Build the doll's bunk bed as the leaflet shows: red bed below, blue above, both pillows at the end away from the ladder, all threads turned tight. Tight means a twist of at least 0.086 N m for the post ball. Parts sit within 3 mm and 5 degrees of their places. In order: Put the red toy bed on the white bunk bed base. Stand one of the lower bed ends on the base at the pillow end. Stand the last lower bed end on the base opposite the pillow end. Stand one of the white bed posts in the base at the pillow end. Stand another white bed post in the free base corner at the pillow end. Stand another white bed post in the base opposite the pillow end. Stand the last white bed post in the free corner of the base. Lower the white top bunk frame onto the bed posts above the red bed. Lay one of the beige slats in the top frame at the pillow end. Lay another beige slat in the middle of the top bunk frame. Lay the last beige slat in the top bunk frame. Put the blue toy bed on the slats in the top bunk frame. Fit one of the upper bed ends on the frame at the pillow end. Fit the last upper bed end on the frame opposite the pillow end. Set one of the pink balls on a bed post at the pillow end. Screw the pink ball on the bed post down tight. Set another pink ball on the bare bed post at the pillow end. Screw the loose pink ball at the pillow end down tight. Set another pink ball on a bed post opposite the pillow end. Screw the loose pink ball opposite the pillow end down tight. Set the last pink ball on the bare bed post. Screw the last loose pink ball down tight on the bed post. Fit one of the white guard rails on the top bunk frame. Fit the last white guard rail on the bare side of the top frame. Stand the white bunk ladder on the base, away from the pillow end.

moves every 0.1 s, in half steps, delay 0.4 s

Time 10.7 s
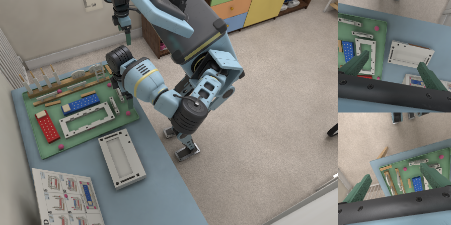C555 R448716514501600501543500410110e421678584 L459714417501600500543500410110e519672370

hold
R500494500e488518488 L500492500e490518496
R500478500e477542469 L500476500499500502500e476540493
R500462500499500502500e472548454 L500460500e467546496
R499452502e479540450 L500452500e465536504
R500458500e490514466 L500458500e472520507
R500468500e502486489 L500470500e483508508
R498482499e507476504 L498484499e494498506
R498498499501500498500 L498498499501500498500
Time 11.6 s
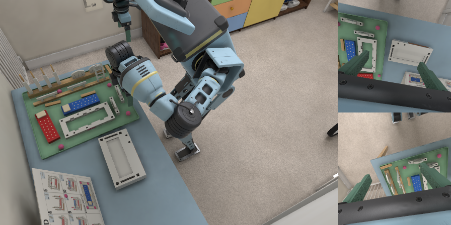C555 R448710514500600500543500410110e417685578 L459707417500600500544500410110e515678369

hold
L500502500
hold
R502498501
hold
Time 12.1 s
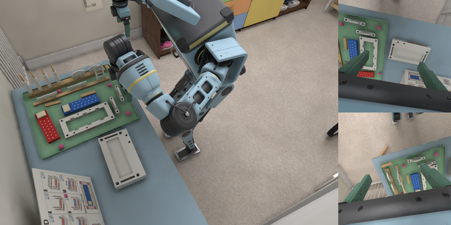C555 R448705514501600501543500410110e417684575 L459702417501600500544500410110e511680371

L500502500
L501504503500502500500
L500506504503502499500
L500510507504502500500e493514503
L499514509506504499500e496526500
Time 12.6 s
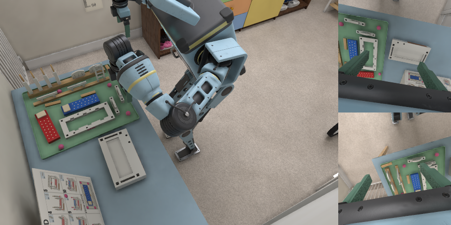C555 R448705514501600500543500410110e417684575 L459702417501600500544500410110e511680371

L498516511506504499500e491526504
L499518513507504500500e493526503
L500522516507506500500e494532501
L500526519510506499500e493536503
L502528520511506497500e496542502
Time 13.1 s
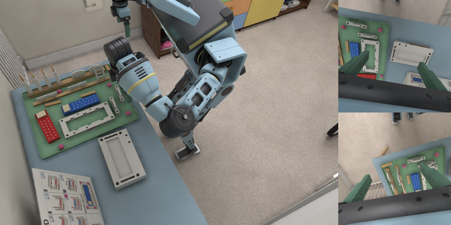C555 R448705514500600500543500410110e417684575 L459705418501600503541502409110e510684371

L502528520513506498500e497544505
L501532522514506499500e496550507
L503534523514504499500e498554508
L506536525514504499500e501558510
L506534525517504499500e503560511
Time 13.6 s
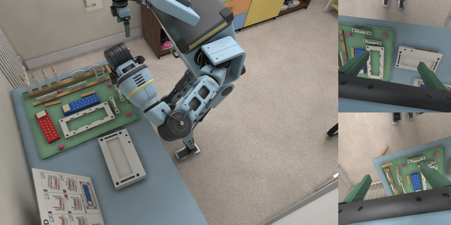C555 R448705514500600500543500410110e417684575 L459712423503599512537510408110e508692372

L508536526520504498500e506566513
L509538524520502498500e509568515
L510538525519502500500e515568518
L511540523522500499500e518572520
L514538523522498499500e524572522
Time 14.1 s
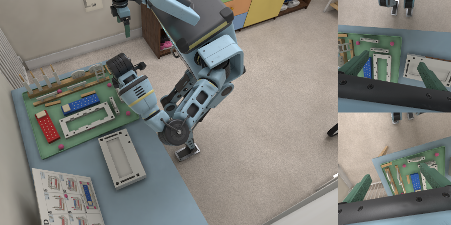C555 R448705514501600501543500410110e417684575 L460721430504596526533523409110e508707374

L515538521522498499500e527572526
L515538521522496499500e532572529
L519540519523494497500e540574531
L520540517523490497500e545570534
L522540514523490497500e551568536
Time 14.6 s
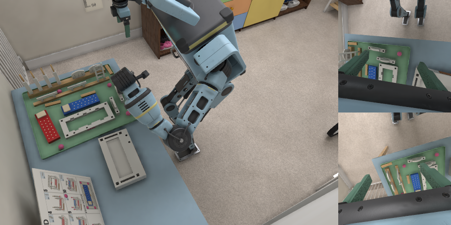C555 R448705514501600500543500410110e417684575 L464731436505590544533540415110e512726379

L523542512521488496500e554566538
L525542508521486496500e559562541
L529542506519484495500e563558543
L531542503519482493500e568552546
L534542502519482493500e572546547
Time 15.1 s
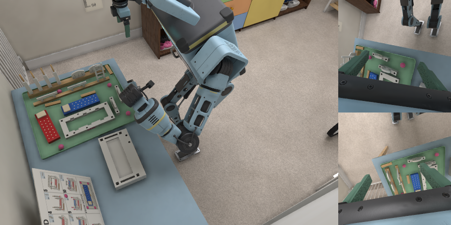C555 R448705514501600500543500410110e417684575 L469742441502578562540556428110e523745388

L536544499516480493500e575540546
L540546496514478492500e577536550
L543544496511478490500e579528551
L545544492510478487500e579520551
L547544492510478487500e579514551
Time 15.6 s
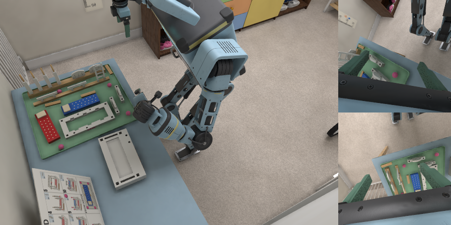C555 R448705514501600500543500410110e417684575 L478753442495566575554565447110e541760399

L553546490507478488500e582508550
L557544491504478486500e580502549
L557542491502478485500e577496547
L560538490502478485500e575490546
L563536489502480485500e573484545
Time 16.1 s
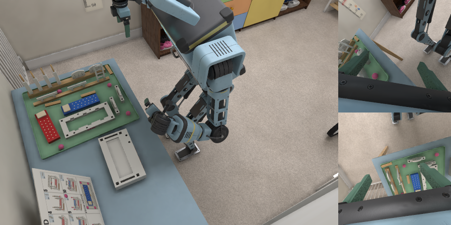C555 R448705514501600500543500410110e417684575 L490765440485559579569564466110e562767413

L566534489499480483500e570480543
L566532489497482482500e567476541
L565530490499484483500e561474538
L565526490498484485500e558470536
L564522492496486483500e555468533
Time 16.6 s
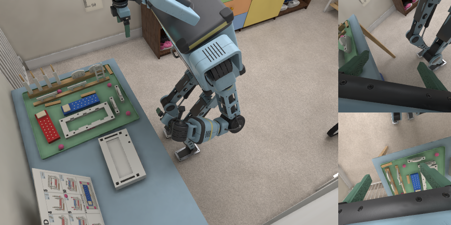C555 R448705514501600500543500410110e417684575 L505775438477559577581555482110e584765426

L562518494496488483500e548468532
L561516493496488483500e545468530
L558512493495488485500e543468526
L554510493495492485500e538470523
L550508495495492485500
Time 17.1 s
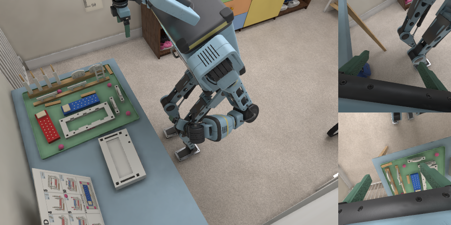C555 R448705514501600500543500410110e417684575 L522782435475565572591542494110e600758436

L545506495496494488500
L540504496497494489500
L534502498496496491500
L530502497495496492500
L523502497497496493500
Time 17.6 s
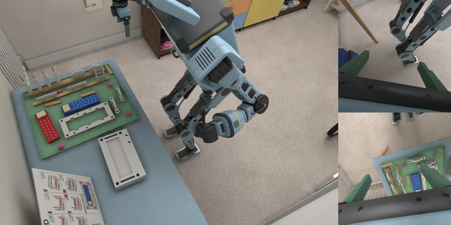C555 R448705514500600500543500410110e417684575 L538785433478571567596528502110e611749444

L517500499
L510500499499500497500
hold
hold
L501500498 B501500501
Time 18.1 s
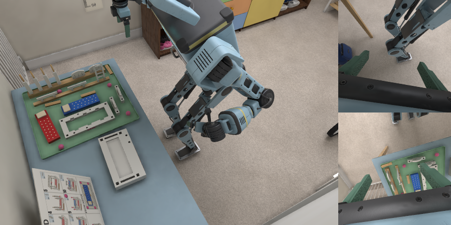C555 R448705514501600500543500410110e417684575 L547786433481575563598521505110e616743447

B505504507
L500500500 B512511519
B520518533
B528525545
B534531554
B538534560
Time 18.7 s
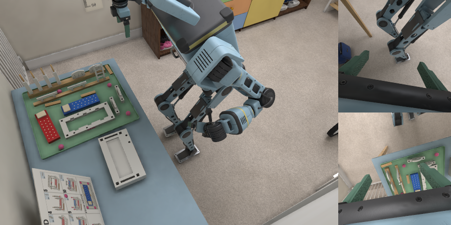C555 R447705513500600500544500410110e416684573 L548786432481575563598520506110e617743447

B539535563
B538535562
B535533557
B531528550
B524522540
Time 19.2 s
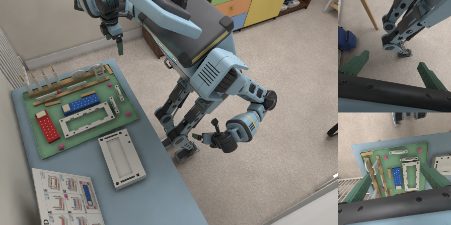C555 R440705477500600500559500419110e399684532 L554786415471575559595520523110e619743442

B517515527
B508507513
hold
hold
hold
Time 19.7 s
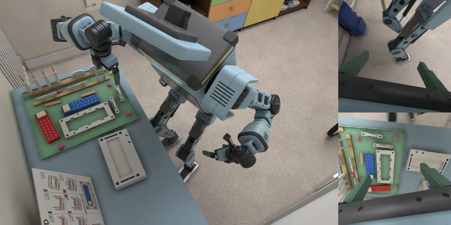C555 R440705437500600501573500431110e389684481 L563786398460575552589520540110e622743436

hold
hold
hold
hold
E496504
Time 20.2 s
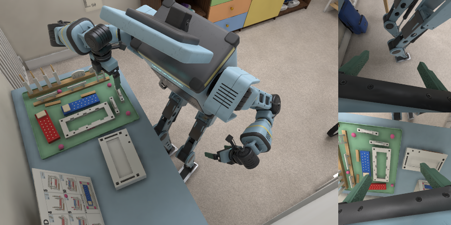C555 R441705431500600501575500434110e389684475 L565786396458575551588520543110e622743436

E480522
E457546
E442562
E447557
hold
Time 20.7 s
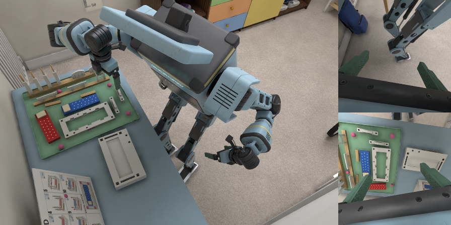C555 R441705431500600501575500434110e389684475 L565786395458575551588520543110e622743436

hold
hold
hold
hold
hold
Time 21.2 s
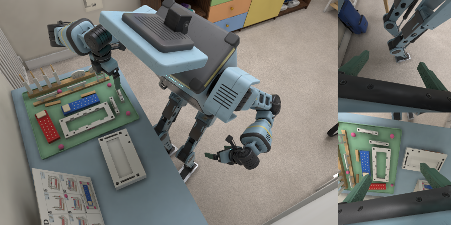C555 R441705431500600501575500434110e388684475 L565786395458575551588520543110e622743436

hold
R494516500500510500500e497496519
R486530498500522500500e495492537
R472536500498544499500e496482557
R459536499498564499495e496474573
R450536500498578499500e499488567
R446534499498586499497e501502555
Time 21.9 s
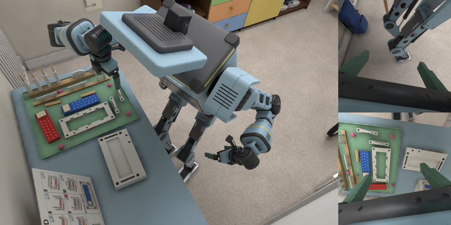C555 R441705431500600501575500433110e388684477 L565786395458575551588520543110e622743436

R444536498500588497500
R443536496498588499496
R444536498500588500500
R443536499500586500496
R443536499498586499500
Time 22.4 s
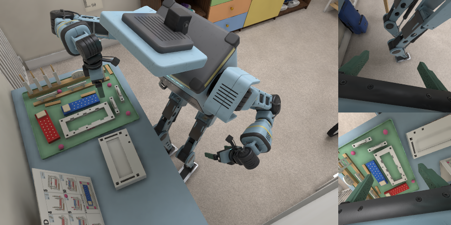C555 R431715431501600500530500405102e388681493 L565786395458575551588520543110e622743436

R443536499498588499497e504510532
R443536499500588500500
R443536496500588500496
R443536497501588498500
R442536498498588499496
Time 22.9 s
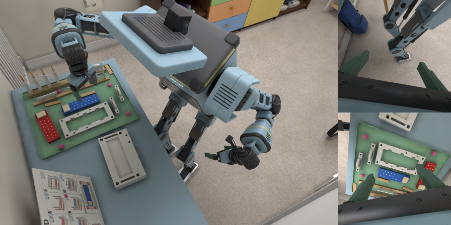C555 R414726431501600500444500417094e388686502 L565786395458575551588520543110e622743436

R442536501498586499500
R443536499498586499497e502506510
R443536499500588500500e500504506
R442534498500588500497
R442536501501588498500
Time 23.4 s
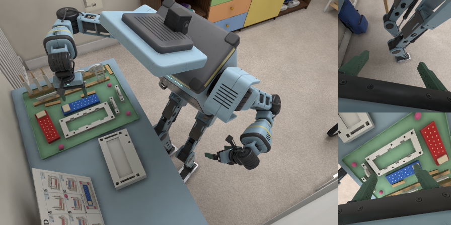C555 R399736430501600499401501485083e389690507 L565786395458575551588520543110e622742436

R443536499500588497500
R443536499498588499500
R442536501500588500500
R442536501500586500500
R443536499500586500500e499506489
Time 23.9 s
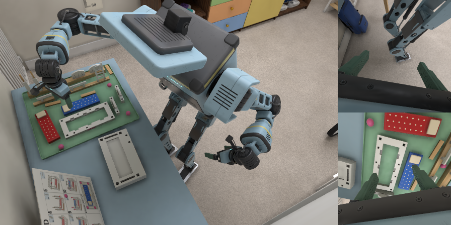C555 R385745431500600499416501555077e389692508 L565786395458575551588520543110e622743436

R443536499500588497500e499506483
R443536499500588497500e498510480
R443538502501588498500e498514480
R445538501500586500500e498516477
R448536500500580500500e498514475
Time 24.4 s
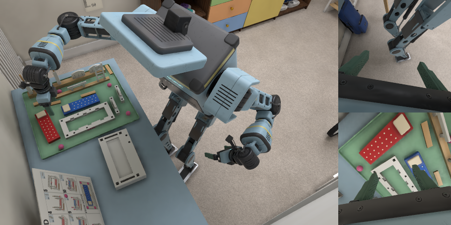C555 R368756431500600500491500600077e389695506 L565786395458575551588520543110e622743436

R453536500500570500500
R469536500500550500500
R483532499500528500500
R492520501500512500500
R497508500
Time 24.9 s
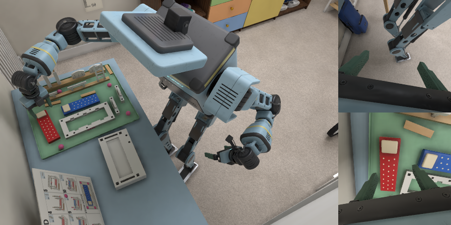C555 R353766431500600500565500576077e388699499 L565786395458575551588520543110e622743436

hold
hold
R502512501502498501500
R503524500503496500500
R503536500
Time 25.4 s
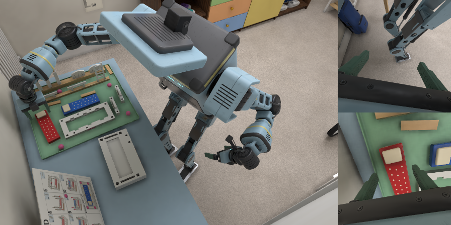C555 R348773432500600500582500557077e388702496 L565786395458575551588520543110e622743436

R500542500500498500500
R499538502
R500530500
R500520500
R500514500
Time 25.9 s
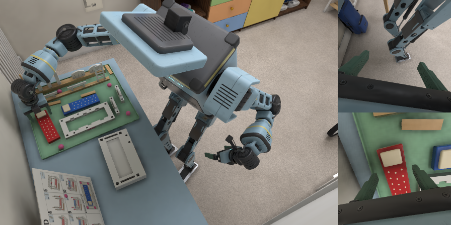C555 R349779432500600502581499558077e388704495 L565786395458575551588520543110e622743436

R500508500
R500504500
hold
R500500500500500500460
R500500500500500500460
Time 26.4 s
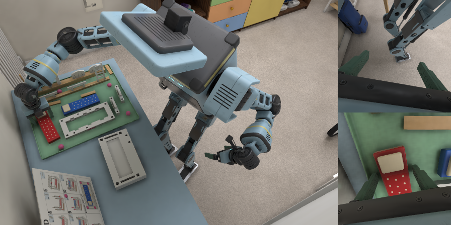C555 R349785432500600501581499559077e389707493 L565786395458575551588520543110e622743436

R500500500500500500460
R500500500500500500460
R500500500500500500490
R500494500500500500490
R500484500500500500490
R500468500
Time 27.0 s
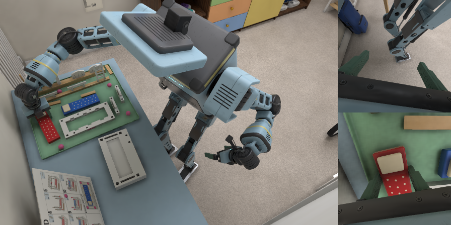C555 R349785432500600501581499559059e389707493 L565786395458575551588520543110e622743436

R500460500
R500470500
hold
hold
hold
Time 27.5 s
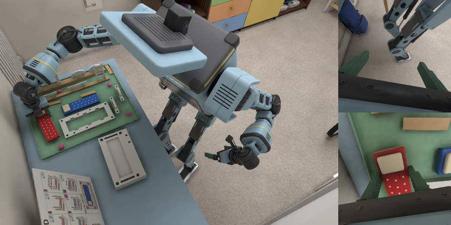C555 R349781432500600501581499559058e389706494 L565786395458575551588520543110e622743436

R511490493500492500500
R527480483500478500500
R553478468500456500500
R577484455502438501500
R596488445502424501500e499492483
R604490438500416500500e498494472
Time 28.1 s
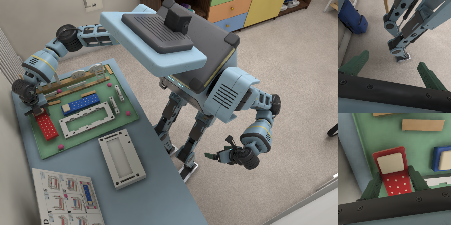C555 R349778432500600501581499559058e388704495 L565786395458575551588520543110e622743436

R605492437500412500500e500498463
R607494438500414500500e500500456
R608492437500414500500
R608494437501414498500
R608494437500414500500
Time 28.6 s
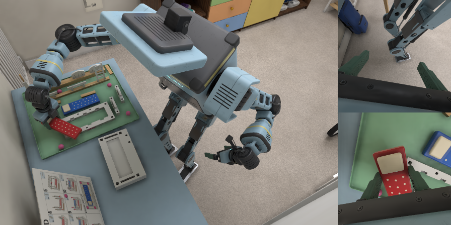C555 R370773419499600501532499595058e388702492 L565786395458575551588520543110e622743436

R608496437500414500500
R608498437500414500500
R608500437501414498500e525500414
R608502437501414498500e530498411
R608500437500414500500
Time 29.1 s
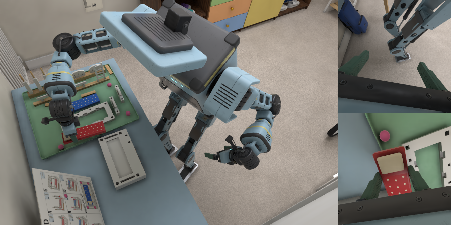C555 R396772403499600501461499592058e389703477 L565786395458575551588520543110e622743436

R610500438500414500500
R607500438498414499500
R600504443500420497500
R588506451501430498500
R562510466500450500500
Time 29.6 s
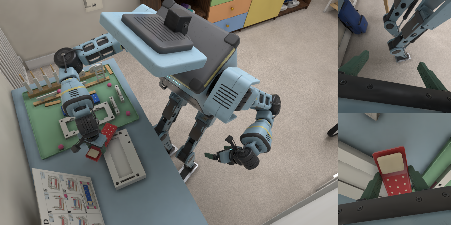C555 R428772384499600501404499527058e397704453 L565786395458575551588520543110e622743436

R535512480498472499500
R513508490498488499500
R503502497
hold
hold
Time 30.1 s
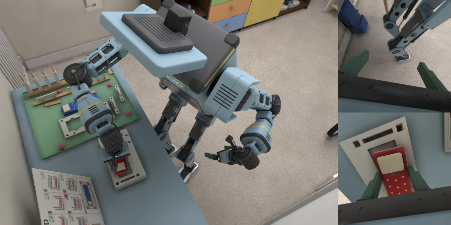C555 R452773370500600501408500462058e410705434 L565786395458575551588520543110e622743436

R502502504502500501500
R502504507503498503500
R502506504
R502506501
R500512500
R500514500
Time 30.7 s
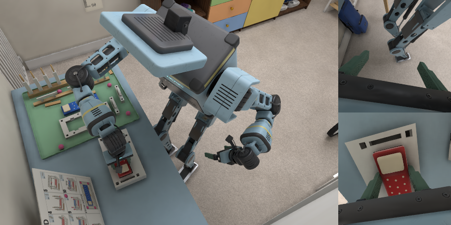C555 R454774370500600501410501457058e412706433 L565786395458575551588520543110e622743436

R500510500
hold
hold
R500502500499500502510
R500502500499500502507
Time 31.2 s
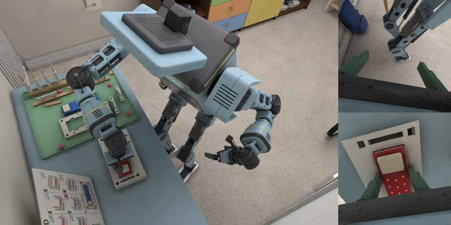C555 R454777370499600502410500456058e412707432 L565786395458575551588520543110e622743436

hold
hold
hold
hold
E500492
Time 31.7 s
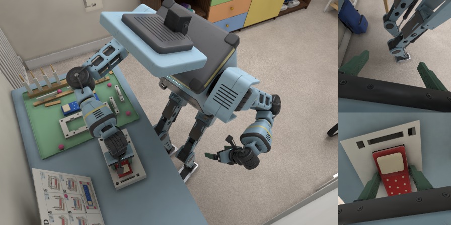C555 R454777370499600501410500456065e412707432 L565786395458575551588520543110e622743436

E500469
E500443
E500426
E500432
hold
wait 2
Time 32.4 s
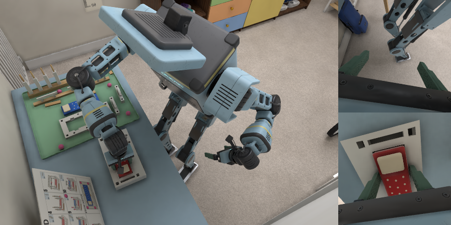C555 R454777370499600501410500456065e412707432 L565786395458575551588520543110e622743436

hold
hold
hold
hold
R500484500
R499466504
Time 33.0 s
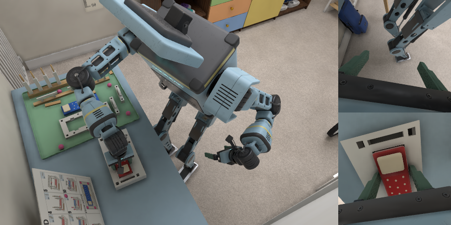C555 R454777370499600501410500456065e412707432 L565786395458575551588520543110e622743436

R491462516500506500500
R482472534500512500495
R464482561500520500500e452484554
R449488585500528500493e440486578
R441494602500532500500e435492597
R440498609501534498493e439498610
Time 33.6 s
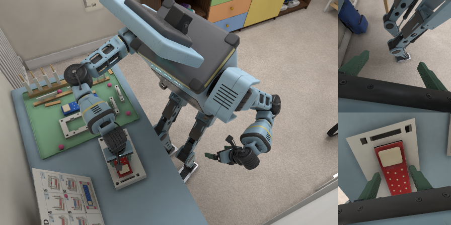C555 R454772371499600501410500457065e411704434 L565786395458575551588520543110e622743436

R437498612501536498500e448494615
R436498611500536500492
R436500611500536500500
R436496611500536500493
R439496610503536500500
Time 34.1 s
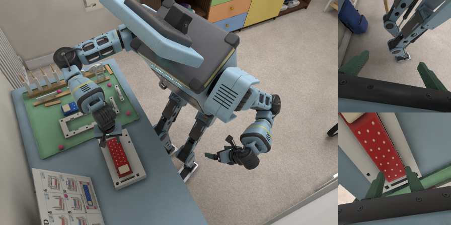C555 R441769394499600501402500481046e396702455 L565786395458575551588520543110e622743436

R439496610503536500493
R437496609500536500500e515480638
R437496609500536500492e526474640
R437496609500534500500e540476633
R437496609500534500500
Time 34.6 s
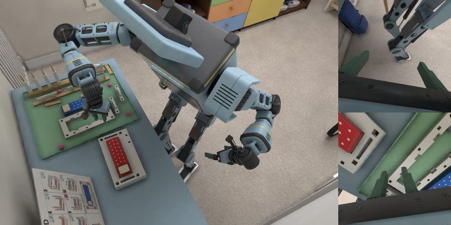C555 R422768427500600501402500518025e388700491 L565786395458575551588520543110e622743436

R437496606500536500500
R436496608500536500500
R436496608500536500500
R437496609500536500500
R437496609500536500500e570484569
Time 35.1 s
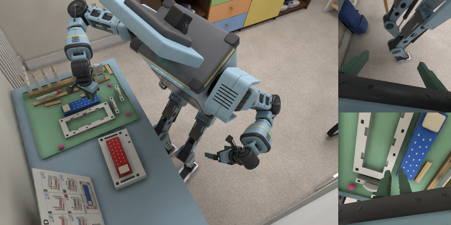C555 R405766456500600500413500549016e396694528 L565786395458575551588520543110e622743436

R437496606500534500500e566490558
R441496599500532500500
R448496590500530500500
R463494563499522502500
R479496535502512501500
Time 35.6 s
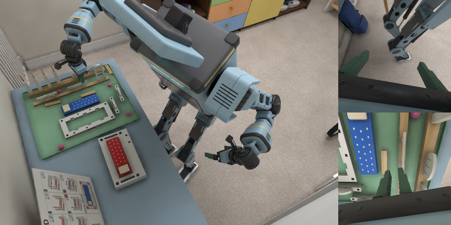C555 R389765486500600500434500575016e415688553 L565786395458575551588520543110e622743436

R491498514502504501500
R497500503
R500500500
hold
hold
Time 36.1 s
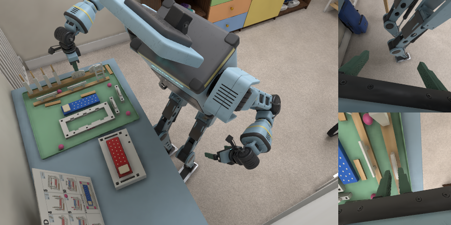C555 R379764503500600500450500587016e426686560 L565786395458575551588520543110e622743436

R503510500501500498500
R506520500504500498500
R506528500
R503532500
R500530500e496506499
R499524502e494510495
R499516502
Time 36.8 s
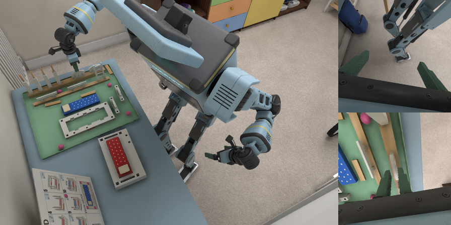C555 R379765503500600501450499587016e425686560 L565786395458575551588520543110e622743436

R500510500
hold
R500504500
hold
R500500500500500500484
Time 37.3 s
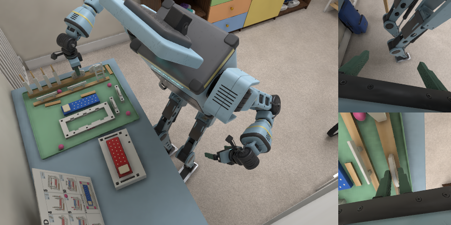C555 R379773503500600502450498586016e423687558 L565786395458575551588520543110e623743436

hold
hold
hold
R500498500
R500492500
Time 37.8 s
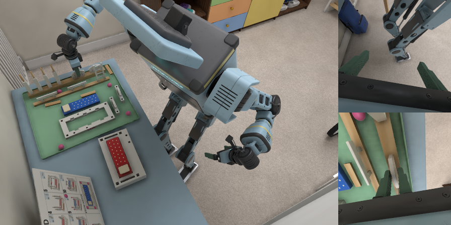C555 R379773503500600502450498586010e423687558 L565786395458575551588520543110e623743436

R500482500
R500472500
R502464501
R500458500
R501468498
R500484500
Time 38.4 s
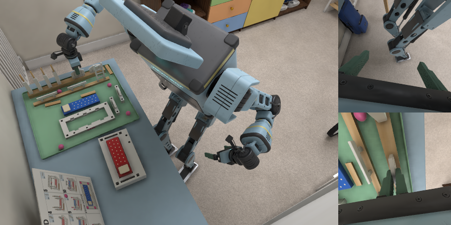C555 R379771503500600502450498586007e423687559 L565786395458575551588520543110e623743436

hold
hold
hold
R509492486
R519486469
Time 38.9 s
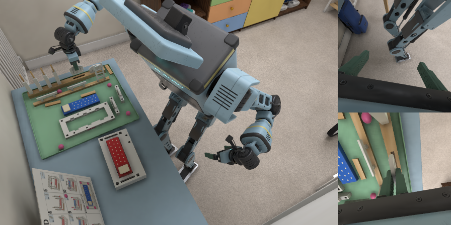C555 R379763503500600502450498587007e426686560 L565786395458575551588520543110e623743436

R536484439e478510486
R550486412e461514475
R557490394500502500500e442512457
R563496388e431514442
R567498386498502499500
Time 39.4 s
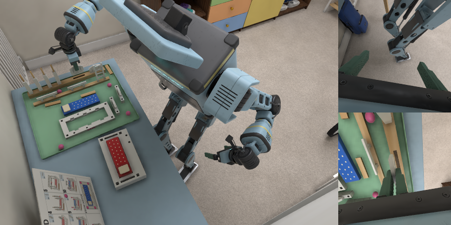C555 R381762500500600502450498587007e425686559 L565786395458575551588520543110e623743436

R567498386
R565498385
R565498385500502497500
R565498385
R564498386e447514361
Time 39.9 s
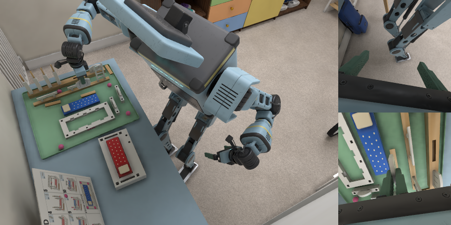C555 R396760473500600501451498587007e409690547 L565786395458575551588520543110e622743436

R565498385500502500500e457508355
R564498384
R565498385
R565496385497502500500
R565498385e516508359
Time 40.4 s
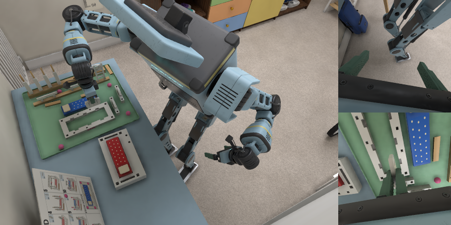C555 R414759441501600501452499588007e391695514 L565786395458575551588520543110e622743436

R565498385e528504364
R564496384e538502370
R564494384498502499500
R565494385
R565492385
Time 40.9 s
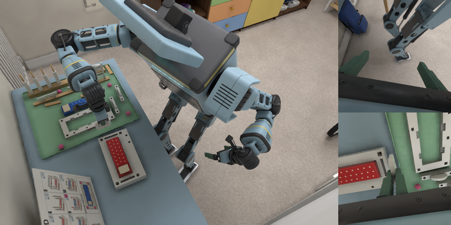C555 R431759410500600501454499589007e389698474 L565786395458575551588520543110e622743436

R564496384
R561500387497502500500
R555512397
R545524415
R527536447
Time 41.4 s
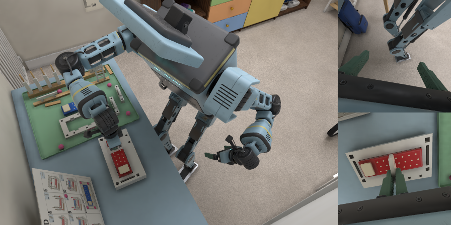C555 R449758379500600501455499589007e403699441 L565786395458575551588520543110e622743436

R511542475
R499530492
hold
R498500499
hold
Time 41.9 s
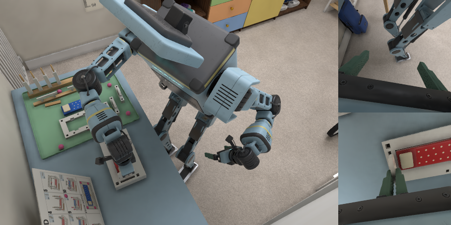C555 R462761356500600500456500590007e423701422 L565786395458575551588520543110e622743436

R500502500
R500506500500502500500
R498510499
R498512499
R500510500
R500512500
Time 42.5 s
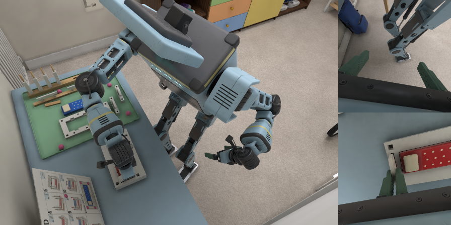C555 R462766354500600500455500590007e425703421 L565786395458575551588520543110e622743436

R500514500
R500516500
R500516500
hold
R500504500
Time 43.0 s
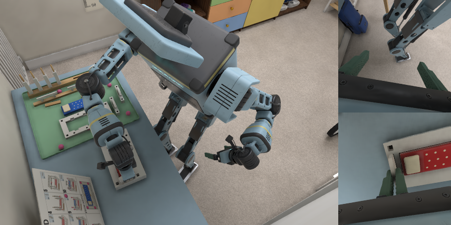C555 R462769354500600500456500590007e425705421 L565786395458575551588520543110e622743436

R498504499501500498500
hold
hold
R500504500500500500510
R500504500500500500508
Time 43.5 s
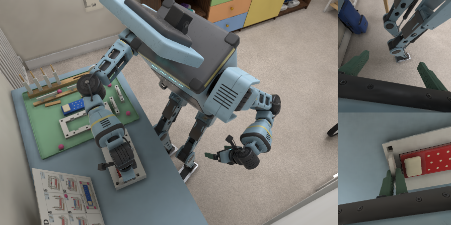C555 R462771354499600499456500590007e425706421 L565786395458575551588520543110e622743436

hold
hold
hold
hold
R500478500
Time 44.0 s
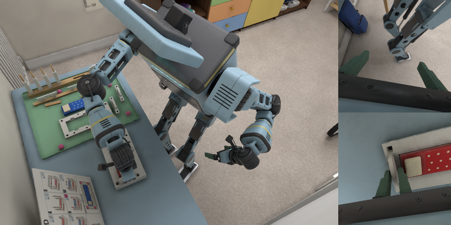C555 R462772354499600500456500590015e426706421 L565786395458575551588520543110e622743436

R499456502
R492452506
R480466515
R455476532
R431484552
R414490569e421488572
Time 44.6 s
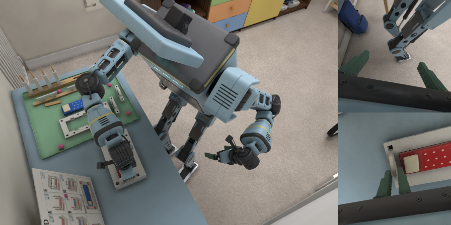C555 R462766354500600500456500590015e425704421 L565786395458575551588520543110e622743436

R408490579500498500503e421486582
R408488585e424488590
R414490590e432490597
R418488595
R422488599503498500503
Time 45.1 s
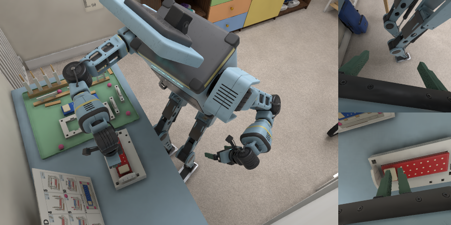C555 R446761367500600500456500590015e411700432 L565786395458575551588520543110e622743436

R427490603
R433488605500498500500
R438488608
R445490613e484484625
R450490615
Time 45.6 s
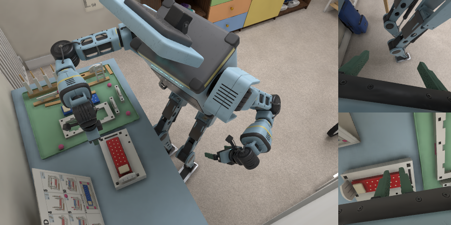C555 R423758392500600500455500589021e393697459 L565786395458575551588520543110e622743436

R455488616502498501504
R461488618
R467488621500498500504
R472488623
R478490623
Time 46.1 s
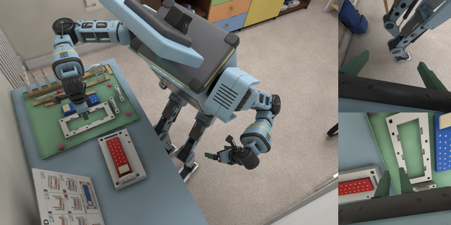C555 R408754422500600500454500589021e387694493 L565786395458575551588520543110e622743436

R482490624
R485490623503498500500
R490486624
R495484624e603490605
R500482625500500500500e618494599
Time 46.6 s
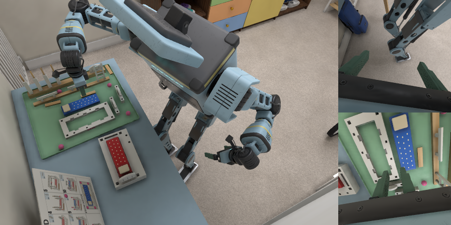C555 R400751455500600499453501588025e397691529 L565786395458575551588520543110e622743436

R502486625500498500500e625496587
R507500623e625492568
R509516617e621494555
R507534600e598496535
R505552575e569496521
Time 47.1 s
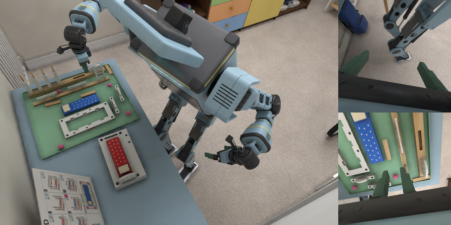C555 R399747485500600500452500588025e423688559 L565786395458575551588520543110e622743436

R504566542e532502509
R501566517
R499544504
hold
R500500500499500502500
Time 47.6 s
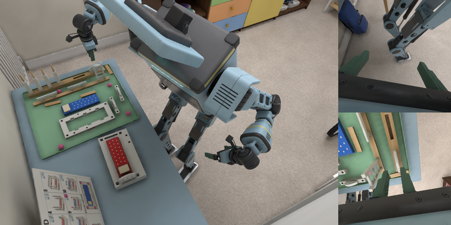C555 R401753513500600500451500587025e451687571 L565786395458575551588520543110e622743436

hold
hold
R500510497503498500500
R501522496
R501532496503500500500
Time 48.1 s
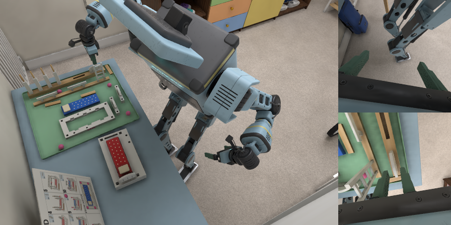C555 R401762516500600500451500587025e451687571 L565786395458575551588520543110e622743436

R498536499
R500532500e488508498
R500526500e493510499
R500518500
R500512500
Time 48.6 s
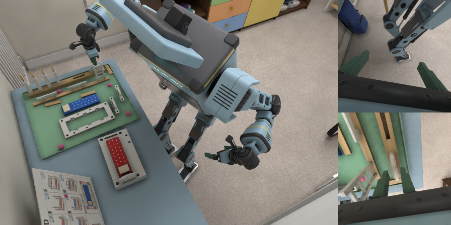C555 R401766515500600501450499587025e449687570 L565786395458575551588520543110e622743436

R500506500
hold
hold
R500500500500500500474
hold
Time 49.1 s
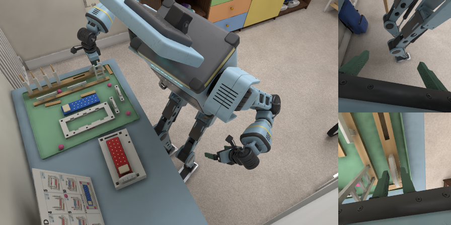C555 R401773515500600502450499587025e446689570 L565786395458575551588520543110e622742436

hold
hold
hold
R500496500
R500488500
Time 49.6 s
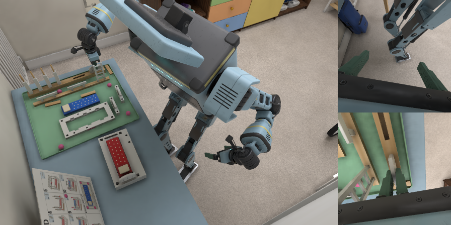C555 R401773515500600502450498587007e446689570 L565786395458575551588520543110e622742436

R500476500
R500466500
R500462500e515498504
R500462500e513500503
R500474500
hold
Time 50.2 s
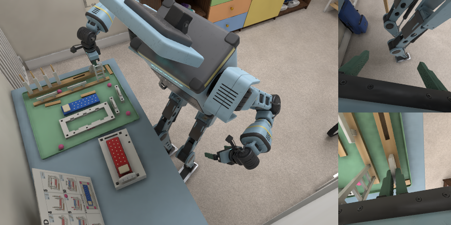C555 R401770515500600502450498587007e447688570 L565786395458575551588520543110e622742436

hold
hold
hold
R500464500
R501426496e513494503
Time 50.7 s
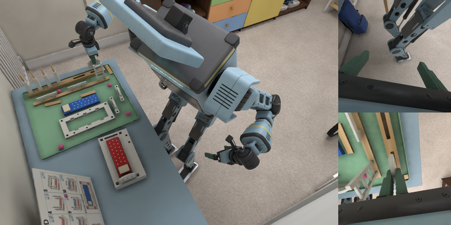C555 R401763515500600502450499587007e450687571 L565786395458575551588520543110e622743436

R500404479e496496499
R493402455e462498489
R489416420e417498472
R488436390e381502452
R492468373500502497500e367504438
R497500364e365506421
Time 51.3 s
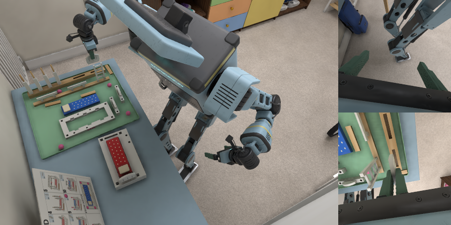C555 R401750513500600502451498587007e451686571 L565786395458575551588520543110e622742436

R504528365498502499500
R511542366
R521544366499502502500
R530542368
R540538372497502500500
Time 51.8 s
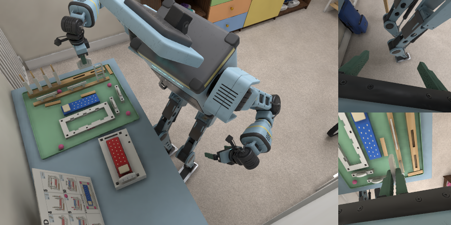C555 R398737485501600502452499588007e422687557 L565786395458575551588520543110e622743436

R549534376498504499500e440524363
R559534380e452522361
R566534383
R576534391497502500500
R583534398
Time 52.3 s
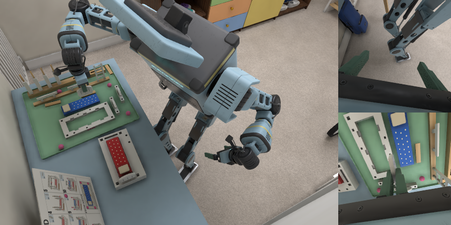C555 R405749449500600501453499588007e395693526 L565786395458575551588520543110e622743436

R584534409e509530371
R578534422500502500500e517526386
R556534445e519524422
R534532469
R515522489
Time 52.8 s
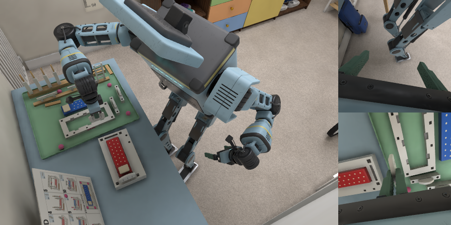C555 R423758419500600500455500589007e388700487 L565786395458575551588520543110e622743436

R504508498
hold
hold
hold
R502504501
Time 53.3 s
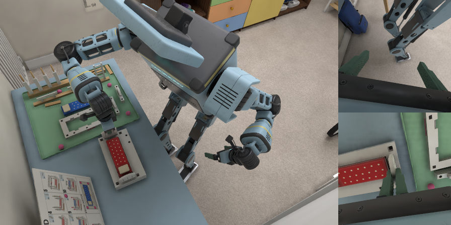C555 R437766406500600501456500590007e392706469 L565786395458575551588520543110e622743436

R504508501500502500500
R504508501
R502508501
R500512500
R500516500
R500516500
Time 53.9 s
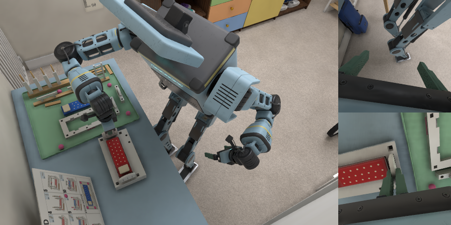C555 R437767406500600500457500590007e392707469 L565786395458575551588520543110e622743436

R500514500
R500510500
hold
hold
R500504500501500498510
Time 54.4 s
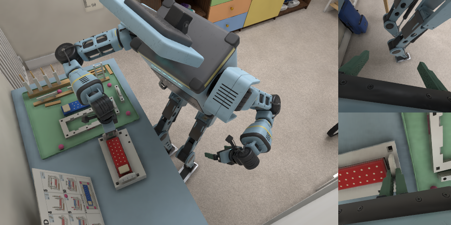C555 R437771406500600500457500590007e392709469 L565786395458575551588520543110e622743436

R500504500501500498508
hold
hold
R500500500
hold
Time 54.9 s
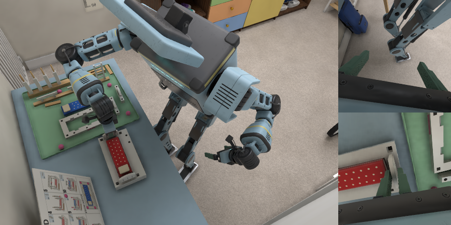C555 R437772406500600501457499590017e392709469 L565786395458575551588520543110e622743436

hold
R500476500
R500454503
R492450509499504502500
R479464522500510500503
R454474545500522500500
R432482568500536500507e480478598
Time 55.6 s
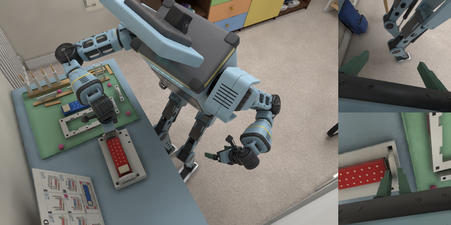C555 R437768406500600500457500590015e392709469 L565786395458575551588520543110e622743436

R418488585500544500500e485476623
R412490593501548498511e496476635
R409490593500550500500e509476635
R407490592500550500505e520474629
R408488595500548500500
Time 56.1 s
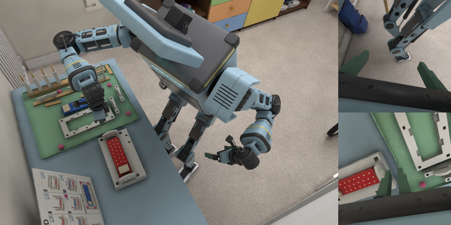C555 R428761415500600500472500596015e389703482 L565786395458575551588520543110e622743436

R406488593500548500504
R408488595500550500500
R406488593500550500500
R406488593500548500500
R406488593501548498500
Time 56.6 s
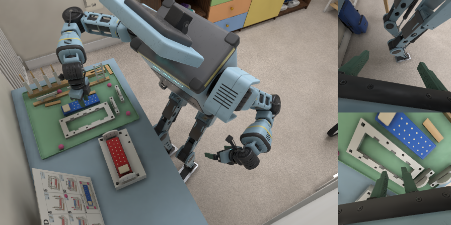C555 R404758441500600500517500599031e392696517 L565786395458575551588520543110e622743436

R406488593500550500500
R407488592500548500500
R413488589500546500500
R420486579500542500500
R444486557500530500500
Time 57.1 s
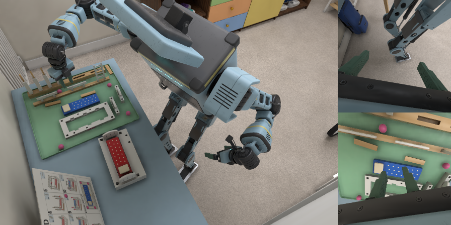C555 R379754466500600500559500581035e403690539 L565786395458575551588520543110e622743436

R467490533502516501500
R487494513500506503500
hold
R500500500500500500500
hold
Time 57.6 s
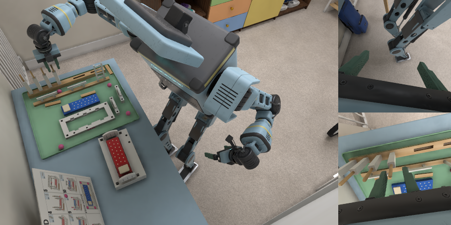C555 R357751489501600500586500551035e408687546 L565786395458575551588520543110e622743436

hold
R497512497503500500500
R493524496505502497500
R494536498
R498540499
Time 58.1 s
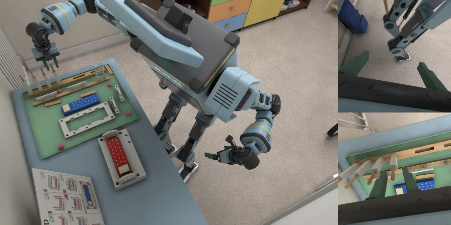C555 R356750490500600500587500550035e409687546 L565786395458575551588520543110e622743436

R502536501
R502530501
R500520500
R498514499
R500508500
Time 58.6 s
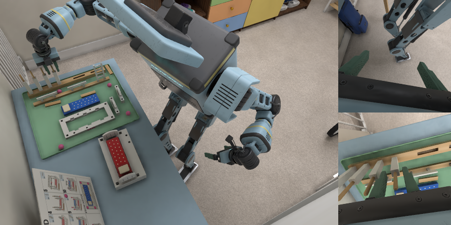C555 R355758489501600502587498549035e407689543 L565786395458575551588520543110e622743436

R500504500
hold
R500500500502500501465
hold
hold
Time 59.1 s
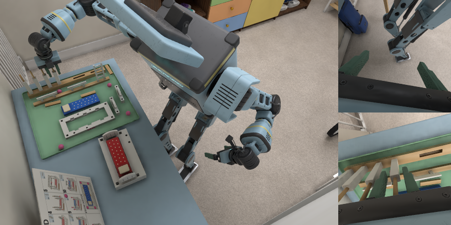C555 R355762489501600502587498549035e406689543 L565786395458575551588520543110e622743436

hold
hold
hold
hold
R500494500
R500484500
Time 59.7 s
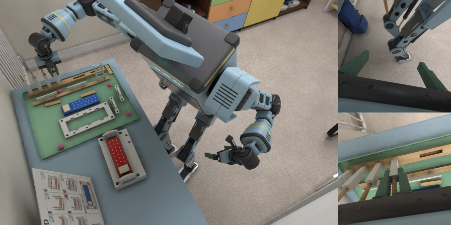C555 R355762489501600503587498549017e406689543 L565786395458575551588520543110e622743436

R500470500
R500458500
R501448498
R501448498
R500468500
R499490502
hold
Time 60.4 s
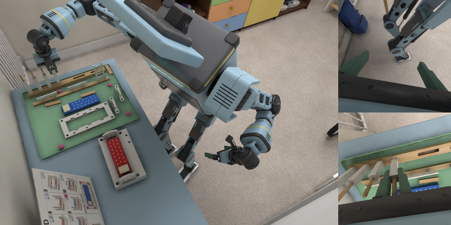C555 R355756489501600503587498549017e407688544 L565786395458575551588520543110e622743436

R500500500
R501498498500498500500
R509492489500496500500
R523486475500492500500
R547484450500484500500
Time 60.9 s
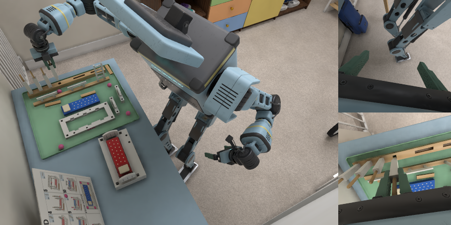C555 R355749489501600503587498549017e407688544 L565786395458575551588520543110e622743436

R568486429500476500500
R580488413500470500500
R586488407498468499500
R588488407500468497500
R590490406500468497500
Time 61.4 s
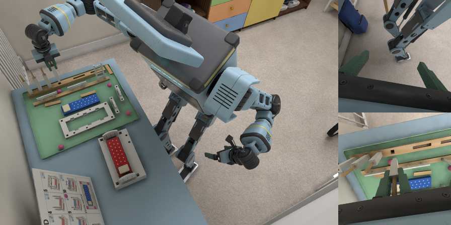C555 R358747485501600503585498553017e407688544 L565786395458575551588520543110e622743436

R588490404500468500500
R588490404500468500500e459520418
R587488406498466499500e461514407
R587488406498466499500e464514397
R588490407500468500500e470518383
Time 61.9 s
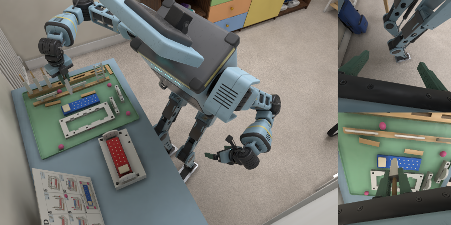C555 R383744459500600502565498576017e399692533 L565786395458575551588520543110e622743436

R588488404500468500500e478514374
R588488404498468499500
R588488404498468499500
R588486404498468499500e508486366
R588490404500468500500e517474371
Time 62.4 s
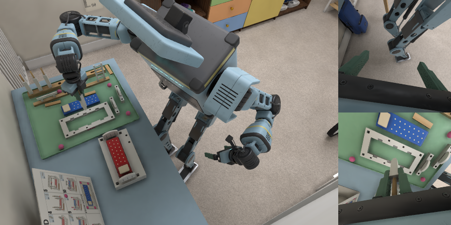C555 R406741433500600502539499592017e389697507 L565786395458575551588520543110e622743436

R587494403500468500500e530482371
R587500403498468499500e543494374
R588504404497468500500
R588504404497468500500
R587504403497468500500
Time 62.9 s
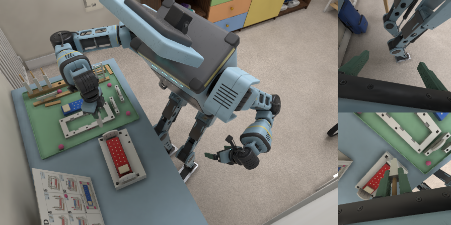C555 R427738410500600501512499599017e389695471 L565786395458575551588520543110e622743436

R587504403497468500500
R585504404497468500500
R581502409498470499500
R563504428498476499500
R544512451497484500500
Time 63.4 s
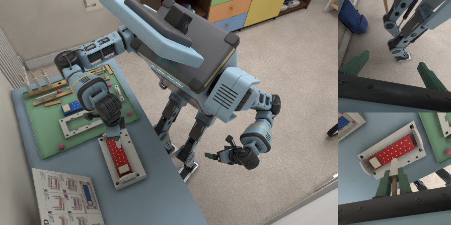C555 R453738381499600501480499598017e404694439 L565786395458575551588520543110e622743436

R520524473
R506536490498498499500
R498550499
R497556500
R498536499
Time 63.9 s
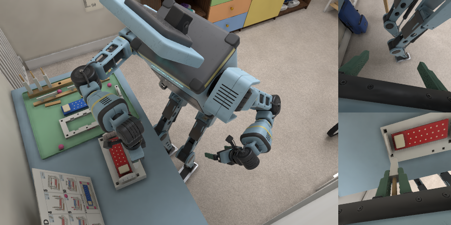C555 R472740361499600500457499590017e424693420 L565786395458575551588520543110e622743436

R500512500
hold
hold
R497504497
R495508496
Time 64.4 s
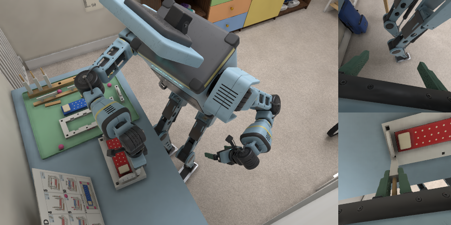C555 R473751359500600500456500590017e425699420 L565786395458575551588520543110e622743436

R497510497
R498510499
R500512500
R500512500500502500500
R500508500
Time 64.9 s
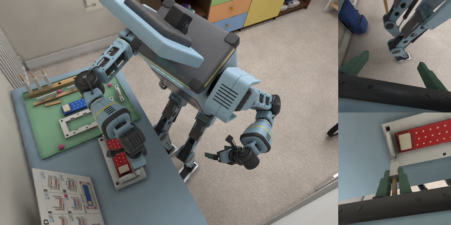C555 R473752359500600500456500590017e425700420 L565786395458575551588520543110e622743436

hold
hold
hold
R500514500
R500528500
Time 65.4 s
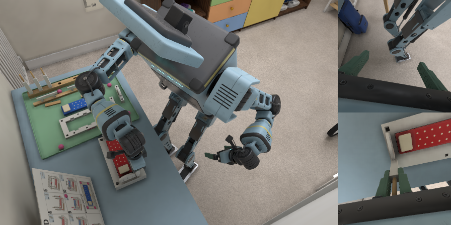C555 R472755359500600500457500590017e426701420 L565786395458575551588520543110e622743436

R500526500
R500516500
hold
hold
R500502500500500500510
R500502500500500500508
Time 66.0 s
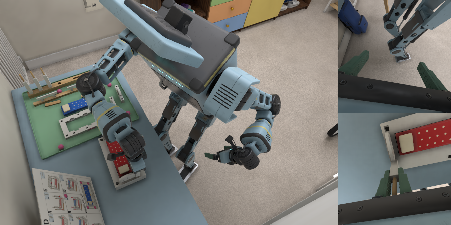C555 R473759359500600500456500590017e426703421 L565786395458575551588520543110e622743436

hold
hold
hold
hold
hold
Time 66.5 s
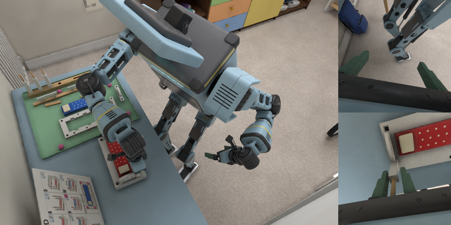C555 R472760359499600500457500590026e426704421 L565786395458575551588520543110e622743436

hold
R500464500
R502428501
R502416501
R500424503
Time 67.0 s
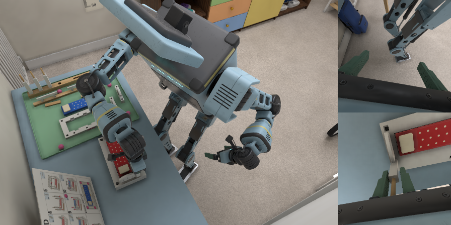C555 R473760359500600500456500590025e426704421 L565786395458575551588520543110e622743436

R496436505
R487450513500504500500
R465468533500512500500
R441484555500518500500
R423500574500524500500
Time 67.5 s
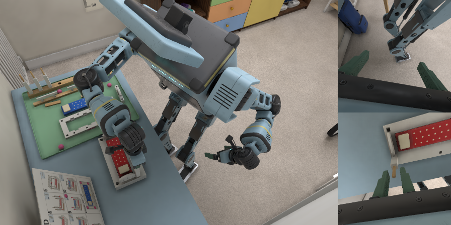C555 R473746359500600499457500590025e425695420 L565786395458575551588520543110e622743436

R412508586500530500503
R409514590503532500500
R407516592503532500500
R407514589501532498500
R407512589500530500503
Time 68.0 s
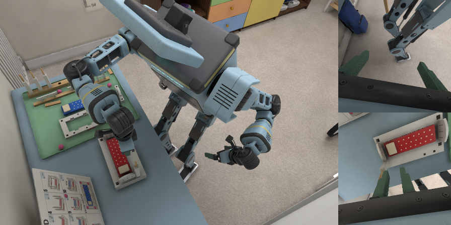C555 R461737370499600499468501595025e413693429 L565786395458575551588520543110e622743436

R406512591500530500500e454502618
R406512591501532498500e462498623
R407510589501532498500e473498626
R409510590500530500503e484498625
R407510589500530500500
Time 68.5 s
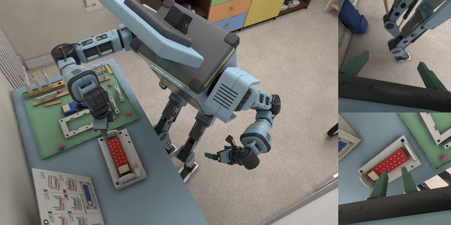C555 R436740394499600499497501600031e394697458 L565786395458575551588520543110e622743436

R408510588500532500500
R408510588502532501500
R407510589502532501500
R407510589500532500500
R407510589500530500503
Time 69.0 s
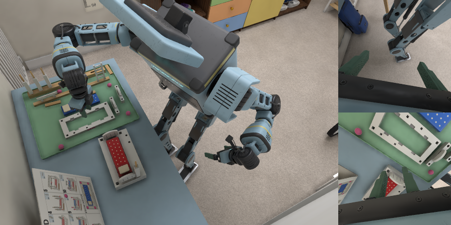C555 R411743418500600499526501597034e387696492 L565786395458575551588520543110e622743436

R407510589500530500500
R407508589500532500500
R408510588500532500500
R408510588500530500500
R405510588500530500500
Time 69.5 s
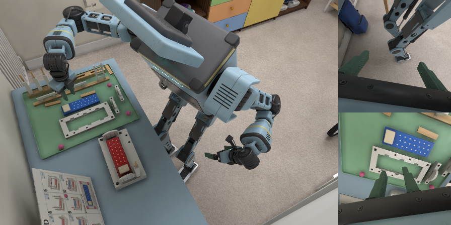C555 R389745440499600499551501586035e393695520 L565786395458575551588520543110e622743436

R407508586500532500500
R413510581500530500500
R423510574499526502500
R446510552499518502500
R468510528502510501500
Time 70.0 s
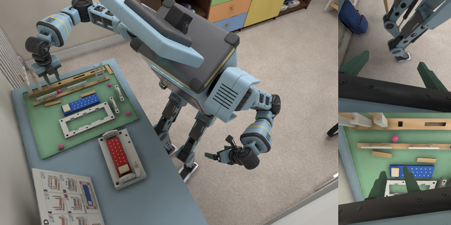C555 R362748467500600500575500566037e400691534 L565786395458575551588520543110e622743436

R487506510502504501500
hold
hold
hold
R500512497504500498500
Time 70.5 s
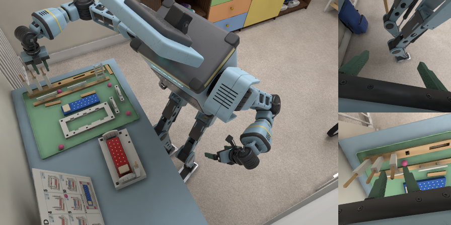C555 R345751483500600499587500550037e401691536 L565786395458575551588520543110e622743436

R500524497505500497500
R500534497504500498500
R500536497
R500534500
R500528500
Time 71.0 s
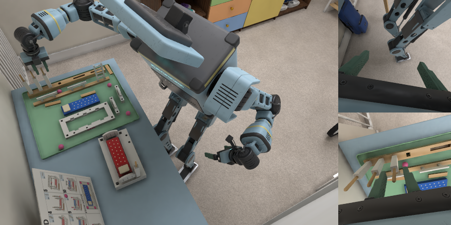C555 R344753483500600501587499550037e401691536 L565786395458575551588520543110e622743436

R500520500
R500512500
R500506500
R500504500
hold
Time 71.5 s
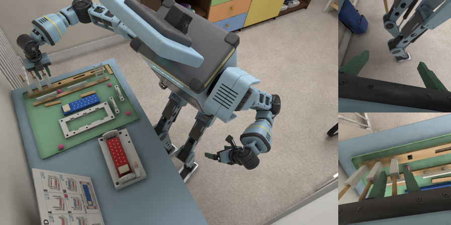C555 R344761483501600503587498550037e400693534 L565786395458575551588520543110e622743436

R500500500500500500463
hold
hold
hold
hold
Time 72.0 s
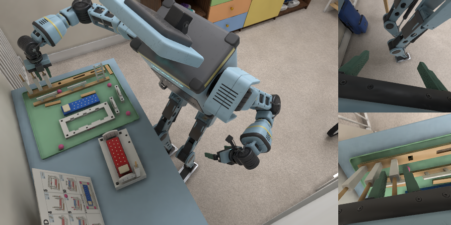C555 R344762483501600503587498550037e400694534 L565786395458575551588520543110e622743436

hold
R500498500
R500490500
R500478500
R500464500
R500452500
R500444500
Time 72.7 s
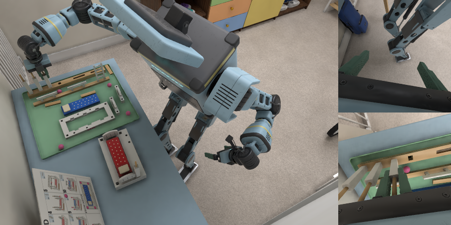C555 R344762483501600503587498550017e400694534 L565786395458575551588520543110e622743436

R500456500
hold
R501496498
hold
R500500500
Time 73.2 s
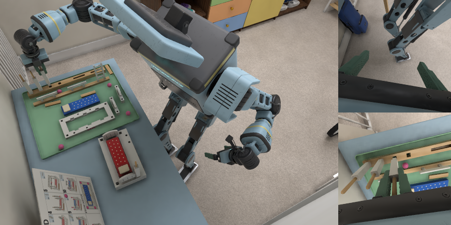C555 R344752483501600502587498549017e400692535 L565786395458575551588520543110e622743436

R504496495500498500500
R513490485500494500500
R531484463500488500500
R551484436500480500500
R568488416500472500500
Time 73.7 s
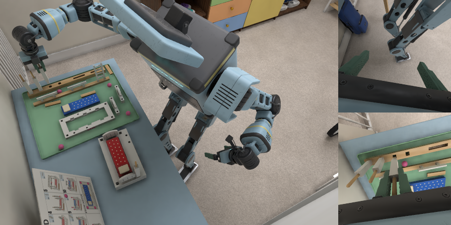C555 R344749483501600503587498549017e400692535 L565786395458575551588520543110e622743436

R576492407501468498500
R579494402501468498500
R581496401498468499500
R582496402498468499500
R579496402498468499500e474514431
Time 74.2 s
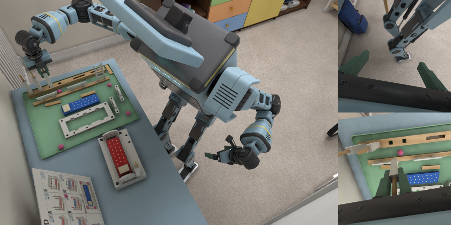C555 R354746470500600503579498562017e399692532 L565786395458575551588520543110e622743436

R579496402500468500500e475512421
R581496401500468500500e477514413
R581496401500468500500
R579496402500468500500
R579494399498468499500
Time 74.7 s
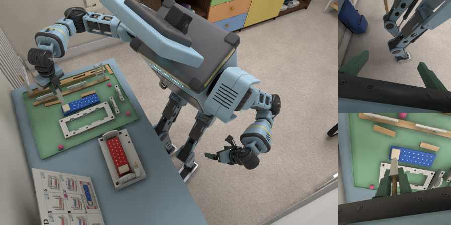C555 R376745444500600502557498582017e392697518 L565786395458575551588520543110e622743436

R581496401498468499500
R581496401498468499500
R581496401500466500500e516490388
R579494399500468500500e520472392
R579494399498468499500e531478388
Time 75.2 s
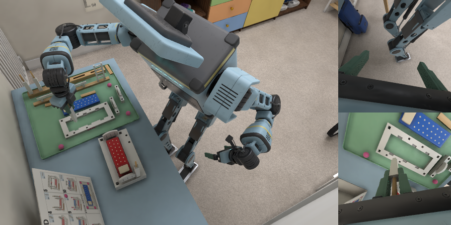C555 R395744420499600502533498594017e388701491 L565786395458575551588520543110e622743436

R581496401498468499500e540492393
R581494401497468500500
R581494401497468500500
R581494401497468500500
R578492401497468500500
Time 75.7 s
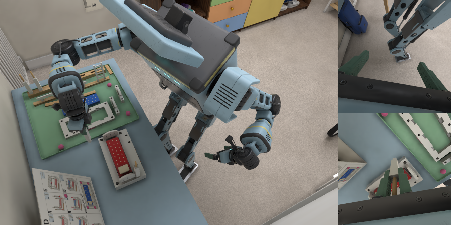C555 R419743390500600502500498600017e393699461 L565786395458575551588520543110e622743436

R577490402497470500500
R567492417497474500500
R549498439497480500500
R526510462497488500500
R509526484
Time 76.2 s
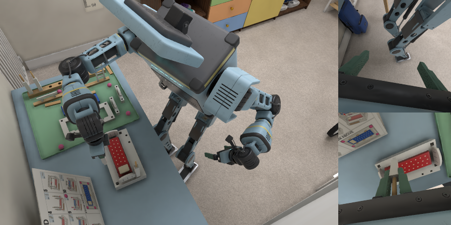C555 R440741363500600501470499596017e410696433 L565786395458575551588520543110e622743436

R501542496500500500500
R499554502
R500546500
R497524500
hold
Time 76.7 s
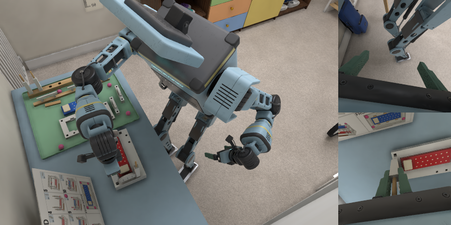C555 R452742349500600500456500590017e424695421 L565786395458575551588520543110e622743436

R500500500
hold
R500504500
R499510502
R499514502
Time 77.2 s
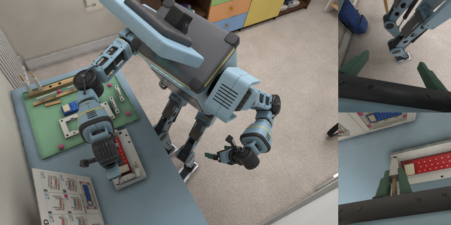C555 R451751349500600500456500590017e424699421 L565786395458575551588520543110e622743436

R500512500
R500510500
R500510500
R500510500
hold
hold
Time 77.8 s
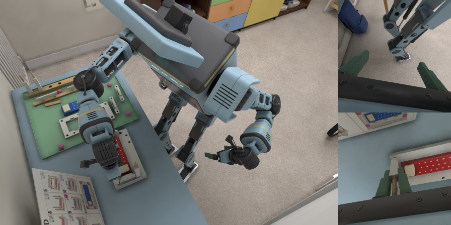C555 R451753349500600500456500590017e424700421 L565786395458575551588520543110e622743436

hold
R500514500
R498528499
R498526499
R500516500
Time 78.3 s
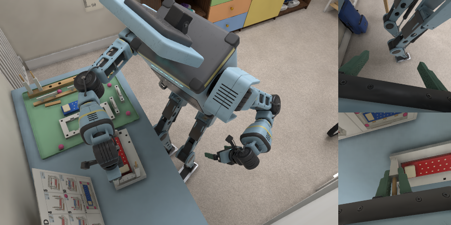C555 R451756349500600500456500590017e424701421 L565786395458575551588520543110e622743436

hold
hold
R500504500500500500510
R500504500500500500508
R500504500
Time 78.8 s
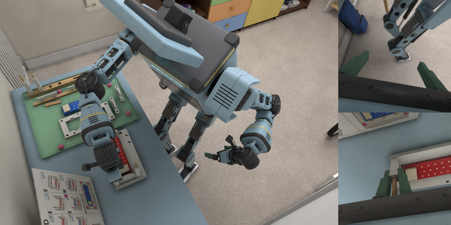C555 R451760349500600500456500590017e425704421 L565786395458575551588520543110e622743436

hold
hold
hold
hold
R500464500
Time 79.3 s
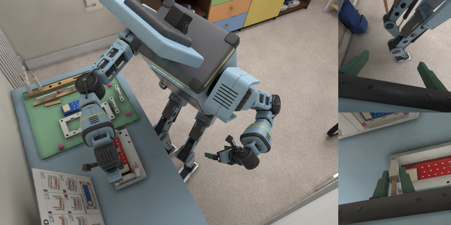C555 R451761349500600500456500590025e425704421 L565786395458575551588520543110e622743436

R500430500
R500416500
R500426503
R498436506
R490448512500504500500
R470466532502512501500
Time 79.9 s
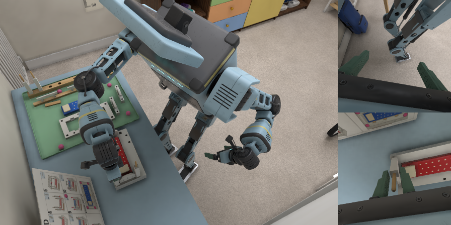C555 R451755349500600500456500590025e424700421 L565786395458575551588520543110e622743436

R449484554501518498500
R431498576501524498500
R420508587500528500503
R414514593500532500500
R413516594501532498504
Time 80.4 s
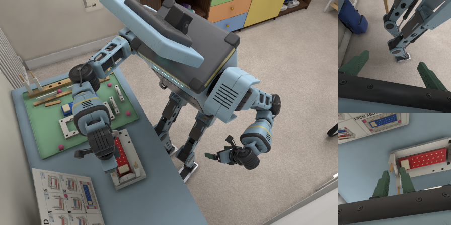C555 R448738352499600500460500592025e420692423 L565786395458575551588520543110e622743436

R413514594501532498500
R414512593503532500500
R414510593502532501500
R414510593500530500503
R414510593500530500500
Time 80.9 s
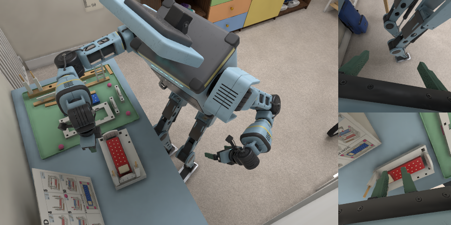C555 R430739372500600500482500598029e400696446 L565786395458575551588520543110e622743436

R414512593501532498500
R414510593501532498500
R414510593500532500503e495490603
R416510594500530500500
R414510593500530500500
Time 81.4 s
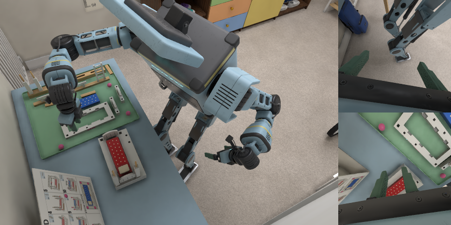C555 R407742397500600500511500599032e389699475 L565786395458575551588520543110e622743436

R413510591500532500500
R413510591500532500500
R416510591500532500500
R416510591500532500500
R414510593500530500500
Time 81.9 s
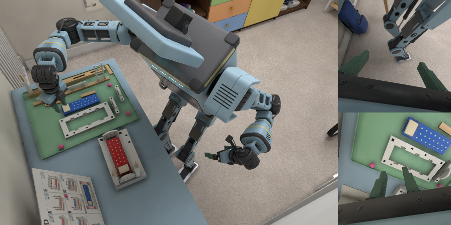C555 R384744423500600500539500592035e388698502 L565786395458575551588520543110e622743436

R413508591500530500500
R413510591500532500500
R414510590500532500500
R421510585500530500500
R430510574500526503500e502492507
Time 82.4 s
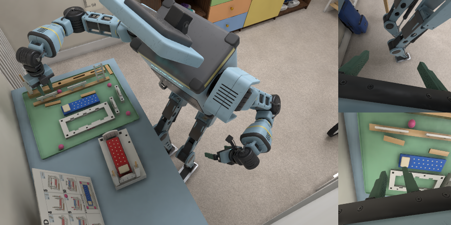C555 R359747450500600500567500575035e393696520 L565786395458575551588520543110e622743436

R451510553500518503500
R471508531500510500500
R488506511
hold
hold
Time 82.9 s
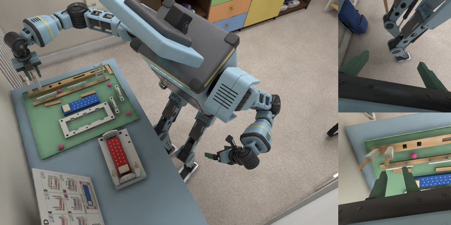C555 R339750472501600500583499555035e395695525 L565786395458575551588520543110e622743436

hold
R500510497504500501500
R498522496506500502500
R498534496504500501500
R498538499
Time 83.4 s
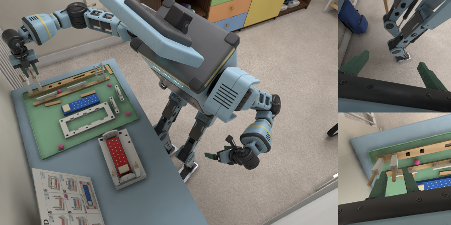C555 R334751478501600500587500550035e395694525 L565786395458575551588520543110e622743436

R500536500
R500528500
R500520500
R500512500
R500506500
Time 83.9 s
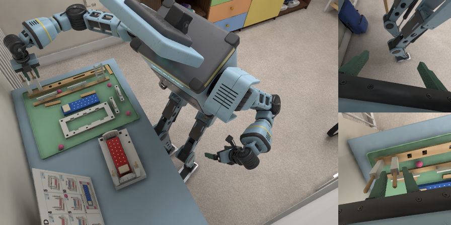C555 R333757477500600503587499550035e394696523 L565786395458575551588520543110e622743436

R500504500
hold
hold
R500500500500500500465
hold
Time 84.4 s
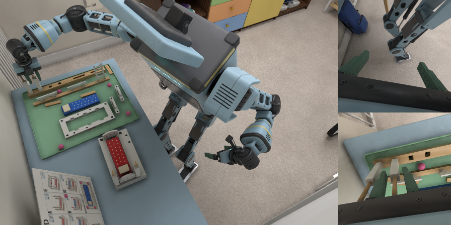C555 R333762477500600503587499550035e394697522 L565786395458575551588520543110e622743436

hold
hold
hold
hold
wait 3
R500494500
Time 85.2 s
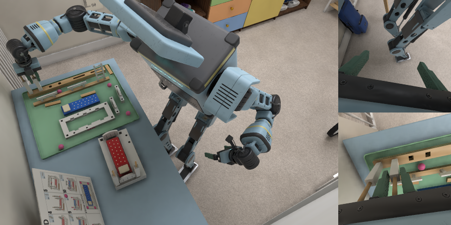C555 R333763477500600503587499550018e394698522 L565786395458575551588520543110e622743436

R500484500
R500468500
R500456500
R500448500
R500450500
R500468500
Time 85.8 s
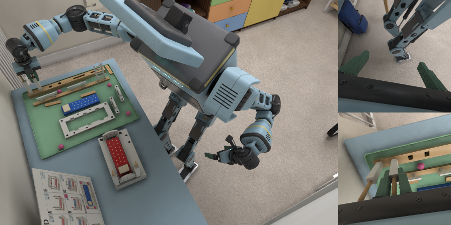C555 R333760477500600503587499550017e394697523 L565786395458575551588520543110e622743436

hold
hold
R500500500
R501498498
R512492492500496500500
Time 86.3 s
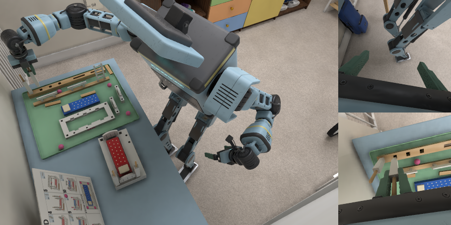C555 R333750477499600503587499550017e394695523 L565786395458575551588520543110e622743436

R528488485500490500500
R557486469500478500500
R583486454500468500500
R602488444501462498500
R611490439500458497500
R614492439500458497500
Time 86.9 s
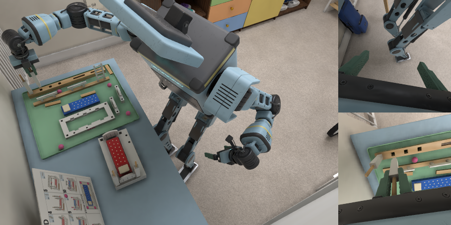C555 R336748475499600503585499553017e395694524 L565786395458575551588520543110e622743436

R614494439500458497500e495496491
R614494436501456498500
R612494435500456500500
R614494436498456499500
R614494436500458497500
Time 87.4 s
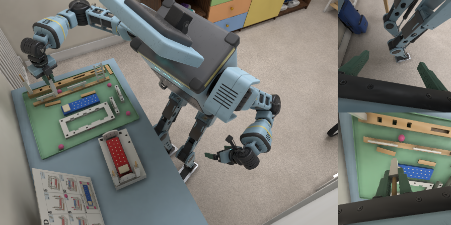C555 R365745459499600502559499581017e397693529 L565786395458575551588520543110e622743436

R614492436500458497500
R612492435500456500500e476508417
R614492436500456500500
R614492436498458499500
R612492438498458499500
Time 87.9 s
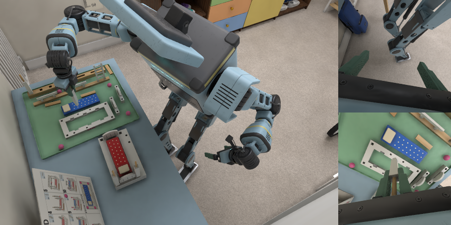C555 R395743442499600502523499597017e393695519 L565786395458575551588520543110e622743436

R611490436498458499500
R610488438500460500500e507502370
R603490443500462500500e515484377
R580500455498470499500e516476409
R554512470500478497500e515488442
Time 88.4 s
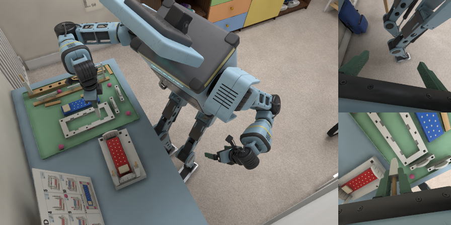C555 R425741424499600500483500599017e388698493 L565786395458575551588520543110e622743436

R527526483
R508540494
R500552500
R500554500
R500536500
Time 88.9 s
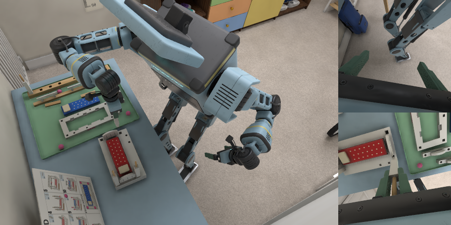C555 R446740412499600500458500591017e391696465 L565786395458575551588520543110e622743436

hold
hold
hold
R503502497
R504504495500498500500
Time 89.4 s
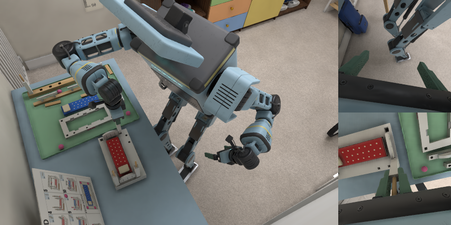C555 R447752412500600500457500590017e392703465 L565786395458575551588520543110e622743436

R504506498
R501508498
R500512500
R500512500
R500508500
hold
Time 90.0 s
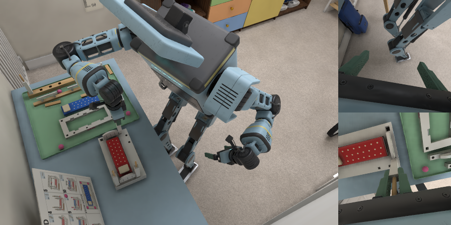C555 R448753411500600500456500590017e392703465 L565786395458575551588520543110e622743436

hold
hold
R500514500
R500526500
R500526500
R500516500
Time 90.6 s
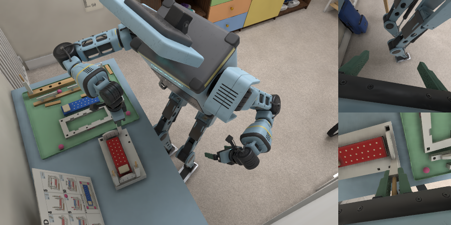C555 R448755411500600500456500590017e392705465 L565786395458575551588520543110e622743436

hold
R500504500
hold
hold
R500504500500500500510
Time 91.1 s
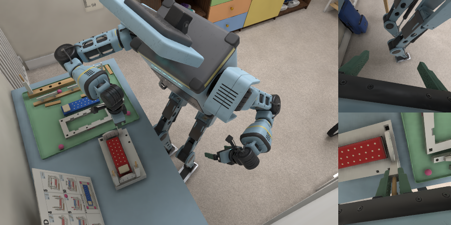C555 R448759411500600500456500590017e393707465 L565786395458575551588520543110e622743436

R500504500500500500508
hold
hold
hold
hold
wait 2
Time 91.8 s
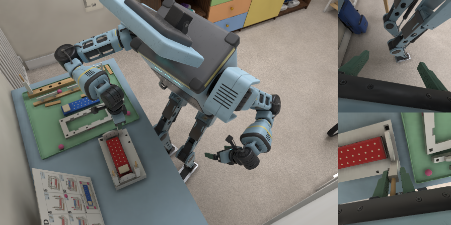C555 R448760411500600500456500590025e393707465 L565786395458575551588520543110e622743436

R500464500
R500430500e494458492
R500418500e495452491
R500426503e496456492
R496436505500502500500
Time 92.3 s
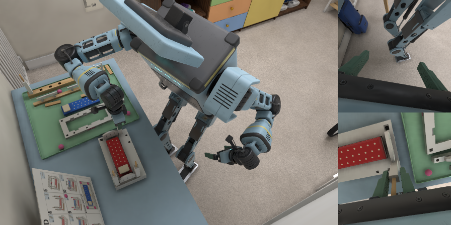C555 R448760411500600500456500590025e393707465 L565786395458575551588520543110e622743436

R488450508500504500500
R462466518500514500500
R435482531500524500503
R409496544500532500500
R392504551500536500500
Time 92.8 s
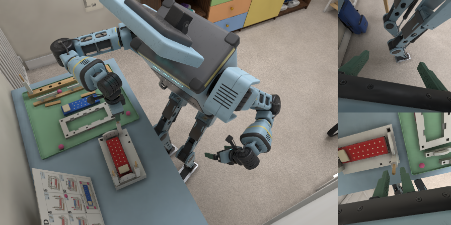C555 R448743411500600499456500590025e392697464 L565786395458575551588520543110e622743436

R387508554500538500500
R387508554500540500503
R387506554500540500500e509490607
R385504553500540500500e514488595
R385502553500538500500e517490579
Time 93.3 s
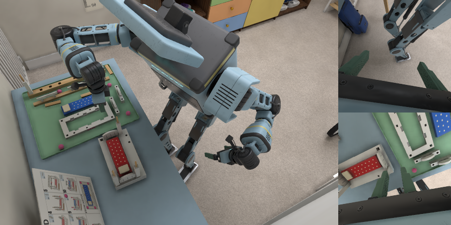C555 R429737420500600499478501597028e387694485 L565786395458575551588520543110e622743436

R385504553500538500504
R385504553500540500500
R385504553500540500500
R384504554499540502500
R384504554499540502500
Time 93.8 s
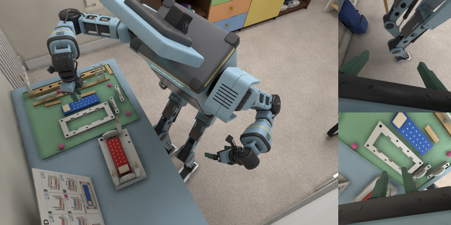C555 R401738434500600499511501599031e390693512 L565786395458575551588520543110e622743436

R385502553500540500500
R385502553500540500500
R385502553500538500500
R385500553499538502500e491494479
R387502551499538502500
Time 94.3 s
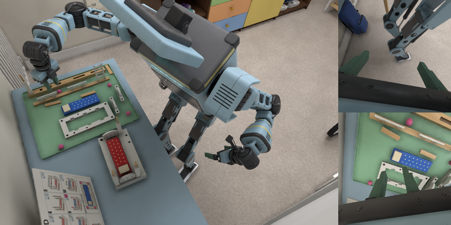C555 R367740450500600499549501587035e394692523 L565786395458575551588520543110e622743436

R393506546500536503500
R415520536502530501500
R438532524502522501500
R467548511
R486552501500504503500
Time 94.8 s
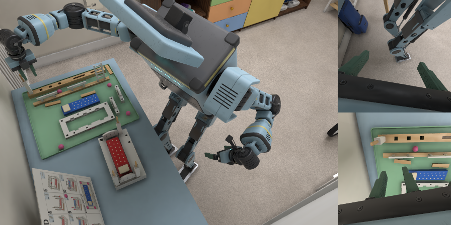C555 R336740465500600499577500564035e392692519 L565786395458575551588520543110e622743436

R497534497
R500512497
hold
hold
R500510497503500497500
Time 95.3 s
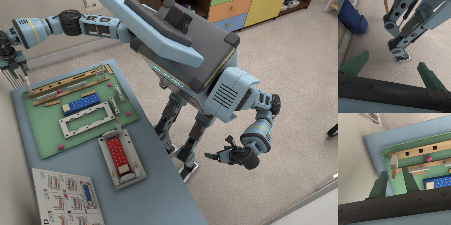C555 R323750472500600500587500550035e390695510 L565786395458575551588520543110e622743436

R501522496505500497500
R501534496
R498538499
R499536502
R500528500
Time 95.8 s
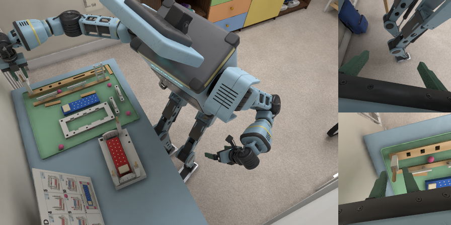C555 R323751471499600500587501550035e390696509 L565786395458575551588520543110e622743436

R501518498
R501512498
R500506500
R500504500
hold
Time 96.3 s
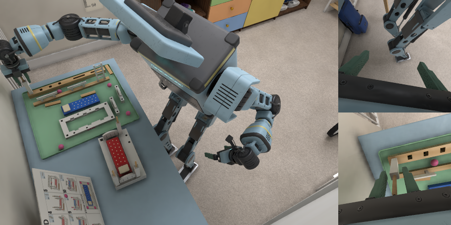C555 R323761471501600502587498550035e389699507 L565786395458575551588520543110e622743436

hold
R500500500500500500465
hold
hold
hold
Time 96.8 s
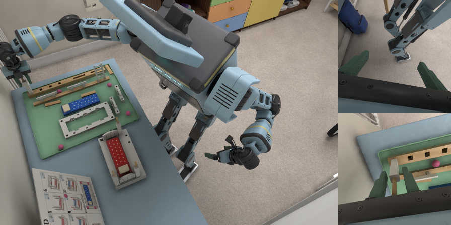C555 R323763471501600502587498550035e389699507 L565786395458575551588520543110e622743436

R500498500
R500494500
R500484500
R500470500
R500456500
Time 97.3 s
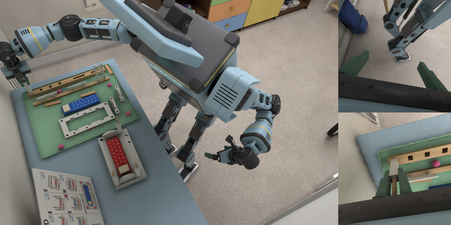C555 R323763471501600502587498550017e389699507 L565786395458575551588520543110e622743436

R500448500
R500448500
R500468500
hold
R500500500
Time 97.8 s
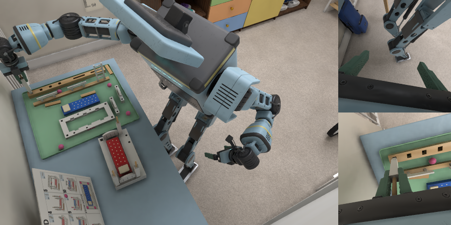C555 R323755471501600502587498550017e389697508 L565786395458575551588520543110e622743436

hold
R501498498
R511494493500496500500
R524488484500488500500
R551484467500478500500
R578486451500470497500
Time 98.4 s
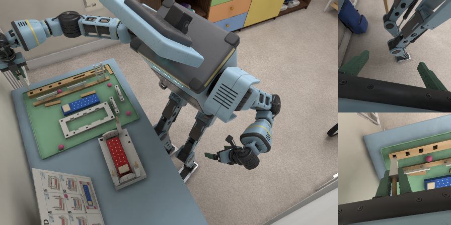C555 R323750471501600502587498550017e389695508 L565786395458575551588520543110e622743436

R595488439500462497500e510490532
R602492434500458500500
R606492432500456500500
R606496432500456497500
R605496431500456497500
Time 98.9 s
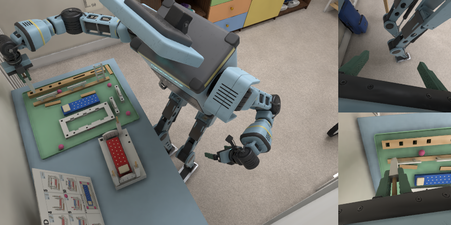C555 R335746462501600502576498564017e391694514 L565786395458575551588520543110e622743436

R606494430500456497500
R606492430500456500500
R605494431500456500500
R605496431498458499500e488502448
R605494431500458497500e488498440
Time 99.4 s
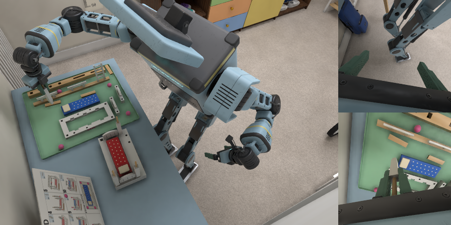C555 R363745444500600502545498589017e391694516 L565786395458575551588520543110e622743436

R603492430500456500500
R603494430500456500500
R603492430498458499500
R605492431498458499500
R599490434498458499500
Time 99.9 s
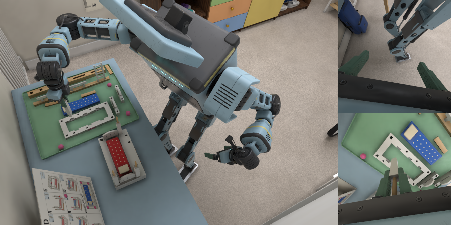C555 R388743427500600501511499599017e388695503 L565786395458575551588520543110e622743436

R593488439498462499500
R571494453498472499500e514494428
R547504469500480500500
R520518485
R507534495
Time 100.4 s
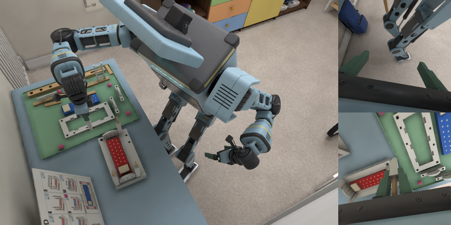C555 R418740407500600501467500595017e388697479 L565786395458575551588520543110e622743436

R498548499
R498554499
R500536500
hold
hold
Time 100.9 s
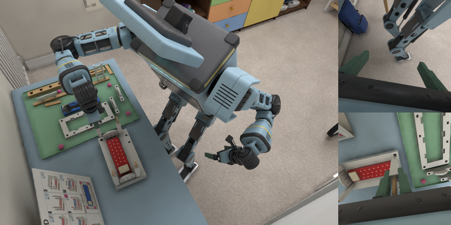C555 R427745401500600501456500590017e390698468 L565786395458575551588520543110e622743436

R499500502
hold
R497504500
R499508502
R499510502
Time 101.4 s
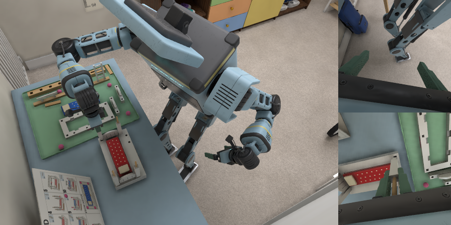C555 R427751401500600500456500590017e391702469 L565786395458575551588520543110e622743436

R499510502
R500510500
R500512500
R500512500
hold
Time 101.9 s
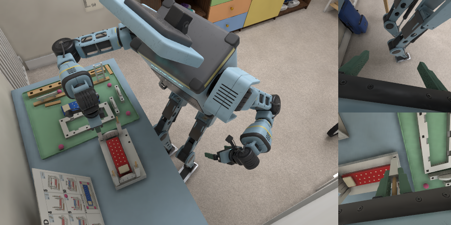C555 R427753401500600500456500590017e391702469 L565786395458575551588520543110e622743436

hold
hold
R500514500
R500526500
R500526500
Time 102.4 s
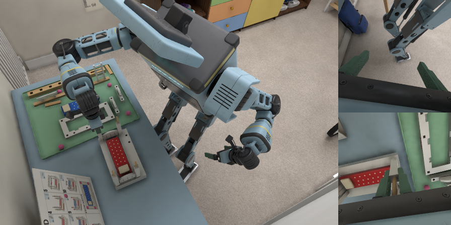C555 R427755401500600500456500590017e391704470 L565786395458575551588520543110e622743436

R500516500
hold
hold
R500502500500500500510
R500502500501500498508
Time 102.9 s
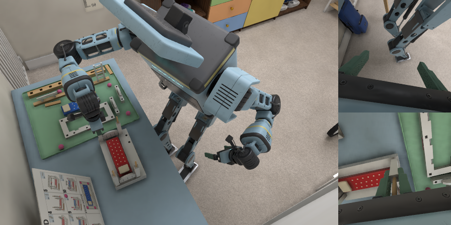C555 R427760401500600500456500590017e391706470 L565786395458575551588520543110e622743436

hold
R501500498500500500500
hold
R500500500
hold
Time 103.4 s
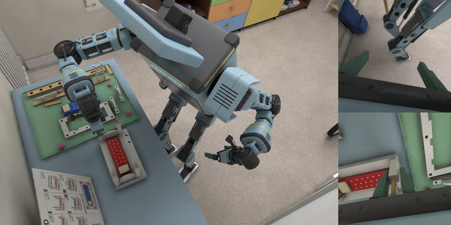C555 R426760401501600501456499590025e391706470 L565786395458575551588520543110e622743436

hold
R500464500
R502428501
R502412501
R500418503e495454496
R495430506
R486446514500498500512
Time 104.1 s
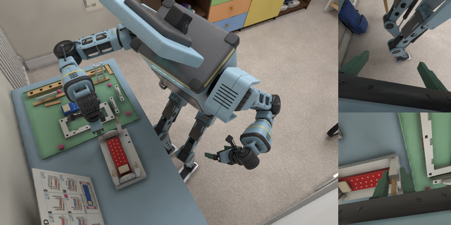C555 R427758401501600501456500590025e391705470 L565786395458575551588520543110e622743436

R461476538500496500500
R437504559500494500517
R421542575500492500500
R420570577499492502500
R436588561499494502500
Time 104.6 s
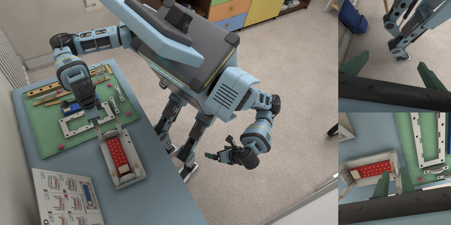C555 R425738403500600501456500590027e390695470 L565786395458575551588520543110e622742436

R458594538
R480594515e505526525
R495588503
R498584499
R500578500
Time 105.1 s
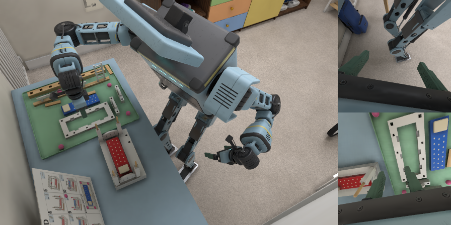C555 R408747419500600500451500587044e388699495 L565786395458575551588520543110e622742436

R500548500
R500516500
hold
hold
R497510495
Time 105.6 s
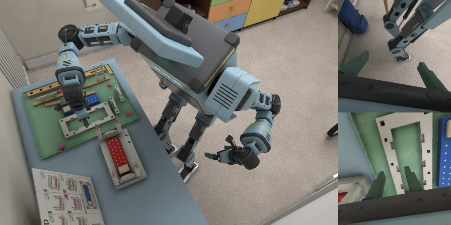C555 R405773423500600500450500587044e389707498 L565786395458575551588520543110e622743436

R495522488503500500500
R495532491
R497534495
R500532500
R500528500
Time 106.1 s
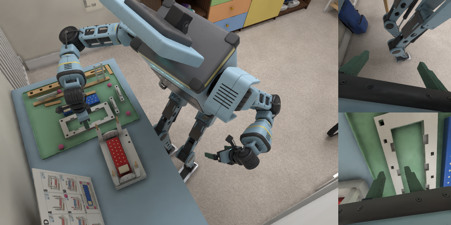C555 R404776422500600500450500587044e390709497 L565786395458575551588520543110e622743436

R500518500
R500512500
R500506500
R500504500
hold
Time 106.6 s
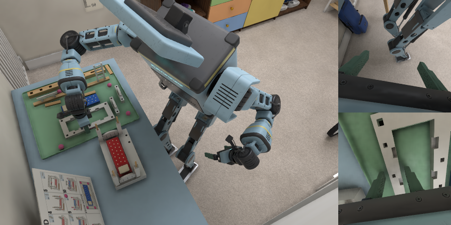C555 R404785421500600501450499586044e390712495 L565786395458575551588520543110e622743436

R500500500500500500460
R500500500500500500460
R500500500500500500466
hold
R500496500
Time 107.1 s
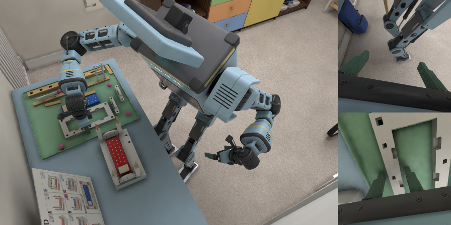C555 R404786421500600501450499586042e391713495 L565786395458575551588520543110e622743436

R500490500
R500476500
R500462500
R500462500
R500480500e496486499
hold
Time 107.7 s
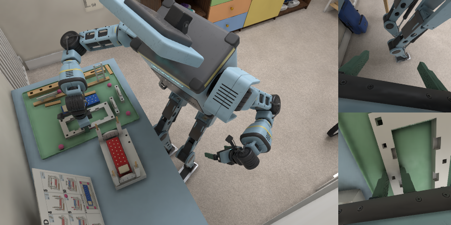C555 R404786421500600501450499586026e391713495 L565786395458575551588520543110e622743436

hold
R500498500
R500478500
R502444501
R502420501
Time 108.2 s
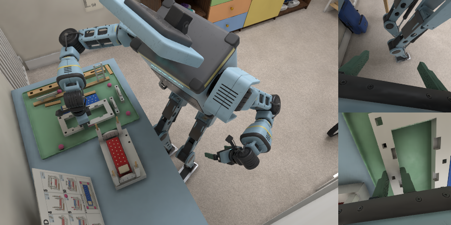C555 R404779421500600501450499586026e390710495 L565786395458575551588520543110e622743436

R502412501
R504410498502496501500
R515408492502488501500
R538408477503472500500e492462462
R567408457501452498500
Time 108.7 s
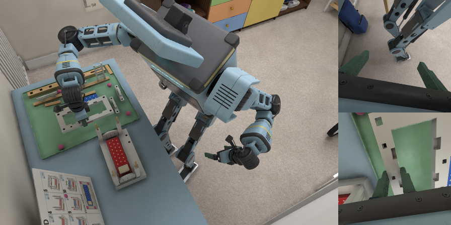C555 R404769421500600501450499587026e389706496 L565786395458575551588520543110e622743436

R589420441500436500500
R601438433502428501500
R604460428502424501500
R606480427501422498500
R606498427500422497500e540494387
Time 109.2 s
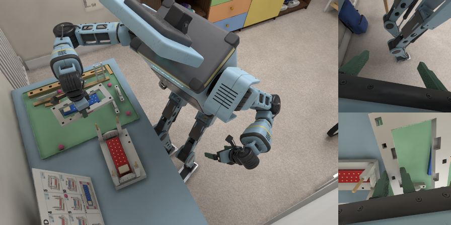C555 R409747417500600501438499578026e387697488 L565786395458575551588520543110e622743436

R606506427498424499500
R602508429497426500500
R596510435499430502500
R575510448500446500500
R547512466498466499500
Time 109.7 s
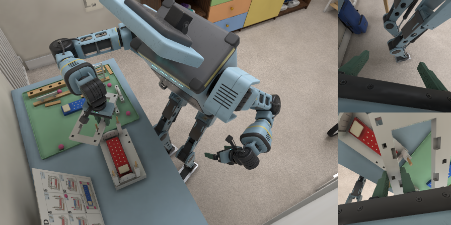C555 R439735397500600502401500513026e394694457 L565786395458575551588520543110e622743436

R523510482498484499500
hold
R501500498
R500500500499500502500
hold
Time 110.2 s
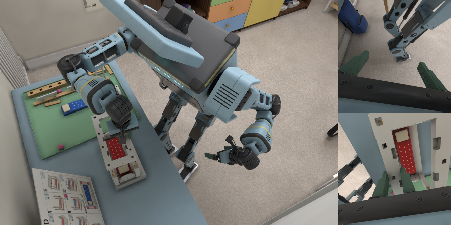C555 R461738381500600501409500459026e408694435 L565786395458575551588520543110e622743436

hold
R497504497
R495508496500498500500
R497508497
R498508499
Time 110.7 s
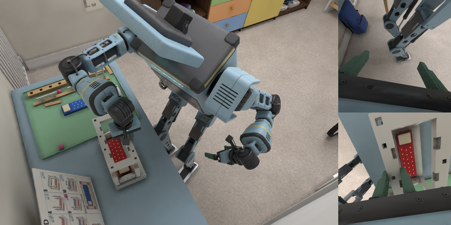C555 R463739381500600500410500456026e408695434 L565786395458575551588520543110e622743436

R500510500
R500512500
hold
R500502500
hold
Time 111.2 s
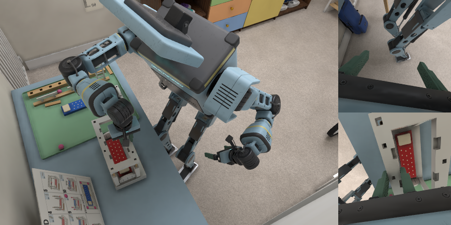C555 R462741380500600500410500456026e408696435 L565786395458575551588520543110e622743436

hold
R500512500
R500526500
R500532500
R500530500
R500530500
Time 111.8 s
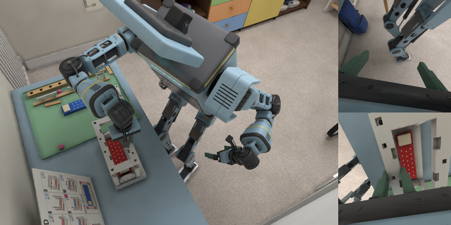C555 R462742380500600500410500456026e408697435 L565786395458575551588520543110e622743436

R500530500
R500520500
R498512499
hold
R500504500
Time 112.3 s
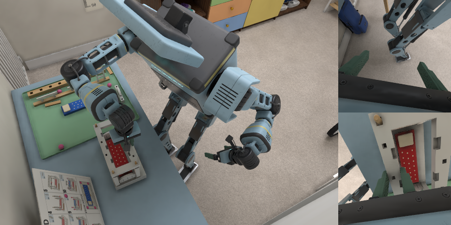C555 R462750380500600500410500456026e408701435 L565786395458575551588520543110e622743436

hold
hold
R500504500500500500510
R500504500500500500507
hold
hold
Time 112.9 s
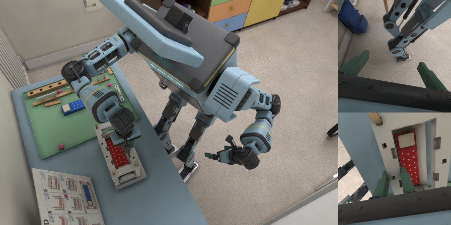C555 R462753380500600501410500456026e409702435 L565786395458575551588520543110e622743436

hold
hold
R500482500
R497462503
R488454514
R478458529500500500510
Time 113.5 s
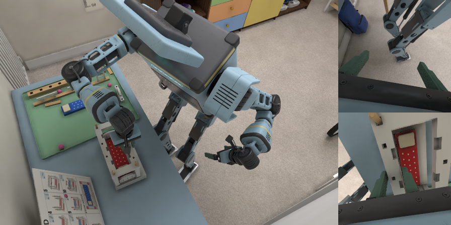C555 R462754380500600501410500456033e409703435 L565786395458575551588520543110e622743436

R457458555
R436456579500500500516
R425460596
R421468603500500500513e441480617
R420486605e449488629
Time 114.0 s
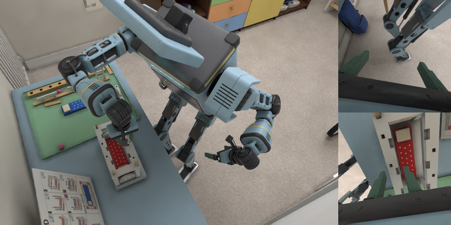C555 R459744384500600501410500456043e406698438 L565786395458575551588520543110e622743436

R421508606500498500514e460502641
R423534608e473514650
R423550608502500501513
R423560608
R426562607500500500503
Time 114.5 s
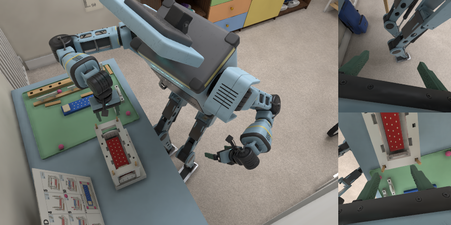C555 R438737410500600499410500456075e391694466 L565786395458575551588520543110e622743436

R428560607
R428556607
R427556609
R430556608
R435554602
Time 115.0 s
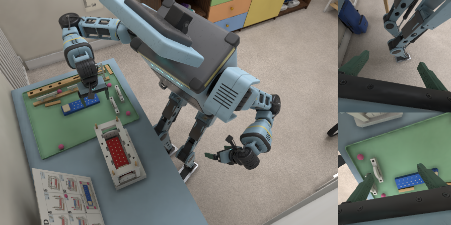C555 R418751439500600499411500455098e389698508 L565786395458575551588520543110e622742436

R441552592
R459554565
R476550538
R490532515
hold
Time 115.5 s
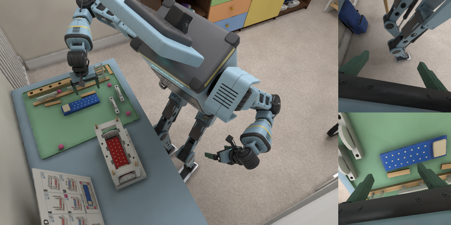C555 R400766468500600500411500455098e404691541 L565786395458575551588520543110e622742436

hold
hold
hold
R502510501502500501500
R502522504
R500532503503500500500
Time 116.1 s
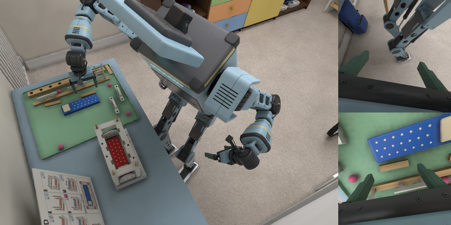C555 R396774476500600500411500455098e408688545 L565786395458575551588520543110e622742436

R500536500
R500532500
R500526500
R500518500
R500512500
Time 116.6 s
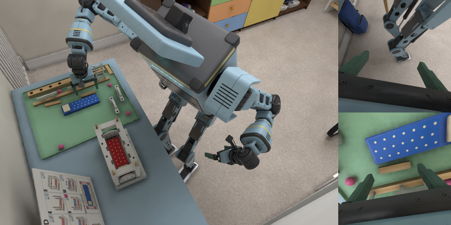C555 R396779476500600502411501455098e407689544 L565786395458575551588520543110e622742436

R500506500
hold
hold
R500500500500500500460
R500500500500500500460
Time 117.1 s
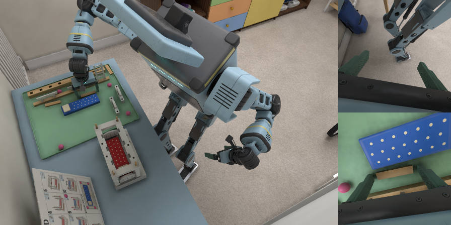C555 R396785476500600502411501455098e405692542 L565786395458575551588520543110e622742436

R500500500500500500460
R500500500499500502460
R500500500500500500490
R500494500500500500490
R500484500500500500490
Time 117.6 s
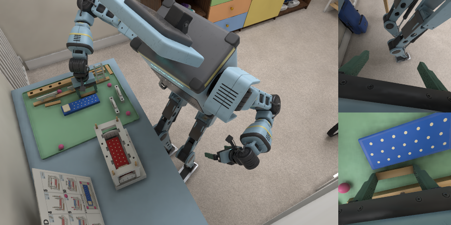C555 R396785476500600502411501455079e405692542 L565786395458575551588520543110e622742436

R500470500
R500462500
R500472500
hold
hold
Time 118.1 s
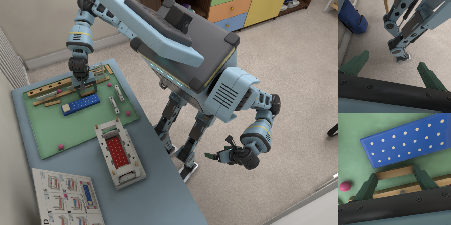C555 R396783476500600501411500455079e406691543 L565786395458575551588520543110e622742436

hold
R507474488
R517450473
R533438445
R545440418
R555440400e445534420
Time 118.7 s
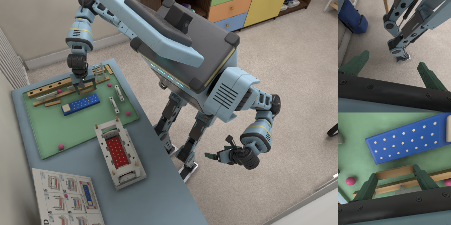C555 R396778476500600502411501455079e407689544 L565786395458575551588520543110e622742436

R560442391
R564438387
R565438388
R561438390
R561436390e473494349
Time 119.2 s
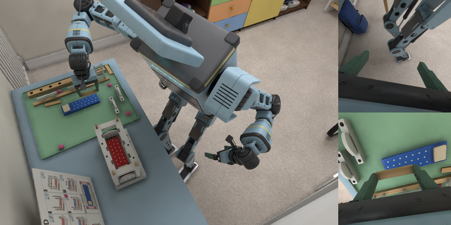C555 R405763459500600501411500455079e400694535 L565786395458575551588520543110e622743436

R563434388
R563436388
R563450388
R563468388
R563492388498502499500
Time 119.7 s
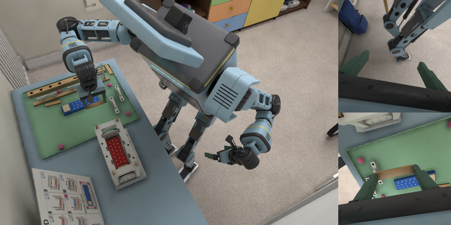C555 R422746429499600501411500455079e388698497 L565786395458575551588520543110e622743436

R563510388e548498384
R561526387e556502393
R561532387
R556534393
R550532406
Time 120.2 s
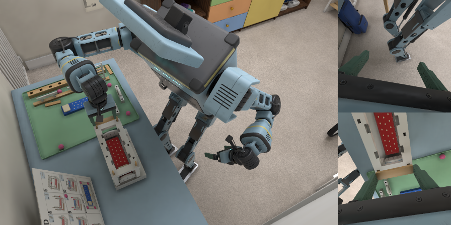C555 R438735399500600501410500456079e393694459 L565786395458575551588520543110e622743436

R534528435
R518526463
R506518484
hold
hold
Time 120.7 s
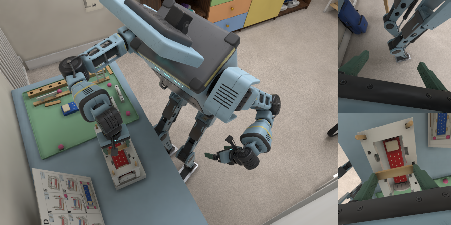C555 R454743370500600502410500456079e410695432 L565786395458575551588520543110e622743436

hold
hold
hold
R497500500
hold
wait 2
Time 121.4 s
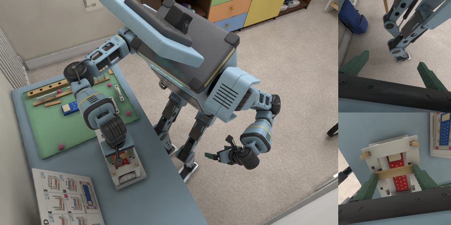C555 R457746365499600500410500456079e414697429 L565786395458575551588520543110e622743436

R500506500
R500510500
R499512502
R499510502
R500510500
R500510500
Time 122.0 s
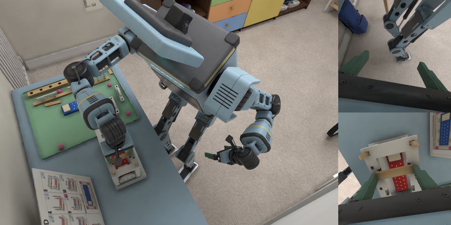C555 R456747365499600501410500456079e414697429 L565786395458575551588520543110e622743436

hold
hold
R500502500500502500510
R500502500500502500508
R500502500500500500500
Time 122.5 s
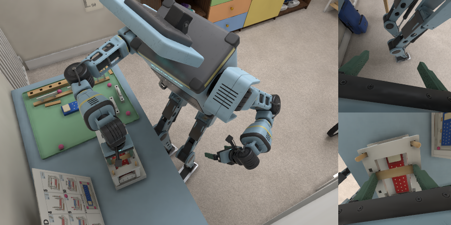C555 R456750365500600500410500456079e414699429 L565786395458575551588520543110e622743436

hold
hold
hold
R499492502
R494482508500502500500
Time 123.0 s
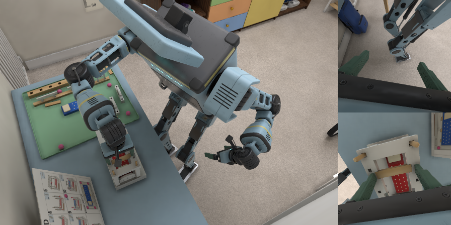C555 R456750365500600501410500457087e414699429 L565786395458575551588520543110e622743436

R475474523500512500500
R453474544500522500488
R429474566500534500500
R413474581500540500477
R404472589500544500500
R403470591500546500489
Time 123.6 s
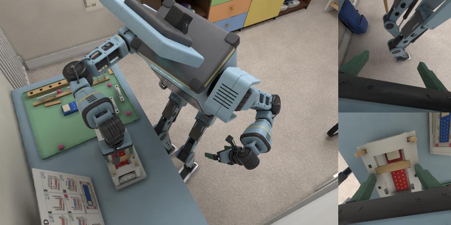C555 R454746368500600501408500460087e411697432 L565786395458575551588520543110e622743436

R404474592501546498500
R404482592501544498489
R403500591501544498500
R403518591500546500489
R403536588500546500500e489506619
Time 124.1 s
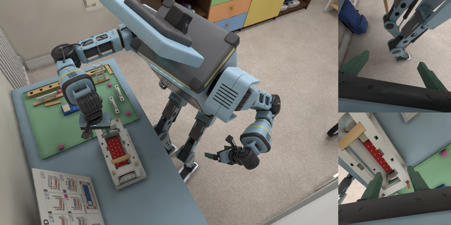C555 R431739389500600500400500495052e395695456 L565786395458575551588520543110e622743436

R403548588500544500493e499506614
R404554589501544498500e507508607
R404554589500546500500e513506600
R403550588500546500500
R403548588500544500500
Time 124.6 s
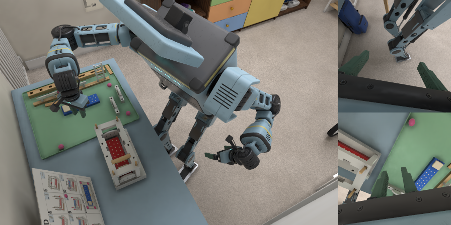C555 R406741413500600500407500537030e387696488 L565786395458575551588520543110e622743436

R403548588500544500500
R403548588500544500500
R408546582500542500500
R418546572499538502500
R442548551499528502500
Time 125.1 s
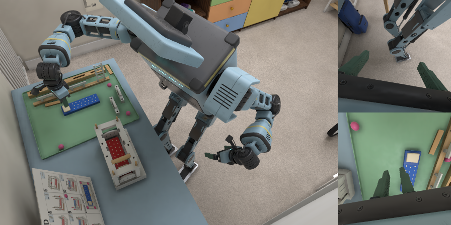C555 R380755437501600500430501572023e391697514 L565786395458575551588520543110e622743436

R466544531500516500500
R485528511500506500500
hold
hold
hold
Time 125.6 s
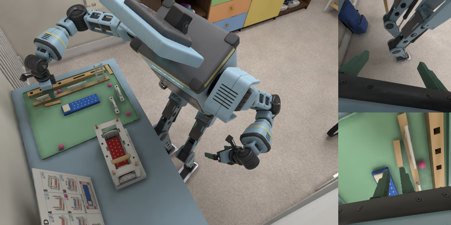C555 R358768458500600500460501591023e395698524 L565786395458575551588520543110e622743436

R500500500
R500502500
R502514501502500501500
R502530501504500501500
R500544500
R499550502
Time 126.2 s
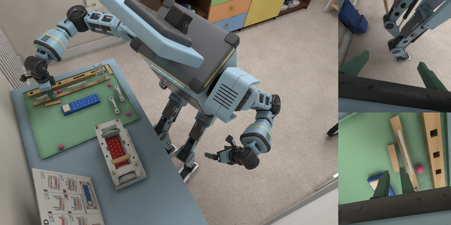C555 R356771460500600500462501592023e395699524 L565786395458575551588520543110e622743436

R500546500e496508489
R500536500500502500500
R498524499
R500516500
R500508500
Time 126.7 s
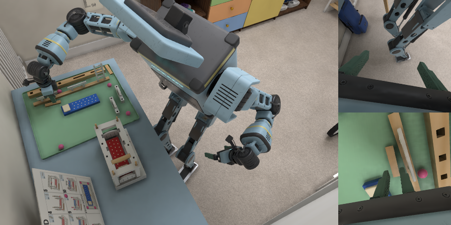C555 R356780460500600502462499592023e394702522 L565786395458575551588520543110e622743436

R500504500
R500502500
hold
R500500500500500500477
hold
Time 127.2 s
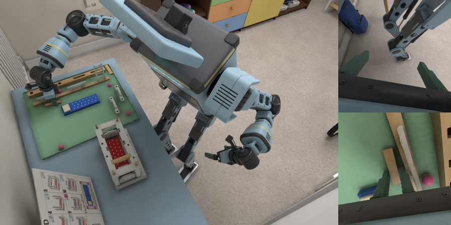C555 R356786460500600502463498593023e394703520 L565786395458575551588520543110e622743436

hold
hold
hold
R500494500
R500484500
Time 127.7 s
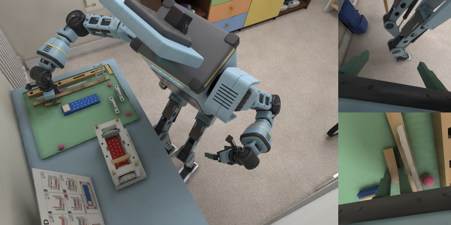C555 R356786460500600502463499593017e394703520 L565786395458575551588520543110e622743436

R500470500
R500462500
R502472501
hold
hold
R498500499
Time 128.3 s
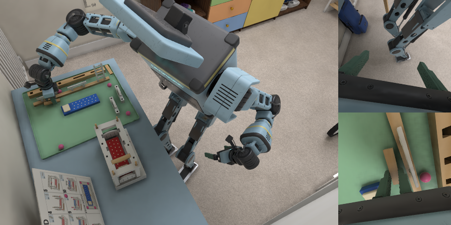C555 R356782460500600502463499593017e394702521 L565786395458575551588520543110e622743436

R501496498
R511476491
R524456481500498500500
R548446462
R573446444
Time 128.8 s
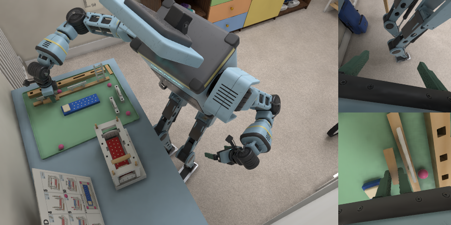C555 R356779460500600502463499593017e394701522 L565786395458575551588520543110e622743436

R590444430500498500500
R597444425e485496462
R598446423501498498500e481494448
R600446422500496497500
R598446420
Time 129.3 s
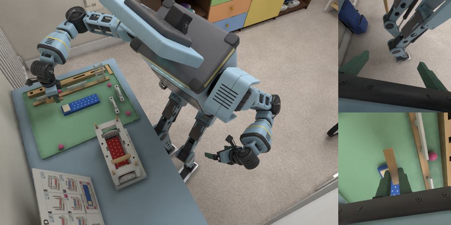C555 R366768452500600501462499592017e394699522 L565786395458575551588520543110e622743436

R598444420
R600442422501498498500
R600438422
R597440422500498500500e499482387
R597446422500498500500e507478383
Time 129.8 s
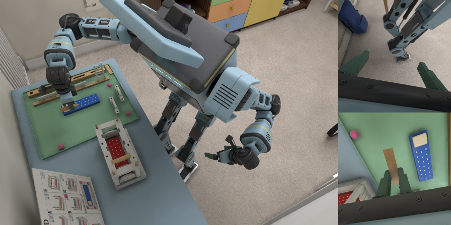C555 R394752429500600501460499592017e389698508 L565786395458575551588520543110e622743436

R598464420500496500500e516484381
R598486420e525494386
R598508420498498499500
R597526422
R590538427498498499500
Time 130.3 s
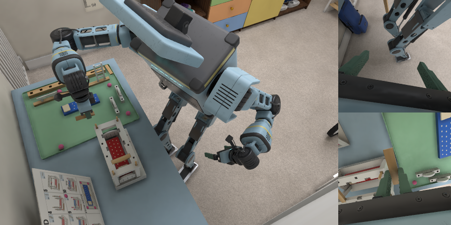C555 R418738409500600501459499591017e388695479 L565786395458575551588520543110e622743436

R578540435
R554538454
R532534474
R512522489
hold
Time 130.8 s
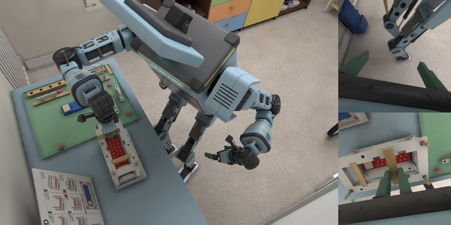C555 R444740388500600501457499590017e398697449 L565786395458575551588520543110e622743436

hold
hold
R502504501
R503508500500498500500
R503510500
R501508498
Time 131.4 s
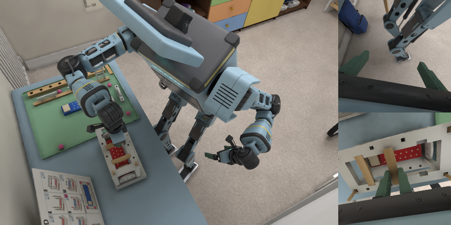C555 R452747381500600500456500590017e404701441 L565786395458575551588520543110e622742436

R500510500
R500512500
R499514502
R500512500
hold
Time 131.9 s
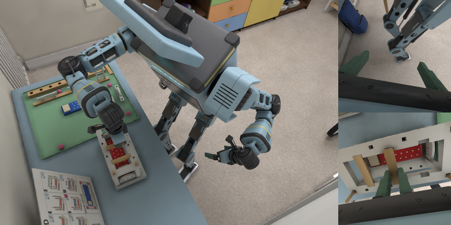C555 R453749381500600500456500590017e404701441 L565786395458575551588520543110e622742436

R500504500
hold
hold
R500504500501500498510
R500504500501500498508
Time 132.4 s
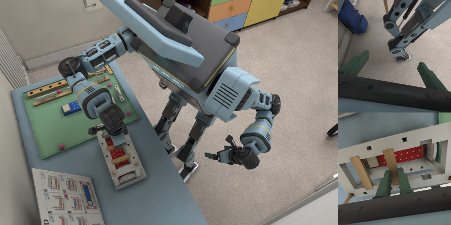C555 R453752381500600500456500590017e404703441 L565786395458575551588520543110e622742436

R500504500500500500500
hold
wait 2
R500466500
R500438500
R500450500
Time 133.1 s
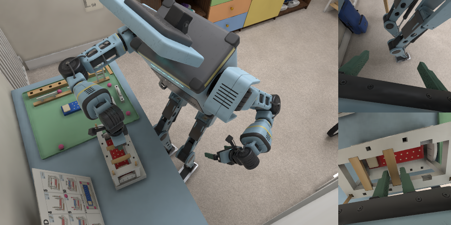C555 R453752381500600500456500590025e404703441 L565786395458575551588520543110e622743436

R502484501
hold
hold
hold
B498503500
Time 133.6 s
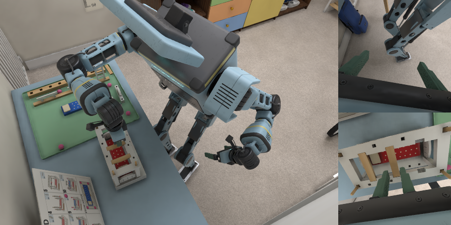C555 R453743381500600500456500590025e404699441 L565786395458575551588520543110e622742436

B495508500
B492514500
B489519500
B486524500
B484528499
B482532499
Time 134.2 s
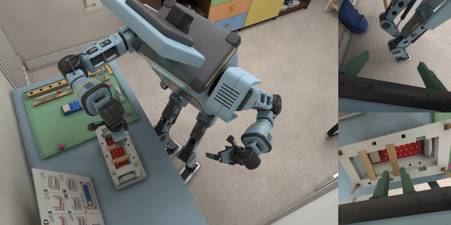C555 R455744381500600500456500590025e406699440 L567786395458575551588519543110e624742436

B480535500
B479536500
B479536500
B480536500
B480535500
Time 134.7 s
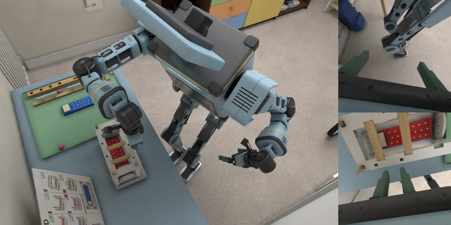C555 R469744378500600500456500590025e421699437 L581786392458575551588520543110e639742432

B481533499
R500500500 B483529499
B486525500
B488521500
B491516500
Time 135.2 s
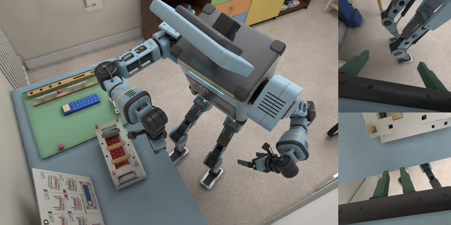C555 R493744373500600500456500590025e442699433 L606786387458575551588520543110e661742428

B494511500
hold
hold
hold
hold
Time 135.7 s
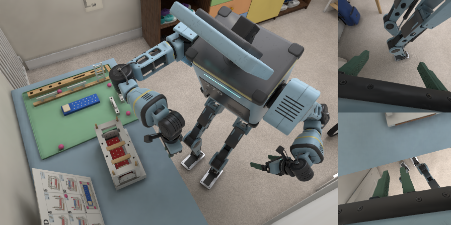C555 R506743371500600500456500590025e457699430 L618786384458575551588520543110e675742425

hold
R494506513500504500500
R483514530500508500500
R464520559500516500500
R449518583500522500500
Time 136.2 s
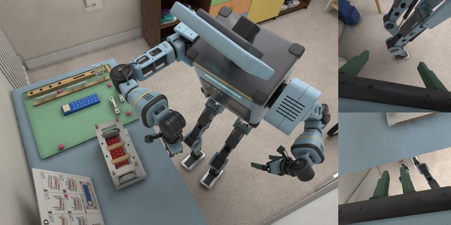C555 R506744370500600500456500590025e458699430 L619786384458575551588520543110e676742424

R440516601500528500500
R436518608500530500500
R433518611500530500500
R435518612501530498500
R436518611501530498500e485490643
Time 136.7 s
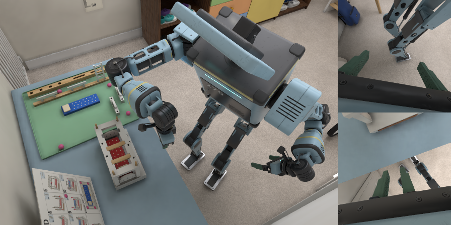C555 R498747385500600500468500595025e451701441 L619786384458575551588520543110e676742424

R435518610503530500500e496484648
R435518610502530501500e511480652
R436518611500530500500
R436518611500530500500
R435516610500530500500
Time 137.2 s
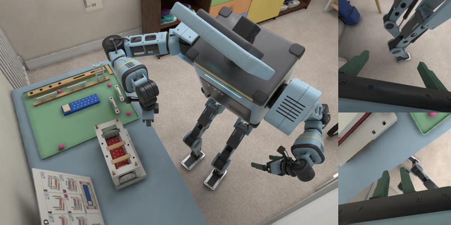C555 R482752412500600499493501600025e443703478 L619786384458575551588520543110e676743424

R433516608500530500500
R435516610500530500500
R433518611500530500500
R433518611500530500500e574460577
R433518608500530500500
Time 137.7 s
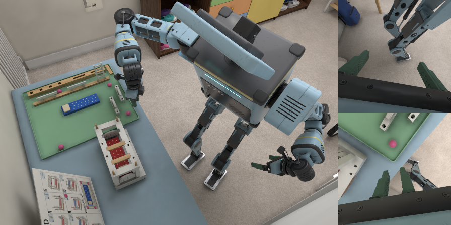C555 R463757444500600500524500597025e451695518 L619786384458575551588520543110e676742424

R433516608500532500500
R433516611500532500500
R435516610500530500500
R435516610500530500500e533486520
R432516610502530501500e526496516
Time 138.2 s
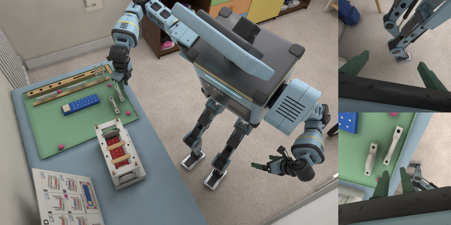C555 R446761474500600500550500587025e471683542 L619786384458575551588520543110e676743424

R432518610502530501500e515502510
R436520605500528500500e505504504
R446524590500526500500e496506499
R457528571500520500500e487512494
R474534541502512501500
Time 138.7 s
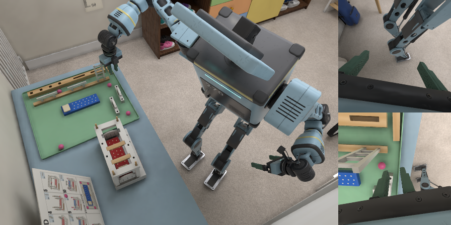C555 R428766505500600500572500569025e482678549 L619786384458575551588520543110e676743424

R489534517
R499522504
R500508500500500500500
hold
hold
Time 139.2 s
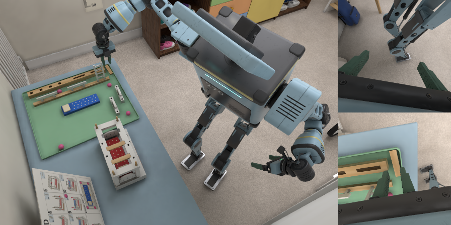C555 R417773523500600500584500555025e480680549 L619786384458575551588520543110e676742424

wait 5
R499506502500500500475
R498514506
R497518510500502500500
R498518512
R498518509
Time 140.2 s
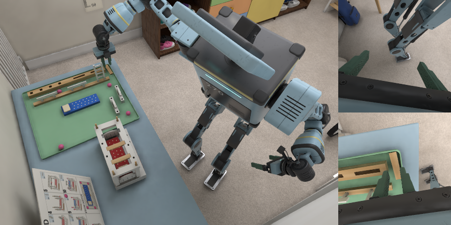C555 R417775524500600500584500555025e479681548 L619786384458575551588520543110e676742424

R498516509
R498516506500502500500
R499516502
R500514500
R500512500
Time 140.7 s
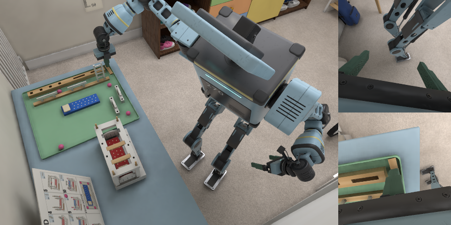C555 R417779526500600500584500554000e477682547 L619786384458575551588520543110e676742424

R500508500
R500506500
hold
hold
R501504493
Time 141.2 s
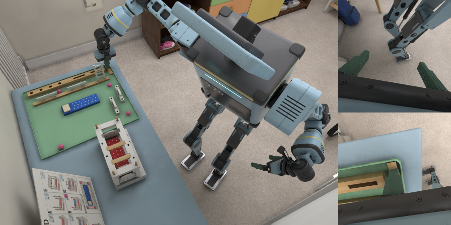C555 R416783527500600500585500553000e476683546 L619786384458575551588520543110e676742424

R500504487500502500500
R503504481
R502504478497502500500
R502504478497504500500
R503504481
R503504481500502500500
R503504481498502499500
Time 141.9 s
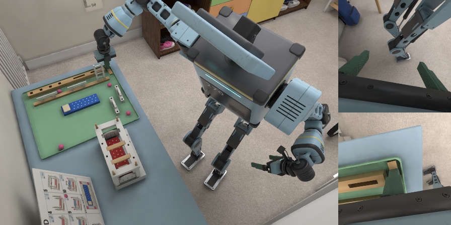C555 R416783525500600501585500552000e475682546 L619786384458575551588520543110e676742424

R502504486498502499500
R499502494
R500496497
R500488497499500502523
R500476500e517496511
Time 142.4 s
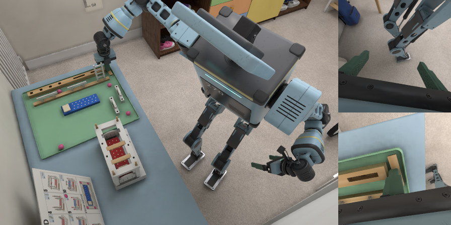C555 R417783521500600501586500550000e474683545 L619786384458575551588520543110e676742424

R500468503e518496513
R498464499
R500466500
R500480500
R500492500
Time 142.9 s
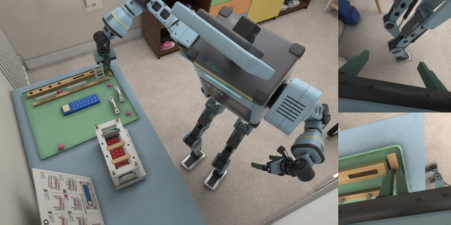C555 R417781520500600501587500550016e476682546 L619786384458575551588520543110e676743424

hold
hold
R494474510500500500489
R491450521501498498500
R493458518501492496500
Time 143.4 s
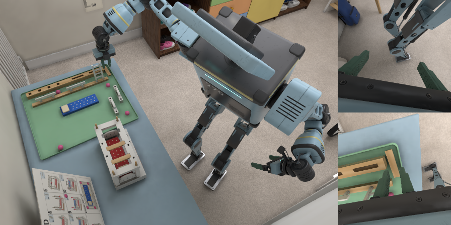C555 R417774520499600500587501550023e478681548 L619786384458575551588520543110e676743424

R499482507502480494497
R502492504506460490500
R503492505508440481500e477514486
R505494507509424474500e471518481
R506494505506416471492e467518477
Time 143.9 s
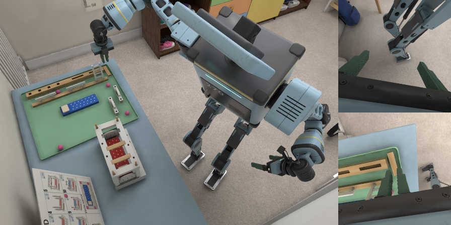C555 R416767523501600501584499554008e480679549 L619786384458575551588520543110e676743424

R506496508501416467500
R505498507498416465500
R505500507494416461500
R503500505491420458500
R503500505489428460500
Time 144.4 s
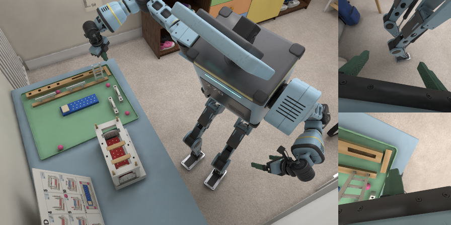C555 R417765524517598511542483589000e474682545 L619786384458575551588520543110e676743424

R502498504488438464500
R500498503491456474500
R499504502493474484500
R499532502
R500558500
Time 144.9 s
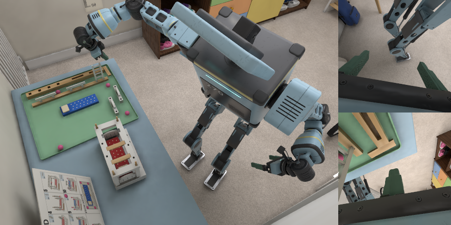C555 R418764526540588525466489593000e464687536 L619786384458575551588520543110e676743424

R501562498
R498548499
R500532500
R500518500
R500508500
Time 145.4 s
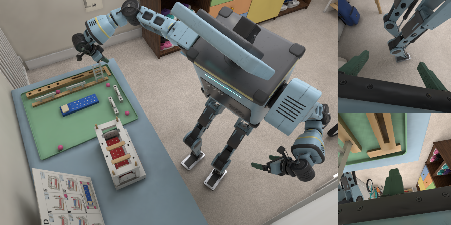C555 R418772526546584530446500584000e460691531 L619786384458575551588520543110e676743424

hold
hold
hold
R503508497
R507516495
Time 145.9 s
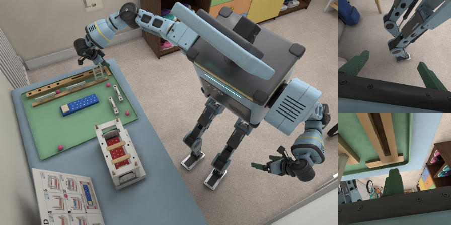C555 R418778526546584530446500584000e458694528 L619786384458575551588520543110e676743424

R507518495
R503514497
R500510500
R498506499
R497502497
R493502496
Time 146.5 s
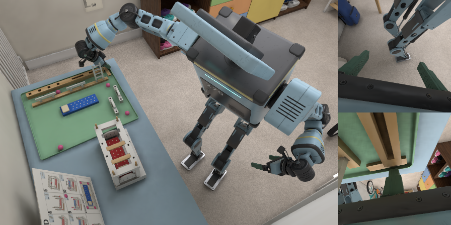C555 R419781526546584530446500584000e458695528 L619786384458575551588520543110e676743424

R491500495
R491500495
hold
R498500499
R500496500
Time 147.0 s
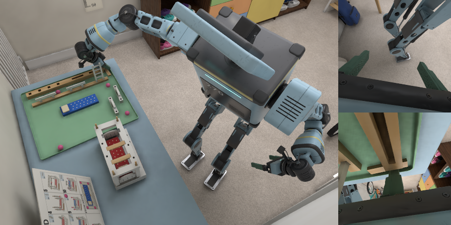C555 R418782525546584530446500584000e457696527 L619786384458575551588520543110e676743424

R502488501
R502474504
R499456507
R499424510
R501406508
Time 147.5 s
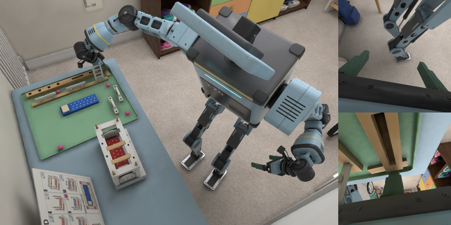C555 R417782525546584530446500584000e456696526 L619786384458575551588520543110e676743424

R502432507
hold
hold
hold
hold
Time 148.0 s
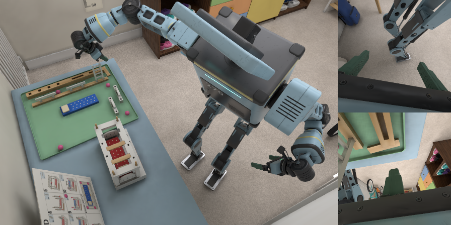C555 R417765526545584529446500584000e460690531 L619786384458575551588520543110e676743424

hold
R502494504497490497500
R504488508493480496510
R507484516487460497508
R510484522480440496511e529484534
R507488519473426495500
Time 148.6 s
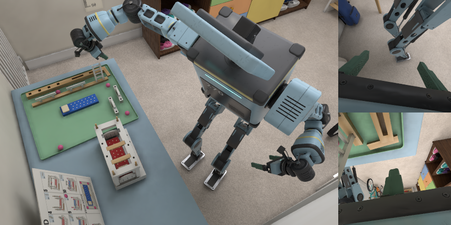C555 R417764526546584529446500584000e461690532 L619786384458575551588520543110e676743424

R502496510469420497512
R497508497467420502500
R493518481464420506500
R491524464458422509500
R493526452459424512500e534496525
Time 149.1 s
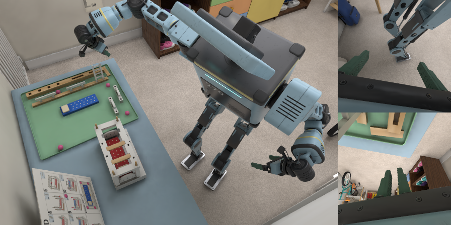C555 R419760530536587534416514553014e467686539 L619786384458575551588520543110e676742424

R495524446460434516500
R498522446464444515500
R498522462475464511500
R498524477486482507500
R499526492493492502500
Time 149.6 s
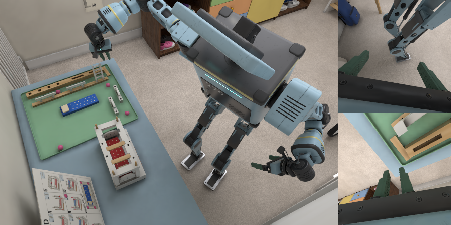C555 R417765524511598518404515477022e476682546 L619786384458575551588520543110e676742424

R500524497
R502516501
hold
R500500500
hold
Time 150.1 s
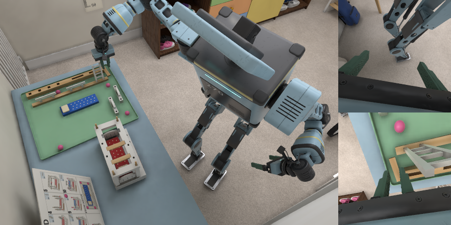C555 R417771515500600500414500448022e478682548 L619786384458575551588520543110e676743424

R500502500
R496512505504498498500
R494522510507496498500
R495532509506496499500
R499538504
R500534500
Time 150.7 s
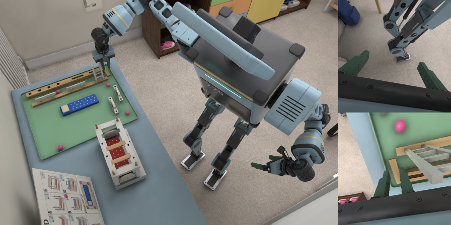C555 R417774516500600499415500448022e478682547 L619786384458575551588520543110e676743424

R500528500
R500520500
R500512500
R500506500
hold
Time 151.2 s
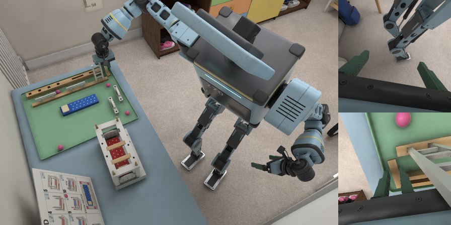C555 R416782517501600503416502446022e474684544 L619786384458575551588520543110e676743424

R500502500
R500500500500500500478
R500500500
hold
hold
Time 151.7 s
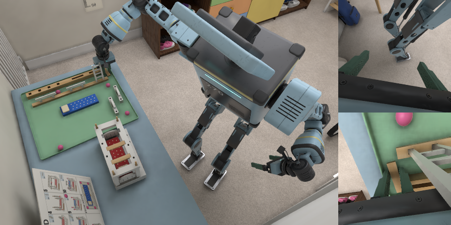C555 R416785517501600503416502446022e472685543 L619786384458575551588520543110e676743424

hold
R500494500
R500484500e509502508
R500468500
R500460500
R500472500
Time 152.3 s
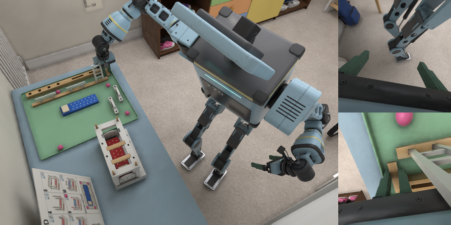C555 R416785517501600503416502446017e472685543 L619786384458575551588520543110e676743424

hold
hold
hold
hold
R502464501
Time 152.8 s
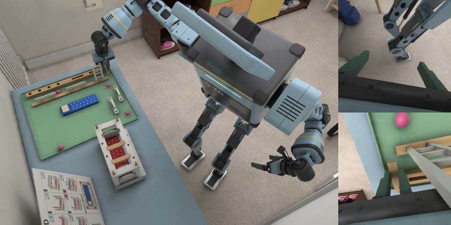C555 R416778517501600503416502446017e475684546 L619786384458575551588520543110e676743424

R502428501
R502408501e530488520
R501408498498498499500e526492516
R505410488498494499500e519492511
R509416471501488498500e507494504
R516430438501478498500
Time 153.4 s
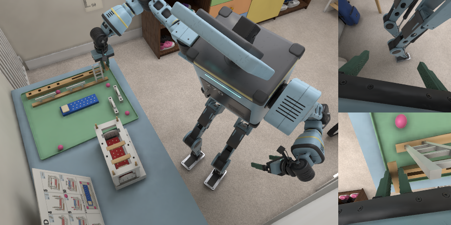C555 R416773517500600503416502446017e478682548 L619786384458575551588520543110e676743424

R523446407500468500500
R528468388500460500500
R530482379500458500500
R531490375498456499500
R531494372498456499500
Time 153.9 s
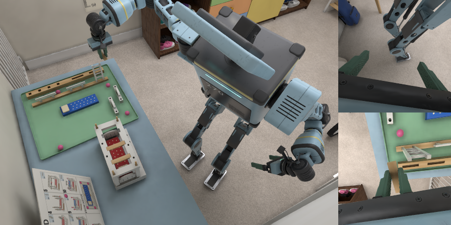C555 R418748510501600503421502439017e482680550 L619786384458575551588520543110e676742424

R531492372500456500500
R530490374500456500500
R531488375498456499500
R531486375497456500500
R530484374499456502500e438524399
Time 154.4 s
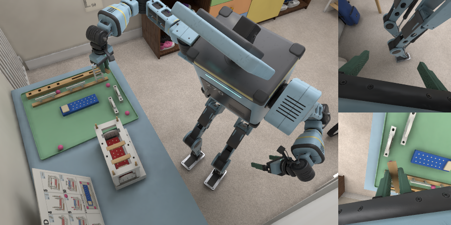C555 R426742478500600502450502413017e469683541 L619786384458575551588520543110e676742424

R528484372499456502500
R529480371497456500500
R533482374498456499500
R531486375500456500500
R530494377499458502500
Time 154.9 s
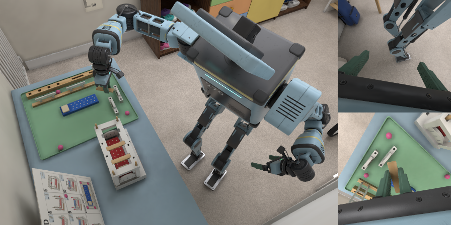C555 R434739444500600501489501401017e451692518 L619786384459575551588520543110e676743424

R525512388497462500500
R522532409497468500500
R513552443497480500500
R506558474499492502500
R501540493
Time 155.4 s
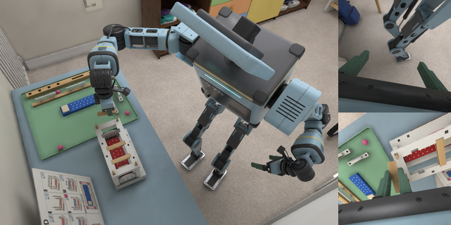C555 R442736409500600501530501404017e442695485 L619786384459575551588520543110e676743424

hold
hold
hold
R499506504
R499512507502500501500
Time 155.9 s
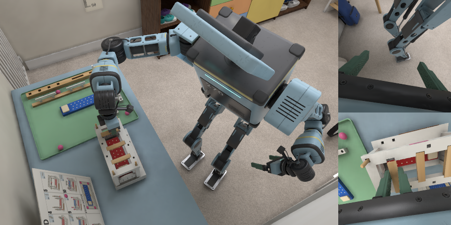C555 R445746396500600500545500411017e442701472 L619786384458575551588520543110e676743424

R501514506
R500510503
R500510500
R500512500
R500514500
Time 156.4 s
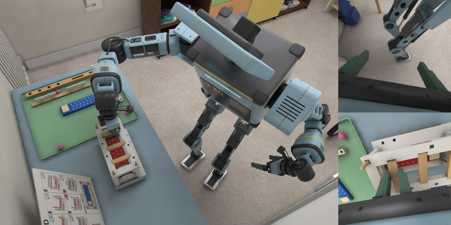C555 R445749396499600500545500411017e442701473 L619786384458575551588520543110e676743424

R500512500
hold
R500504500
hold
hold
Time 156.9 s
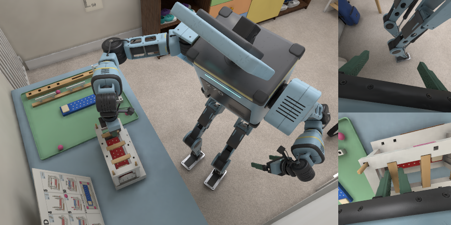C555 R445751397499600500545501411017e443702473 L619786384458575551588520543110e676743424

R500504500500500500510
R500504500500500500508
hold
hold
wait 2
R500486500
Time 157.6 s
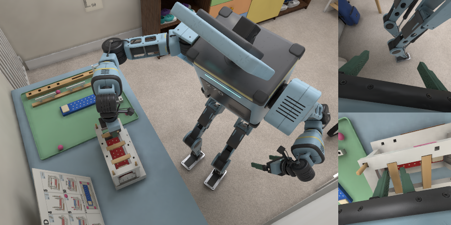C555 R445752397499600500545501411025e443703473 L619786384458575551588520543110e676743424

R497470503500504500500
R491460511500514500500
R482460522500528500507
R465458536501550498500e496474533
R453458550501570498516
R444466558498582499500
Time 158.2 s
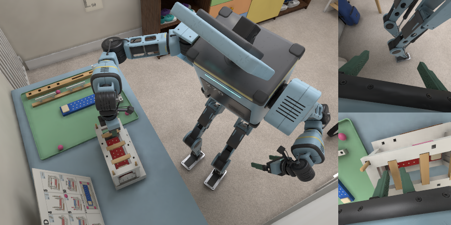C555 R445748397499600500543500410025e442701474 L619786384458575551588520543110e676743424

R442482561498586499509
R440504562501586498500
R440524559501586498510
R441540558500588500500
R441548558500588500509
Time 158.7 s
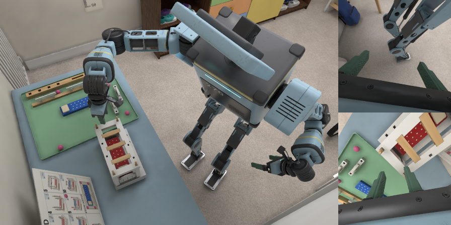C555 R434738409499600500486500401048e442696483 L619786384458575551588520543110e676743424

R440548559498588499500
R440544559498588499507
R441540558500586500500
R441540558500586500500
R441540558498588499500e506502521
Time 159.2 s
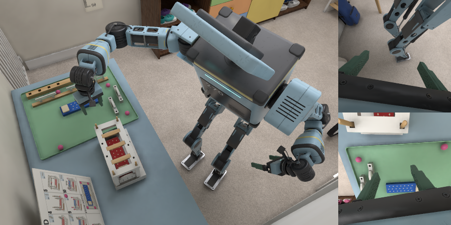C555 R418747425500600501419501442070e444698496 L619786384458575551588520543110e676743424

R440540557498588499500e504500514
R440540557500586500500
R441540555500586500500
R444540552499580502500
R450540547499570502500
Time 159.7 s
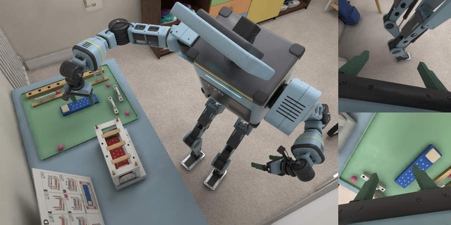C555 R402758441501600501402501520077e446699504 L619786384458575551588520543110e676743424

R465538533500550500500
R480536517500528500500
R492522506500512500500
hold
hold
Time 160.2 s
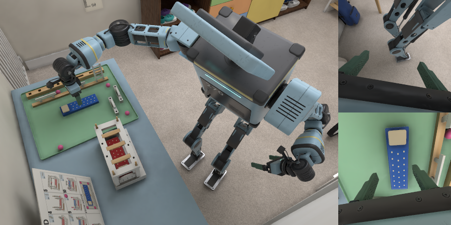C555 R388769455500600500440500580077e446702504 L619786384458575551588520543110e676743424

R504512498502502501500
R508526499503506500500
R507538501503506500500
R503542500
R500538500
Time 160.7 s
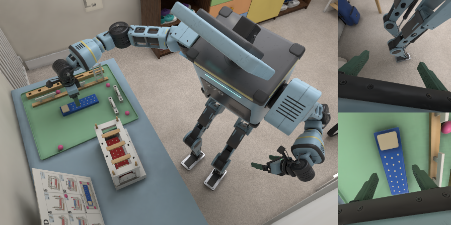C555 R386772457500600500447500585077e446703503 L619786384458575551588520543110e676743424

R499532502
R500522500
R500512500
R500506500
R500504500
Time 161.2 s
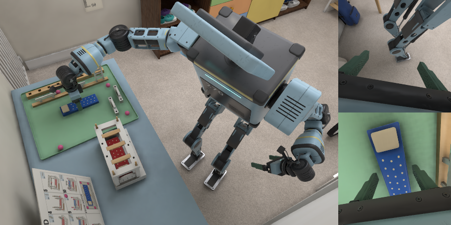C555 R387782457500600502450498586077e446707501 L619786384458575551588520543110e676743424

hold
hold
R502500501500500500460
R502500501500500500460
R500500500500500500460
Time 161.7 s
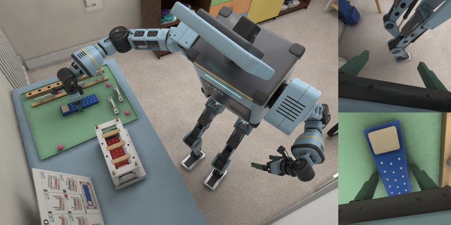C555 R387785457500600502450498586077e447708500 L619786384458575551588520543110e676743424

R500500500500500500460
R500500500500500500490
R500494500500500500490
R500484500500500500490
R500468500
R500460500
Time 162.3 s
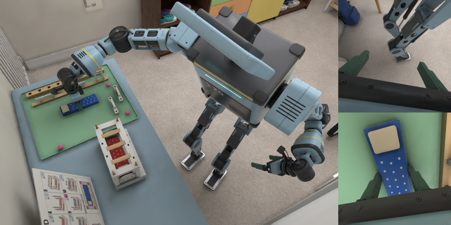C555 R388785457500600502449498586058e447708501 L619786384458575551588520543110e676743424

R498470499
hold
hold
hold
R509468492500496500500
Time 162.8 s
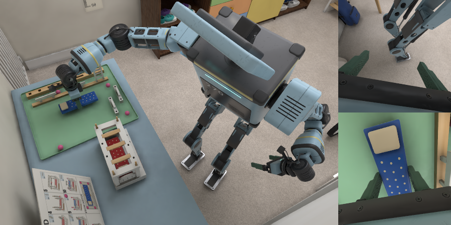C555 R388778457500600502449498586058e447706502 L619786384458575551588520543110e676743424

R518436481500488500500
R533420460500476500500
R553424440501466498500
R564424423500458500500e492476488
R570422416500452500500
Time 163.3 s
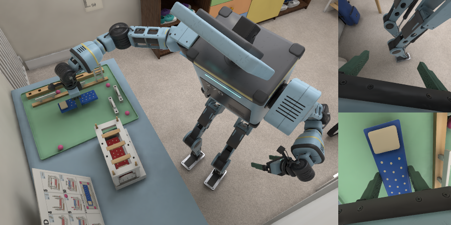C555 R388774455500600502448498585058e446705503 L619786384458575551588520543110e676743424

R576418412498450499500
R574416411498450499500
R573420410500448500500
R576428409501448498500
R576446409500450500500
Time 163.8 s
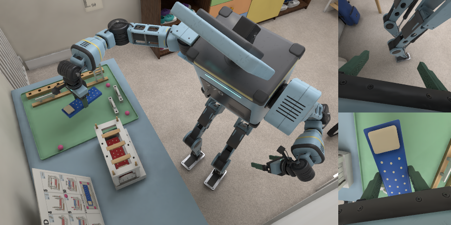C555 R403753437499600502421498561058e445699502 L619786384458575551588520543110e676743424

R574466411498450499500
R573488410498450499500
R573502410498450499500e500500425
R573518410499450502500e504504423
R571526411497452500500e509510424
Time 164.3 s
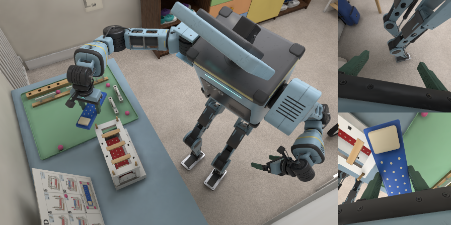C555 R421735415499600501403499523058e442696487 L619786384458575551588520543110e676743424

R566532417497456500500
R556536430497462500500
R538538451500474500500
R522536474500486500500
R509522489
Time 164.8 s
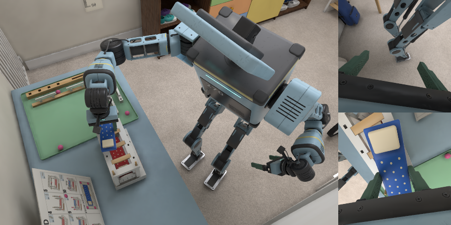C555 R442738388500600499404500473058e443697466 L619786384458575551588520543110e676743424

R503508497
hold
hold
R500504500500498500500
R500508500
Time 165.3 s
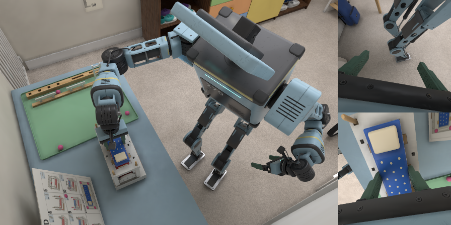C555 R450746379500600499410500457058e445701456 L619786384458575551588520543110e676743424

R500510503503500500500
R500508500
R500506500500500500500
R500504500
R500504500
hold
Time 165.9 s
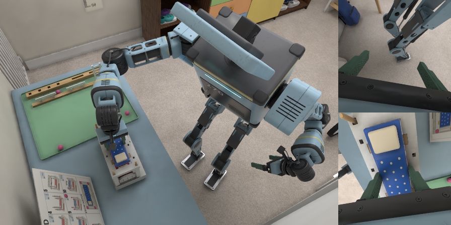C555 R450748379500600500410500456058e446701456 L619786384458575551588520543110e676743424

hold
hold
R500502500498500499510
R500502500498500499507
R500502500
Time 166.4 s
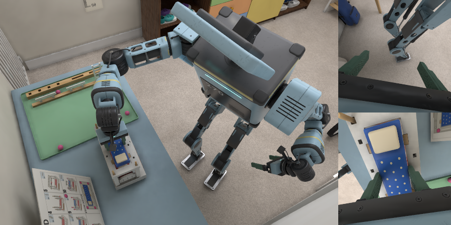C555 R450748379500600500410500456058e446702456 L619786384458575551588520543110e676743424

R500500500499500502500
hold
hold
hold
R500484500
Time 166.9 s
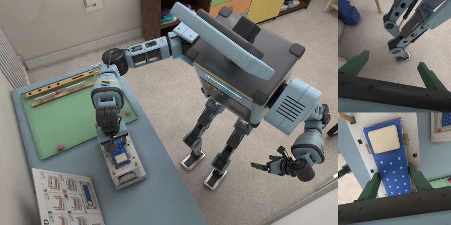C555 R450749379501600500410501456065e446702456 L619786384458575551588520543110e676743424

R500470503
R498466514
R494470532500500500492
R487472559
R482472587500498500485
R480474608
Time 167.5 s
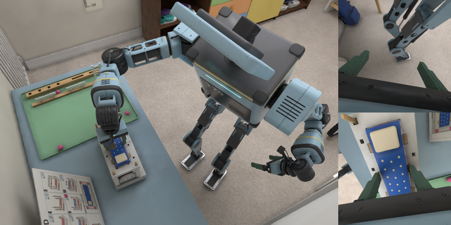C555 R450746379500600499410500456065e445701456 L619786384458575551588520543110e676743424

R478480617501498498490
R478500620
R478520620503498500492
R477544619
R477560619500498500500
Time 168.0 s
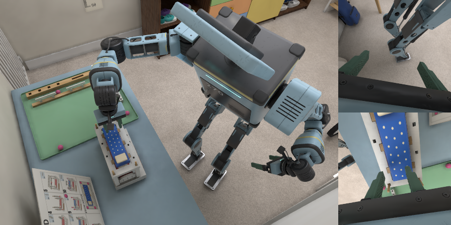C555 R446738397500600499410499456046e442698473 L619786384458575551588520543110e676743424

R477572619
R476574616
R478572607
R480568593
R486566564500498500500
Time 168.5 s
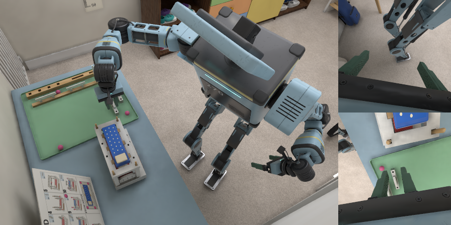C555 R440745429500600500411500454028e446697506 L619786384458575551588520543110e676743424

R492562538
R497538516
R499512504
hold
hold
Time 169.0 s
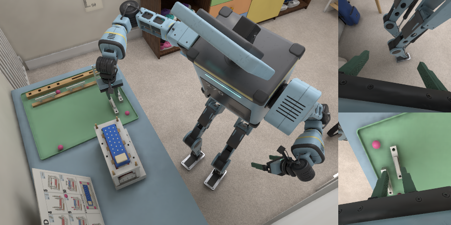C555 R435764456501600500412500453028e457691528 L619786384458575551588520543110e676743424

R492510494502502501500
R486522488503502503500
R489532491
R495536496
R499532502
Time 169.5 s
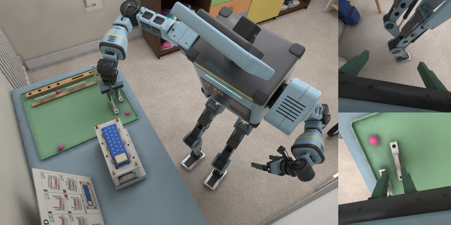C555 R435768458500600500412500453028e458692528 L619786384458575551588520543110e676743424

R502526501
R500518500
R500510500
R500506500
hold
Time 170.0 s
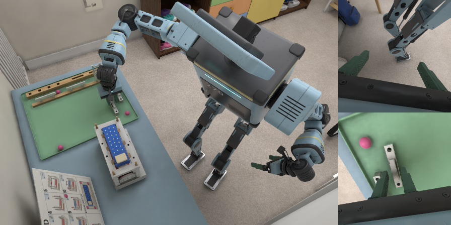C555 R433777456499600501411500454028e456695525 L619786384458575551588520543110e676743424

R500502500
R500500500500500500472
hold
hold
hold
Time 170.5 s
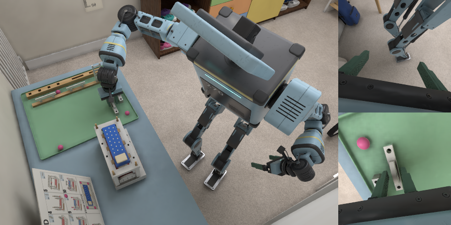C555 R433779456499600501412500453028e455696524 L619786384458575551588520543110e676743424

hold
R500494500
R500484500
R500468500
R500460500
R500472500
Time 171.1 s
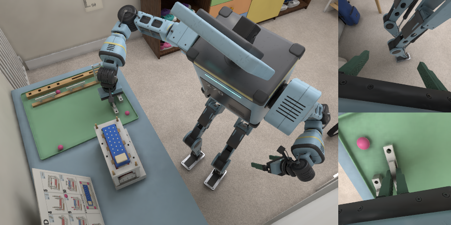C555 R433779456499600501412500453009e455696524 L619786384458575551588520543110e676743424

hold
hold
hold
R502468501
R503438500500498500500
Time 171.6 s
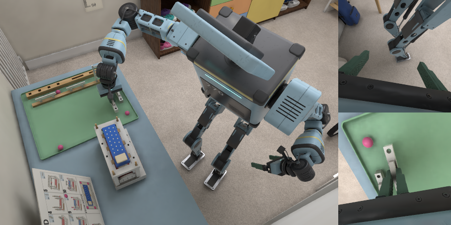C555 R433772456499600501411500454009e456694526 L619786384458575551588520543110e676743424

R503424490500494500500
R508426475501488498500
R514424452501478498500
R522424427501468498500e465510445
R527420408502460501500
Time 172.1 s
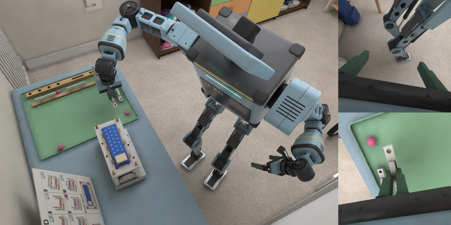C555 R433764456499600501412500453009e457692527 L619786384458575551588520543110e676743424

R528416398502456501500
R530422398500454500500
R530430395500454500500
R530450395500454500500
R532470393500454500500e482484391
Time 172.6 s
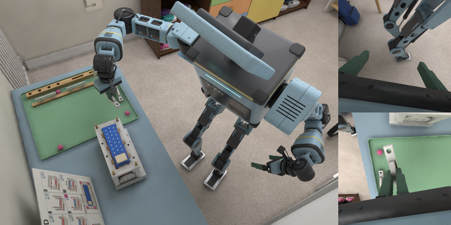C555 R438743438499600501428500431009e450693516 L619786384458575551588520543110e676742424

R530490395500456500500e491476396
R530500395498456499500e498484399
R530508392498454499500e505498400
R530508392497454500500e512498398
R532504393499454502500e519482399
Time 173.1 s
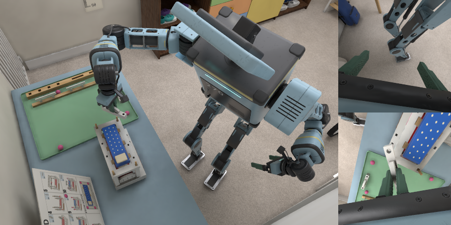C555 R446729409500600502463501407009e442694486 L619786384459575551588520543110e676743424

R530500395499454502500e526478400
R530500395497456500500e534484400
R529502397498456499500
R527504405498460499500
R523506420497466500500
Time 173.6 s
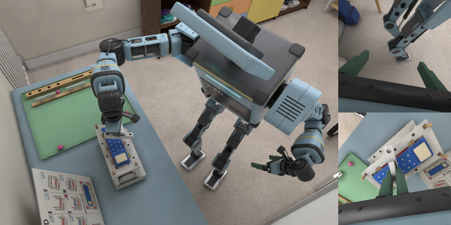C555 R454730381500600501505501400009e444690458 L619786384459575551588520543110e676743424

R514506446497478500500
R506508471499488502500
R502506488499494502500
hold
hold
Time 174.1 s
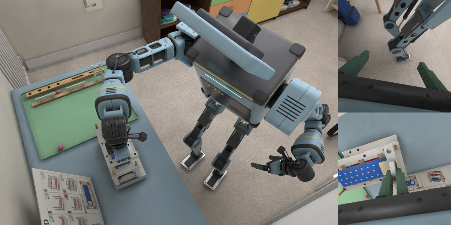C555 R462731357501600501540500408009e455687434 L619786384458575551588520543110e676742424

hold
R498504499
R496510499
R498510499
R500510500
R500510500
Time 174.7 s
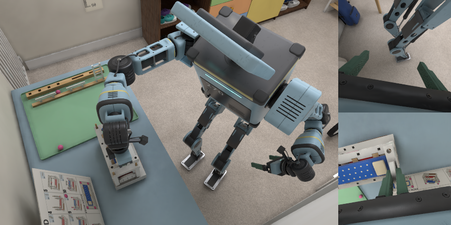C555 R462732354500600500544500410009e457687430 L619786384458575551588520543110e676742424

R500512500
R500508500
hold
hold
R500512500
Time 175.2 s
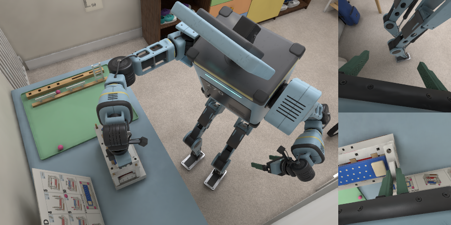C555 R462735354500600500544500410009e457689430 L619786384458575551588520543110e676742424

R498524499
R498530499
R500528500
R502522501
R499512502
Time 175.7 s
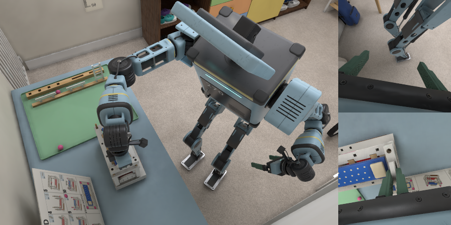C555 R462738354500600500544500410009e457690430 L619786384458575551588520543110e676742424

hold
hold
R500502500500502500510
R500502500500502500507
hold
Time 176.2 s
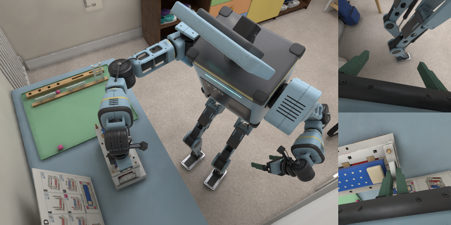C555 R462743354500600500544500410009e457693431 L619786384458575551588520543110e676742424

hold
hold
hold
R500476500
R500454503
R498452512500502500500
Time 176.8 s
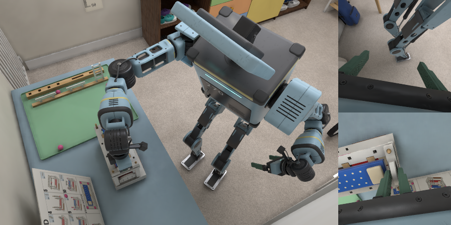C555 R462743354501600500543500410016e457693431 L619786384458575551588520543110e676742424

R495466527502508501500
R487480559500522500500
R481492588501534498504
R476504613501540498500
R476508623500544500500
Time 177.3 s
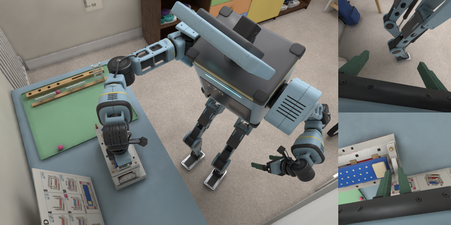C555 R462736355501600500542500409016e456690431 L619786384458575551588520543110e676742424

R475510627501546498500
R475510627501546498504
R475508627501546498500
R475508627501548498500
R475514627501548498500
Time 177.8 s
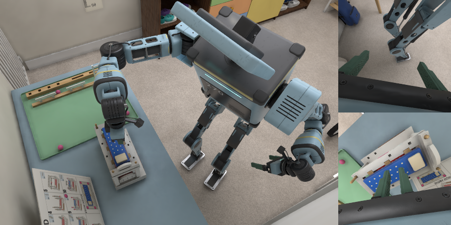C555 R456734382500600500509500400020e445691454 L619786384458575551588520543110e676742424

R475522627501546498504
R475534627501546498500
R473546626501546498500
R474556624501546498500
R474560624500546500500
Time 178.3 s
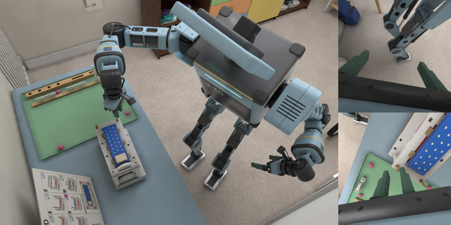C555 R449737416500600500467500406028e442693489 L619786384458575551588520543110e676742424

R474560624500546500500
R474558622500546500500
R475556614500542500500e563478574
R476554600500538500500
R484554570500526500500
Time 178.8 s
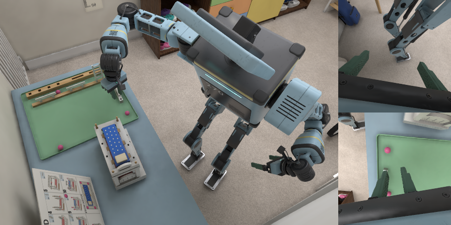C555 R442750450500600500430500428028e454691523 L619786384458575551588520543110e676742424

R491552542500516500500
R496532517
R498510506
hold
hold
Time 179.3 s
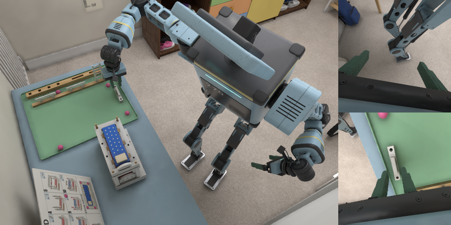C555 R437765476500600500411500454028e469685541 L619786384458575551588520543110e676743424

R501510498503500500500
R501522498503498500500
R500532500503498500500
R498536499
R500534500
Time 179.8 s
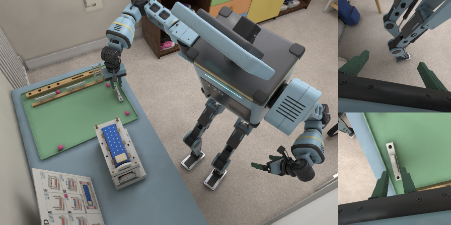C555 R437768477500600500410500456028e470685541 L619786384458575551588520543110e676743424

R500526500
R500516500
R500512500
hold
R500504500
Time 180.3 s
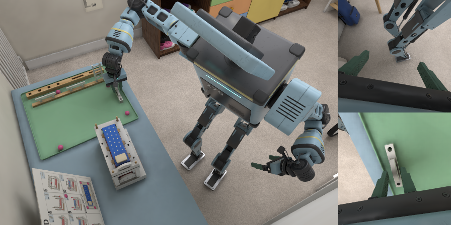C555 R437776477501600502411501455028e467687539 L619786384458575551588520543110e676743424

R500502500500500500472
hold
hold
hold
R500498500
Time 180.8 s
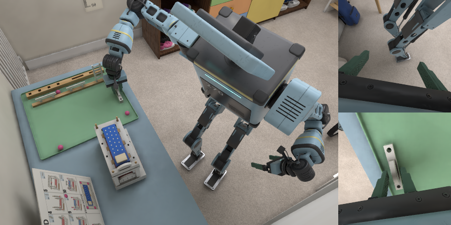C555 R437779477500600502411501455028e466687538 L619786384458575551588520543110e676743424

R501492498
R501484498
R500470500
R499460502
R500472500
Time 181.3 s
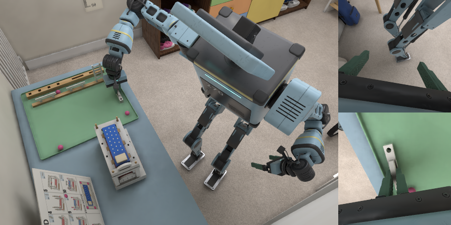C555 R437779477500600502411501455009e466687538 L619786384458575551588520543110e676743424

R500490500
hold
hold
R501474490500494500500
R501450477500486500500
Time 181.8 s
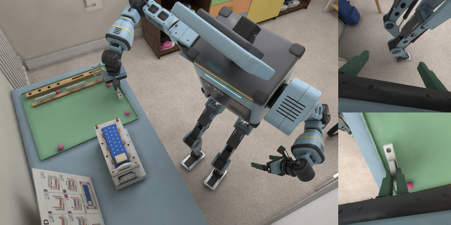C555 R437772477500600502411501455009e468685540 L619786384458575551588520543110e676743424

R500438453500470500500
R501438428500452500500
R498438405500440500500
R499440395500432500500
R498440389500430500500
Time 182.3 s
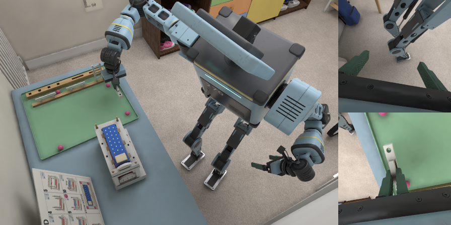C555 R437765474500600502414501449009e468685540 L619786384458575551588520543110e676743424

R498438389500430500500e440512406
R498434389499428502500e447504398
R497430388499428502500e453498393
R501436389500430500500
R500440391499432502500
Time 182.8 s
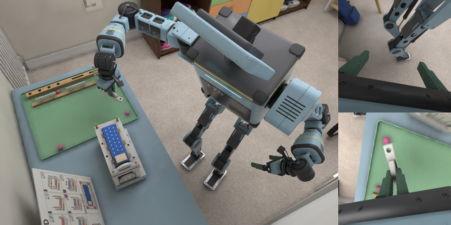C555 R436749447500600501457501410009e455691524 L619786384458575551588520543110e676743424

R500458401499438502500
R501476415497446500500
R499500442497462500500
R498514467499480502500
R499514489499492502500
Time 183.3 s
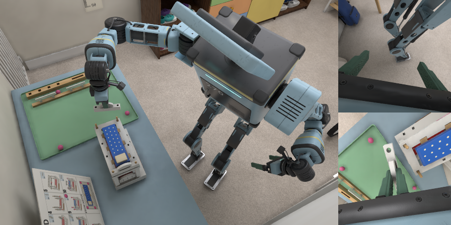C555 R436732417500600501521501402009e443691495 L619786384459575551588520543110e676742424

hold
R500500500
hold
R500500500
R502504501503500500500
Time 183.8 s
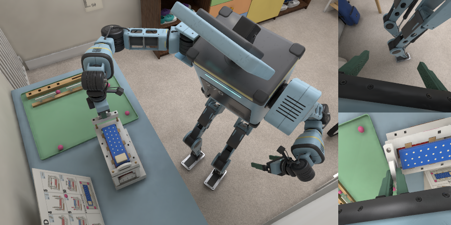C555 R436732406500600500544500410009e442691482 L619786384458575551588520543110e676742424

R503510503
R502510501
R500508500500502500500
R500510500
R500514500
hold
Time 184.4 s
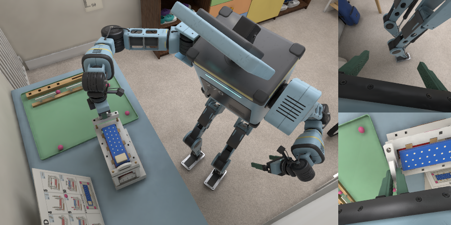C555 R436734406500600501544501410009e442692482 L619786384458575551588520543110e676742424

hold
hold
R500512500
R500526500
R500530500
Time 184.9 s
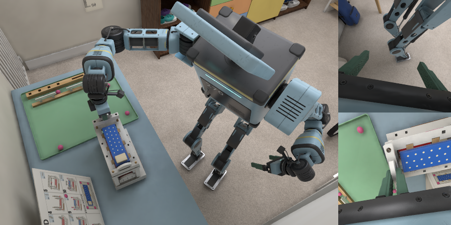C555 R436736406500600501543501410009e442693482 L619786384458575551588520543110e676742424

R500526500
R500520500
R500514500
hold
hold
R500504500500500500510
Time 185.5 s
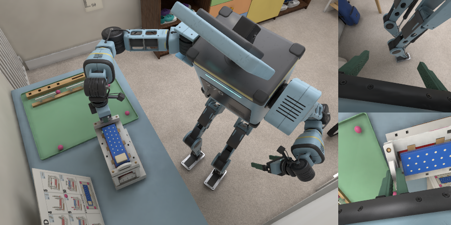C555 R436742406500600501543501410009e442695482 L619786384458575551588520543110e676742424

R500504500500500500507
hold
hold
hold
hold
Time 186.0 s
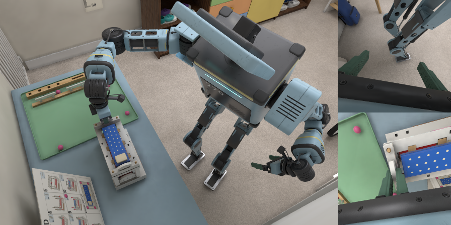C555 R436743406500600501543501410009e442695482 L619786384458575551588520543110e676742424

R500478500
R502456501
R504448508
R509458520500502500510e500478516
R520474545500506500500
R531494572500510500514
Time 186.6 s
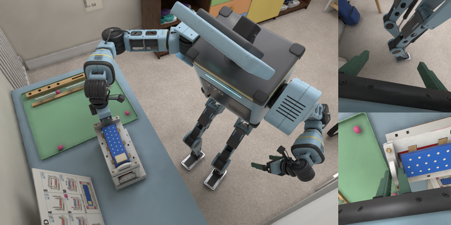C555 R436742406500600501543501410016e442695482 L619786384458575551588520543110e676742424

R540524596500512500500
R544550607500514500504
R547572609500514500500
R545584602501514498500
R536588585501512498500
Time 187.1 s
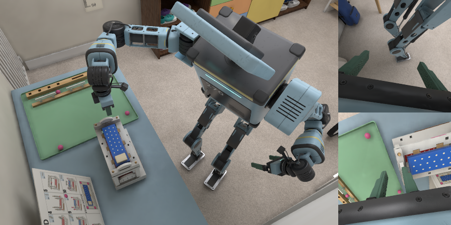C555 R440733415500600501540500408039e442691491 L619786384458575551588520543110e676742424

R527584561500508497500
R514580533498504499500
R505576512500502500500
R500576500
R498570499
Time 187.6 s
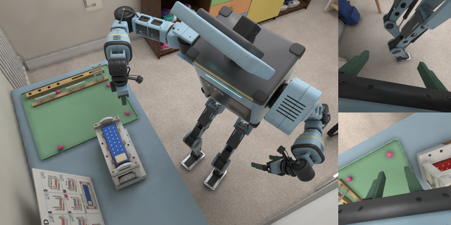C555 R452751442500600501528501404043e452693519 L619786384458575551588520543110e676742424

R500544500
hold
R500500500
hold
R498502499
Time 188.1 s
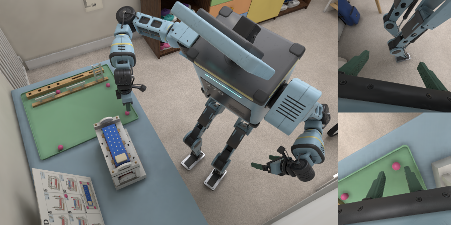C555 R454772447500600501526501404043e453696521 L619786384458575551588520543110e676742424

R498510496
R499522492502500501500
R499532494
R498538499
R498534499e495504491
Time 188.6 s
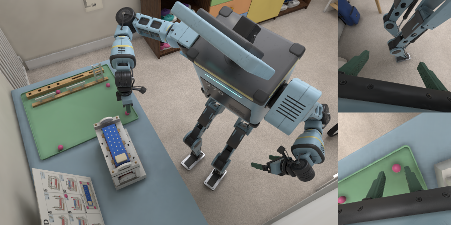C555 R454774447500600500526500404043e453697521 L619786384458575551588520543110e676742424

R500526500
R498518499
R500512500
R500506500
hold
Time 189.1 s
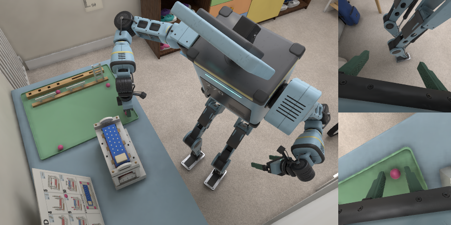C555 R454783446500600501527501404043e452699518 L619786384458575551588520543110e676742424

R500502500
R500500500500500500460
R500500500500500500460
R500500500500500500466
hold
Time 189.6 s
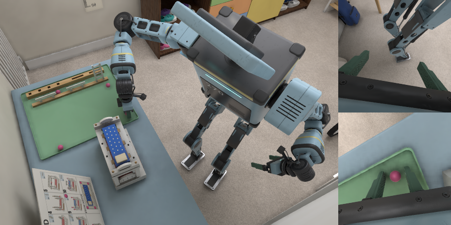C555 R454785446499600501526501404043e451700517 L619786384458575551588520543110e676742424

R500498500
R500492500
R500484500
R500470500
R500462500
R502474501
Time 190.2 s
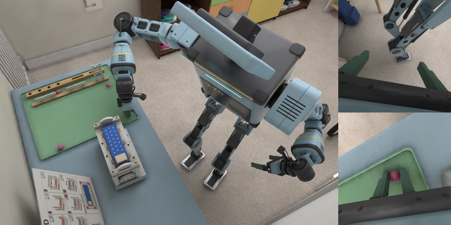C555 R454785446499600501527501404024e451700517 L619786384458575551588520543110e676742424

hold
R500498500
hold
R500494497500498500500
R502472488500496500500
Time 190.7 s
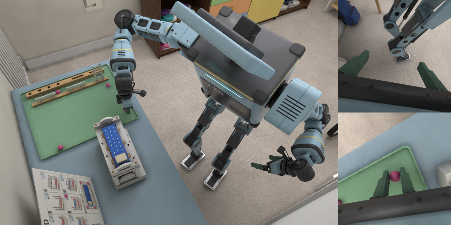C555 R454778446499600501526501404024e452698519 L619786384458575551588520543110e676742424

R506444477500490500500
R513430451500478500500
R520428423500468500500
R522428401501462498500e461504403
R524426390501458498500
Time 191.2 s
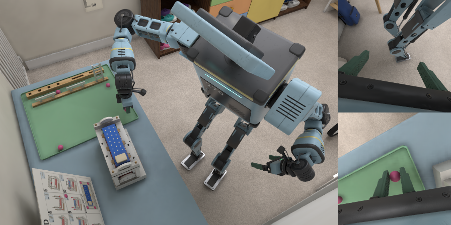C555 R454775445499600501528501404024e452698518 L619786384458575551588520543110e676742424

R527426387500454500500
R527430387500454500500
R527440387500456500500
R527450387499456502500
R527460387499454502500e509480383
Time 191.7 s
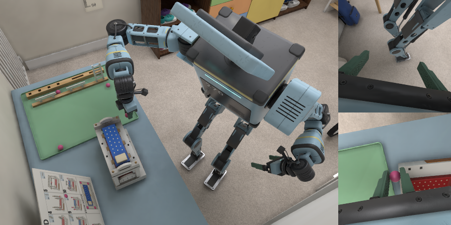C555 R458756424500600501554501416024e444698499 L619786384459575551588520543110e676743424

R527466387500454500500
R526470384498456499500
R527472387497456500500
R524478400497460500500
R518486416497468500500
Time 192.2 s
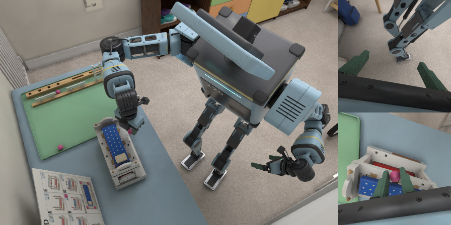C555 R466740390500600501586501450024e443694466 L619786384459575551588520543110e676743424

R511498444499478502500
R504510470499488502500
R502520488
R500522497
R500516500
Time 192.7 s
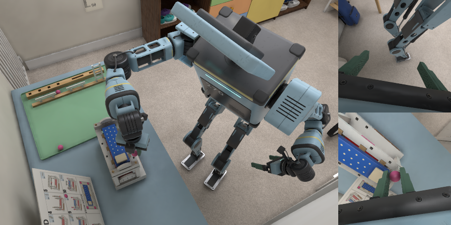C555 R472735363501600501599499483024e452690439 L619786384459575551588520543110e676743424

hold
hold
hold
R500504497
R499510494
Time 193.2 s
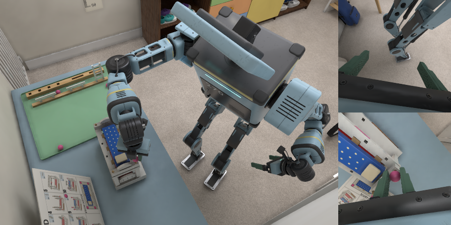C555 R473739361500600500599500486024e454692435 L619786384458575551588520543110e676743424

R498512496
R498508499
R500508500
R500510500
R500508500
hold
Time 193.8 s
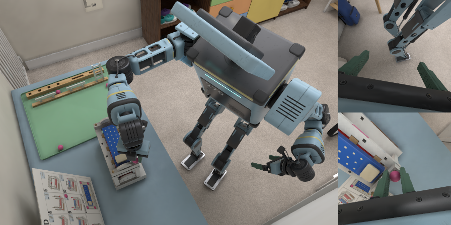C555 R473740360500600500599500486024e454693435 L619786384458575551588520543110e676743424

hold
R500504500500518500505
R501504498500540500500
R503504500501568498500
R504504498501592498500
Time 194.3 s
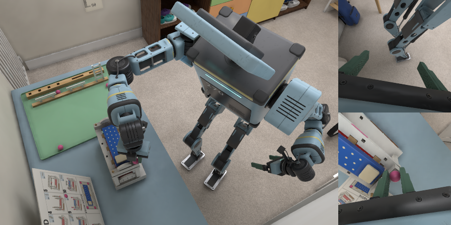C555 R473742360500600500599500486024e454693435 L619786384458575551588520543110e676743424

R504504495501608498500
R504504495501614498500
R501504496500618497500
R501504496500618497500
R499504494500614497500
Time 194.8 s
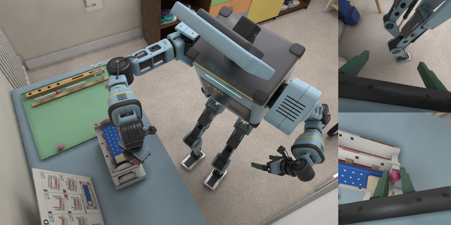C555 R473742360500600500576500435024e454694434 L619786384458575551588520543110e676743424

R499504494501604498500
R498504496500580500500
R498504499500552500510
R500504500500512500505
R500502500500474500500
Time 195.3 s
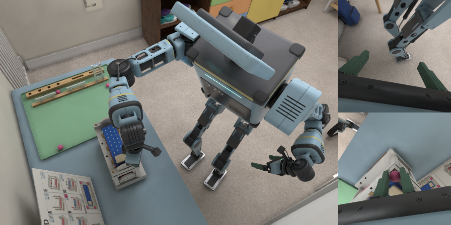C555 R474742359500600500482500402024e455695433 L619786384458575551588520543110e676743424

R502500501500436500500
R502498504499408502500
R501498506499392502500
R498498506499386502500
R498498506500384503500
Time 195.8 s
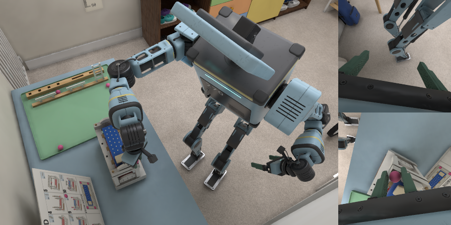C555 R474742358500600500467500405029e456696433 L619786384458575551588520543110e676743424

R498498506500384503500
R496500505500388503500
R495500503500396500500
R496500502500420500500
R497500500499450502496
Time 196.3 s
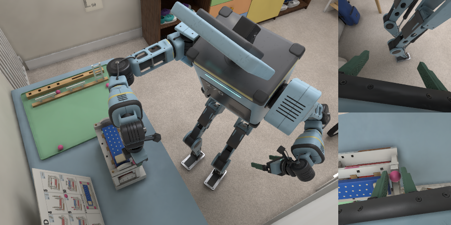C555 R474742360500600500563500422029e455695434 L619786384458575551588520543110e676743424

R500500500500490500500
R501500498500528500496
R504500498500566500500
R504500498501592498496
R504502498500608497500
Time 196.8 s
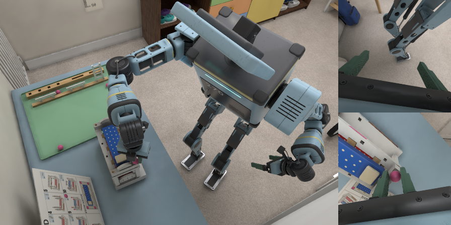C555 R473742360500600500598500481026e454694435 L619786384458575551588520543110e676743424

R504502495500614497505
R502502494501616498500
R502500494501616498500
R499500494498612499500
R498500496498604499500
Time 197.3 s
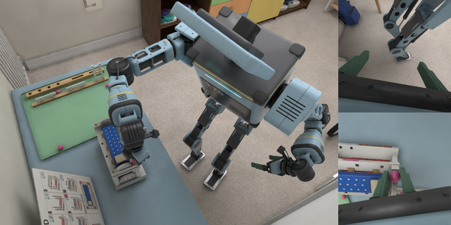C555 R473742360500600500569500427024e454695434 L619786384458575551588520543110e676743424

R498500496500580497500e501496498
R500502497501550498510
R500500500500510500505
R502500501499472502500
R500500503499434502500
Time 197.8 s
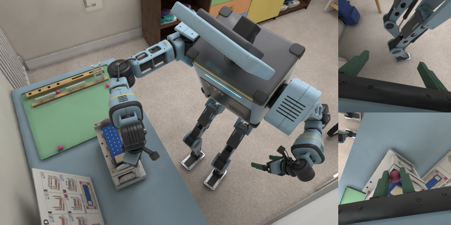C555 R474742359500600500473500404024e455696433 L619786384458575551588520543110e676743424

R501500506500408500500
R501500506502392501500
R499500504500386503500
R498500506499384502500
R495500506499384502500
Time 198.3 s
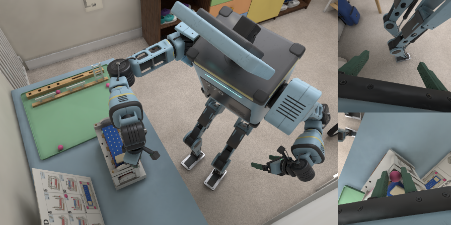C555 R474742359500600500475500403029e455695433 L619786384458575551588520543110e676742424

R496500505499388502500
R496500502500396503500
R497500500502420501500
R497500500500450500496
R500500500500490500500
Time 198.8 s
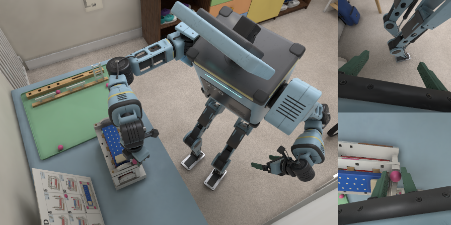C555 R473742360500600500578500437029e454694435 L619786384458575551588520543110e676742424

R502500501500528500496
R504500498500566500500
R504500498501592498496
R504500495500608497500
R504500495500614497505
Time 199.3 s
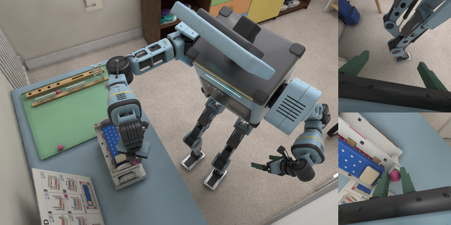C555 R473742360500600500597500478025e454693435 L619786384458575551588520543110e676742424

R504500495500616497500
R502500494500616497500
R499500494501612498500
R499500494500604500500
R498500496500580500500
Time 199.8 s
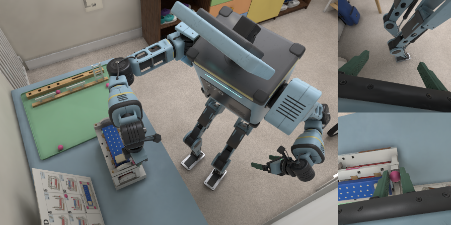C555 R474742360500600500542500409024e455694434 L619786384458575551588520543110e676742424

R500500497498554499500
R500500497498528499500
hold
R500500500
hold
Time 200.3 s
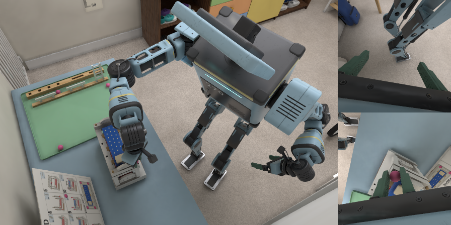C555 R474742358500600500456500410024e456696433 L619786384458575551588520543110e676742424

R500500500500496500510
R500500500500482500505
R502500501500462500500
R502500504500434503500
R501500506500408503500
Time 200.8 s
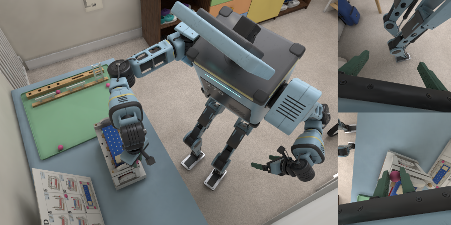C555 R474742358500600500450500413024e456696433 L619786384458575551588520543110e676742424

R501500506499394502500
R498500506500386500500
R496500505500382503500
R496500505500384503500
R496500505500388503500
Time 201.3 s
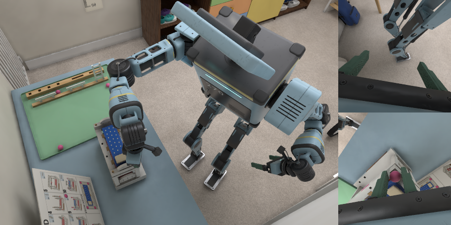C555 R474742359500600500494500400029e455695433 L619786384458575551588520543110e676742424

R495500503500398500500
R496500502500420500500
R499500502500450500496
R500500500500490500500
R501500498500528500496
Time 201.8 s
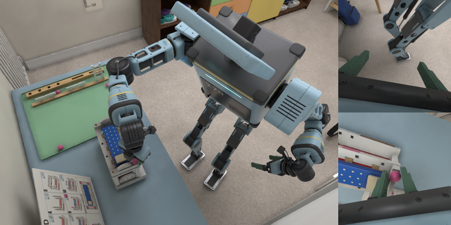C555 R473742360500600500589500454029e454694435 L619786384458575551588520543110e676742424

R504500498500566500500
R504500498500592500496
R504500495501608498500
R504500495500614497505
R504500495500616497500
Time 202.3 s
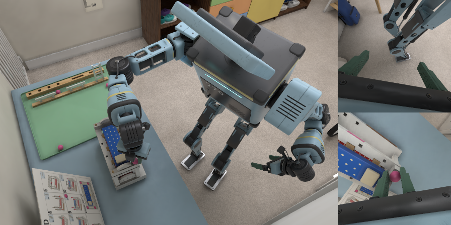C555 R473742360500600500596500473025e454694435 L619786384458575551588520543110e676742424

R502500494500616497500
R499500494501612498500
R499502494500604500500
R498500496500580500500
R500500497498550499510
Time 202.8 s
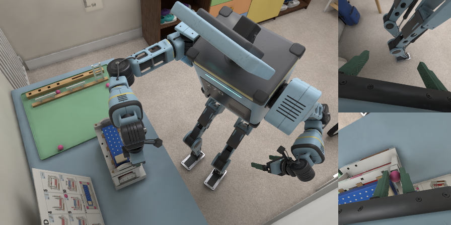C555 R474742359500600500522500402024e455695434 L619786384458575551588520543110e676742424

R500500500498510499505
R500500503500472500500
R500500503500434503500
R502500504500408503500
R501500506499392502500
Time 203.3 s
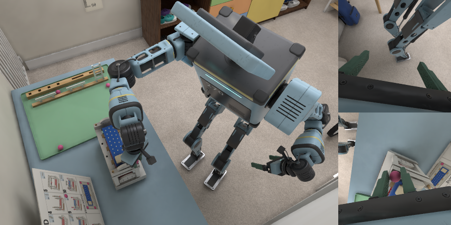C555 R474742358500600500454500411026e456696433 L619786384458575551588520543110e676742424

R498500506500386500500
R498500506502384501500
R496500505500384503500
R496500505499388502500
R495500503499396502500
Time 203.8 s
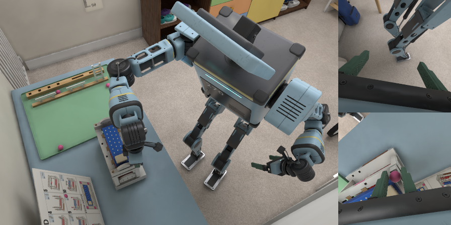C555 R474742359500600499525499403029e455695434 L619786384458575551588520543110e676742424

R496500502500420500500
R498500499502450501496
R500500500500490500500
R503500500500528500496
R503500500500566500500
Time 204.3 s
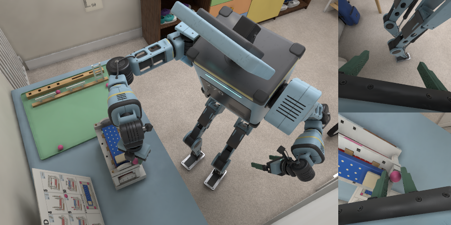C555 R473742360500600500595500469029e454694435 L619786384458575551588520543110e676742424

R504500498500592500496
R504500495500608497500e501498496
R504500495500614497505
R504500495500616497500
R502500494500616497500
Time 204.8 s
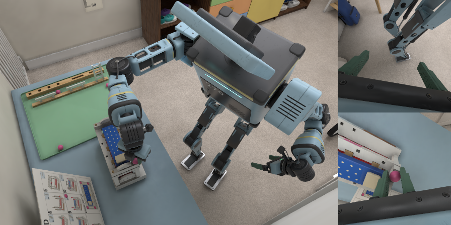C555 R473742360500600500587500451024e454694435 L619786384458575551588520543110e676742424

R499500494500612497500
R499500494501604498500
R498500496500580500500
R500500497500550500510
R500500500500510500505
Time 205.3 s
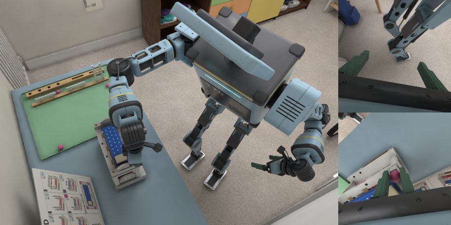C555 R474742359500600500501500400024e455695434 L619786384458575551588520543110e676743424

R500500500500472500500
R500500503499434502500
R501500506499408502500
R499500507500392503500
R498500506500386503500
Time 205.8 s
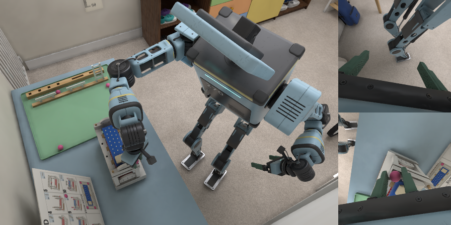C555 R474742358500600500457500409029e456695433 L619786384458575551588520543110e676743424

R499500504500384500500
R498500506500384500500
R496500505500388503500
R496500502500396503500
R497502500500420500500
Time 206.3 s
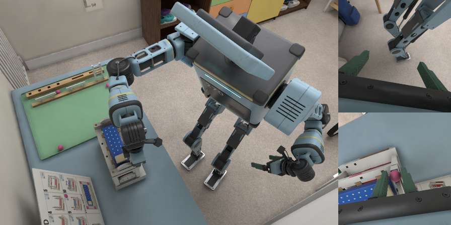C555 R474742359499600500535500406029e455694434 L619786384458575551588520543110e676743424

R497502500500450500496
R499500502500490500500
R500500500500528500496
R504500498500566500500
R505500497500592500496
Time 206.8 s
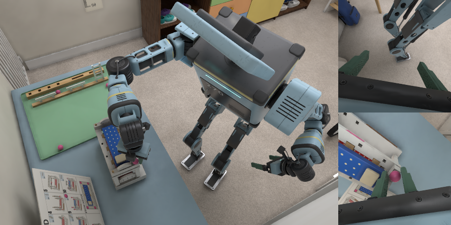C555 R473742360500600500597500474029e454694435 L619786384458575551588520543110e676743424

R504500495501608498500
R504500495500614497505
R504500495500618497500
R501500496500616497500
R499500494501612498500
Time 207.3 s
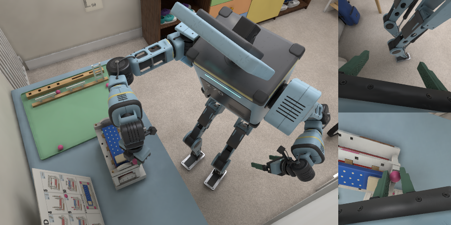C555 R473742360500600500582500443024e454694435 L619786384458575551588520543110e676743424

R499500494500604500500
R498500496500580500500
R500500497498552499500
R501500498498526499500
hold
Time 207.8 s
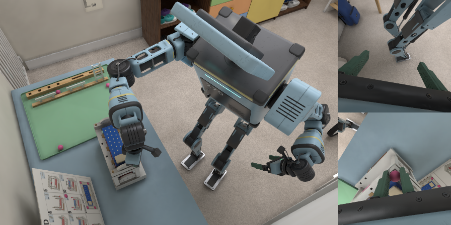C555 R474742359500600500481500402023e455695433 L619786384458575551588520543110e676743424

R500500500
R500500500500500500500
R500500500500498500510
R500500500500482500506
R502500501500462500500
R500500503502434501500
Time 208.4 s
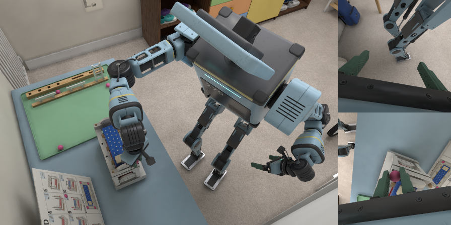C555 R474742358500600500450500413023e456696433 L619786384458575551588520543110e676743424

R501500506500410503500
R501500506499394502500
R498500506499386502500
R498500506500382503500
R496500505500384503500
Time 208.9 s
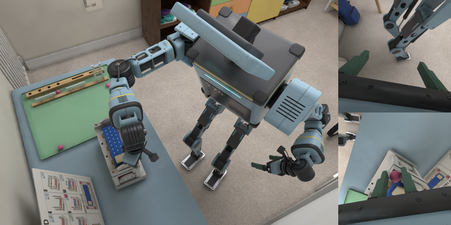C555 R474742358500600500476500403029e455696433 L619786384458575551588520543110e676743424

R496500505502388501500
R495500503500396500500
R496500502500420500500
R497500500499450502496
R501500498500490500500
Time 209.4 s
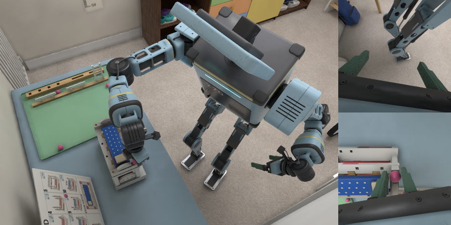C555 R473742360500600500571500430029e454695435 L619786384458575551588520543110e676743424

R503500500500528500500
R504500498500566500496
R504500498501592498500
R503500497501608498496
R504500495500614497500
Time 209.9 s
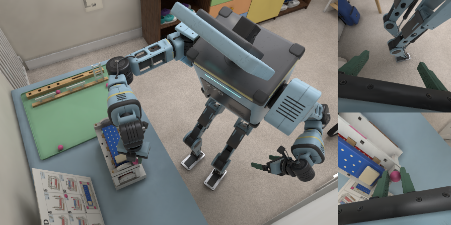C555 R473742360500600500598500481025e454694435 L619786384458575551588520543110e676743424

R502500494500618497496
R501500496501618498500e504498495
R499500494500612500505
R499502494500602500500
R498500496500580497500
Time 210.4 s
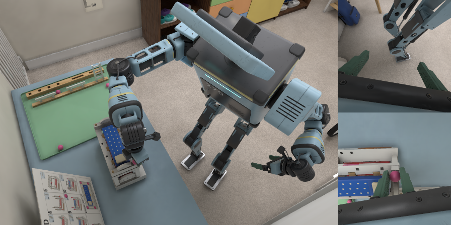C555 R474742360500600500552500415023e455695434 L619786384458575551588520543110e676743424

R500500497498550499510
R500500500500510500506
R502500501500472500500
R500500503500434500500
R501500506499408502500
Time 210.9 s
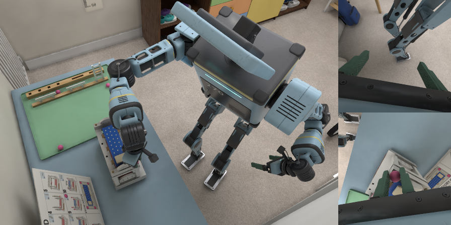C555 R474743358500600500460500408023e456695433 L619786384458575551588520543110e676742424

R501500506500392503500
R498500506500386503500
R498500506499384502500
R496500505499384502500
R497500503500388503500
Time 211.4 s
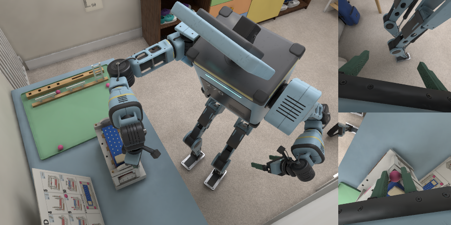C555 R474743359500600500494500400029e455695434 L619786384458575551588520543110e676742424

R496500502502396501500
R496500502502420501500
R497500500500450500496
R500500500500490500500
R502500501500528500496
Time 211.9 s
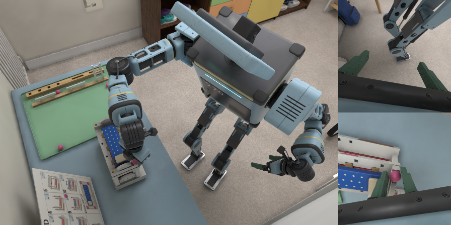C555 R473743360500600500584500445029e454694435 L619786384458575551588520543110e676742424

R504502498500566500500
R504502498501592498496
R505502497500608497500
R504502495500614497496
R502502494501616498500
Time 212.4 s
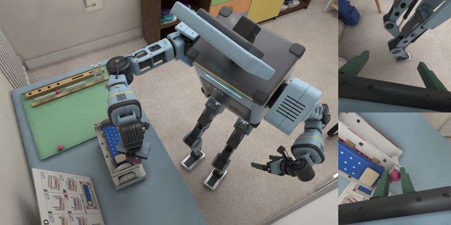C555 R473742360500600500596500473024e454694435 L619786384458575551588520543110e676742424

R501500496501616498505
R499502494500612500500
R499502494498604499500
R498500496500580497500
R500500497501550498510
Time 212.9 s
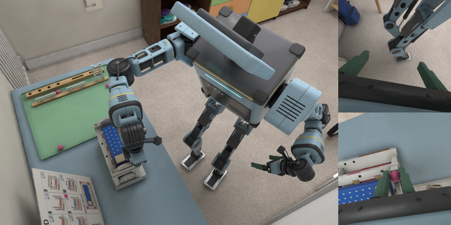C555 R474743359500600500532500405023e455695434 L619786384458575551588520543110e676742424

R500500500500510500506
R502500501499472502500
R500500503499434502500
R501500506500408500500
R501500506502392501500
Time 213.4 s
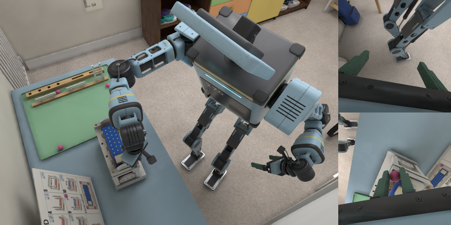C555 R474743358500600500454500411024e456696433 L619786384458575551588520543110e676742424

R498500506500386503500
R498500506499384502500
R496500505499384502500
R495500503500388503500
R496500502500396503500
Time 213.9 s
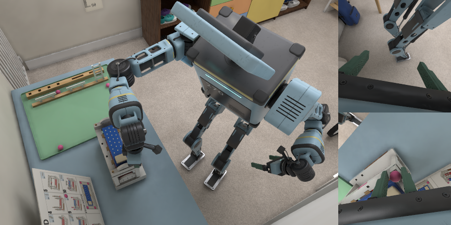C555 R474743359500600500515500401029e455695434 L619786384458575551588520543110e676742424

R497500500500420500500
R499500502500450500496
R499500502500492500500
R501500498500528500496
R504500498501566498500
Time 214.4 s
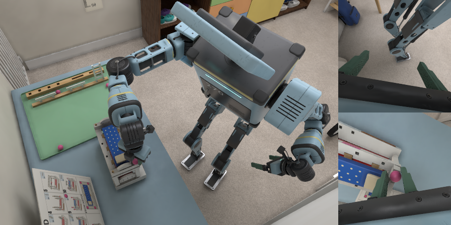C555 R473743360500600500592500462029e454694435 L619786384458575551588520543110e676742424

R504500498501592498496
R504500495501608498500
R504500495498614499496
R504500495498616499500
R501500496500616497500e502498494
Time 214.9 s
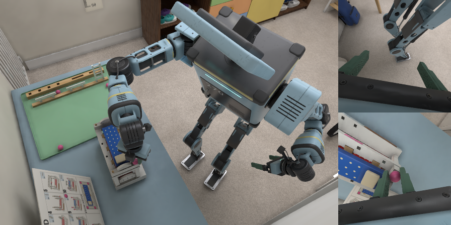C555 R473743360500600500591500459024e454694435 L619786384458575551588520543110e676742424

R499500494501612498505
R499500494501604498500
R498500496500580500500
R498500499500552500500
R498500499500526500500
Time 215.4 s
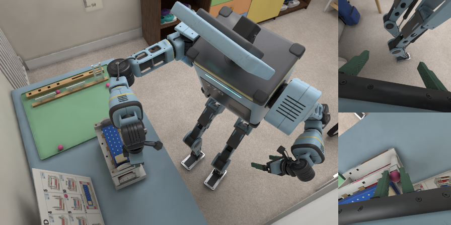C555 R474743359500600500511500401023e455695434 L619786384458575551588520543110e676743424

R500500500500510500500
hold
hold
R500500500500482500510
R502500501500460500506
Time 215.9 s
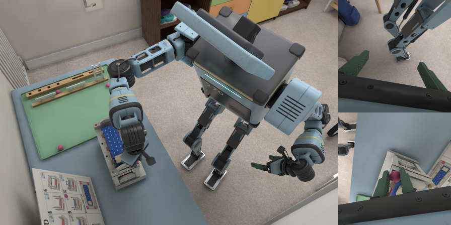C555 R474743358499600500450500413023e456696433 L619786384458575551588520543110e676743424

R500500503500432500500
R501500506500408500500
R501500506499394502500
R498500506499386502500
R498500506500382503500
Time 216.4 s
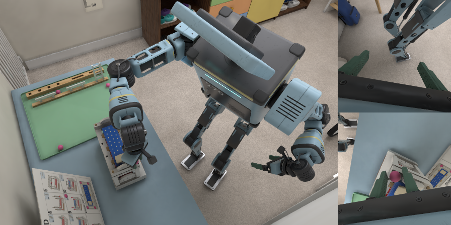C555 R474743358500600500462500408031e456695433 L619786384458575551588520543110e676743424

R496500505500384503500
R497500503499388502500
R496500502500396500500
R496500502502420501500
R497500500500450503496
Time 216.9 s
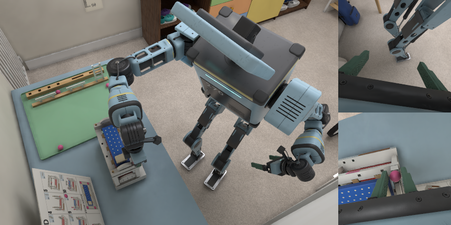C555 R473743360500600500555500416029e454694434 L619786384458575551588520543110e676743424

R500500500500492500500
R502500501500530500496
R503502500500566500500
R504502498501592498496
R505502497500606497500
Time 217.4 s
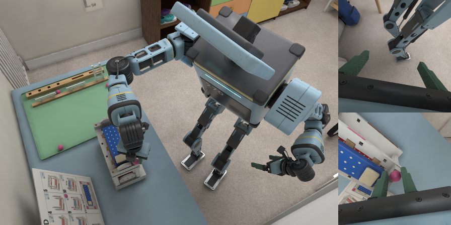C555 R473743360500600500598500479029e454694435 L619786384458575551588520543110e676743424

R504502495500614497496
R502502494500618497500
R502502494500616497500
R501502493501612498500
R499502494501604498500
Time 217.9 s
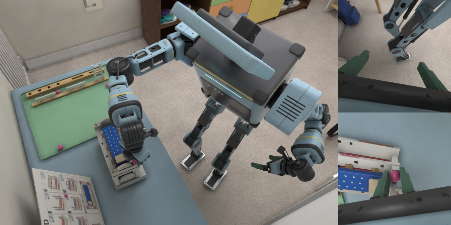C555 R473743360500600500569500427023e454694435 L619786384458575551588520543110e676743424

R498502496500580500500
R500502497500552500500
R498502499500526500500
hold
R500502500
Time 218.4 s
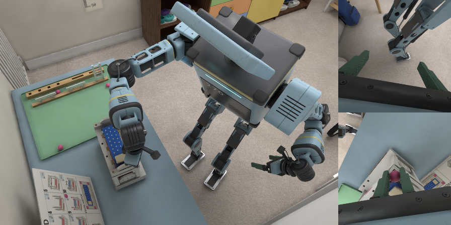C555 R474743358500600500472500404023e456696433 L619786384458575551588520543110e676743424

hold
R500502500498498499510
R500502500498486499506
R502500501500468500500
R500498503502442501500
R499498504499422502500
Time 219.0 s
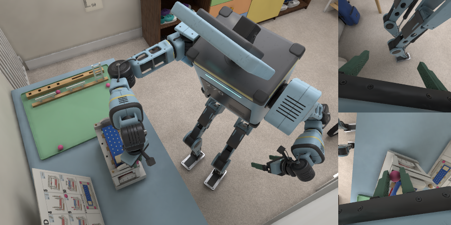C555 R474743358499600500450500414023e456696433 L619786384458575551588520543110e676743424

R497500503499410502500
R493500502500404503500
R493500502502400501500
R494500501500400500500
R496500499499406502500
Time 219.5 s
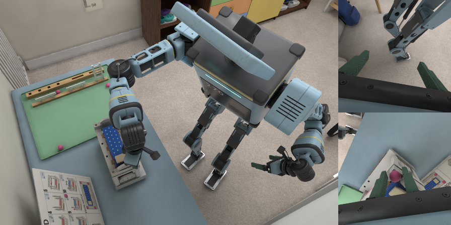C555 R474743359500600500487500401033e455696433 L619786384458575551588520543110e676743424

R498500499499414502500
R501500498500432503500
R500500500502458501495
R500500500500492500500
R500500500500524500495
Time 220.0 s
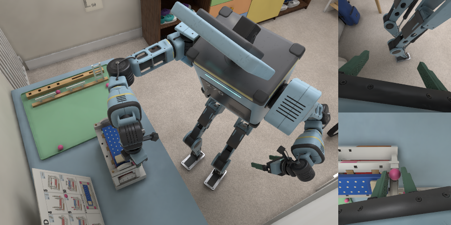C555 R472743359500600500569500428029e455695434 L619786384458575551588520543110e676743424

R500500500500558500500
R500500500500580497495
R500500500500588497504
R500500500500586497500
R500500500500570500500
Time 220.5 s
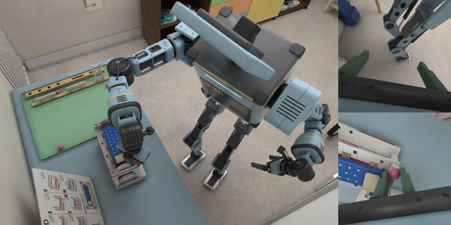C555 R472743359500600500585500448024e455694434 L619786384458575551588520543110e676743424

R500500500500546500500
R500500500500524500500
hold
hold
R500500500500522500500
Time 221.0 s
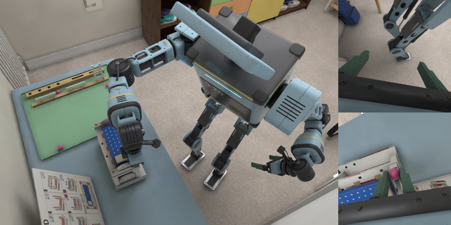C555 R472743359500600500529500404024e455695434 L619786384458575551588520543110e676743424

R500500500501542498500
R500500500501534498500
hold
hold
hold
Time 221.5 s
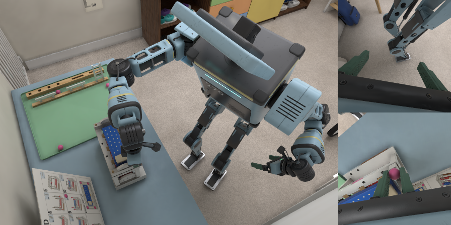C555 R472743359500600500513500401023e455696434 L619786384458575551588520543110e676743424

R500500500500524500500
R500500500500544500500
R500500500500534500500
hold
hold
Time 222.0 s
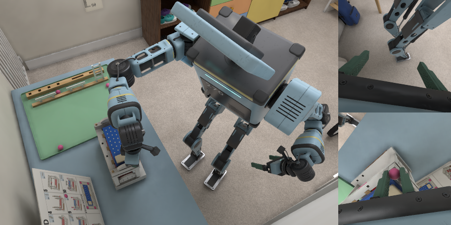C555 R472743359500600500498500400023e455696434 L619786384458575551588520543110e676743424

R500500500500500500510
R500500500500500500507
hold
hold
hold
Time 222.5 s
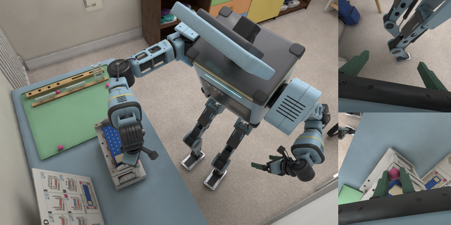C555 R472743359500600500478500403024e455696434 L619786384458575551588520543110e676743424

hold
R500478500
R500458503
R497454513500502500500
R488468529500506500500e483480527
R476482560500512500500
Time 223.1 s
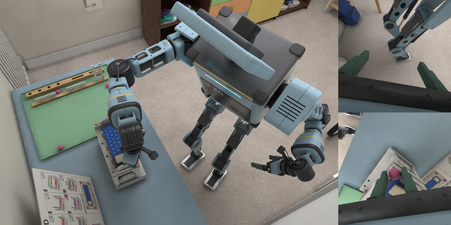C555 R472743359500600500478500403031e455696434 L619786384458575551588520543110e676743424

R464492590500516500500
R456498609500518500500
R454498618500520500503
R453498622501522498500
R453498622501522498500
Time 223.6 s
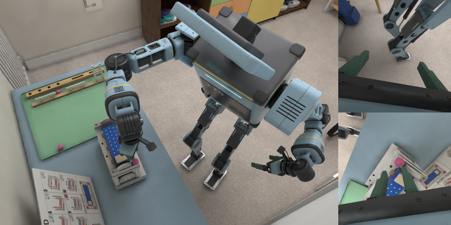C555 R470734365499600500473500404031e451691440 L619786384458575551588520543110e676743424

R451500621501522498500
R451506621501522498500
R453518619500520500500
R453532619500520500503
R451544621501522498500
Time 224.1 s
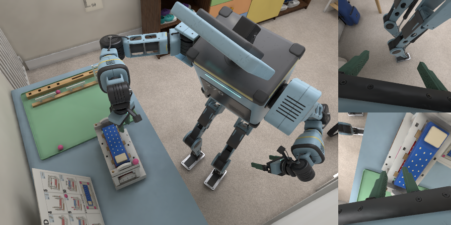C555 R458733396500600499455499410034e442693471 L619786384458575551588520543110e676743424

R453550619501522498500
R453552619500522500500
R453550619502522501500
R451548618500520500500
R451548618500520500500
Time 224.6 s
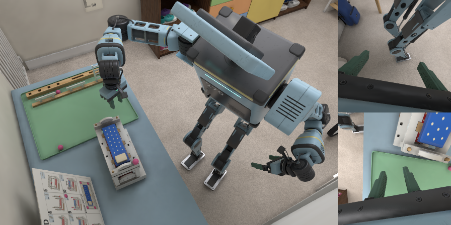C555 R445739429500600499439499421037e446694506 L619786384458575551588520543110e676743424

R451548618500522500500e554478566
R452546617500522500500
R455546611500520500500
R459548599500518500500
R472548568500512500500
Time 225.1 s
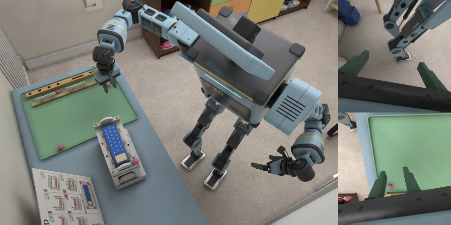C555 R432753461500600500424500435037e461688533 L619786384458575551588520543110e676743424

R485546537502508501500
R493546515
R497544503
R498528499
hold
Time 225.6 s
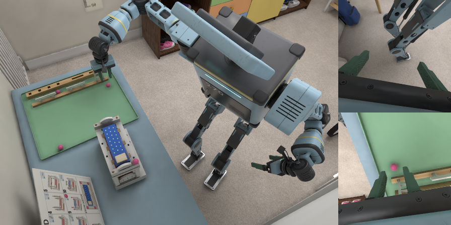C555 R422765488500600499415500448037e471684542 L619786384458575551588520543110e676743424

hold
hold
R503510503
R506522505501500498500
R506534505
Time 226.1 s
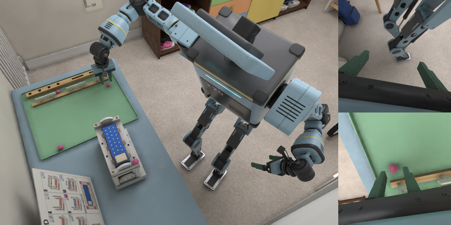C555 R421774490500600500414500449037e469685540 L619786384458575551588520543110e676743424

R500538503501500498500
R500536500
R501528498
R500518500
R500512500
R500506500
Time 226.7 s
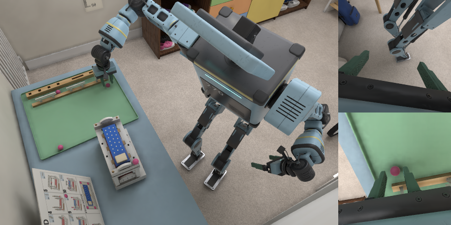C555 R422780491501600501414501449037e467686539 L619786384458575551588520543110e676743424

R500504500
hold
R500500500500500500463
hold
hold
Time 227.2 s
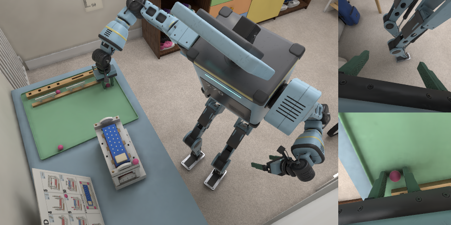C555 R422785491501600501414501449037e465687537 L619786384458575551588520543110e676743424

hold
R500496500
R500490500
R500478500
R500464500
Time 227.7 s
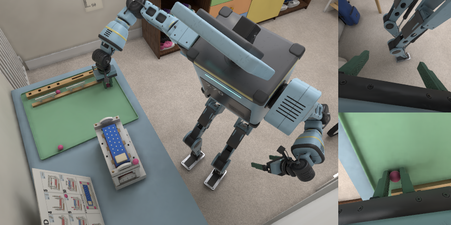C555 R422785491501600501414501449024e465687537 L619786384458575551588520543110e676743424

R500464500e514498514
hold
hold
R500502500
hold
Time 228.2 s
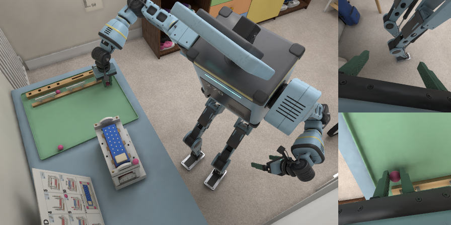C555 R421781491501600501414501449023e467686539 L619786384458575551588520543110e676743424

R502486494
R505462481500502500500
R510444456500506500500
R516440428500510500500
R521440403501512498500
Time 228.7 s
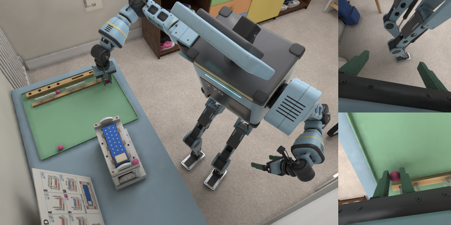C555 R421778491501600501414501449023e468686540 L619786384458575551588520543110e676743424

R524440387501514498500
R526440381500516500500
R526440381500516500500
R526440381498516499500
R525438380498516499500
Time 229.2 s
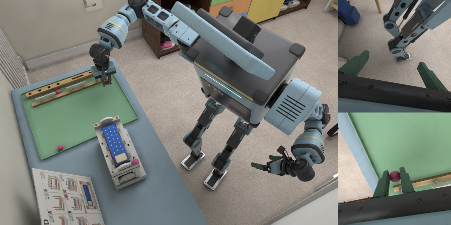C555 R424766479500600501411501454023e465687537 L619786384458575551588520543110e676743424

R525436380500516500500e448508400
R526432381500516500500
R526434381500516500500
R526442381500516500500
R526456378500516500500
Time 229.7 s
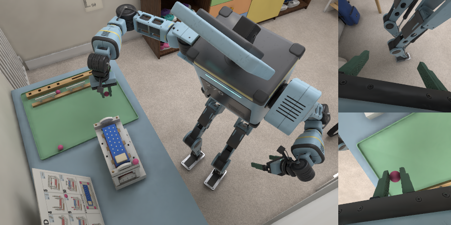C555 R431749444501600501405501469023e451693518 L619786384458575551588520543110e676743424

R526474378500516500500
R525492380500516500500
R523502379497516500500
R523508379497516500500e517494389
R525508380499516502500
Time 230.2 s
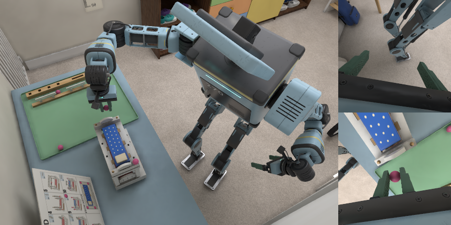C555 R437734415500600501402501483023e442692487 L619786384459575551588520543110e676743424

R523504379499516502500
R524502377499516502500
R522504383497514500500
R520506395497514500500
R514512418499512502500
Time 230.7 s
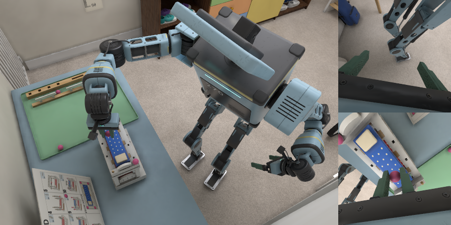C555 R444733379501600501400501499023e445691455 L619786384459575551588520543110e676743424

R508516447499506502500
R501520474499502502500
R498522493
R498520499
hold
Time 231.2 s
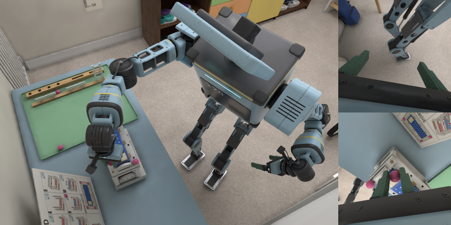C555 R450734352501600501401501512023e460688426 L619786384459575551588520543110e676743424

hold
hold
hold
R499500502
hold
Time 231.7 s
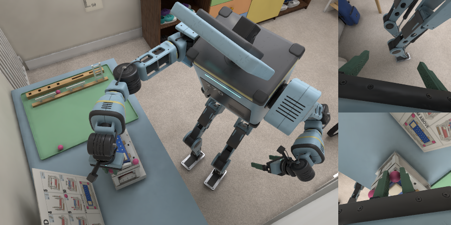C555 R451739347500600500401500514023e463690423 L619786384458575551588520543110e676743424

R500506503
R502510504500502500500
R500510503
R499510502
R500510500
R500510500
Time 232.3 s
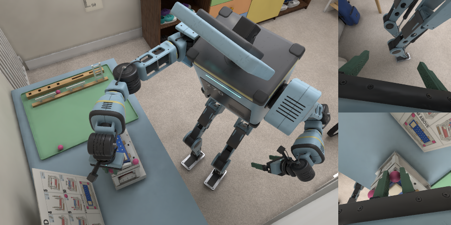C555 R451740347500600500401500514023e463690423 L619786384458575551588520543110e676743424

R500508500
R500504500
hold
hold
R500502500501518498505
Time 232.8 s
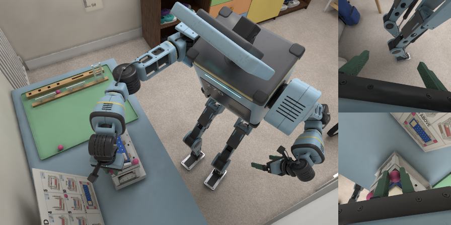C555 R451742348500600500401500514023e462692424 L619786384458575551588520543110e676743424

R497500500501538498500
R496500502501566498500
R495500503501592498500
R495500503501608498500
R496500505501614498500
R496500507500616497500
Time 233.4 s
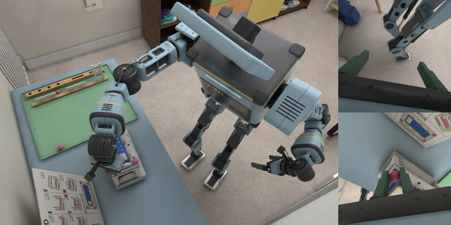C555 R451742348500600501406500533024e462692423 L619786384458575551588520543110e676743424

R496500507500616497500
R499500507500612497500
R501500506501604498500
R501500506501580498500
R500500503501550498510
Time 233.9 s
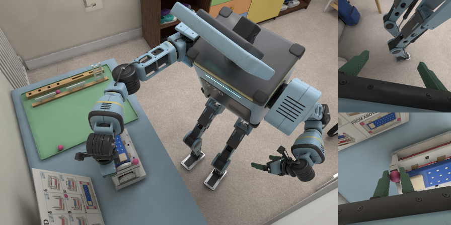C555 R450742349501600501468500595023e461693425 L619786384458575551588520543110e676743424

R502500501501510498506
R500500500500472500500
R500498497499434502500
R499498494499408502500
R501500493499392502500
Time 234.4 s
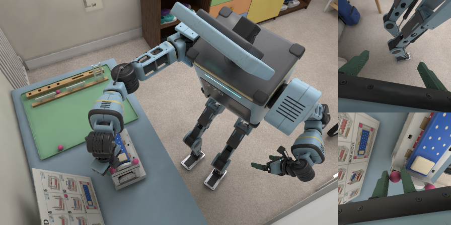C555 R450742350501600500546500589027e460694426 L619786384458575551588520543110e676743424

R501500493499386504500
R502498494497382503500
R505498494497382503500
R504498495497388503500
R505498497499398504500
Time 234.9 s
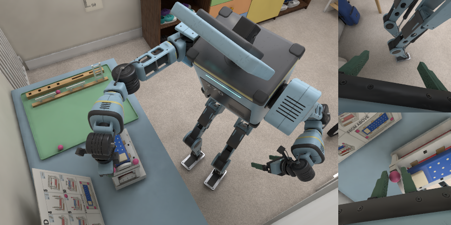C555 R450742349501600500476500597029e461693425 L619786384458575551588520543110e676743424

R504500498500422503500
R503500500499450502496
R500500500500490500500
R499500502501528498496
R497502500500566497500
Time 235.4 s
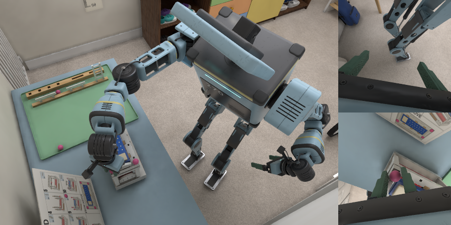C555 R451742348500600500405500531029e462692424 L619786384458575551588520543110e676743424

R496502502500592497496
R495500503501608498500
R496500505501614498496
R498500506501616498500
R498500506500616497500
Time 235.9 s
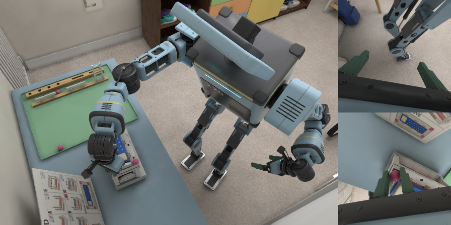C555 R451742348500600500413501549023e462692424 L619786384458575551588520543110e676743424

R499500507500612497500
R499500507503604497500
R501500506503580497500
R500500503501550498510
R500500500500510500506
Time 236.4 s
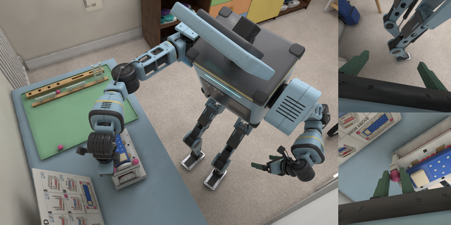C555 R450742349500600499499501600023e461693425 L619786384458575551588520543110e676743424

R498500499500472500500
R500500497499434502500
R501500496500408503500
R501500493500392503500
R501500493499386502500
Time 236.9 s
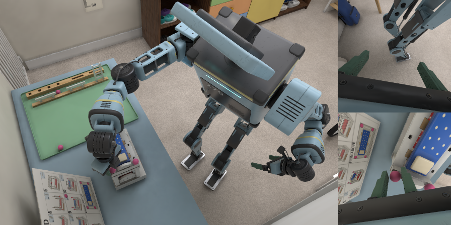C555 R450742350500600500546500589029e460694426 L619786384458575551588520543110e676743424

R501500496499384502500
R504500495497384503500
R505500497497388503500
R504500498500396503500
R503500497500420503500
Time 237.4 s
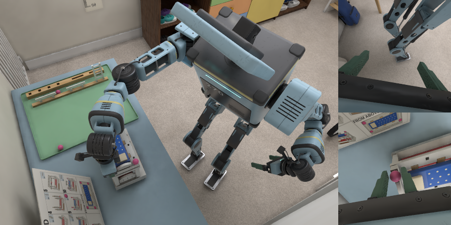C555 R450742349500600500465500594029e461692425 L619786384458575551588520543110e676743424

R503500497499450502496
R502500501500490500500
R499500502501528498496
R497500500500566497500
R496500502500592497496
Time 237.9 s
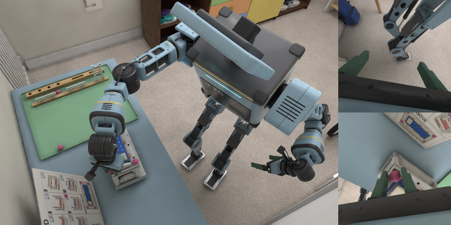C555 R451742348500600500402500522027e462692424 L619786384458575551588520543110e676743424

R496500505501608498500
R496500505501614498496
R496500505501618498500
R498500506501618496505
R499500507500612497500
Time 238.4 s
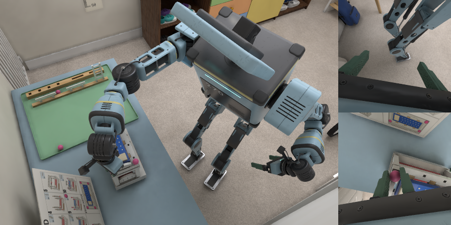C555 R450742348500600499418501557024e462692425 L619786384458575551588520543110e676743424

R499500507501602498500
R501500506501580498500
R500500503501554498500
R502500501501526498500
hold
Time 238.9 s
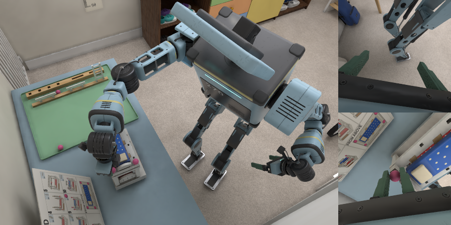C555 R450742350500600499519501598023e460693426 L619786384458575551588520543110e676743424

R500500500
hold
R500500500500498500510
R500500500500484500506
R498500499500464500500
R500500497499434502500
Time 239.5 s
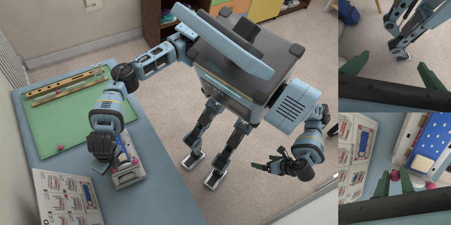C555 R450742350500600500550500587023e460694426 L619786384458575551588520543110e676743424

R499500494500408503500
R499500494500392503500
R502500494499386502500
R502500494499384502500
R504500495497384503500
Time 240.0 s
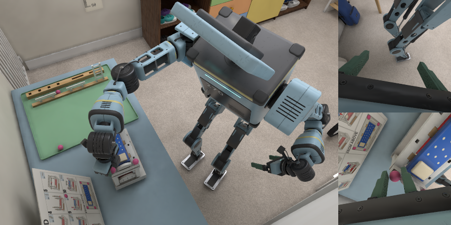C555 R450742350500600500516500599029e460693426 L619786384458575551588520543110e676743424

R504500495497388503500
R504500498500396503500
R504500498500420503500
R503500500499450502496
R500500500500490500500
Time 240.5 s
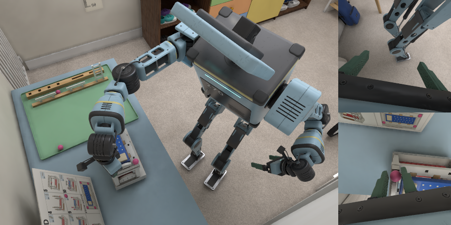C555 R450742348500600500429501571029e461692425 L619786384458575551588520543110e676743424

R497500500501528498496
R497500500500566497496
R496500502500592497496
R496500505501608498500
R496500505501614498496
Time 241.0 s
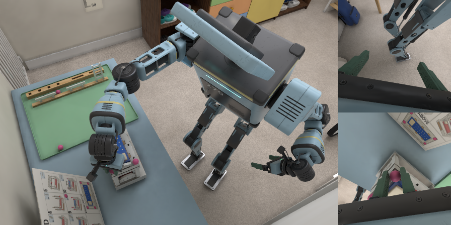C555 R451742348500600500403500523024e462692424 L619786384458575551588520543110e676743424

R498500506501616498500
R498500506500616497500
R498500506501612496500
R501500506501604496500
R502500504501580498500
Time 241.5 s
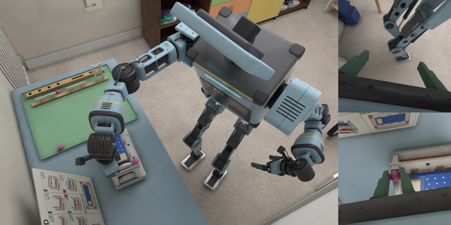C555 R450742349500600500458500591023e461692425 L619786384458575551588520543110e676743424

R500500503501550498510
R499500502500510500506
R500500500500472500500
R500500497502434501500
R499500494500408503500
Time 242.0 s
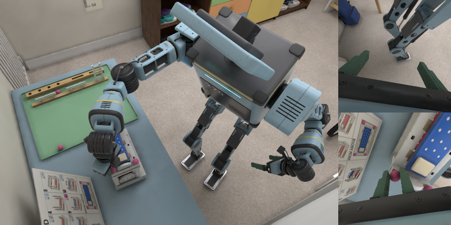C555 R450742350500600500543500590026e460693426 L619786384458575551588520543110e676743424

R501500493499392502500
R502500494499386502500
R502500494497384503500
R504500495497384503500
R503500497500388503500
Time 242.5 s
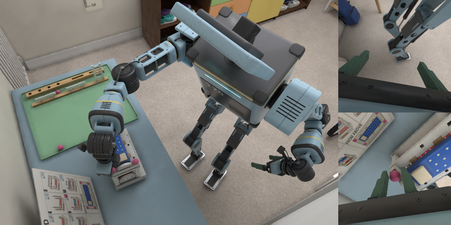C555 R450742349500600500496500600029e461693426 L619786384458575551588520543110e676743424

R504500498500396503500
R504500498499420502500
R503500500499450502496
R500500500500490500500
R498500499500528500496
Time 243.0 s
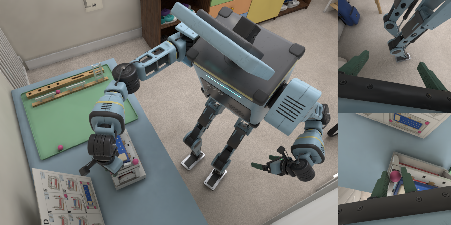C555 R450742348500600500416500555029e462692424 L619786384458575551588520543110e676743424

R497500500500566497500
R496500502500592497496
R496500505501608498500
R496500505501614498496
R496500505500618497500
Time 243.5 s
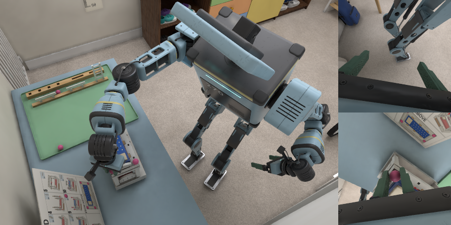C555 R451742348500600500406500533024e462692424 L619786384458575551588520543110e676743424

R498500506500618497505
R499500507503612497500
R501500506503602497500
R502500504501580498500
R500500503500550500510
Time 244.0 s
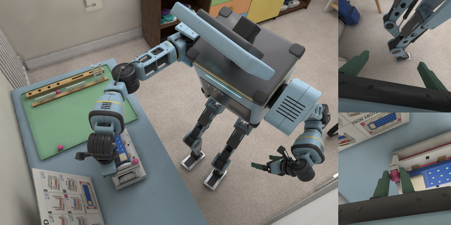C555 R450742349500600499479501598024e461693425 L619786384458575551588520543110e676743424

R500500500500510500506
R500500500500472500500
R500500497500434500500
R499500494499408502500
R501500493499392502500
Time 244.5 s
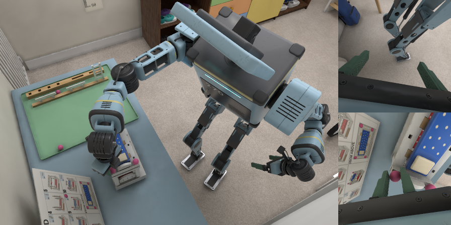C555 R450742350500600500547500588032e460693426 L619786384458575551588520543110e676743424

R502500494500386503500
R502498494499384504500
R502498494497384503500
R503500497499388502500
R504502498500396503500
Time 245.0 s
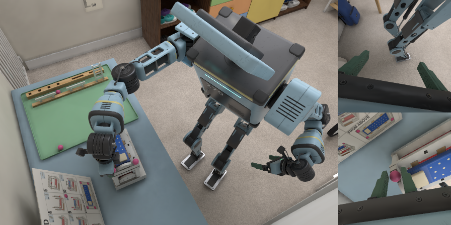C555 R450743349501600500486500599029e461693425 L619786384458575551588520543110e676743424

R504500498499420502500
R504500498500450500496
R500500500500490500500
R499500502500528500496
R496500502500566500500
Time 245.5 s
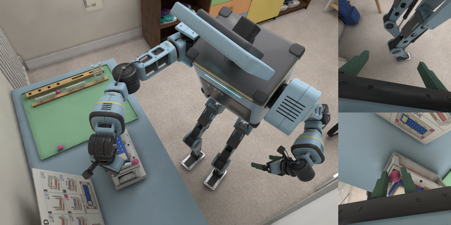C555 R451742348500600500405500531029e462692424 L619786384458575551588520543110e676743424

R496500502500592497496
R496500505500608497500
R496500505501614498496
R496500505503616497500
R498500506501616496505
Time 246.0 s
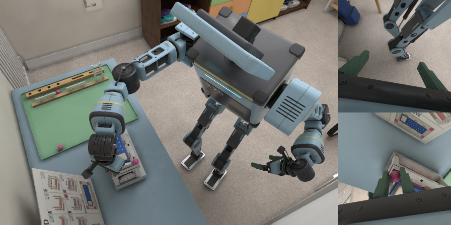C555 R451742348500600500413500549024e462692424 L619786384458575551588520543110e676743424

R499500507501614498500
R501500506501604498500
R502500504501580498500
R500500503501552498500
R502500501501526498500
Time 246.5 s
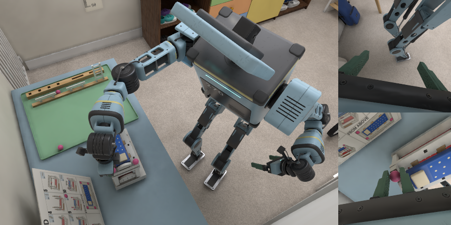C555 R450743349500600499499501600023e461693425 L619786384458575551588520543110e676743424

hold
hold
R500500500500482500510
R498500499499462502506
R500500497499434502500
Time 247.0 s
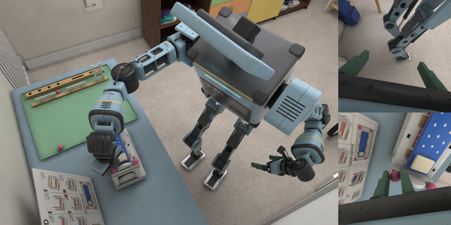C555 R450743350500600500550500586023e460693426 L619786384458575551588520543110e676743424

R499500494499408502500
R499500494499392502500
R502500494500386503500
R502500494500384503500
R502500494499384502500
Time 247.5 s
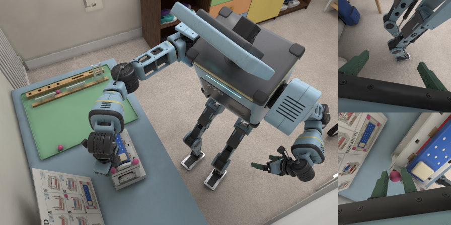C555 R450743350500600500516500599029e460693426 L619786384458575551588520543110e676743424

R503500497497388503500
R504500498497396503500
R504500498499420502500
R504500498500450500496
R500500500500490500500
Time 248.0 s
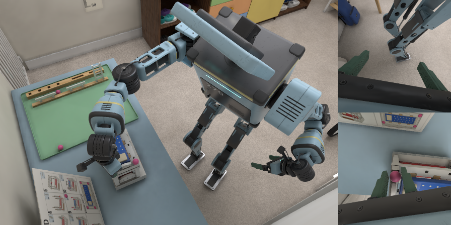C555 R450743348501600500422500563029e462692424 L619786384458575551588520543110e676743424

R499500502500528500496
R496500502501566498500
R496500502501592498496
R495500503501608498500
R496500505500614497496
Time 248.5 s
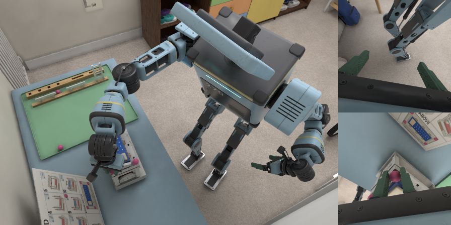C555 R451743348500600500403500523024e462692424 L619786384458575551588520543110e676743424

R498500506500618497500
R498500506501618498500
R499500507503612497505
R501500506503602497500
R502500504501580498500
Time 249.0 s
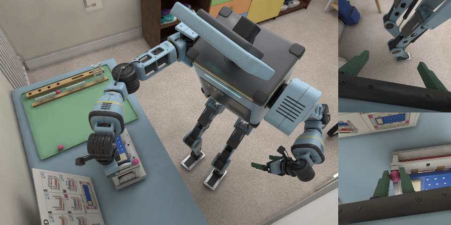C555 R450743349500600499458501591023e461692425 L619786384458575551588520543110e676743424

R500500503501550498510
R500500500500510500506
R501500498500472500500
R500500497500434500500
R498500496499408502500
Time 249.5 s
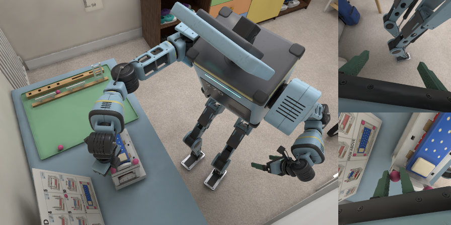C555 R450743350500600500540500592023e460693426 L619786384458575551588520543110e676743424

R499500494499392502500
R502500494500386503500
R502500494499384504500
R504500495497384503500
R503500497499388502500
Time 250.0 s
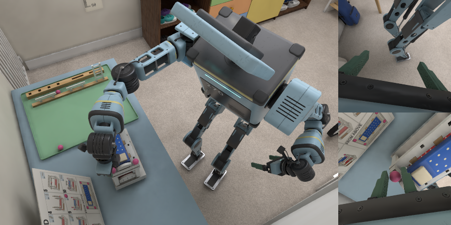C555 R450743349500600500496500600029e461693426 L619786384458575551588520543110e676743424

R504500498499396502500
R505500497499420502500
R504500498499450502496
R500500500500490500500
R497500500500528500496
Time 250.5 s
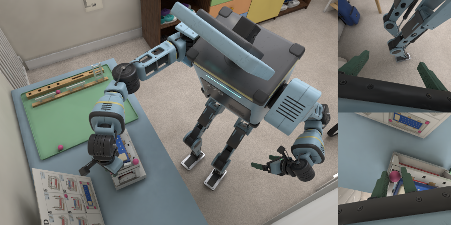C555 R450743348500600500412500547029e462692425 L619786384458575551588520543110e676743424

R497500500501566498500
R496500502501592498496
R496500505500608497500
R496500505500614497496
R496500505501616496500
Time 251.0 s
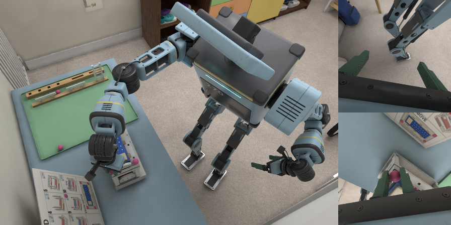C555 R451743348500600500404500527024e462692424 L619786384458575551588520543110e676743424

R498500506503616497500
R498500506501614498500
R499500507501604498505
R501500506501580498500
R500500503501550498510
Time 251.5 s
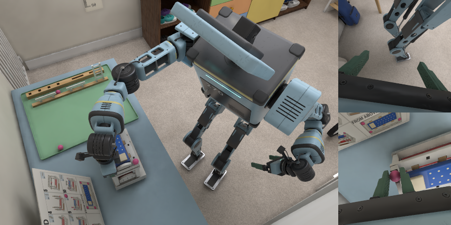C555 R450743349501600500478501598024e461693425 L619786384458575551588520543110e676743424

R502500501500510500506
R501500498500472500500
R500500497500434500500
R499500494500408503500
R499500494499392504500
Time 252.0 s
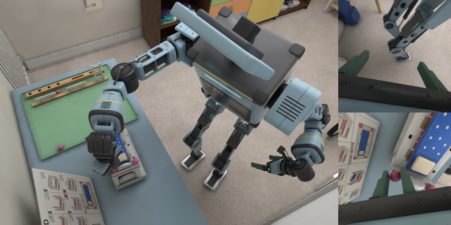C555 R450743350500600500546500589025e460693426 L619786384458575551588520543110e676743424

R502500494499386502500
R502498494499382502500
R502500494500382503500
R504500495499388504500
R505500497499398502500
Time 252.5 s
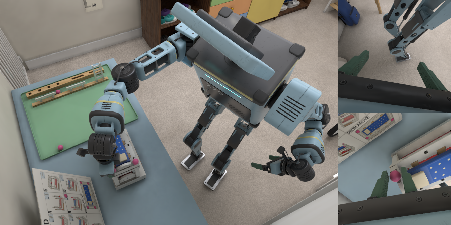C555 R450743349500600500475500597029e461693425 L619786384458575551588520543110e676743424

R503500500499422502500
R503500500499450502496
R500500500500490500500
R497500500501528498496
R497500500501566498500
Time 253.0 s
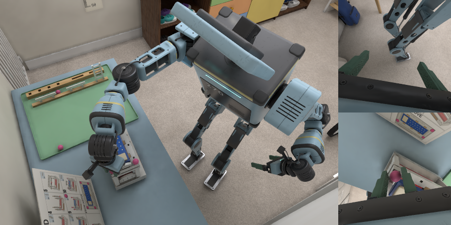C555 R451743348500600500405500531029e462692424 L619786384458575551588520543110e676743424

R496500502500592497496
R496500505500608497500
R496500505501614498496
R496500505501616498500
R498500506501616498500
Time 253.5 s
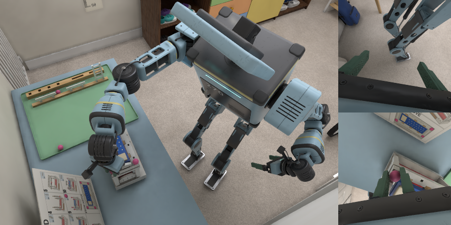C555 R451743348500600500413500549024e462692424 L619786384458575551588520543110e676743424

R499500507500612497505
R501500506500604497500
R501500506503580497500
R500500503501554498500
R502500501501526498500
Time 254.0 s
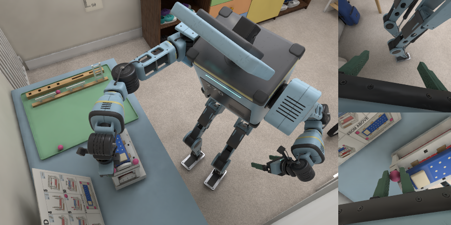C555 R450743349500600500489500599024e461693425 L619786384458575551588520543110e676743424

R500500500500508500500
R500500500
hold
R500500500500498500510
R500500500500482500506
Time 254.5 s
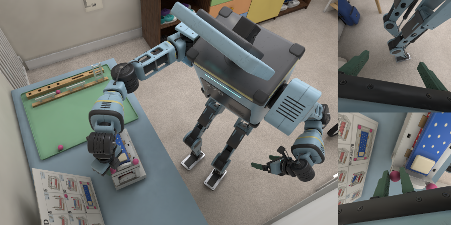C555 R450743350500600500550500587023e460693426 L619786384458575551588520543110e676743424

R498500499500462500500
R500500497499434502500
R499500494499408502500
R501500493500392503500
R502500494499386504500
R502500494497384503500
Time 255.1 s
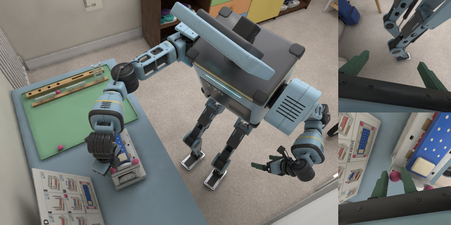C555 R450743350501600500538500592029e460693426 L619786384458575551588520543110e676743424

R501500496499384502500
R503500497500388503500
R505500497500396503500
R505500497499420502500
R503500500499450502496
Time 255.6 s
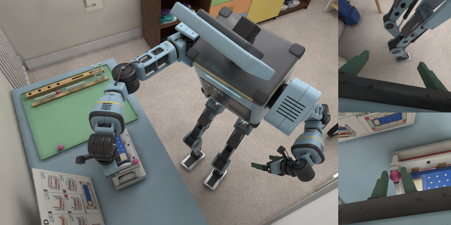C555 R450743349500600500455500589029e461692425 L619786384458575551588520543110e676743424

R500500500500492500500
R497500500500528500500
R497500500500566497496
R497500503500592497500
R496500505500608497496
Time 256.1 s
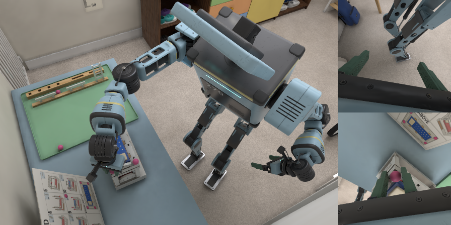C555 R451743348500600500402500519029e462692424 L619786384458575551588520543110e676743424

R496500505501614498500
R496500505503616497496
R498500506501616496500
R499500507500612497500
R501500506501604498500
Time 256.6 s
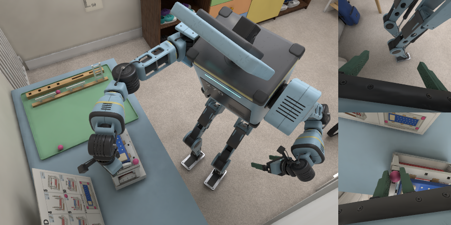C555 R450743348500600499431500573024e461692425 L619786384458575551588520543110e676743424

R502500504501580498500
R502500504501554498500
R500500503501528498505
Re503508497
hold
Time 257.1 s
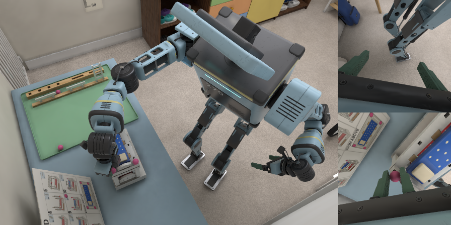C555 R450743350500600499527500596024e460693426 L619786384458575551588520543110e676743424

hold
hold
hold
R500500500500484500510
R500500500500466500506
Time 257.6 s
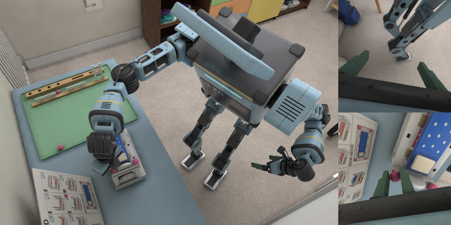C555 R450743350500600500551500586024e460695426 L619786384458575551588520543110e676743424

R500500497499444502500
R501500496499422502500
R504500495500408503500
R507500495500404503500
R507500498499402502500
R504500501499402502500
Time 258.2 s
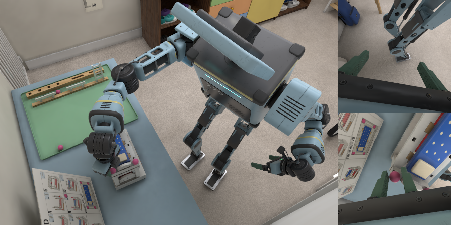C555 R450743350501600500529500596029e460694426 L619786384458575551588520543110e676743424

R502500501499406502500
R502500501499412502500
R500500500499432502500
R500500500499458502495
R500500500500492500500
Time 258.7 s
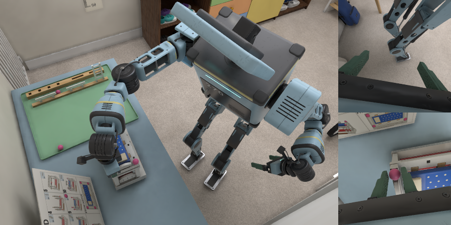C555 R451743349500600500444500583029e461693426 L619786384458575551588520543110e676743424

R500500500500524500495
R500500500501558498495
R500500500501580498500
R500500500501590498495
R499500502501586498500
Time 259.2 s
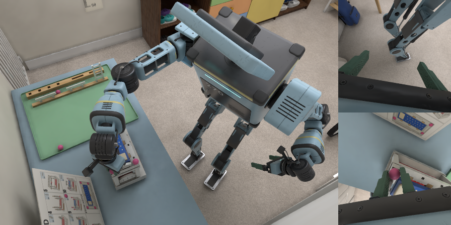C555 R451743349500600500412500547025e460693426 L619786384458575551588520543110e676743424

R499500502501568498504
R499500502500546500500
R499500502500524500500
R499500502500510500500
hold
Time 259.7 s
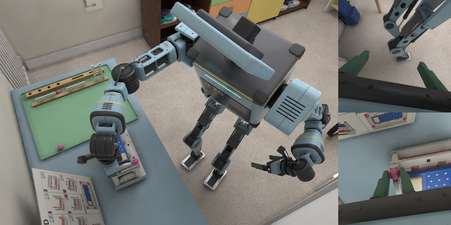C555 R451743349500600500460500592023e461693426 L619786384458575551588520543110e676743424

hold
R499500502500524500500
R499500502501544498500
R499500502501534498500
R499500502500512500504
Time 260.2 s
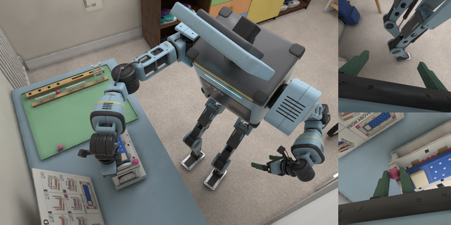C555 R451743349500600500481500598023e461694426 L619786384458575551588520543110e676743424

R499500502500502500500
hold
hold
hold
R499500502500522500500
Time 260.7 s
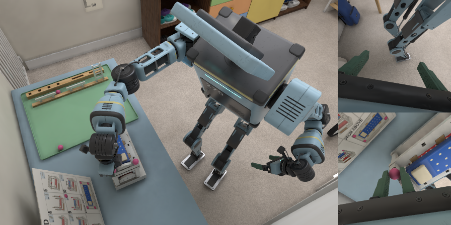C555 R451743349500600500502500600024e461694426 L619786384458575551588520543110e676743424

R499500502500542500500
R500500503501534498500
hold
hold
R500500503502500501510
R499500502502500501508
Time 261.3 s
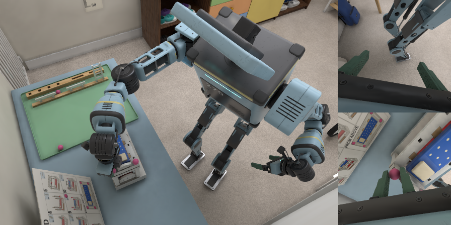C555 R451743349500600499521501598024e460694426 L619786384458575551588520543110e676743424

hold
R501500498
hold
hold
hold
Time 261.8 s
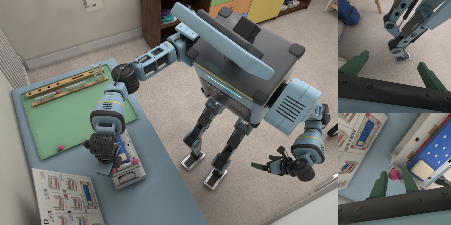C555 R451743349500600500524500597032e461694426 L619786384458575551588520543110e676743424

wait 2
R500472500
R502444501
R502430501
R502438501
R500462500
R500488500
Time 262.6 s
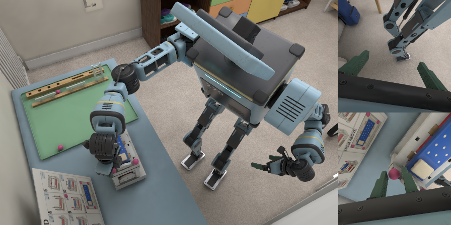C555 R451741349500600500523500597032e461693425 L619786384458575551588520543110e676743424

hold
hold
B501498500
B504493500
B507487500
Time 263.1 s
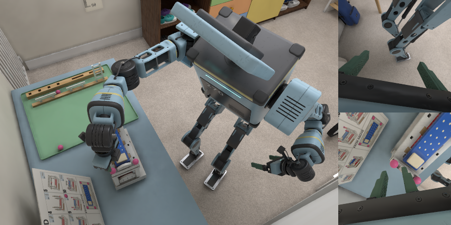C555 R451729349500600500523500597032e461687425 L619786384458575551588520543110e676743424

B511480500
B514474500
B517470500
B518467500
B519466500
B519466499
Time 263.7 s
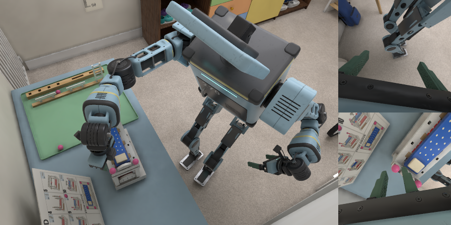C555 R446729350500600500523500597032e456687426 L614786385458575551588520543110e671743426

B518467499
B516470500
B513475500
B510481500
B507488500
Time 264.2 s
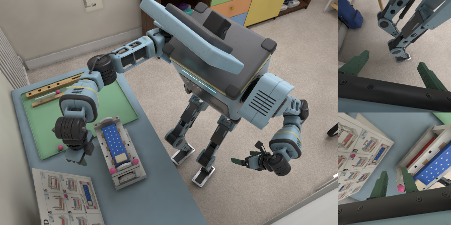C555 R426729355500600500523500597032e436687430 L594786389458575551588520543110e651743430

B504494500
hold
hold
hold
hold
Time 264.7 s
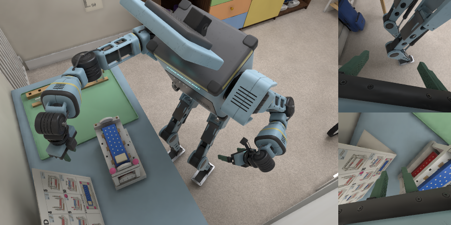C555 R412729359500600500524500597032e423687434 L580786393459575551588520543110e638743433

hold
R491522508500504500500
R481546520500508500504
R459562544500518500500
R440564562500528500508
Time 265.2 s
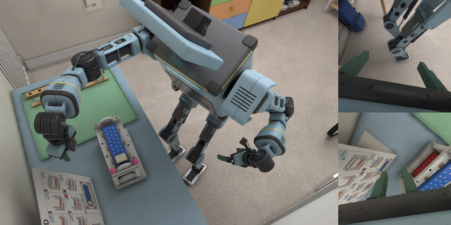C555 R412729358500600500524500597032e422687434 L580786393459575551588520543110e637743433

R425568578500534500500
R418572586498536499500
R416574589500538497500
R418576586501538498500
R429576573500532500500
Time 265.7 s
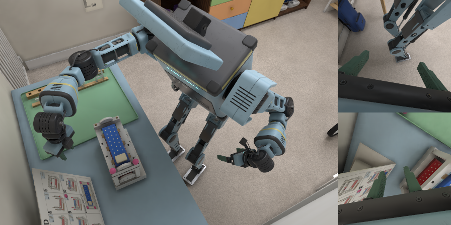C555 R404740367500600500536500593040e416694443 L580786393458575551588520543110e637743433

R441574558500524500503
R462574536500516500500
R483570517500508500500
R496544505
hold
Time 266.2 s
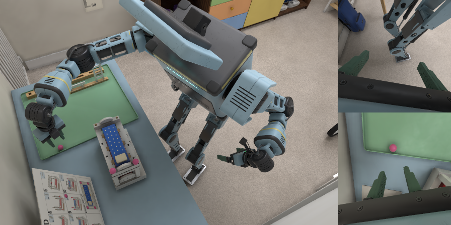C555 R385758388500600500562500578040e408704463 L580786393458575551588520543110e637743433

hold
R500500500
hold
hold
hold
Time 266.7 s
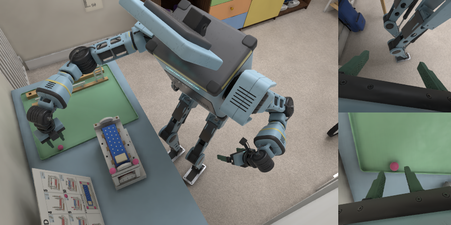C555 R378774395501600500570500572043e408709465 L580786393459575551588520543110e637743433

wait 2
R503498500
hold
R500500500
hold
R500502500
R496512502500502500500
R492524501502502501500
R494534501
R497540500
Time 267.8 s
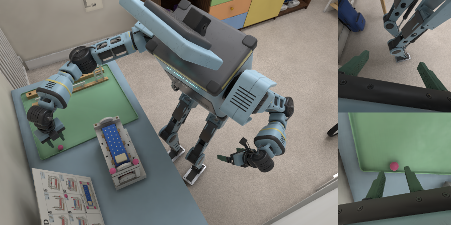C555 R378774395500600500570500572043e408709465 L580786393459575551588520543110e637743433

R499538502
R500530500
R500520500
R500512500
R500506500
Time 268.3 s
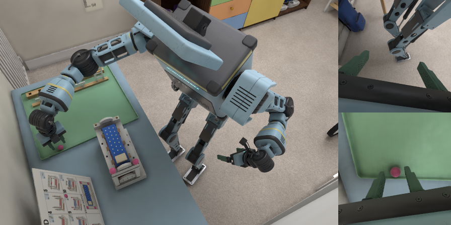C555 R377782395500600501570499571043e409712464 L580786393459575551588520543110e637743433

R500504500
hold
hold
R500500500500500500460
R500500500500500500460
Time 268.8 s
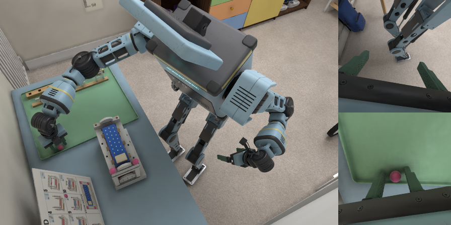C555 R377786395500600501570500571043e410714463 L580786393459575551588520543110e637743433

R500500500500500500460
hold
R500498500
R500492500
R500484500
R500470500
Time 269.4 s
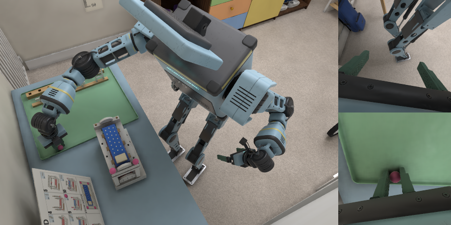C555 R377786395500600501570500571023e410714463 L580786393459575551588520543110e637743433

R500460500
R500472500
hold
R500500500
hold
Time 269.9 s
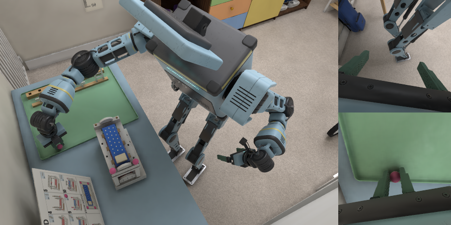C555 R377783395500600501570500571023e410713463 L580786393459575551588520543110e637743433

R500498500
R504486501500490500500
R510472503499478502500
R520466507499456502500
R531468510500434500500
R536466509502420501500
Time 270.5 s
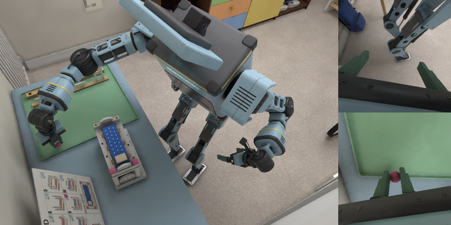C555 R377779395500600501570500571023e409711464 L580786393459575551588520543110e637743433

R539466509502414501500
R541466510502412501500
R539466512500412500500
R541466510499410502500e492478522
R541466510500410503500e492476519
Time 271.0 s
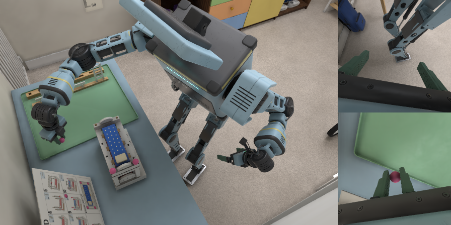C555 R382772396499600500538500593023e406708470 L580786393459575551588520543110e637743433

R541468510502412501500
R541468510502412501500
R541466510500412500500
R541466510502412501500
R541466510502410501500
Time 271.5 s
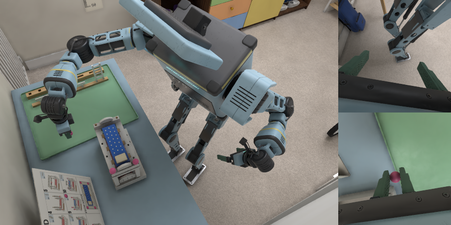C555 R394761399499600499450500587023e404703476 L580786393459575551588520543110e637743433

R542466509502410501500
R541466510500412500500
R541468510499412502500e498480509
R541466510499412502500e498478506
R542466512502412501500e499482502
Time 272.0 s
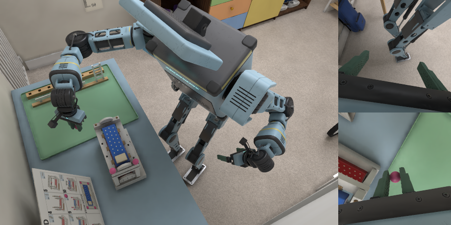C555 R405752402499600500403499522023e403699479 L580786393459575551588520543110e637743433

R542466512502410501500e500486497
R542462512502410501500e500484497
R542466512502412501500e500484497
R541468510502412501500
R541474510502412501500
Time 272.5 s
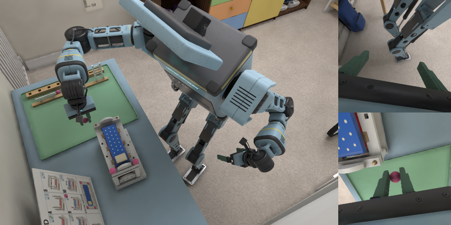C555 R416743405499600499417499444023e403695481 L580786393459575551588520543110e637743433

R541482513502410501500
R541490513500410500500
R541496510500412500500
R539502512500412503500e501496493
R539506512500412503500
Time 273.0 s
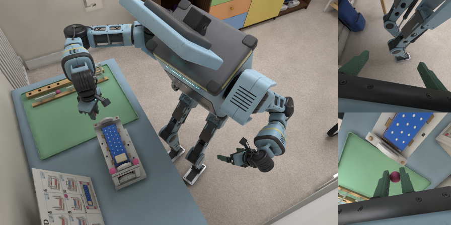C555 R427734407500600499486499401023e403691480 L580786393459575551588520543110e637743433

R539506512502412501500
R541508510502412501500
R538510511502418501500
R532514511502428501500e501504493
R522514508500448500500
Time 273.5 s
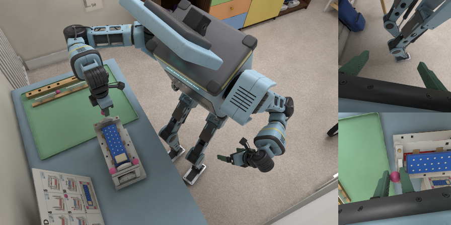C555 R438733411499600499563500423023e403691478 L580786393459575551588520543110e637743433

R513514503500470500500
R506518499500488500500
R501518498
R500512500
R499504502500500500500
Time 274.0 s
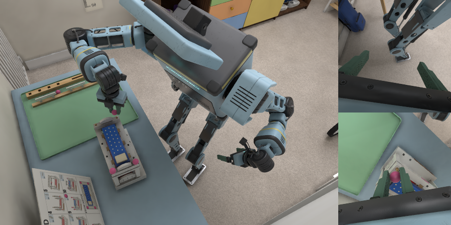C555 R447735413499600500597501477023e403692476 L580786393459575551588520543110e637742433

hold
R500500500
hold
R500502497
R498504496503500500500
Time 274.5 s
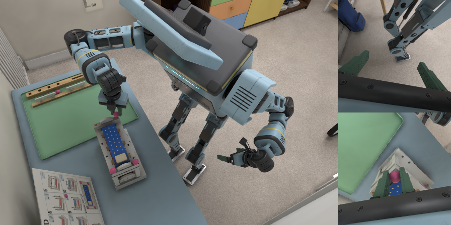C555 R448739413500600500599500486023e403694476 L580786393459575551588520543110e637743433

R500506497
R501506498
R500508500
R500510500
hold
R500504500
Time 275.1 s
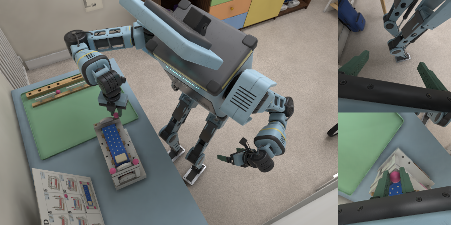C555 R448740413500600501599500486023e404695475 L580786393459575551588520543110e637743433

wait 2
R500504500498518499505
R501504498498538499500
R504504498500566500500
R504504498501592498500
R504504495501608498500e499498494
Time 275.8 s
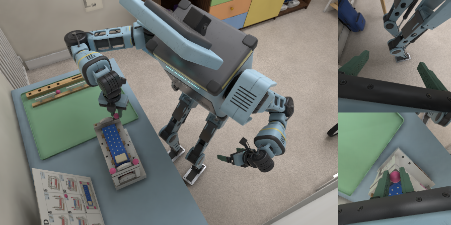C555 R448741413500600501599501486023e404695475 L580786393459575551588520543110e637743433

R504504495501616498500
R502504494501618498500
R502504494498618499500
R501504493498614499500
R499502494501604498500e501498496
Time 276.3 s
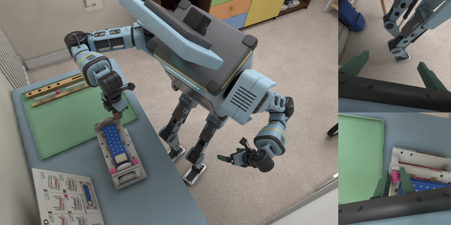C555 R449741412500600501570501428023e404696474 L580786393459575551588520543110e637743433

R498502496501582498500
R498502496500552500510
R498502499500510500506
R502502501500472500500
R502500504500436500500
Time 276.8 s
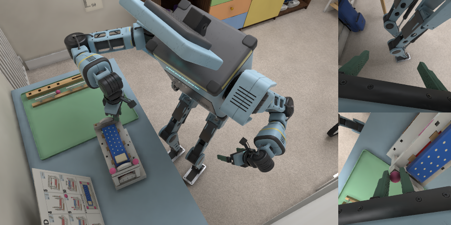C555 R449741411500600500482500402023e404696472 L580786393459575551588520543110e637743433

R501500506499408502500
R499498507499392502500e497494510
R496498507500386500500
R496498505500384500500
R496498505500384500500
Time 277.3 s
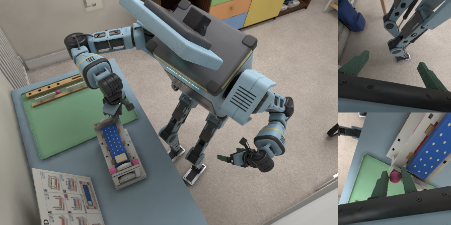C555 R449742410500600501475501403029e404696472 L580786393459575551588520543110e637743433

R495498503499388502500e500496503
R496500502500396503500
R496500502502420501500
R497500500500450500496
R500500500500490500500
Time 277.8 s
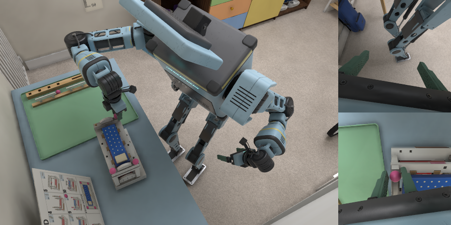C555 R448741412500600500563500422029e404696474 L580786393459575551588520543110e637743433

R503500500500528500496
R503500500500566500500e500496500
R504500498500592500496
R504500495500608500500
R504500495500614497496
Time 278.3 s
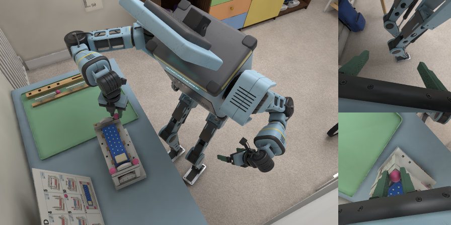C555 R448741412500600500598500481025e404696475 L580786393459575551588520543110e637743433

R502500494498616499500e500498497
R502500494500616500500
R501500493500612500500
R499500494498604499500
R498500496498580499500
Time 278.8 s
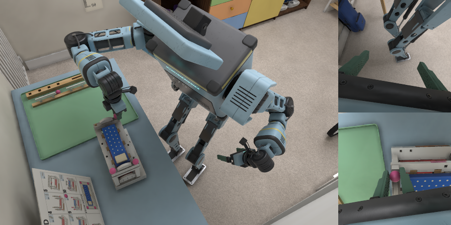C555 R448741412500600501561501421023e404696473 L580786393459575551588520543110e637743433

R498500499500550500510
R500500500500510500506
R502500501500472500500e499494502
R500502503500434500500
R501500506500408500500
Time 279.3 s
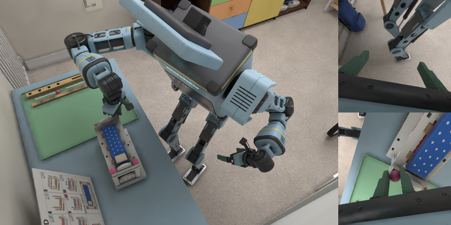C555 R449741410500600500461501408023e404697472 L580786393459575551588520543110e637743433

R501500506499392502500
R499500507499386502500e498496509
R498500506500384500500
R496500505500384500500
R496500502500388500500
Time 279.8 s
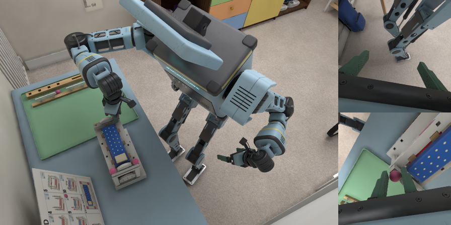C555 R449741411500600501485501401029e404696473 L580786393459575551588520543110e637743433

R496500502500396503500e499494502
R496500502500420503500
R499500502500450500496
R500500500500490500500
R500500500500528500496
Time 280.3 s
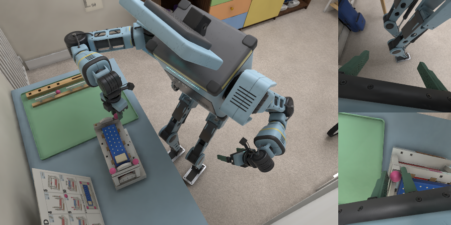C555 R448741412500600500578500438029e404696475 L580786393459575551588520543110e637743433

R503500500500566500500
R504500498500592500496
R504500495501608498500e501498493
R504500495500614497496
R502500494498618499500
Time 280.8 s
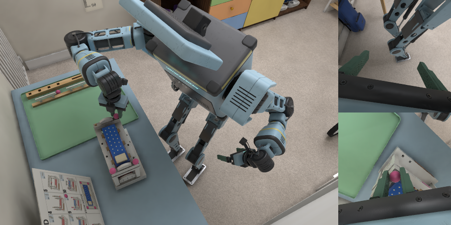C555 R448741412500600500596500474024e404696475 L580786393459575551588520543110e637743433

R502500494500616500500
R499500494500612500505
R499500494500604500500e500496497
R498500496500580500500
R500500497500552500500
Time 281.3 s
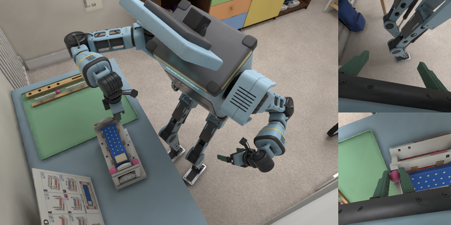C555 R449741411500600500532500405024e404696473 L580786393459575551588520543110e637743433

R500500500498526499500
R500500500
R500500500500502500500
hold
hold
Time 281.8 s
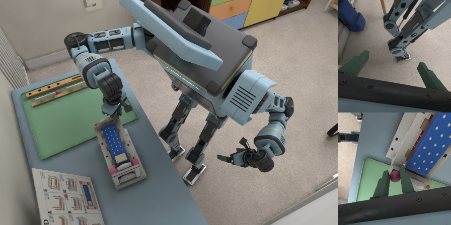C555 R449741410500600501454501411023e404696472 L580786393459575551588520543110e637743433

R499500502500482500510
R500500503500460500506
R502500504500432500500
R502500504500408500500
R499500504499394502500e500494503
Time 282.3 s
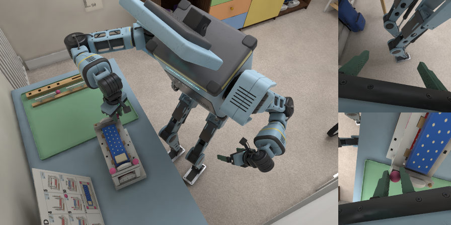C555 R449741410500600500450500413023e404696472 L580786393459575551588520543110e637743433

R498500506499386502500
R498500506502384501500
R496500505502384501500
R496500502500388500500e498494509
R495500503500396500500
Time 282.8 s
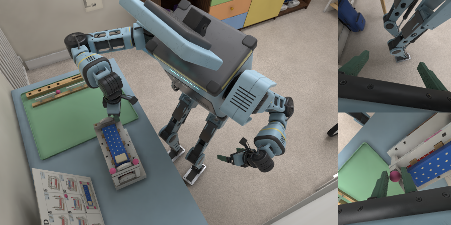C555 R449741411500600500515500401029e404696473 L580786393459575551588520543110e637743433

R496500502499420502500
R499502502500450500496
R500500500500492500500
R501500498500528500496
R504500498500564500500
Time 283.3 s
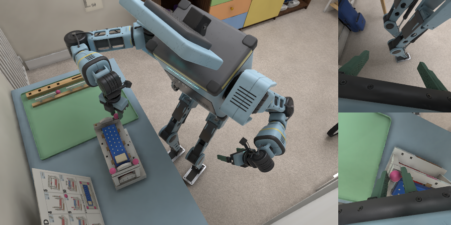C555 R448741412500600500589500454029e404695475 L580786393458575551588520543110e637743433

R504500498500592500496
R504500495500608500500e499496494
R504500495500614500496
R504500495500618497500
R502500494500618497505
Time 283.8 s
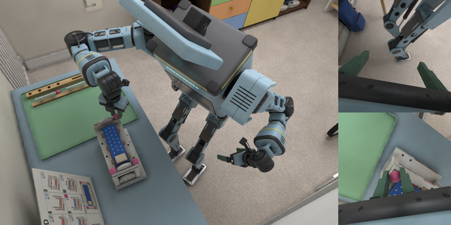C555 R448741412500600500592500460024e404696475 L580786393459575551588520543110e637743433

R499500494500612500500
R499500494500602500500e501496496
R498500496500580500500
R498500499500550500510
R500500500500510500506
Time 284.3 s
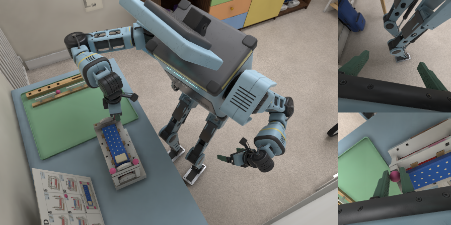C555 R449741411500600501511501401023e404696473 L580786393459575551588520543110e637743433

R502500501500472500500
R500500503500434500500
R501500506499408502500
R501500506499392502500
R499500507500386500500e499494504
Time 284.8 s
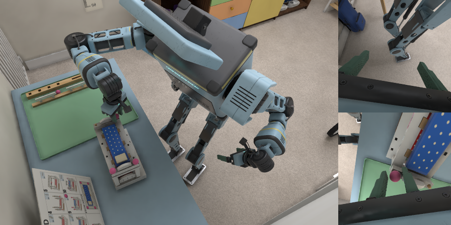C555 R449742410500600501453501412033e404696472 L580786393459575551588520543110e637743433

R498500506500384500500
R496500505500384500500
R496498502500388500500
R496500502499396502500e499494507
R496500502499420502500
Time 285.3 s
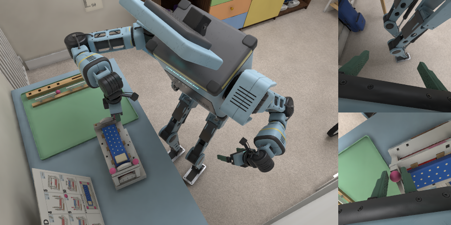C555 R449742412500600500535500406029e404696473 L580786393459575551588520543110e637743433

R497500500502450501496
R500502500502490501500
R501500498500528500496
R503500500500566500500
R504500498500592500500
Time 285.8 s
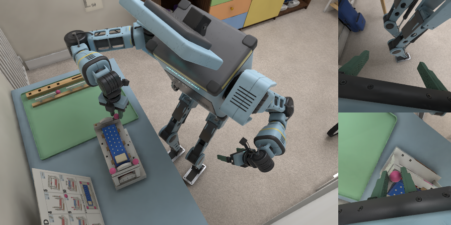C555 R448741412500600500597500475029e404695475 L580786393459575551588520543110e637743433

R505500497500608500500
R504500495498614499496e501496496
R502500494498618499500
R501500496500618497500
R499500494500612497505
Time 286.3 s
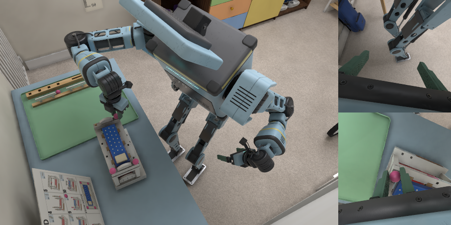C555 R448742412500600501582501443024e404696474 L580786393459575551588520543110e637743433

R499500494500602500500
R498500496500578500500
R500500497500550500510e498494499
R500500500500510500505
R502500501500472500500
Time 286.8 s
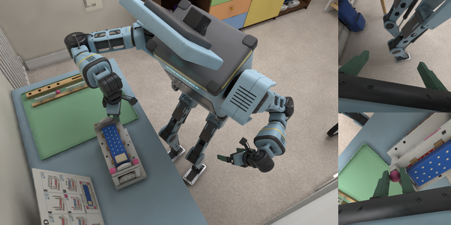C555 R449742411500600501501501400024e404697473 L580786393459575551588520543110e637743433

R500498503500434500500
R501500506499408502500
R501500506499392502500
R498500506500386500500e498494509
R498500506502384501500
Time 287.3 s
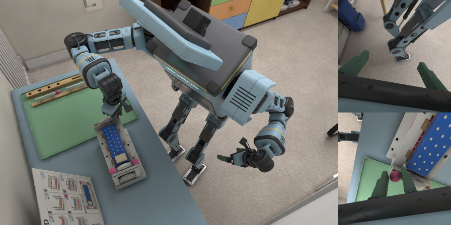C555 R449742410500600501462501407029e404696472 L580786393459575551588520543110e637743433

R496500505499384502500
R497500503500388500500
R496500502500396500500
R496500502500420500500e499494504
R496500502500450500496
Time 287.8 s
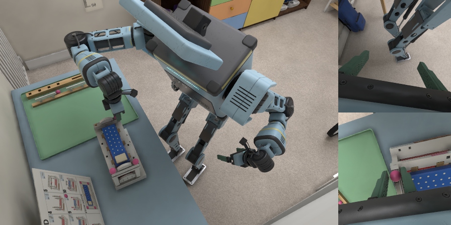C555 R448742412500600501555500416029e404696474 L580786393459575551588520543110e637743433

R500500500500492500500
R503500500500528500496
R504500498500566500500
R504500498500592500496
R504500495500608500500
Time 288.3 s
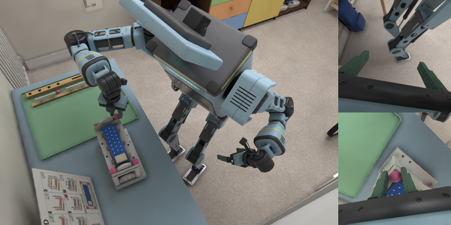C555 R448742412500600500598500479029e403696475 L580786393459575551588520543110e637743433

R504500495500614500505e501498493
R502500494501616498500
R502500494500616497500
R499500494498612499500
R499500494500604500500
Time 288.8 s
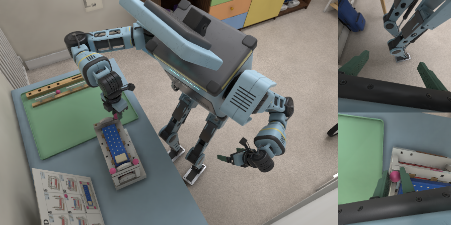C555 R448742412500600500569500428024e404696474 L580786393459575551588520543110e637743433

R498500496500580500500e501496496
R500500497500552500500
R498500499500526500500
R500500500500510500500
hold
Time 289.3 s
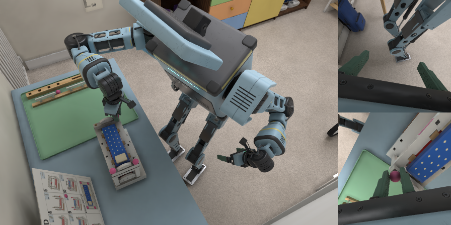C555 R449742410500600501473501404024e404697472 L580786393459575551588520543110e637743433

hold
R499500502500482500510
R500500503500460500505
R502500504500432500500
R502500504500408500500
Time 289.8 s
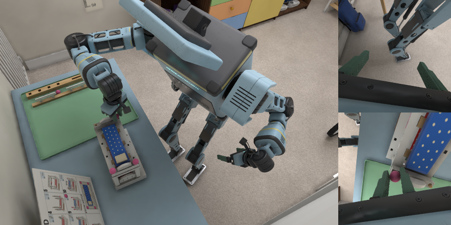C555 R449742410500600501450501414024e404696472 L580786393459575551588520543110e637743433

R501500506499392502500e498494509
R498500506499386502500
R496500505500384500500
R496502505502384501500
R496500505500388503500e499496504
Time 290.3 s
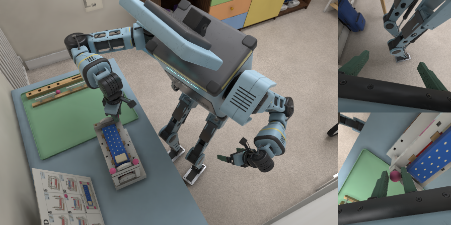C555 R449742411500600501494501400029e404697473 L580786393459575551588520543110e637743433

R496500502499396502500
R497500500500420500500
R497500500500450500496
R500500500500492500500
R502500501500528500496
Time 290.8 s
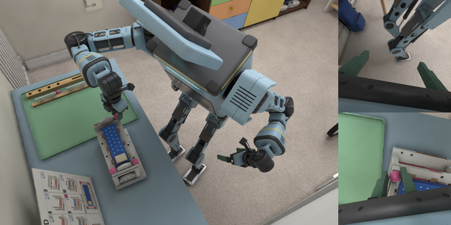C555 R448742412500600500584501446029e404696474 L580786393459575551588520543110e637743433

R503500500500566500500e500496497
R504500498501592498496
R504500495501608498500
R504500495500614500505
R502500494500616500500e501498493
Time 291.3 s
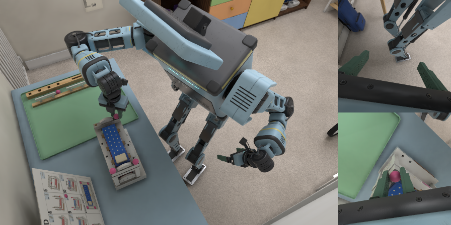C555 R448742412500600500597500477024e404696475 L580786393459575551588520543110e637743433

R502500494498616499500
R499500494498612499500
R499500494500604500500
R498500496500580500500
R500500497500550500510
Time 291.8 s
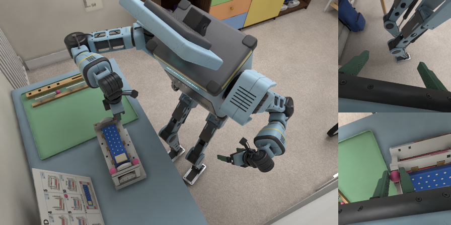C555 R449742411500600501533501405024e404696473 L580786393459575551588520543110e637743433

R500500500500510500505
R500500503500472500500
R500500503499434502500e498492506
R501500506499408502500
R501500506500392500500
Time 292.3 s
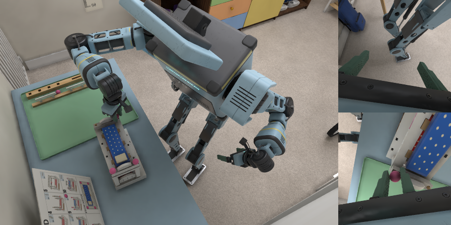C555 R449742410500600501454501411031e404697472 L580786393459575551588520543110e637743433

R499500504500386500500
R496500505500384500500e498496509
R496500505500384500500
R497500503500388500500
R497500503499396502500
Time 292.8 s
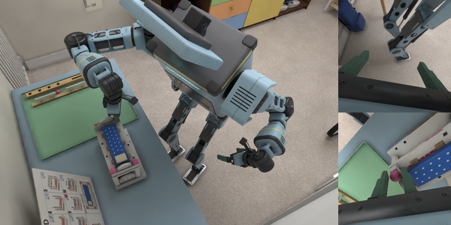C555 R449742411500600500515500401029e404696473 L580786393459575551588520543110e637743433

R496500502499420502500
R496500502502450501496
R500500500502490501500e498492499
R501500498500528500496
R504500498500566500500
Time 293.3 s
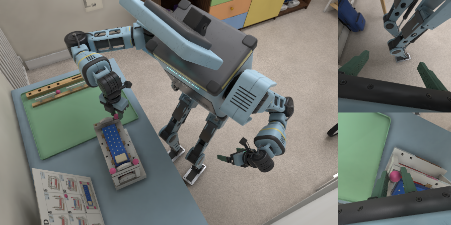C555 R448742412500600500593500462029e404696475 L580786393459575551588520543110e637743433

R504500498500592500496
R504500495498608499500
R504500495498614499505
R502500494500616497500e501498496
R502500494500616497500
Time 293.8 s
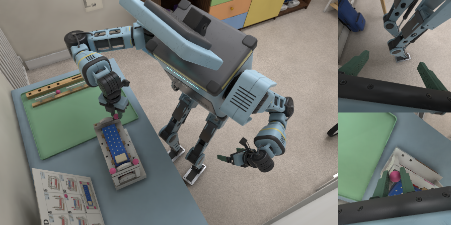C555 R448742412500600501591500460024e404696474 L580786393459575551588520543110e637743433

R499500494500612500500
R499500494500604500500
R498500496500580500500
R500500497500550500510
R500500500500510500505
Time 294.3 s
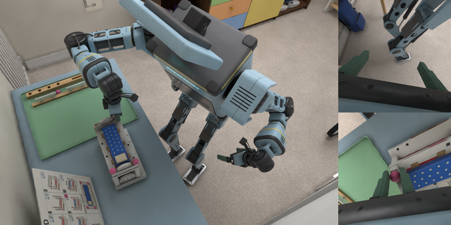C555 R449742411500600501512501401024e404696473 L580786393459575551588520543110e637743433

R500500503500472500500
R502500504499434502500e498492506
R501500506499408502500
R499500504500392500500
R499502504500386500500
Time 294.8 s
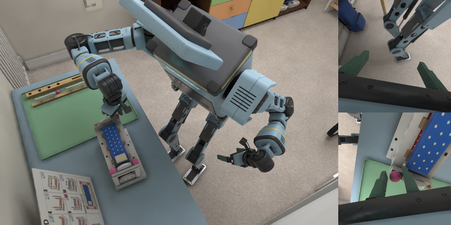C555 R449742410500600501455501411030e404697472 L580786393459575551588520543110e637743433

R498500506500384500500
R498500506500384500500e499494504
R496500505499388502500
R496500502499396502500
R496498502502420501500
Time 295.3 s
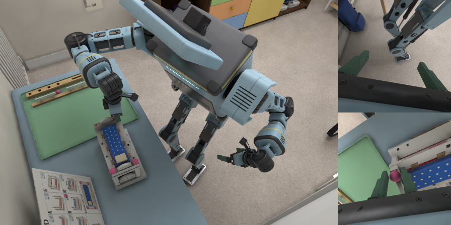C555 R449742411500600500535500406029e404697473 L580786393459575551588520543110e637743433

R497500500502450501496
R498500499500490500500
R501500498500528500496
R503500500500566500500e501494496
R504500498500592500496
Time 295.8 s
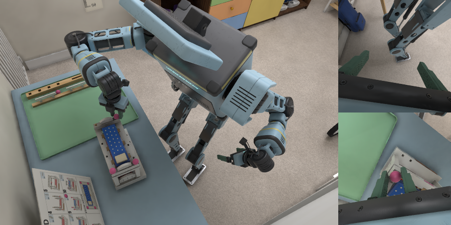C555 R448742412500600500595500469029e404696475 L580786393459575551588520543110e637743433

R505500497498608499500
R504500495498614499505
R502500494500616497500
R502500494500616497500e501498496
R499500494500612500500
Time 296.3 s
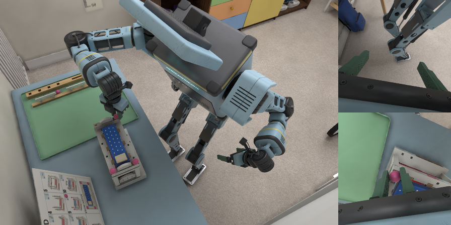C555 R448742412500600501582501443024e404696474 L580786393459575551588520543110e637743433

R499500494500604500500
R498500496500580500500
R500500497500554500500
R498500499500528500500
R500500500
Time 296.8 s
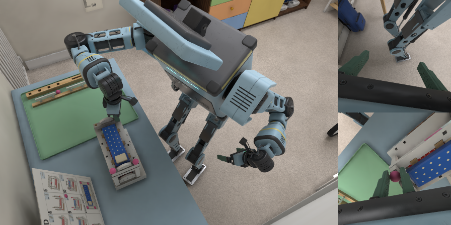C555 R449742411500600501492501400024e404696473 L580786393459575551588520543110e637743433

hold
hold
R500500500500482500510
R500500503500460500505
R502500504500432500500e499494504
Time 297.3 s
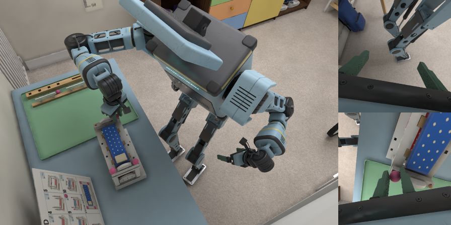C555 R449742410500600501450501414024e404697472 L580786393459575551588520543110e637743433

R501500506499408502500
R499500504499394502500
R499502504500386500500
R499500504500382500500e498496506
R498500506500384500500
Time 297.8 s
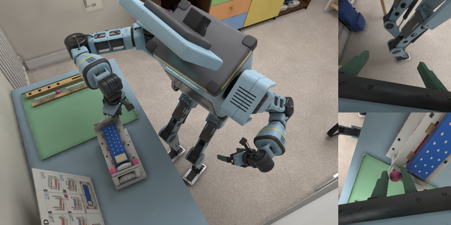C555 R449742411500600501476501403029e404697472 L580786393459575551588520543110e637743433

R496500505500388500500
R495500503499396502500
R494500501499420502500e500494503
R497500500502450501496
R500498500502492501500
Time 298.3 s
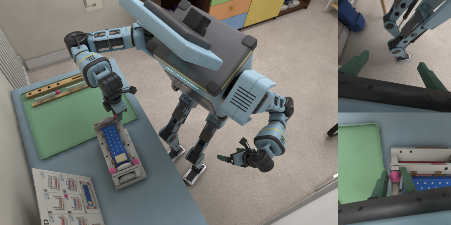C555 R448742412500600500571500430029e404696474 L580786393459575551588520543110e637743433

R503500500500530500496
R503500500500566500500
R504500498500592500496
R504500495500608500500
R504500495498614499505e501498496
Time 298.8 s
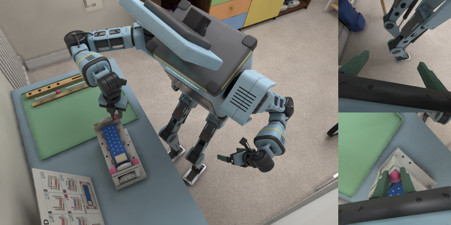C555 R448742412500600501598500481025e404696475 L580786393459575551588520543110e637743433

R502500494498616499500
R502500494500616497500
R501500493500612497500
R499500494500602500500
R498500496500580500500
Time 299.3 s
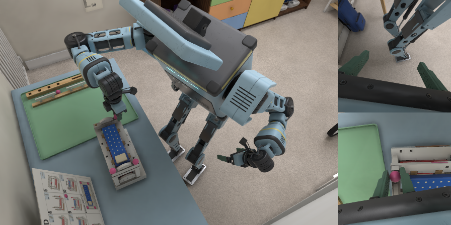C555 R449742412500600501552501414024e404696474 L580786393459575551588520543110e637743433

R500500497500554500500
R498500499500528500500e499494502
hold
hold
hold
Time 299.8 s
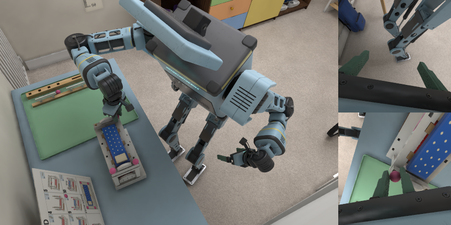C555 R449742410500600501461501408024e404697472 L580786393459575551588520543110e637743433

R500500500499484502510
R500500503499466502505
R500500503500442500500
R499500504500422500500
R497500503500410500500
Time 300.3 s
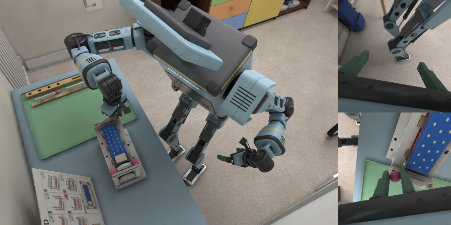C555 R449742410500600501450501414024e404697472 L580786393459575551588520543110e637743433

R495500503500404500500e499494507
R494500501500400500500
R496500499499402502500
R498502499499406502500
R498500499500412500500
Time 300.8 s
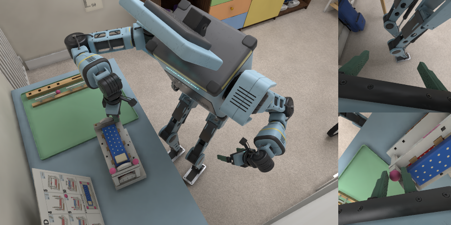C555 R448742411500600500496500400029e404697473 L580786393459575551588520543110e637743433

R500500500502432501500e498494499
R500500500500458500495
R500500500500492500500
R499500502500526500500
R500500500500558500495
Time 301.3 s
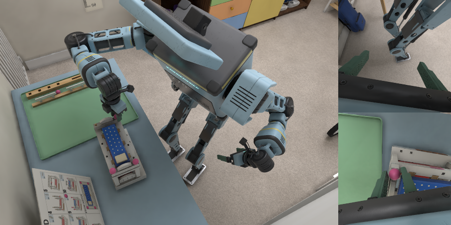C555 R447742411500600500575500434029e404697474 L580786393459575551588520543110e637743433

R500500500500580500500
R500500500500588500495
R500500500500586500500
R498500499500568500504e499496502
R497500500500546500500
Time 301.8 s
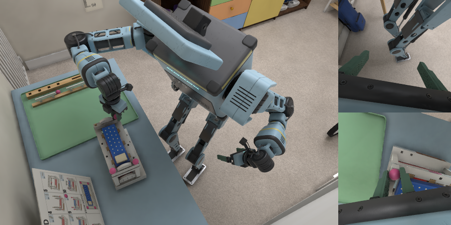C555 R447742411500600500578500437023e404696474 L580786393459575551588520543110e637743433

R497500500500526500500
R500500500500510500504
hold
hold
hold
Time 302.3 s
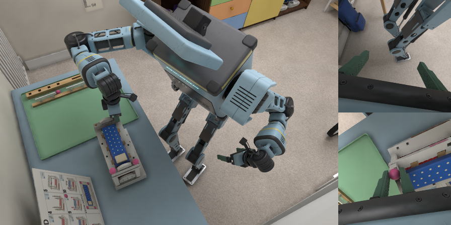C555 R447742411500600500523500403024e404696474 L580786393459575551588520543110e637743433

hold
R500500500500524500500
R500500500500542500500
R500500500500534500500
R500500500500514500504
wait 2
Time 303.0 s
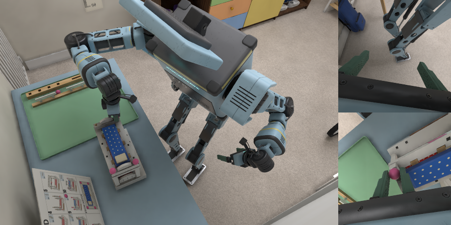C555 R447742411500600501513501401024e404696474 L580786393459575551588520543110e637743433

hold
hold
R500500500498522499500
R500500500498542499500
R500500500500534500500
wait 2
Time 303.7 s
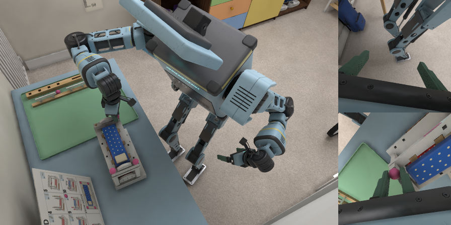C555 R447742411500600501498501400024e404697474 L580786393459575551588520543110e637743433

hold
R500500500500486500510
R500500500500470500506
R500500500500448500500
R500500500500432500500e500492500
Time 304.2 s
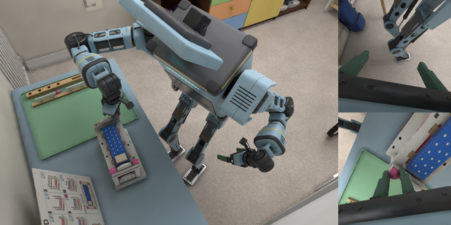C555 R447742411500600500477500403023e404697474 L580786393459575551588520543110e637743433

R500500500500424500500
R500498500500424500500
R500500500500440500500
R500500500500464500495
R500500500500502500500
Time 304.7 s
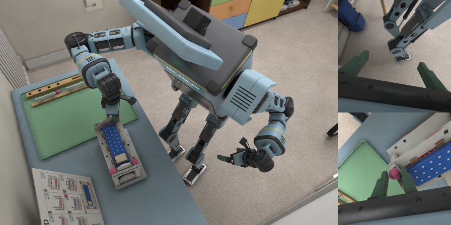C555 R447742411500600500505500400029e404697474 L580786393459575551588520543110e637743433

R500500500500536500495
R500500500500552500500
R500500500500552500495
R500500500500532500504
R500500500500512500504
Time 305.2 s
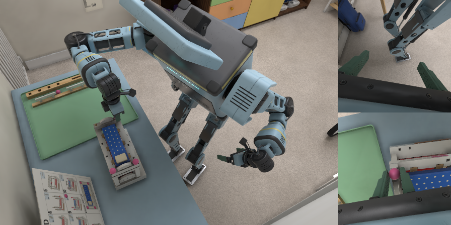C555 R447742411500600500550500414025e404697474 L580786393459575551588520543110e637743433

hold
hold
hold
hold
hold
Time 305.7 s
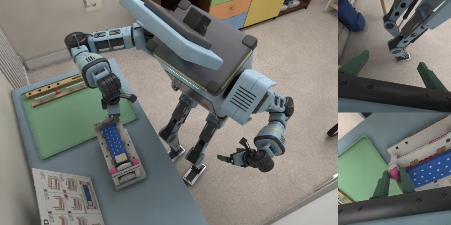C555 R447742411500600500520500402024e404697474 L580786393459575551588520543110e637743433

hold
R500500500500524500500
R500500500500544500500
R500500500500534500500
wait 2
R500500500500524500500e499492502
R500500500501544498500
R500500500501532498500
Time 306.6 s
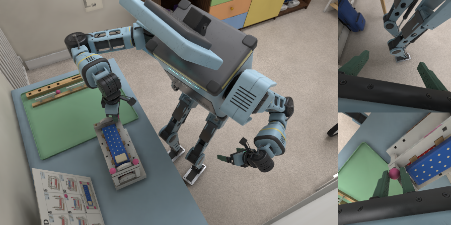C555 R447742411500600500499500400024e404697474 L580786393459575551588520543110e637743433

R500500500500512500500
hold
hold
R500500500500498500510
R500500500500500500508
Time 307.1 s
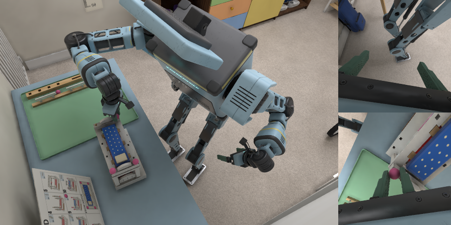C555 R447742411500600501478501402024e404696474 L580786393459575551588520543110e637743433

R500500500500500500500
hold
hold
hold
R500476500
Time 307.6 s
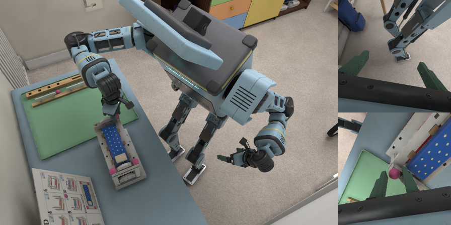C555 R447742411500600501477501403032e404696474 L580786393459575551588520543110e637743433

R499452502
R490450509500502500500
R475468521500508500500
R445490538500516500500
R420508556500522500504
R404528569500526500500
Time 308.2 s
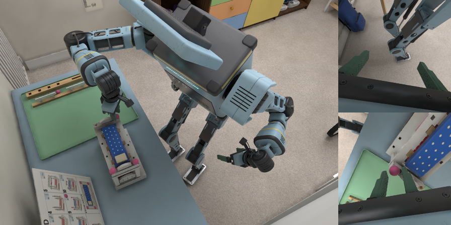C555 R447737411500600500478500403031e404694474 L580786393459575551588520543110e637743433

R396542575500528500503
R393548575500530500500e518504619
R392550574500530500500e524498603
R392550574500530500500
R393548575500528500505
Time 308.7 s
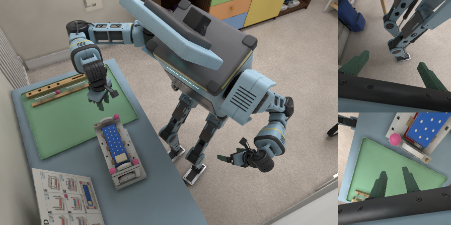C555 R431736423500600500463500407035e403694493 L580786393458575551588520543110e637743433

R393544575499528502500
R392544574499530502500
R392544574500530500500
R392546574500530500500
R392546574499530502500
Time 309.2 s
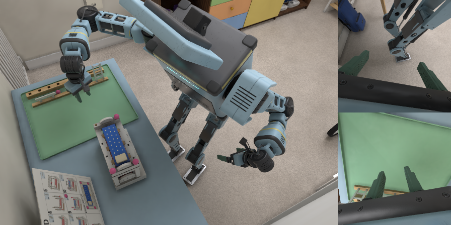C555 R405748441501600501441501419043e409694520 L580786393458575551588520543110e637743433

R395544574500530503500
R400544570500528503500
R410546561500524500500
R434546542500516500500
R462542521499510502500e491508482
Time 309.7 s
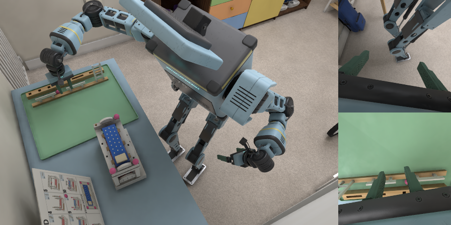C555 R374762464501600500420501440043e413694529 L580786393458575551588520543110e637743433

R484526507
R496508499
hold
hold
hold
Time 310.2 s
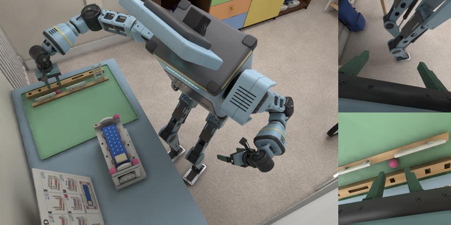C555 R354774479501600500410501456043e412697525 L580786393459575551588520543110e637743433

hold
R507510501504500498500
R512522502507500498500
R508534499
R503536500
R500534500
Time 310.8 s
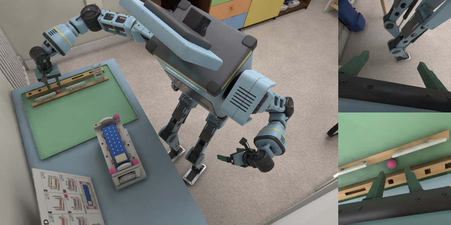C555 R353775479500600500410500457043e411698525 L580786393459575551588520543110e637743433

R500528500
R500518500
R499510502
R500506500
hold
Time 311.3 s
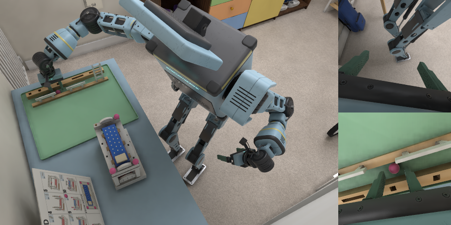C555 R355783479501600503410502457043e411700523 L580786393459575551588520543110e637743433

hold
R500500500500500500460
R500500500500500500460
R500500500500500500464
hold
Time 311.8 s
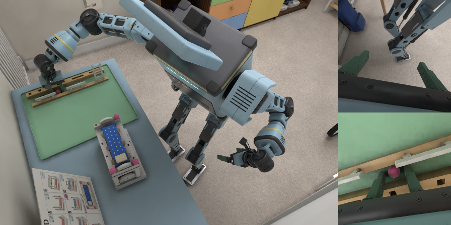C555 R355786479501600503410502457043e410701522 L580786393459575551588520543110e637743433

hold
R500494500
R500484500
R500470500
R500460500
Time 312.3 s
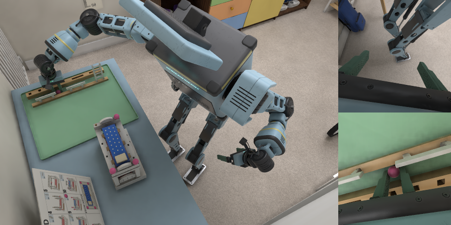C555 R355786479501600503410502457024e410701522 L580786393459575551588520543110e637743433

R500472500
R500490500
hold
hold
R501478498
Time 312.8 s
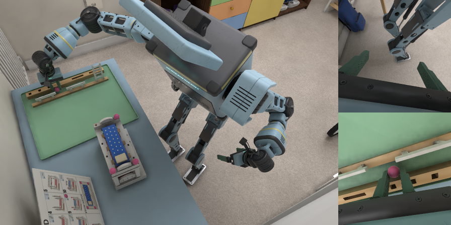C555 R355779479501600503410502457024e411699523 L580786393459575551588520543110e637743433

R507456495500494500500
R521448481500478500500
R538450461500460500500
R559452435503438500500
R573454418503422500500
R584454408500414500500
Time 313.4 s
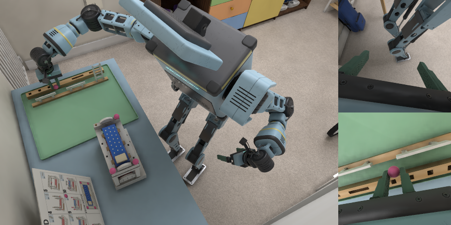C555 R355774478501600503411502455024e411698525 L580786393459575551588520543110e637743433

R585454407500412500500e486496470
R586454405501410498500e480492458
R586454403501410498500
R586454403501410498500
R586452403498410499500
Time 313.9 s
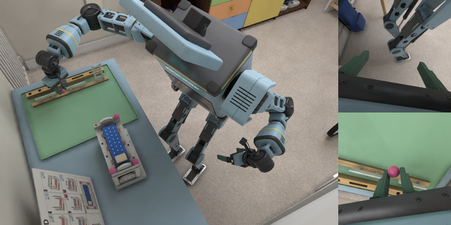C555 R373760458499600503458502409024e411696524 L580786393459575551588520543110e637743433

R589452402500410497500
R589450402500410500500
R589448402500410500500
R590450404498412499500e493482393
R587458408500416497500e499480398
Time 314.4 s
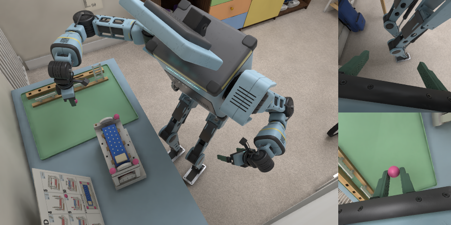C555 R394749434498600502532503405024e405695510 L580786393459575551588520543110e637743433

R578470419500426497500
R554488441498446499500
R532504464498468499500
R513520485498486499500
R504526495
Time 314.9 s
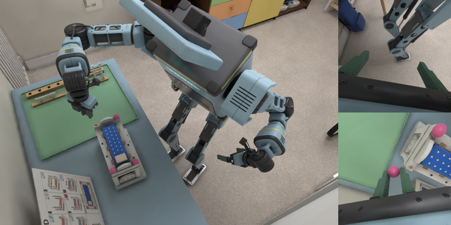C555 R420735406499600501594501466024e403692482 L580786393459575551588520543110e637743433

R500518500
hold
hold
R499500502
R499502502
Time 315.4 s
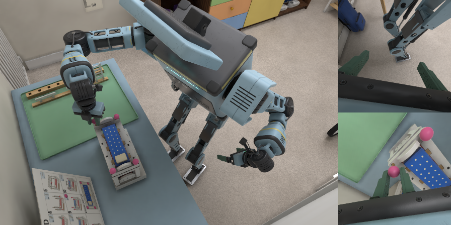C555 R426738399500600500599500486024e404693472 L580786393459575551588520543110e637743433

R499508502502500501500
R500512500
R500512500
R500510500
R500510500
R500510500
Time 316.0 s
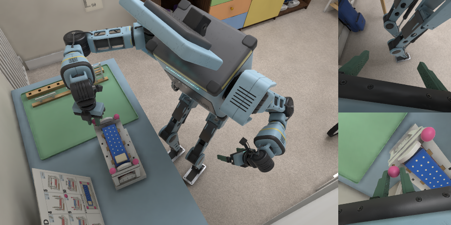C555 R426739399500600500599500486024e404694473 L580786393459575551588520543110e637743433

hold
hold
R497502500500518500505
R497502500500540500500
R496500502501568498500
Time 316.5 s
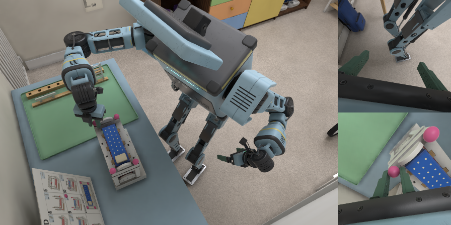C555 R426742399500600500599500486024e404695472 L580786393459575551588520543110e637743433

R496500502501590498500
R495500503500606500500
R496500505498614499500e499498507
R498500506498618499500
R499500504500616497500
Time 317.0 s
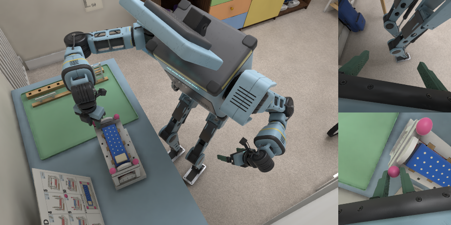C555 R426742399500600501591501459024e404696473 L580786393459575551588520543110e637743433

R499500504500612497500
R501500506498602499500
R500500503500580500500
R502500501500550500510
R500500500500510500505
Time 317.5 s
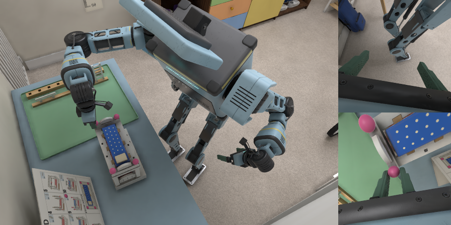C555 R425742401500600501511501401024e404696474 L580786393459575551588520543110e637743433

R498500499500472500500
R500500497500436500500e500494497
R501500496499408502500
R499498494499392502500
R501498493500386503500
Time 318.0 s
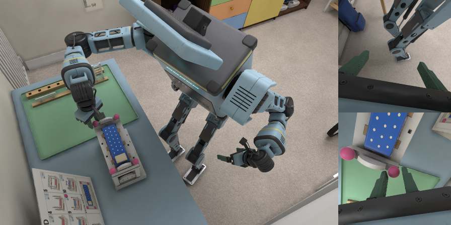C555 R425742401500600500455500411033e404697475 L580786393459575551588520543110e637743433

R502498494500382503500e501490493
R504498495502382501500
R505498497500388500500
R505500497500398500500
R504500498499422502500
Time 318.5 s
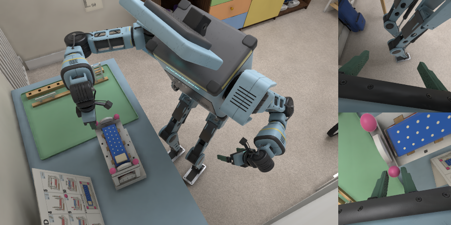C555 R425742400500600500535500406029e404696474 L580786393459575551588520543110e637743433

R501500498499450502496
R500500500500490500500
R499500502500528500496
R496502502500566500496
R495502503501592498500e499496504
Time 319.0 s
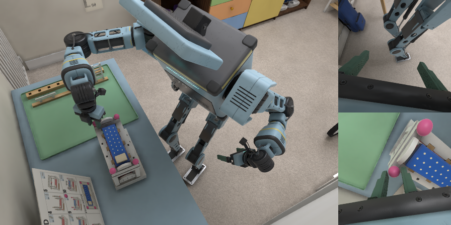C555 R426741399500600501595500469029e404695473 L580786393459575551588520543110e637743433

R495500503501608498496
R496500505500614500500
R496500505498616499505
R498500506498616499500
R499500504498612499500
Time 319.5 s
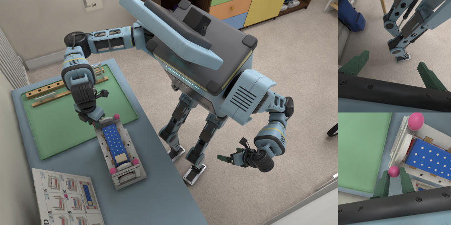C555 R425741400499600500587501451024e404695473 L580786393459575551588520543110e637743433

R501502506498604499500
R502502504501580498500
R500500503501550498510
R500500500500510500506
R500500497500472500500e499492502
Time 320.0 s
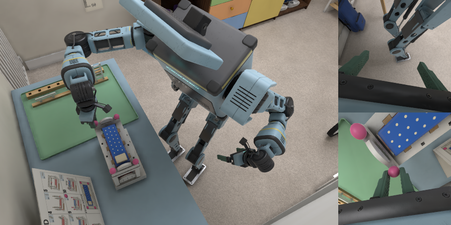C555 R425741401499600500491500400023e404696474 L580786393459575551588520543110e637743433

R500500497500434500500
R498500496499408502500
R499502494499392502500
R502500494502386501500
R502500494502384501500
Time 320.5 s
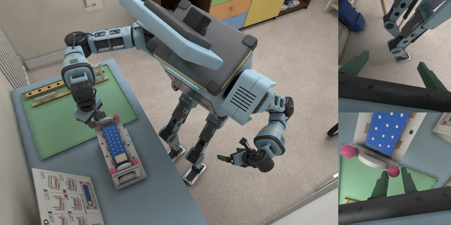C555 R425742401500600501462500408029e404696475 L580786393459575551588520543110e637743433

R504500495500384503500e499492494
R505500497499388502500
R505498497500396500500
R503498497500420500500
R501502498500450500496
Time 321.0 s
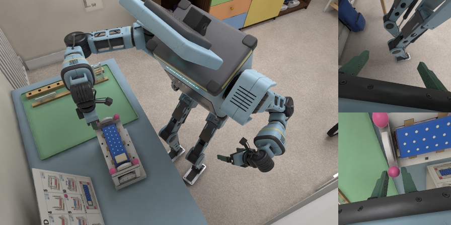C555 R425742400500600501545501411029e404696473 L580786393459575551588520543110e637743433

R500502500500490500500
R499500502500528500496
R497500500500566500500
R496500502500592500496
R495500503500608500500e499496504
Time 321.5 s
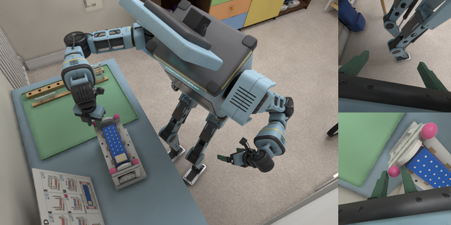C555 R426742399500600500598500481026e404695473 L580786393459575551588520543110e637743433

R496500505501614498496
R498500506500618497500
R498500506498618499505
R501500506500612500500
R501500506500602500500
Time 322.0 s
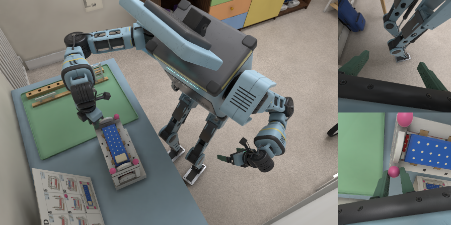C555 R425742400499600500576501435024e404696473 L580786393459575551588520543110e637743433

R502500504498578499500
R500500503498554499500
R500500500500528500500
hold
hold
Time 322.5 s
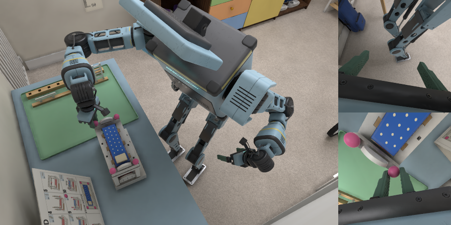C555 R425742401499600501473501404023e404697474 L580786393459575551588520543110e637743433

hold
R500500500500482500510e500494500
R498500499500462500506
R498500496500434500500
R499500494500408500500
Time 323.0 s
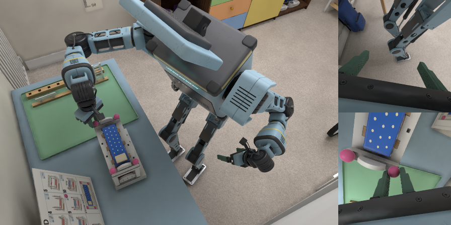C555 R425742402499600501450500413023e404697475 L580786393459575551588520543110e637743433

R501500496500392500500
R501500496500386503500e500492497
R502500494500384503500
R505498494499384502500
R504500495500388500500
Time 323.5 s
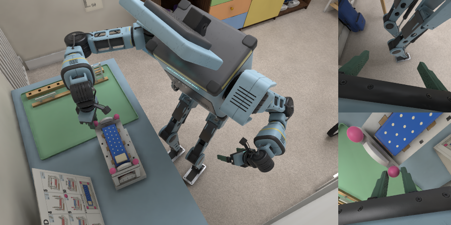C555 R425742401500600500504500400029e404696474 L580786393459575551588520543110e637743433

R504500498502396501500
R504500498502420501500
R501500498500450500496
R500500500500490500500
R499500502500528500496e499494502
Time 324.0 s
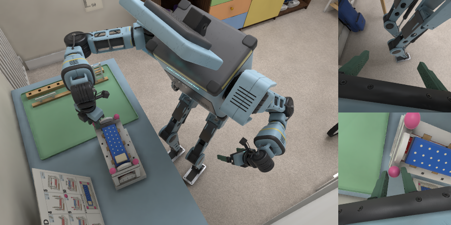C555 R425742400500600500584500445029e404696473 L580786393459575551588520543110e637743433

R497500500500566500496
R496500502498592499496
R495500503498608499500
R496500505500614500496
R496500505501618498505
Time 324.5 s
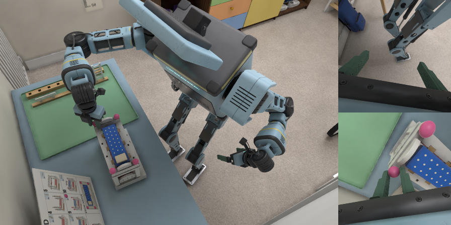C555 R426742399500600501595501467024e404695473 L580786393459575551588520543110e637743433

R498500506500616497500e499498507
R501500506498612499500
R501500506500604500500
R502500504500580500500
R500500503500550500510
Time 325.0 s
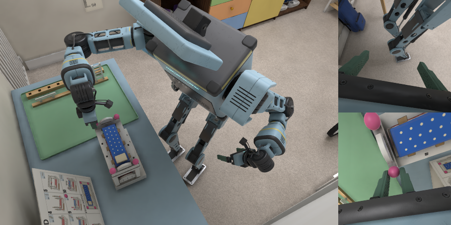C555 R425742400500600501532501405023e404696474 L580786393459575551588520543110e637743433

R500500500500510500506
R498500499500472500500
R500500497500434500500
R499500494500408500500
R499500494500392500500
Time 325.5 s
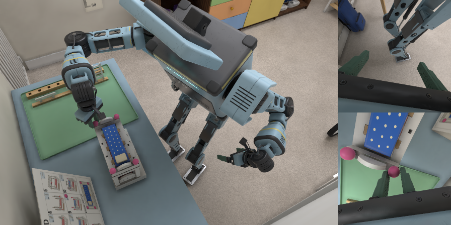C555 R425742402499600501453500412031e404696475 L580786393459575551588520543110e637743433

R502500494502386501500e501492493
R504500495500382503500
R504500495499382502500
R504500495500388500500
R504500495502398501500
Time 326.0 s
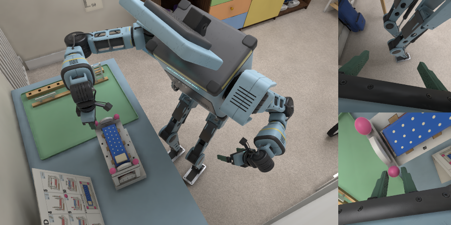C555 R425742401500600500525500403029e404697474 L580786393459575551588520543110e637743433

R503500497502422501500
R503500500500450500496e499492502
R500500500500490500500
R497500500500528500496
R496500502500566500500
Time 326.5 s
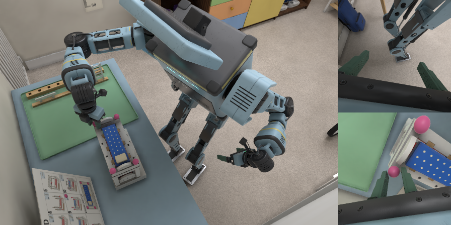C555 R426742399500600501595501469029e404696473 L580786393459575551588520543110e637743433

R495500503498592499496
R496500505498608499500
R496500505500614500496
R498500506501616498500
R499500504500616497505
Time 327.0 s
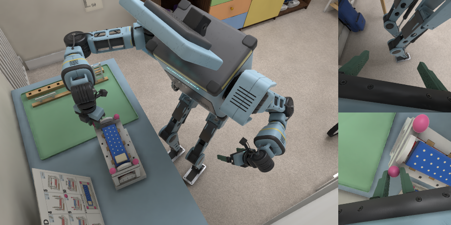C555 R425742399500600501591501459024e404695473 L580786393459575551588520543110e637743433

R501500506498612499500e499498507
R501500506500604500500
R502500504500580500500
R502500501498550499510
R500500500498510499506
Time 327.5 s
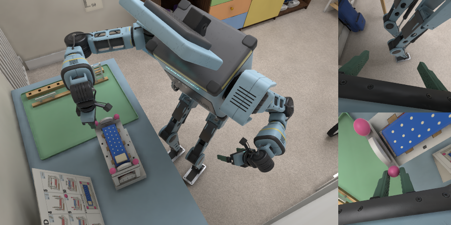C555 R425742401500600501501501400023e404697474 L580786393459575551588520543110e637743433

R498500499500472500500
R498500496502434501500
R499500494502408501500
R501500496500392500500
R501500496500386500500e500492497
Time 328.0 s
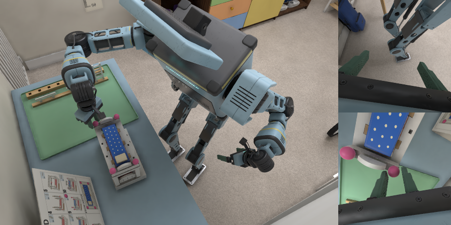C555 R425742401500600500458500409029e404697475 L580786393459575551588520543110e637743433

R502500494499384502500
R504500493499384502500
R504500495500388503500
R504500498500396503500
R504500498500420500500
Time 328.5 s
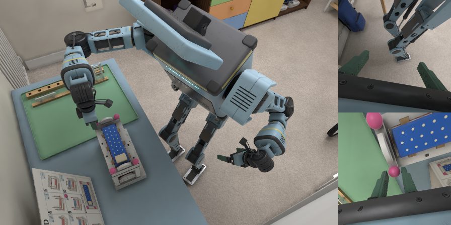C555 R425742400500600501535501406029e404696474 L580786393459575551588520543110e637743433

R503500500500450500496
R500500500500490500500
R499500502500528500496e499494502
R497500500500566500496
R496500502500592500500
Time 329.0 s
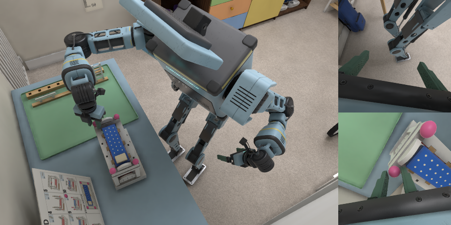C555 R426742399500600500598500478029e404696473 L580786393459575551588520543110e637743433

R495500503501608498496
R496500505500616497500
R496500505498618499505
R498500506500616500500e498496509
R499500504500612500500
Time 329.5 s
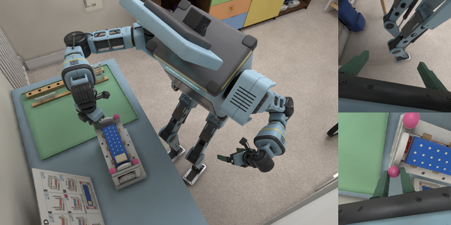C555 R425742400499600500582501443024e404695473 L580786393459575551588520543110e637743433

R501500506498602499500
R502500504498580499500
R500500503498554499500
R500500500500526500500
R500500500500508500500
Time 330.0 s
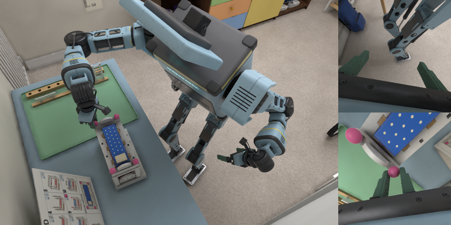C555 R425742401499600501481501402024e404696474 L580786393459575551588520543110e637743433

hold
hold
R498500499500482500510
R498500499500462500505
R500500497500434500500
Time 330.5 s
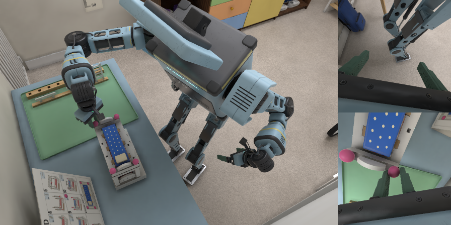C555 R425742402500600500450500413024e404697475 L580786393459575551588520543110e637743433

R499500494502408501500
R501500493500392503500
R502500494499386502500e500490497
R504500495500384500500
R501500496502384501500
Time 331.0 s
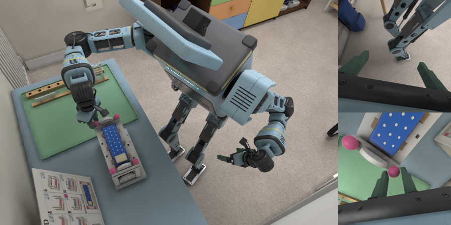C555 R425742401500600500484500401029e404697475 L580786393459575551588520543110e637743433

R504500495500388503500
R505500497499396502500
R504500498500420500500
R503500500500450500496
R500500500500490500500
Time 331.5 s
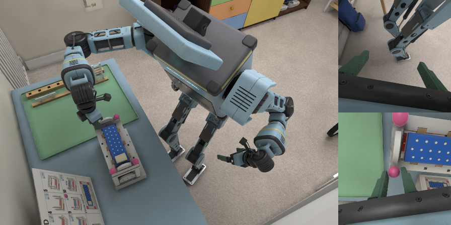C555 R425742400500600501578501437029e404695473 L580786393459575551588520543110e637743433

R497500500500528500496
R496500502500566500496
R495500503500592500500e499496504
R495500503501608498496
R496500505501614498500
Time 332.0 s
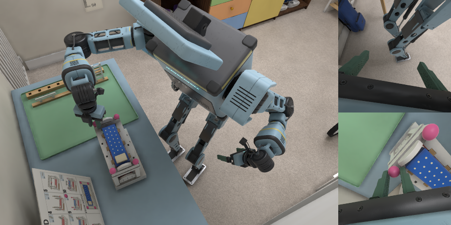C555 R426742399500600500597500478025e404696473 L580786393459575551588520543110e637743433

R498500506498616499505
R499500504498616499500
R501500506500612497500
R501500506501604498500
R500500503500580500500e499496504
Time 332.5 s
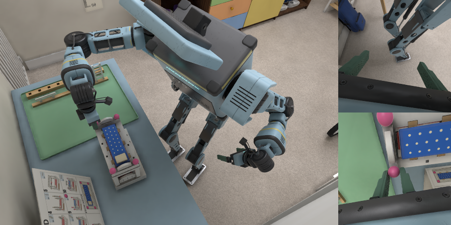C555 R425742400500600501542501409024e404696473 L580786393459575551588520543110e637743433

R500500503500550500510
R500500500500510500505
R498500499500472500500
R500500497500434500500
R499500494500408500500
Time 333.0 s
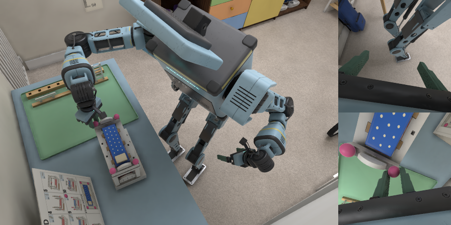C555 R425742401500600501457500410024e404697475 L580786393459575551588520543110e637743433

R501500493499392502500
R502500494500386503500
R504500495500384503500e499492494
R504500495502384501500
R503500497500388500500
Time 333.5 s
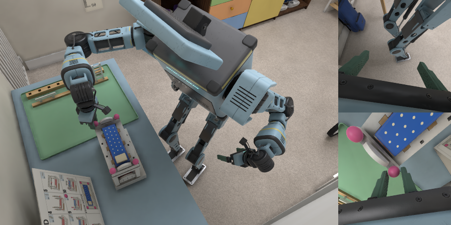C555 R425742401500600501494501400029e404697474 L580786393459575551588520543110e637743433

R503498497500396500500
R504500498499420502500
R504500498499450502496
R500500500500490500500
R497500500501528498496
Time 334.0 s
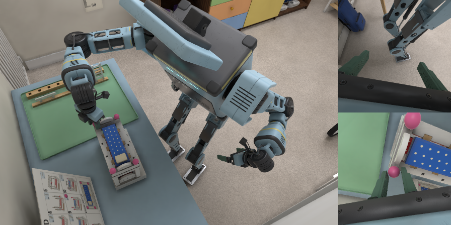C555 R425742400500600500589500454029e404696473 L580786393459575551588520543110e637743433

R496500502500566500500e499494504
R496500502500594500496
R495500503501608498500
R496500505500614497505
R496500505498616499500
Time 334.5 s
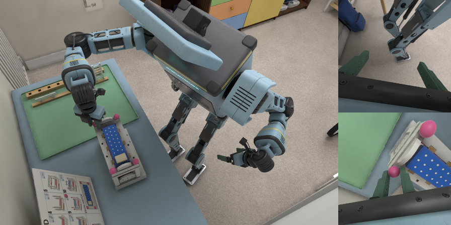C555 R426742399500600500595500467024e404696473 L580786393459575551588520543110e637743433

R498500506500616500500
R501500506500612500500
R501500506498604499500e499498507
R502500504498580499500
R500500503500550500510
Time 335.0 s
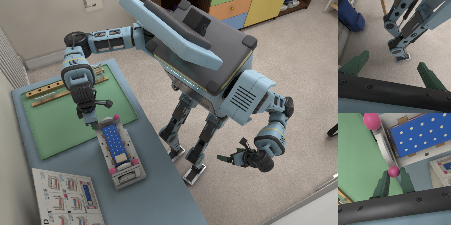C555 R425742401500600500522501402024e404696474 L580786393459575551588520543110e637743433

R500500500500510500505
R500500497500472500500
R500500497500434500500
R498500496500408500500
R499500494500392500500
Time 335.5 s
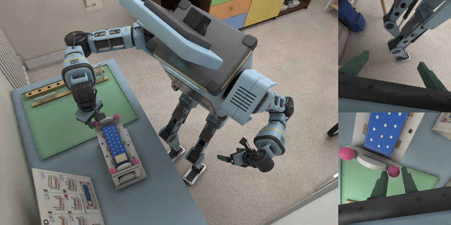C555 R425742402499600501453500412034e404697475 L580786393459575551588520543110e637743433

R502500494502386501500
R502500494500382503500e499492494
R502500494499384502500
R505500497500388500500
R505498497500396500500
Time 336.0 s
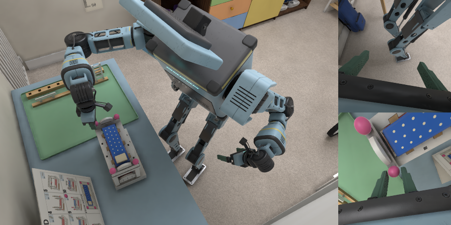C555 R425742401500600500514500401029e404697474 L580786393459575551588520543110e637743433

R504500498500420503500
R501500498500450503496
R500500500500492500500
R499500502500530500496
R496500502500566500500e499494504
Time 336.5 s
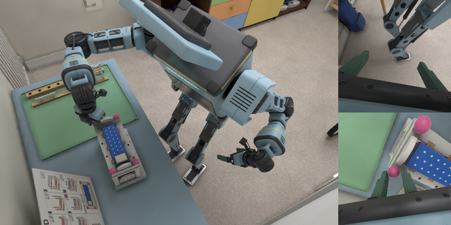C555 R426742399500600500595500469029e404696473 L580786393459575551588520543110e637743433

R496502502500592497496
R495502503500608497500
R496500505501614498505
R498500506500616500500
R498500506498616499500
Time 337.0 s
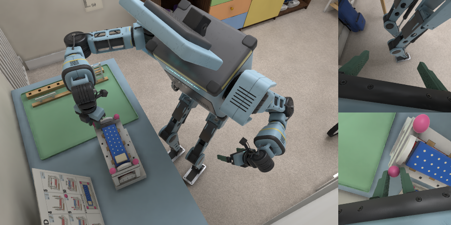C555 R425742400499600500587501451024e404695473 L580786393459575551588520543110e637743433

R501500506498612499500
R501500506500602500500e499498504
R500500503500580500500
R502500501498554499500
R500500500498528499500
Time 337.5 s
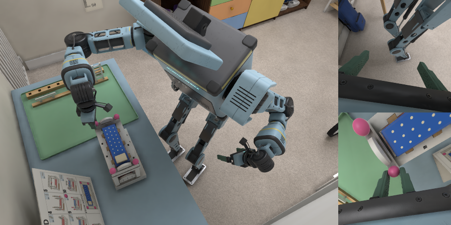C555 R425743401500600500511500401024e404697474 L580786393459575551588520543110e637743433

R500500500
hold
hold
R498500499500482500510
R500500497500460500505
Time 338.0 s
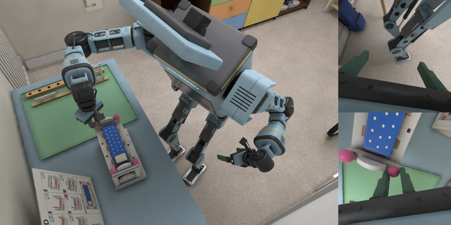C555 R425743402500600500450500414024e404697475 L580786393459575551588520543110e637743433

R500500497502432501500
R499500494502408501500
R499500494499394502500
R501500496499386502500e500492497
R503500497500382500500
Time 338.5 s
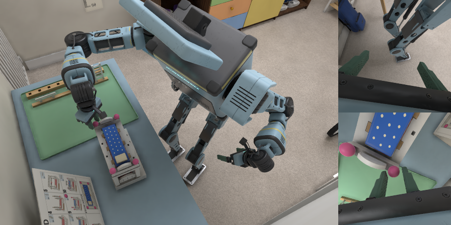C555 R425743401500600500462500408033e404697475 L580786393459575551588520543110e637743433

R504500495502384501500
R504500495500388503500
R504500495499396502500
R504500498500420500500
R503500500500450500496e501492496
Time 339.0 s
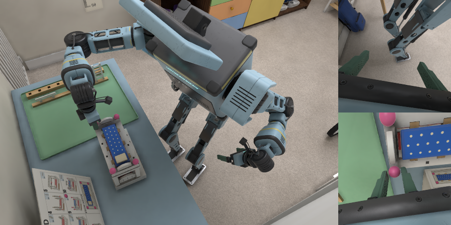C555 R425743400500600500563500423029e404696474 L580786393459575551588520543110e637743433

R500500500500492500500
R497500500500530500496
R496502502500566500500
R496502502500592500496
R495502503501608498500
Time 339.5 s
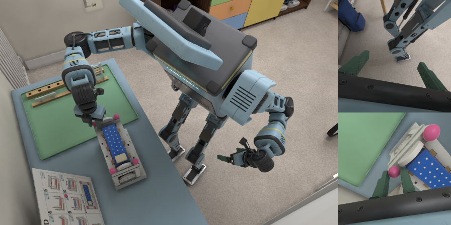C555 R426743399500600500598500483025e404696473 L580786393459575551588520543110e637743433

R496502505500614497505
R498502506498616499500
R498502506498616499500e499498507
R499502504500612497500
R501502506501602498500
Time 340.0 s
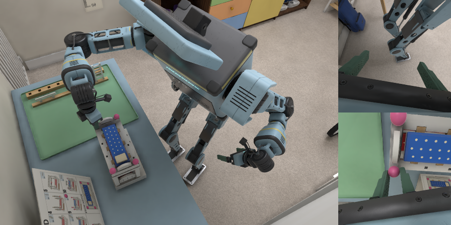C555 R425742400500600501560501420024e404696473 L580786393459575551588520543110e637743433

R502502504500580500500
R500502503500554500500
R500502500500528500500
R500502500
hold
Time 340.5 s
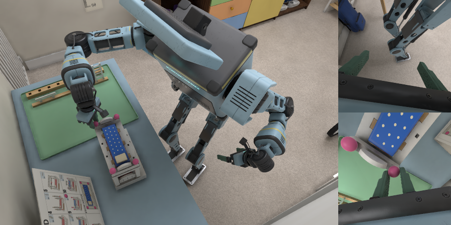C555 R425743401500600501473501404024e404697475 L580786393459575551588520543110e637743433

hold
R498502499500484500510
R498502499500466500505
R500500497500442500500
R501498496500420500500
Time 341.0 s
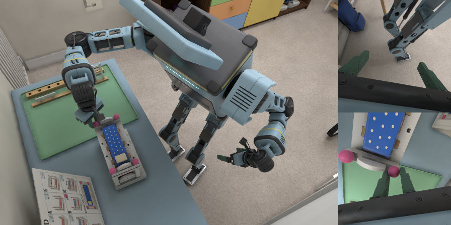C555 R425743402500600501449500414024e404697475 L580786393459575551588520543110e637743433

R504498495499408502500
R505500497499404502500e500492497
R506500499500402503500
R504500501502400501500
R504500501502404501500
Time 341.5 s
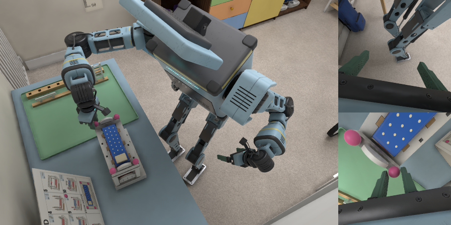C555 R425743401500600501496501400029e404697474 L580786393459575551588520543110e637743433

R503500500500414500500
R500500500500434500500
R500500500500458500495
R500500500500492500500
R500500500500524500495
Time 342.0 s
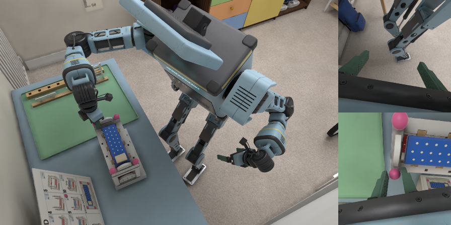C555 R426743401499600501575501434029e404696474 L580786393459575551588520543110e637743433

R500500500500556500495
R500500500500580500500e499494502
R500500500500590500495
R500500500500586497500
R500500500500568497504
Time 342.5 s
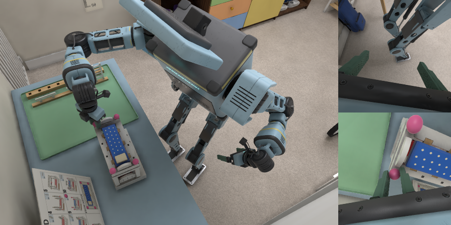C555 R426743401500600500585500448024e404696474 L580786393459575551588520543110e637743433

R498500499500546500500
R498500499500524500500
hold
hold
R500500500500524500500
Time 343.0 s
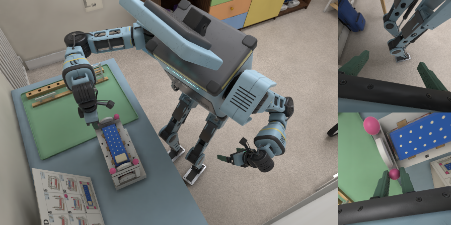C555 R426743401500600500530500404023e404696474 L580786393459575551588520543110e637743433

R500500500500544500500
R500500500500534500500
hold
R500500500500504500504
hold
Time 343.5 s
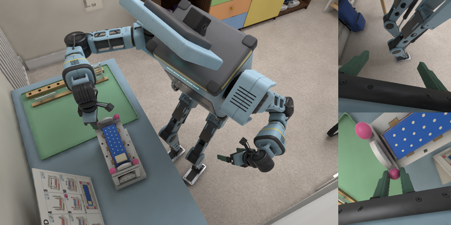C555 R426743401500600501509501400023e404696474 L580786393459575551588520543110e637743433

hold
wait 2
R500500500500524500500
R500500500500542500500
R500500500500532500500
R501500498500512500504
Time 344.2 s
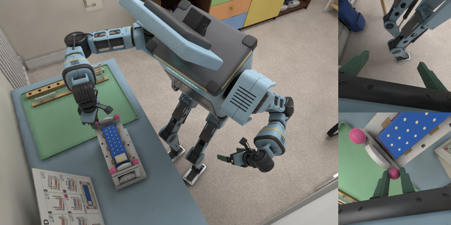C555 R426743401500600501498501400024e404697474 L580786393459575551588520543110e637743433

hold
hold
hold
hold
R500500500500500500510
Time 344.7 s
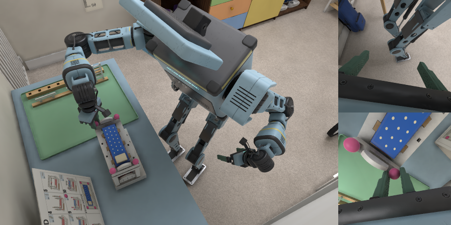C555 R426743401500600501478501402024e404697474 L580786393459575551588520543110e637743433

R500500500500500500507
R500500500
hold
hold
hold
R500476500
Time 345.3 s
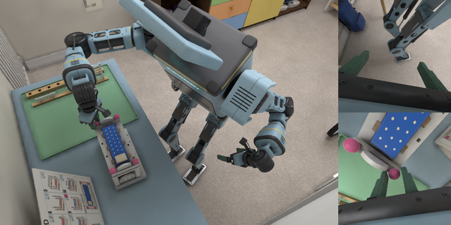C555 R426743401500600501478501403031e404697474 L580786393459575551588520543110e637743433

R500454503500502500500
R494454511500510500500
R487470525500520500500
R469490553500542500500
R456506578498564499497
R446526596498580499500e499502611
R442538605501586498496
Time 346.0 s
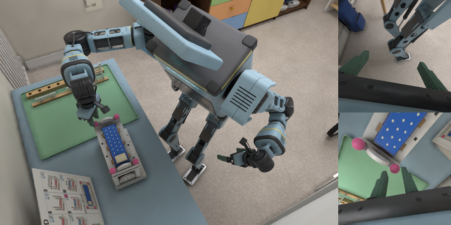C555 R426736402500600501475501403031e404694474 L580786393458575551588520543110e637743433

R439544608501588498500
R439548608500590500500
R439546608500590500500
R441542609498590499500
R439542608498590499500
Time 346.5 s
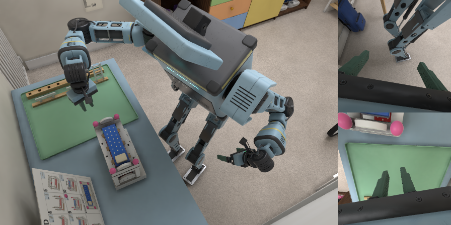C555 R414739423500600500425500434026e403694498 L580786393458575551588520543110e637743433

R439542608500590500497
R437542607501588498500
R439540605498588499500
R444542599498584499500
R450542588500574500500
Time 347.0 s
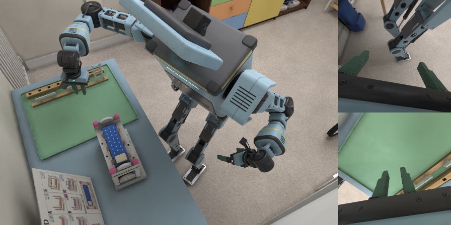C555 R399749449500600500400500504026e413693528 L580786393458575551588520543110e637743433

R463542563500552500500
R479538535500530500500
R491524514
hold
hold
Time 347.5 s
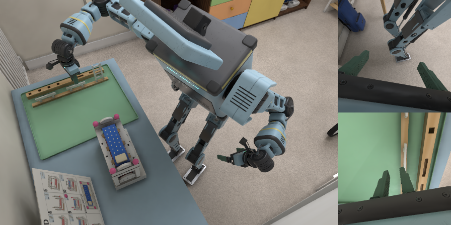C555 R384761477500600500433500575023e423688543 L580786393458575551588520543110e637743433

hold
R500510497503500500500
R499522494
R499532494
R498536499
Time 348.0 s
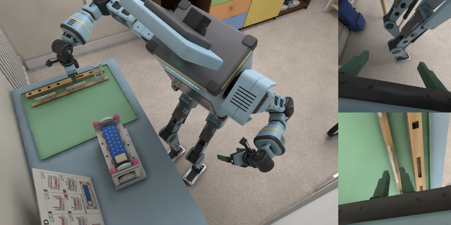C555 R380767484500600500449500586023e424688543 L580786393459575551588520543110e637743433

R500534500
R500526500
R500518500
R500512500
R500506500
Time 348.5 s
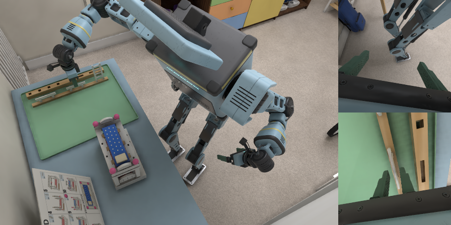C555 R380774484500600502449499586023e422690541 L580786393459575551588520543110e637743433

hold
R500502500
R500502500500500500477
R500500500
hold
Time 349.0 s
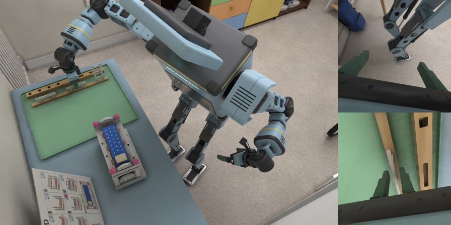C555 R380778484500600501449499586023e421691540 L580786393459575551588520543110e637743433

hold
hold
hold
R500498500
R500492500
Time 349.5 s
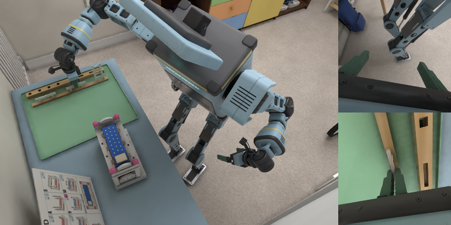C555 R380778484500600501449499586005e421691540 L580786393459575551588520543110e637743433

R500482500
R500472500
R500466500
R502460501
R502468501
R500484500
hold
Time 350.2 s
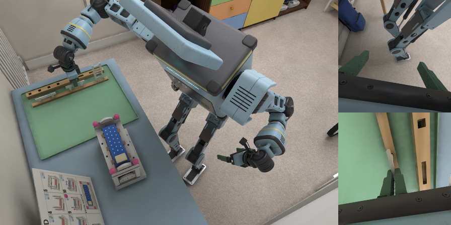C555 R380774484500600501449499586005e421690541 L580786393459575551588520543110e637743433

hold
hold
R509478489500496500500
R520454475500490500500
R541444451500480500500
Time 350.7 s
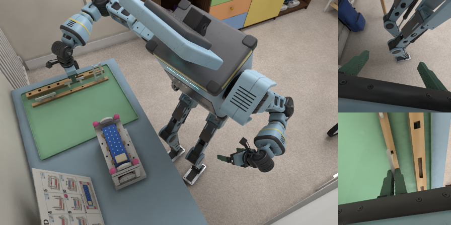C555 R380768484500600501449499586005e423688542 L580786393459575551588520543110e637743433

R560446428501470498500
R573446409501464498500
R578446403501462498500
R579446402500460500500
R581448403500460500500
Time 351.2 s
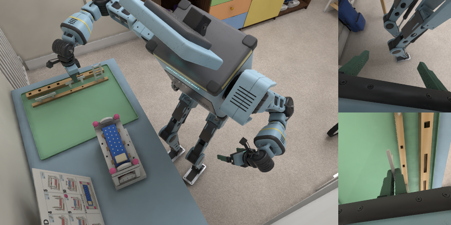C555 R384761478500600501443499582005e423688542 L580786393459575551588520543110e637743433

R580448400501460498500e452522408
R580446400501460498500e453516391
R579442402500462500500e459508380
R579442402500462500500e466502368
R580442400498460499500e476480366
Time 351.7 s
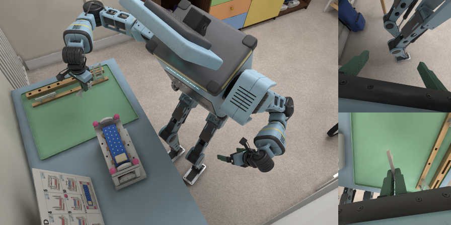C555 R407745450500600501416499554005e413694528 L580786393459575551588520543110e637743433

R580448400500460497500e487452372
R580460400498460499500e500442375
R579474399500462500500e510448378
R579492399500462500500
R579508399498462499500
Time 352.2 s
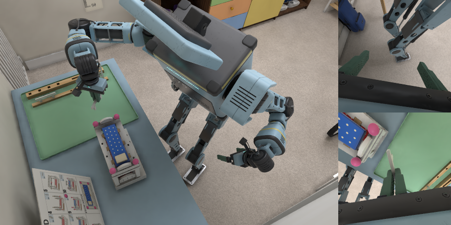C555 R428729422500600501402500520005e403694495 L580786393459575551588520543110e637743433

R579522399498460499500
R577528401497460500500
R572534407497464500500
R563538417498470499500
R543536442498478499500
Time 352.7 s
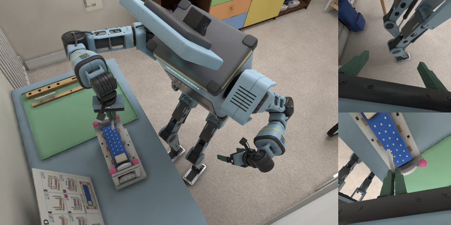C555 R447726398500600502401500488005e407684461 L580786393459575551588520543110e637743433

R524534468497488500500
R507532488498496499500
R500530497
R498518499
R500508500
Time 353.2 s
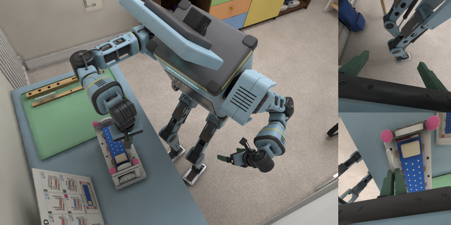C555 R465735375500600501410500457005e420688437 L580786393459575551588520543110e637743433

hold
hold
R499504502
R497510500
R498512499
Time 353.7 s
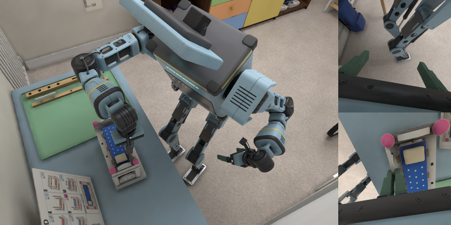C555 R466740374500600501410501457005e421692436 L580786393459575551588520543110e637743433

R500510500
R500510500
R500512500
R500514500
R500514500e499500502
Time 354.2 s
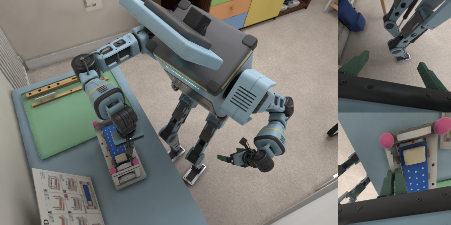C555 R466742374500600501410501457005e421693436 L580786393459575551588520543110e637743433

R500510500
hold
hold
R500504500500498500510
R500504500500498500508
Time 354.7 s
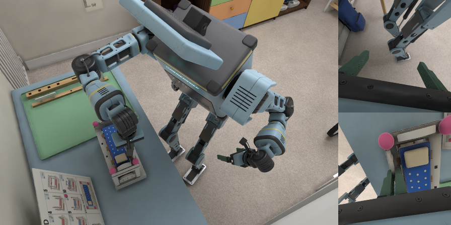C555 R466745374500600501410500457005e421694436 L580786393459575551588520543110e637743433

R500502500500500500500
hold
hold
hold
R500480500
R499462502
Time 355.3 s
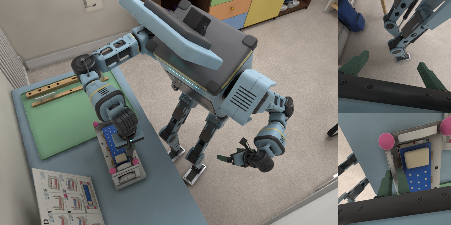C555 R466746374500600501410500456013e420694436 L580786393459575551588520543110e637743433

R490460509500504500500
R475470521500510500500
R448478537500518500500
R426484555500526500503
R410486568500532500500
R403484573500534500500
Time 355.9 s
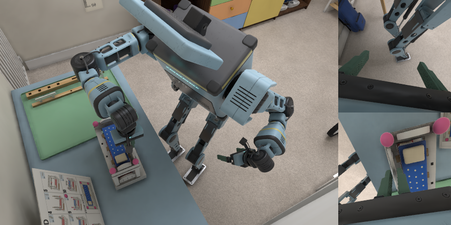C555 R465740375500600501410500457013e420691437 L580786393458575551588520543110e637743433

R400484573500534500500
R400486573500536500503
R399494575501536498500e476494605
R399504575501536498500
R400516573500536500500
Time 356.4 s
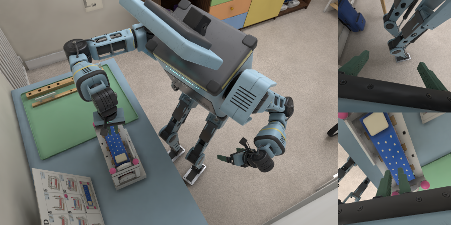C555 R445735389500600500402500480016e408689457 L580786393458575551588520543110e637743433

R400528573500536500503
R399538572500534500500
R399544572500534500500
R399542572500536500500
R399540575500536500500e512502564
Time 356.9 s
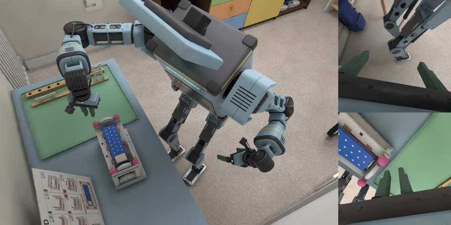C555 R418734409501600500401501514019e402689485 L580786393458575551588520543110e637743433

R397538573500536500500
R399538572499536502503
R399538572499536502500
R397538573500536500500
R397538573500536500500
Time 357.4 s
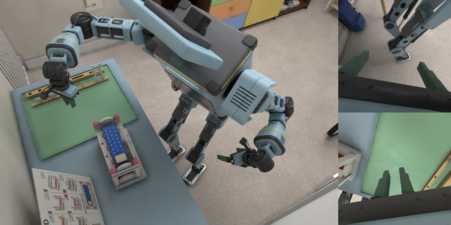C555 R391745430501600500411501545022e404693506 L580786393458575551588520543110e637743433

R400538570500534500500
R407538565499532502500
R417538559500528503500
R443538541502520501500
R466536519499512502500
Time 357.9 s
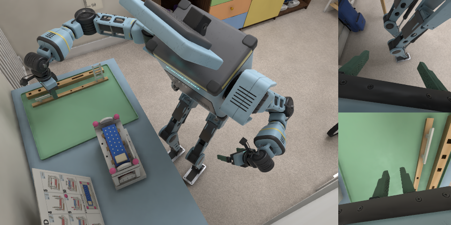C555 R367755448501600500428501570025e407695514 L580786393458575551588520543110e637743433

R485524506
hold
hold
hold
R500510500504502498500e496496489
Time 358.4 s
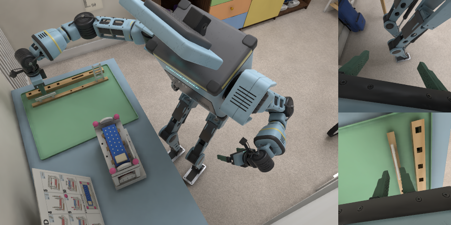C555 R346765463501600500448501585025e406698510 L580786393459575551588520543110e637743433

R500524500507502498500
R498534499
R500538500
R502536501
R500528500
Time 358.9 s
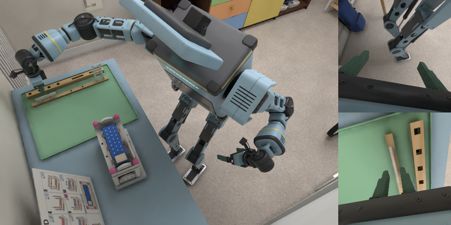C555 R345768464500600500449500586025e406698509 L580786393459575551588520543110e637743433

R500520500
R500512500
R500506500
R500504500
hold
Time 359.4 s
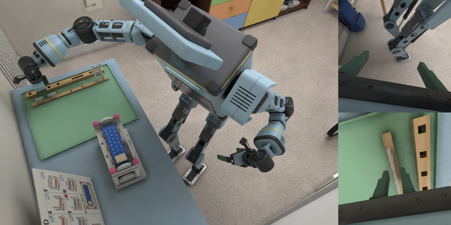C555 R345776464501600502449499586025e405701506 L580786393459575551588520543110e637743433

hold
R500500500500500500475
hold
hold
hold
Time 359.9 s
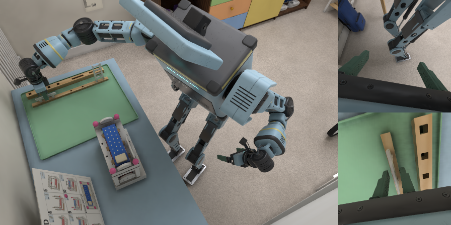C555 R345778464501600502449499586025e405702506 L580786393459575551588520543110e637743433

R500498500
R500494500
R500488500
R500478500
R500468500
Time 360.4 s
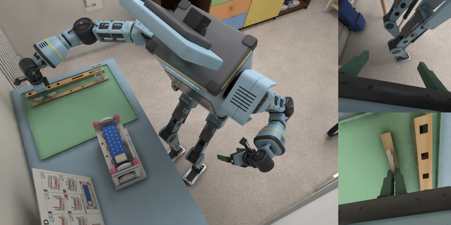C555 R345778464501600502449499586005e405702506 L580786393459575551588520543110e637743433

R500460500
R500462500
R500476500
hold
hold
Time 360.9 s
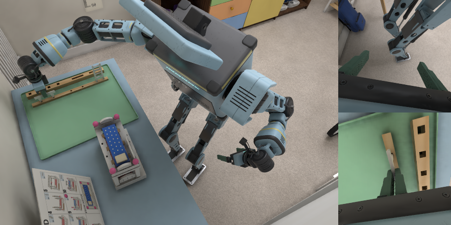C555 R345774464501600502449499586005e405701507 L580786393459575551588520543110e637743433

hold
R510480491500496500500
R526462478500488500500
R550452456500478500500
R572454435500468500500
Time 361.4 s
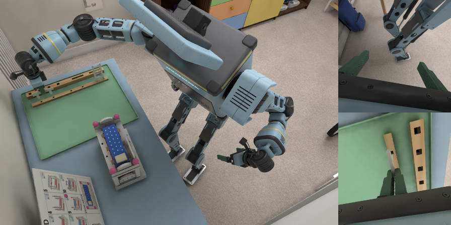C555 R345769464501600502449499586005e405699508 L580786393459575551588520543110e637743433

R586454421501460498500
R593454413501458498500
R595454410501456498500e492482472
R597454412498456499500e489482463
R596454413498456499500
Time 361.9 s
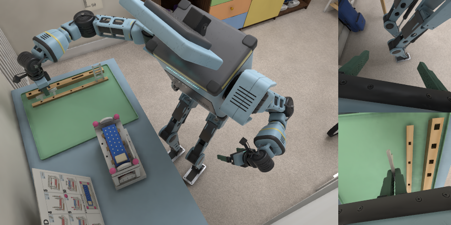C555 R357759452500600502434498575005e406696511 L580786393459575551588520543110e637743433

R595454410498456499500
R595454410501456498500
R595454410501456498500
R594452412500458500500
R594448412498458499500e502476410
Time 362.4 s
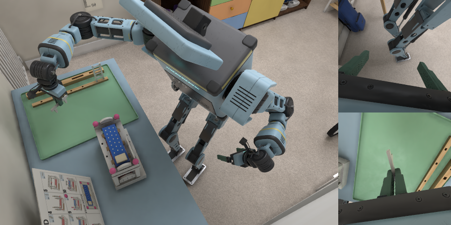C555 R382746428500600502410499543005e404693503 L580786393459575551588520543110e637743433

R595446410498456499500
R595450410500456500500
R595466410500456500500
R594486412498458499500
R587516417497460500500
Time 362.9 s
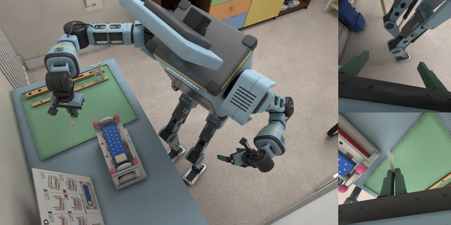C555 R408733404500600501400500504005e403689482 L580786393459575551588520543110e637743433

R577542426497464500500
R555562447500476500500
R530566467498486499500
R512544486
hold
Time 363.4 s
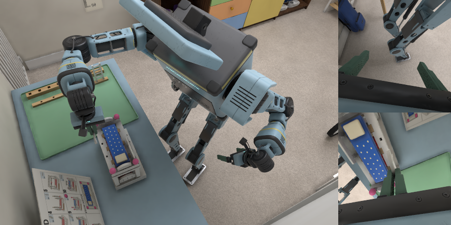C555 R432729381500600501406500465005e409686455 L580786393459575551588520543110e637743433

hold
hold
R502504501502500501500
R500510503
R499510502
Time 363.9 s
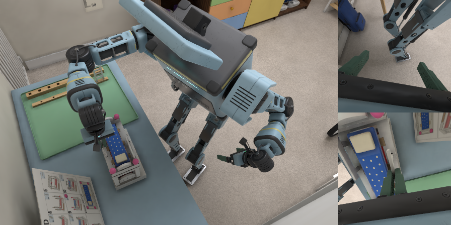C555 R438740375500600500410500456005e413692447 L580786393459575551588520543110e637743433

R499508502e499496502
R500510500
R500514500
R500516500
R500516500
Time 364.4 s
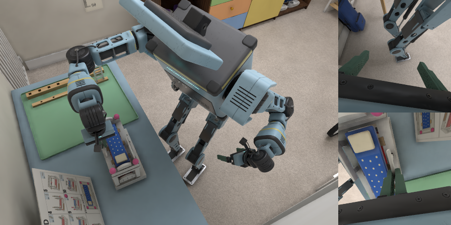C555 R438742375500600501410500456005e413692447 L580786393459575551588520543110e637743433

hold
R500502500
hold
hold
R500502500500500500510
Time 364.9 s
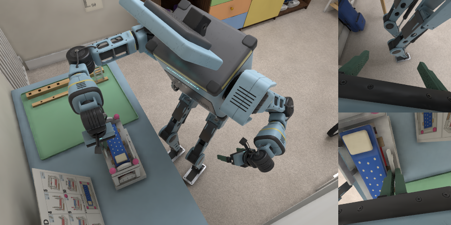C555 R438745375500600501410500456005e413693447 L580786393459575551588520543110e637743433

R500502500500500500508
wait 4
R500480500
R499462504
R496458515
R490466534500498500507
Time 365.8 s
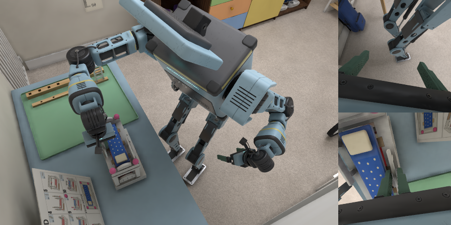C555 R438746375500600501410500456013e413693447 L580786393459575551588520543110e637743433

R479470566
R469474597500498500509
R467482615
R466488622500498500510
R466498625
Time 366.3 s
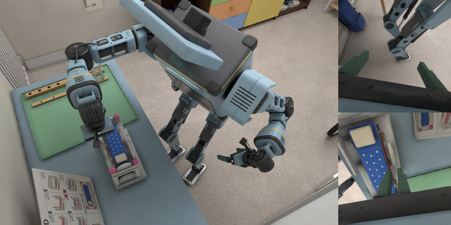C555 R438739377500600501410500456014e411690450 L580786393458575551588520543110e637743433

R466508628503498500509e488500636
R466516628503496500500
R469520628500496500510
R470522626
R470520626503498500508
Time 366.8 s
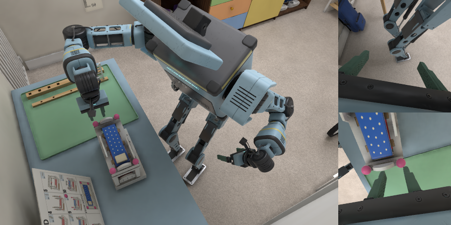C555 R429733408499600499411499455039e403689480 L580786393458575551588520543110e637743433

R472518625
R473518626500498500500
R473516626500498500500
R475516627500498500500
R476516626e605488605
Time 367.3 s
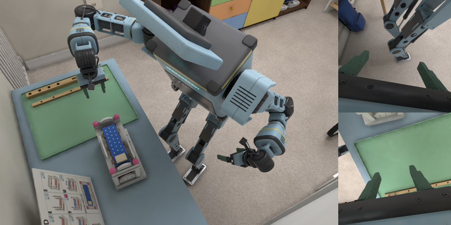C555 R420738442499600500412499452066e408690518 L580786393458575551588520543110e637743433

R477516624500498500500
R478516617
R480518606502498501500
R486516574
R494514542e531500513
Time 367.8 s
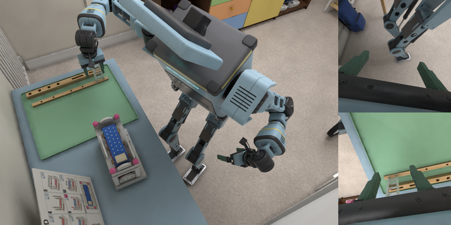C555 R413742476500600500413500451066e432686551 L580786393458575551588520543110e637743433

R496510517
hold
hold
hold
R498510496503500497500
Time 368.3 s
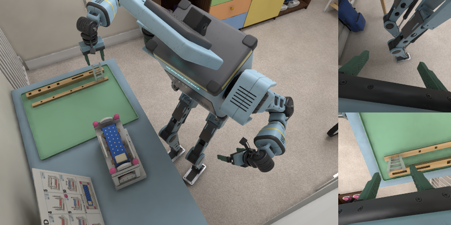C555 R410746500500600500414500449066e452684564 L580786393458575551588520543110e637743433

R496520492505500497500
R497530495
R497534497
R500530500
R500524500
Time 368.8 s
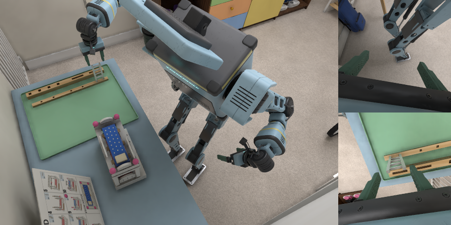C555 R409748500501600501414501449066e451684564 L580786393458575551588520543110e637743433

R500518500
R500510500
R500506500
hold
hold
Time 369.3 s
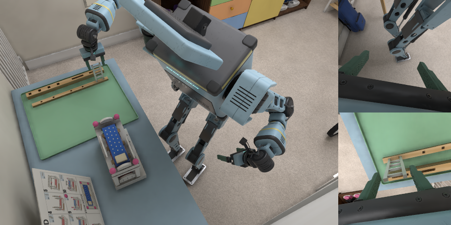C555 R409755500501600503414502449066e448684562 L580786393459575551588520543110e637743433

R500500500500500500460
R500500500500500500460
R500500500500500500460
R500500500500500500460
R500500500500500500490
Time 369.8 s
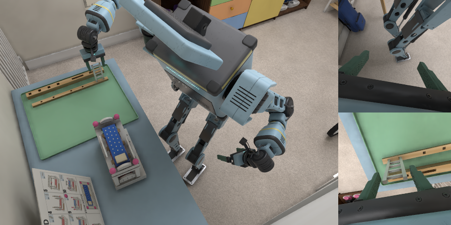C555 R409757499501600503414502449066e448684562 L580786393459575551588520543110e637743433

R500494500500500500490
R500488500500500500490e506506505
R500476500
R500466500
R500458500
R500460500
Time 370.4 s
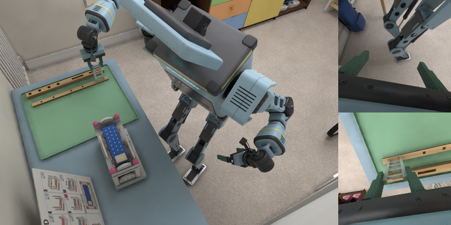C555 R409756499501600503414502449047e448684562 L580786393459575551588520543110e637743433

R500474500
hold
hold
hold
hold
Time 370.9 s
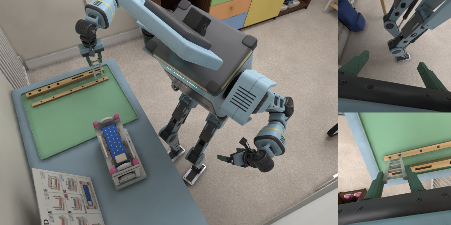C555 R409747499501600502414502449047e450684563 L580786393459575551588520543110e637743433

R503478487500494500500
R507454467500486500500e475506487
R514444433500472500500e445514470
R520446404500460500500
R525446385500454500500
R533446376500450500500
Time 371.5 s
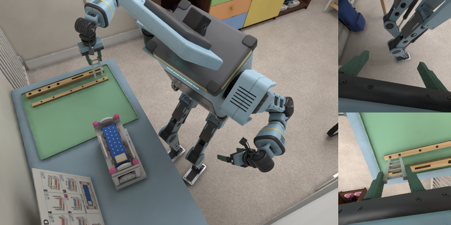C555 R409745498501600502415502448047e449684563 L580786393459575551588520543110e637743433

R541444375500448500500
R546444379500448500500
R550446380498448499500e413494360
R557446381498448499500
R563440383500448500500
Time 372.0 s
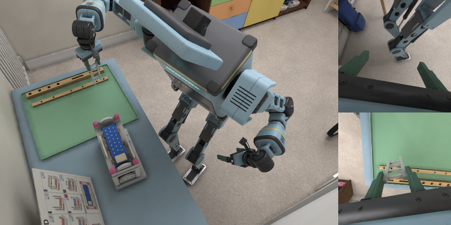C555 R414730473500600502438502421047e427686547 L580786393459575551588520543110e637743433

R569436386500448500500e468444351 Le499500502
R575438391498448499500e490416365 Le499500502
R581444396497448500500e508414374
R585464401497448500500e517442373
R584486406498450499500e520470379
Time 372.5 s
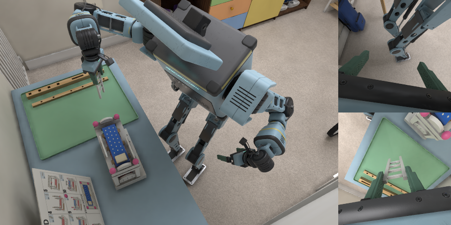C555 R428715440499600502482502402047e405684508 L580786393459575551588520543110e637743433

R571520424498458499500
R554550444498470499500
R531574469498484499500
R512584486498494499500
R500590497e490544502
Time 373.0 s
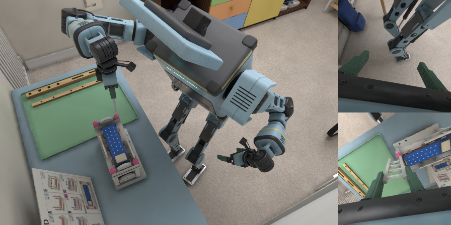C555 R450703412499600501530501405047e407667473 L580786393459575551588520543110e637743433

R497590500
R499588502
R500584500
R498582499
R498576499
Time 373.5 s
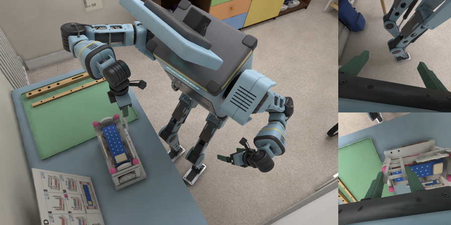C555 R458719404500600500544500410047e408676462 L580786393459575551588520543110e637743433

R500548500
hold
R500500500
hold
R500502500
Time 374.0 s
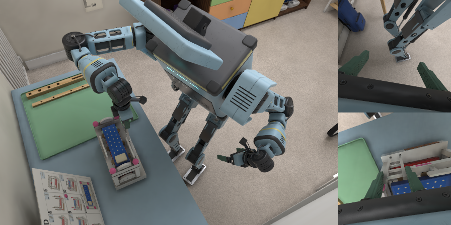C555 R458742404500600500544500410047e406689462 L580786393459575551588520543110e637743433

R500504497
R500506497502500501500
R500508497
R500510500e500496500
R500512500
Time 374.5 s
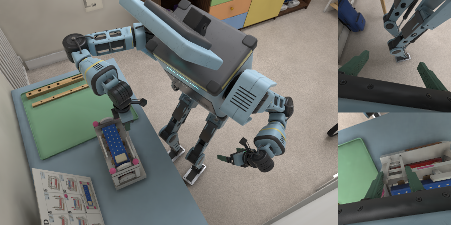C555 R458747404500600500544500410047e406690462 L580786393459575551588520543110e637743433

R500510500
R500510500
hold
R500500500
hold
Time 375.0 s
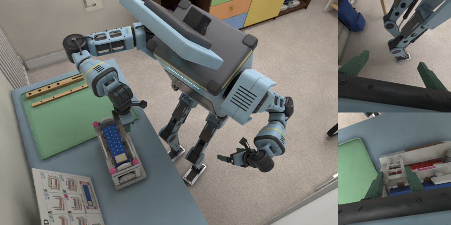C555 R458749404499600501544501410047e407690461 L580786393459575551588520543110e637743433

R500500500
R500510500
R500520500
R500520500
R500514500
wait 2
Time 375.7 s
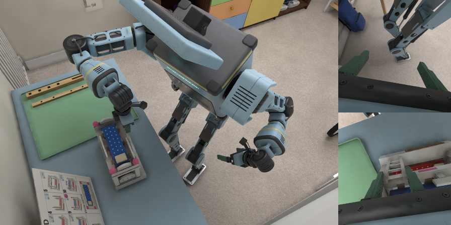C555 R458751404499600501544501410047e407691461 L580786393459575551588520543110e637743433

R500504500500500500510
R500504500500500500507
hold
hold
hold
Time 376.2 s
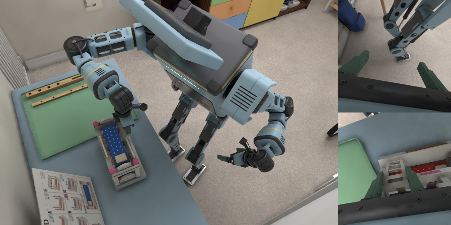C555 R458753404499600501544501410047e407692461 L580786393458575551588520543110e637743433

hold
R500470500
R500434500
R502418501
R505426504
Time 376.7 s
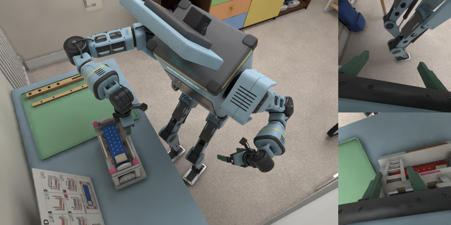C555 R458753404499600501544501410054e407692461 L580786393459575551588520543110e637743433

R521436512
R542444522
R552450525e511458481
R549456525e511464481
R530474517e509482486
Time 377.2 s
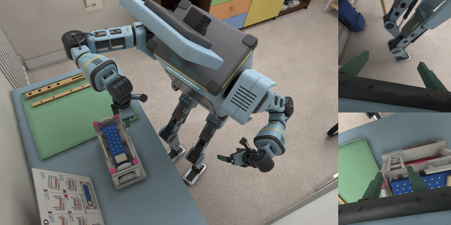C555 R458737404499600500543501410054e407685461 L580786393459575551588520543110e637743433

Re503492497
hold
hold
hold
hold
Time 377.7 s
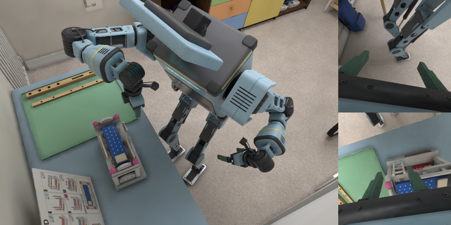C555 R469726410499600500544501410054e409677457 L580786393458575551588520543110e637743433

hold
hold
hold
hold
hold
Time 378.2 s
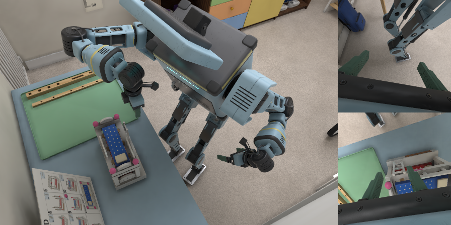C555 R469726410499600500544501410054e409676457 L580786393459575551588520543110e637743433

hold
hold
hold
hold
hold
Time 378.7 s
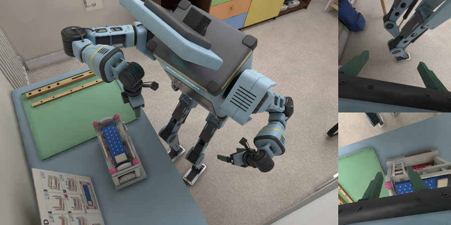C555 R469726410499600500543501410054e409676457 L580786393459575551588520543110e637743433

done
